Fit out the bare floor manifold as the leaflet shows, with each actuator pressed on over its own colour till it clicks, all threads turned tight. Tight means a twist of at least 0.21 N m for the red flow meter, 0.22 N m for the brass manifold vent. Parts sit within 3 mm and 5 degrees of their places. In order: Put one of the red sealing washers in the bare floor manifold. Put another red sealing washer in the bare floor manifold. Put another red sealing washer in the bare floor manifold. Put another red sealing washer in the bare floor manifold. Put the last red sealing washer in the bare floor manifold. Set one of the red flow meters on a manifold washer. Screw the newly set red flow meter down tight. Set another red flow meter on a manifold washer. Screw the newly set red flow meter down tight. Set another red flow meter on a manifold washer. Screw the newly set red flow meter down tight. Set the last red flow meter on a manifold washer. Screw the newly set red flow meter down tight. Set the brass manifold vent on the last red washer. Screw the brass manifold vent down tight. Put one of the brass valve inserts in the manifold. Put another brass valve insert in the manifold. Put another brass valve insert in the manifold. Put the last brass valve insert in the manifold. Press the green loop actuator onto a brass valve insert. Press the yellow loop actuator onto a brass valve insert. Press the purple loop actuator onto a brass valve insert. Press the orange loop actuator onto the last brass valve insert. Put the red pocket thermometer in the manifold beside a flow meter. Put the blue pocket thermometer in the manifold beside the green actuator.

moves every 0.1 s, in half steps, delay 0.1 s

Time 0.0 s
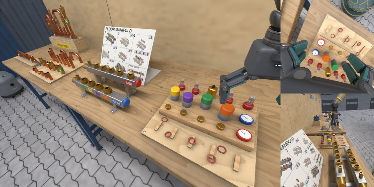C540 R563562308500600500407500538112e528420231

hold
B500500504
B500500515
B500500529
R496500504 B500500543
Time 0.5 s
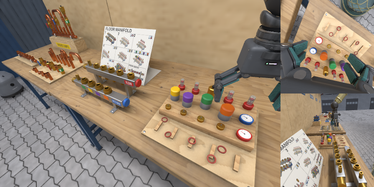C540 R556562315500600500406500533112e525420236

B500500554
R496498504 B500500563
B500500569
B500500572
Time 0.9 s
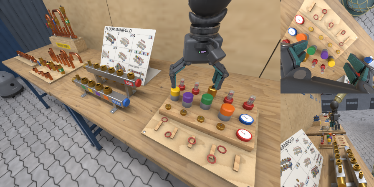C540 R531562336500600500402500518112e515420250

R498500500 B500500572
B500500568
B500500561
B500500552
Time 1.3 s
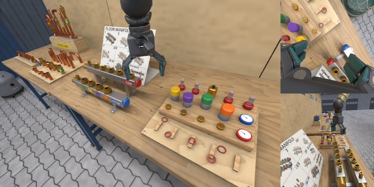C540 R493562356500600500400500497112e495420270

B500500541
R502500498 B500500527
B500500512
R506498497
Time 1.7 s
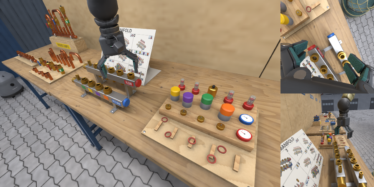C540 R472562363501600500401501486112e482420279

hold
hold
hold
hold
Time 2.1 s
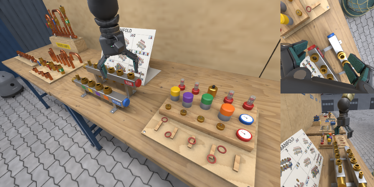C540 R473562363500600500401500486112e482420279

R502496496
R515486487500506500500
R533476475500514500500
R554484457500522500500
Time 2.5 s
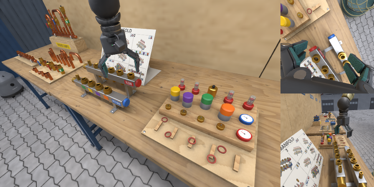C540 R476560361500600500401500489112e483418277

R572498445500526500500
R580512440500528500500
R580518438500528500500
R578522437498528500500
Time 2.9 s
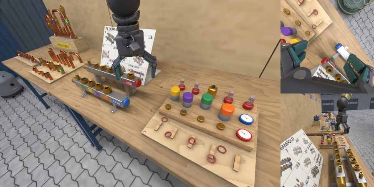C540 R494561348500600501401499512112e490413269

R580522438498530498500
R580528440498530498500
R578532439500528498500
R578534439500528500500
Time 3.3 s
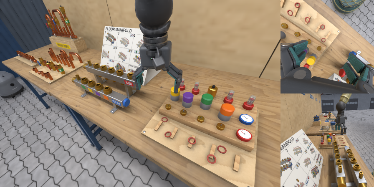C540 R512567334500600500406500534112e497413265

R576536439500528500500
R574544445498528498500
R565548450498526498500
R546546464500520498500
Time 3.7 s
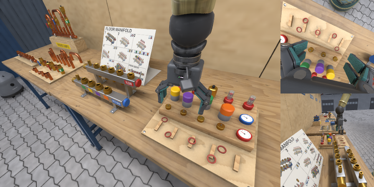C540 R528577322499600500415499553112e506416266

R526540476500516498500
R511526489
R500510498
hold
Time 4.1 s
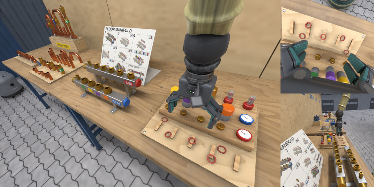C540 R532583319500600500419500559112e509419269

R498498500500500500500
R500500500
hold
hold
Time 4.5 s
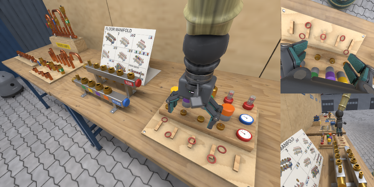C540 R532583319500600500419500559112e509419269

R498498500
hold
hold
hold
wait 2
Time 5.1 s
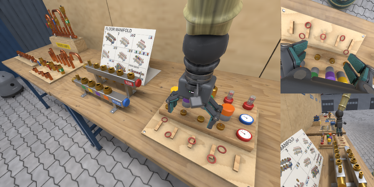C540 R531583319500600500419500559112e509419269

R498498500
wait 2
R498494500
R498486498
R499482494
R499486486500500500460
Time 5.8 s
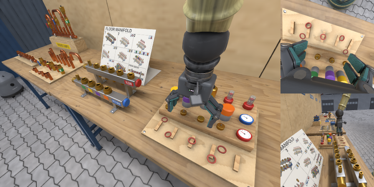C540 R531581319500600500419500559112e508418268

R501512468500500500460
R503544452500500500460
R502564454500500500460
R501564468500500500465
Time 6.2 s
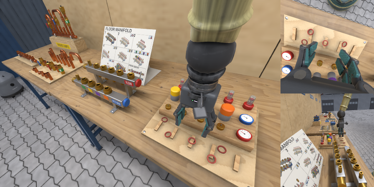C540 R532586311500600500419500559065e510418267

R500542484
R498518496
hold
hold
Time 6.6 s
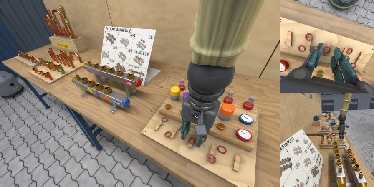C540 R532594308500600500419500559035e514424272

hold
hold
hold
R498504500
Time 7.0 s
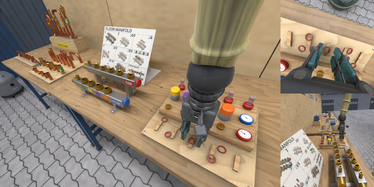C540 R532594308500600500419500559035e514424272

R500512500
R500520500
R500524500
R500518500
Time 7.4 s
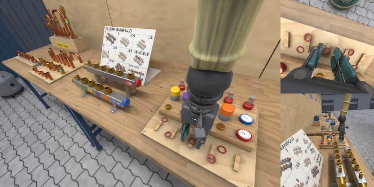C540 R532597308500600500419500559035e515426274

R500512500
hold
hold
R498498498500500500486
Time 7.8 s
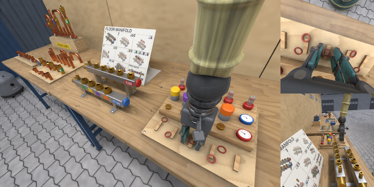C540 R532600309500600500419500559035e516428276

hold
R500500500
hold
R500500500500500500497
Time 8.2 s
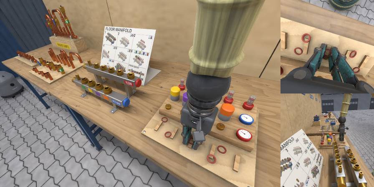C540 R532600308500600500419500559022e516428276

hold
hold
R498500500500500500496
R498500500500500500508
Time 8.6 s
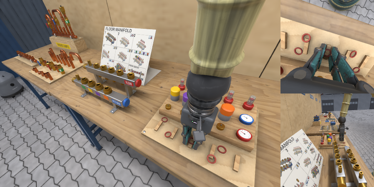C540 R532600308500600500419500559021e516428276

hold
hold
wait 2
R500494500
R500486500
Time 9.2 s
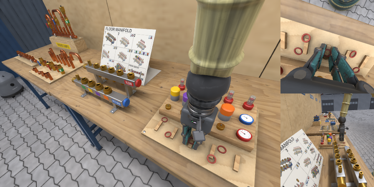C540 R532600308500600500419500559021e516428276

R496472504
R487458511
R469446529
R449442551
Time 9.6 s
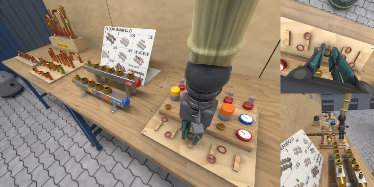C540 R529591312500600500419499559021e511422272

R437446564
R431454570
R431460572
R431464570
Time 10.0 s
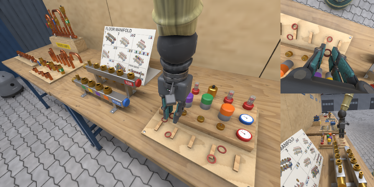C540 R514580326500600500419500559021e495417273

R431466572e451496509
R431468572
R429470573
R429472573
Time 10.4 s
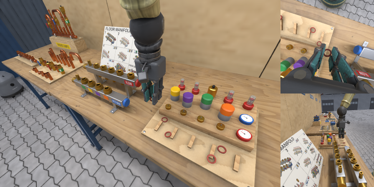C540 R499573342500600500419500559021e482417276

R429474573
R429474571
R431476572
R431476572
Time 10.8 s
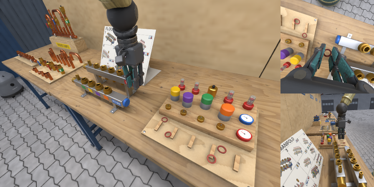C540 R483567358500600500419501559021e470420280

R429478573
R429478573
R429480573
R429482573
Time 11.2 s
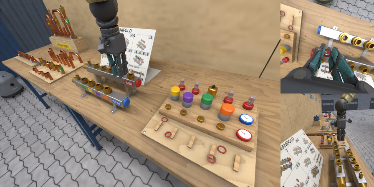C540 R469563373500600499419501559021e462424284

R429484573
R429484573
R429484573
R427486573
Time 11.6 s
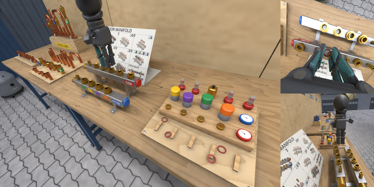C540 R453559389500600499419501559021e452432291

R426488575
R428492575
R431498574
R437504566
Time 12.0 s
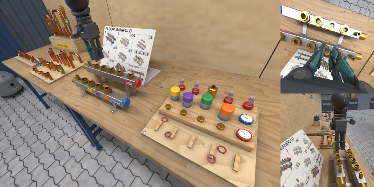C540 R435557407500600499419501559021e442447301

R453512548
R473518528
R489514511
R496508502
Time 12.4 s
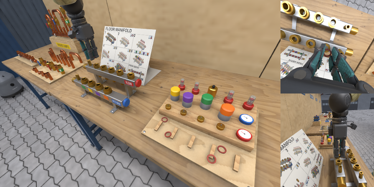C540 R428560415500600500419500559021e439456305

hold
hold
R502498500
hold
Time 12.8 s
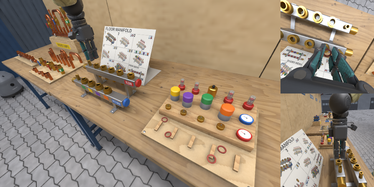C540 R428561415500600500419500559021e439456305

hold
hold
R502508498
R504518496
R506528497
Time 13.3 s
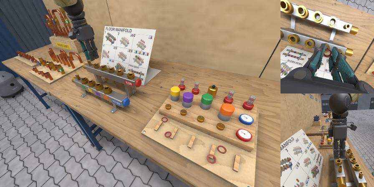C540 R428561415500600500419500559021e440456306

R506530497
R504524496
R502514498
hold
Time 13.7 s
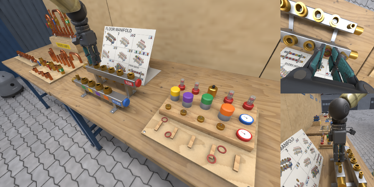C540 R430567414500600500419500559021e440458307

hold
hold
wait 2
R498502498
R498504498
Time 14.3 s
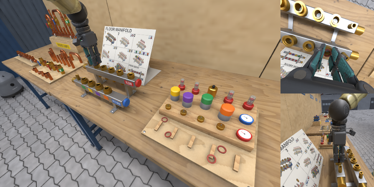C540 R430568414500600500419500559021e440458307

R498504498
hold
hold
R500500500
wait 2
R500500500500500500513
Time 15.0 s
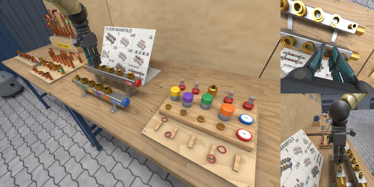C540 R430569414500600500419500559021e440458307

hold
hold
hold
hold
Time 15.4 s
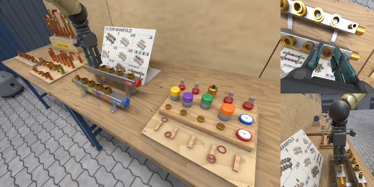C540 R430569414500600500419500559035e440458307

hold
R500494500
R500486498
R505470494
R512456485
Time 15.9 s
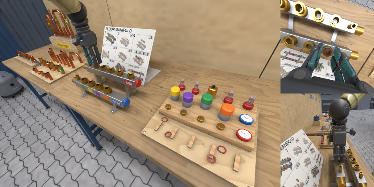C540 R430567414500600500419500559034e440457307

R534454465500502500500
R554462443
R569474428500502500500
R572486423500504500500
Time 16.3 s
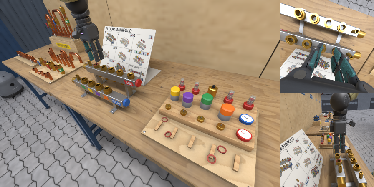C540 R439558404500600500420500560034e443446300

R574496421
R576504421498504500500
R578508421
R578512421498504500500
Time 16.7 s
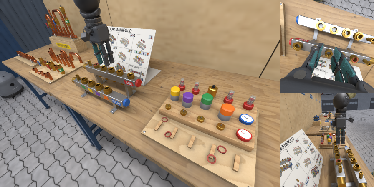C540 R458558385499600501422499562034e454429289

R576514421
R574518423498502498500
R572522425498504498500
R572526425
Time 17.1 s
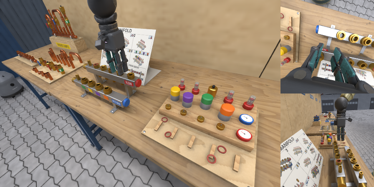C540 R472562370500600500423500563034e461423284

R574528425500502500500
R574532425500504500500
R571536427
R567542428498502498500
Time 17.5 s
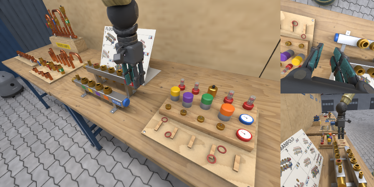C540 R489569353499600501425499566034e472419279

R565548430498504498500
R563554432
R558564439500502500500
R549572449500504500500
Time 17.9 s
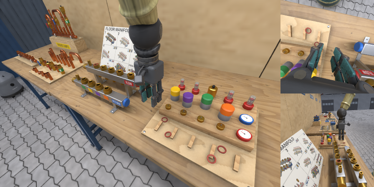C540 R505582337500600500426499567034e487421279

R534574465
R518566482498502498500
R505540492
R500514498
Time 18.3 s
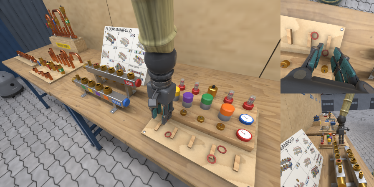C540 R510596332500600499427500569034e493429286

hold
hold
R498500500
hold
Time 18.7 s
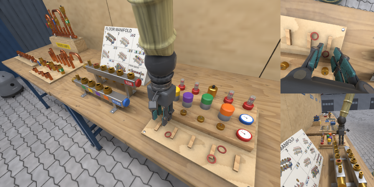C540 R510596332500600500427500569034e493429287

hold
R498498500
hold
R500500500
hold
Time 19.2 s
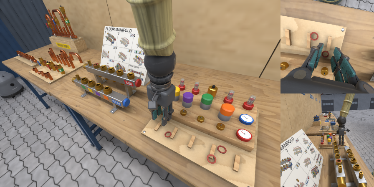C540 R509596332500600500427500569034e493429287

R500506500
R500512500
R502520500
R502526500
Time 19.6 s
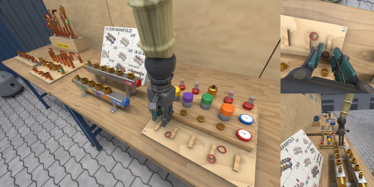C540 R510599332500600500427500569034e494431288

R500522500
R498514500
hold
R498506498500500500488
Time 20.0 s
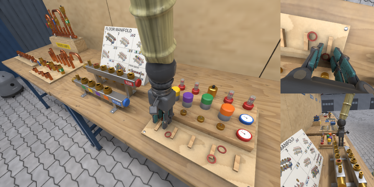C540 R510601332500600500427500569034e495433290

hold
hold
R498506500
R500506500
R500506500500500500496
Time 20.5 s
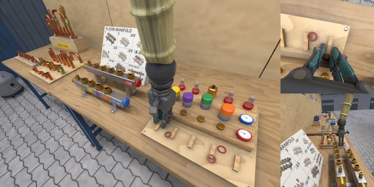C540 R510601332500600500427500569025e495433290

hold
hold
R500500500
R500490500
R500472500
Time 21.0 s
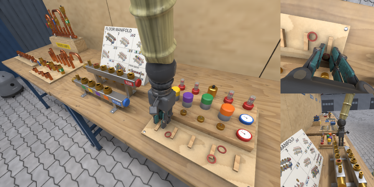C540 R510601332500600500427500569025e495433290

R496450502
R485424513500498500500
R471408525
R458414542498496500500
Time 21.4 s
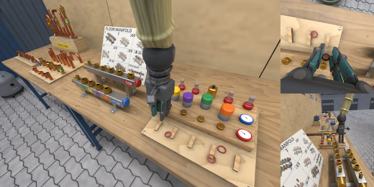C540 R507586335500600500427500568025e489423281

R447430553
R438444562500496500500
R435452566
R433460568500496500500
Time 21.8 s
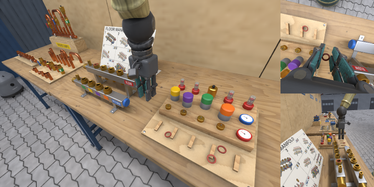C540 R494572348501600500425501566025e476419279

R431466570500496502500
R429472571502496502500
R429474571
R427476571500496500500
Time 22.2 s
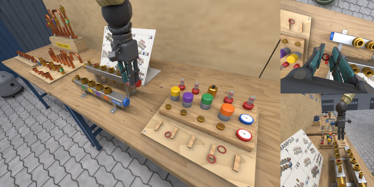C540 R479565363500600500423500564025e465421282

R427480571500496500500
R429486573
R429490573502496500500
R427492573
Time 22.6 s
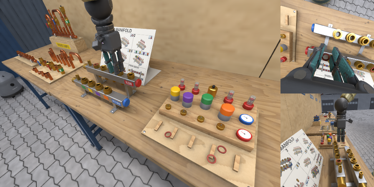C540 R465562377500600499422501562025e457426286

R427496573502496502500
R427500573502496502500
R431506572
R440516560500498500500
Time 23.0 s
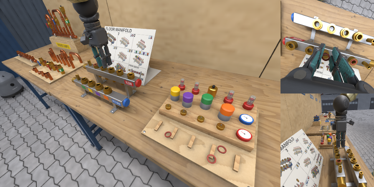C540 R446562395500600499420500560025e447439296

R451524547500496500500
R473526528
R493520507
R500512498
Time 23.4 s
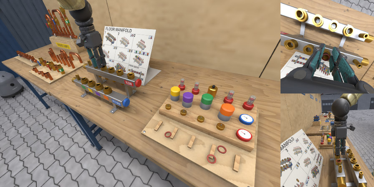C540 R440567402500600499419501558025e444447301

R498506498502500500500
R498504500
hold
R502500498
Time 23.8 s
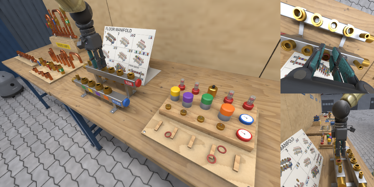C540 R439568402500600500419500558025e444447301

hold
hold
R500500500
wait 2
R500500500
R500502498
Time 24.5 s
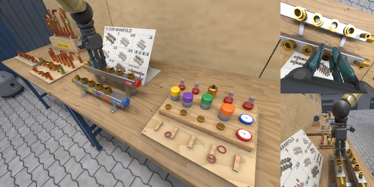C540 R440568402500600500419500558025e444447301

R500504498
hold
R498502500
hold
hold
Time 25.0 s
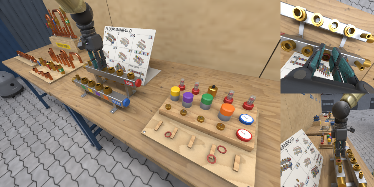C540 R440569402500600500419500558025e444447301

R500500500500500500510
R500500500500500500509
hold
hold
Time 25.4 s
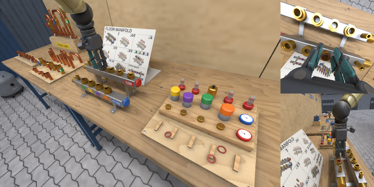C540 R440569402500600500419500558034e444447301

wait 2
R500494500
R500488498
R503480494
R509476489
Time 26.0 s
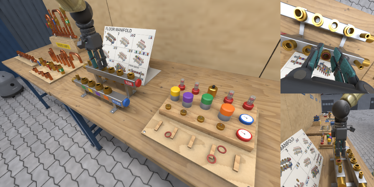C540 R440566402500600500419500558034e444445300

R529478467500498502500
R552486443502496502500
R565494428502496502500
R568500422500494502500
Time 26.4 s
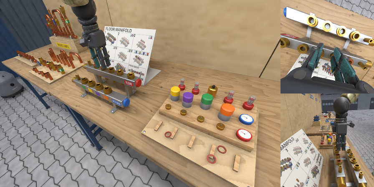C540 R448564393499600501418499557034e448438296

R570506422500494502500
R570510420500494500500
R572510421500496500500
R572510421500496502500
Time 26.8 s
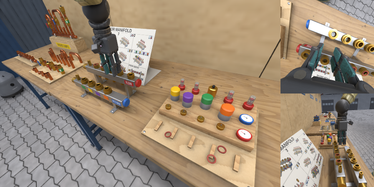C540 R464565375498600502415497553034e459427288

R570514422500496502500
R570516422500496502500
R570516422500494502500
R568514422500494500500
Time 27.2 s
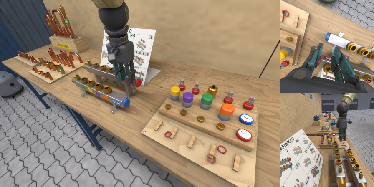C540 R479569358495600503414495550034e473420281

R570516422500496500500
R570518424500496502500
R570520424500494502500
R570520422500494500500
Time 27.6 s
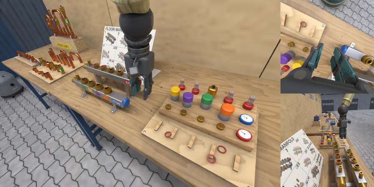C540 R497573339494600503411493546034e492416272

R568518422500496500500
R568520422500496502500
R568522424500496502500
R570524422500496500500
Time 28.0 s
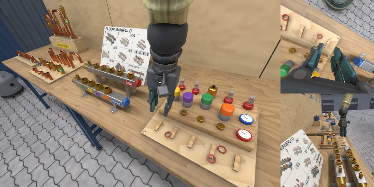C540 R512578322492600504410491543034e508415264

R568524424500494500500
R566524422500494500500
R568526422500496500500
R570530424500496502500
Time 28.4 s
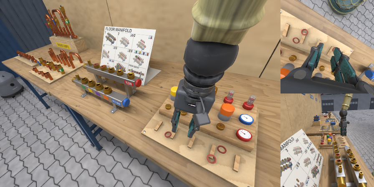C540 R526583307491599504409490539034e520416258

R565534426500496502500
R561536432500496500500
R543536450500496500500
R525532470
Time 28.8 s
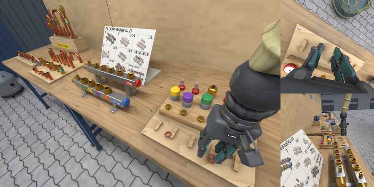C540 R540592291488599505407487536034e539422248

R511520487
R502508498
hold
R498498500
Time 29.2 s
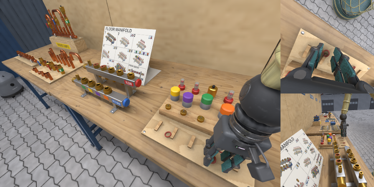C540 R542595290489599504407488536034e541424249

hold
hold
hold
R496500502498498496500
R494504501497498494500
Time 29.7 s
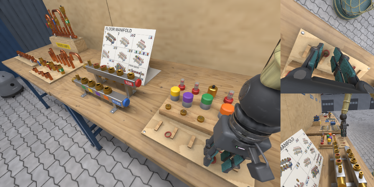C540 R542595290489599504407488536034e540424249

R494508501495500487500
R496512500494502483500
R496516500495500487500
R496520500
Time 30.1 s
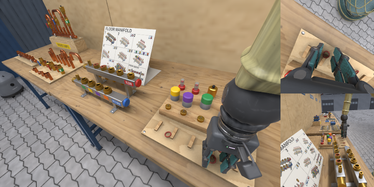C540 R541597290499600500407499536034e527424263

R500518498500500498500
R500512500
R496504504
hold
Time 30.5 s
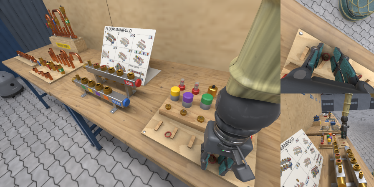C540 R540601290500600500407500536034e527426266

hold
R502500498500500500488
hold
hold
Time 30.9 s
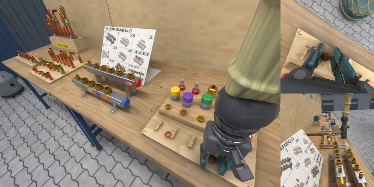C540 R541601290500600500407500536024e527426266

hold
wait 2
R498494500
R498486500
R496476504
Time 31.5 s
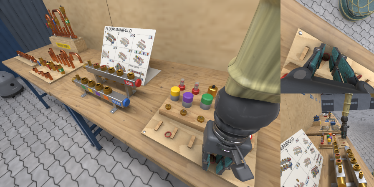C540 R541600290500600500407500536023e526425266

R487466513500502500500
R468458535500504500500
R450454559500504500500
R436456574500504500500e441476508
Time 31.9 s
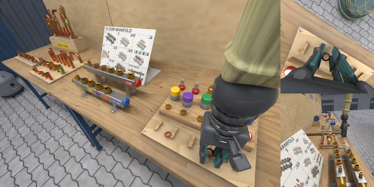C540 R536592295500600500407500537023e517419264

R432460578500506500500e441482512
R434464578500506502500e438486516
R434466578500506502500e440490516
R432468580502506500500
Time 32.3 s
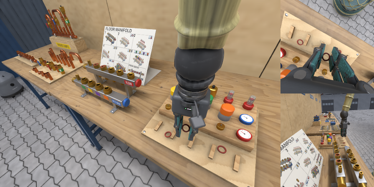C540 R523584310500600500409501541023e506416267

R432468580502506500500
R430470580
R430472580500504502500
R432474580500506502500
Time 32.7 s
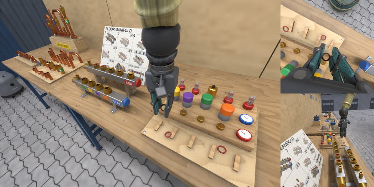C540 R508577328501600500410501544023e492416271

R434474580502506502500
R434474580502506500500
R434474578502506500500
R432478578500506500500
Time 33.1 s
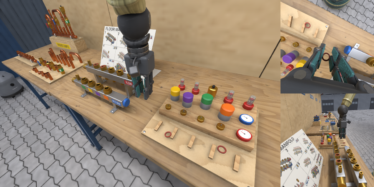C540 R491571348501600500413501549023e476418278

R432478580500506502500
R432480582502504502500
R432480580502504500500
R432482580502506500500
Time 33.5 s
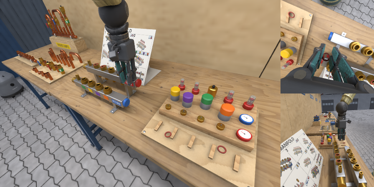C540 R476566365500600500415500552023e464423284

R430484582502506500500
R430488582500506500500
R432492580500506500500
R439500570502504502500
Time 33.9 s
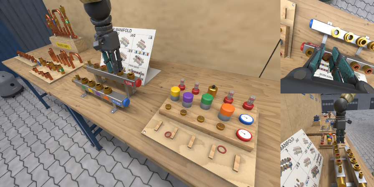C540 R461563383501600499417501556023e454432291

R452508558502504502500
R475514534
R489518511
R496514500
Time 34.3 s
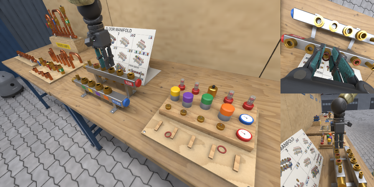C540 R452565394500600499419501558023e450438296

R500508498
hold
hold
hold
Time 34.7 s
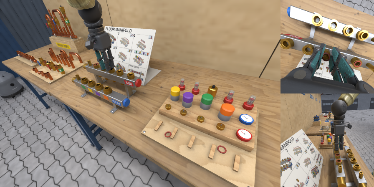C540 R452567394500600500419500558023e450439297

hold
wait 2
R502504498
R502508496
R500508498
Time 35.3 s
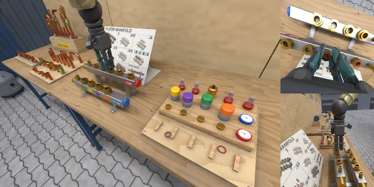C540 R452567393500600500419500558023e450439297

R498508500
hold
hold
hold
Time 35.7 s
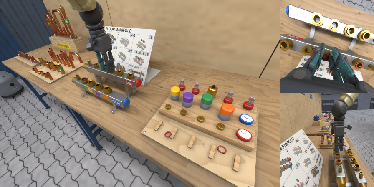C540 R452568393500600500419500558024e450440297

R500502498500500500510
hold
R500500500
hold
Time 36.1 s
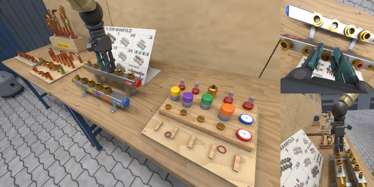C540 R452569393500600500419500558034e450440297

hold
hold
R498494500
R500486500
R502474496500504498500
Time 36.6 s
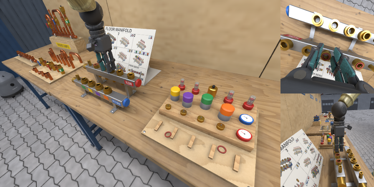C540 R452568393500600500419500558034e450439297

R507464489502510498500
R519464472504520498500
R535470455504526496500
R548486438503530494500
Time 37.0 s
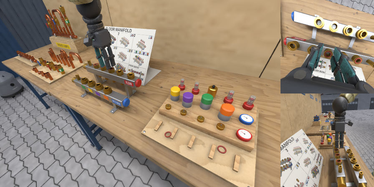C540 R454562390501600502424500565034e449434292

R553498431503534494500
R557508427505536494500
R557514427503536494500
R555520427503536494500
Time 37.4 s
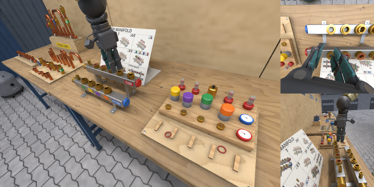C540 R466561376505600504442499582034e446426284

R555522431503536492500
R553524429501534492500
R553524429501534492500
R555526431501536492500
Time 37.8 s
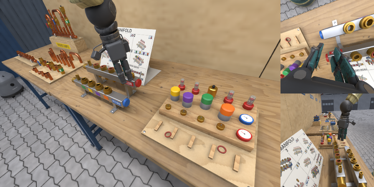C540 R478566360511599504466500594034e442423280

R555530431501536494500
R553532431499534494500
R553532433499534492500
R551534433499536492500
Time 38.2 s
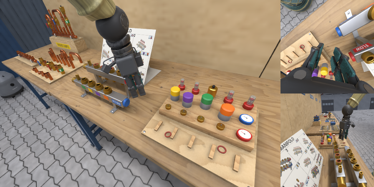C540 R491573345516599501493500600034e439424279

R551536433499536492500
R553540433499534492500
R551542433497534492500
R550544437497536492500
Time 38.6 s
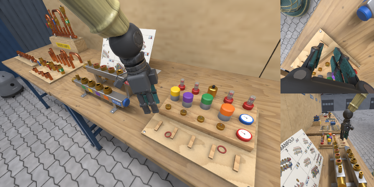C540 R504582328522597495523500597034e438430285

R546546442497534494500
R534544457496526496500
R523538474498518496500
R509524487500510496500
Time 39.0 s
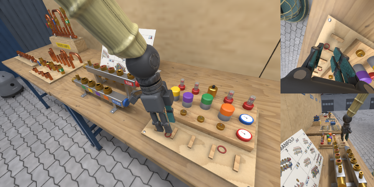C540 R513592317524596488545500589034e440438293

R501510494
hold
hold
hold
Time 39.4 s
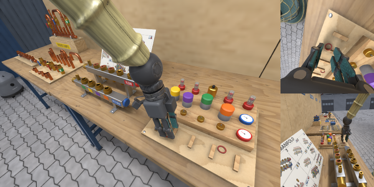C540 R513594316524596487547499588034e440439294

hold
R500498500
hold
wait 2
R500500500498498500500
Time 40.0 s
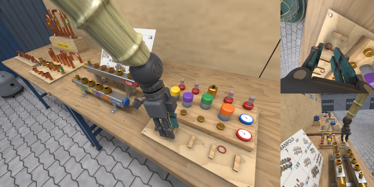C540 R514594316524596487547500588034e440439294

R502502500498496502500
R504506500498492502500
R506508499496486502500
R506508499496486502500
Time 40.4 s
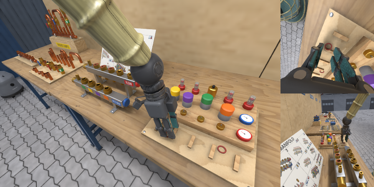C540 R514595316524596487544501590034e442439295

R506510499496488502500
R506514499498492502500
R506516499
R504512498
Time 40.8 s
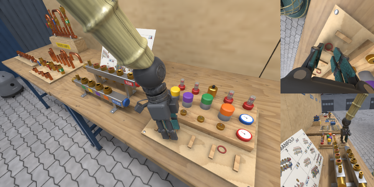C540 R516598316524596486536505593034e446441297

R502508498
hold
hold
R500500500500500500489
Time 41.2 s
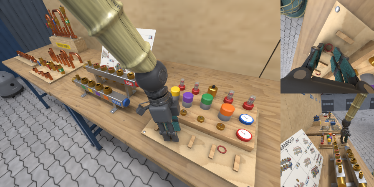C540 R516599316524596486536504593034e447441298

hold
hold
R498500498500500500497
hold
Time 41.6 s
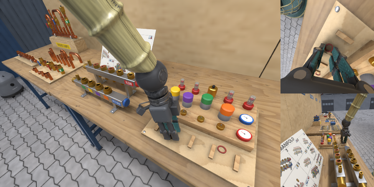C540 R516600316524596486536504593025e447441298

hold
hold
R498494502
R496486504
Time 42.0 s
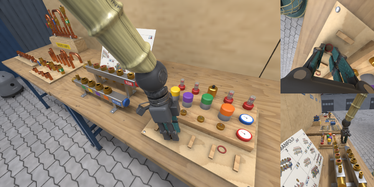C540 R516600316524596486536504593024e447441298

R491470509500494500500
R486458519500486502500
R474448540499476506500
R462444559499468508500
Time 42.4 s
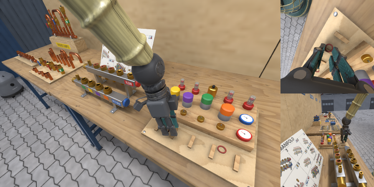C540 R514592319524596488529505596024e444435292

R455444568499464508500
R453448574499464510500
R454452576497464510500
R454456576499462508500
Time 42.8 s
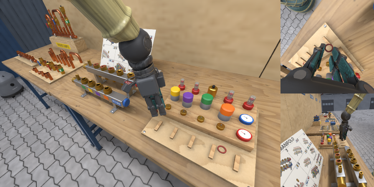C540 R504580334520598493502507600024e443429285

R452456576499462508500
R452458576499464510500
R454462578499464510500
R452464580499464510500
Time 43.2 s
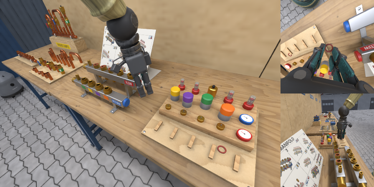C540 R495572349516599496476508597024e445426283

R450466580501464510500
R450468580501464510500
R450470580499464510500
R452476582499464508500
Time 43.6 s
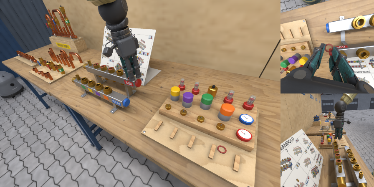C540 R484564367510600499450506586024e450426284

R452486584501464508500
R452496580501464510500
R460510564499468508500
R471526545499476506500
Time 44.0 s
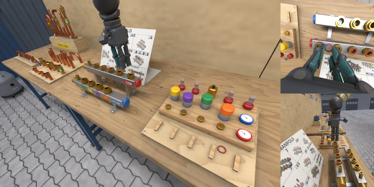C540 R472561387503600500426502567024e458433293

R484530525502484504500
R493528507502492504500
R500518500
R500510500
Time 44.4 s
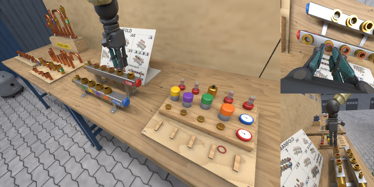C540 R469567391500600499419500558024e461437297

R498504500
hold
hold
hold
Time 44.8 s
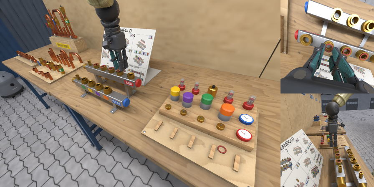C540 R469568391500600500419500559024e461438297

hold
R498502498
R498502496
R498502496
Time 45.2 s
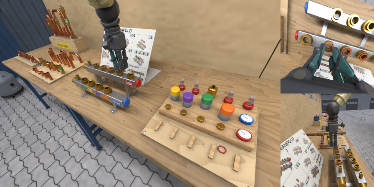C540 R469568391500600500419500559024e461438297

R498502498
hold
hold
hold
R500500500500500500510
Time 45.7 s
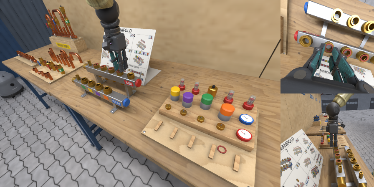C540 R469568391500600500419500559024e460438297

hold
hold
hold
hold
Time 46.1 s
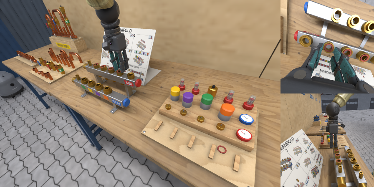C540 R469569391500600500419500559034e461438297

hold
R500494500
R500486498
R503476494500496500500
R512472485500490500500
R534478463500482500500
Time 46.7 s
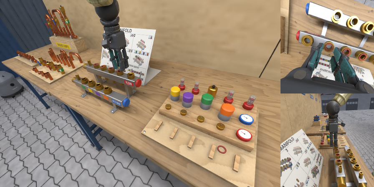C540 R469565390500600500418500557034e462435294

R556488441500472500500
R567498426500466500500
R572504421500464500500
R572510421500462500500
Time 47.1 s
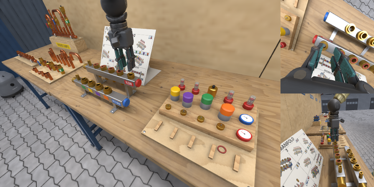C540 R482563377500600500407500537034e476426286

R572512421500462500500
R574514421498464498500
R576514421498464498500
R574516421498464500500
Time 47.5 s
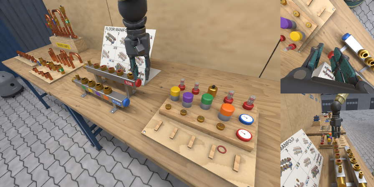C540 R496566362500600501401500513034e489421279

R572518421500464500500
R572520423500464500500
R572520423498464498500
R572522423498464498500
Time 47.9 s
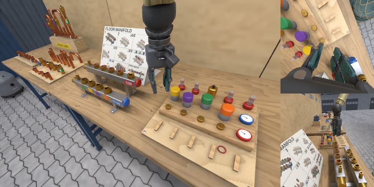C540 R515571342499600501402499481034e511419267

R572522423500464498500
R572524423500464500500e579506449
R572526423498464500500e577510449
R570528422498464498500e569512450
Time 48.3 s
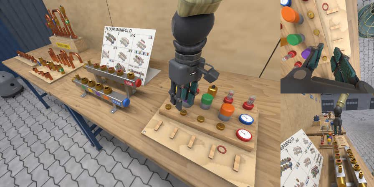C540 R531576325499600501411500455034e529420256

R570528422498462498500e565514450
R570530424500462498500
R570536424500464498500
R563540432498466498500
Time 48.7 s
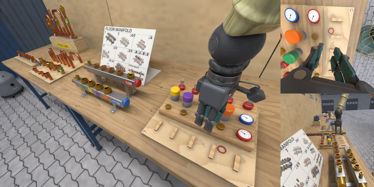C540 R546583308500600501428500431034e544424244

R549544447498472500500e540524486
R529542469498482500500e512518517
R511536489500492498500
R500526498
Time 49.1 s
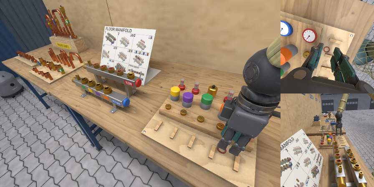C540 R555592299499600500441499419034e549428244

R498514500
R498506498
hold
hold
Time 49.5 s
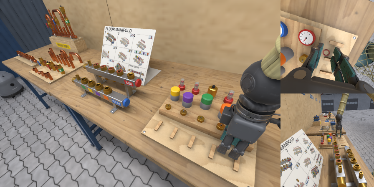C540 R556596298500600500442500419034e549430248

R498498502
hold
hold
R498506502
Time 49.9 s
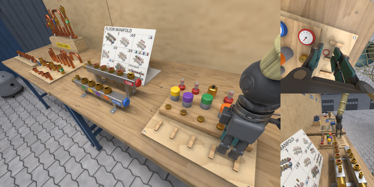C540 R555596299500600500441500419034e549430248

R496512502
R498520500
R498526500
R498522500
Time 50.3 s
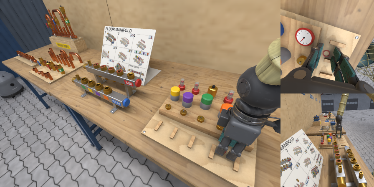C540 R555599299500600500441500419034e549432250

R500512500
R500504500
hold
hold
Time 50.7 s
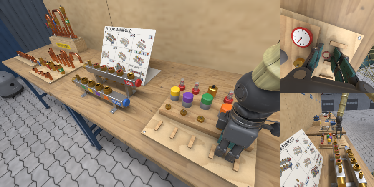C540 R555601299500600500442500419034e549434253

hold
R500504500500500500490
R500504500500500500490
R500504500500500500490
R500504500500500500495
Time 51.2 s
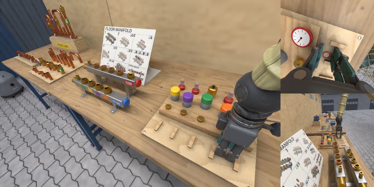C540 R555601299500600500442500419025e549434253

hold
R500504500500500500493
R500504500500500500504
hold
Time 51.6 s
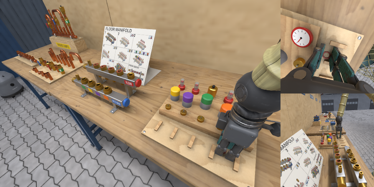C540 R555601299500600500442500419025e549434253

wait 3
R500496500
R500486500
R498466500500502500500
R494448503500506500500
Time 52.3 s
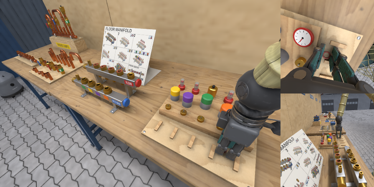C540 R555598299500600500441500419025e549431250

R480434518500516500500
R462432537500526500500
R444438555498534500500
R435444566498536500500
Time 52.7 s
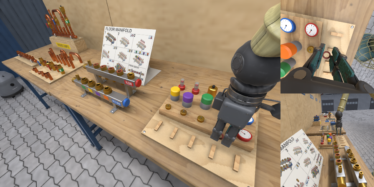C540 R548584307500600500427500431025e539422248

R431452572500536500500
R429458571502536500500
R429464573502536500500
R429466573500538502500
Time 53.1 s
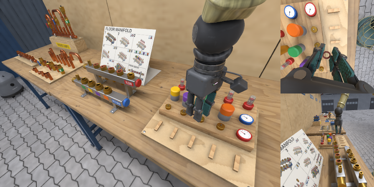C540 R534576320501600500413501451025e526418255

R426470575500538502500
R426472575502536502500
R426474575502536500500
R426476575502536500500
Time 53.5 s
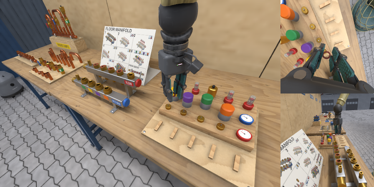C540 R518569337500600500403500478025e509416264

R424478575500536500500
R427480573500536500500
R426484575502536500500
R426486577502536502500e434518538
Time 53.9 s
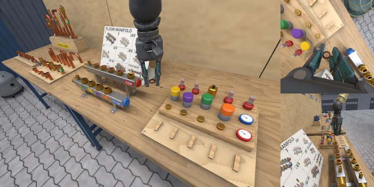C540 R502564353501600499400501506025e491417274

R426490577502536502500e434524540
R426496575502536500500e430528539
R433504566500532500500e434532538
R447512553500528500500e446532535
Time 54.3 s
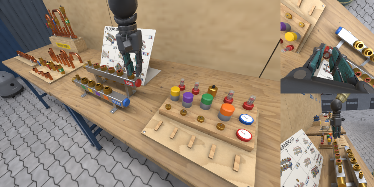C540 R485563370500600500406500533025e474422283

R471518531502518500500
R491520511502508500500
R500516500
R498508498
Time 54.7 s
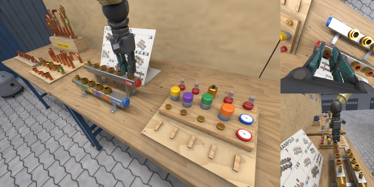C540 R480567376500600500410500544025e467428289

hold
R498500500
R502500498
hold
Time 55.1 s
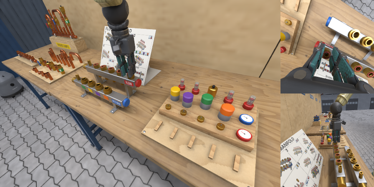C540 R479568376500600500410500543025e467429289

hold
hold
R502502500
R504504500
R502504498
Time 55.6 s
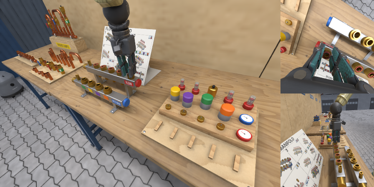C540 R480568376500600500410500543025e467429289

R500502498
hold
hold
hold
R500500500500500500510
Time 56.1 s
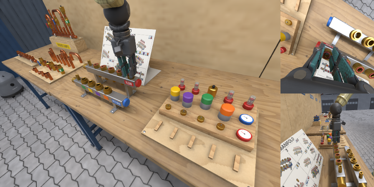C540 R480569375500600500410500543025e467429289

hold
hold
hold
hold
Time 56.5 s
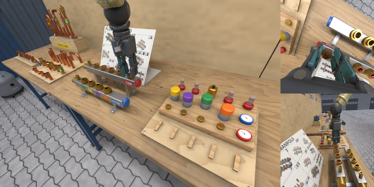C540 R480569375500600500410500543035e467429290

hold
R498494500
R498492502
R500490504
R501492508
R503496508
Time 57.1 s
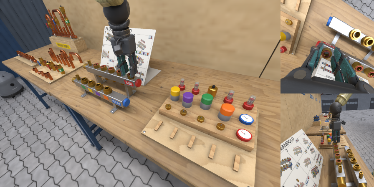C540 R480567376500600500410500543035e467429289

R501500506
R500504504
R500508502
R500506500
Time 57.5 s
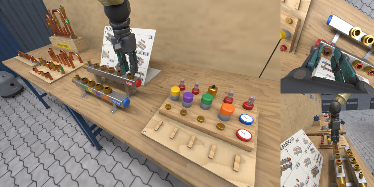C540 R480568377500600500410500543035e467430290

hold
R498498498500500500493
hold
R500500500
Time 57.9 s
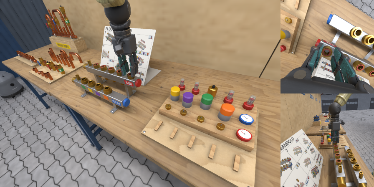C540 R480568377500600500410500543027e467430290

hold
hold
R498502500
R498506500
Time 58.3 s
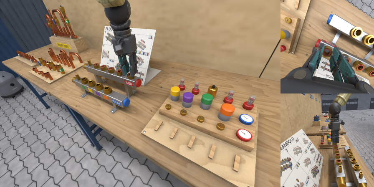C540 R480568377500600500410500543028e467430290

R500506500
hold
R500504500500500500494
hold
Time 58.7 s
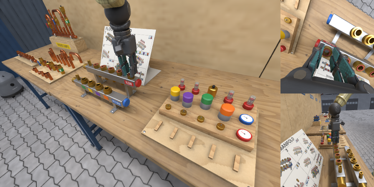C540 R480569377500600500410500543027e467430291

hold
hold
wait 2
R500504498500500500512
hold
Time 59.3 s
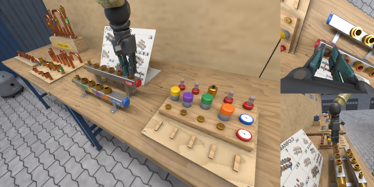C540 R480569377500600500410500543022e467430291

hold
hold
hold
hold
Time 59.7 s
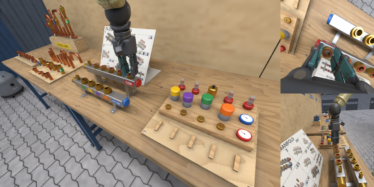C540 R480569377500600500410500543034e467430291

hold
R500494500
R500488500
R504476500
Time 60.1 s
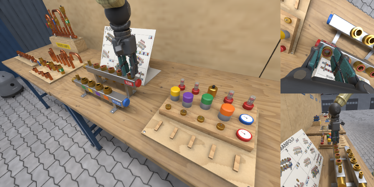C540 R480568377500600500410500543034e467430291

R514466499500502500500
R543466496500504500500
R573476495500506500512
R595490495500508502500
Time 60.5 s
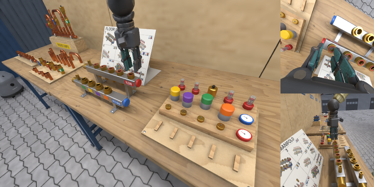C540 R487562377500600500411500545034e469427288

R603502494500508500500
R603510492500508500500
R603514494500508498500
R605520492500508498500
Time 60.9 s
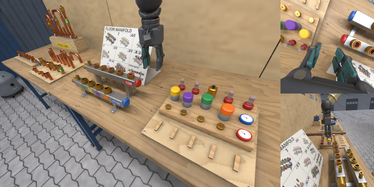C540 R512563376500600500414500551046e486429288

R603526492500508500500
R597534493500508500500
R587540494500508498500
R561542494500506498500
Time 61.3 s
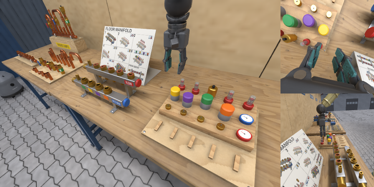C540 R532569375499600500417500556046e497433290

R534540497500504498500
R514526499
R502510498
hold
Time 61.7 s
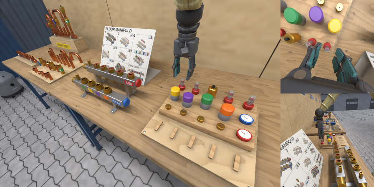C540 R539577374500600499419500558046e503439293

hold
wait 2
R500500500
R498500500
hold
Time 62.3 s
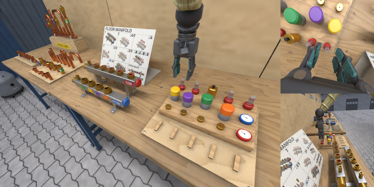C540 R539577374500600500419500558046e502439293

hold
R498506500
R498518498
R500540498
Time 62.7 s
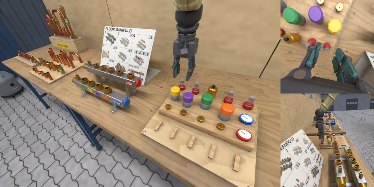C540 R539577374500600500419500558046e502440294

R500556498
R500562498
R500554500
R500536498
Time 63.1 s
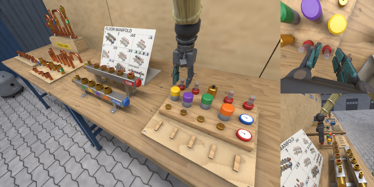C540 R539590374500600499418500558046e504448299

R500516500502502500500
R498504500
hold
hold
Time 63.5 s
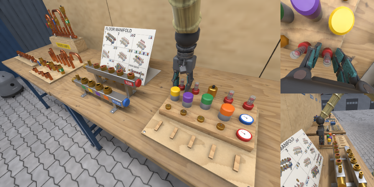C540 R539594374500600500419500559046e505449300

R498498498500500500478
hold
hold
hold
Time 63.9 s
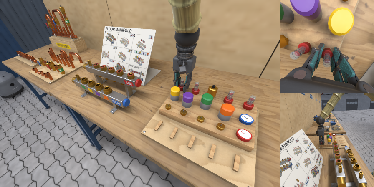C540 R539594374500600500419500559029e505449299

R500500500
R500500500500500500493
R498500500500500500504
hold
hold
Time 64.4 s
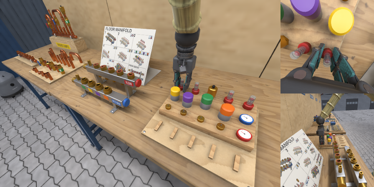C540 R539594374500600500419500559028e505449299

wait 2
R500492500
R500484500
R498470500
R496458500500496500500
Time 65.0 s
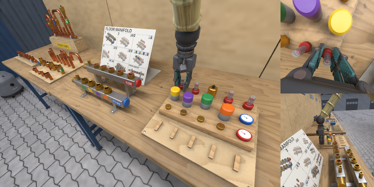C540 R539591374500600500419500559028e505447298

R481452506500478500500
R463454512500458500500
R442458520500442500500
R427460527500432500500
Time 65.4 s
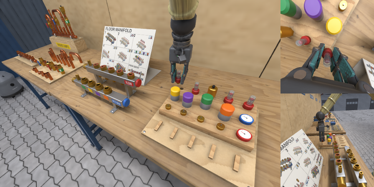C540 R533582376500600500408500539028e504443295

R419464530500428500500
R417466530500428500500
R417470530500428500500
R417472530500428500500
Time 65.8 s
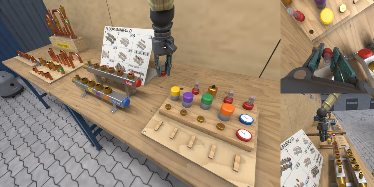C540 R513574383501600500402500478028e502439293

R417474530500428502500
R417474530500428502500
R417476530500428502500
R415478530500430500500
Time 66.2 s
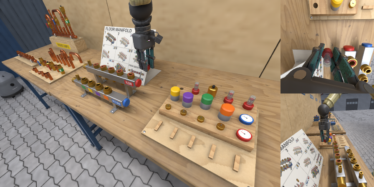C540 R495568390500600499429500429028e501440294

R415478530502430500500
R415478532502428502500
R417480530500428502500
R417482530500430502500
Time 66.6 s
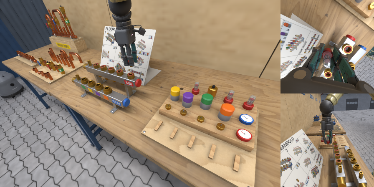C540 R476564397500600500477500403028e499444298

R415482530500430500500
R415484530502428500500
R413484532502428502500
R413486532500430502500
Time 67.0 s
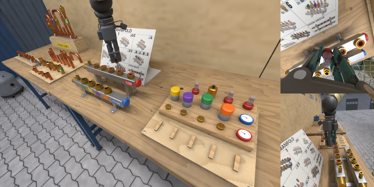C540 R460560403501600500524500403028e496448301

R410488533500442500500
R406492533502456500500
R409498531502476500500
R419504528
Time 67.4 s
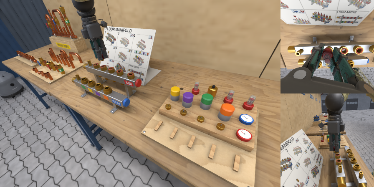C540 R437558411501600500561500421028e483457309

R446516521
R473522509
R492518503
R496510500
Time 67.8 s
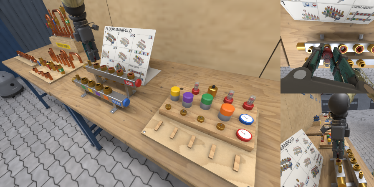C540 R430562414500600500561500421028e477461312

R498504498
hold
hold
R502498500
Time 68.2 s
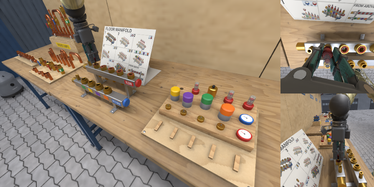C540 R429563414500600500561500421028e477462312

R502498500
hold
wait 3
R500500498
R500502498
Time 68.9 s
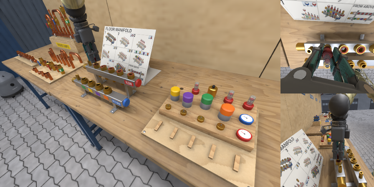C540 R430563414500600500561500421028e477462312

R500506500
R500510500
R498510500
R498510500
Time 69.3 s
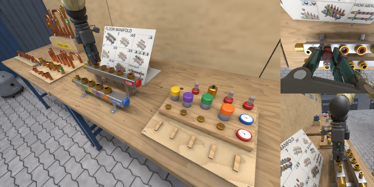C540 R430565414500600500561500421028e477462313

R500510498
R500506498
hold
R500500498
hold
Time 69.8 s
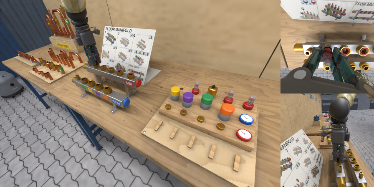C540 R429566414500600500561500421028e477463313

R500500498500502500500
R500500498498538500500
R500502498498582500500
R500502498500604500500
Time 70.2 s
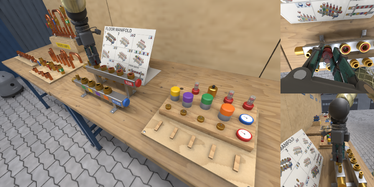C540 R429566414500600500543500410028e475463313

R500502498498610500500
R500502498498610500500
R500502498498610498500
R498502500498610498500e456492494
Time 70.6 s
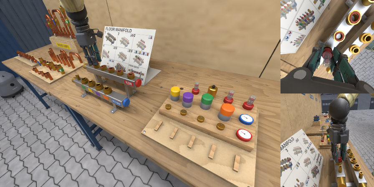C540 R430566414499600500463500407028e467459311

R498502500498610500500
R500502500498608500500
R498502500498608500500
R496502500498610500500
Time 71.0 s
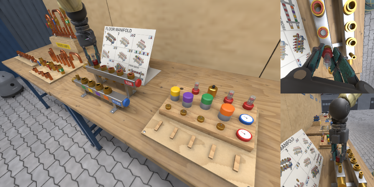C540 R430567414500600500403500475028e454456309

R496502500500610500500
R498502500500610500500
R498502500500608500500
R496502500500608500500
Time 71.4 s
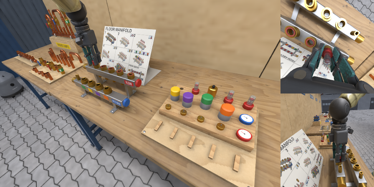C540 R430567414500600500412500547028e446456307

R496502500500610500500
R496502500500610500500
R496502500500610500500
R496502500500608500500
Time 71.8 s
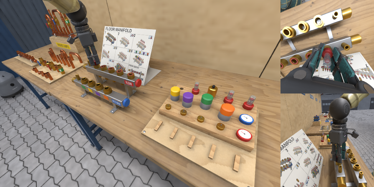C540 R430567414500600500476500597028e435458305

R496502500500608500500
R496502498500610500500
R496502498500606502500
R496502498500572502500
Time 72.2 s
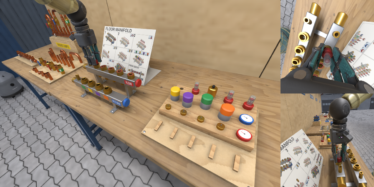C540 R430567414500600500563500577028e423463304

R496502498500526500511
R496502498500468500500e530486505
R498500500500418500500
R506496501500394502500
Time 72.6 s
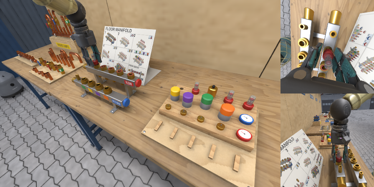C540 R429567414500600500549499587039e427461304

R504500498500390502500
R500500500500390500500
R498498500500390500500
R500498500500392500500
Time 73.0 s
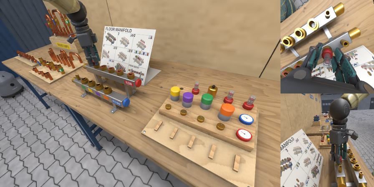C540 R429567414500600500477500597039e435458306

R502498500500392500500
R500500500500390500500
R498500500500390500500
R500500498500392500500
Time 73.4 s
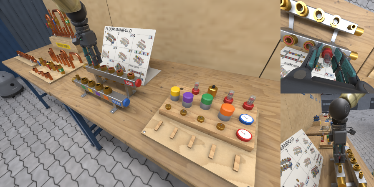C540 R430567414500600500412500548039e446457307

R502500498500392500500
R500500500500392500500
R500500500500390500500e557510512
R500500500500390500500
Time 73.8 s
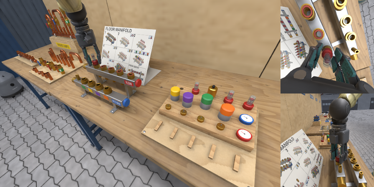C540 R430567414501600500405501467039e456457309

R500500498500392502500
R500500498500392502500
R500498500500392500500
R500500500500390500500
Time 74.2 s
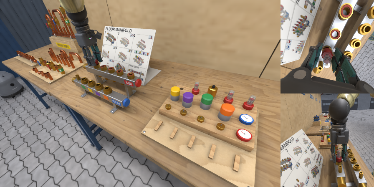C540 R430567414500600500461500408039e468460311

R500502500500390500500
R500500498500392500500
R498498500500392500500
R500500500500390500500
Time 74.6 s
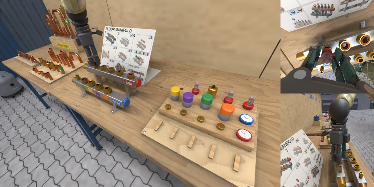C540 R430567414501600500551500414039e478465314

R500502498500390502500
R500500500500392502500e542526506
R500498500500394500500
R500500500500428500500
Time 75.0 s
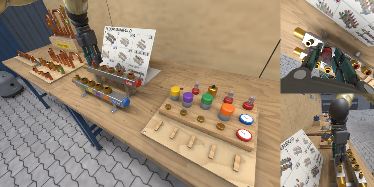C540 R430567414500600500598500480039e486470315

R498500498500472500500
R498500498
hold
R500500500500502500485
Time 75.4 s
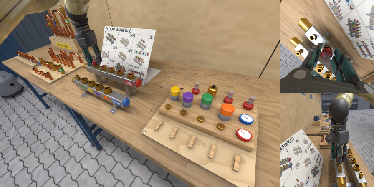C540 R430567414500600500600500493039e487471315

hold
hold
R502498498500500500492
R502498498500502500500
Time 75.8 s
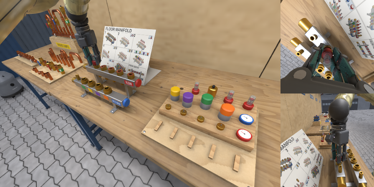C540 R429567414500600500600500492029e487471315

R502498498500538500500
R500498498500582500500
R500498498500604500500
R500498498500610500500e473478493
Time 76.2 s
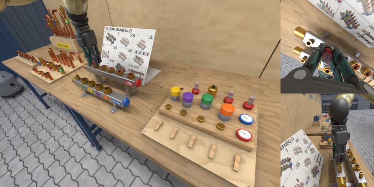C540 R429567414500600500584500445029e483467314

R502498498500612500500
R502498498500612500500
R502498498500612500500
R500498498498612498500
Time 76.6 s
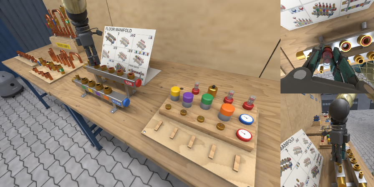C540 R429567414499600500515500401029e475463313

R500498498498610498500
R500498498498610500500
R500498498498612500500
R498498498498610498500e454490494
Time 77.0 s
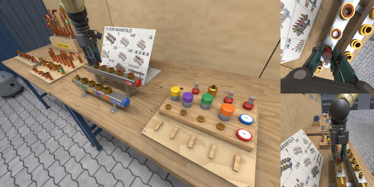C540 R429567414499600501436500423029e465459311

R498498498498610498500
R498498498498612500500
R498498498498610500500
R498498498498610500500
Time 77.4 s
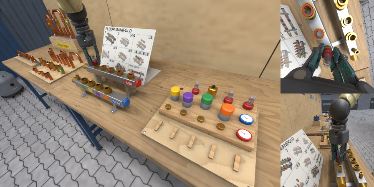C540 R430567414500600501401500486029e458457310

R498498498498610500500
R496498498498610500500
R496498498500610500500
R496498498500610500500
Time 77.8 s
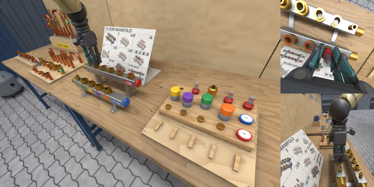C540 R430567414500600500423500564029e447457308

R496498498500608500500
R496498498500608500500
R496498498500610500500
R496498500500610500500
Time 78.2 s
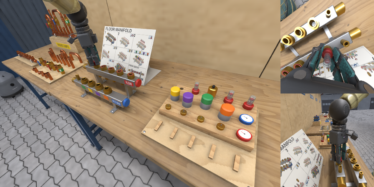C540 R430567414500600500496500600029e436458306

R496498500500610500500
R496498500500606500500
R496498500500572500500
R496498500500524500511
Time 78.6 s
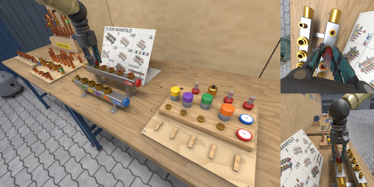C540 R430568414500600500568500573029e426462304

R496498500500466500500
R498498498500418500500
R504498498500396500500
R504500500500392500500
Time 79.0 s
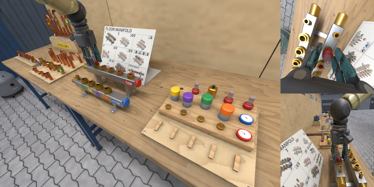C540 R429567414500600500529500596040e430460305

R502500500500390500500
R498498500500390502500
R500498500500392502500
R502498500500392500500
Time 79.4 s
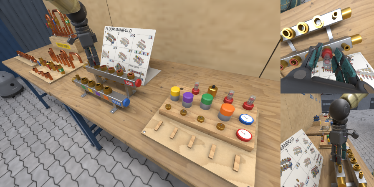C540 R430567414500600500449500586040e441457307

R500500500500390500500
R498500500500390500500
R500500498500392500500
R500500498500392500500
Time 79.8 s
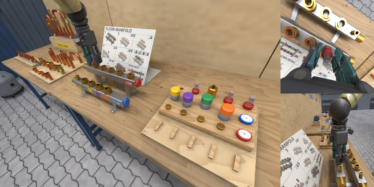C540 R429567414500600500404500529040e449457308

R500500500500390500500
R500500500500390500500
R500500500500392502500
R500500498500392502500
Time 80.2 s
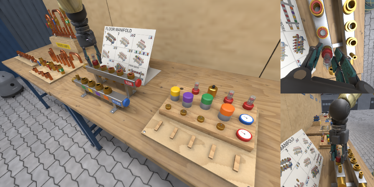C540 R429567414500600500420500440040e462458311

R500498498500392500500e553514509
R500498500500390500500
R500500500500390500500
R500502500500392500500
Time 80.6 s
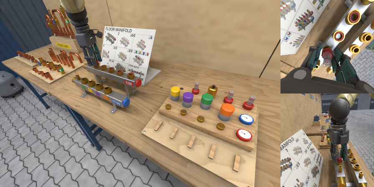C540 R430567414500600500481500402040e471461312

R500500500500392500500
R500500500500390502500
R500500498500390502500
R500500498500392500500
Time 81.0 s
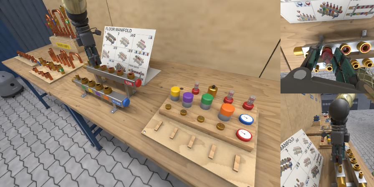C540 R430567414500600500569500427040e481466314

R498500500500392500500
R498500500500394500500e536528505
R500500500500428502500
R502500500500472502500
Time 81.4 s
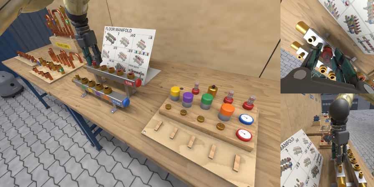C540 R430567414500600500600500490040e487471316

hold
hold
hold
hold
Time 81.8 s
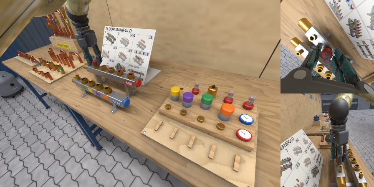C540 R429567414500600500600500493040e487472316

R500500498500500500484
hold
hold
hold
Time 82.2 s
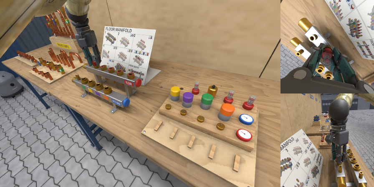C540 R429567414500600500600500493029e487472316

R502498500500518498500
R502498500500560498492
R500498500500596500500
R500498500500610498500
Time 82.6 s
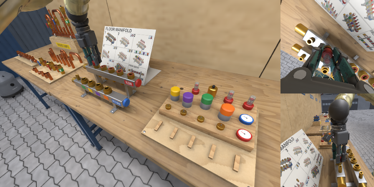C540 R429567414499600500589500454029e484469315

R502498500500610498500
R502498500500610500500
R502498498498610498500
R502498498498610498500
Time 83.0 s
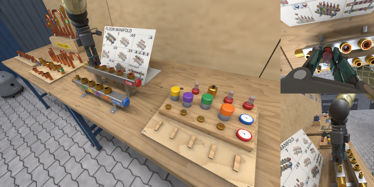C540 R429568414499600500534500406029e478465314

R500498498498610498500e463484492
R500498498498610500500
R500498498498610500504
R500498498498608500500
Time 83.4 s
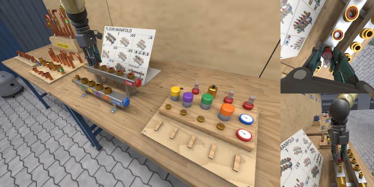C540 R429568414499600501453500412029e470460312

R500498498498608500500
R500498498498610500500
R500498498498610500500
R500498498498610500500
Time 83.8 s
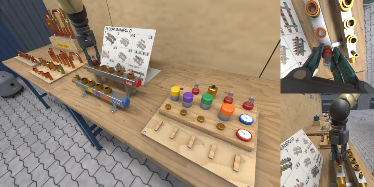C540 R430568414500600501401500486029e457457309

R500496498498610500500
R498496498498610500500
R498496498500608500500
R498496498500608500500
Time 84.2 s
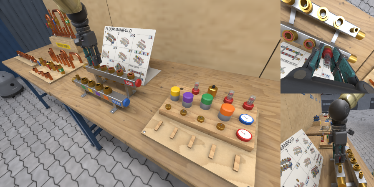C540 R430568414500600500423500564029e445457307

R496496498500610500500
R496496498500610500500
R496496498498608500500
R496496498500608500500
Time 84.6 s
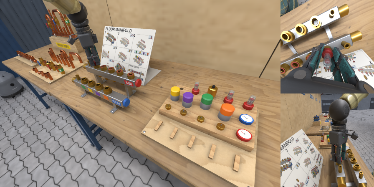C540 R430568414500600500496500600029e434459306

R496498500500610500500
R496498500498610500500
R496496500500592500500
R496496500500548500500
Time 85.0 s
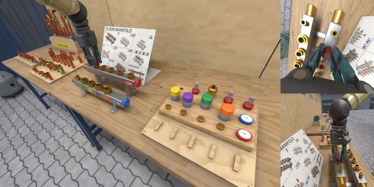C540 R430568414500600500568500573029e425462304

R496496500500496500511
R496496500500440500500
R498498498500404500500
R504502498500392500500
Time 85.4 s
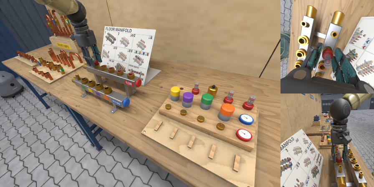C540 R429567414500600500548500588040e426461304

R504502500500390500500
R500498500500390500500
R498498500500392500500
R500498500500392500500
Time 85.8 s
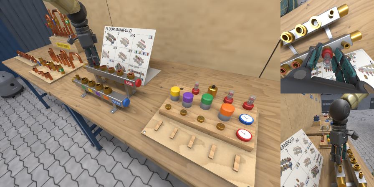C540 R429568414500600500458500591040e439457306

R502500500500390500500
R502500500498390500500
R500500498498392500500
R498500498500392502500
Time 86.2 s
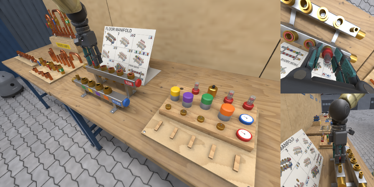C540 R430568414501600500408501539040e447457308

R500500498500390502500e559504510
R500500500500390500500
R500500500500392500500
R500498500500392500500
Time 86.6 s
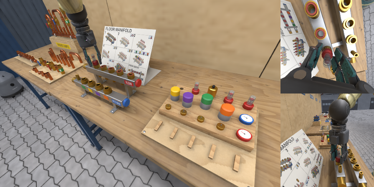C540 R430568414500600500410500457040e459458310

R500498500500392500500
R500500500500390502500
R500502498500390502500
R500500498500392500500
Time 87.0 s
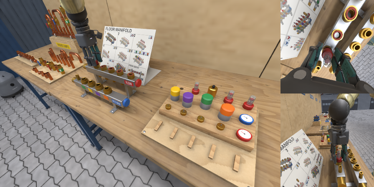C540 R430568414500600500481500402040e471462312

R498498500500392500500
R500498500500390500500e545524508
R500502500500390502500
R500502498500392502500
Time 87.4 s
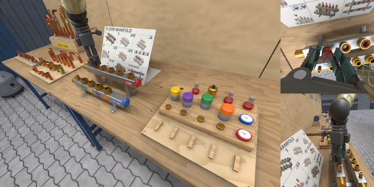C540 R430568414500600500561499420040e480467314

R500500500502392500500
R498498498500390500500
R500500498500408500500
R500500500500452502500
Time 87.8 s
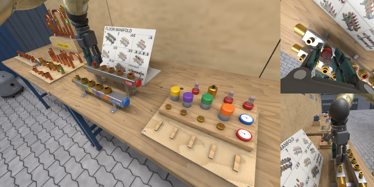C540 R429567414500600500598500480040e485470315

R500500500500486500500
hold
hold
hold
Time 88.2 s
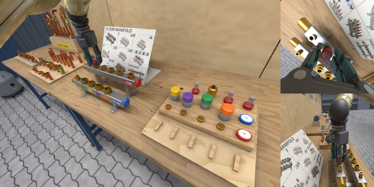C540 R429568414500600500600500493040e487471315

R500500500500502500484
hold
hold
R502498498500500500500
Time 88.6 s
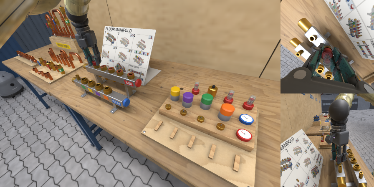C540 R429568414500600500600500492028e486471315

R502498498500502500500
R502498498500536500493
R500498498500582500504e484486496
R500498498500606500500
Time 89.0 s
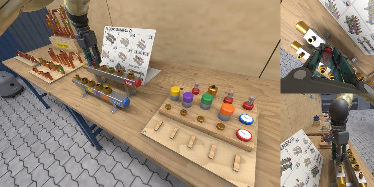C540 R429568414500600500596500473028e486470315

R500498498500610500500
R500498498500610500500
R500498498500610500500
R500498498498612500500
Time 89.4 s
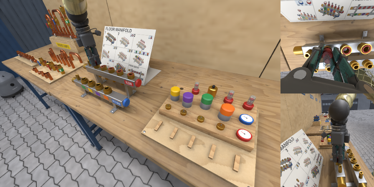C540 R429568414500600500545500411028e479466314

R500498498498612500500
R500498498498610498500
R498498498498610498500e458486494
R498498500498610498500
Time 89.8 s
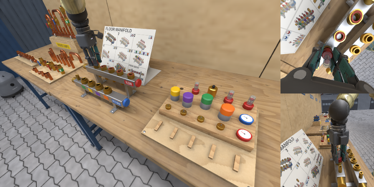C540 R429568414500600500453500411028e469460312

R498498500498610500500
R498498500498610500500
R498498498498610500500
R498498498498608500500
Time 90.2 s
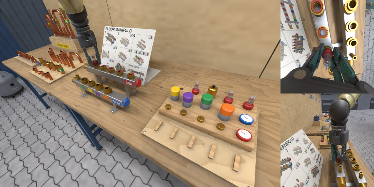C540 R430568414500600500406500466028e461458310

R498498500498608500500
R498498500498610500500
R496498500500610500500
R496498498500610498500
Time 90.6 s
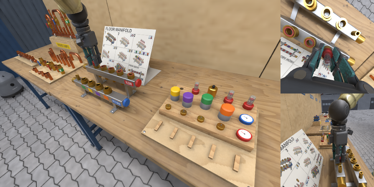C540 R430568414499600500417500556028e447457308

R496498498500610498500
R496498500498608500500
R496498500498608500500
R496498500498610500500
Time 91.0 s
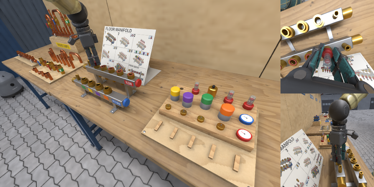C540 R430568414499600500486500599028e436458306

R496498500498610498500
R496498500498608498500
R496498500500606500500
R496498498500572500500
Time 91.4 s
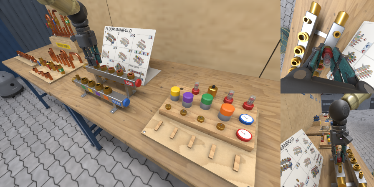C540 R430568414500600500563500577028e426462304

R496498500500524500511
R496498500500468500500
R496498500500418500500
R502500498500394500500
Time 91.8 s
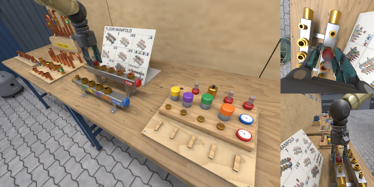C540 R429568414500600500548500587039e428461305

R504500498500390500500
R504498498500392500500
R500498500500392500500
R500498500500390500500
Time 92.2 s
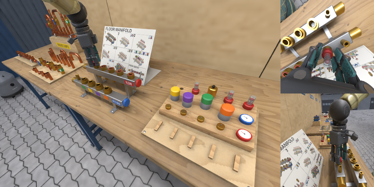C540 R429568414500600500468500595039e438458306

R500500500500390500500
R500500500500392500500
R500500500500392500500
R500500498500390502500
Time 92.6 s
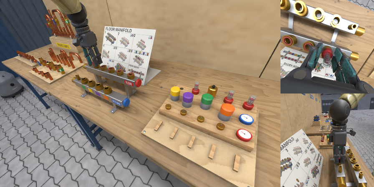C540 R429568414501600500408500539039e449457308

R500500498500390502500
R502500500500392500500
R500500500500392500500e553510511
R498500500500390500500
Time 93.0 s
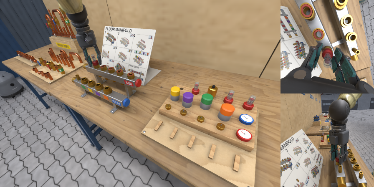C540 R429568414500600500409500458039e460458310

R500498500500390500500
R500498498500392500500
R500500498500392500500
R500502500500392502500
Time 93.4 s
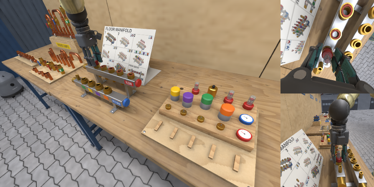C540 R429568414501600500471500404039e470461312

R500500500500390502500
R500500500500390500500
R500500498502392500500e541522508
R498500498500392500500
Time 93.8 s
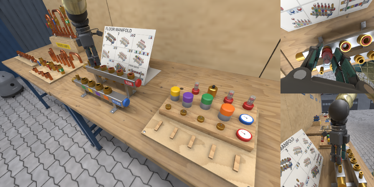C540 R430568414500600500542500409039e477464314

R500500500500390500500
R500500500500390502500
R500500498500394502500
R500498500500428500500
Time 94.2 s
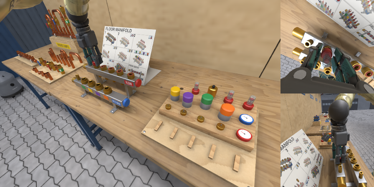C540 R430568414500600500598500480039e486471315

hold
R498500498500496500500
hold
R500500500500500500485
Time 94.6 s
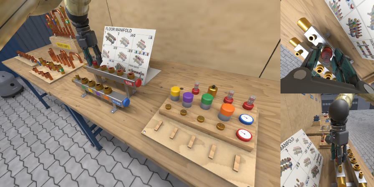C540 R430568414500600500600500493039e487471315

hold
R498500500
R502500498500502500492
R502500498500504500500
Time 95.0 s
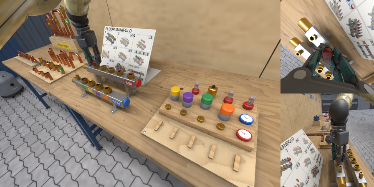C540 R429568414500600500600500492029e486471316

R502500498500538500500e496496500
R500500498500582500500
R500500498500604500500
R500500498500610500500
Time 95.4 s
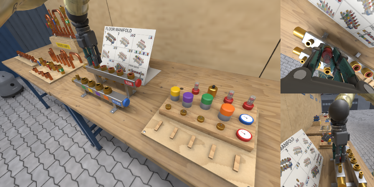C540 R429568414500600500583500445029e483468315

R500500498500610500500
R502500498500612500500e468480497
R502500498498612498500
R502500498498610498500
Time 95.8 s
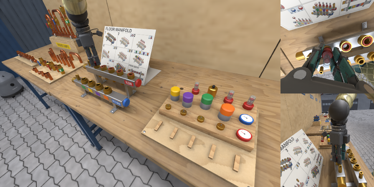C540 R429568414499600500525500403029e478465314

R500500498498610498500
R500500498498612498500
R500500498498612500500
R500500498498608500500
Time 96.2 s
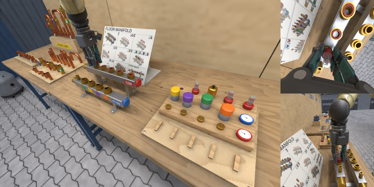C540 R429568414499600501436500423029e466459311

R500500498498592500500
R498500500498570500500
R500500498498558500500
R498498500498554500500
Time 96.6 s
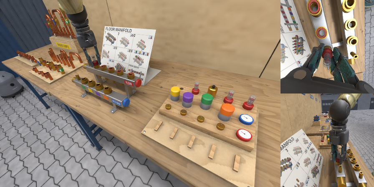C540 R430568414500600501406500466029e460458310

R498498500498554500500e480502500
R498498500498554500500
R498498498498554500500
R498498498498554500500
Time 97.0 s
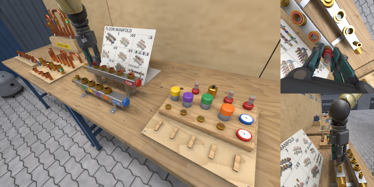C540 R430568414500600500400500507029e455457309

R498498498500548500500
R498498500500540500500
R498498500500538500500
R498498500500536500500
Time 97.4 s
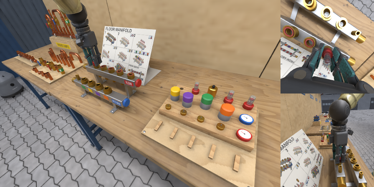C540 R430568414500600500409500541029e450457308

R498498500500536500500
R496498500500536500500
R496498498500536500500
R496498498500536500500
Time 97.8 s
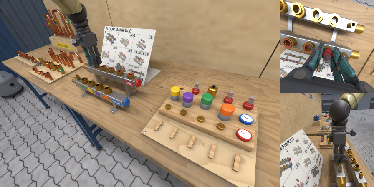C540 R430568414500600500424500565029e446457308

R496498498500536500500
R496498500500536500500
R496498500500534502500
R496498500500534502500
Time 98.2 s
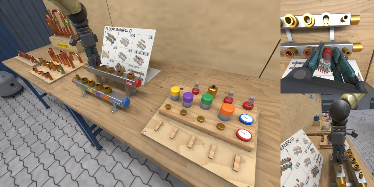C540 R430568414500600500445500583029e442457307

R496498500500536500500
R496498500500538500500
R498498500500492500504
hold
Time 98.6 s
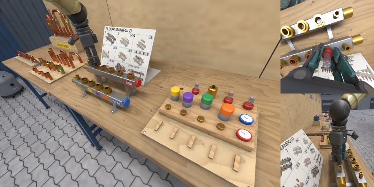C540 R430568414500600500464500593029e439458307

hold
hold
hold
R498498500500504500500
R498498500500510500500
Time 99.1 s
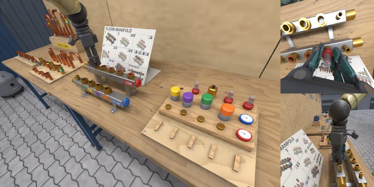C540 R430568414501600500457500590029e440458307

R498498500500516500500
R498498500500518500500
R498498500500514500500
hold
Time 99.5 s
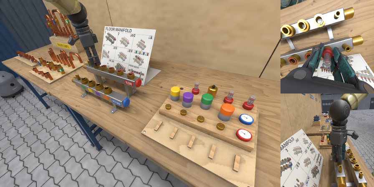C540 R430568414501600500464500593029e439458307

hold
R498498500500504500517
hold
hold
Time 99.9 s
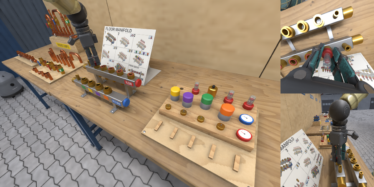C540 R430568414501600500466500594033e439458307

hold
hold
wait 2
R500500498
R502500498
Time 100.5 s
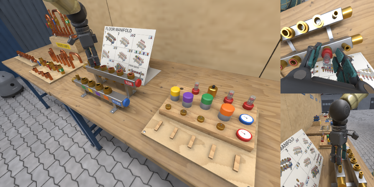C540 R429568414501600500467500594046e438458307

hold
hold
hold
R500494500
R500484498
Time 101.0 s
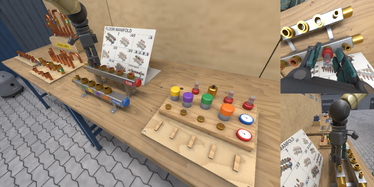C540 R430568414501600500467500594046e439458306

R500462498
R498442500
R500428498
R506426497500498500500
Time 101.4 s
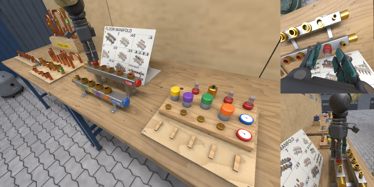C540 R430559414501600500467500594046e439455305

R527438489500494500500
R552456479500492500500
R577474469500490502500
R592484463500488502500
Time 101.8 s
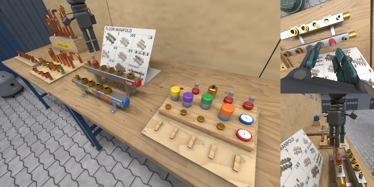C540 R441546409500600500461500592046e446443299

R596492459500486500500
R596496461500486498500
R594502461498486500500
R596506459498488500500
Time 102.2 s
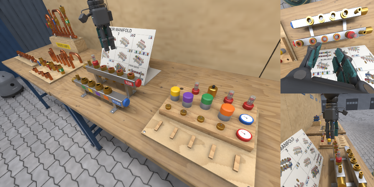C540 R462546401500600501451499587046e459434294

R596510459500488500500
R596510461500486498500
R594512461498488498500
R594516461498488500500
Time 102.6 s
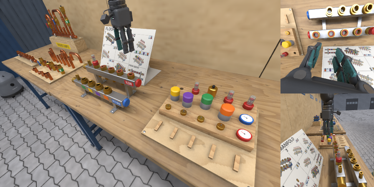C540 R481548393500600501444499583046e469430291

R594518461500488500500
R594518461500486500500
R592520461500486498500
R592520461500488498500e570498483
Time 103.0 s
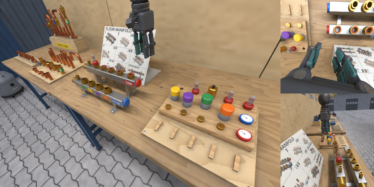C540 R504552384500600501435499576046e488427286

R592524461500488500500
R594526461498488500500
R592528463498488498500
R588530462500486498500
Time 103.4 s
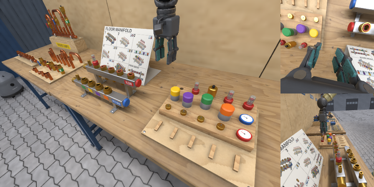C540 R525558376500600500428500569046e504428283

R588534460500486500500
R590540463500488500500
R586548466500488498500
R571552469500488498500
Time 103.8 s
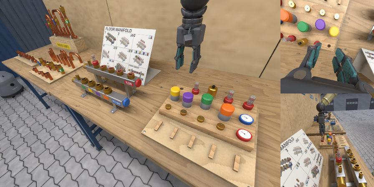C540 R543566368499600500422499563046e515431280

R548548479500490500500
R527542487500494500500
R511528495
R500512498
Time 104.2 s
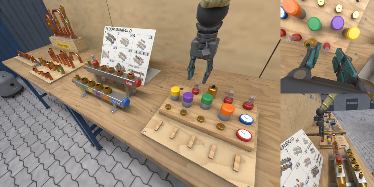C540 R552577364499600500418499558046e525437280

hold
hold
hold
hold
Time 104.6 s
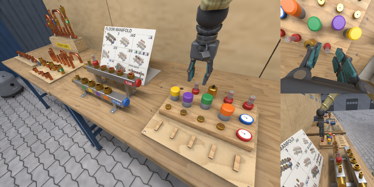C540 R552577364499600500418499558046e525438281

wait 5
R498498500
hold
hold
hold
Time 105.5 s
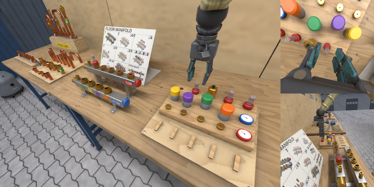C540 R552577365500600500418500558046e525438281

R498506500
R498516502
R500538502500500498500e506522517
R500556500
R498562500
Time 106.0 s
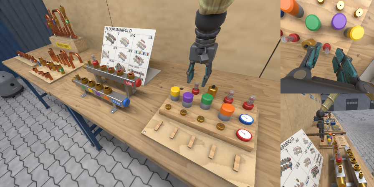C540 R552583365500600500418500558046e526443284

R498554500500500500500
R498534498
R498514498
R498504498
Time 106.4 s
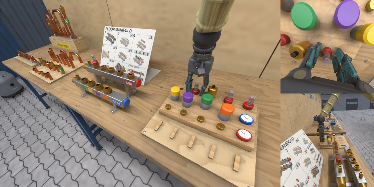C540 R552593365500600500418500558046e527448288

hold
hold
R500498500500500500478
hold
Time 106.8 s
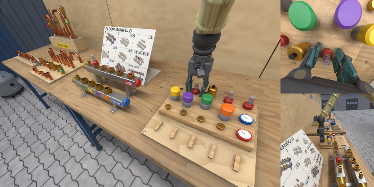C540 R552594365500600500418500558046e527448288

hold
hold
hold
hold
R498492500500500500493
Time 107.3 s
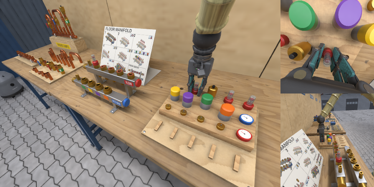C540 R552594365500600500418500558028e527448288

R498484500500500500504
R498470500
R496456500500496500500
R479450506500478500500
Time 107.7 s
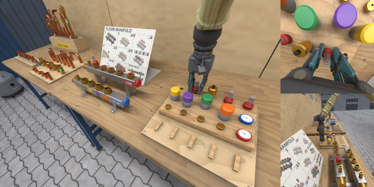C540 R552590365500600500418500557028e526446287

R461454512500458500500
R442458522500440500500
R425460529500428500500
R419464530500426500500e503494492
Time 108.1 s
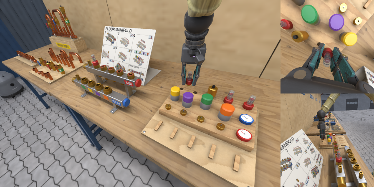C540 R540579369500600500401500517028e526440282

R415466530500426500500e505498494
R417470530500426500500
R417472530500426502500
R415474530500426502500
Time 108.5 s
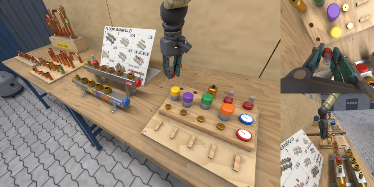C540 R524573375501600500405501468028e525439282

R415474532500426500500
R415476532500426500500
R415478530500426502500
R415480530502426502500
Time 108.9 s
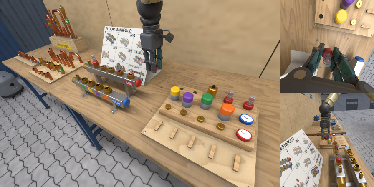C540 R503567383501600500444500417028e524442286

R416478532502428502500e498522520
R415480530500428502500
R415482530500426502500
R415482532502426500500
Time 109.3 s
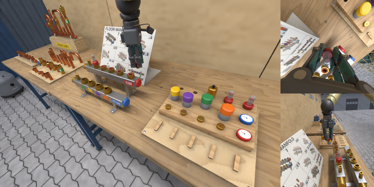C540 R484563390500600500497500400028e521447291

R413482532502426500500
R413484530500426500500
R413486532500428502500
R408488533500440502500
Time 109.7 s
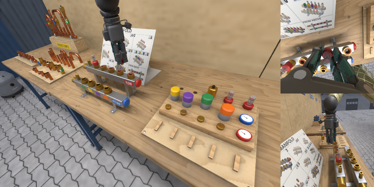C540 R467559396500600500545500411028e516451297

R406492533502456500500e450528537
R406498533502476500500
R417504530
R446514519
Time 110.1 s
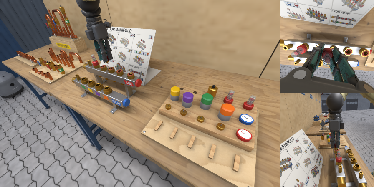C540 R447558403500600500568500427028e504457305

R475522508
R494518501
R500510500
hold
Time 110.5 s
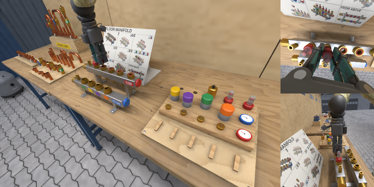C540 R442563405500600500568500427028e498460308

hold
hold
R500500500
hold
hold
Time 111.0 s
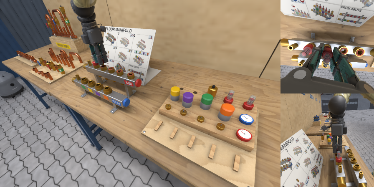C540 R442563405500600500568500427028e498461308

hold
hold
R498500500
R498504500
R498508500
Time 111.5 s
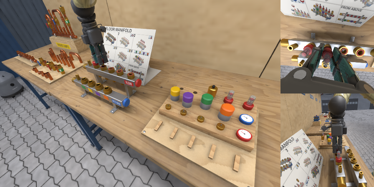C540 R442563405500600500568500427028e498461309

R500510500
R500510500
R500510500
R498510498
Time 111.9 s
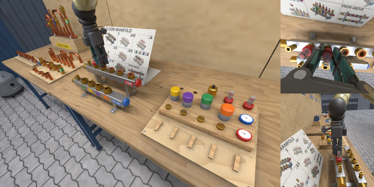C540 R442566405500600500568500427028e498462309

hold
R500502500
hold
hold
R500502500500546500500
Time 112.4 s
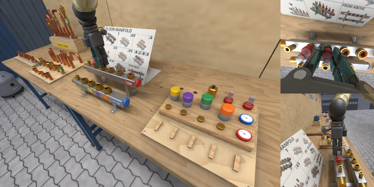C540 R442566405500600500568500427028e497462309

R500504500500592500500
R500504500500608498500e462476496
R500504500500610498500
R500504500500610500500
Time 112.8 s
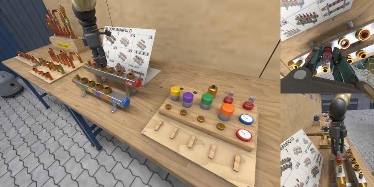C540 R442566405500600501499501400028e490457308

R500504500498610500500
R498504500498610500500
R498504500498610498500
R498502500498610498500
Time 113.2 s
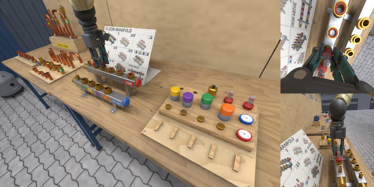C540 R442566405500600501432500426028e482452307

R498502500498610500500
R498502500500610500500
R498502500498610500500e442492494
R498502500498610500500
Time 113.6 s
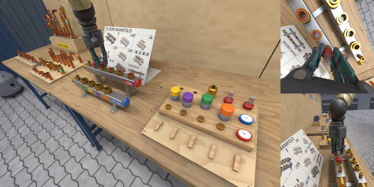C540 R442567405500600500400500501028e468448305

R498502500500610500500
R498502500500608500500
R498502500500608500500
R498502500500610500500
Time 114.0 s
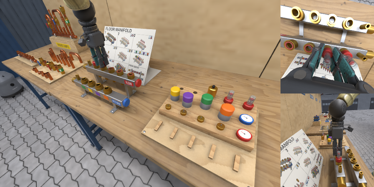C540 R442567405500600500442500582028e451447303

R498502500500610500500
R496502500500610500500
R496502500498610500500
R496502500498608500500
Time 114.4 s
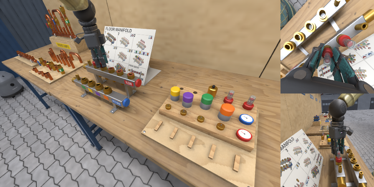C540 R442567405500600500523500597028e438450301

R496502500500600500500
R496502500500564500500
R496502500498514500511
R498502500498456500500e528494505
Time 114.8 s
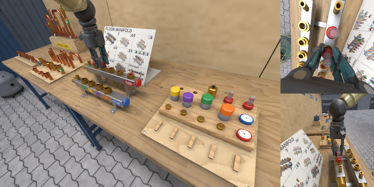C540 R442567405500600500564500577033e431452301

R500502500500412500500
R500498500500394500500
R500498498500390500500
R500500500500390500500
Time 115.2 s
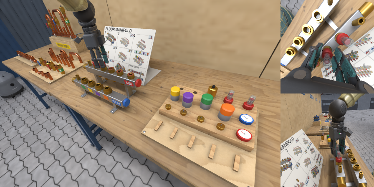C540 R442567405501600499506500600039e439450302

R500500500500390502500
R500498500500392502500
R500498498500392500500
R498500498500390500500
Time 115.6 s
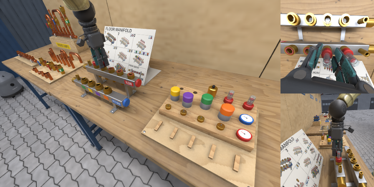C540 R442567405500600500429500571039e452448303

R498500500500390500500e569504509
R502500500500392500500
R502500500500392502500
R500500500500392502500
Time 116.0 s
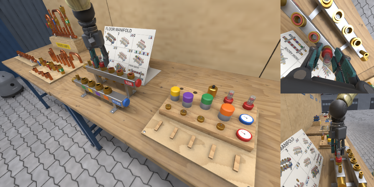C540 R442567405500600500401500484039e470449306

R498500500500390500500
R498500498500390500500
R500500498500392500500
R502500500500392500500
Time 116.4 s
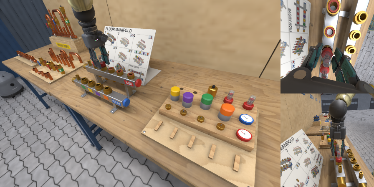C540 R441567405500600500437500422039e479452307

R500500500500392502500
R498500500500392502500e556530507
R500500500500390500500
R500500500500390500500
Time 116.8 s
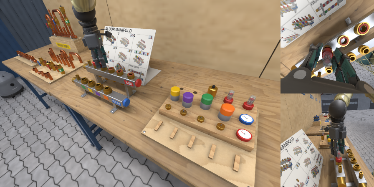C540 R442567405500600500526500403039e492459309

R500500498500392500500
R498500498500392502500
R500500500500390502500e540534506
R500502500500390500500
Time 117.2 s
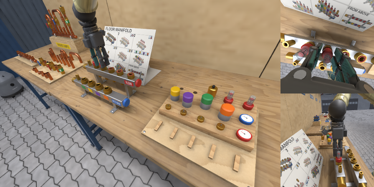C540 R442567405500600500589500455039e501466310

R500500500502398500500
R498500498500438500500
R498498498500480500500
hold
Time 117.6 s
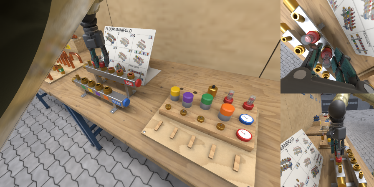C540 R442567405500600500600500502039e504469311

R500500500500500500500
hold
hold
R498498498500500500485
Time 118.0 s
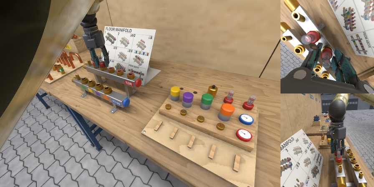C540 R442567405500600500600500502039e504469311

hold
hold
hold
R500500500500508500492
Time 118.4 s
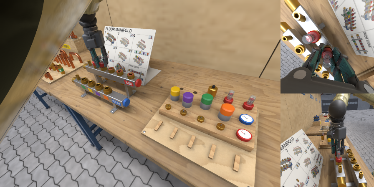C540 R441567405500600500600500502029e504469311

R500500500500546500500e492494499
R500500500500588500500
R500500500500606500500
R500500500500610500500
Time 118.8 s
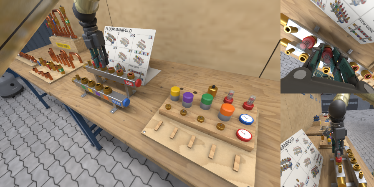C540 R441567405500600500591500458029e502467310

R500500500500610500500e468472495
R500500500500610500500
R500500500500610500500
R500500500500610498500
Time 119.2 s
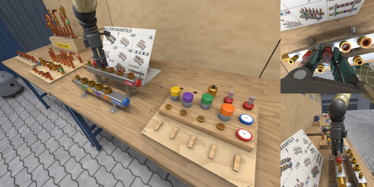C540 R441567405499600500529500404029e494460309

R500500500500608498500e456474494
R500498500500608498500
R500498500498610500500
R500498500498610500500
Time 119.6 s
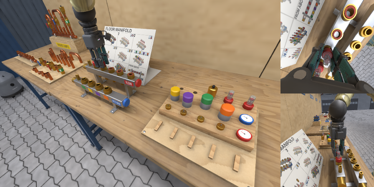C540 R442567405499600501440500420029e482453307

R500498500498610498500
R500498500498608498500
R498498500498608500500
R498498500498610500500e444490493
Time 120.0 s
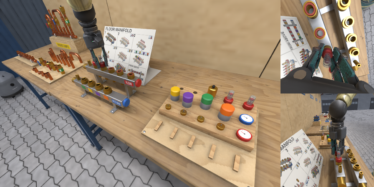C540 R442567405500600500400500491029e468449305

R498498500498610500500
R498498500500608500500
R498498498500608500500
R498498500500610500500
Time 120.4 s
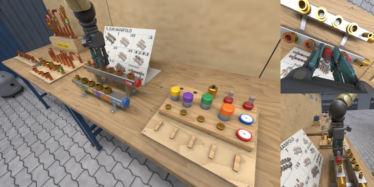C540 R442567405500600500420500560029e459448304

R498498500500610500500
R498498500500608500500
R496498500498608500500
R496498500498610500500
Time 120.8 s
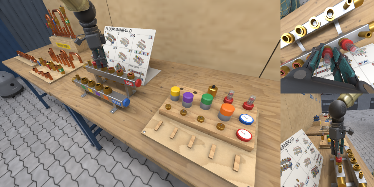C540 R442568405500600500491500600029e445449302

R496498500498610500500
R496498500498602498500
R496498500498562498500
R496498500500512500510
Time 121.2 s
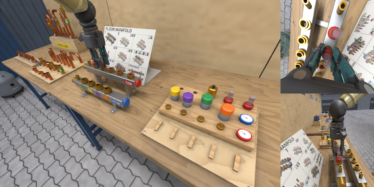C540 R442568405500600500563500578029e432452301

R496498500500456500500
R498498500500412500500e554484507
R500500500500392500500
R504500498500390502500
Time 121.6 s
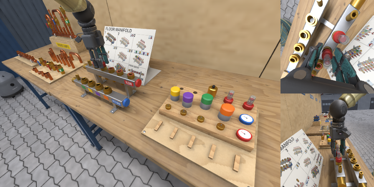C540 R441567405500600500516500599039e439450302

R502500498498390500500
R500500500500390500500
R498500500500392500500
R500498498500392500500
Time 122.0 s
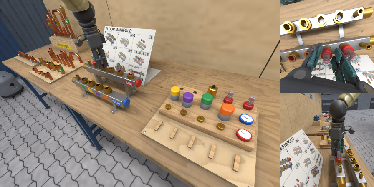C540 R441568405500600500445500584039e449448303

R500498500500390500500
R500500500500390502500
R500500500500392502500
R500500500500392500500e565510508
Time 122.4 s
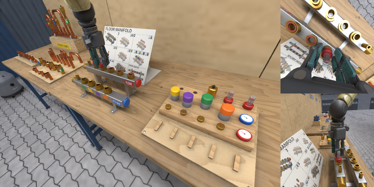C540 R442567405500600500400500505039e466449305

R500500498500392500500
R500500498500392500500
R500500500500390500500
R500500500500390500500
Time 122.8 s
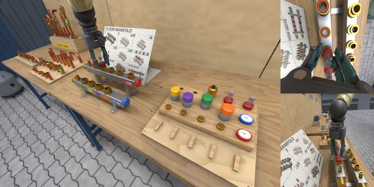C540 R442567405501600500429501429039e479452307

R500500500500392502500
R500500500500392502500
R500500498500392500500e554530507
R498500498500390500500
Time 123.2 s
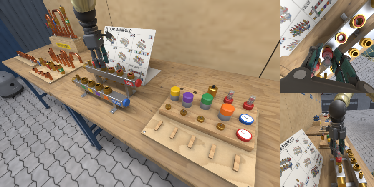C540 R442567405500600500495500400039e488456308

R500500500500390500500
R500500500500392500500
R500500500500392502500
R498500498500390502500
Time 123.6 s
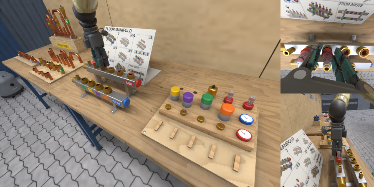C540 R442567405500600500578500437039e499464310

R500500498500392500500e536532503
R498500500502400500500
R500502500500436500500
hold
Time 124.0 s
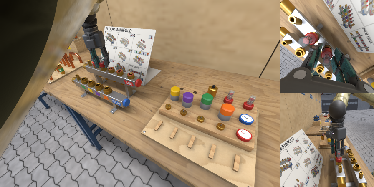C540 R442567405500600500600500498039e504469311

hold
hold
R500498498500500500485
hold
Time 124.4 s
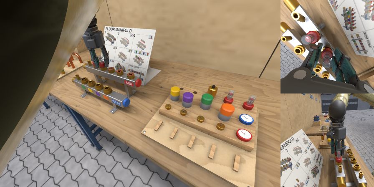C540 R442567405500600500600500502039e504470311

hold
R500500500
R500500500500506500500
R500500500500540500493
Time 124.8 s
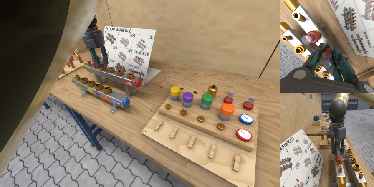C540 R441567405500600500600500500029e504470311

R500500500500580500500
R500500500500602500504e474474495
R500500500500610500500
R500500500500610500500
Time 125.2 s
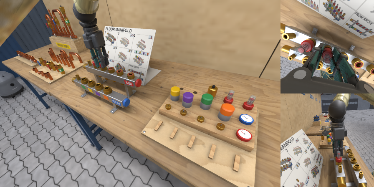C540 R441567405499600500583501444029e501466310

R500500500500610498500e464472495
R500500500500610498500
R500500500500608500500
R500500500498608498500
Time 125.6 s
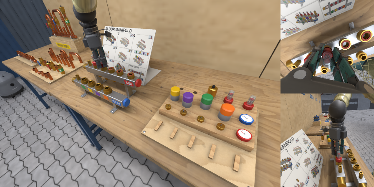C540 R442568405499600501503501400029e491458308

R500500500498610498500
R500498500498610500500
R500498500498610500500e450480495
R500498500498610500500
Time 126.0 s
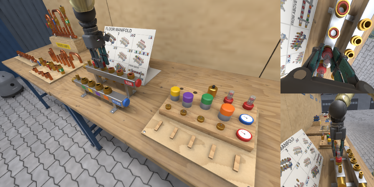C540 R442568405500600501435500424029e482453307

R500498500498608500500
R498498500498608500500
R498498500498610500500
R498498500500610500500
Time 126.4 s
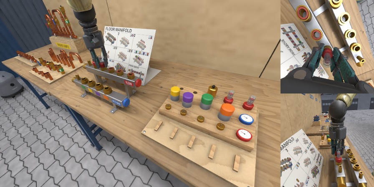C540 R442568405500600500400500497029e470449306

R498498500500608498500e442494492
R498498500498608498500
R498498500500610500500
R498498500500610498500
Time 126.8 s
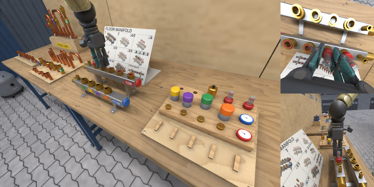C540 R442568405500600500439500579029e454448304

R498498500498608498500
R496498500498608500500
R496498500500610500500
R496498500498610500500
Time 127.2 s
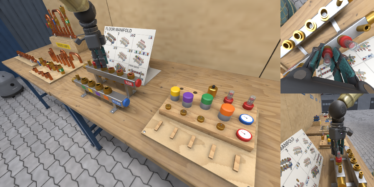C540 R442568405500600500518500598029e440450302

R496498500498606500500
R496498500500570500500
R496498500500524500511
R496498500500468500500
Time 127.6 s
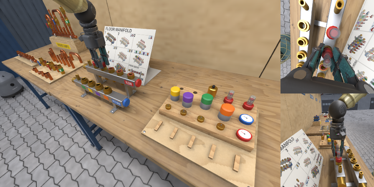C540 R442568405500600500565500576033e432452301

R498500500500418500500
R502500500500394500500
R504500500500390500500
R502500498500390500500
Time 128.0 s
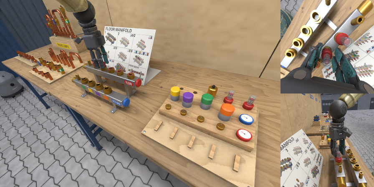C540 R442568405500600500509500600040e439450302

R498500498500392500500
R498498500500392500500e567494509
R500498500500390500500
R502500500500390500500
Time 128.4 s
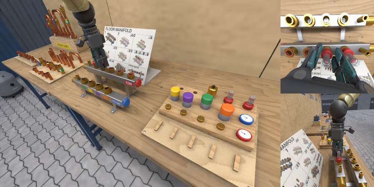C540 R441568405501600500432500574040e452448303

R500500498500392500500
R498500500500392500500
R500500500500392500500
R502500500500392502500
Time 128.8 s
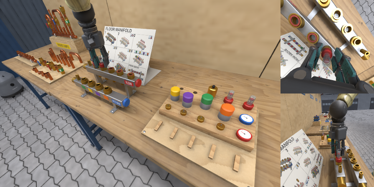C540 R442568405501600501401501489040e469449306

R500500498500390502500
R500500498500390500500
R500500500500392500500e558524508
R500500500500392500500
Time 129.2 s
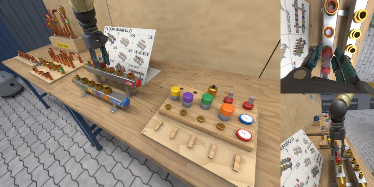C540 R442568405500600500442500419040e482453307

R500500500500390500500
R500500498500390500500
R498500498500392500500e550530507
R498498500500392500500
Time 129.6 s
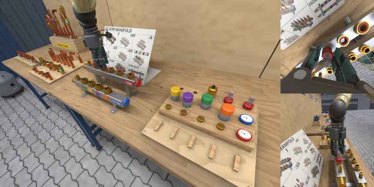C540 R442568405500600500512500401040e490458308

R502500500500392502500
R500500500500392502500
R498500498500390500500
R500500498500392500500e534532505
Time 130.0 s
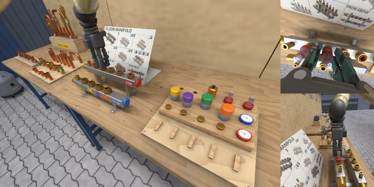C540 R442568405500600500587500451040e500466310

R500500500500396500500
R500502500500428500500
R498500500500470502500
hold
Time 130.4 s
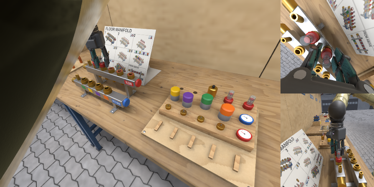C540 R442568405500600500600500501040e504470311

hold
R500500500500500500484
R498500500
hold
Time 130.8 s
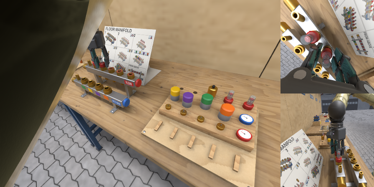C540 R442568405499600499600501502033e505470311

hold
R500498498500502500500
R500498498500532498493
R500498498500574498504
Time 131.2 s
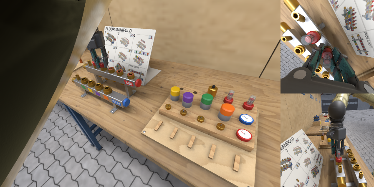C540 R441568405499600500600501493028e504469311

R500498498500600498500e478474494
R500498500500608498500
R500498500500610498500
R500498500500610498500
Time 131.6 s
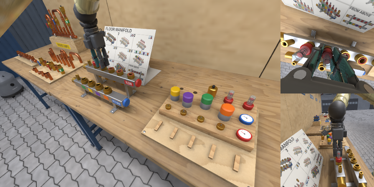C540 R442568405499600500565501424028e498463310

R498498500498610498500
R498498500498610498500e458472494
R498498500498610498500
R500498500498610498500
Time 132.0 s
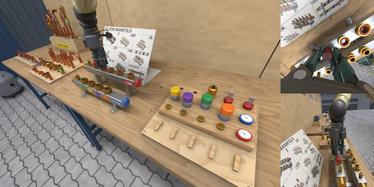C540 R442568405499600501486501401028e489457308

R498498500498610498500
R498498500498608500500
R498498500498608500500
R498498500498610500500e446484493
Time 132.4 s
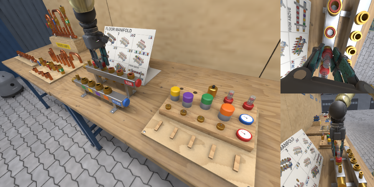C540 R442568405500600501417500444028e477451307

R498498500498610500500
R498498500498608500500
R498496500500608500500
R498496500500610498500
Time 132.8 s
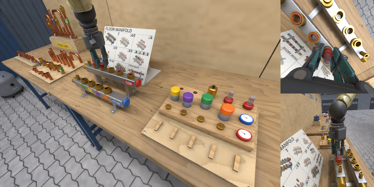C540 R442568405500600500401500514028e468449305

R498496500498610498500
R498496500498610498500
R498496500500608498500e440502494
R498496500500608498500
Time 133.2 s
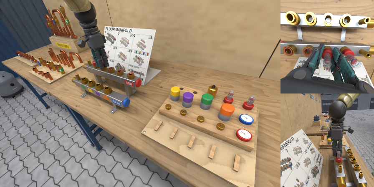C540 R442568405500600500453500588028e451448303

R498496500498610498500
R498496500498610498500
R496496500498608498500
R496496500498608498500
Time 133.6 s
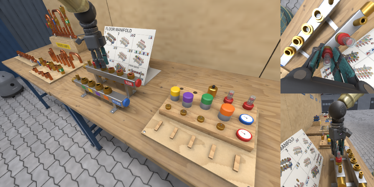C540 R442568405500600500524500597028e441450302

R496496500500580500500
R498496500500534500511
R498496500500478500500
R498498498500426500500
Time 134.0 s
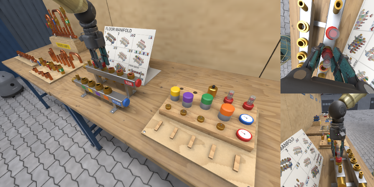C540 R441568405500600500559500581039e433452301

R502502498500398500500
R502502500500392500500
R500500500500390500500
R500500498500390500500e567490509
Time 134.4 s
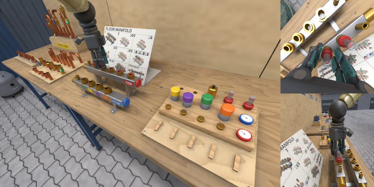C540 R441568405500600500482500598039e445449303

R500500498500392500500
R502498500500392500500
R500498500500390500500
R498498500500390500500
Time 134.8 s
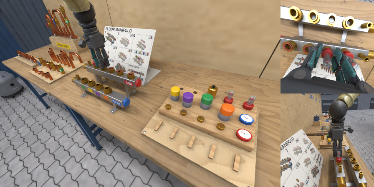C540 R442568405501600500415501552039e459448304

R500500500500392502500
R500500500500392502500
R500500500500392500500
R500500498500392500500e564518508
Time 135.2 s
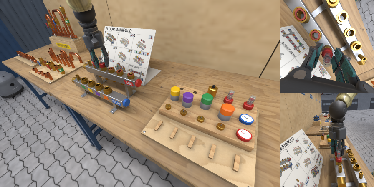C540 R442568405500600500402500482039e469449306

R500500498500390500500
R502500500500390500500
R500500500500392500500
R498500498500392502500
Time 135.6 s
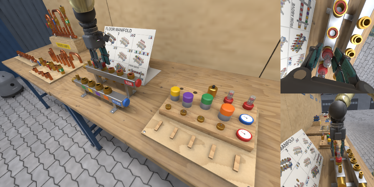C540 R442568405501600500456501410039e484455308

R498500498500390502500
R500500500500390500500e550530507
R500500500500392500500
R500502500500392500500
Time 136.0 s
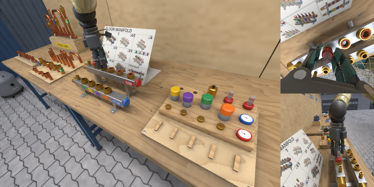C540 R442568405500600500538500407039e495461310

R500500500500392502500
R500500498500390502500
R500500498502392500500e536532503
R498500500502394500500
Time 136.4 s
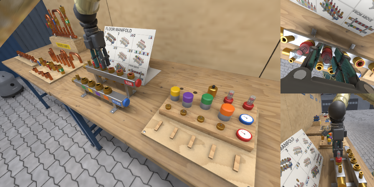C540 R442568405500600500594500466039e502468311

R500500500500420500500
R498498500500462500500
hold
hold
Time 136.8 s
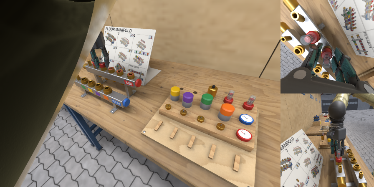C540 R442568405500600500600500502039e505470311

hold
R500500500500500500484
hold
hold
hold
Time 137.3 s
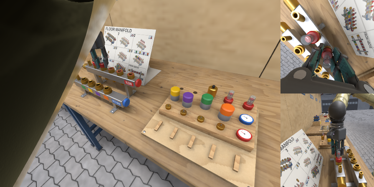C540 R441568405500600500600500502029e505471311

R500498498500524500500
R500498500500568500492
R500498500500596500500e478478498
R500498500500606500500
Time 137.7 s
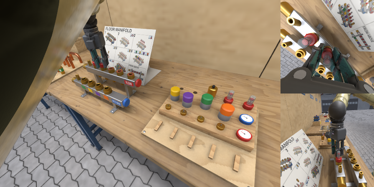C540 R441568405500600500598500479029e503468311

R500498500500610500500
R500498500500610500504
R500498500500610500500e464470495
R500498500498610500500
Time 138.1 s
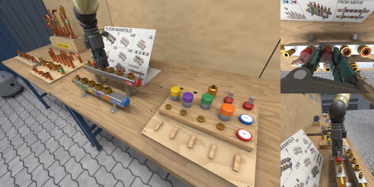C540 R442568405499600501542501409029e495461309

R500498500498610500500
R498498500498610498500
R498498500498608498500e450476495
R498498500498608498500
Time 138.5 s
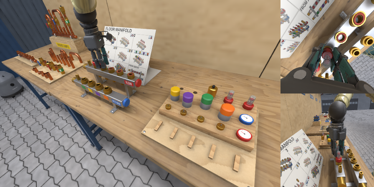C540 R442568405499600501460500408029e485455308

R500498500498600500500
R500498500498578500500
R498496500498560500500
R498496500498554500500
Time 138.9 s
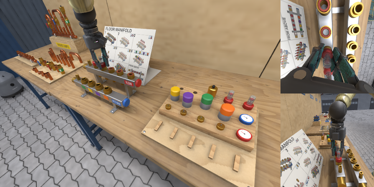C540 R442568405500600501411500454029e476451307

R498496500500554500500
R498496500500554500500
R498496500500554500500
R498496500500554500500e474496497
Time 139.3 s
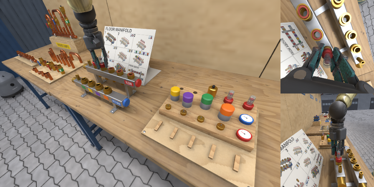C540 R442569405500600500401500489029e470450306

R498496500500550500500
R498496500500544500500
R498496500500538500500
R498496500500536500500
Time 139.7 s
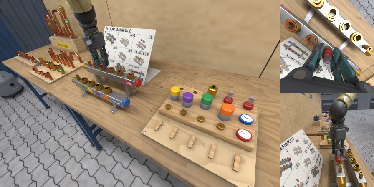C540 R442569405500600500404500527029e465449305

R498496500500536500500
R498496500500536500500
R498496500500534500500
R498496500500534500500
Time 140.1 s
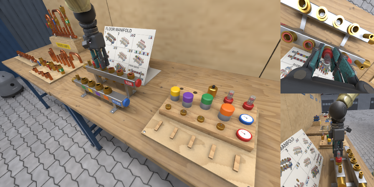C540 R442569405500600500415500552029e460448304

R498496500498536500500
R498496500498536500500
R498496500500536500500
R498496500500536500500
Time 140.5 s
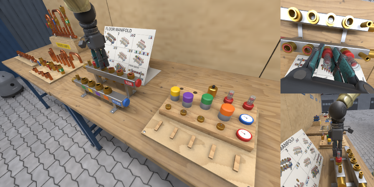C540 R442569405500600500435500576029e454448304

R498496500500536500500
R498496500500538500500
R498498500500500500500
hold
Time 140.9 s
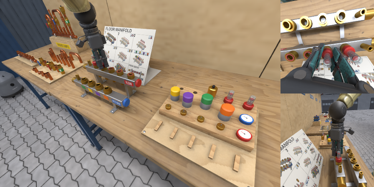C540 R442569405500600500454500589029e451448303

hold
hold
hold
R498498500500498500500
R498498500500504500500
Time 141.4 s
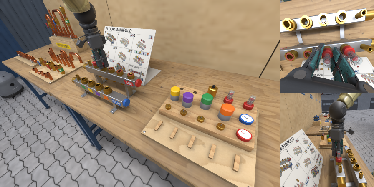C540 R442569405500600500449500586029e452448304

R498498500500510500500
R498498500500516500500
R498498500500518500500
R498498500500514500500
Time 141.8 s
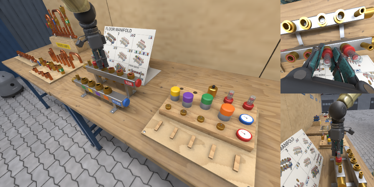C540 R442569405500600500456500590029e450449303

hold
hold
R498498500500504500517
hold
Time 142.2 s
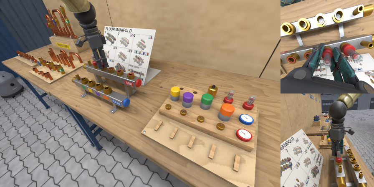C540 R442569405500600500458500591033e450449303

R500500498
hold
hold
hold
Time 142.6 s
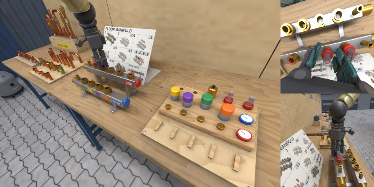C540 R442569405500600500459500591046e450449303

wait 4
R500494500
R500482500
R500460498
R500442498
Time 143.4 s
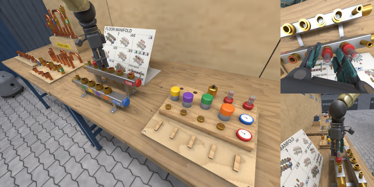C540 R442566405500600500459500591046e450446302

R500428498500498500500
R506428497
R529442487500496500500
R555462475500492500500
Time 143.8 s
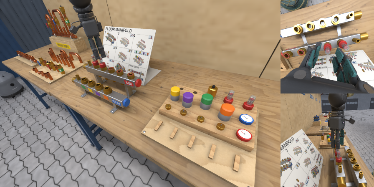C540 R443551404500600500458500591046e452439297

R578476465500490500500
R594488459500490500500
R599496457500490500500
R599502457498490500500
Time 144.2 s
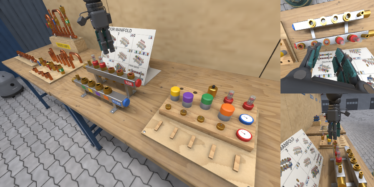C540 R461547396500600501451499587046e465430291

R597506457498490500500e570478479
R595510457500490500500e573480477
R597510457500490500500
R597510457498490498500
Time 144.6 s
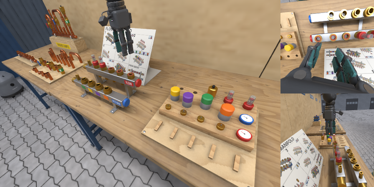C540 R480548388499600500445499584046e477427287

R595514457498490498500
R593516457500490500500
R594516459500490500500
R597518457500490498500
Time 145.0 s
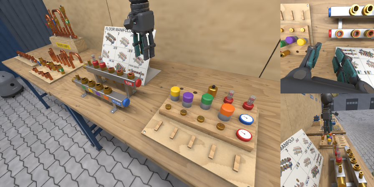C540 R501551379499600500439499579046e491424282

R592518459500490498500
R593518457500490500500e573504477
R595520457498488500500e573508475
R595522457498490500500e569510477
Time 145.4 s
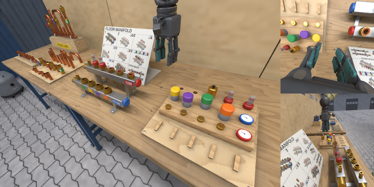C540 R523555370500600500433499574046e506424277

R592524459500490498500e565512476
R590522459500490498500
R593524457500490498500
R592526459500490500500
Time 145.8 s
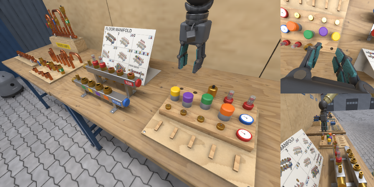C540 R544561361500600500427500568046e522427271

R592530459500490500500
R592532459500490498500
R588536458500490498500
R580538462500490498500e560532480
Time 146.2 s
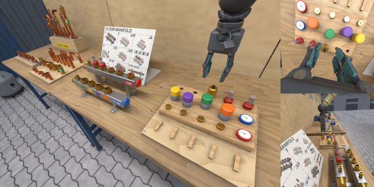C540 R564568352499600500422499562046e536432266

R559536472500492498500
R536532483500494500500
R513520493
R500506498
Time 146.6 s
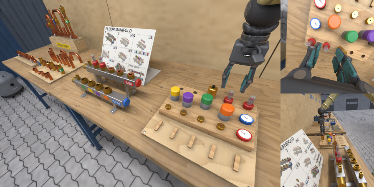C540 R579577346499600500418499557046e547439263

hold
hold
R496498500
hold
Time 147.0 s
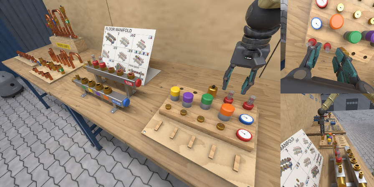C540 R579577346499600500418499557046e547439263

hold
hold
hold
hold
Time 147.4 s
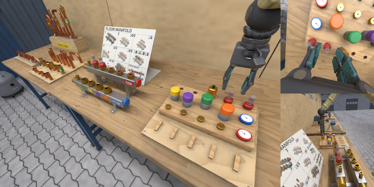C540 R579577346499600500418499557046e547439263

hold
hold
R496496500
hold
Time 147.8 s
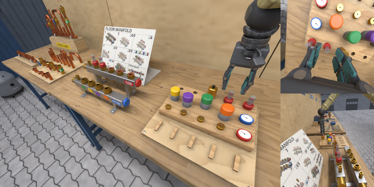C540 R579577346499600500418499557046e547439263

R498498500
hold
hold
R498506498500502498500
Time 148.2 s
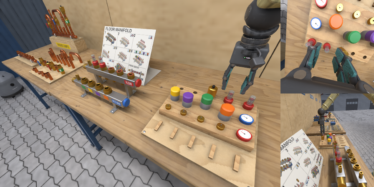C540 R578577346499600500418499557046e547439263

R500518498498502498500
R500538500
R500554500500502500500
R500560498
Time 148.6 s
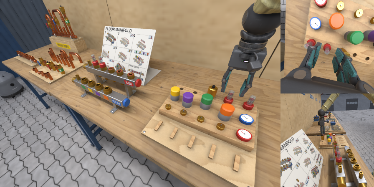C540 R578583346500600499419501558046e547443267

R498552498
R498534498
R498516500
R498504500
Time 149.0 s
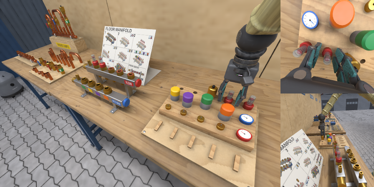C540 R579593346500600500419500559046e548448271

hold
R498498500500500498478
hold
R498498500500500500500
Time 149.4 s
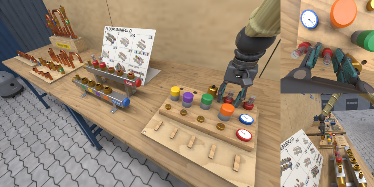C540 R579594346501600500419501559044e548448271

hold
hold
R498498500500500500493
R498498500500500500504
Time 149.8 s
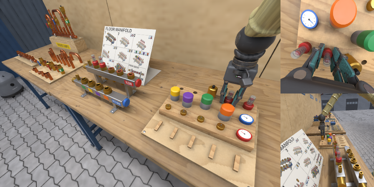C540 R579594346500600500419501559028e548448271

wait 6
R500500498
hold
hold
hold
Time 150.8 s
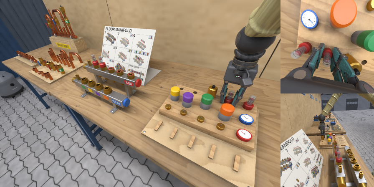C540 R579594346500600500419501559028e548448271

R500492500
R500484500
R498462500
R498444500500498500500e495470473
R494428499500492500500e495466467
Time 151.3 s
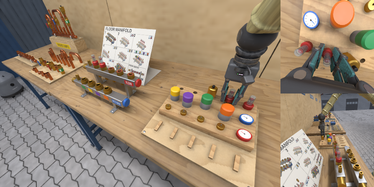C540 R579588346500600500419500558028e547444268

R488424503500482500500e495464465
R466432515500464500500e495468471
R441444524498446500500e494478479
R422454533498432500500
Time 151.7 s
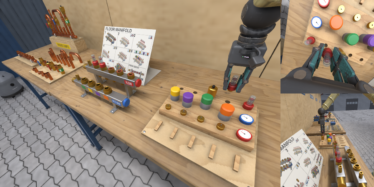C540 R575575347500600500411500545028e546438262

R410460537500426500500
R406466537502426500500
R406470537500426502500
R404476539500426502500e505510509
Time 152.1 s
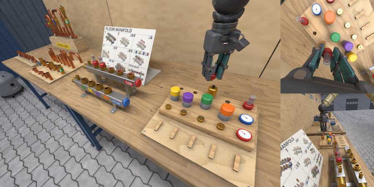C540 R554565356501600500401501485028e544435261

R404480541500428502500e505514513
R404482539500428502500
R404484539502426502500
R404484539502426502500
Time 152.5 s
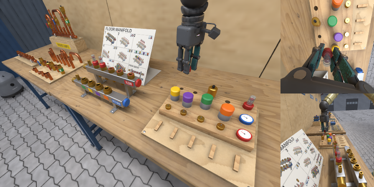C540 R536561363501600500420500440028e544437264

R404486537500428500500
R404488539500428500500
R402490541502426502500e488526537
R404490539502426502500e488528539
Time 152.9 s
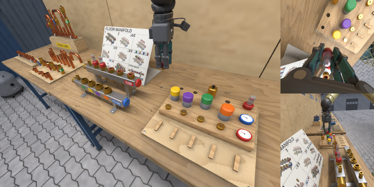C540 R512558373501600500472500404028e539442274

R406492537500428502500e480526542
R404492539500428502500e473526546
R402494541502426502500e469528547
R402496541502426500500e465528549
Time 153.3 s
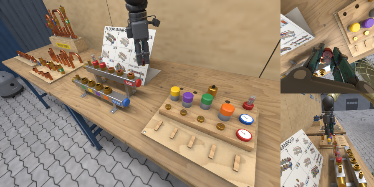C540 R491556382500600500528500404028e533448284

R402500539502430500500
R402502539502450502500
R402506541500470502500
R406510537500486500500
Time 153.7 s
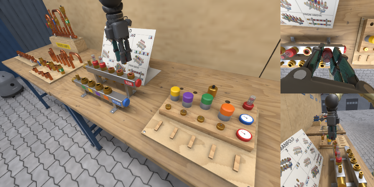C540 R469556390500600500567500425028e521453295

R418518532
R448522521
R477522508
R496516502
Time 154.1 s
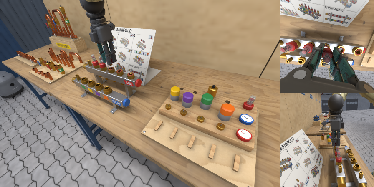C540 R454561396500600500570500428028e511456302

R500510500
hold
hold
R500498498
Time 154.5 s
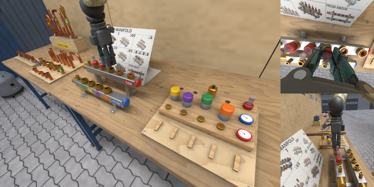C540 R454563397500600500569500428028e510457302

hold
R500500500
hold
hold
hold
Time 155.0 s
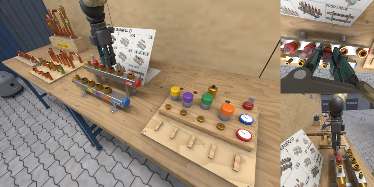C540 R454563397500600500569500428028e510457302

hold
R500502498
R500504498
R500508498
R500510500
R498510500
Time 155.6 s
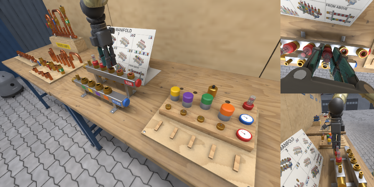C540 R454564396500600500569500428028e510457303

R498510500
R500508498
R500504498
Re506508501
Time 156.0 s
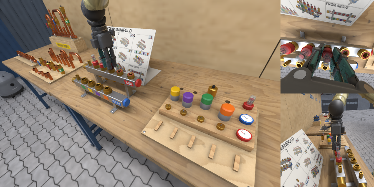C540 R454566396500600500569500428028e510458303

hold
hold
R500504498500546500500
R500506500500594500500
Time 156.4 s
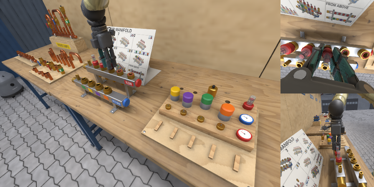C540 R454566396499600500566501425028e510457303

R500506500500610500500
R500506500500610500500
R500506500500610498500e448468497
R500506500500610498500
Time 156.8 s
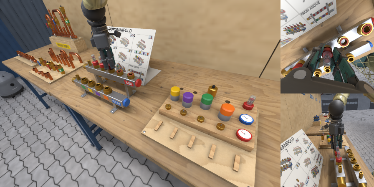C540 R454566396499600501490501400028e499450302

R500506500498610498500
R500506500498612498500
R500504500500612500500
R500504500500612500500
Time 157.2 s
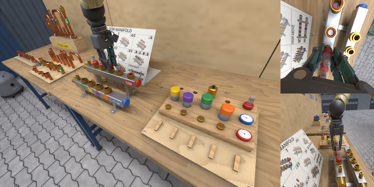C540 R454566396500600501419500441028e486444301

R500504500498610500500
R498504500498610500500e432490497
R498504500498612500500
R498504500498612500500
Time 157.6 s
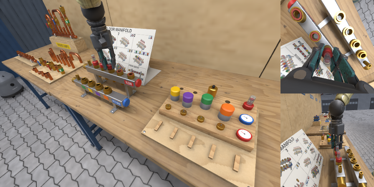C540 R454566396500600500402500520028e471441299

R498504500498610498500
R498504500498610498500
R498504500498612498500e430506497
R498504500498612498500
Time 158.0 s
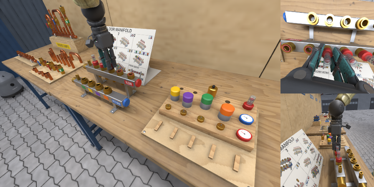C540 R454566396500600500440500580028e459440299

R498504500498610500500
R498504500498610500500
R498504500498612498500
R498504500498604498500
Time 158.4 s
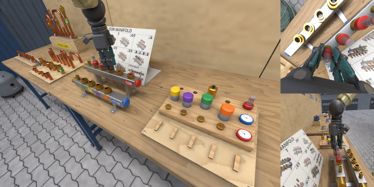C540 R454566396499600500520500598028e445442298

R498504500498564500500
R498504500500516500511
R498504500500458500500
R500502500498412500500
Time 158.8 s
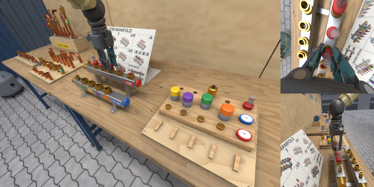C540 R454567396500600500559500581040e438444297

R500498500498394500500
R500498498500392500500
R500500500500390500500
R500500500500390500500
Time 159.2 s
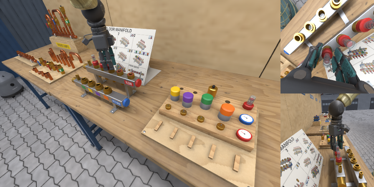C540 R454567396501600499483501599039e452441299

R500500500500392502500
R500498500500392502500e578496504
R500498500500392500500
R500500500500392500500
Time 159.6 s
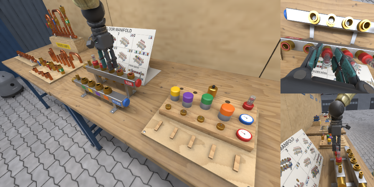C540 R454567396501600500415501553039e467441300

R498500498500390500500
R500500498500390500500
R502500498500392502500e576518505
R500500500500392502500
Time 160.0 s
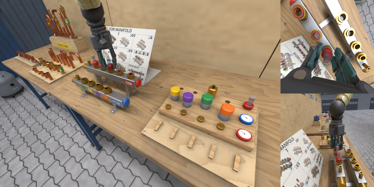C540 R454567396501600500402501483039e478442300

R500500500500392500500
R498500500500392500500
R498500498500390500500e566532504
R500500498500390500500
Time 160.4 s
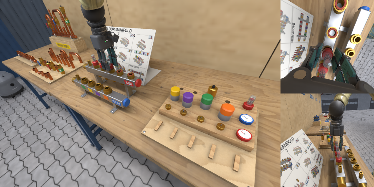C540 R454567396501600500456501410039e497449302

R502500500500392502500
R498502500500392502500
R498502500500392500500
R500500498500390500500
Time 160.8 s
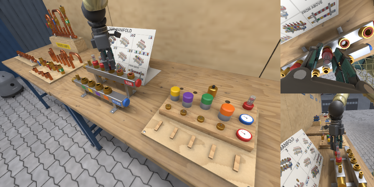C540 R454567396500600500527500404039e505455303

R500500498500390502500e548538505
R500500500500392502500
R500500500500394500500
R498500500502400500500e530532503
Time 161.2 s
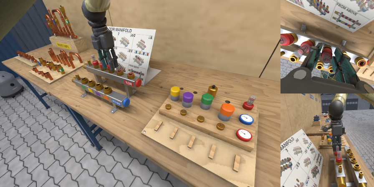C540 R454567397499600500594500465039e516464304

R498500498502436500500
R500498498500476500500
hold
hold
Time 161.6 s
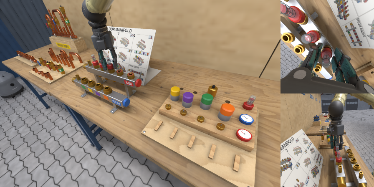C540 R454567396500600500600500504039e518467304

R498500500
hold
hold
R500502500
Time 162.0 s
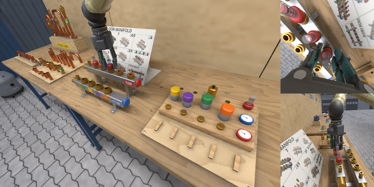C540 R454567396500600500600500504039e518467304

hold
hold
hold
R500498500500500500485
hold
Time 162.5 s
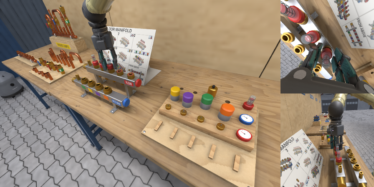C540 R454567397500600500600500503039e518467304

hold
R502500500500500500492
R502500500500520500500
R502500500500562500500
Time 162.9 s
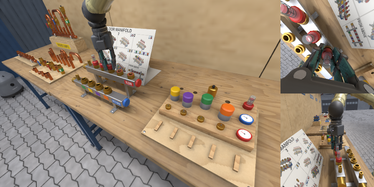C540 R454567396499600500600501502029e518466304

R502500500500594500500
R502500500500608500500e472470495
R502500500500610500500
R502498500500610500500
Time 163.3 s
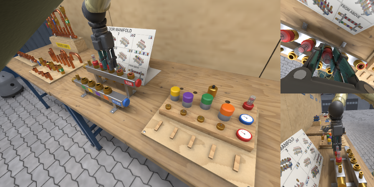C540 R454567396499600500577501437029e512460303

R502498500500612498500e458464496
R502498500500612498504
R502498500500610500500
R502498500498610498500
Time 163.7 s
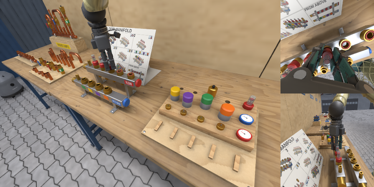C540 R454568396499600501505501400029e502452302

R500498500498610498500
R500498500498610498500
R500498500498610498500e438476496
R500498500498610498500
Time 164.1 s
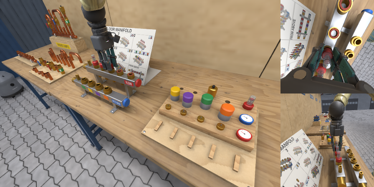C540 R454568396500600501429501430029e489446301

R500498500498610500500
R500498500498608500500
R500498500498608500500
R500498500500610500500
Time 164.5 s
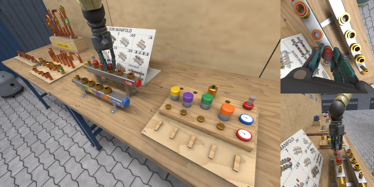C540 R454568396500600500400500506029e474442300

R500498500500610498500
R500498500500608498500
R500498500500608500500e434500496
R500498500498610500500
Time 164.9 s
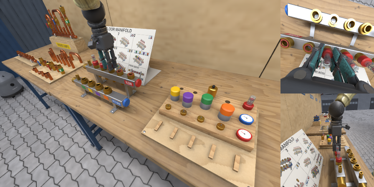C540 R454568396500600500438500578029e459441299

R500498500498610498500
R500498500500608498500
R498498500498608498500
R498498500498608498500
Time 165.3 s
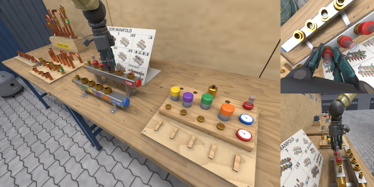C540 R454568396499600500506500600029e447442298

R498498500498592498500
R498498500498550498500
R500498500498496500511e508498501
R500498500500440500500e542486504
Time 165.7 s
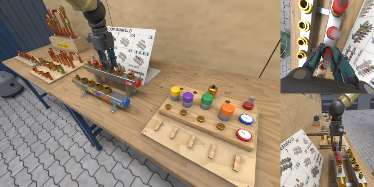C540 R454568396500600500564500576029e436446298

R500498500500404500500
R500500498500392500500
R500500498500390500500
R500500500500390500500
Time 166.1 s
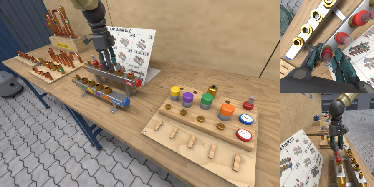C540 R454568396500600500509500600040e446442298

R500498500500390500500
R500498500500390500500
R500500500500392500500e576502505
R500500500500392500500
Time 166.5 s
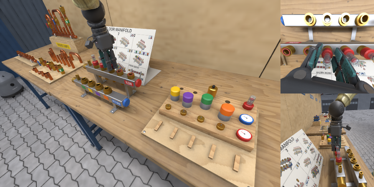C540 R454568396501600500431501572040e461441299

R500500500500392500500
R500500498500392500500
R498500498500390500500
R498498500500390502500
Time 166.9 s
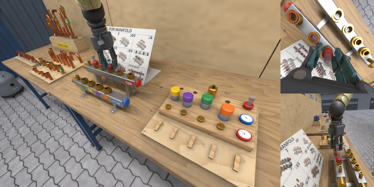C540 R454568396501600500400501498040e477442300

R500500500500392502500
R502500498500392500500e570526505
R500500498500392500500
R500500500500392500500
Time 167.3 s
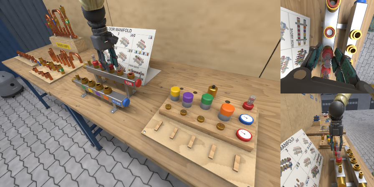C540 R454568396500600501443501418040e495449302

R500500500500390500500
R498500498500390500500
R498502498500392500500e554536505
R500500500500392502500
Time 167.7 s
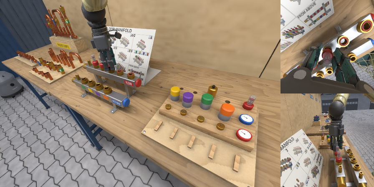C540 R454568396500600501513501401040e504453303

R500500500500390502500
R500500500500390500500
R498500498500392500500
R498500498500394500500e534536503
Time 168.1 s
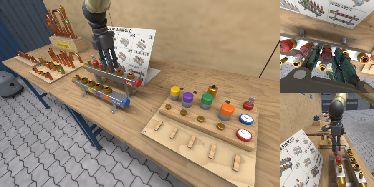C540 R454568397500600500582500443040e513461304

R500500500500408500500
R500500500500450502500
R498500500500486502500
hold
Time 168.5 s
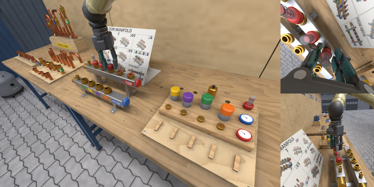C540 R454568397499600500600501503040e519467304

R498498498
hold
R500500500500500500484
hold
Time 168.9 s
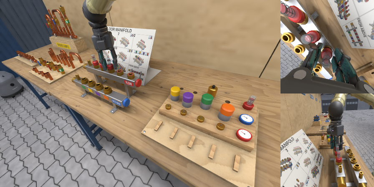C540 R454568396499600500600501503040e519467304

hold
hold
hold
hold
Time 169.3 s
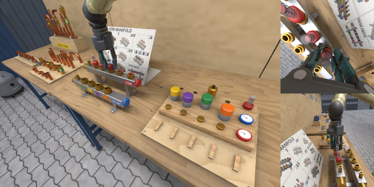C540 R454568397499600500600501503029e519467304

R502498498500502500500
R502498498500532498500
R502498498500574498492
R500498500500600500500e476472496
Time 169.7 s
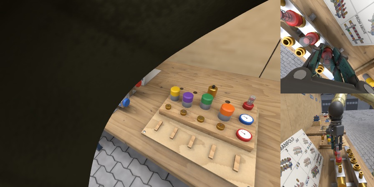C540 R454568396499600500597501477029e516465304

R500498500500608498500
R500498500500610498500
R502498500498610500500e462466496
R502498500498610500500
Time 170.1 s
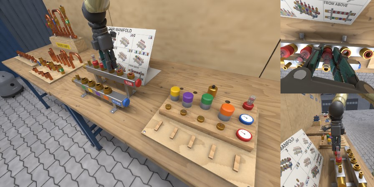C540 R454568396499600501548501413029e509457303

R502498500498610498500
R500498500498610498500e450468497
R500498500498610498500
R500498500498610498500
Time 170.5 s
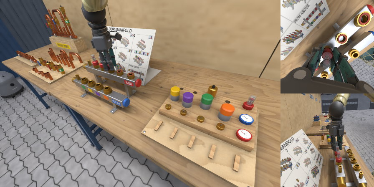C540 R454568396500600501467501406029e499450302

R500498500498610500500
R500498500498610500500
R500498500498608500500
R500498502498608500500e438484496
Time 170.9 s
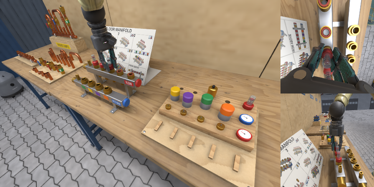C540 R454568396500600501412501452029e488445301

R500498502498610500500
R500498500500610500500
R500498500500608500500
R500498500500608498500
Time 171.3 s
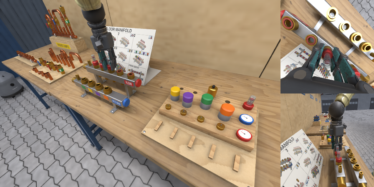C540 R454568396500600500406500533029e473442300

R500498500500610498500e432498495
R500498500500610500500
R500498500500608498500
R500498500498608498500
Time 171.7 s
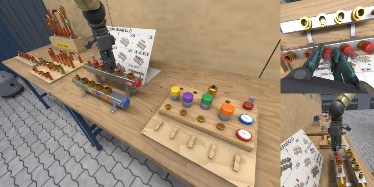C540 R454568396500600500471500596029e455441299

R500498500498610500500
R500498500498610500500
R500498500498608498500
R500498500498580498500
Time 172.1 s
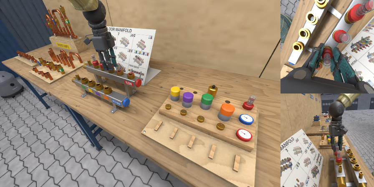C540 R454568396499600500543500590029e444443298

R498496500498534500510
R500498500498478500500
R500498500500426500500
R500500498500398500500
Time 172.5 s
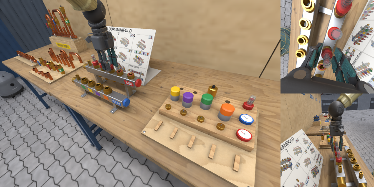C540 R454568396500600500542500591039e441444298

R500500498500390500500
R500500498500390500500
R500500500500392500500e574492505
R500498500500392500500
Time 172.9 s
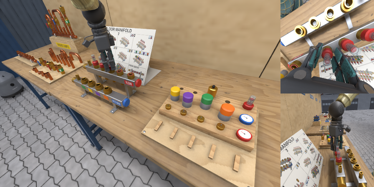C540 R454568396500600500461501592039e456441299

R500498500500390500500
R500500500500390500500
R500500500500392500500
R500500500500392500500
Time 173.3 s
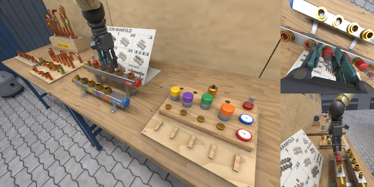C540 R454568397501600500405501532039e471442300

R500500498500392500500e576512505
R500500498500392500500
R500500500500392502500
R498500500500390500500
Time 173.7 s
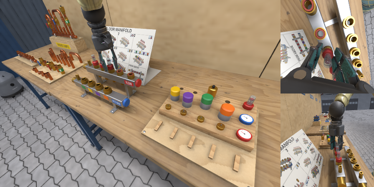C540 R454568396501600501408501461039e483444301

R498500500500390500500
R498500498500392500500
R500500498500392500500
R500500498500390500500e560536506
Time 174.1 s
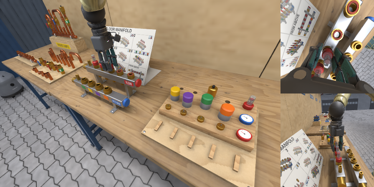C540 R454568396501600501467501405039e496449302

R500500500500390502500
R500500500500392502500
R500500500500392500500
R498500498500392500500
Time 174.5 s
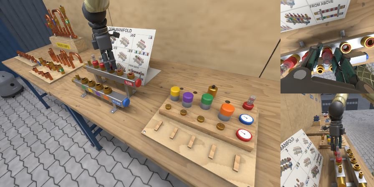C540 R454568396500600500548501413039e508457303

R498500498500390500500e540538504
R500500500500392500500
R502500500500394502500
R500500498500420502500
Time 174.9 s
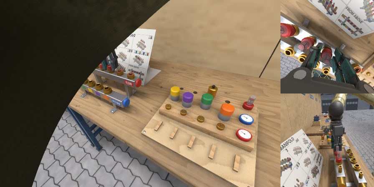C540 R454568397500600500597500477039e516464304

R498500500502462500500
hold
hold
hold
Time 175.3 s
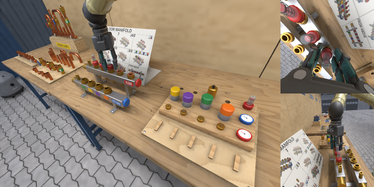C540 R454568397499600500600501504039e519467304

R500498498500502500485
hold
hold
hold
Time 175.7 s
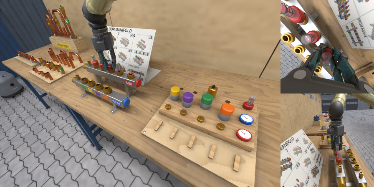C540 R454568396499600500600501503028e519467304

hold
R502500500500500500493
R502500500498524500504
R502500500498566500500e486486499
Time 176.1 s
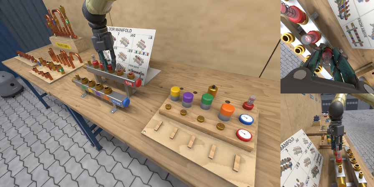C540 R454568396499600500600501501028e519467304

R502500500500596500500
R502500500500608498500e472470497
R502500500500610498500
R502500500500610500500
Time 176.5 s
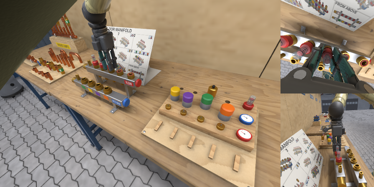C540 R454568396499600501569501427028e512460304

R502500500498610500500
R502498500498610498500
R502498500498612498500e450466495
R502498500498612498500
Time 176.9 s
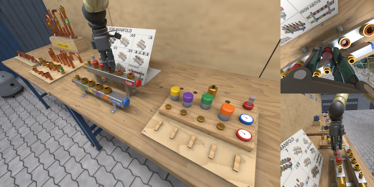C540 R454568396499600501492501400028e503453302

R502498500498610498500
R502498500498610498500
R500498500498610498500
R500498500498610498500e436478498
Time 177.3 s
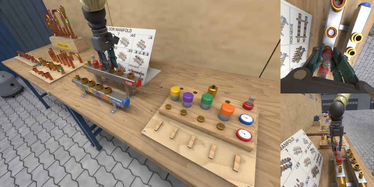C540 R454568396500600501427500432028e493448302

R500498500498610498500
R500498500498610500500
R500498500498608498500
R500498500498608498500
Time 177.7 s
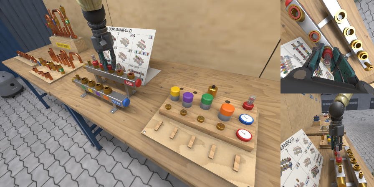C540 R454568396500600500402500519028e475442301

R500498500498610498500
R500498500500610498500
R500498500500608498500
R500498500498608498500e432504497
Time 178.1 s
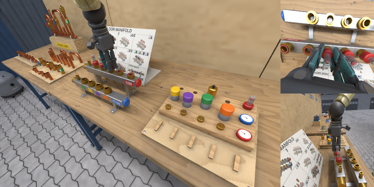C540 R454568396499600500440500580028e464441300

R500498500498610498500
R500498500498610498500
R498498500498608498500
R498498500498608498500
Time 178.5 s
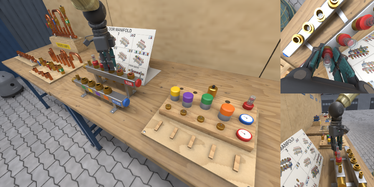C540 R454569396499600500529500596028e445443298

R498498500498588498500
R498498500498544500500
R500498500498490500511
R500498500500436500500
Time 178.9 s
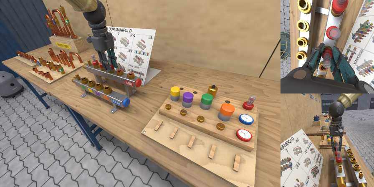C540 R454568396500600500560501580030e438445298

R500498500500402500500
R500500500500390500500
R500500498500390500500e576488505
R500500498500390500500
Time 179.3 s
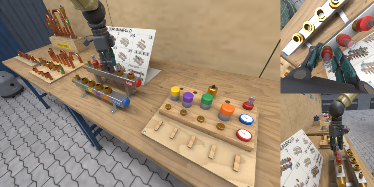C540 R454568396500600500495500600039e448442299

R500498500500390500500
R500498500500392500500
R500500500500392500500
R500500498500392500500
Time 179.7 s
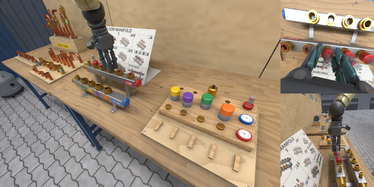C540 R454568397501600500416501555039e467441300

R500500498500392500500
R500500500500390500500e576514507
R500500500500390500500
R500500500500392500500
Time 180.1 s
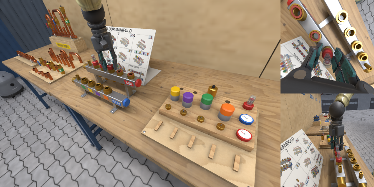C540 R454568397501600501403501474039e483444301

R498500498500392500500
R498500498500392500500
R500500500500392500500e566534506
R500500500500390500500
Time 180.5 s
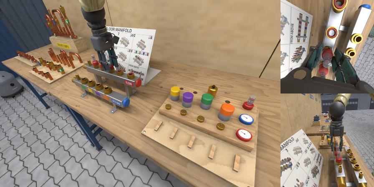C540 R454568396501600501445501417039e493447302

R500500500500390500500
R498500498500392500500
R498500498500392500500
R500500500500390502500
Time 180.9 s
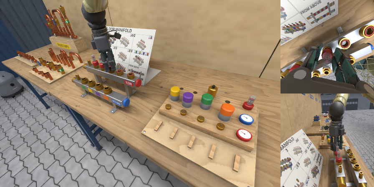C540 R454568396500600501525501403039e505455303

R500500500500390502500e546542506
R500500500500392500500
R500500498500392500500
R498498498500394500500e532534505
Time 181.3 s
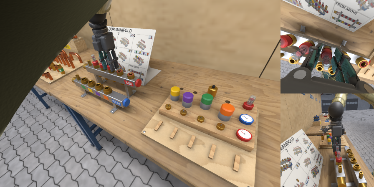C540 R454568396499600500593501463039e516464304

R498500498500412500500
R500502500500454500500
R500502500500486500500
R498498500
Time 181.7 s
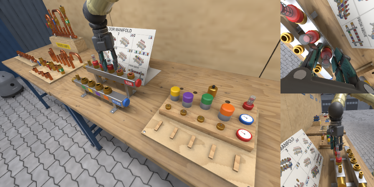C540 R454569396500600500600500504039e519468305

hold
hold
R500500500500502500485
hold
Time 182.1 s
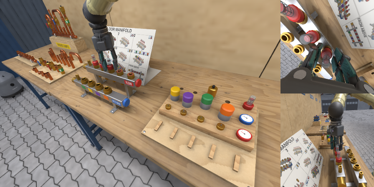C540 R454568396499600500600501503039e519468305

R498498500500500500500
hold
R502498500500502500492
R502498500500536500500
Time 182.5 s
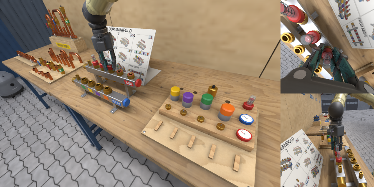C540 R454568396499600500600501503029e519468305

R502498500500578500500
R502498500500602500500e476472496
R502498500500610500500
R502498500500610500504
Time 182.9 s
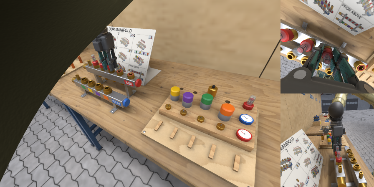C540 R454568396499600500585501447029e515464304

R502498500500610498500e464466497
R500498500500612498500
R502498500500612498500
R502498500498610498500
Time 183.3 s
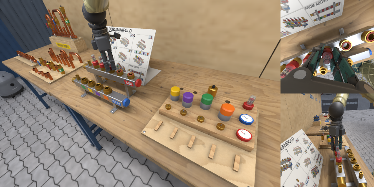C540 R454568396499600501507501400029e505455303

R500498500498610498500
R500498500498612498500e442470496
R500498500498610498500
R500498500500594500500
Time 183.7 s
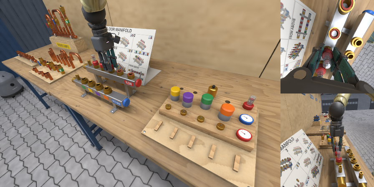C540 R454569396500600501430500428029e493448302

R500498500500572500500
R502498500498558498500
R500498500498554498500
R500498502500554500500
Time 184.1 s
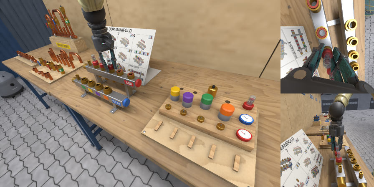C540 R454569396500600500406500465029e486445301

R500498500500554500500
R500498500500554498500
R500498500500554498500
R500498500500548498500e472496499
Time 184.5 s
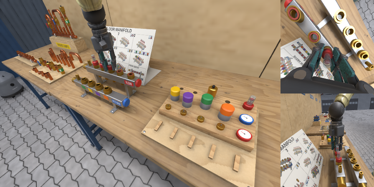C540 R454569396500600500401500511028e477443301

R500498500500540498500
R500498500500538498500
R500498500500536498500
R500498500500536498500
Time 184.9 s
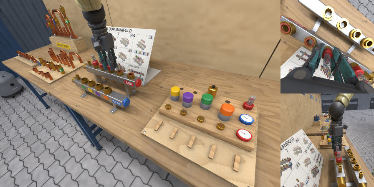C540 R454569396500600500408500540028e472442300

R500498500500536500500
R500498500500536500500
R500498500500536498500
R500498500500536498500
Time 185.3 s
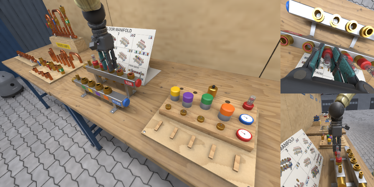C540 R454569396500600500421500561028e468441300

R500498500500536498500
R500498500500536500500
R500498500498536500500
R500498500500536498500
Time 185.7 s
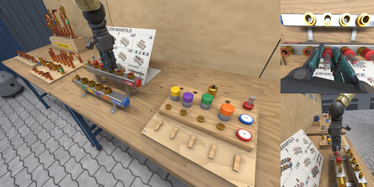C540 R454569396500600500441500581028e463441300

R500498500500536498500
R500498500500536500500
R500498500500538500500
R500500500500498500500
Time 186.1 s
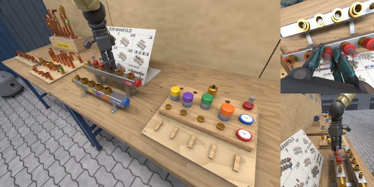C540 R454569396500600500464500593029e458441299

hold
hold
hold
hold
R500500500500506500500
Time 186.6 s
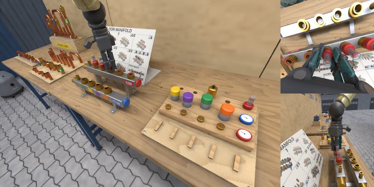C540 R454569396500600500461500592028e458441299

R500500500500512500500
R500500500500516500500
R500500500500518500500
hold
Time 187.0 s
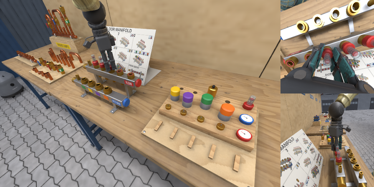C540 R454569396500600500468500595028e457441299

hold
hold
R500500500500504500518
hold
hold
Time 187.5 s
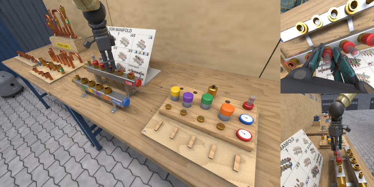C540 R454569396499600500471500596031e456442299

hold
hold
hold
R500492500
R500482500
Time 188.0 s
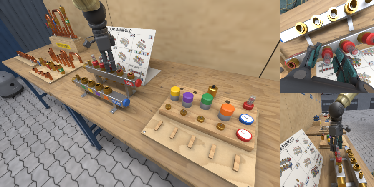C540 R454569396500600500472500596046e456441299

R498460498
R498442498
R502428498500498500500
R508428497
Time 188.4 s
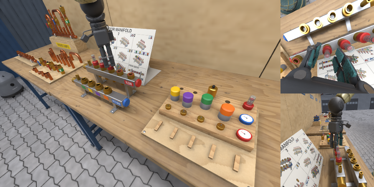C540 R454561396500600500472500596046e456438296

R529444487500494500500
R554462477500490500500
R580480466500490500500
R594492459500488500500
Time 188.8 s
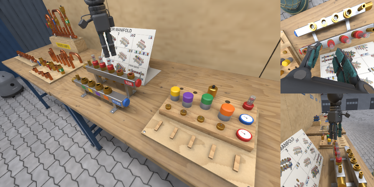C540 R461548393500600500467500595046e460430290

R599502455498486500500e571476477
R597506455498488498500e573480477
R597510457500488498500e569484477
R597512457500486500500
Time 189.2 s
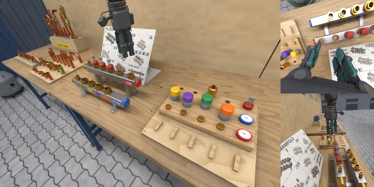C540 R482548384500600500459500591046e476425285

R595512457500486500500
R595514457500488498500
R595516457498488498500
R595518457498488500500
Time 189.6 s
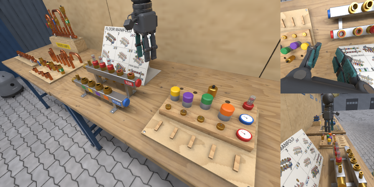C540 R503551375500600500450499586046e491422280

R595518457500488500500
R595518457500486498500
R593520457500486498500e571508477
R592520459500488498500
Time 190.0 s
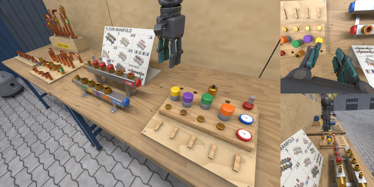C540 R527556365500600500440500580046e510423273

R594522459500488500500
R595524457500488500500
R593524457500488498500
R591522457498486498500
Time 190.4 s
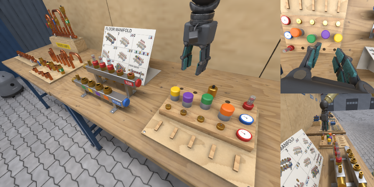C540 R548561356499600500433499574046e525426267

R591524457498486498500e567522470
R592526459500488498500
R594528459500488500500
R593528457500488500500
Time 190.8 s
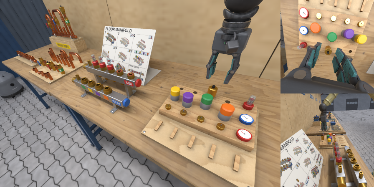C540 R569567346500600500425500567046e541432261

R590528459500488498500
R584528462500488498500
R563528470500490498500
R538524482500494498500
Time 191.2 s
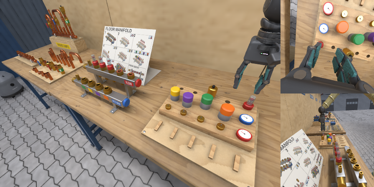C540 R588574338499600500420500559046e552438255

R515514491
R500504496
hold
hold
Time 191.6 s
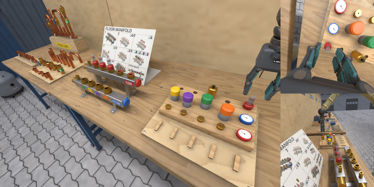C540 R593577337500600500419500558046e553439255

R494496499
hold
hold
hold
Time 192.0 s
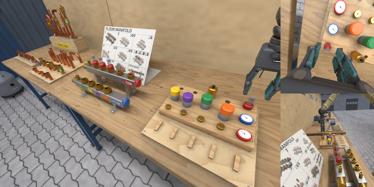C540 R592577336501600500419500558046e553439255

hold
hold
hold
hold
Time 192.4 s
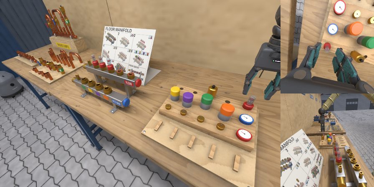C540 R592577336500600500419500558046e553440255

hold
hold
hold
R494496499
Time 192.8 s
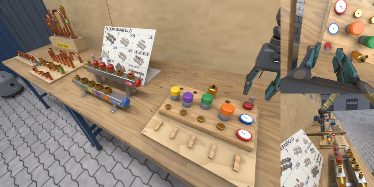C540 R592577337500600500419500558046e553439255

hold
hold
R500508498
R500520500
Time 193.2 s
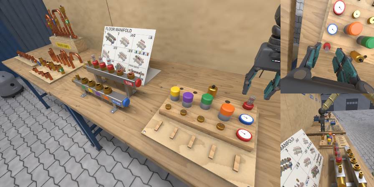C540 R591577336501600500419500558046e553440256

R498540500e515524510
R496556500
R498558498
R498550498
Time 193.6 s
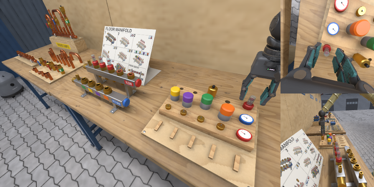C540 R591587336500600500419500558046e556446259

R498534500
R498516500
R498504500
R498498498
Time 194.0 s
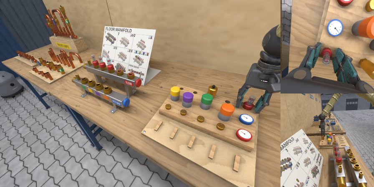C540 R591593337500600500419500558046e557449261

hold
hold
R498498500500500500478
hold
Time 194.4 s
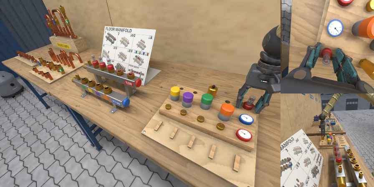C540 R591593336500600500419500558046e557449261

hold
R498500500500500500493
hold
hold
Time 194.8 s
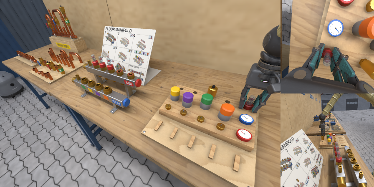C540 R592593336500600500419500558028e557449261

R498494500
R498484500
R496468500
R492454501500494500500
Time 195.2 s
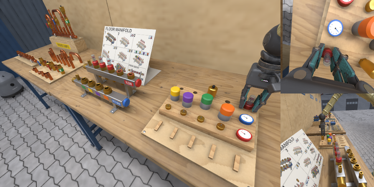C540 R592592337500600500419500558028e557448261

R473450509500476500500
R450450519500456500500
R427454529500438500500e500486482
R410458535500428500500e503492486
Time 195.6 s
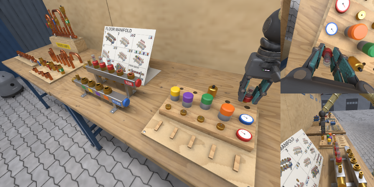C540 R585581340500600500407500537028e554441256

R402464539500424500500e503498494
R402468541500424502500
R404472541500424502500
R408476539500424502500
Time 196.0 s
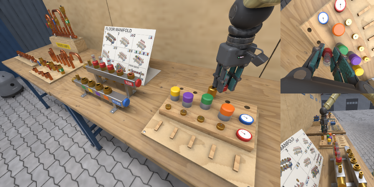C540 R563573348500600500402500479028e553440256

R408478539500426502500e503512512
R404476541500426502500e503514514
R400476538500424502500e498514520
R400476538502424502500e493514525
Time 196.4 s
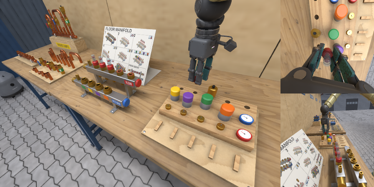C540 R542568357500600499430500429028e552442260

R402478541502426500500e491514529
R404480541502426500500
R404482541500424502500
R402480541500424502500
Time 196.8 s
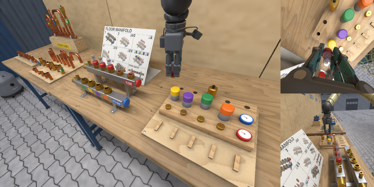C540 R523564364501600500473500404028e550444265

R400482538500426502500
R402484539502426502500
R402486541502424502500e471524545
R402486541502428502500e465524549
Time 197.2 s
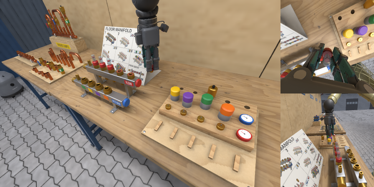C540 R499560374500600500538500407028e542449278

R399490542500444500500e451516551
R397492542500464500500e440510554
R402498539502484500500
R414506534502496502500
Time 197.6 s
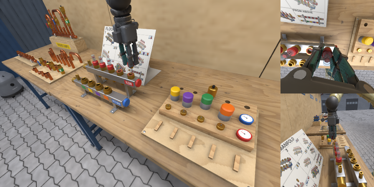C540 R477558384501600499569499427028e529452290

R444516523
R473522511
R494518503
R500510498
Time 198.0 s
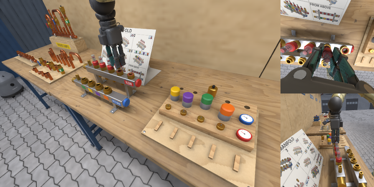C540 R466562388500600499569500428028e523453295

hold
hold
hold
hold
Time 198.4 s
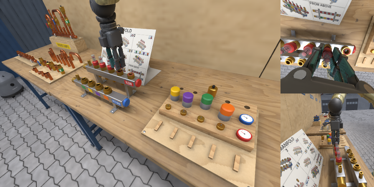C540 R466563388499600500569500428028e523454295

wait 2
R498500500500502498500
R498502500
R498506500
R500510500
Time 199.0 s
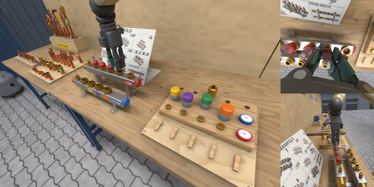C540 R466563388500600500568500427028e522454295

R500512500
R498510498
R498508498
hold
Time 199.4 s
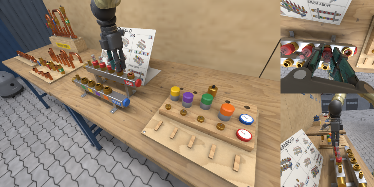C540 R466566388500600500568500427028e522455296

hold
R498506498500546500500
R498506498500592500500e466474499
R498506498500610500500
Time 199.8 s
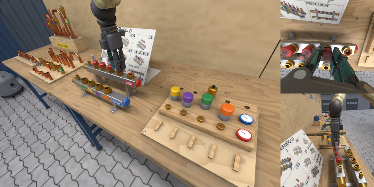C540 R466566388500600500549500413028e518452296

R498506500500612500500
R498506500498610498500
R498506500498610498500e441470502
R498506500498612498500
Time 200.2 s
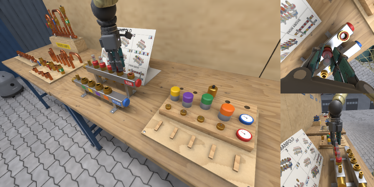C540 R466566388500600500479500402028e509446295

R498506500500612500500
R498506500500610500500
R498506502498610500500
R498506502498612500500
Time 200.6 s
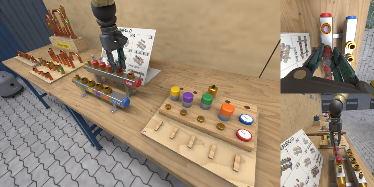C540 R466566387500600500409500460028e492438295

R498506502498612500500
R498506502500610500500e426490501
R498506502500610498500
R498506502498612500500
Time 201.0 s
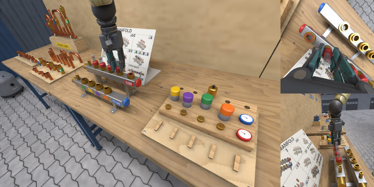C540 R466566387499600500409499541028e475434294

R498506502500612500500
R498506502500610498500
R498506502498610498500e421508502
R498506502498612498500
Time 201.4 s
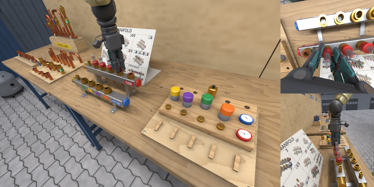C540 R466566388499600500460499592028e462434294

R498506500500604500500
R498504500500564500500
R498504500498516500511
R498506500500458500500
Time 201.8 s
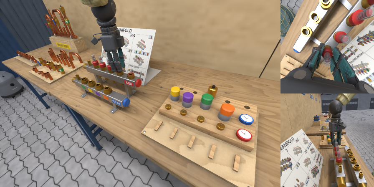C540 R466566388499600500527500596028e449436294

R498506500500412500500
R502500500500394500500
R502498500500392500500
R500498500500392500500
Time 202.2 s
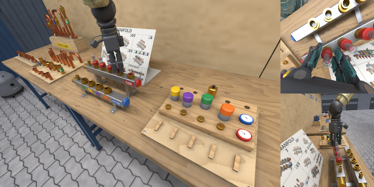C540 R466567388500600500474500597039e459435294

R498498500500390500500
R498498500500390500500
R500500498500392500500e584508500
R500500498500392502500
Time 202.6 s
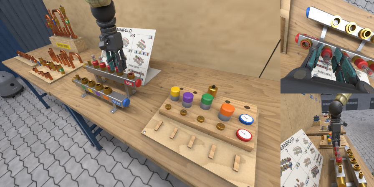C540 R466567388500600500406501535039e480435295

R500500500500392502500
R500500500500392500500
R500500500500390500500
R500500498500390500500
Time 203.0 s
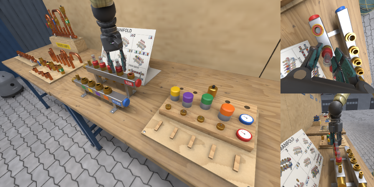C540 R466567388500600499411500454039e496440295

R500500500500392502500
R500500500500392502500
R500500500500392500500e566536500
R498500498502392500500
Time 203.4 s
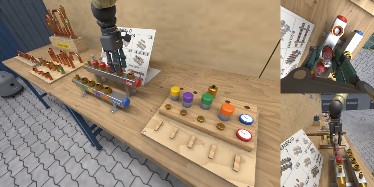C540 R466567388500600499464500407039e507445296

R498500498500392502500
R498500498500390500500
R500500500500390500500
R500500500500392500500e546542502
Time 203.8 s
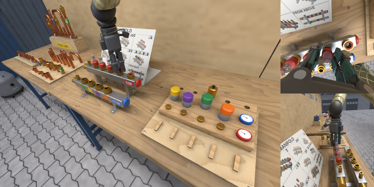C540 R466567388501600500555500416039e521454296

R500500500500400502500
R500500498500436502500
R498500498
hold
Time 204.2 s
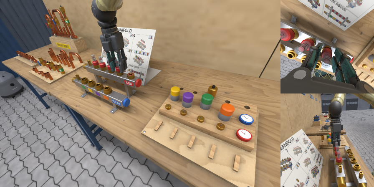C540 R466567388500600500592500460039e527460296

hold
R500500500500500500485
hold
hold
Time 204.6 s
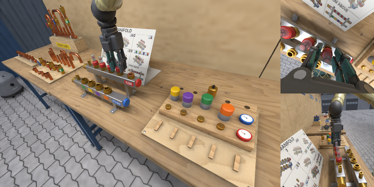C540 R466567388500600500592500461033e527460296

R500500498500500500492
R500500500500508500500
R500500500500548498500
R500500500500588498504
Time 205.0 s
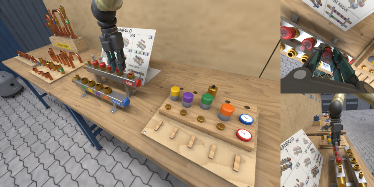C540 R466567388500600500589500455028e525458296

R498500500500606500500e462464498
R500500500500610498500
R500500500498610498500
R498500500498610500500e452466499
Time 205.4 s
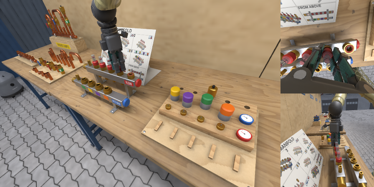C540 R466567388500600500530500405029e515450296

R498498500498610498500
R498498500498610498500
R498498500498610500500e440470498
R498498500498608500500
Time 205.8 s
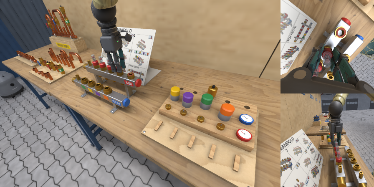C540 R466567388500600500449500414029e503442295

R498498500498608500500
R498498500498610500500
R498498500500610500500e432480499
R498498500500608500500
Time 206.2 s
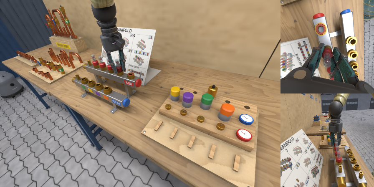C540 R466567388500600500402500481029e488437295

R498498500500608500500
R498498500500610500500
R498498500500610500500
R498498500500608500500
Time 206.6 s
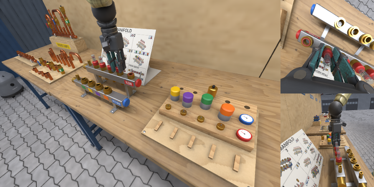C540 R466567388499600500420500560029e471435294

R498498500498608500500e426502501
R498498500498608500500
R498498500500610500500
R498498500498602498500
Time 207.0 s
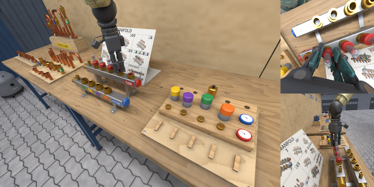C540 R466567388499600500480500598029e459435294

R498498500498562498500
R498498500500514500511
R498498500500456500500
R498498500500410500500
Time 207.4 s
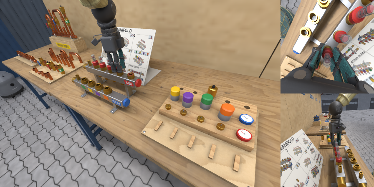C540 R466567388500600501523500597038e450436294

R500500500500392500500e584488500
R502500500500390500500
R502500498500390500500
R500498498500392500500
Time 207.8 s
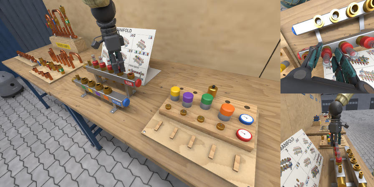C540 R466567388500600500445500584040e468434295

R498498500500392500500
R500500500500392500500
R500502500500392500500
R500500500500390500500e584520502
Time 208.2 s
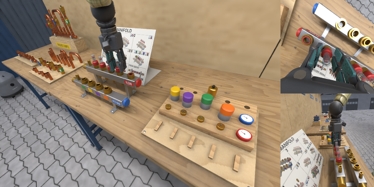C540 R466567388500600500403500526040e480435295

R500500498500390500500
R500500498500392502500
R500500500500392502500
R500498500500392500500
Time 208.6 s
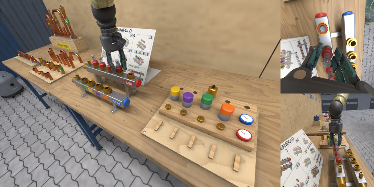C540 R466567388500600500422500437040e501442295

R500500498500392500500
R498500500500392500500
R500500500500390500500e560538502
R500500500500390500500
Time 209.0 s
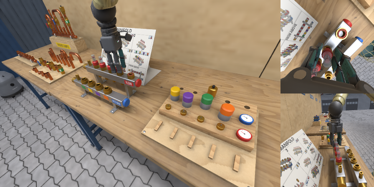C540 R466567388501600500484500401040e510447296

R500502498500392502500
R498500498500392502500
R498500498500390500500e544540502
R498498500502398500500
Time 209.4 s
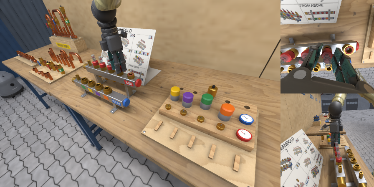C540 R466567388500600500563500422040e521455296

R500500500500438500500
R500500500500478500500
hold
hold
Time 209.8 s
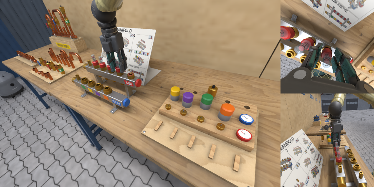C540 R466567388500600500592500462040e527460296

R498498498500502500484
hold
hold
hold
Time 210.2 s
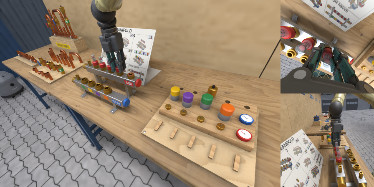C540 R466567388500600500592500461029e526460296

R500500500500508500500
R500500500500546500492
R500500500500588500500
R500500500500606500500e466468499
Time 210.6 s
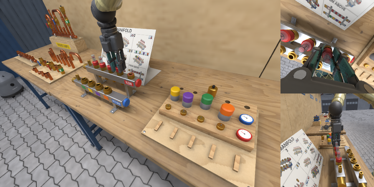C540 R466567388500600500580500440029e523456296

R500500500500610500500
R500500500500610500500
R498500500498610500504
R498500500498610498500e448466499
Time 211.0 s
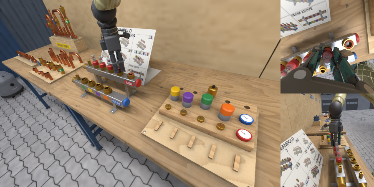C540 R466567388500600500509500400029e513448296

R498500500498608498500
R500498500498608500500
R498498500498610500500
R498498500498610500500
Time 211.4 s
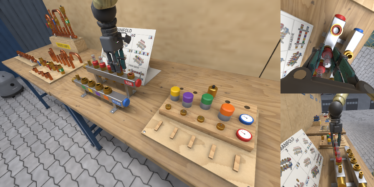C540 R466567388500600500432500426029e500441295

R498498500498610500500
R498498500498608500500e432480499
R498498500498608500500
R498498500498610500500
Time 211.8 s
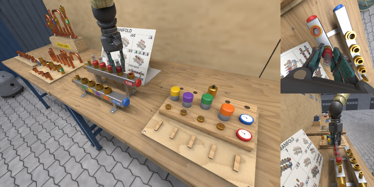C540 R466567388500600500400500491029e489437295

R498498500498610500500
R498498500500608500500
R498498500500608500500
R498498500498608500500e426502499
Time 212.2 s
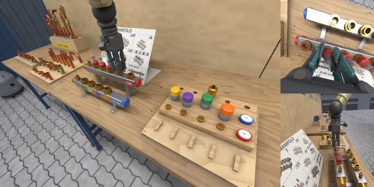C540 R466567388499600500434500575029e467435295

R498498500500608500500
R498498500500610498500
R498498500498602498500
R496498502500562500500
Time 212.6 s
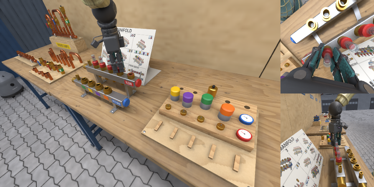C540 R466568388499600500511500599029e451436294

R498498500500514500511
R498498500500456500500
R498498500498410500500e568488501
R502500498500392500500
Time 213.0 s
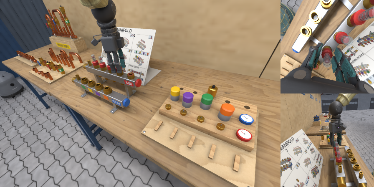C540 R466567388500600500505500600040e456436294

R504500500500390500500
R500500500500390500500
R498500500500392500500
R500500500500392500500
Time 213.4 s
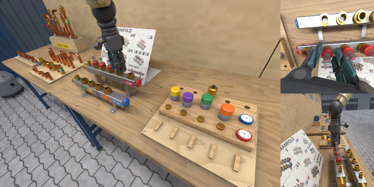C540 R466567388500600500437500577040e468435295

R500498498500392500500e584510500
R500500498500392502500
R500500500500392502500
R500500500500390500500
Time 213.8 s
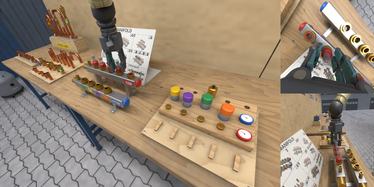C540 R466567388500600500400500505040e486437295

R498500500500390500500
R500500498500392500500
R500500500500392500500
R500500500500392502500
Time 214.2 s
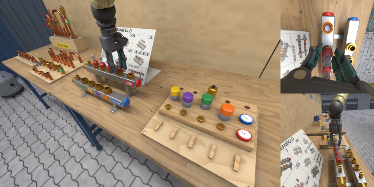C540 R466567388501600500429500429040e501442296

R500500500500392502500e568538501
R500500498500390500500
R500500498500390500500
R498500500500392502500
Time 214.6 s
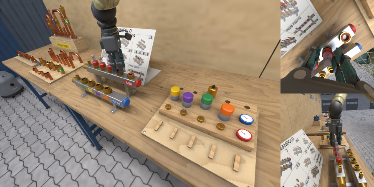C540 R466567388501600500506500400040e514450296

R498500500500392502500e548540501
R500500498502392500500
R500500498502398500500
R498500498500436500500
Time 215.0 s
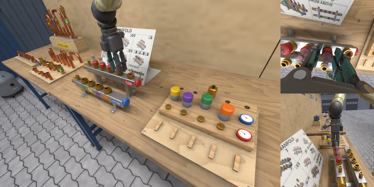C540 R466567388500600501583500445040e526459296

hold
R498498500
hold
R500498500500500500484
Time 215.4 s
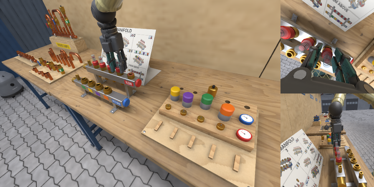C540 R466567388500600500592500461040e526460296

hold
hold
hold
R500500498500508500500
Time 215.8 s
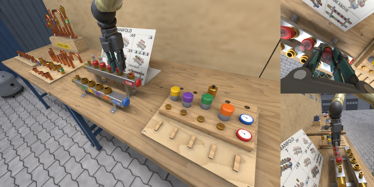C540 R466567388500600500592500461029e526460296

R500500498500546500493e490490501
R500500500500588500500
R500500500500608500500
R498500500500610500504e460466498
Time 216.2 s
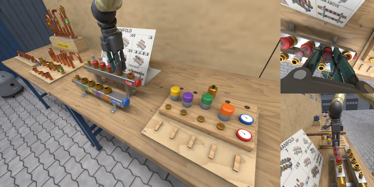C540 R466567388500600500574500433029e524457296

R498500500500610500500
R500500500498610500500
R500500500498610498500
R498500500498610498500e444466499
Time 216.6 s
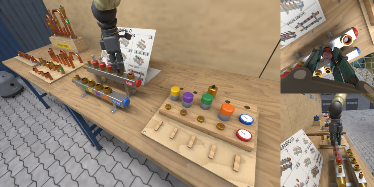C540 R466567388499600500499500400029e514449296

R498500500498610498500
R498498500498608498500
R498498500498608500500
R498498500498610500500
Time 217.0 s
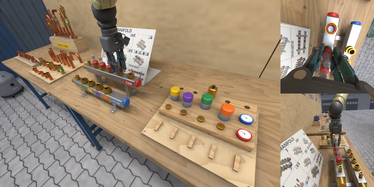C540 R466568388500600500418500442029e497440295

R498498500498610500500e432478501
R498498500498608500500
R498498500498608500500
R498498500500610500500
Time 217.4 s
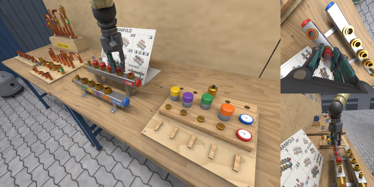C540 R466568388500600500402500522029e481436295

R498498500500610500500
R498498500500608500500e426498499
R498498500498608498500
R498498500498608498500
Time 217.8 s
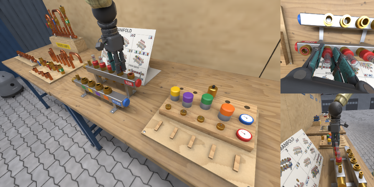C540 R466568388499600500451499587029e465435295

R498498500500608498500
R498498500498602498500
R498498500498564498500
R498498500500514498511e492502501
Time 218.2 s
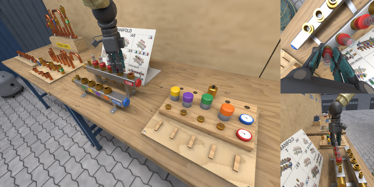C540 R466568388499600500526500597029e450437294

R498498500500456500500
R498498500500410500500
R502500500500392500500
R502500500500390500500
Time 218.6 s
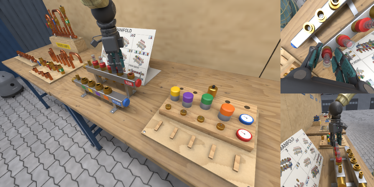C540 R466568388500600500495500600040e457435294

R500500498500390500500
R498500498500390500500
R500500500500392500500
R500500500500392500500e582512502
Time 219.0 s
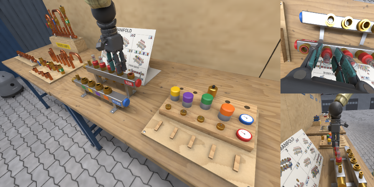C540 R466568388500600500416500554040e478436295

R500500500500392500500
R500498500500392500500
R500498498500390500500
R500500498500390500500
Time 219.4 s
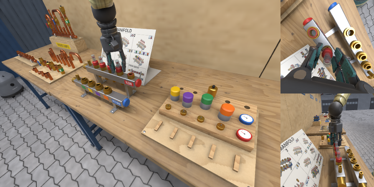C540 R466568388500600500401500484040e490438295

R500500500500392502500
R500500500500392502500e572534503
R500502498500392500500
R500500498500392500500
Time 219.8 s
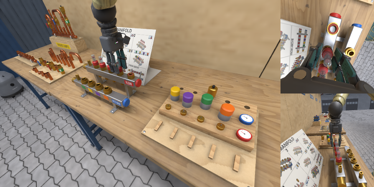C540 R466568388500600500446500416040e506444296

R498498500500390500500
R498500500500390500500e556540501
R500502500500392502500
R500502500500392502500
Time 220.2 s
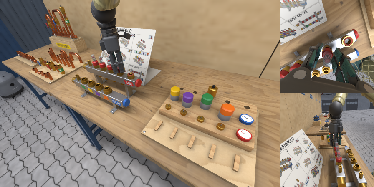C540 R466567388501600500536500407040e520455296

R498500500500390500500
R498498498500398500500e536534500
R498498498500438500500
hold
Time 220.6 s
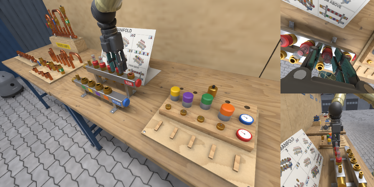C540 R466568388501600500588499453040e526460297

R498500500500496500500
hold
hold
R500500500500502502484
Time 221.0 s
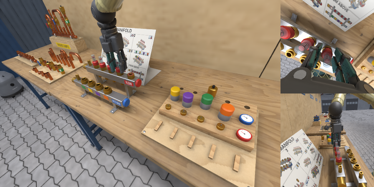C540 R466568388501600500592499462040e527461297

hold
hold
hold
R500498498500508498500
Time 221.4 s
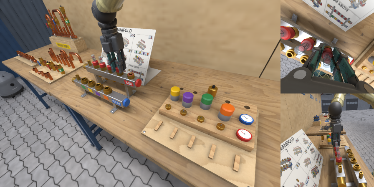C540 R466568388500600500592500461028e527461297

R500498498500546498493
R498500498500588500504
R498498498500606498500e466466499
R498498498500610498500
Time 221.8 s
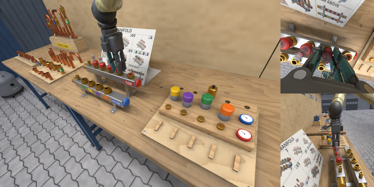C540 R466568388500600500573500432028e524458297

R498498498500610500500
R498498500498610500500
R498498500498610498500
R498498500498608498500e444466499
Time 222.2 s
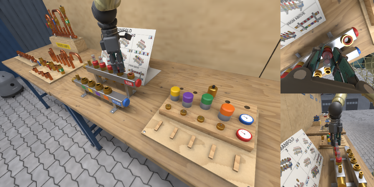C540 R466568388499600500498500400028e515450296

R498498500498608498500
R498498500498610500500
R498498500498610500500
R498498500498608500500
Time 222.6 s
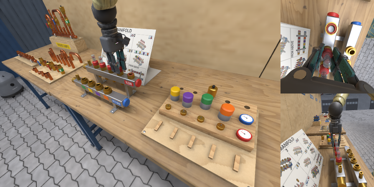C540 R466568388500600500425500434028e502442296

R498498500498608498500e432478499
R498498500498610498500
R498498500500610500500
R498498500500608498500
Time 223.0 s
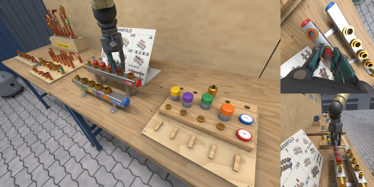C540 R466568388499600499401499512028e487437295

R498498500500608498500
R498498502500610498500
R498498500498610498500
R498498500498608498500e422504498
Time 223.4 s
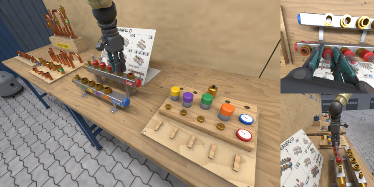C540 R466568388499600500451499587028e465435295

R498498500498608498500
R498498500498602498500
R498498500498562498500
R498498500498514500511
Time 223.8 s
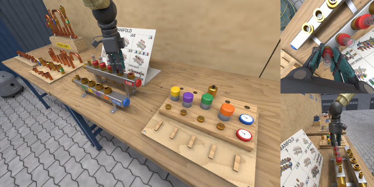C540 R466568388500600500526500597028e451437295

R498498500500456500500
R500500500500410500500
R502500500500392500500
R502500500500390500500
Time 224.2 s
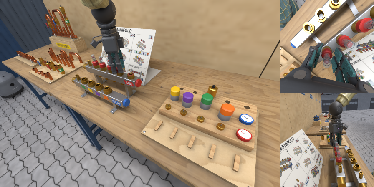C540 R466568388500600500484500599039e462435295

R500498498500392500500e582498500
R498498498500392500500
R500500500500392500500
R500500500500392500500
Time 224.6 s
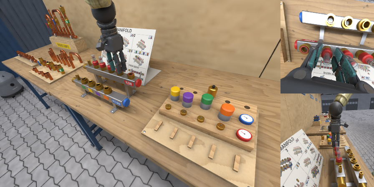C540 R466568388500600500416500554039e479436295

R500500500500390500500
R500500498500390500500e582520502
R500500498500392502500
R500500500500392502500
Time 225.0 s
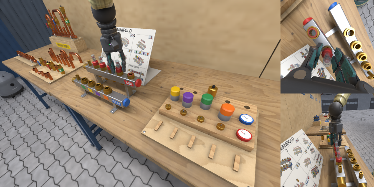C540 R466568388501600500401501484039e491439295

R500500500500392500500
R498500500500392500500
R498500498500390500500
R500500498500390500500e562538500
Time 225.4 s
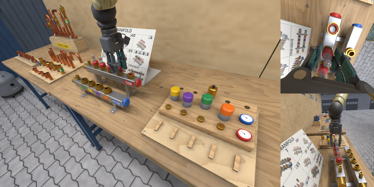C540 R466568388501600500455500411039e509446296

R500500500500392502500
R500500500500392502500
R498498500500392500500
R498500498500390500500
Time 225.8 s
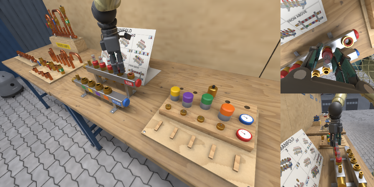C540 R466568388500600500536500407039e520455297

R500500498500390502500e544538500
R500500500500398502500
R500502500502438500500
R498500500502480500500
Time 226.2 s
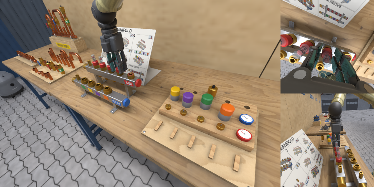C540 R466568388500600500591500458039e527461297

hold
hold
R500500500500500500485
hold
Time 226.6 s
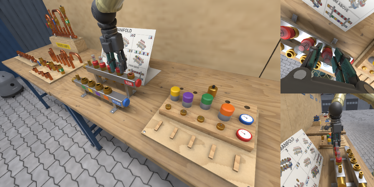C540 R466568388500600501592500461039e527461297

hold
R500498498500500500492
R500498498500508500500
R498498498498548500500e488490501
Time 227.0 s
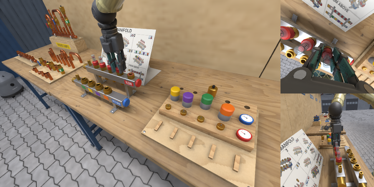C540 R466568388500600501592500461029e527461297

R498498498498588500504
R498498498498606498500
R498498498498606498500e460464500
R498498498498586498500
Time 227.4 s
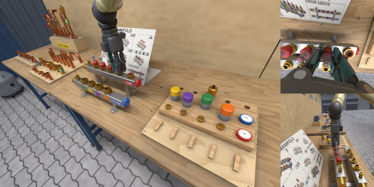C540 R466568388500600500549500413029e521455296

R498498498498566498500
R498498500498556500500
R498498500498554500500
R498498500498554500500e476486500
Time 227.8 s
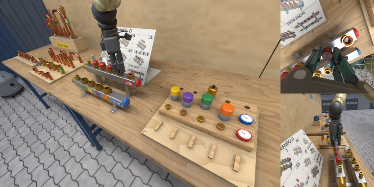C540 R466568388500600500505500400029e516451296

R498498500498554500500
R498498500498554500500
R498498500498554500500
R498498500498546500500
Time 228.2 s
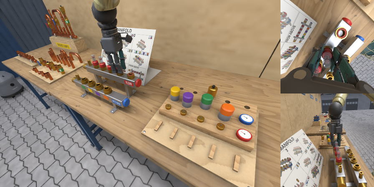C540 R466568388500600500464500407029e510447296

R498498500500538500500e482490500
R498498500500536500500
R498498500500536500500
R498498502500536500500
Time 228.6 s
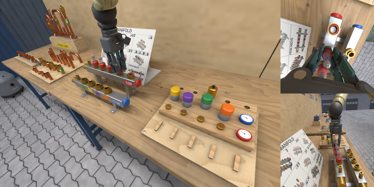C540 R466568388500600500434500425029e504443296

R498498502500536500500
R498498502500536500500
R498498502500536500500
R498498502500536500500e482494500
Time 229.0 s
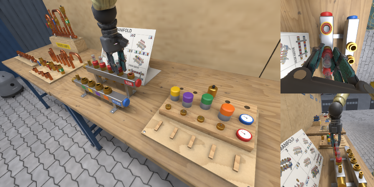C540 R466568387500600500416500446029e499441296

R498498502500536500500
R498498502500536500500
R498498502500536500500
R498498502500536500500
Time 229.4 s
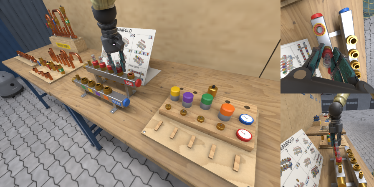C540 R466568387500600500405500468029e495440295

R498498502500536500500
R500500500500492500500
hold
hold
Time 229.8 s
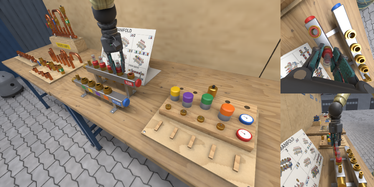C540 R466568388500600500402500481029e493439295

hold
hold
R498500500500504500500
R498500500500512500500
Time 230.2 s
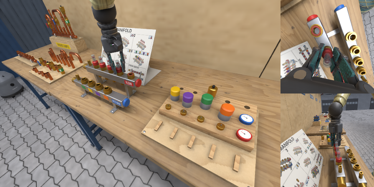C540 R466568388500600500403500478028e493439296

R498500500500518500500
R500500500500518500500
R500500498500512500500
hold
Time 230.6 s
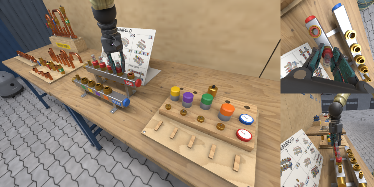C540 R466568388500600500401500486029e491439295

hold
R498500500500504500517
hold
hold
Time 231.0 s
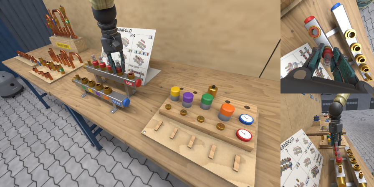C540 R466568388500600500401500487029e491439295

R500498500
hold
hold
hold
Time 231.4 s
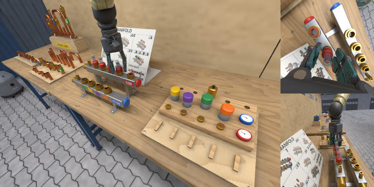C540 R466568388500600500401500489046e491439295

R498492500
R498482498
R500460498
R500440500
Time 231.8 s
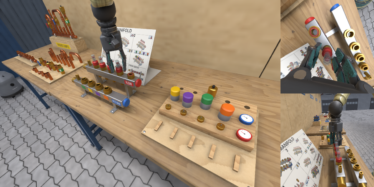C540 R466566387500600500401500489046e491438295

R502426498500502500500
R508424497500504500500e513470469
R533440489500510500500
R560460480498514500500
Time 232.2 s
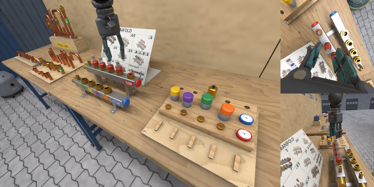C540 R468550387500600500400500491046e493431288

R583480472498516500500
R596496467500518500503
R602506464500520500500
R602510464500520500500
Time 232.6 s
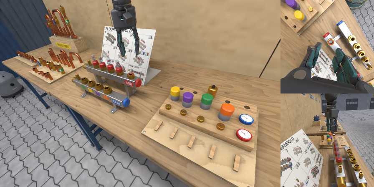C540 R490547380499600500400499507049e504426279

R602516466498520498500e551498475
R600518468498520498500
R600522468500520500500
R598524465500520498500
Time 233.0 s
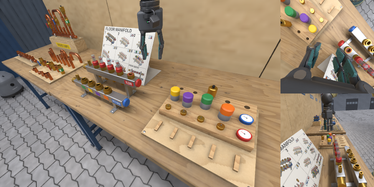C540 R512551373499600500402499522049e516426274

R596524465500520498500
R596528467500520498500
R598530467498520498500
R598532467500520500500e546518486
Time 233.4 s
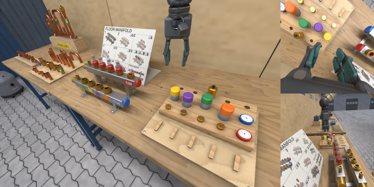C540 R531557366500600500406500535049e522427271

R596534467500518500500e548520485
R594538465500518498500e543522490
R589542469500520498500e541524496
R581546472500520498500e536528500
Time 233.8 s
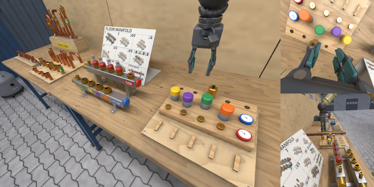C540 R555566358499600500413499550049e535433268

R562546478500516498500
R538540486500510498500
R515524493
R502510496
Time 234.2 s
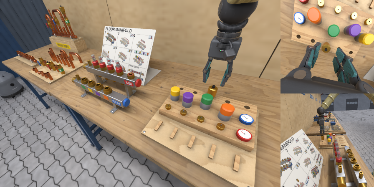C540 R565575355500600500418500557049e539438269

hold
hold
R498498500
hold
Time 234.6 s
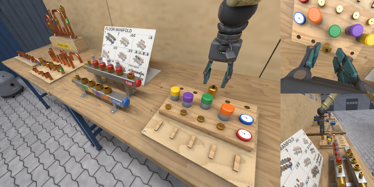C540 R565575355500600500418500557049e539438269

hold
hold
R500504500500502500500
R500516500
R500536500498502500500
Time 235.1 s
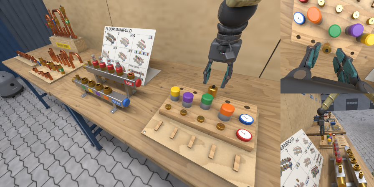C540 R565576355500600500418500558049e539438269

R500552500
R500556500500502500500
R500548498
R498530498
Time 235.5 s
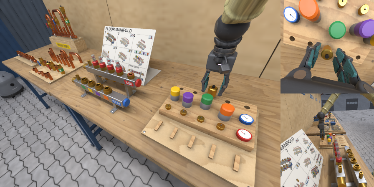C540 R565588355500600499419500559049e540445275

R496514498
R498502500
hold
R500498500500500500478
hold
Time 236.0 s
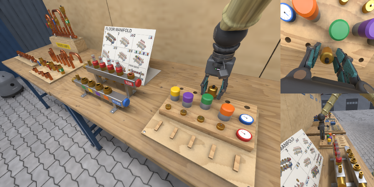C540 R565590355500600499419500559049e541446276

hold
hold
hold
hold
R498498500500500500493
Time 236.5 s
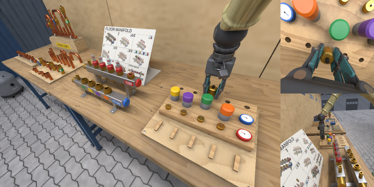C540 R565590355500600499419500559031e541446276

R498498500500500500504
hold
hold
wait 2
R498492498
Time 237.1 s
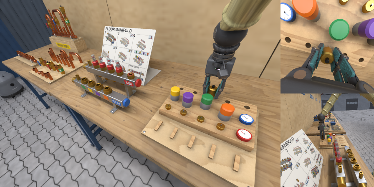C540 R565590355500600499419500559031e541446276

R498484498
R498470500
R496458500500496500500
R488454503500480500500e508480475
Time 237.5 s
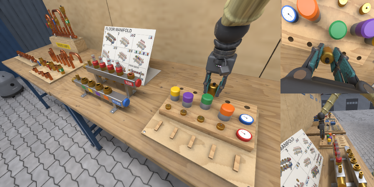C540 R565585355500600499418500558031e540443274

R475456506500460500500
R461460508500444500500
R446462513500434500500
R440464516500430500500
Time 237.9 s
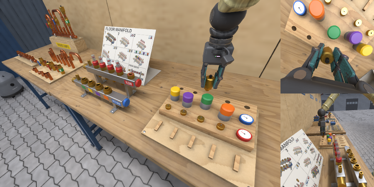C540 R557576357500600500402500521031e542439268

R436466516500428502500
R436470516500428502500e517504486
R438472518500430500500e517506490
R436474518500430500500
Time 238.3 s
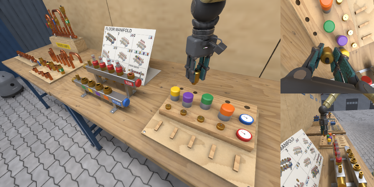C540 R544570361501600500406500467031e545439266

R434474516500430502500
R434476516500430502500
R436476516500430500500
R436478518500428500500
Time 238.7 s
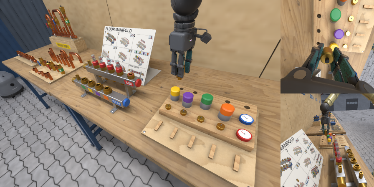C540 R530564365501600500437500423031e546441266

R434478518500428502500e511518507
R432480515500430502500e511520509
R434480516502430502500
R434482518502430502500
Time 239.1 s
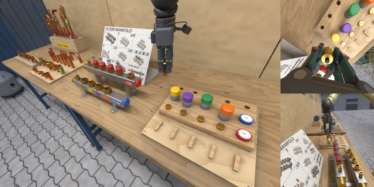C540 R515560368500600500486500401031e547444269

R434482518500430500500
R432484517500428500500
R432484517500430500500e494520523
R428486517500434502500e489518527
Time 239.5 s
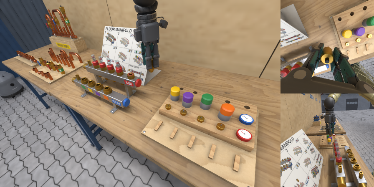C540 R502557372501600500534500406031e545446272

R422490520502442502500e477512532
R418496520502466500500e462504537
R424504519500488500500
R448512513
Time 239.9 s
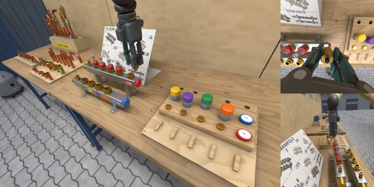C540 R483556377501600500564499423031e537449282

R477520506
R496518500
R500510498
hold
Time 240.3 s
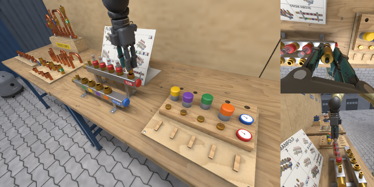C540 R481560377500600500564500423031e535450284

hold
R498498500
hold
hold
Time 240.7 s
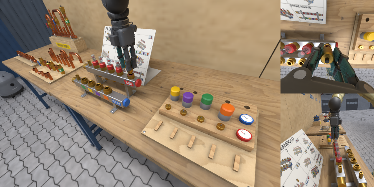C540 R480560377500600500564500423031e535450284

hold
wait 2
R500502500
R500506500
R500508498
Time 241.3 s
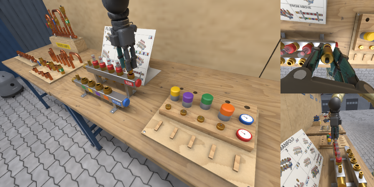C540 R480560378500600500564500423031e535450284

R500510498
R500510500
R500510500
R500510498
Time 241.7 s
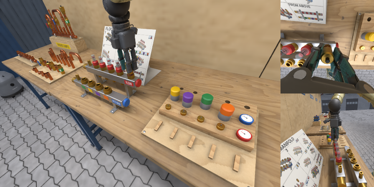C540 R480563378500600500564500423031e535451285

hold
R500500500
hold
hold
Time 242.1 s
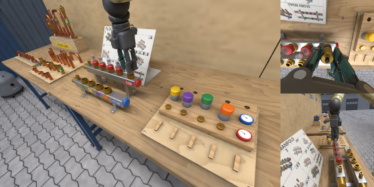C540 R480563378500600500564500423031e534451285

hold
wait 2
R500500498500546500500
R500502498500594500500
R500502500500610500500
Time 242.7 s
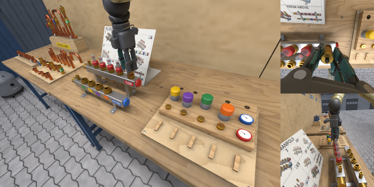C540 R480563378500600500544500410031e530447285

R500502500500610498500e445460503
R500502500498610498500
R500500500498610500500
R500500500500610498500
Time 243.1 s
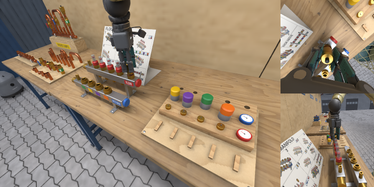C540 R480563377500600501472500404031e521440285

R500500500498608498500
R500500500498608498500
R500500500500610498500e421472504
R498500500500610498500
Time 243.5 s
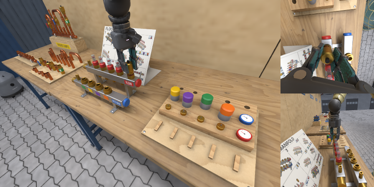C540 R480563377500600500410500456031e505432286

R500500500500608500500
R498500500500608500500
R498500500498610498500
R498500500498610498500
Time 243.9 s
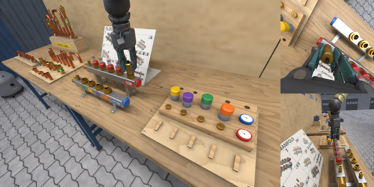C540 R480563377500600501412499547031e483427287

R498500500500608498500
R498500500500608498500
R500500500498610500500e417508508
R498500500498608500500
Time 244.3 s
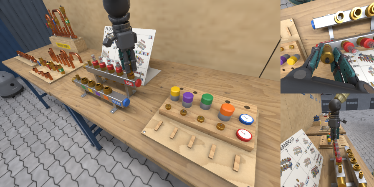C540 R481563377500600501477499597031e465427288

R498500500500600498500
R498500500500562498500
R498500500498514498511
R500500500500456500500
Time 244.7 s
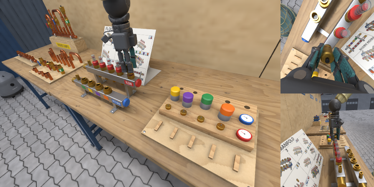C540 R481563377500600501534499594032e453430289

R500500500500410500500
R502500498500394500500e587488492
R500498500500390500500
R500500500500390500500
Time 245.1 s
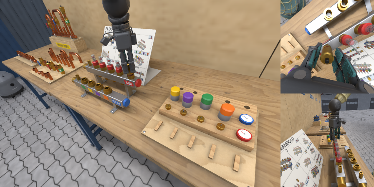C540 R480563377500600500470500595042e470427288

R500500500500392500500
R500500498500392500500
R500498500500390500500e587508494
R500498500500390500500
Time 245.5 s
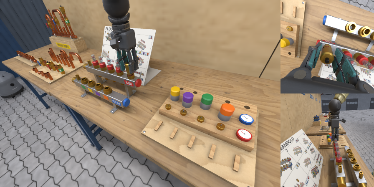C540 R480563377500600500414500551042e484428287

R500500500500392500500
R498502498500392500500
R498500498500392500500e585528496
R500500500500392500500
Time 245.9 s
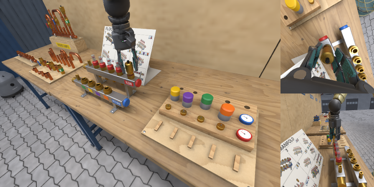C540 R480563377500600500408501460042e506433286

R500500500500392500500
R498500500500392500500
R498500498500392500500
R500500498500390500500e568546499
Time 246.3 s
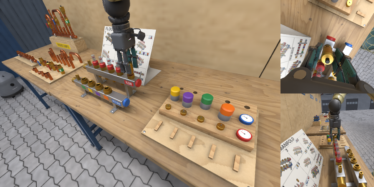C540 R480563378501600500468501405042e521440285

R500500500500390500500
R500500500500392500500
R498500498500392500500
R498500498500392500500
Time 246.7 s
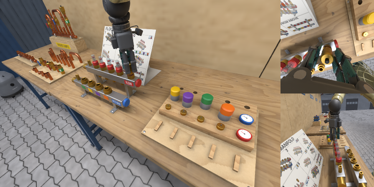C540 R481563377501600501549500413042e533450285

R500500500500398500500e542542500
R500500500498436500500
hold
R498498498500498500500
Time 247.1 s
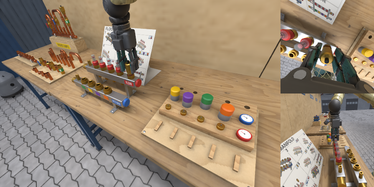C540 R481563378501600500589500455042e539455285

hold
hold
R500502500
hold
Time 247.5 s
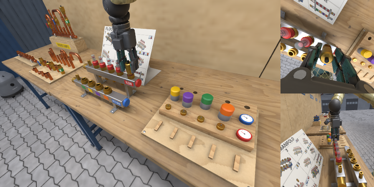C540 R481563377500600500590500456042e539455285

R498502500
hold
hold
hold
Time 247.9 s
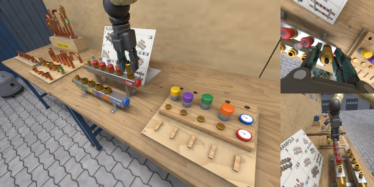C540 R481564378500600500590500456042e539456285

R500500500500500500484
hold
hold
R500498498
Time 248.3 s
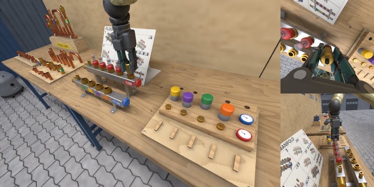C540 R480564378500600500590500456032e539456286

R500498498500526500500
R500498498500570500493
R500498498500600500504e466466499
R500498500500608498500
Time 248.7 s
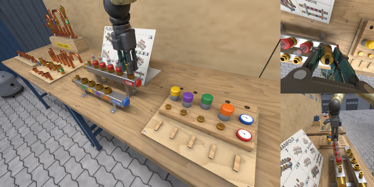C540 R480564378500600500561501421031e535451285

R500498500500610498500
R500498500500612498500e448458501
R500498500500610498500
R500498500500610500500
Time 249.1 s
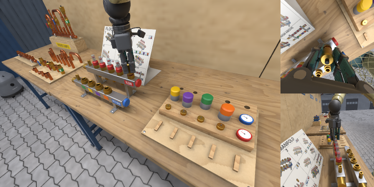C540 R480564377500600501492501400031e527445285

R500498500498610500500
R500498500498610498500
R500498500498610498500
R500498500500608498500e425468505
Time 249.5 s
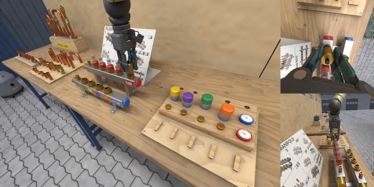C540 R480564377500600500421500439031e512436286

R500498500500608498500
R500498500500610500500
R500498500500610500500
R500498500500610498500
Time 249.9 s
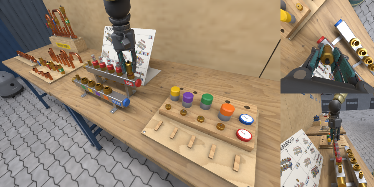C540 R480564377499600500404499528031e491429287

R500498500498608498500
R500498500498608498500
R500498500500610498500e413500504
R500498500500610498500
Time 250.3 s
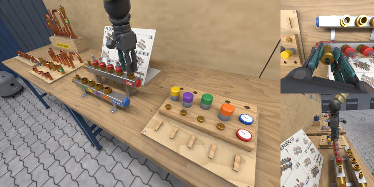C540 R481564377499600501457499590031e473427288

R500498500498608498500
R500498500498608498500
R500496500500584498500
R500496500500540498500
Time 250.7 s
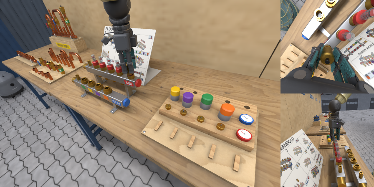C540 R481564377500600500526500597031e459429289

R500496500500484498511
R500498500500430500500
R500498500500400500500
R500500500500390500500e587488494
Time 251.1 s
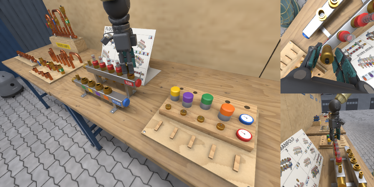C540 R481564377500600500501500600042e460429289

R500500498500390500500
R500500498500392500500
R498500500500392500500
R498498500500390500500e587510494
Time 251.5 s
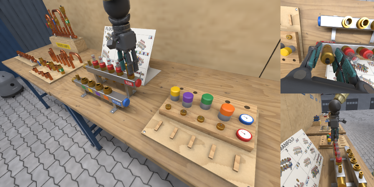C540 R480564378500600500420500560042e482428287

R500500500500390500500
R500500498500392500500
R500500500500392500500
R498500500500392500500e583526496
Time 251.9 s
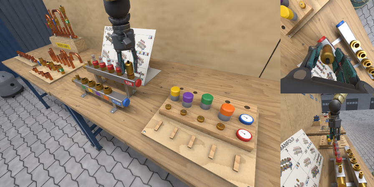C540 R481564378500600500402500480042e500431286

R500500500500392500500
R500500498500392500500
R500500498500392500500
R498500498500390500500e573540497
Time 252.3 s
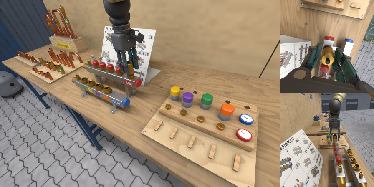C540 R481564378501600500449501414042e517438286

R498500500500390500500
R500500500500392500500
R500500500500392500500
R498500498500392500500e554546499
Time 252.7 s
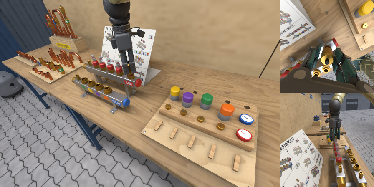C540 R481564378501600500530500405042e530447286

R498500498500392500500
R500500500500390502500
R500500500500416500500
R498498500500460500500
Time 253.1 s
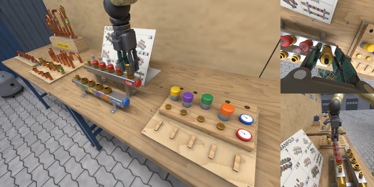C540 R481564378500600500585500447042e538454285

hold
R498500498
hold
hold
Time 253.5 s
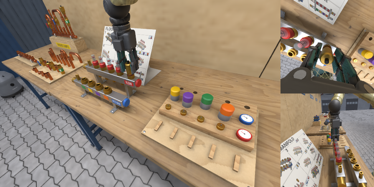C540 R481564377500600501590500456042e539456285

hold
R498496500
hold
hold
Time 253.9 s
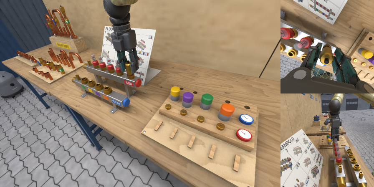C540 R481564378500600501590500456042e539456285

hold
R498498498500500500484
hold
hold
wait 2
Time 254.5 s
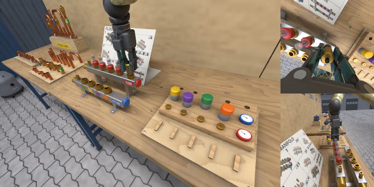C540 R480563377500600501590500456032e539456285

R500500500500500500493
R500500500500526500500e494496501
R500500500500570500504
R500500500500598500500
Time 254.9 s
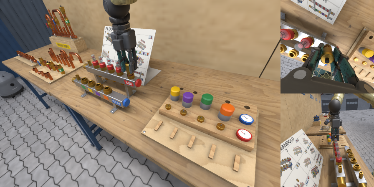C540 R480563377500600501586500449031e539455285

R500500500500608500500e460462500
R500500500500610498500
R500500500498610498500
R500500500498610500500e445460503
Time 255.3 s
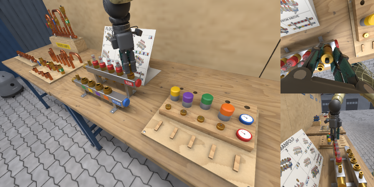C540 R480564377500600501514501401031e527444285

R500500500498610498500
R500500498498610498500
R500500500498610498500e432464501
R500500500498608498500
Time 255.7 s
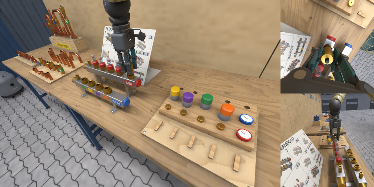C540 R480564377500600501435500424031e513436286

R500500498498608500500
R500498498500610500500
R500498498498610500500
R498498500498608500500
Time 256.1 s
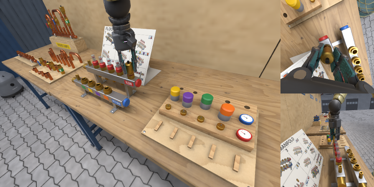C540 R480564377499600501400500497031e496430286

R498498500498608498500e417484506
R498498500500610498500
R498498500500610498500
R498498500500608498500
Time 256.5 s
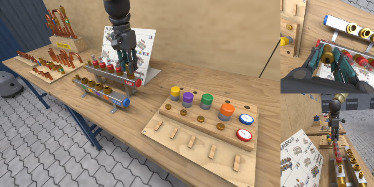C540 R481564377499600500431499573031e478427287

R498498500500608498500
R498498500498608500500
R498498500498610500500
R498498500500584498500
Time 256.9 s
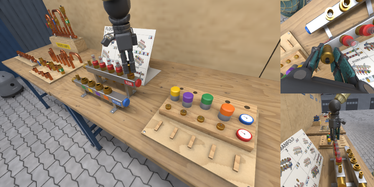C540 R481564377499600500508500600031e460429289

R498498500500538498500
R498498500500484498511
R498498500500430500500e557490495
R498498500498398500500
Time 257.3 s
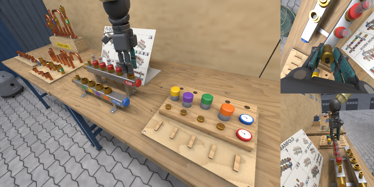C540 R481564377500600501529499596032e456429289

R502500500500390500500
R500500500500390500500
R500500498500392500500e591500495
R500498498500392500500
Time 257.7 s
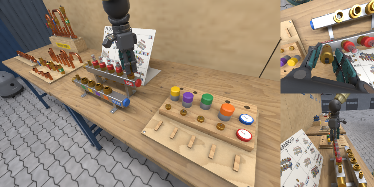C540 R480564378501600500442500581042e479427287

R500500498500390500500
R500500500500390500500
R498500500500392500500
R498500500500392500500e587524496
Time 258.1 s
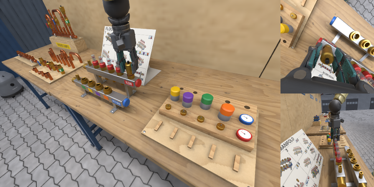C540 R480564377500600500402500521042e492429287

R500500498500392500500
R502500500500392500500
R500500500498392500500
R498500500500392500500
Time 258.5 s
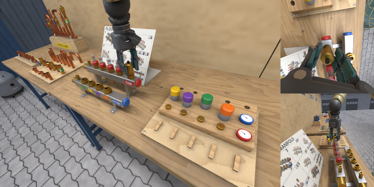C540 R481564377500600500425501434042e514437286

R498500500500392500500e571542497
R500500498500390500500
R500500498500390500500
R498500500500392500500
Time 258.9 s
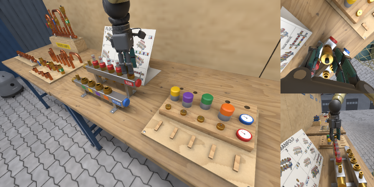C540 R481564377500600500499500400042e528446285

R498500500500392500500
R500500498500392500500e550544499
R500500498500390500500
R500500500500416500500
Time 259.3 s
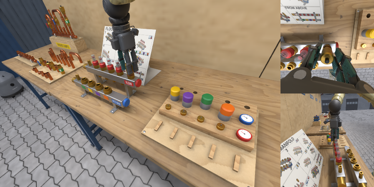C540 R480564377501600501566500425042e536452285

R498498500500460500500
hold
hold
R498500500
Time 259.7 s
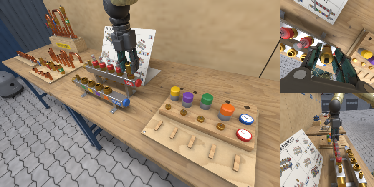C540 R481564377501600501590500456042e540456285

R498500500500500500484
hold
hold
hold
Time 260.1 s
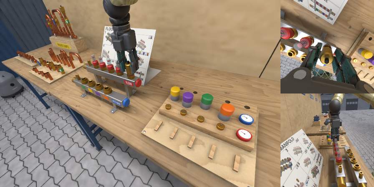C540 R480564377501600501590500456043e539456285

hold
hold
hold
hold
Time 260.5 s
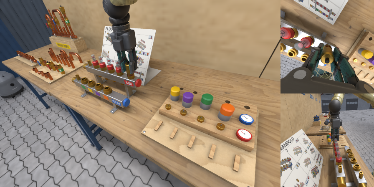C540 R480564378500600501590500456031e539456285

R500500498500526500493
R500500498500570500504e480480500
R500500498500600500500
R500500500500610500500
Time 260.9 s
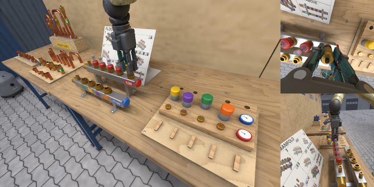C540 R480564378500600501570500428031e537454285

R500500500500612500500e456460502
R500500498500610500500
R500500498498610500500
R500500498498610498500
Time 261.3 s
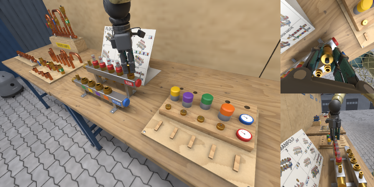C540 R480564377499600501482501402031e525443285

R500500500498610498500e433460504
R500500500498610498500
R500500500500608500500
R500500500500608500500
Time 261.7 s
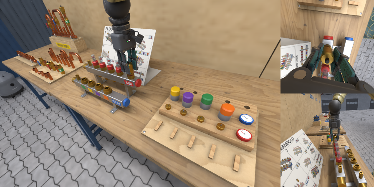C540 R480564377500600501415500447031e510435286

R500498500498610500500e421472502
R500498500498610498500
R498498500500610498500e419478504
R498498500500610498500
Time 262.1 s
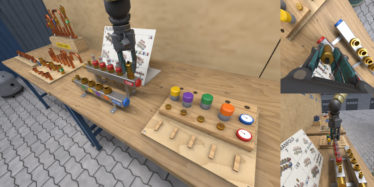C540 R480564377500600500404499529031e493429287

R498498500500608498500
R498498500498608498500
R498498500498608498500
R498498500498608498500
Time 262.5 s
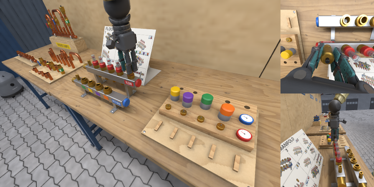C540 R481564377499600500448499585031e480427287

R498498500500608498500
R498498500500610500500
R498498500500584500500
R498498500498538498500
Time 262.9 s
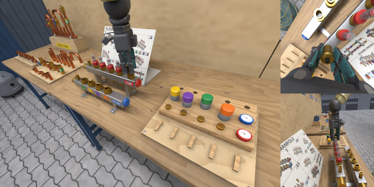C540 R481564377500600501531499595031e457429289

R498498500498484498511
R498498500500432500500e561488494
R500498498500398502500
R504500498500390500500
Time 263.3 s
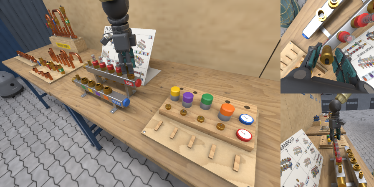C540 R480564377500600500491500600042e466428288

R502500500500390500500
R496500500500390500500
R498498500500390500500
R502500498500392500500
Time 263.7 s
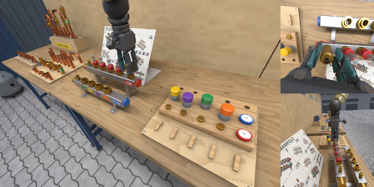C540 R480564377500600500426500567042e480427287

R500500500500392500500e591516495
R498500500500392500500
R500500500500392500500
R500500498500392500500
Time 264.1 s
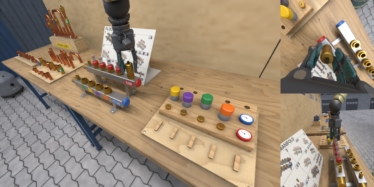C540 R480564377500600500402501480042e503432286

R500500500500390500500
R500500500500390500500
R498500500500392500500e575540497
R498500498500392500500
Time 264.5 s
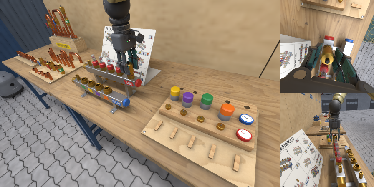C540 R480564378500600501449501414042e519439286

R500500498500392500500
R500500500500392500500
R498500500500390500500e554544501
R498500498500390500500
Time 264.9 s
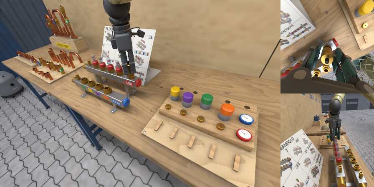C540 R480564377500600501530500405042e532449286

R500500498500392500500
R500500498500392500500e540544500
R498498500500416500500
R498500500500460500500
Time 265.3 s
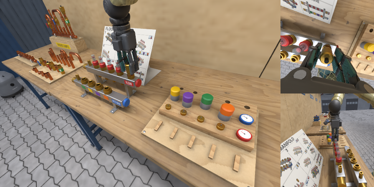C540 R481564377500600501588500452042e540457285

hold
hold
hold
R500498500500500500484
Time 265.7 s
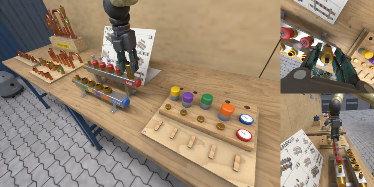C540 R480564377500600500590500456042e540457285

hold
hold
hold
R500500498500526500500
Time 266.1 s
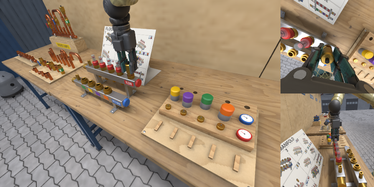C540 R480564378500600500590500456031e540457285

R500500498500570500493
R500500498500600500504e468466501
R500500498500610500500
R500500498498610500500
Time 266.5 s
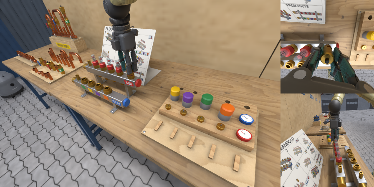C540 R480564378500600501553501415031e536453285

R500500498498610498500e450460501
R500500500498610498500
R500498500498610500500
R500498500498610500500
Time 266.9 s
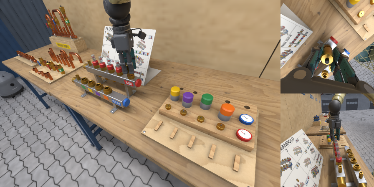C540 R480564377499600501462500407031e522442285

R500498500498610498500e431460503
R500498500498610498500
R500498500498610498500
R500498500500610498500
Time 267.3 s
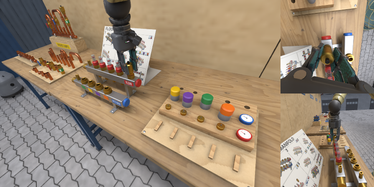C540 R480564377499600500406500466031e507434286

R498498500500608498500
R498498500500608498500e419478504
R498498500500610498500
R500498500498610498500
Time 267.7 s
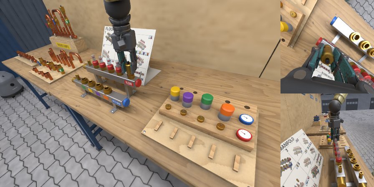C540 R480564377499600501408499538031e494430287

R498498500498608498500
R498498500498608498500
R498498500500608498500
R498498500498608498500
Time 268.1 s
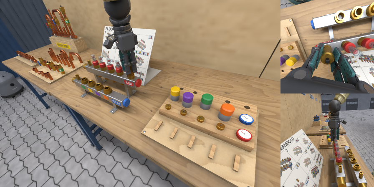C540 R481565377499600501476499597031e471427288

R498498500498610498500e415510506
R498498500498584498500
R498498500500538500500
R500498500500484500511
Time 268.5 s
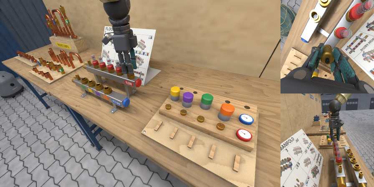C540 R481565377500600500534500594031e459429289

R500498500500432500500
R500498498500400500500
R500500498500390500500
R500500500500390500500
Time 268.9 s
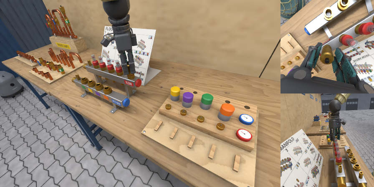C540 R480564377500600500481500598042e467428288

R500500500500390500500
R500500500500390500500e589506495
R500498498500392500500
R500498500500392500500
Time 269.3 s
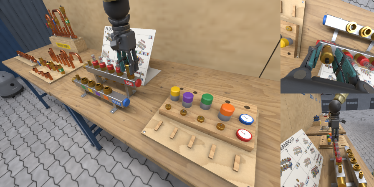C540 R480564377500600500409500541042e490429287

R498500500500392500500
R498500500500392500500e585526496
R500500498500392500500
R502500498500392500500
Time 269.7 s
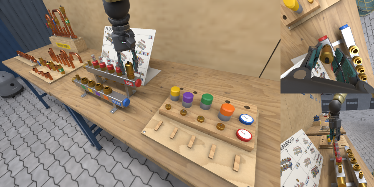C540 R480564378500600500405500470042e504432286

R500500500500390500500
R498500500500390500500e573540497
R498500498500392500500
R500500498500392500500
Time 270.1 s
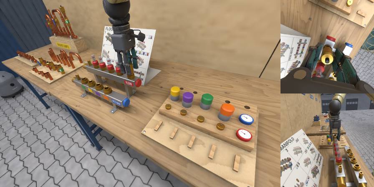C540 R480564377500600500459501409042e520440286

R500500500500392500500
R498500500500392500500e554546499
R498500500500390500500
R500500500500390500500
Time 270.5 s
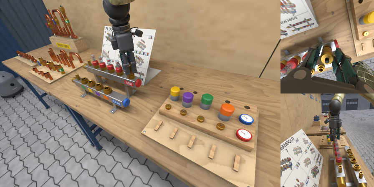C540 R480564377500600501540500408042e532449286

R498500498500392500500e540542500
R498500498500416500500
R500500500500460500500
hold
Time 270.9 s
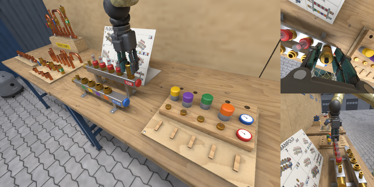C540 R481564377500600500589500454042e540457285

R498498500500500500500
hold
R500500498500500500485
hold
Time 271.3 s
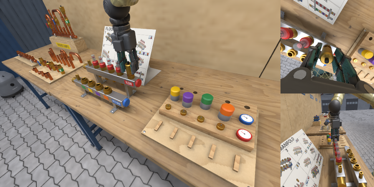C540 R481564377500600500590500456042e540458285

hold
hold
R500498498500500500493
hold
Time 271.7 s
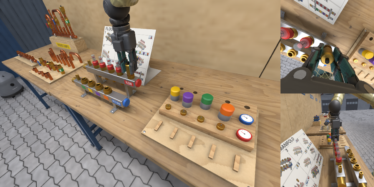C540 R480564378500600501590500456031e540458286

R500498498500526500504
R500498498500570500500
R500498498500600500500e470466501
R500498498500610500500
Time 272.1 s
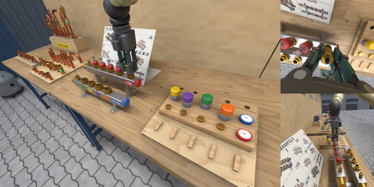C540 R480564378500600501562500421031e537453286

R500498498500598500500
R500498498500576500500
R500498498498562498500
R500498498498558498500e474480501
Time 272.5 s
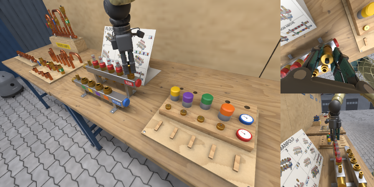C540 R480565377500600501505501400031e529446286

R500498498500556500500
R500498498500556500500
R500498498498556498500
R500498500498556498500
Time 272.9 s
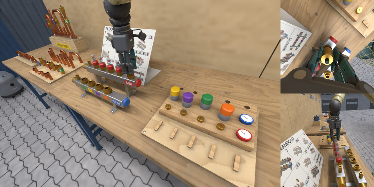C540 R480565377500600501464501407031e523442286

R500498500498552500500
R500498500500544500500
R500498498500538500500
R500498500500536498500e480490500
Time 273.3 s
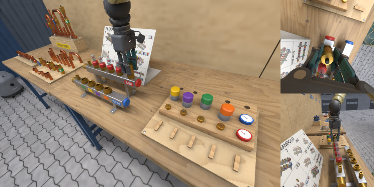C540 R480565377500600501434500425031e517438286

R500498500500536498500
R500498500500536500500
R500498500500536500500
R500498500500536500500
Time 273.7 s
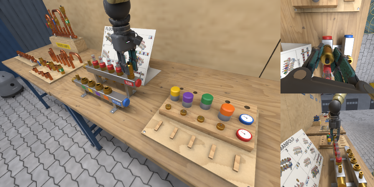C540 R480565377500600501416500446031e513436286

R500498500500536500500
R500498500500536500500
R500498500500536500500
R500498500500536500500
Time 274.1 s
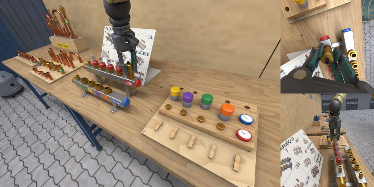C540 R480565377500600501404500471031e507434286

R500496500498536500500
R500496500498536500500
R500496500500536498500
R500498500502538498500
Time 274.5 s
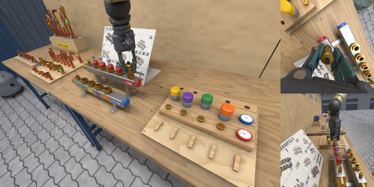C540 R480565377500600500400500497032e501432287

R500498500500534500500
R498498500500490500500
hold
hold
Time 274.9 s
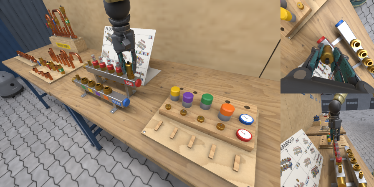C540 R480565377500600500400500502031e499431287

hold
hold
R500500500500504500500
R500500500500512500500
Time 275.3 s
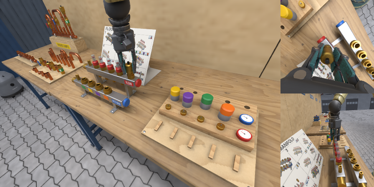C540 R480565377500600500400500501031e499431287

R498500500500516500500
R498498500500516500500
R498498500500518500500
R500498500500516500500
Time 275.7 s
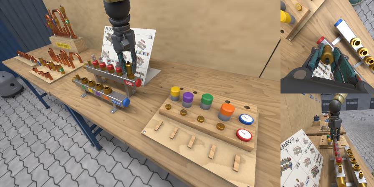C540 R480565377500600500401500511031e498431287

R500498500500510500500
hold
hold
R498500500500504500517
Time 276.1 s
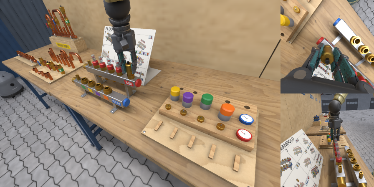C540 R480565377500600500401500516031e496430287

hold
hold
hold
R500498498
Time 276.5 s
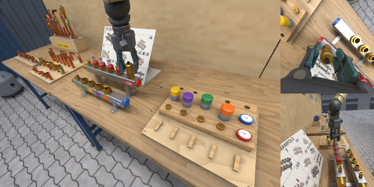C540 R480565378500600500402500517048e496430287

hold
hold
hold
R498494500
R498484500
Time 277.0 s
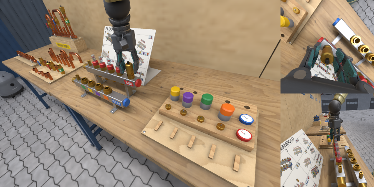C540 R480565377500600500402500518048e496430287

R500464500
R500446498
R500432498
R502428496500502500500e507472467
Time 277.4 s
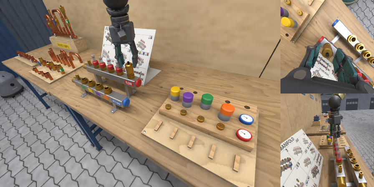C540 R481553377500600500402500518048e496425282

R515450485500506500500e513476467
R533476471500510500500e517478470
R551502455500514500500e525480468
R564520442498516500490e529484467
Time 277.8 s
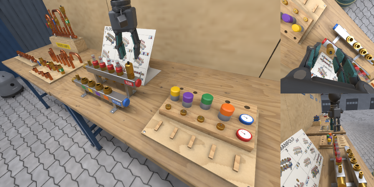C540 R487547371500600501403500525048e500420274

R570532437498518500500e531490471
R570542439500520498500e528492477
R566550440500520498500
R562556442498520500500
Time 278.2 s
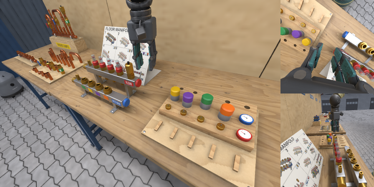C540 R503556358500600500408500539038e507418269

R560560446498520500500
R555568451500520500500
R544578458500520500500
R535584467500518498500
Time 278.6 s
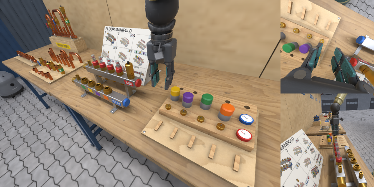C540 R515572347499600500415499553038e512422271

R520572482500512498500
R505552494
R500530498500502500500
R498514498
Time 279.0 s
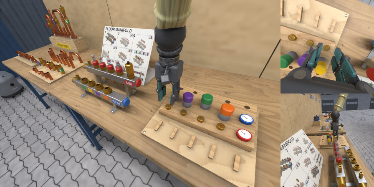C540 R518584345500600500418500557038e513428277

R498504500
hold
hold
hold
hold
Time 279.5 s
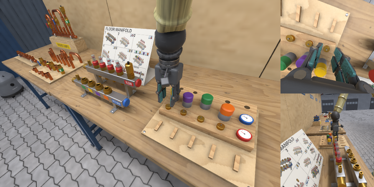C540 R518585345500600500418500557038e513428278

R500508498
R500518498500502498500
R500532498
R500538500
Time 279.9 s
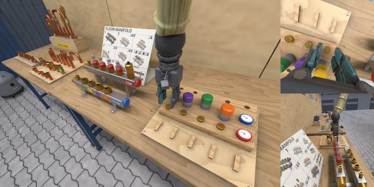C540 R518588345500600500419500558038e512429279

R500530500e508522517
R498518500
R498506498500500500500
hold
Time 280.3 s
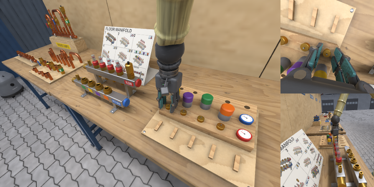C540 R518594345500600500419500558038e513433283

R500500500500500500471
R500500500
hold
hold
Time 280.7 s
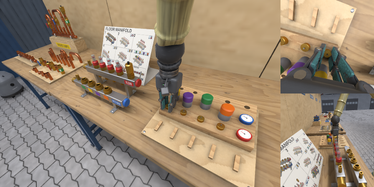C540 R518594345500600500419500558021e513434283

hold
hold
R498492500
R498482500
R498464500
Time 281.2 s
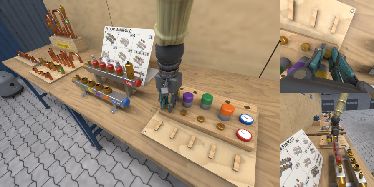C540 R518593345500600500419501558020e512432283

R498446500
R492420503
R483400508
R466400515
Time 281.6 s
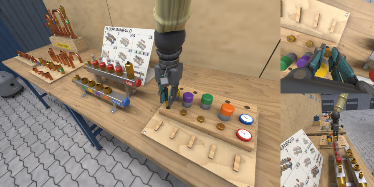C540 R517579345500600500419500558020e510423273

R450410523e469462467
R432426534e460472482
R422442539e452482497
R411454544
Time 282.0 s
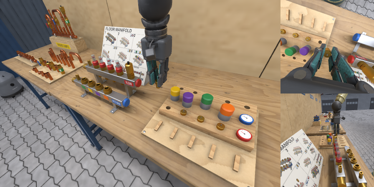C540 R505561351501600500419501558020e501416269

R405464545
R403476547
R403484547
R403490547
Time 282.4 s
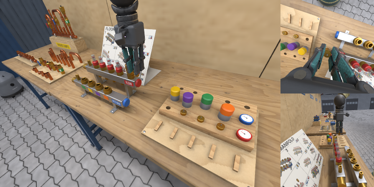C540 R487554359501600500419501558020e490416272

R403494547
R401500547e449522533
R401504547
R403508547
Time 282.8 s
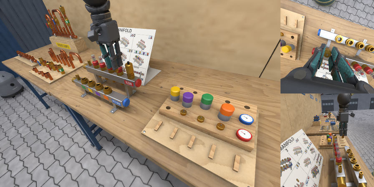C540 R462553371501600499419501558020e473421280

R403512547
R401516545
R403518545
R405524547
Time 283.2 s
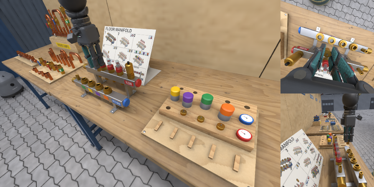C540 R443556380501600499419501558020e463426286

R405528545
R409536543
R420540538
R447538525
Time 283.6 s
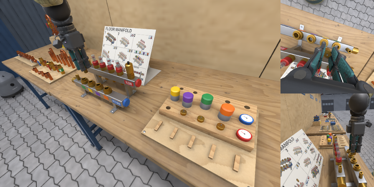C540 R422562390501600499419501558020e449437295

R475532512
R494520503
R500512500
hold
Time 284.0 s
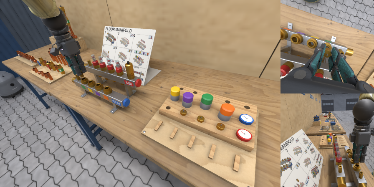C540 R415569394501600500419501558020e443444299

hold
hold
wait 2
R500500498
R502504498
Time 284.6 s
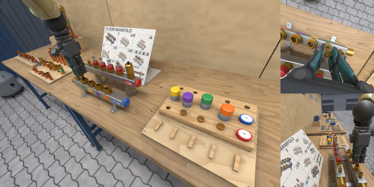C540 R415570394501600500419501558020e443445299

R504506498
R502508498
R500510500
R500510500e507506507
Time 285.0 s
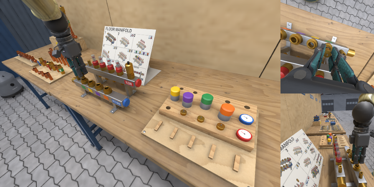C540 R415572393501600500419501558020e444446300

R500510500
R500512500
R500516500
R500522500
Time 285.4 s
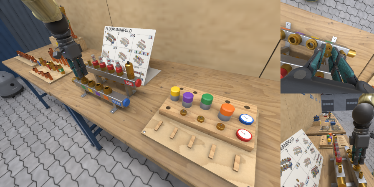C540 R415572393501600500419500558020e444446300

R500524500
R500500500
hold
hold
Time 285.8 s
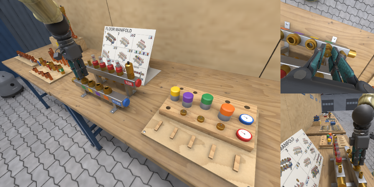C540 R415574393500600500419500558020e444446301

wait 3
R500498500500500500510
R500498498500500500508
hold
hold
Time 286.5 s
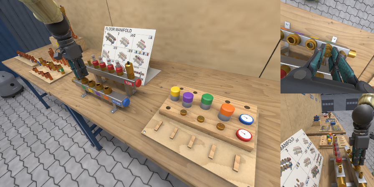C540 R415574393500600500419500558021e444446301

hold
R500500500
R500500500
R500490500
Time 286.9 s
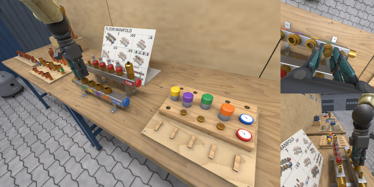C540 R415573393501600500419501558028e444446301

R500476500
R498480500
R498492500
R500500500
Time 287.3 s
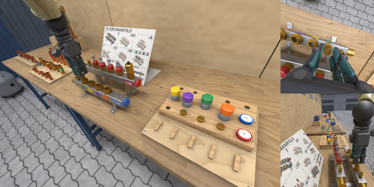C540 R415570393500600500419500558028e445445299

R500500500500500500479
hold
hold
hold
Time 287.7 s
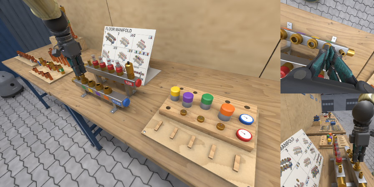C540 R415570393500600500419500558005e445445299

R500504500
R500512498
R500518498
R500520500
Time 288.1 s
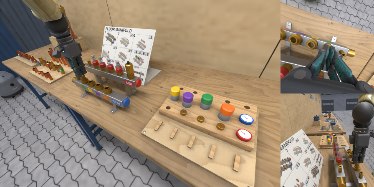C540 R415571393500600500419500558004e445445300

R500530500500500500497
R500538500
R500546500
R500546500
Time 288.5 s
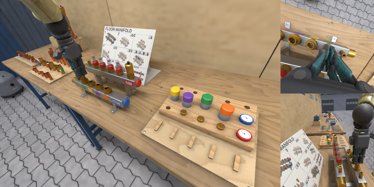C540 R415574393500600501419500558003e444447301

R500542500
R498536502498500500507
hold
hold
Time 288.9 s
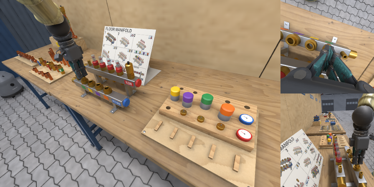C540 R416575393500600500419500558000e444448301

R500536500500500500497
hold
hold
R498522502
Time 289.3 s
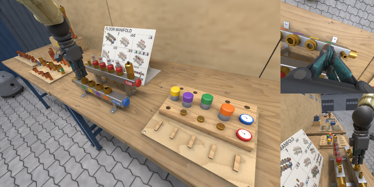C540 R416575393500600501419500558000e444447301

R498506502498500500512
R498498502
R498490500
R498486500
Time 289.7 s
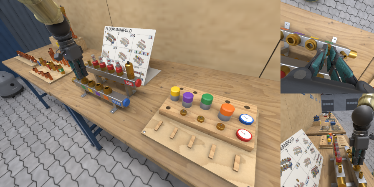C540 R415574393501600500419501558018e444447301

R500486500
R506482497
R515478491
R542476478
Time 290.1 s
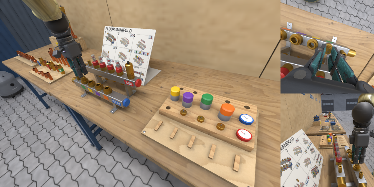C540 R417570393500600500419501558018e445444299

R570478465
R589482454
R595484451e567454470
R597486451
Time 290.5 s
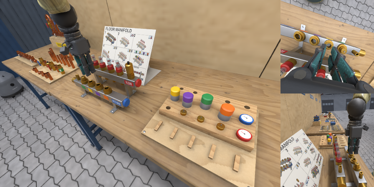C540 R432566385500600500419500558018e453436294

R595488451500500500520
R595492449
R595494451
R595494451
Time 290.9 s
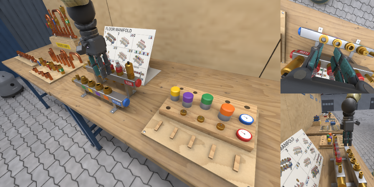C540 R456564373500600501419499558038e471425286

R595496451
R595498451
R595500451
R595502451e565484470
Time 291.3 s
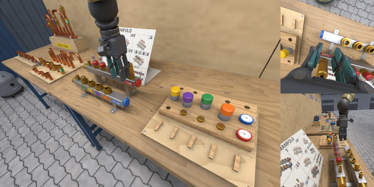C540 R475563363500600501419499558038e481421280

R595504451e567488470
R597506451
R595510451
R593514451
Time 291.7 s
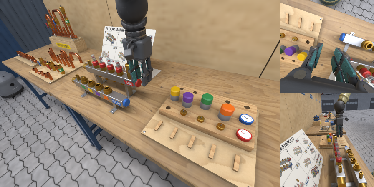C540 R499565351500600500419499558038e500418272

R593516451
R593524451
R591532455
R582546458
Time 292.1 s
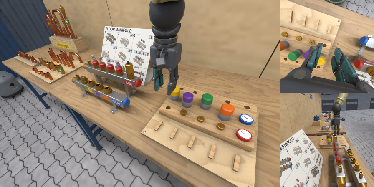C540 R520570341499600500419499558038e513419267

R570556465e552528505
R547562474
R526558484
R509536495
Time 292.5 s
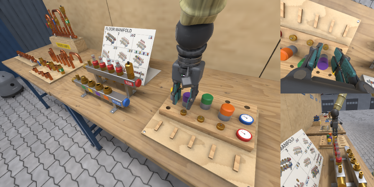C540 R531584335499600500419499558038e522426270

R498514500
hold
hold
hold
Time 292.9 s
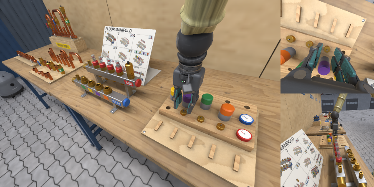C540 R531585335500600500419500558038e522427271

R500500500
hold
hold
R500506498
R500516498
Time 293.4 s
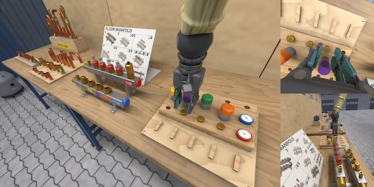C540 R531586335500600500419500558038e522427271

R500530500
R500538500
R500530500
R498518500
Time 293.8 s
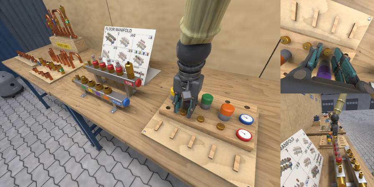C540 R532593335500600500419500558038e523432276

hold
hold
R500498500500500500472
hold
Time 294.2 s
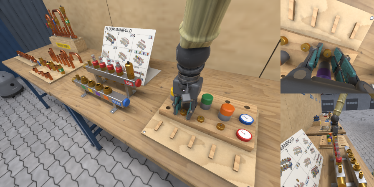C540 R531594335500600500419500558038e523432277

hold
R498500498
hold
hold
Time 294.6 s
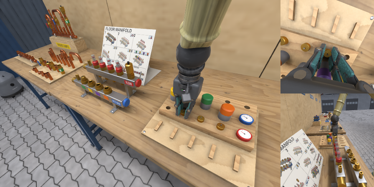C540 R531594335500600500419500558021e523432277

hold
R500494500
R500484500
R498466500
R498448500
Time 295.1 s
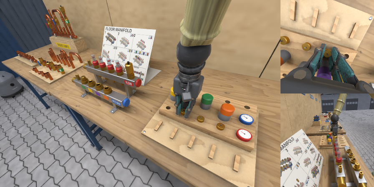C540 R532592335500600500419500558021e523431276

R496436500
R490434503e492466461
R468446515e480472478
R445458527e462480498
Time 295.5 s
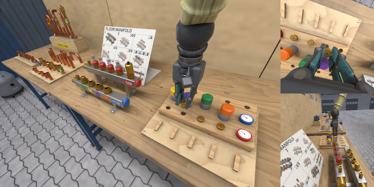C540 R530578336500600500419500558021e521424268

R422466539e448484513
R407468545
R403472547
R403478545
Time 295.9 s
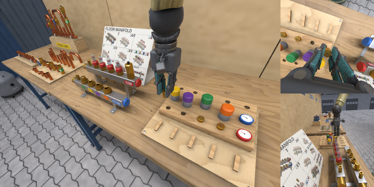C540 R512571344500600500419500558021e510420270

R403482545
R405482547
R403484547
R403484547e450508523
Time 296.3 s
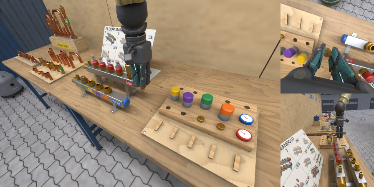C540 R488567356500600500419501558021e491419277

R403486545
R405490547
R403490547
R401492547
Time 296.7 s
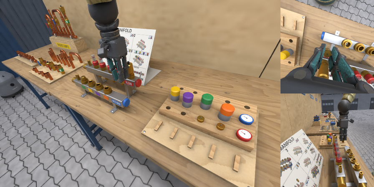C540 R470565365500600500419501558021e482421281

R403492545
R403496545
R403498547
R403502547
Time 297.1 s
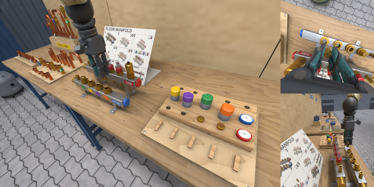C540 R448563375500600500419501558021e467426286

R409508543
R420516538e459538528
R447524525e478532524
R477526512e488522517
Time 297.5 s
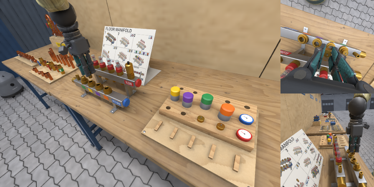C540 R429566384501600500419501558020e455433292

R494516503e497510510
R498508500e500504504
R500504498e500502502
Re500502500
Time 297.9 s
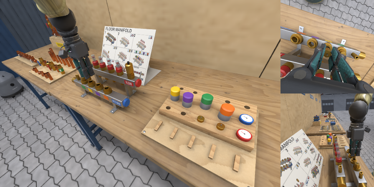C540 R427570385500600500419500558020e453437295

hold
hold
hold
hold
hold
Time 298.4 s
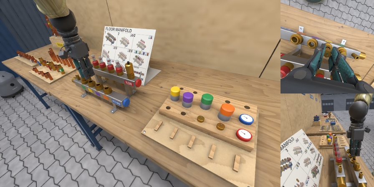C540 R428570385500600500419500558020e453437295

R500502500
R498506500
R498510500
R500510500
R500510500
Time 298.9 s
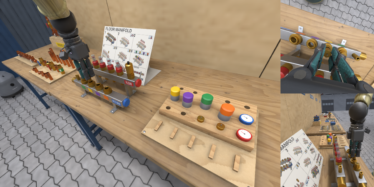C540 R427572385500600500419500558020e453438296

R500510498
R500510498
R500514498
R500516500
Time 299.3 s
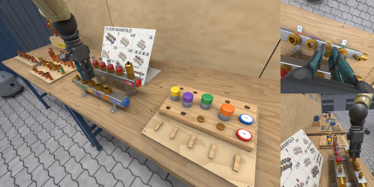C540 R428573385500600500419500558020e452439296

R500520500
R500524500
R500500502
R500498500
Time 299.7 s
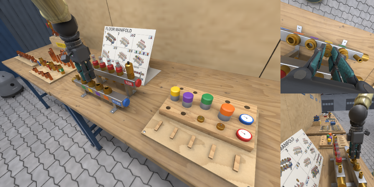C540 R427574385500600500419500558020e452439297

hold
hold
hold
hold
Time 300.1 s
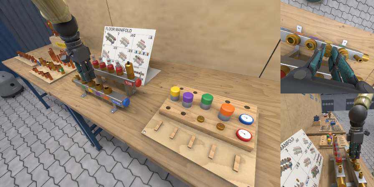C540 R427574385500600500419500558020e452439297

R500498498500500500510
R500498498500500500508
hold
hold
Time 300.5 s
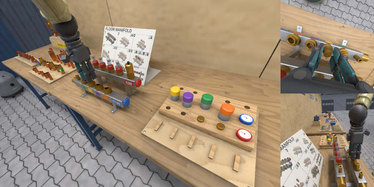C540 R428574385500600500419500558029e452439297

R498498500
R498488500
R500478500
R500482500
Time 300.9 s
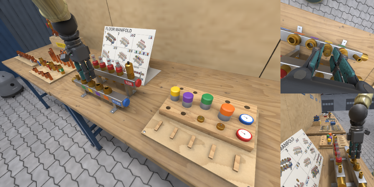C540 R427572385500600500419500558028e452438296

hold
hold
R500500500500500500479
hold
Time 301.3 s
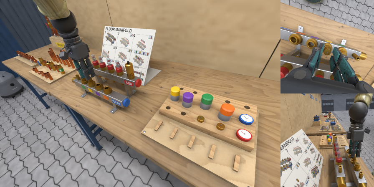C540 R427571385500600500419500558028e453437295

hold
hold
R500504500
R500512498
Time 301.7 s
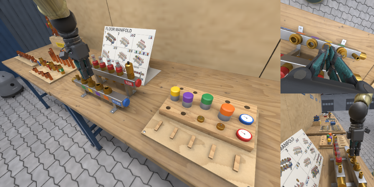C540 R428571385500600500419500558005e453437295

R500518498
R498518500
R498526500
R500534500
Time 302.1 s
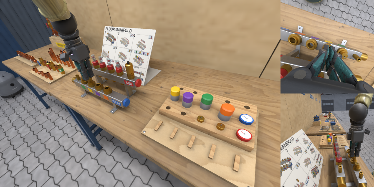C540 R428573384500600500419500558003e452439296

R500536500498500500497
R500536500
R500536500
hold
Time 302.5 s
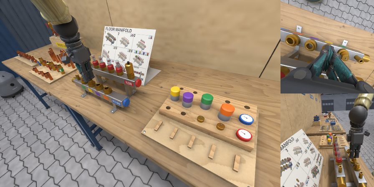C540 R428575384500600500419500558000e452440297

hold
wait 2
R500520500
R500506500500500500512
R500496500
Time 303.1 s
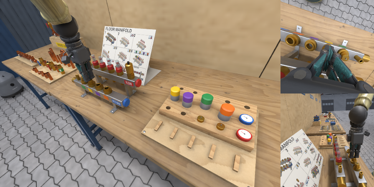C540 R428575384500600500419500558000e452439297

R500492500
R500488500
R500484500
R504478496
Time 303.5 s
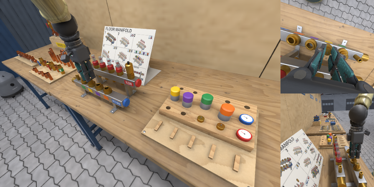C540 R427573385500600500419500558018e452439296

R513472493
R540472480
R570478465
R587486454
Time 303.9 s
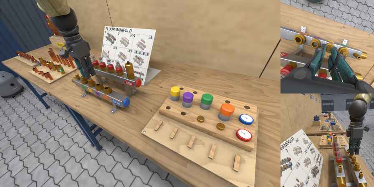C540 R432568383500600500419500558018e455434293

R593494451e571468475
R595500451e571472475
R595502451498500500520e563476474
R593504451
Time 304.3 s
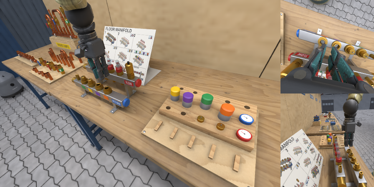C540 R455566371500600500419500558018e473425285

R593506451
R595508451
R595508451
R593508453
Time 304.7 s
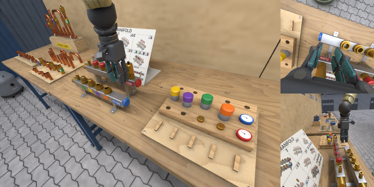C540 R476568360500600500419500558038e486421279

R593510451
R593512453
R593514453
R593514451e565498472
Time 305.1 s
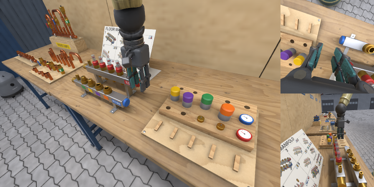C540 R497570350499600500419499558038e500420274

R593514451
R593516451
R591518453
R591520453
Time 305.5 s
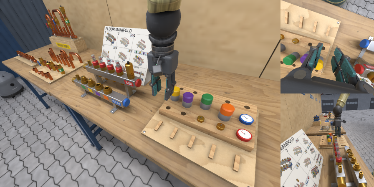C540 R518574339499600500419499558038e514421267

R591522451
R589526452
R582530458
R561532470
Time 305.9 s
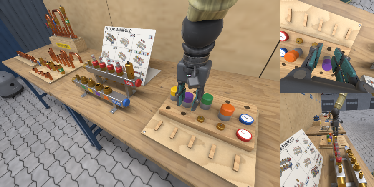C540 R535579330499600500419499558038e524423263

R536530481
R515520491
R502508498
R498502500
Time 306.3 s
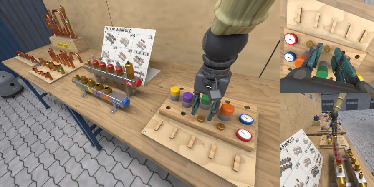C540 R545585326499600500419500558038e531427263

hold
hold
hold
hold
R498506500e508504501
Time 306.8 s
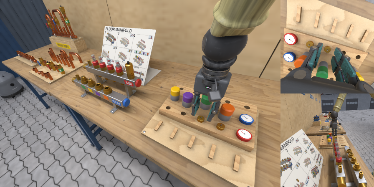C540 R545586326500600500419500558038e530427264

R498516500
R498528500
R498536500
R498530500
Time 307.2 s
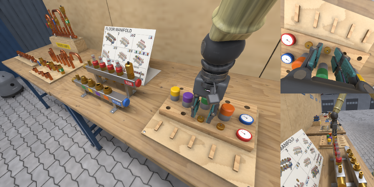C540 R545589326500600500419500558038e531429266

R498516498
R498504498
hold
R500498500500500500472
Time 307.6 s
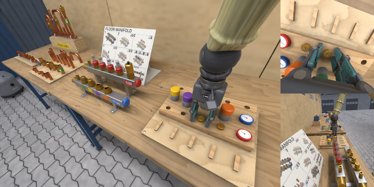C540 R544594325500600500419500558038e532432268

hold
hold
R498500500
hold
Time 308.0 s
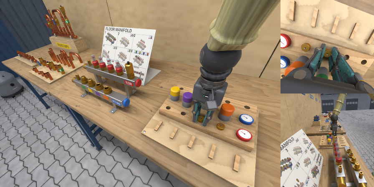C540 R545594326499600500419500558020e532432268

hold
hold
R498494500
R498484500
R500466500
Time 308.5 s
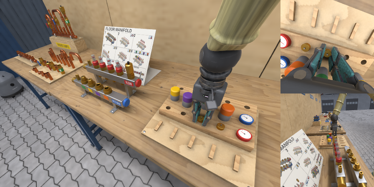C540 R544593326500600500419500558020e532431268

R498450500
R490440503
R477434510
R454438522
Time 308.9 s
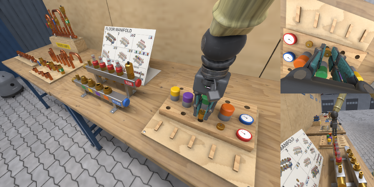C540 R543582326500600500419500558020e528423261

R430448533e456472496
R416456542
R409464545
R407472545
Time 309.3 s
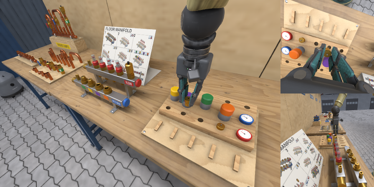C540 R530572332500600499419500558020e519419261

R405476545
R405478545
R405482545
R405484545e451500523
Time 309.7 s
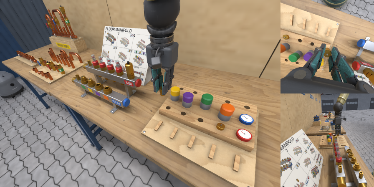C540 R507566343500600499419501558020e502416268

R405486547
R405488545502500502500
R405490545
R405492547
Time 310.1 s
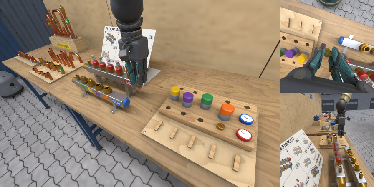C540 R489563352500600499419500558020e492417273

R405494547
R405496545
R405498545
R403502547
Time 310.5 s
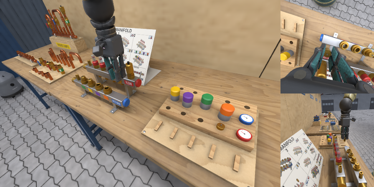C540 R465562364500600500419500558020e475421281

R403506547e447528533
R411514544
R424520535
R452524521
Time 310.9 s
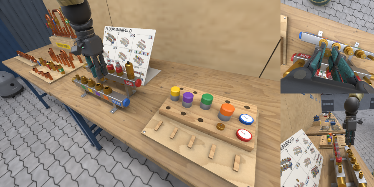C540 R445564373500600499419500558020e462428288

R477524510
R494518503
R500510500
hold
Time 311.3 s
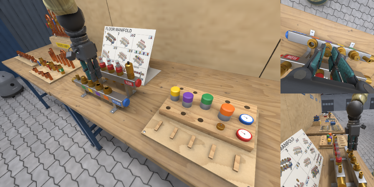C540 R440569376500600500419500558020e460430290

hold
hold
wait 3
R500500500
R500504500
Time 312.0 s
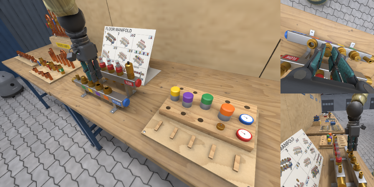C540 R440569376500600500419500558020e460430290

R502508502
R500510500
R500510500
R500508500
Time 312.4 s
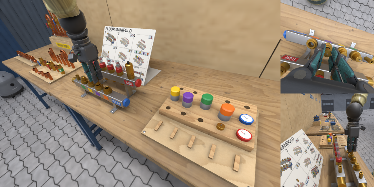C540 R440571376500600500419500558020e460432291

R500508500
R500512500
R500516500
R500522500
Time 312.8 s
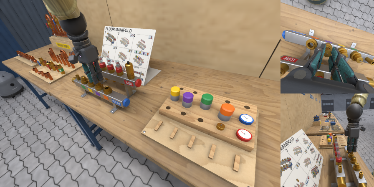C540 R440572376500600500419500558020e460432292

R500498500
R500492500
hold
hold
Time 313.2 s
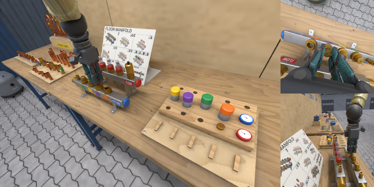C540 R440573376499600500419500558020e460432292

hold
hold
R500496498500500500510
R500498498500500500508
R500490498
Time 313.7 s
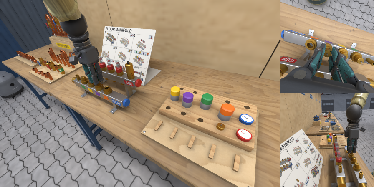C540 R440573376499600500419500558025e460432292

R500484500
R498486500
hold
hold
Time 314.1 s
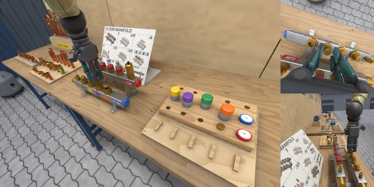C540 R440570376499600500419500558028e460431291

R500500500500500500479
R500500498
hold
hold
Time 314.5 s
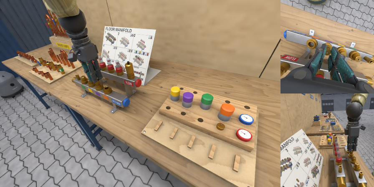C540 R440570376499600500419500558005e460431291

R500502500
R500508500
R500516500
R500520500
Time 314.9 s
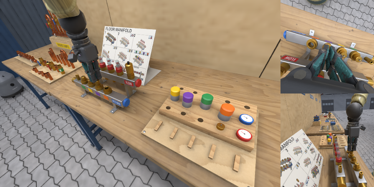C540 R440571376499600500419500558005e460432292

R500526500500500500497
R500536500
R500544500
R498546502
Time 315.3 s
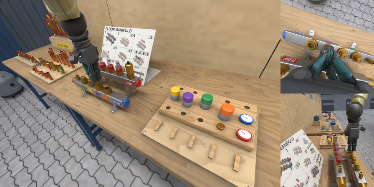C540 R440573375500600500419500558000e460432292

R498544502
R498538502
hold
hold
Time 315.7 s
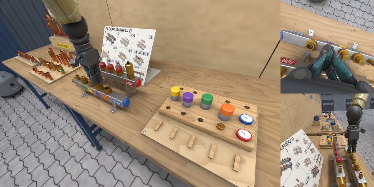C540 R440575375500600500419500558000e459434293

R498524504
R498508504500500500512
R498500504
R498492502
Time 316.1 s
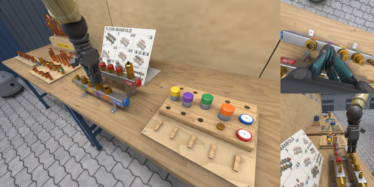C540 R439574376500600500419500558018e459433293

R502490498
R502484498
R504478496
R513472493
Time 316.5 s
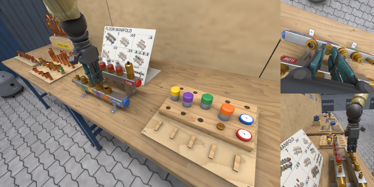C540 R440572376500600500419500558018e459432292

R540474480
R570480465
R589486454e565470472
R595494449
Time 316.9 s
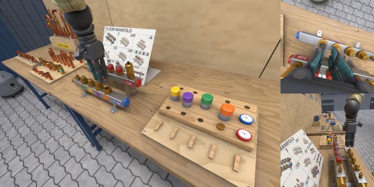C540 R454567369500600501419499558018e469425285

R595500449
R595502451498500498520
R593504451
R593506451
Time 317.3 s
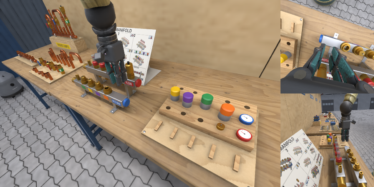C540 R475567358500600500419500558039e483420279

R595508451
R595508451
R593508451e567494470
R593510451e567496470
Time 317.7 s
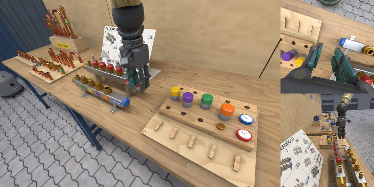C540 R496569347500600500419500558038e497418272

R595512451e559498472
R593512453
R591512451
R593514451
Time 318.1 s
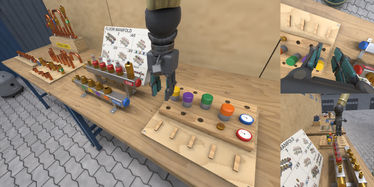C540 R514571338499600500419499558038e508418267

R593516451
R593518451
R593520451
R593522453e561514470
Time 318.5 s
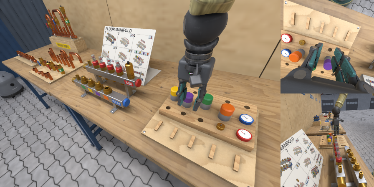C540 R538576326499600500419499558038e525420259

R591526453
R583530456500498498500
R559532468
R536530481
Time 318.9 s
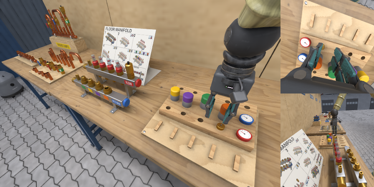C540 R556583317499600501418499558038e537425254

R515520491
R502508498
R498502500
hold
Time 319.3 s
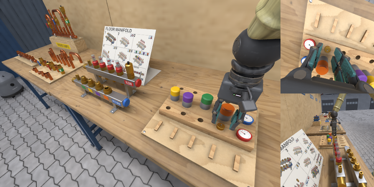C540 R558586316500600500418500558038e539426255

hold
hold
hold
R498506500
R498514500
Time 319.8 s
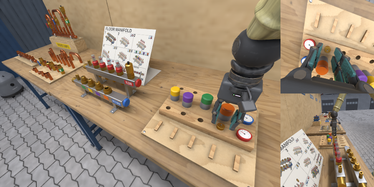C540 R558586316500600500418500558038e539427256

R498528500
R498538500
R500530500
R500516500
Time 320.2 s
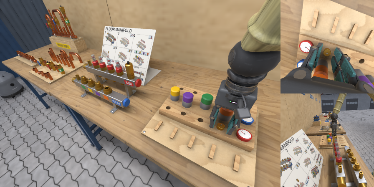C540 R557592316500600500418500558038e539430259

hold
R498500498
R498498500500500500472
hold
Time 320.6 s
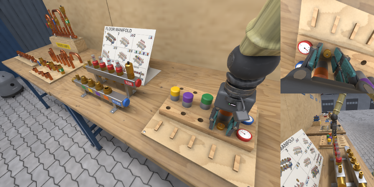C540 R558594316500600500418500558038e540431261

R500500500
hold
hold
hold
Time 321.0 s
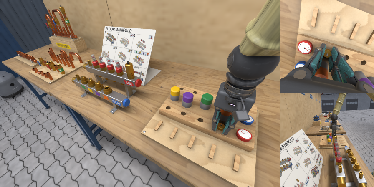C540 R558594316500600500418500558020e540431261

R498494500
R498484500
R498466500
R498450500e491472469
R490438503e485466464
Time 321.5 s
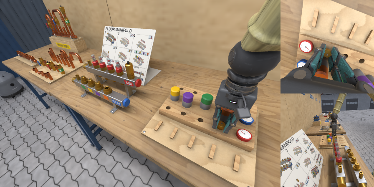C540 R558589316500600500418500558020e539427257

R477434510e475462469
R451438523e459464486
R428448535e447468503
R414458542e442474516
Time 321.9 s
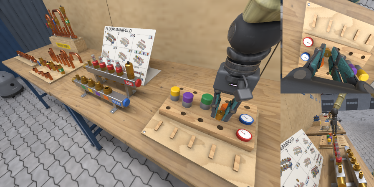C540 R552577319500600501418500558020e533421253

R407466545e444478521
R407472545e444484523
R407476545e444488523
R405478547e445492525
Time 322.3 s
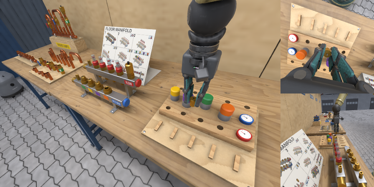C540 R530569329501600500418501558020e516415259

R405480547e445494527
R405486547e445496529
R405488547e445500529
R405488547e445500529
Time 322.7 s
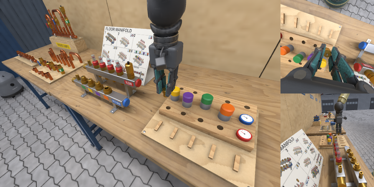C540 R512565338501600500418501558020e506414264

R403490545e445504529
R403492545
R405494547
R405496547
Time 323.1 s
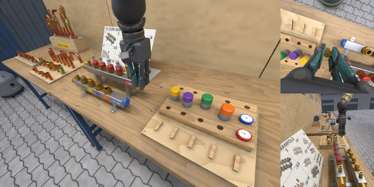C540 R491563348501600500418501558020e492415270

R403500547
R403502547
R405506547
R411514544e450526535
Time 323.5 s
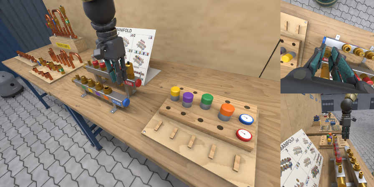C540 R469563359501600500418501558020e478418277

R422520539
R449524525
R477524510
R494518501
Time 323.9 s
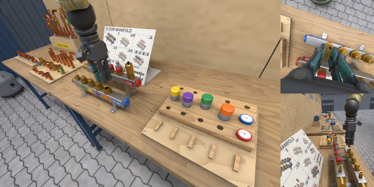C540 R452568367501600500418501558020e467425285

R500510500
R500504500
hold
hold
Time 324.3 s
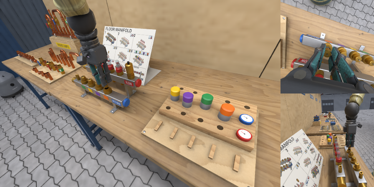C540 R452570367500600500418500558020e467426286

hold
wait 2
R500500498
R500504498
R500508500
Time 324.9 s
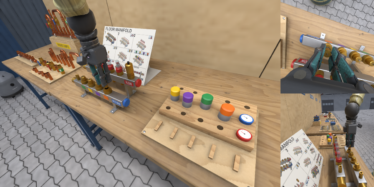C540 R452570367500600500418500558020e467426286

R500510500
R500510500
R500510500
R500512500
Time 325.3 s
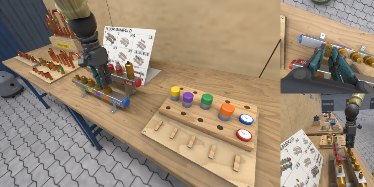C540 R452572367500600500418500558020e466427287

R500518500
R500520500
R500518498
R500500500
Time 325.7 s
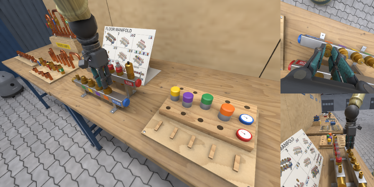C540 R452574367500600500418500558020e466427288

hold
hold
hold
hold
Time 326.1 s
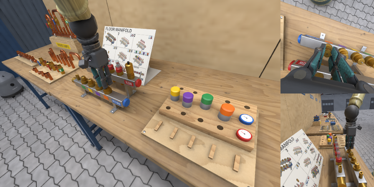C540 R452574367500600500418500558020e466428288

hold
R500500498500500500510
R500500498500500500508
hold
hold
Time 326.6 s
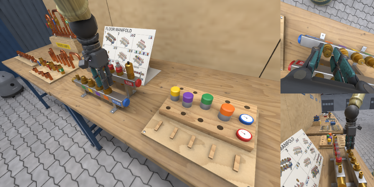C540 R452574367500600500418500558028e466427288

R500494500
R500482500
R500476500
hold
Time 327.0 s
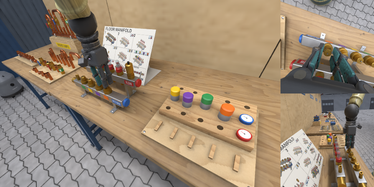C540 R452571367500600500418500558028e467426286

R498496500
R498500500500500500479
hold
hold
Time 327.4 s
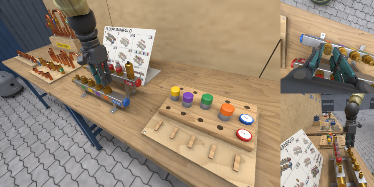C540 R452570367500600500418500558015e467426286

hold
hold
R500506500
R500514498
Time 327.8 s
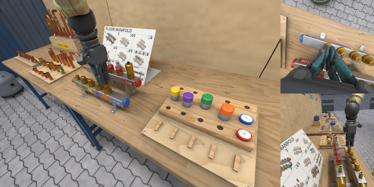C540 R452571367500600500418500558005e467426286

R500520500
R500522500500500500497
R500530500
R500536500500500500504
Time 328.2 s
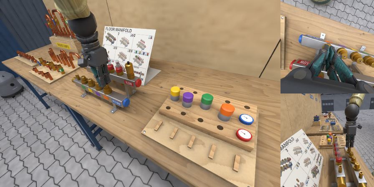C540 R452573367500600501418500558000e466427288

R504538498
R502536498
R502536498498500498497
hold
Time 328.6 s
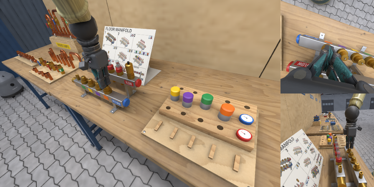C540 R451575367500600501418500558000e466428289

R504536498498502500500
hold
hold
hold
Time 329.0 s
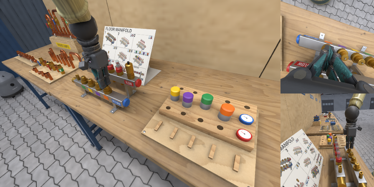C540 R452575367500600501419500558000e466429289

R504522498
R504508498498500500512
R504498498
R502490498
R500488498
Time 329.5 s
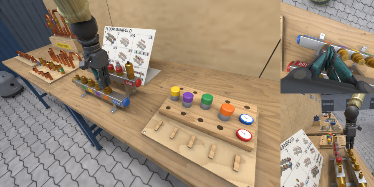C540 R452574367500600500419500558018e466428288

R500484500
R502480498500496500500
R510472497502492500500
R533472491502484500500
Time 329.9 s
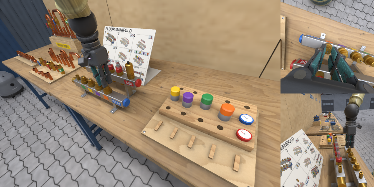C540 R453570367500600500417500556018e468425285

R558476486500474500500
R574484483498468500500
R584490480500464500500e588492480
R587494478500464500500e592496479
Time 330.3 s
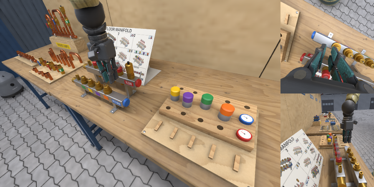C540 R466566364500600500408500538018e484422281

R585494478500464500536e587498476
R583498478500464498500e583502478
R582500480500466498500
R585502478500466500500
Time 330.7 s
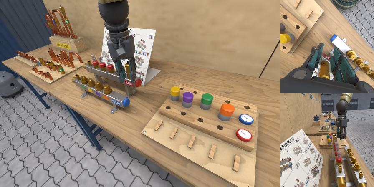C540 R482565360500600501401500515044e498422277

R585504478500464500500
R585506478500464498500
R585506478498466498500
R582506480498466500500
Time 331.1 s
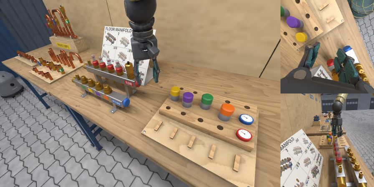C540 R502566355500600501401500487054e517424271

R582508480500466500500
R583510478500464498500e578526463
R583510478500464498500e578528461
R583512478500466500500
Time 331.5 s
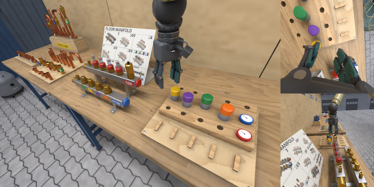C540 R522568350500600500409500458054e539431261

R582512480500466500500
R582516480500464498500
R580518480500464498500
R576522479500466498500e562542466
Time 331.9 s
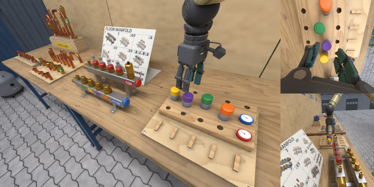C540 R539571347499600500422500437054e551436255

R570526481500468500500
R552530485498476500500
R527526493500484498500
R506516499500492498500
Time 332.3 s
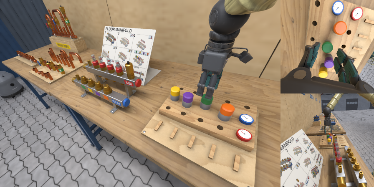C540 R554576343499600500439499421054e563446248

R498506498
hold
R494498499
hold
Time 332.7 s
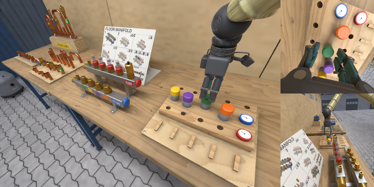C540 R556579342499600500442499419054e564447249

hold
hold
hold
hold
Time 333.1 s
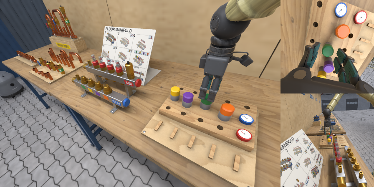C540 R555579342499600500442500419054e564447249

hold
hold
hold
R500498500
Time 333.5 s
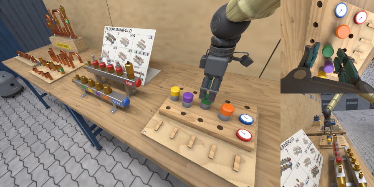C540 R555579343500600500442500419054e564447249

hold
R498498500
hold
hold
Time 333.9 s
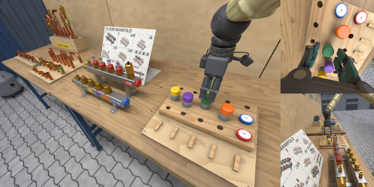C540 R555579343499600500442499419054e564447249

hold
R496504498
R494510495500498498500
R494522495
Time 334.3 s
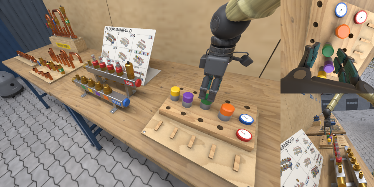C540 R555579342499600500442500419054e564447249

R496534498
R498538498
R500534500
R498522498
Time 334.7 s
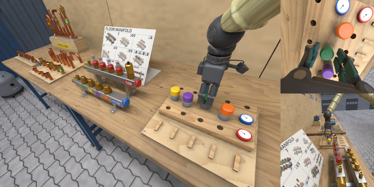C540 R554587342500600500442500418054e563450254

R498508500
R498502498e506506497
hold
hold
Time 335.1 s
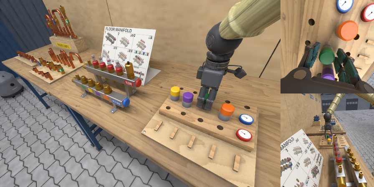C540 R554589342500600500442500418054e564451254

hold
R498498500500500500473
R498498500
hold
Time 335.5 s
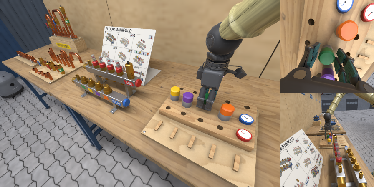C540 R554589342500600500442500418048e564451254

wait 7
R500500500
hold
hold
R500496500
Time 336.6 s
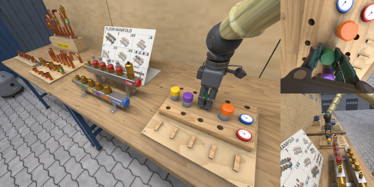C540 R554589342500600500442500418037e564451254

R498488500
R498476500
R496460500
R488430503
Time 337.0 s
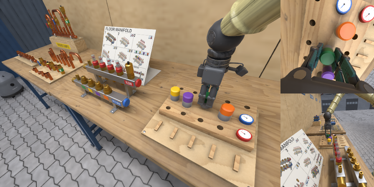C540 R554585342500600500442500418037e563449252

R477406508e485458468
R460404514e478460478
R446416521e471462493
R435430526
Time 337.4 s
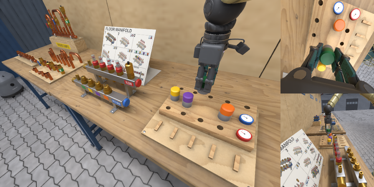C540 R546565345500600500442500418037e558439247

R429440527
R423450529
R419454530
R415458532e461480526
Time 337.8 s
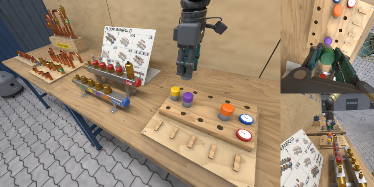C540 R530554351501600500442500418037e548432252

R415464532
R415470532
R413474532
R408476533
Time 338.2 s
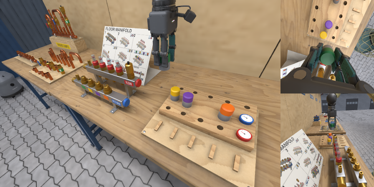C540 R513548357501600500442500418037e541429257

R408480533e452492536
R410484533
R410486533
R408488533
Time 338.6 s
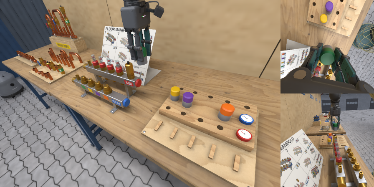C540 R493544364501600500442500418037e529427265

R408490533
R411494531
R410496533e446506539
R408500533
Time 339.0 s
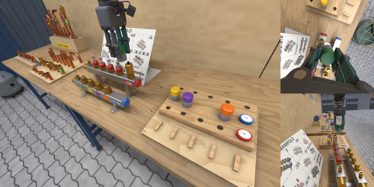C540 R473542372501600499442500418037e514426274

R408504533
R408506533
R408508533
R410512533
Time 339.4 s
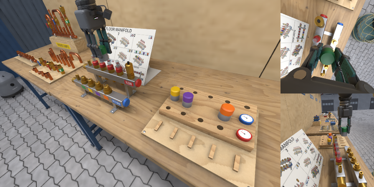C540 R453543379501600499442500418037e500428284

R412516534
R412520534e442528539
R413526532e444534539
R417536530
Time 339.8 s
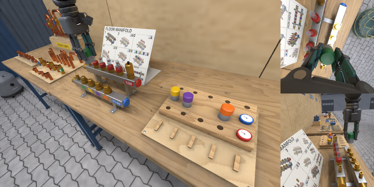C540 R431548387501600499442500418037e482436295

R423544529
R435556524
R452564517
R475554510
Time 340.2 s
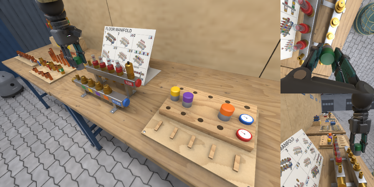C540 R416560393501600499442500418037e470445303

R494534503
R502516498
R502506498
hold
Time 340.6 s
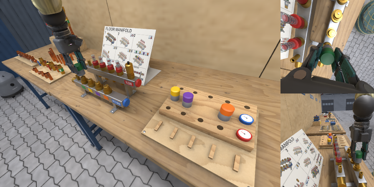C540 R415565393500600500442500418037e469448304

hold
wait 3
R500500500
hold
hold
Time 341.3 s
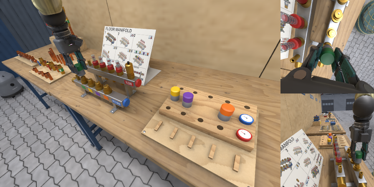C540 R415566393501600500442500418037e469448305

hold
R498502500502502502500
R498508500
R498510500
R498510500
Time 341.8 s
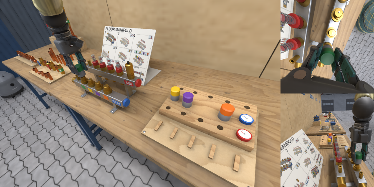C540 R415567393500600500442500419037e469448305

R500510500
R500510498
R500510498
R500510500
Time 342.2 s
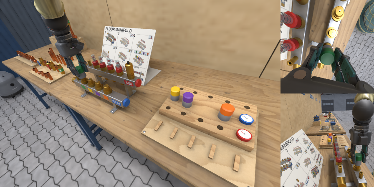C540 R415569393500600500442500419037e469449305

R498510500
R498510500
R500510498
R500510498
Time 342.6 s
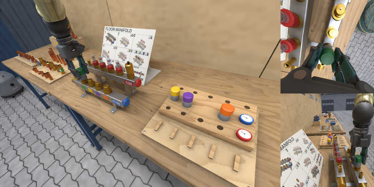C540 R415572393500600500442500419037e468451306

R500506500
hold
hold
hold
R500504500
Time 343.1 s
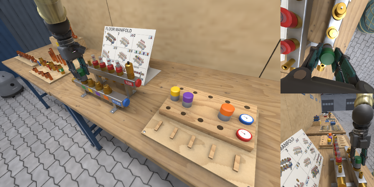C540 R415573393500600500442500419037e468451307

R500510500
R498514500
R498514498
R500520498
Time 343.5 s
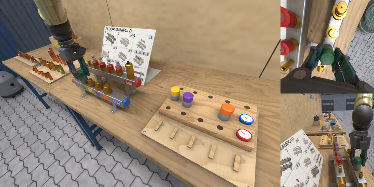C540 R415574393500600500442500419037e468452307

R500526498
hold
hold
R500526500
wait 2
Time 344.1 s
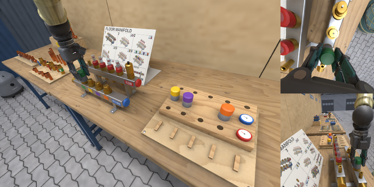C540 R415574393500600501442500419037e468452307

R500532498
R500536498
hold
R500534498
hold
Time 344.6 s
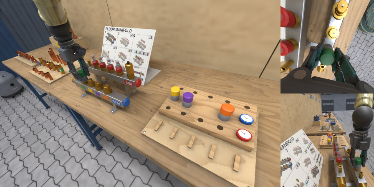C540 R415575393499600501441501419037e467452307

hold
R500512498
R500496498
R500494498
hold
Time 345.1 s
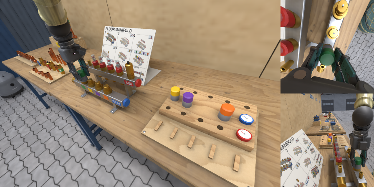C540 R415575393499600501441501419037e467452307

hold
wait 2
R500496498498500500515
R500498498
hold
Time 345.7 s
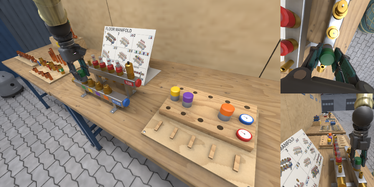C540 R415575393500600501441500419050e468452307

hold
hold
hold
hold
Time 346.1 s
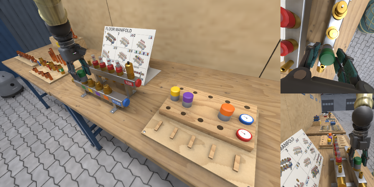C540 R415575393500600500441500419052e468452307

hold
R500494500
R500482500
R498460500e509484489
R500438498e514474483
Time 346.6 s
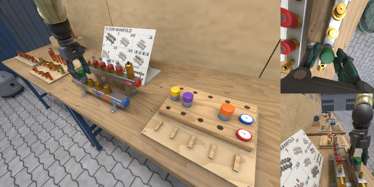C540 R415572393500600500441500419052e468451307

R515422493
R533414489
R558424482
R579442474
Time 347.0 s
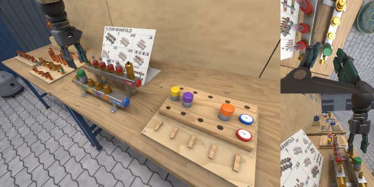C540 R422553391500600501441500419052e476440299

R593460471
R600472468500500500503
R602482466e580474462
R602488466e580482464
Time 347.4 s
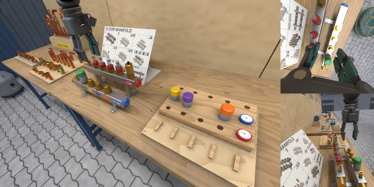C540 R444546384499600501441500419055e492432290

R606496468e574486465
R604502468e572490465
R602504466e570494465
R602508464498500498500e568496462
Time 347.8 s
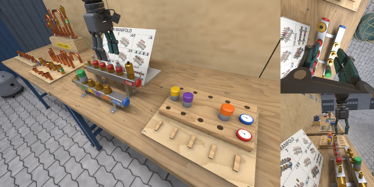C540 R467546377499600501441500419055e509429281

R602514466
R602518468
R602522468
R600524468
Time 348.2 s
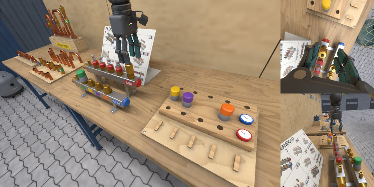C540 R490550370499600500441500419055e524430273

R598530467
R596536467e563520470
R594544467
R591552471
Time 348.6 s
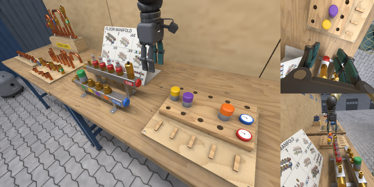C540 R509557364499600500442500419055e535433268

R581562474
R567570476
R546572484
R525564490e514530517
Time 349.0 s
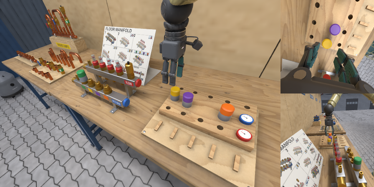C540 R527574358499600500442500419055e546441266

R509540495e507520513
R500514498
hold
hold
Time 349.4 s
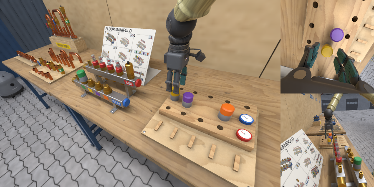C540 R528579358500600500442500419055e547444268

hold
hold
hold
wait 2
R498510500
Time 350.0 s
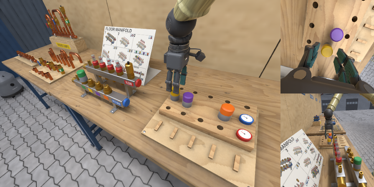C540 R528579358500600500441500419055e547444268

R496522502
R496538502
R498546500
R500536498
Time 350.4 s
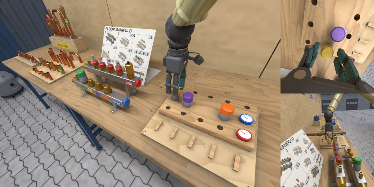C540 R527585358500600500442500419055e546447272

R500520498
R498508498
hold
hold
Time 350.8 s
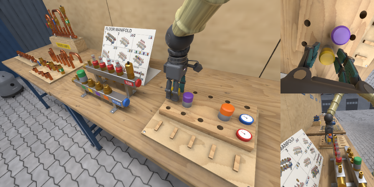C540 R527590358500600500441500419055e546449274

R500498500500500500472
hold
hold
hold
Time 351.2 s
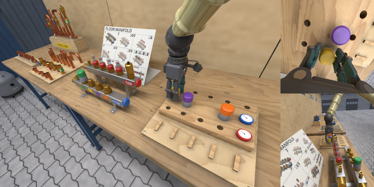C540 R528589358500600500441500419037e546449274

hold
hold
R498494500
R498488500
R498478500
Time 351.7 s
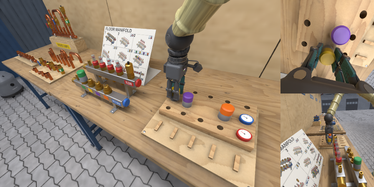C540 R527589358500600500441500419037e546448273

R498464500
R492434501e503472470
R484408502e500462462
R471404505e489458469
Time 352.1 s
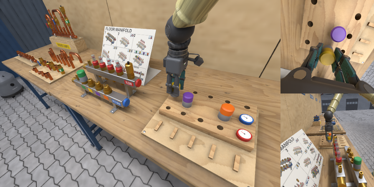C540 R527581358500600500441500419037e546444269

R461414510e480462480
R450426515
R440434518
R432438519
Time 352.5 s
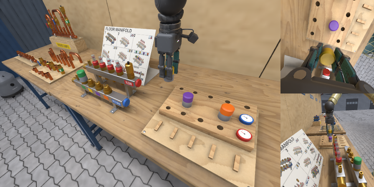C540 R519562360500600500441500419037e542436264

R424444519
R420454520
R417462524e458486520
R417468524
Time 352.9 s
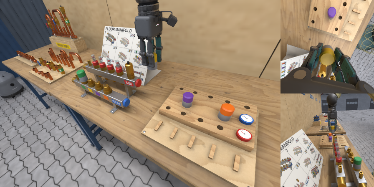C540 R503550364500600500441500419037e532429266

R415474522
R411478522
R409482523
R411488525
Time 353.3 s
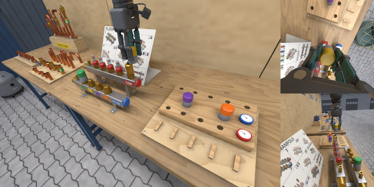C540 R482543370500600500441500419037e517426274

R411494525
R409498523e449506533
R410502521
R411508523
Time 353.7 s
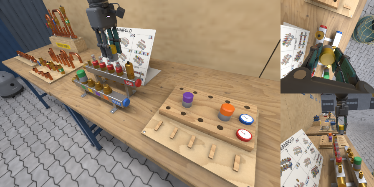C540 R464543375500600500441500419037e507427279

R411514523
R413522524
R417530522
R422540520
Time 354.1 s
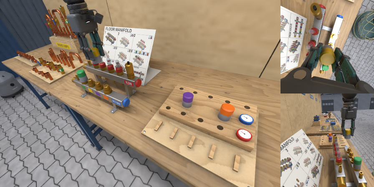C540 R445546380500600500441500419037e493430287

R430552519
R446564515
R463570508e475538534
R482552504
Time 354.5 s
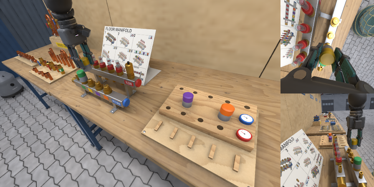C540 R430557384500600500441500419037e481437296

R496530500
R500512498
R500506498
hold
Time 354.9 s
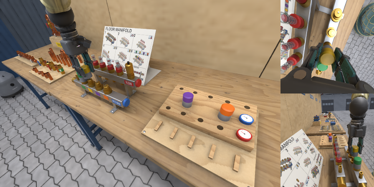C540 R427566384500600500441500419037e479441299

hold
hold
hold
hold
hold
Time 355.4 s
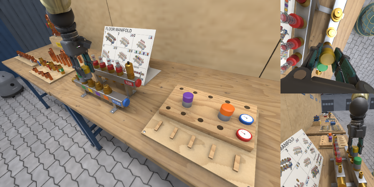C540 R427566385500600500441500419037e479441299

R500502500
R500504500
R500506500
R500508498
R498510498
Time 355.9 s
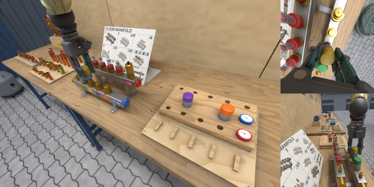C540 R427567385500600500441500419037e479442300

R498510500
R500510500
R500510500
R500510500
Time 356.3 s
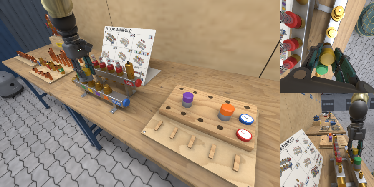C540 R427569384500600500441500419037e478443301

R498510500
R498510500
R500510498
R500508498
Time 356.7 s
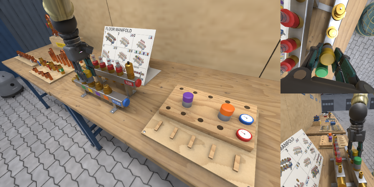C540 R427572385500600500441500419037e478444302

hold
hold
hold
R500504500
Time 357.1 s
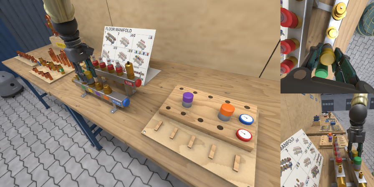C540 R427573385500600500441500419037e477444302

R500510500
R500514500
R500512498
R500516498
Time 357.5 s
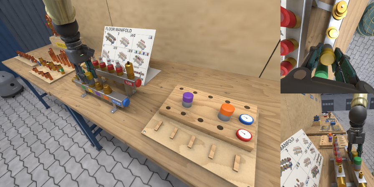C540 R427575385500600500441500419037e477445303

R500522500
R500526500
R500530498
R500532498
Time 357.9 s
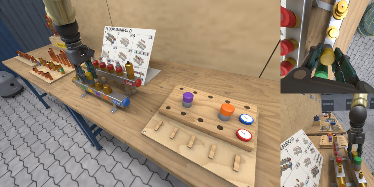C540 R427575385500600501442501419037e477446303

hold
R500530498
hold
hold
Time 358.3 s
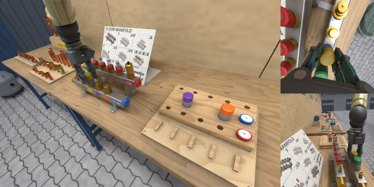C540 R427575385500600501442501419037e477446303

R500512498
R500498498
R500494498
hold
hold
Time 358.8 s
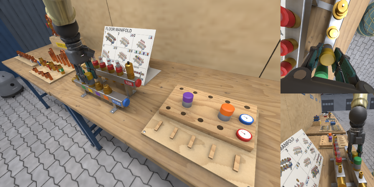C540 R427575385500600501442501419037e477445302

hold
hold
R500496498500500500514
R500498498
hold
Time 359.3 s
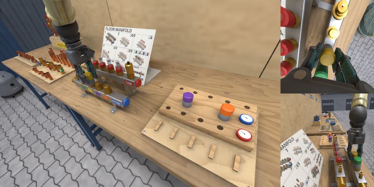C540 R427575384500600501442501419051e477445302

hold
hold
hold
hold
hold
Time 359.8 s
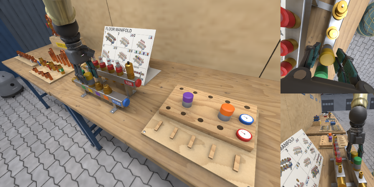C540 R427575384500600501442501419051e477445302

R500494500
R500488500
R498476498
R500462498
R506434497
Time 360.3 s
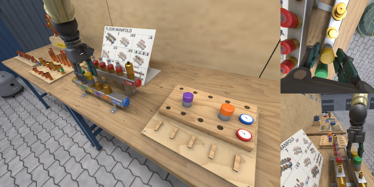C540 R427572384500600501442500419051e477444301

R517410494e531460467
R533408487e544458462
R550424483e546462458
R566444478498500500500e552466459
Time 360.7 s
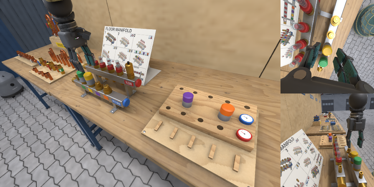C540 R431555383500600501442501419051e484435294

R575458473
R583470470
R587482468500500500503
R587492468
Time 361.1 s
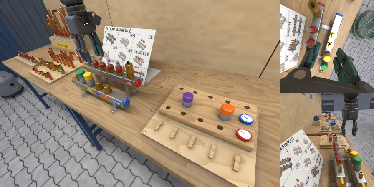C540 R448545377500600501442500419051e496428285

R589498469
R589504469e564498466
R589508469e563502468
R589512469e559502468
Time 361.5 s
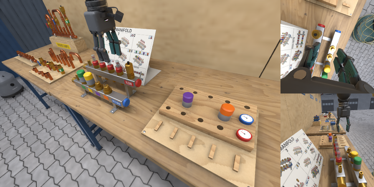C540 R470545370499600501442500419054e515426274

R587516468e555504469
R585520468e555506471
R585522468e553508471
R585524470e551512471
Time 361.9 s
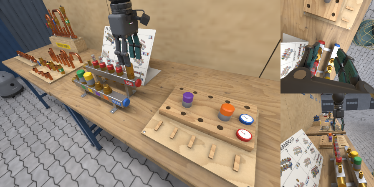C540 R487548364499600501442500419054e525427269

R585528470e551514473
R583530470e549514475
R583534470e547516474
R581538470e547520476
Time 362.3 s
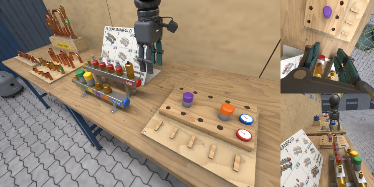C540 R509555357499600501442500419054e539431261

R579540470e544522478
R577544471e542524482
R575548473e540528486
R569556475498500498500e535530493
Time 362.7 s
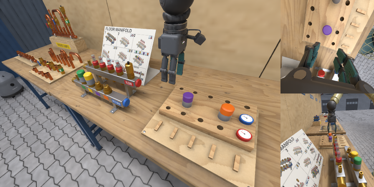C540 R527565350499600501442500419054e550436256

R558560478e530530501
R538552486
R515538493
R502520498
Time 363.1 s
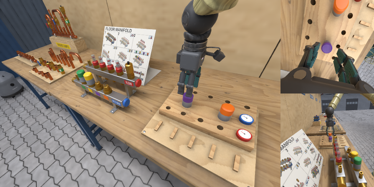C540 R537576347499600500442499419054e554441257

hold
hold
R500500500
R500500500
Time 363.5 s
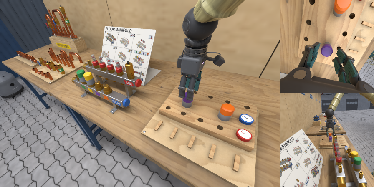C540 R538579346500600500442500419054e554442258

hold
hold
R498508500
R498520500
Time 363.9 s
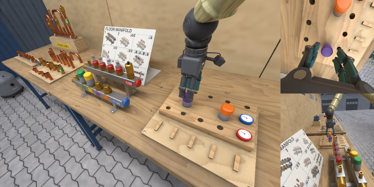C540 R538580347500600500442500419054e554443258

R500538502
R500548500
R500538498
R498520498
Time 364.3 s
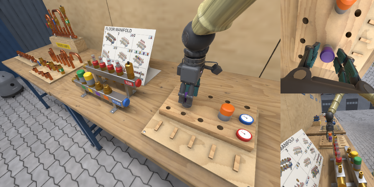C540 R538589347500600500442500419054e554446263

hold
R498500500
R498500500500500500472
hold
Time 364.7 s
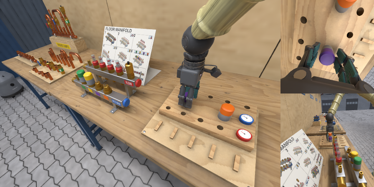C540 R538590347500600500442500419053e554447264

hold
hold
hold
hold
R500494500e505502492
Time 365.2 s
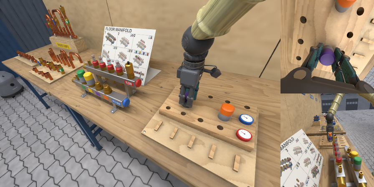C540 R538590347500600500442500419037e554447264

R498486500e505498490
R494464501e500484484
R485440505e492470477
R465422509e482462478
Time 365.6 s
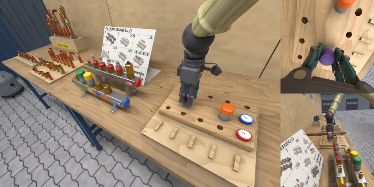C540 R537584347500600500442500419037e554444260

R446416515e471458485
R432422521500500500500e464460497
R421432524e459466506
R415442526e454470514
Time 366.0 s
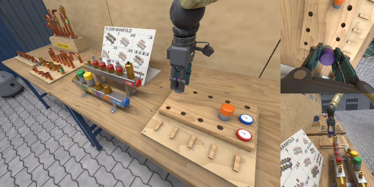C540 R525567351500600500442500419037e546435259

R411448525e452474519
R407454527e450476523
R405460529e447480527
R403464529e445482529
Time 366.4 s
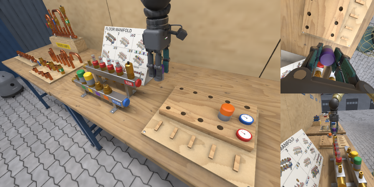C540 R508558356500600500442500419037e537430263

R403468529e445486531
R401474528
R401478530
R401484530
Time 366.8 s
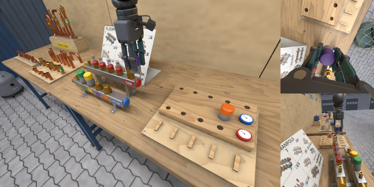C540 R486551362500600500442500419037e524427270

R399488528
R399496528e438506538
R399504530e438510542
R403516531e435516544
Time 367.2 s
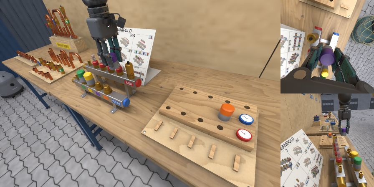C540 R464548368500600500442500419037e508426278

R407528529
R421548522
R440558516
R467558509
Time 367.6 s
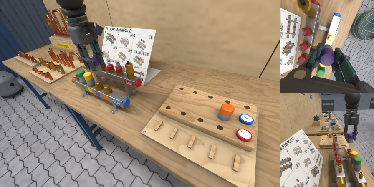C540 R442557375500600500442500419037e491433290

R490546503
R500528500
R500512498
hold
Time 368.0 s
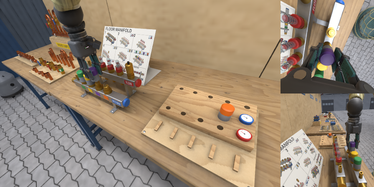C540 R440565376500600500442500419037e489436294

R500500500
hold
hold
hold
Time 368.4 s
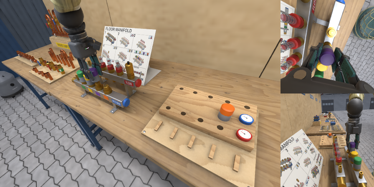C540 R440566376500600500442500419037e489436294

hold
R500502500
R500506500
R500510500
R500510500
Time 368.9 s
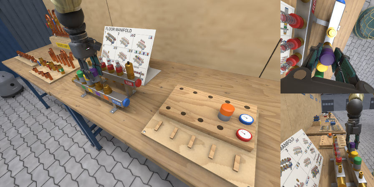C540 R440567376500600500442500419037e488436294

R500510500
R500510500
R500510500
R498510500
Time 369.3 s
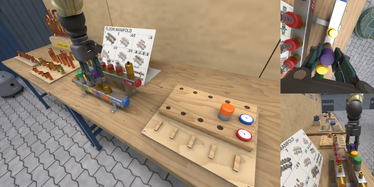C540 R440569376500600500442500419037e488437295

R498510498
R500510498
R500510500
R500510500
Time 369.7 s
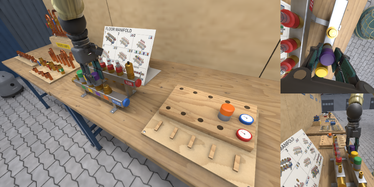C540 R440572376500600500442500419037e487438296

R500508500
hold
hold
hold
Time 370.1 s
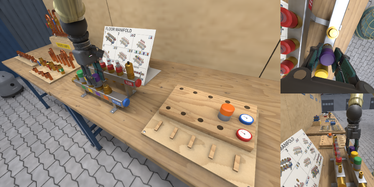C540 R440573376500600500442500419037e487439297

R500504500
R498510500
R498514498
R500512500
R500516500
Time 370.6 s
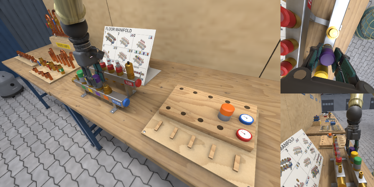C540 R440575376500600500442500419037e487440297

R500522500
R500528500
R500534500
hold
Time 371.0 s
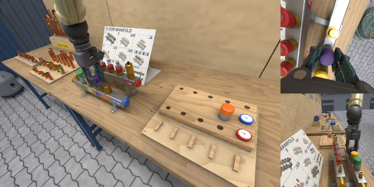C540 R440575376500600501442500419037e487440298

hold
hold
R500514500e506506505
R500498500
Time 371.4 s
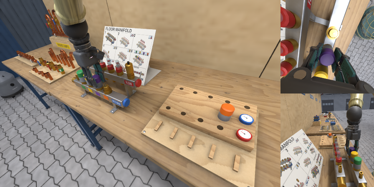C540 R440575376500600501442500419037e487440298

R500494500
hold
hold
hold
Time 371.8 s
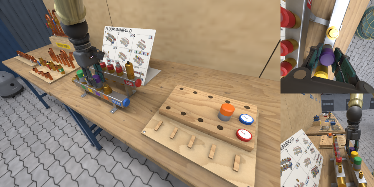C540 R440575376500600501442500419037e488440297

hold
R498496500500500500515
R500498498
hold
hold
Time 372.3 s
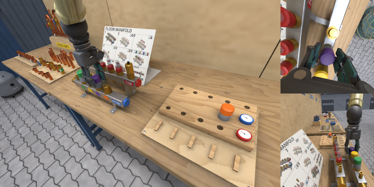C540 R440575376500600501442500419052e488440297

hold
hold
hold
hold
R500494500
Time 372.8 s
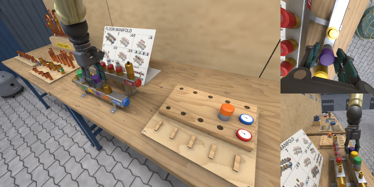C540 R440575376500600501442500419052e488440297

R498482500
R498462500
R502442498
R513426493
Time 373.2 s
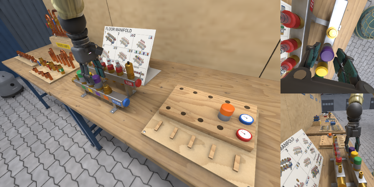C540 R440567376500600501442500419052e489436294

R529420487
R554434477
R580454468e569474452
R594474463
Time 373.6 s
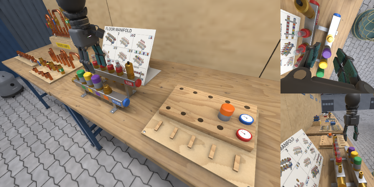C540 R449554372500600501442501419052e495429286

R600486460498500500503
R598494459
R598500459
R600506460
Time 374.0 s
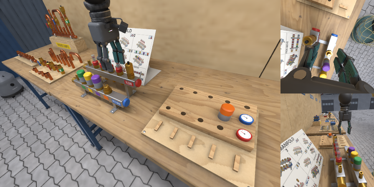C540 R471551364499600501442500419055e512426276

R600508460e569502454
R600512460e569506454
R598514459e565508454
R598516459e561508456
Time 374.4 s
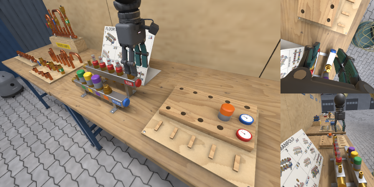C540 R496554353499600500441500419055e532426262

R598518461e557510455
R596520461e554512457
R598522461e554516457
R598524461e552516457
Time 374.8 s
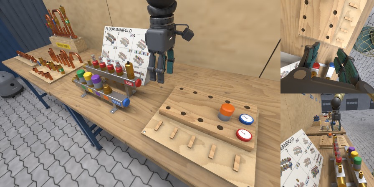C540 R515557346499600500442500419055e542428255

R596526459e550520457
R596528459e548520458
R596530461e544522460
R596532461e542524462
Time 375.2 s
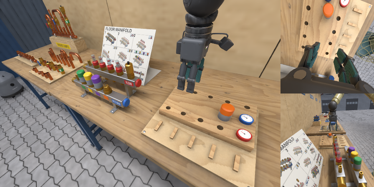C540 R537564338499600500442500419055e554433245

R594534461e525512472
R592538463e494490497
R586540466e474480518
R563540474e473488528
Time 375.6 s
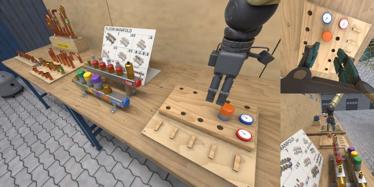C540 R558572329498600500442499419055e560436239

R538534484e479494530
R517522492e481494526
R504510498500500498500e482492520
hold
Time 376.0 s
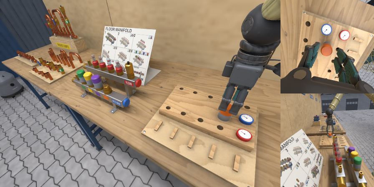C540 R566579326499600500441499419055e555434245

hold
hold
hold
hold
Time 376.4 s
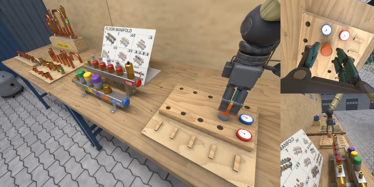C540 R565579326499600500441500419055e554434245

hold
hold
R500508500
R502520502
R502538502
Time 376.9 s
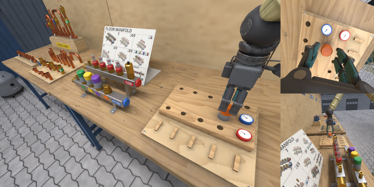C540 R565580326499600500441500419055e555435247

R500548502
R498536500
R498520498
hold
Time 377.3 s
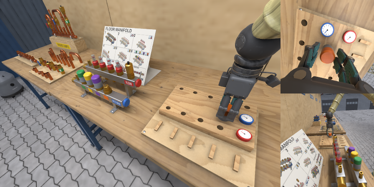C540 R566588327499600500441499419055e556439251

hold
R498500500500500500472
hold
hold
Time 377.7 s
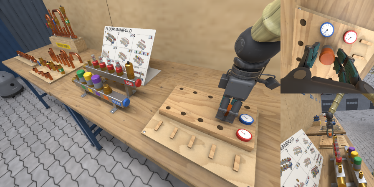C540 R566589327499600500441500419053e556439251

hold
hold
hold
R498494500
R498486500
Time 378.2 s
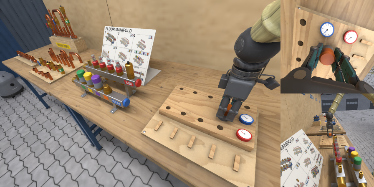C540 R566590327499600500441500419037e556439251

R488474503
R471464509
R444456521
R419454530
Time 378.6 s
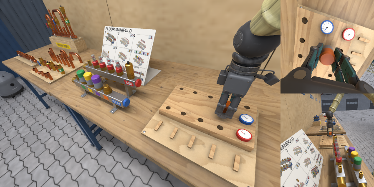C540 R563585328499600500441500419037e554436250

R402458535
R400462534e448472523
R400468534e451478523
R400472534
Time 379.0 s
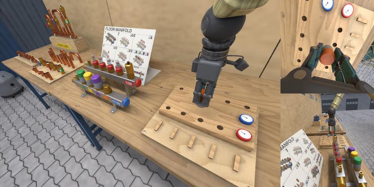C540 R541575336500600500441500419037e538427257

R400472536
R398472536
R398474536
R400476536
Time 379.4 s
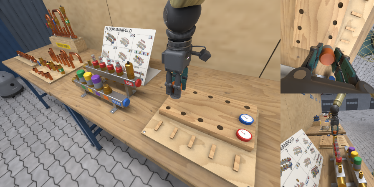C540 R518569343500600500442500419037e525423264

R400478536
R400480536
R398482536
R398482536
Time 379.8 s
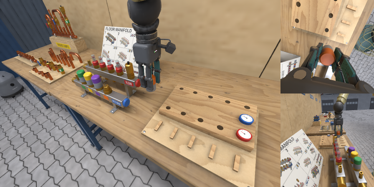C540 R496565351500600500441500419037e511421271

R398484536
R398484538
R396488538
R396492536e445510531
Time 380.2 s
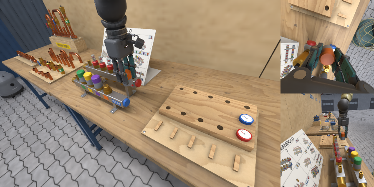C540 R477562358500600500441500419037e499421276

R404500535
R417506530
R444516521
R473522509
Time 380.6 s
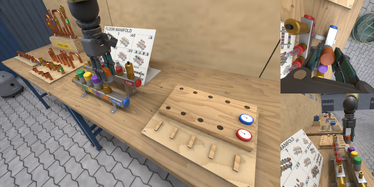C540 R454562366500600500442500419037e484425284

R492518501
R500510500
hold
hold
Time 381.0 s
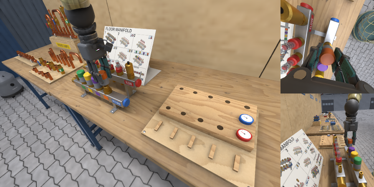C540 R452566367500600500441500419037e484426286

hold
hold
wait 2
R498502498
R498506498
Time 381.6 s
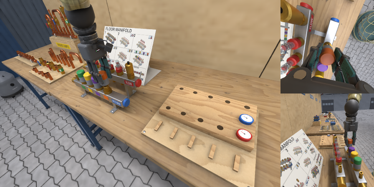C540 R452566367500600500442500419037e484426286

R500508500
R500510500
R500510500
R498510500
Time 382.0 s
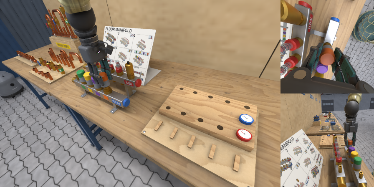C540 R452568367500600500442500419037e483427287

R498508500
R500510500
R500510498
R500510498
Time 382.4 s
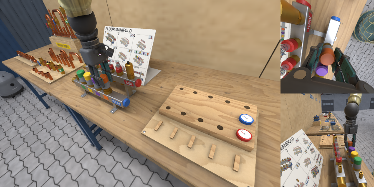C540 R452571367500600500442500419037e483429288

R500510500
R498510500
R498508500
hold
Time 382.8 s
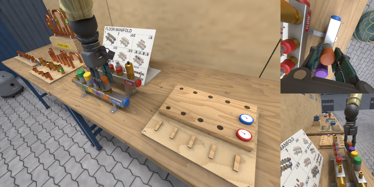C540 R452573367500600500442500419037e482430289

hold
hold
R500504500
R500510500
R500514500
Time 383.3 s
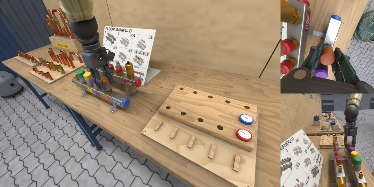C540 R452574367500600500442500419037e482430290

R500512498
R500518498
R500524498
R500528498
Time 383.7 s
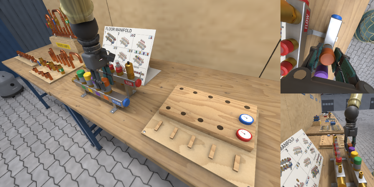C540 R452575367500600500441500419037e482431291

R500534498
hold
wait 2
R500514498
R500498498
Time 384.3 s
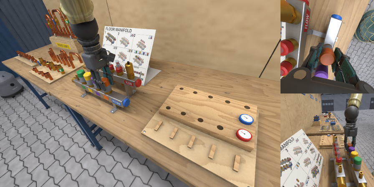C540 R452575367500600501441500419037e482431290

R500494498
hold
hold
hold
hold
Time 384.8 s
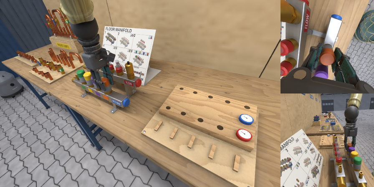C540 R452575367500600500441500419037e482430290

R500496498500500500515
R500498498
hold
hold
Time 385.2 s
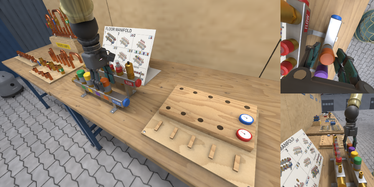C540 R452574367500600501441500419052e482430290

hold
hold
hold
R498492500
R500484500
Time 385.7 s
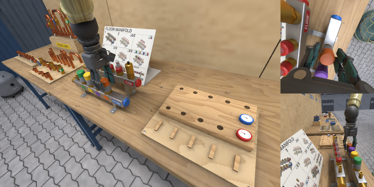C540 R452575367500600500441500419052e482430290

R500464500
R500448498
R509440493
R523444486
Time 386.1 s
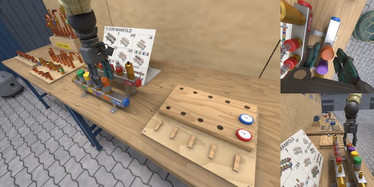C540 R452567367500600501441500419052e483427286

R553458473
R578474461
R591488453
R595496451
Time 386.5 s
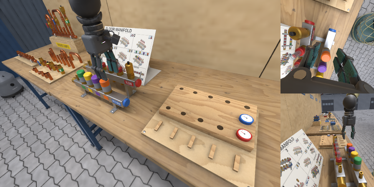C540 R463558361499600501441500419052e492420277

R595502451
R595506451498500498503
R593510451
R593514451
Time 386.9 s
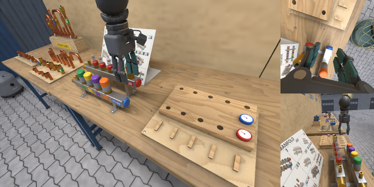C540 R484558351499600501441500419052e506417268

R593516451
R593516451
R593516451e562506458
R593518451e562508460
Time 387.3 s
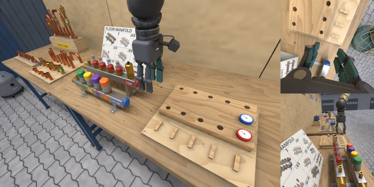C540 R508562339499600500441500419055e523417256

R593520451e554508463
R593520453e550508463
R591524453e548512462
R591524451e548514464
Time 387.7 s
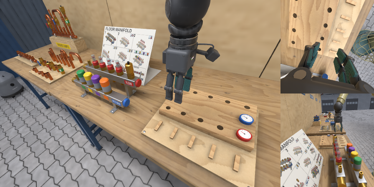C540 R526566329499600500441500419055e533419250

R593526451e546516464
R593528453e541516470
R591530453e517508488
R589532452e500500504
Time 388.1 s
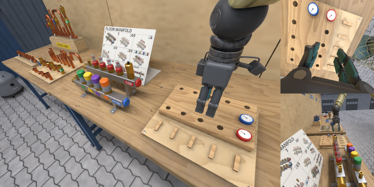C540 R549573318499600500441500419055e545423241

R587534454e501504512
R582538458e511514511
R561540468e519520510
R536536479
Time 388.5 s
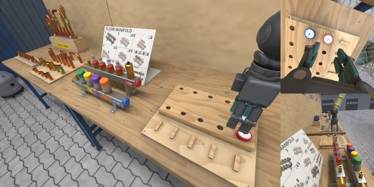C540 R567581308499600500441500419055e548427242

R517520494
R502508498
hold
hold
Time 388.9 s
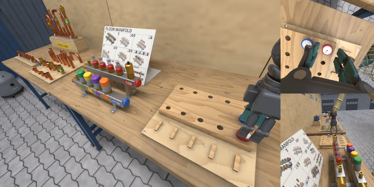C540 R571586307499600500441500419055e550428243

hold
hold
hold
hold
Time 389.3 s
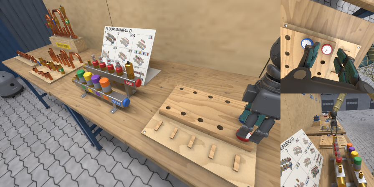C540 R571586307500600500441500419055e550428243

hold
hold
R498506500
R498516500500498500500
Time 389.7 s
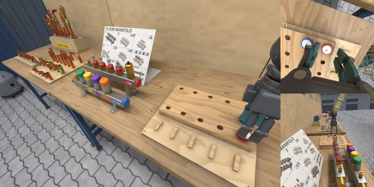C540 R571586307500600500441500419055e550429244

R498528500
R498534500
R498526500
R498514500
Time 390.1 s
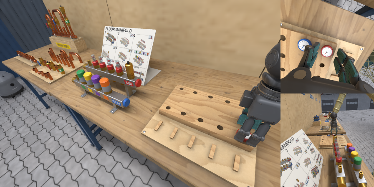C540 R571592307500600500442500419055e551432248

R498504500
hold
R498500500500500498478
hold
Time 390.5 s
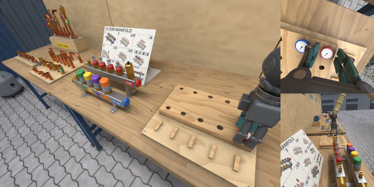C540 R571593307500600500442500419055e552433248

hold
R500498498
hold
hold
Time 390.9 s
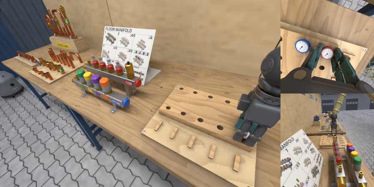C540 R571594307500600500442500419037e551433249

R498498500500500500494
hold
hold
R498492498
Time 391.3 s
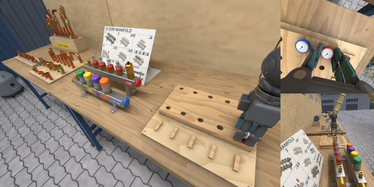C540 R571593307500600500442500419037e551433249

R498484498
R498466500
R498448500
R498432500e477462466
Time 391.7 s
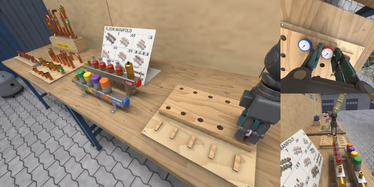C540 R571589307500600500442500418037e550430247

R494424501e460456474
R478430516e453458487
R461440532e456466500
R441448545
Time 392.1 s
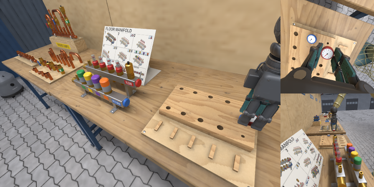C540 R567573309500600501442501419037e543421241

R428452555
R422456559
R418460560
R420464562
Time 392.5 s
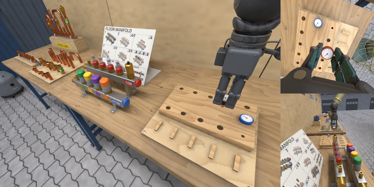C540 R550562322501600500442500419037e528415246

R420466562
R420468562
R418470560
R418472560
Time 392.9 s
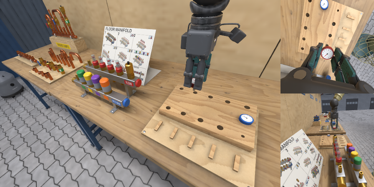C540 R532555336501600500442500419037e517412253

R418474560
R420476562
R418476562
R418476562
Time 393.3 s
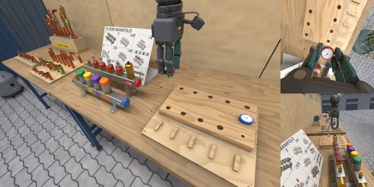C540 R514550350501600500442500419037e506412261

R418478562
R418480562
R418482562
R418482562
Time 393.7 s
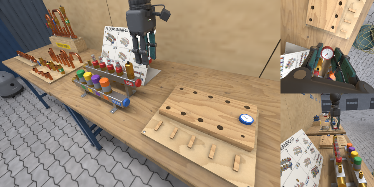C540 R495545363501600500442500419037e494414269

R418482562
R418484562
R418486562
R418486562
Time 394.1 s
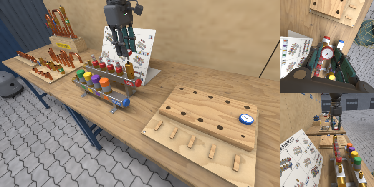C540 R477542377501600500442500419037e483419278

R418488562502500502500
R416490562
R417492564
R417494564
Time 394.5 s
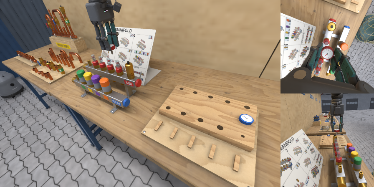C540 R459539391500600500442500419037e472426287

R416496562
R416498562
R415502564
R415508564
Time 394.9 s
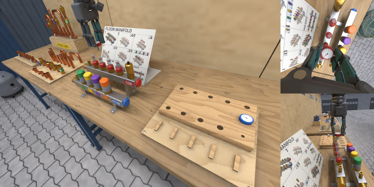C540 R440539405500600500442500419037e460437296

R417514564
R422522561
R428534553
R446552541
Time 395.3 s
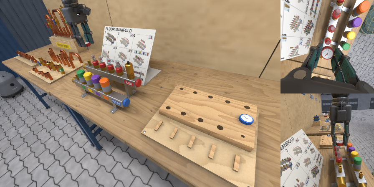C540 R422544419500600500442500419037e449454307

R467562527
R485554511
R498538502
R502520498
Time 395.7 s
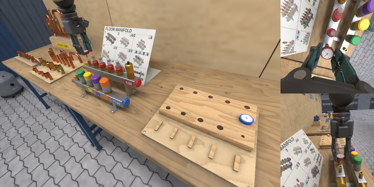C540 R417556422500600500442500419037e446463311

R502512498
hold
hold
hold
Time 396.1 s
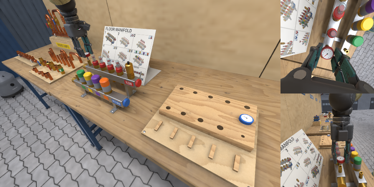C540 R418557422500600500442500419037e446464311

hold
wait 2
R498500500
R498504500
R498506500
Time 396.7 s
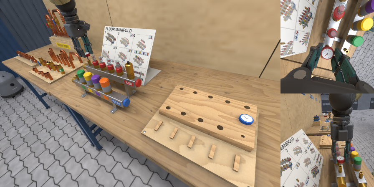C540 R417557422500600500442500419037e446464311

R498510500
R500510500
R500510500
R500510500
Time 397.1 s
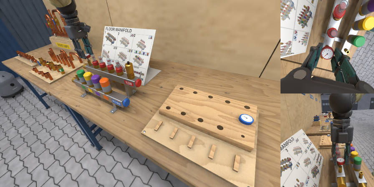C540 R417559422500600501442500419037e446465312

R500514498
R500514498
R500510498
R500510498
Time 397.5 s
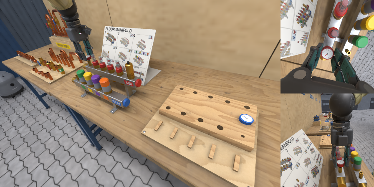C540 R417562422500600501442500419037e446466312

R500510498
R500510498
R500510498
R500510498
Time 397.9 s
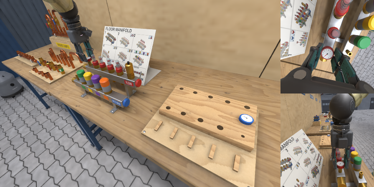C540 R417565423500600501442500419037e446467313

R500508498
hold
hold
R500504498498500500514
R500500498
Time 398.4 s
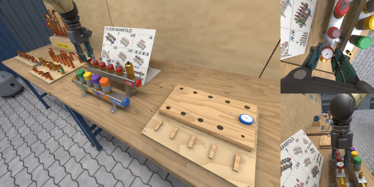C540 R417565423500600501442501419037e445468313

R500496498
hold
hold
hold
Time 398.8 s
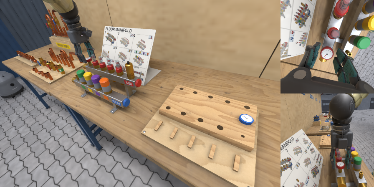C540 R417564422500600500442500419051e446467313

hold
hold
hold
R500492500
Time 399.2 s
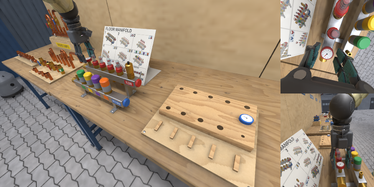C540 R417564422500600500442500419051e446467313

R500482500
R500462500
R500446498
R511440493e502464482
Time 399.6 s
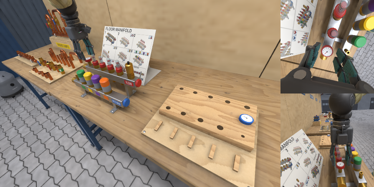C540 R417557422500600500442500419051e446464311

R526446482
R553456467
R577468451
R590478442
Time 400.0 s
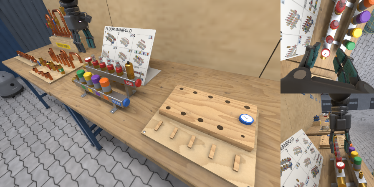C540 R426548417500600500442500419051e449455307

R592486441
R592494443
R592496443
R592498441
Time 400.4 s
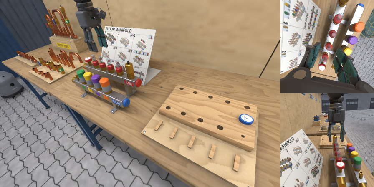C540 R447546404500600500442500419051e462439298

R592500441500500500503
R592502443
R592504443
R592506443498500498500
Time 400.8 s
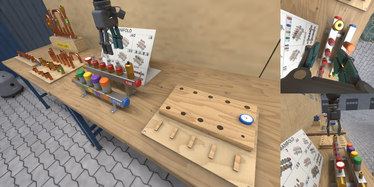C540 R467546392499600501442500418054e476429289

R590506442
R592508443
R592510443
R592510443
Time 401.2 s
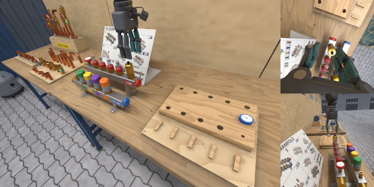C540 R488548379500600501442500418054e488423281

R590512442e550486465
R590512442e547488466
R588514442
R590516442
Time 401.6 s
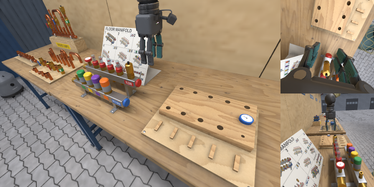C540 R508551366500600501442500418054e501420273

R592518443
R590518442
R588518442
R588520442
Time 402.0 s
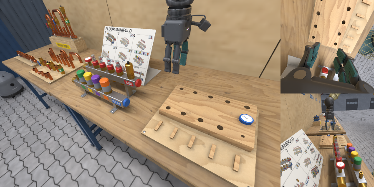C540 R531556352500600501442500418054e517419263

R590524442
R590526444
R588528444
R586530444
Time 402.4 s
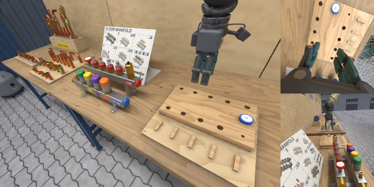C540 R549561341500600501442500418054e527420258

R586532444
R586538446
R583544448
R577554451
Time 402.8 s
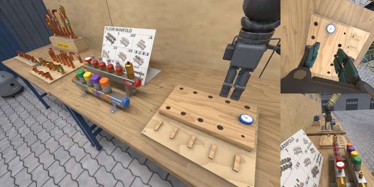C540 R568569330499600501442500418054e539424251

R567560456
R545562468
R524556482
R509534493
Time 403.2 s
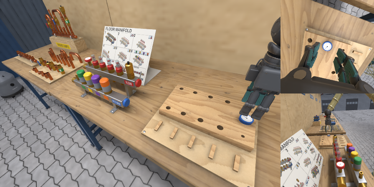C540 R581584321499600500442500418054e551434251

R500512498
hold
R496496500
hold
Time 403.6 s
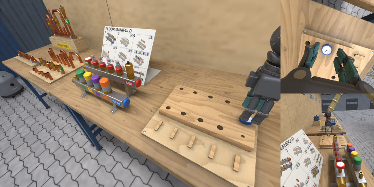C540 R581586321500600500442500418054e552435252

hold
hold
R498506500
R498514502
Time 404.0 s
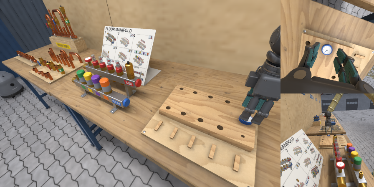C540 R581586321500600500442500418054e552435252

R498526502
R498532502
R498528500
R498516498
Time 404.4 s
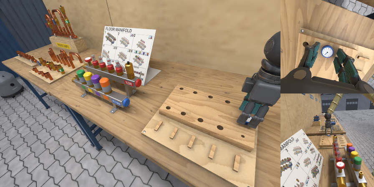C540 R581592322500600500442500418054e553438255

hold
hold
R498498500500500500479
hold
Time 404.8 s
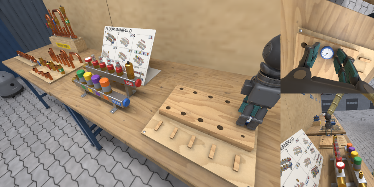C540 R581593322500600500442500418054e553440256

hold
hold
hold
hold
R498492500500500500494
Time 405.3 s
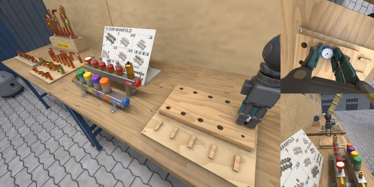C540 R581593322500600500442500418037e553440256

R498484500
R498466500
R498448500
R498432500
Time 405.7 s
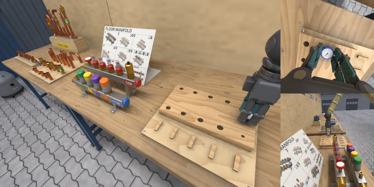C540 R581587322500600500442500419037e552436252

R494424501
R475430510
R452442521
R428450533
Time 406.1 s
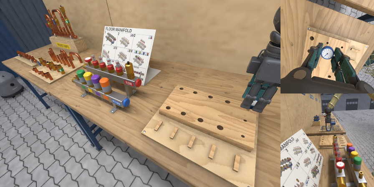C540 R576572324500600501442500418037e545427248

R414456540
R408460541
R405464543
R405470543
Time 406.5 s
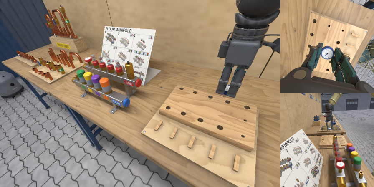C540 R556563333500600500442500418037e532420252

R405472543
R405474543
R403474543
R403476543
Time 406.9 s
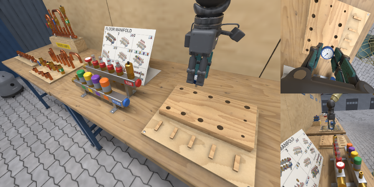C540 R535558342500600500442500418037e519416258

R405478543
R405480545
R403482545
R403482543
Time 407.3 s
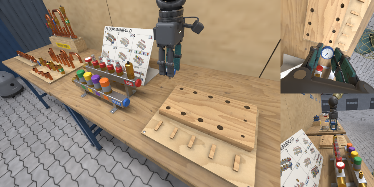C540 R514553352500600500442500419037e506415264

R403484543
R403484545
R405486543
R405486543
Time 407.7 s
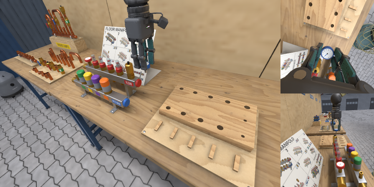C540 R493550361501600500442500419037e493415270

R403486543
R403490543
R403490545
R403492545e437516528
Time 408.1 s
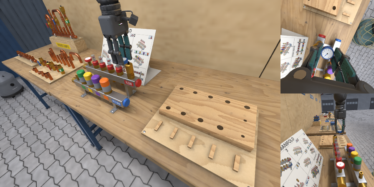C540 R471548371501600500442500418037e480417276

R403494543
R403496543
R403496543
R405498545
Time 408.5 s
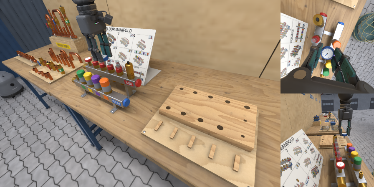C540 R450547380501600500442500418037e466422283

R403500545
R403504545
R403508543
R403512543
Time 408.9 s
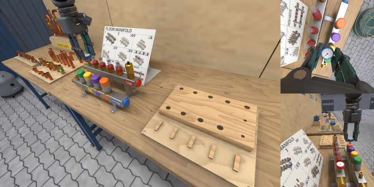C540 R429547390501600500442500419037e453430290

R403516543
R410526541
R416538538
R437554528
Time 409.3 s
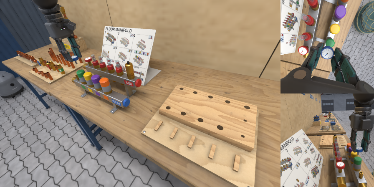C540 R408553399501600499442500418037e441443297

R460564518
R483556508
R496540502
R502522498
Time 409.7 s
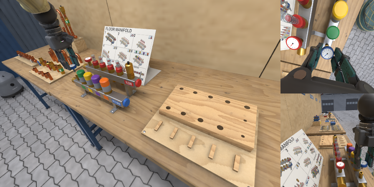C540 R403565402500600500442500418037e437451302

R500512498
hold
hold
hold
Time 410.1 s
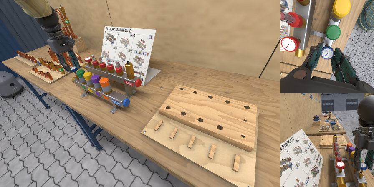C540 R403567402500600500442500418037e437452302

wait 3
R502502500
R502506500
R502510500
R500512500
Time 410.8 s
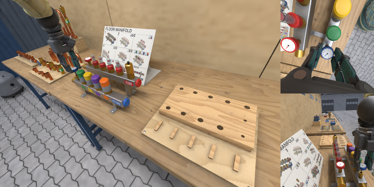C540 R403568402500600500442500418037e437452303

R500512500
R500510498
R500512498
R500516498
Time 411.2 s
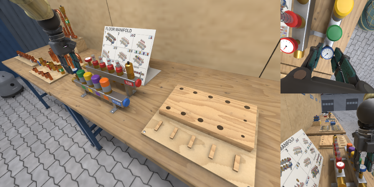C540 R403570402500600501442501418037e437453303

R500518498
R500512498
R500510498
R500510498
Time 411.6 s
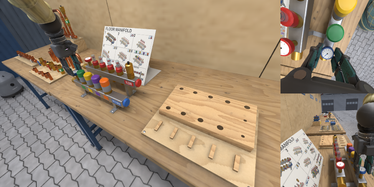C540 R403573402500600501442500418037e437455304

R502512498
R502512498
R500510496
hold
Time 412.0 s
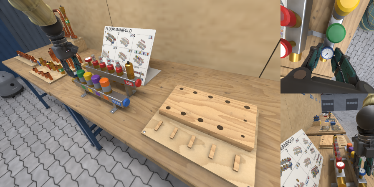C540 R403575402500600501442501418037e436456305

hold
R500504498498500500514
R500500498
R500496498
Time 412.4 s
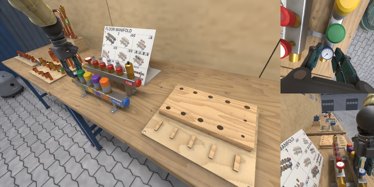C540 R403575402500600500442500418052e437456305

hold
hold
hold
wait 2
R500492500e492496495
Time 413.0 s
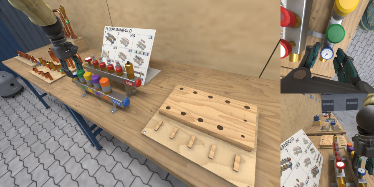C540 R403575402500600500442500418051e437456305

R500480500
R498456500
R498434498
R498414496
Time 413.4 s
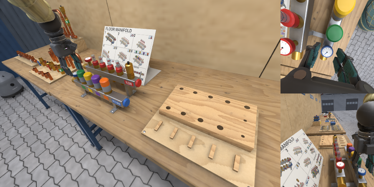C540 R403570402500600500442500418051e436453303

R497404490500500500540
R495410467500500500540
R492424443500500500540
R485444422500500500540
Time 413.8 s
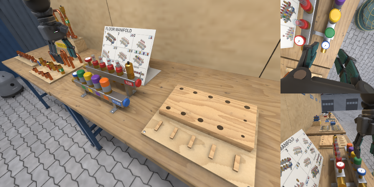C540 R402549397500600500442500419084e437438292

R483462410
R484474416
R488480433
R494490457
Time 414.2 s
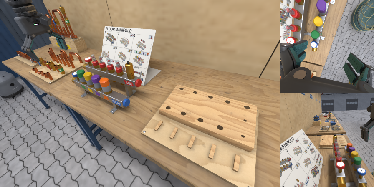C540 R399541381500600501442501418112e437427281

R496496478
hold
hold
R500500500
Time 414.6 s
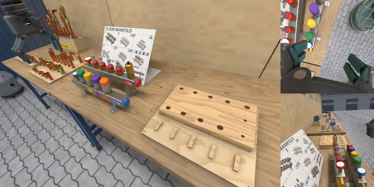C540 R399539374500600501442501419112e436423277

hold
hold
hold
hold
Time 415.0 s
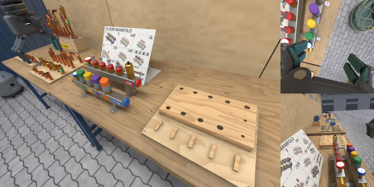C540 R399539374500600500442500419112e436423277

hold
hold
hold
hold
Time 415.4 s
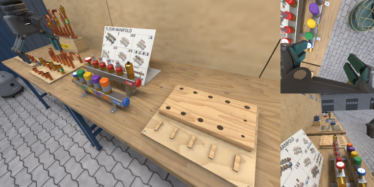C540 R399540374500600500442500419112e436423277

done
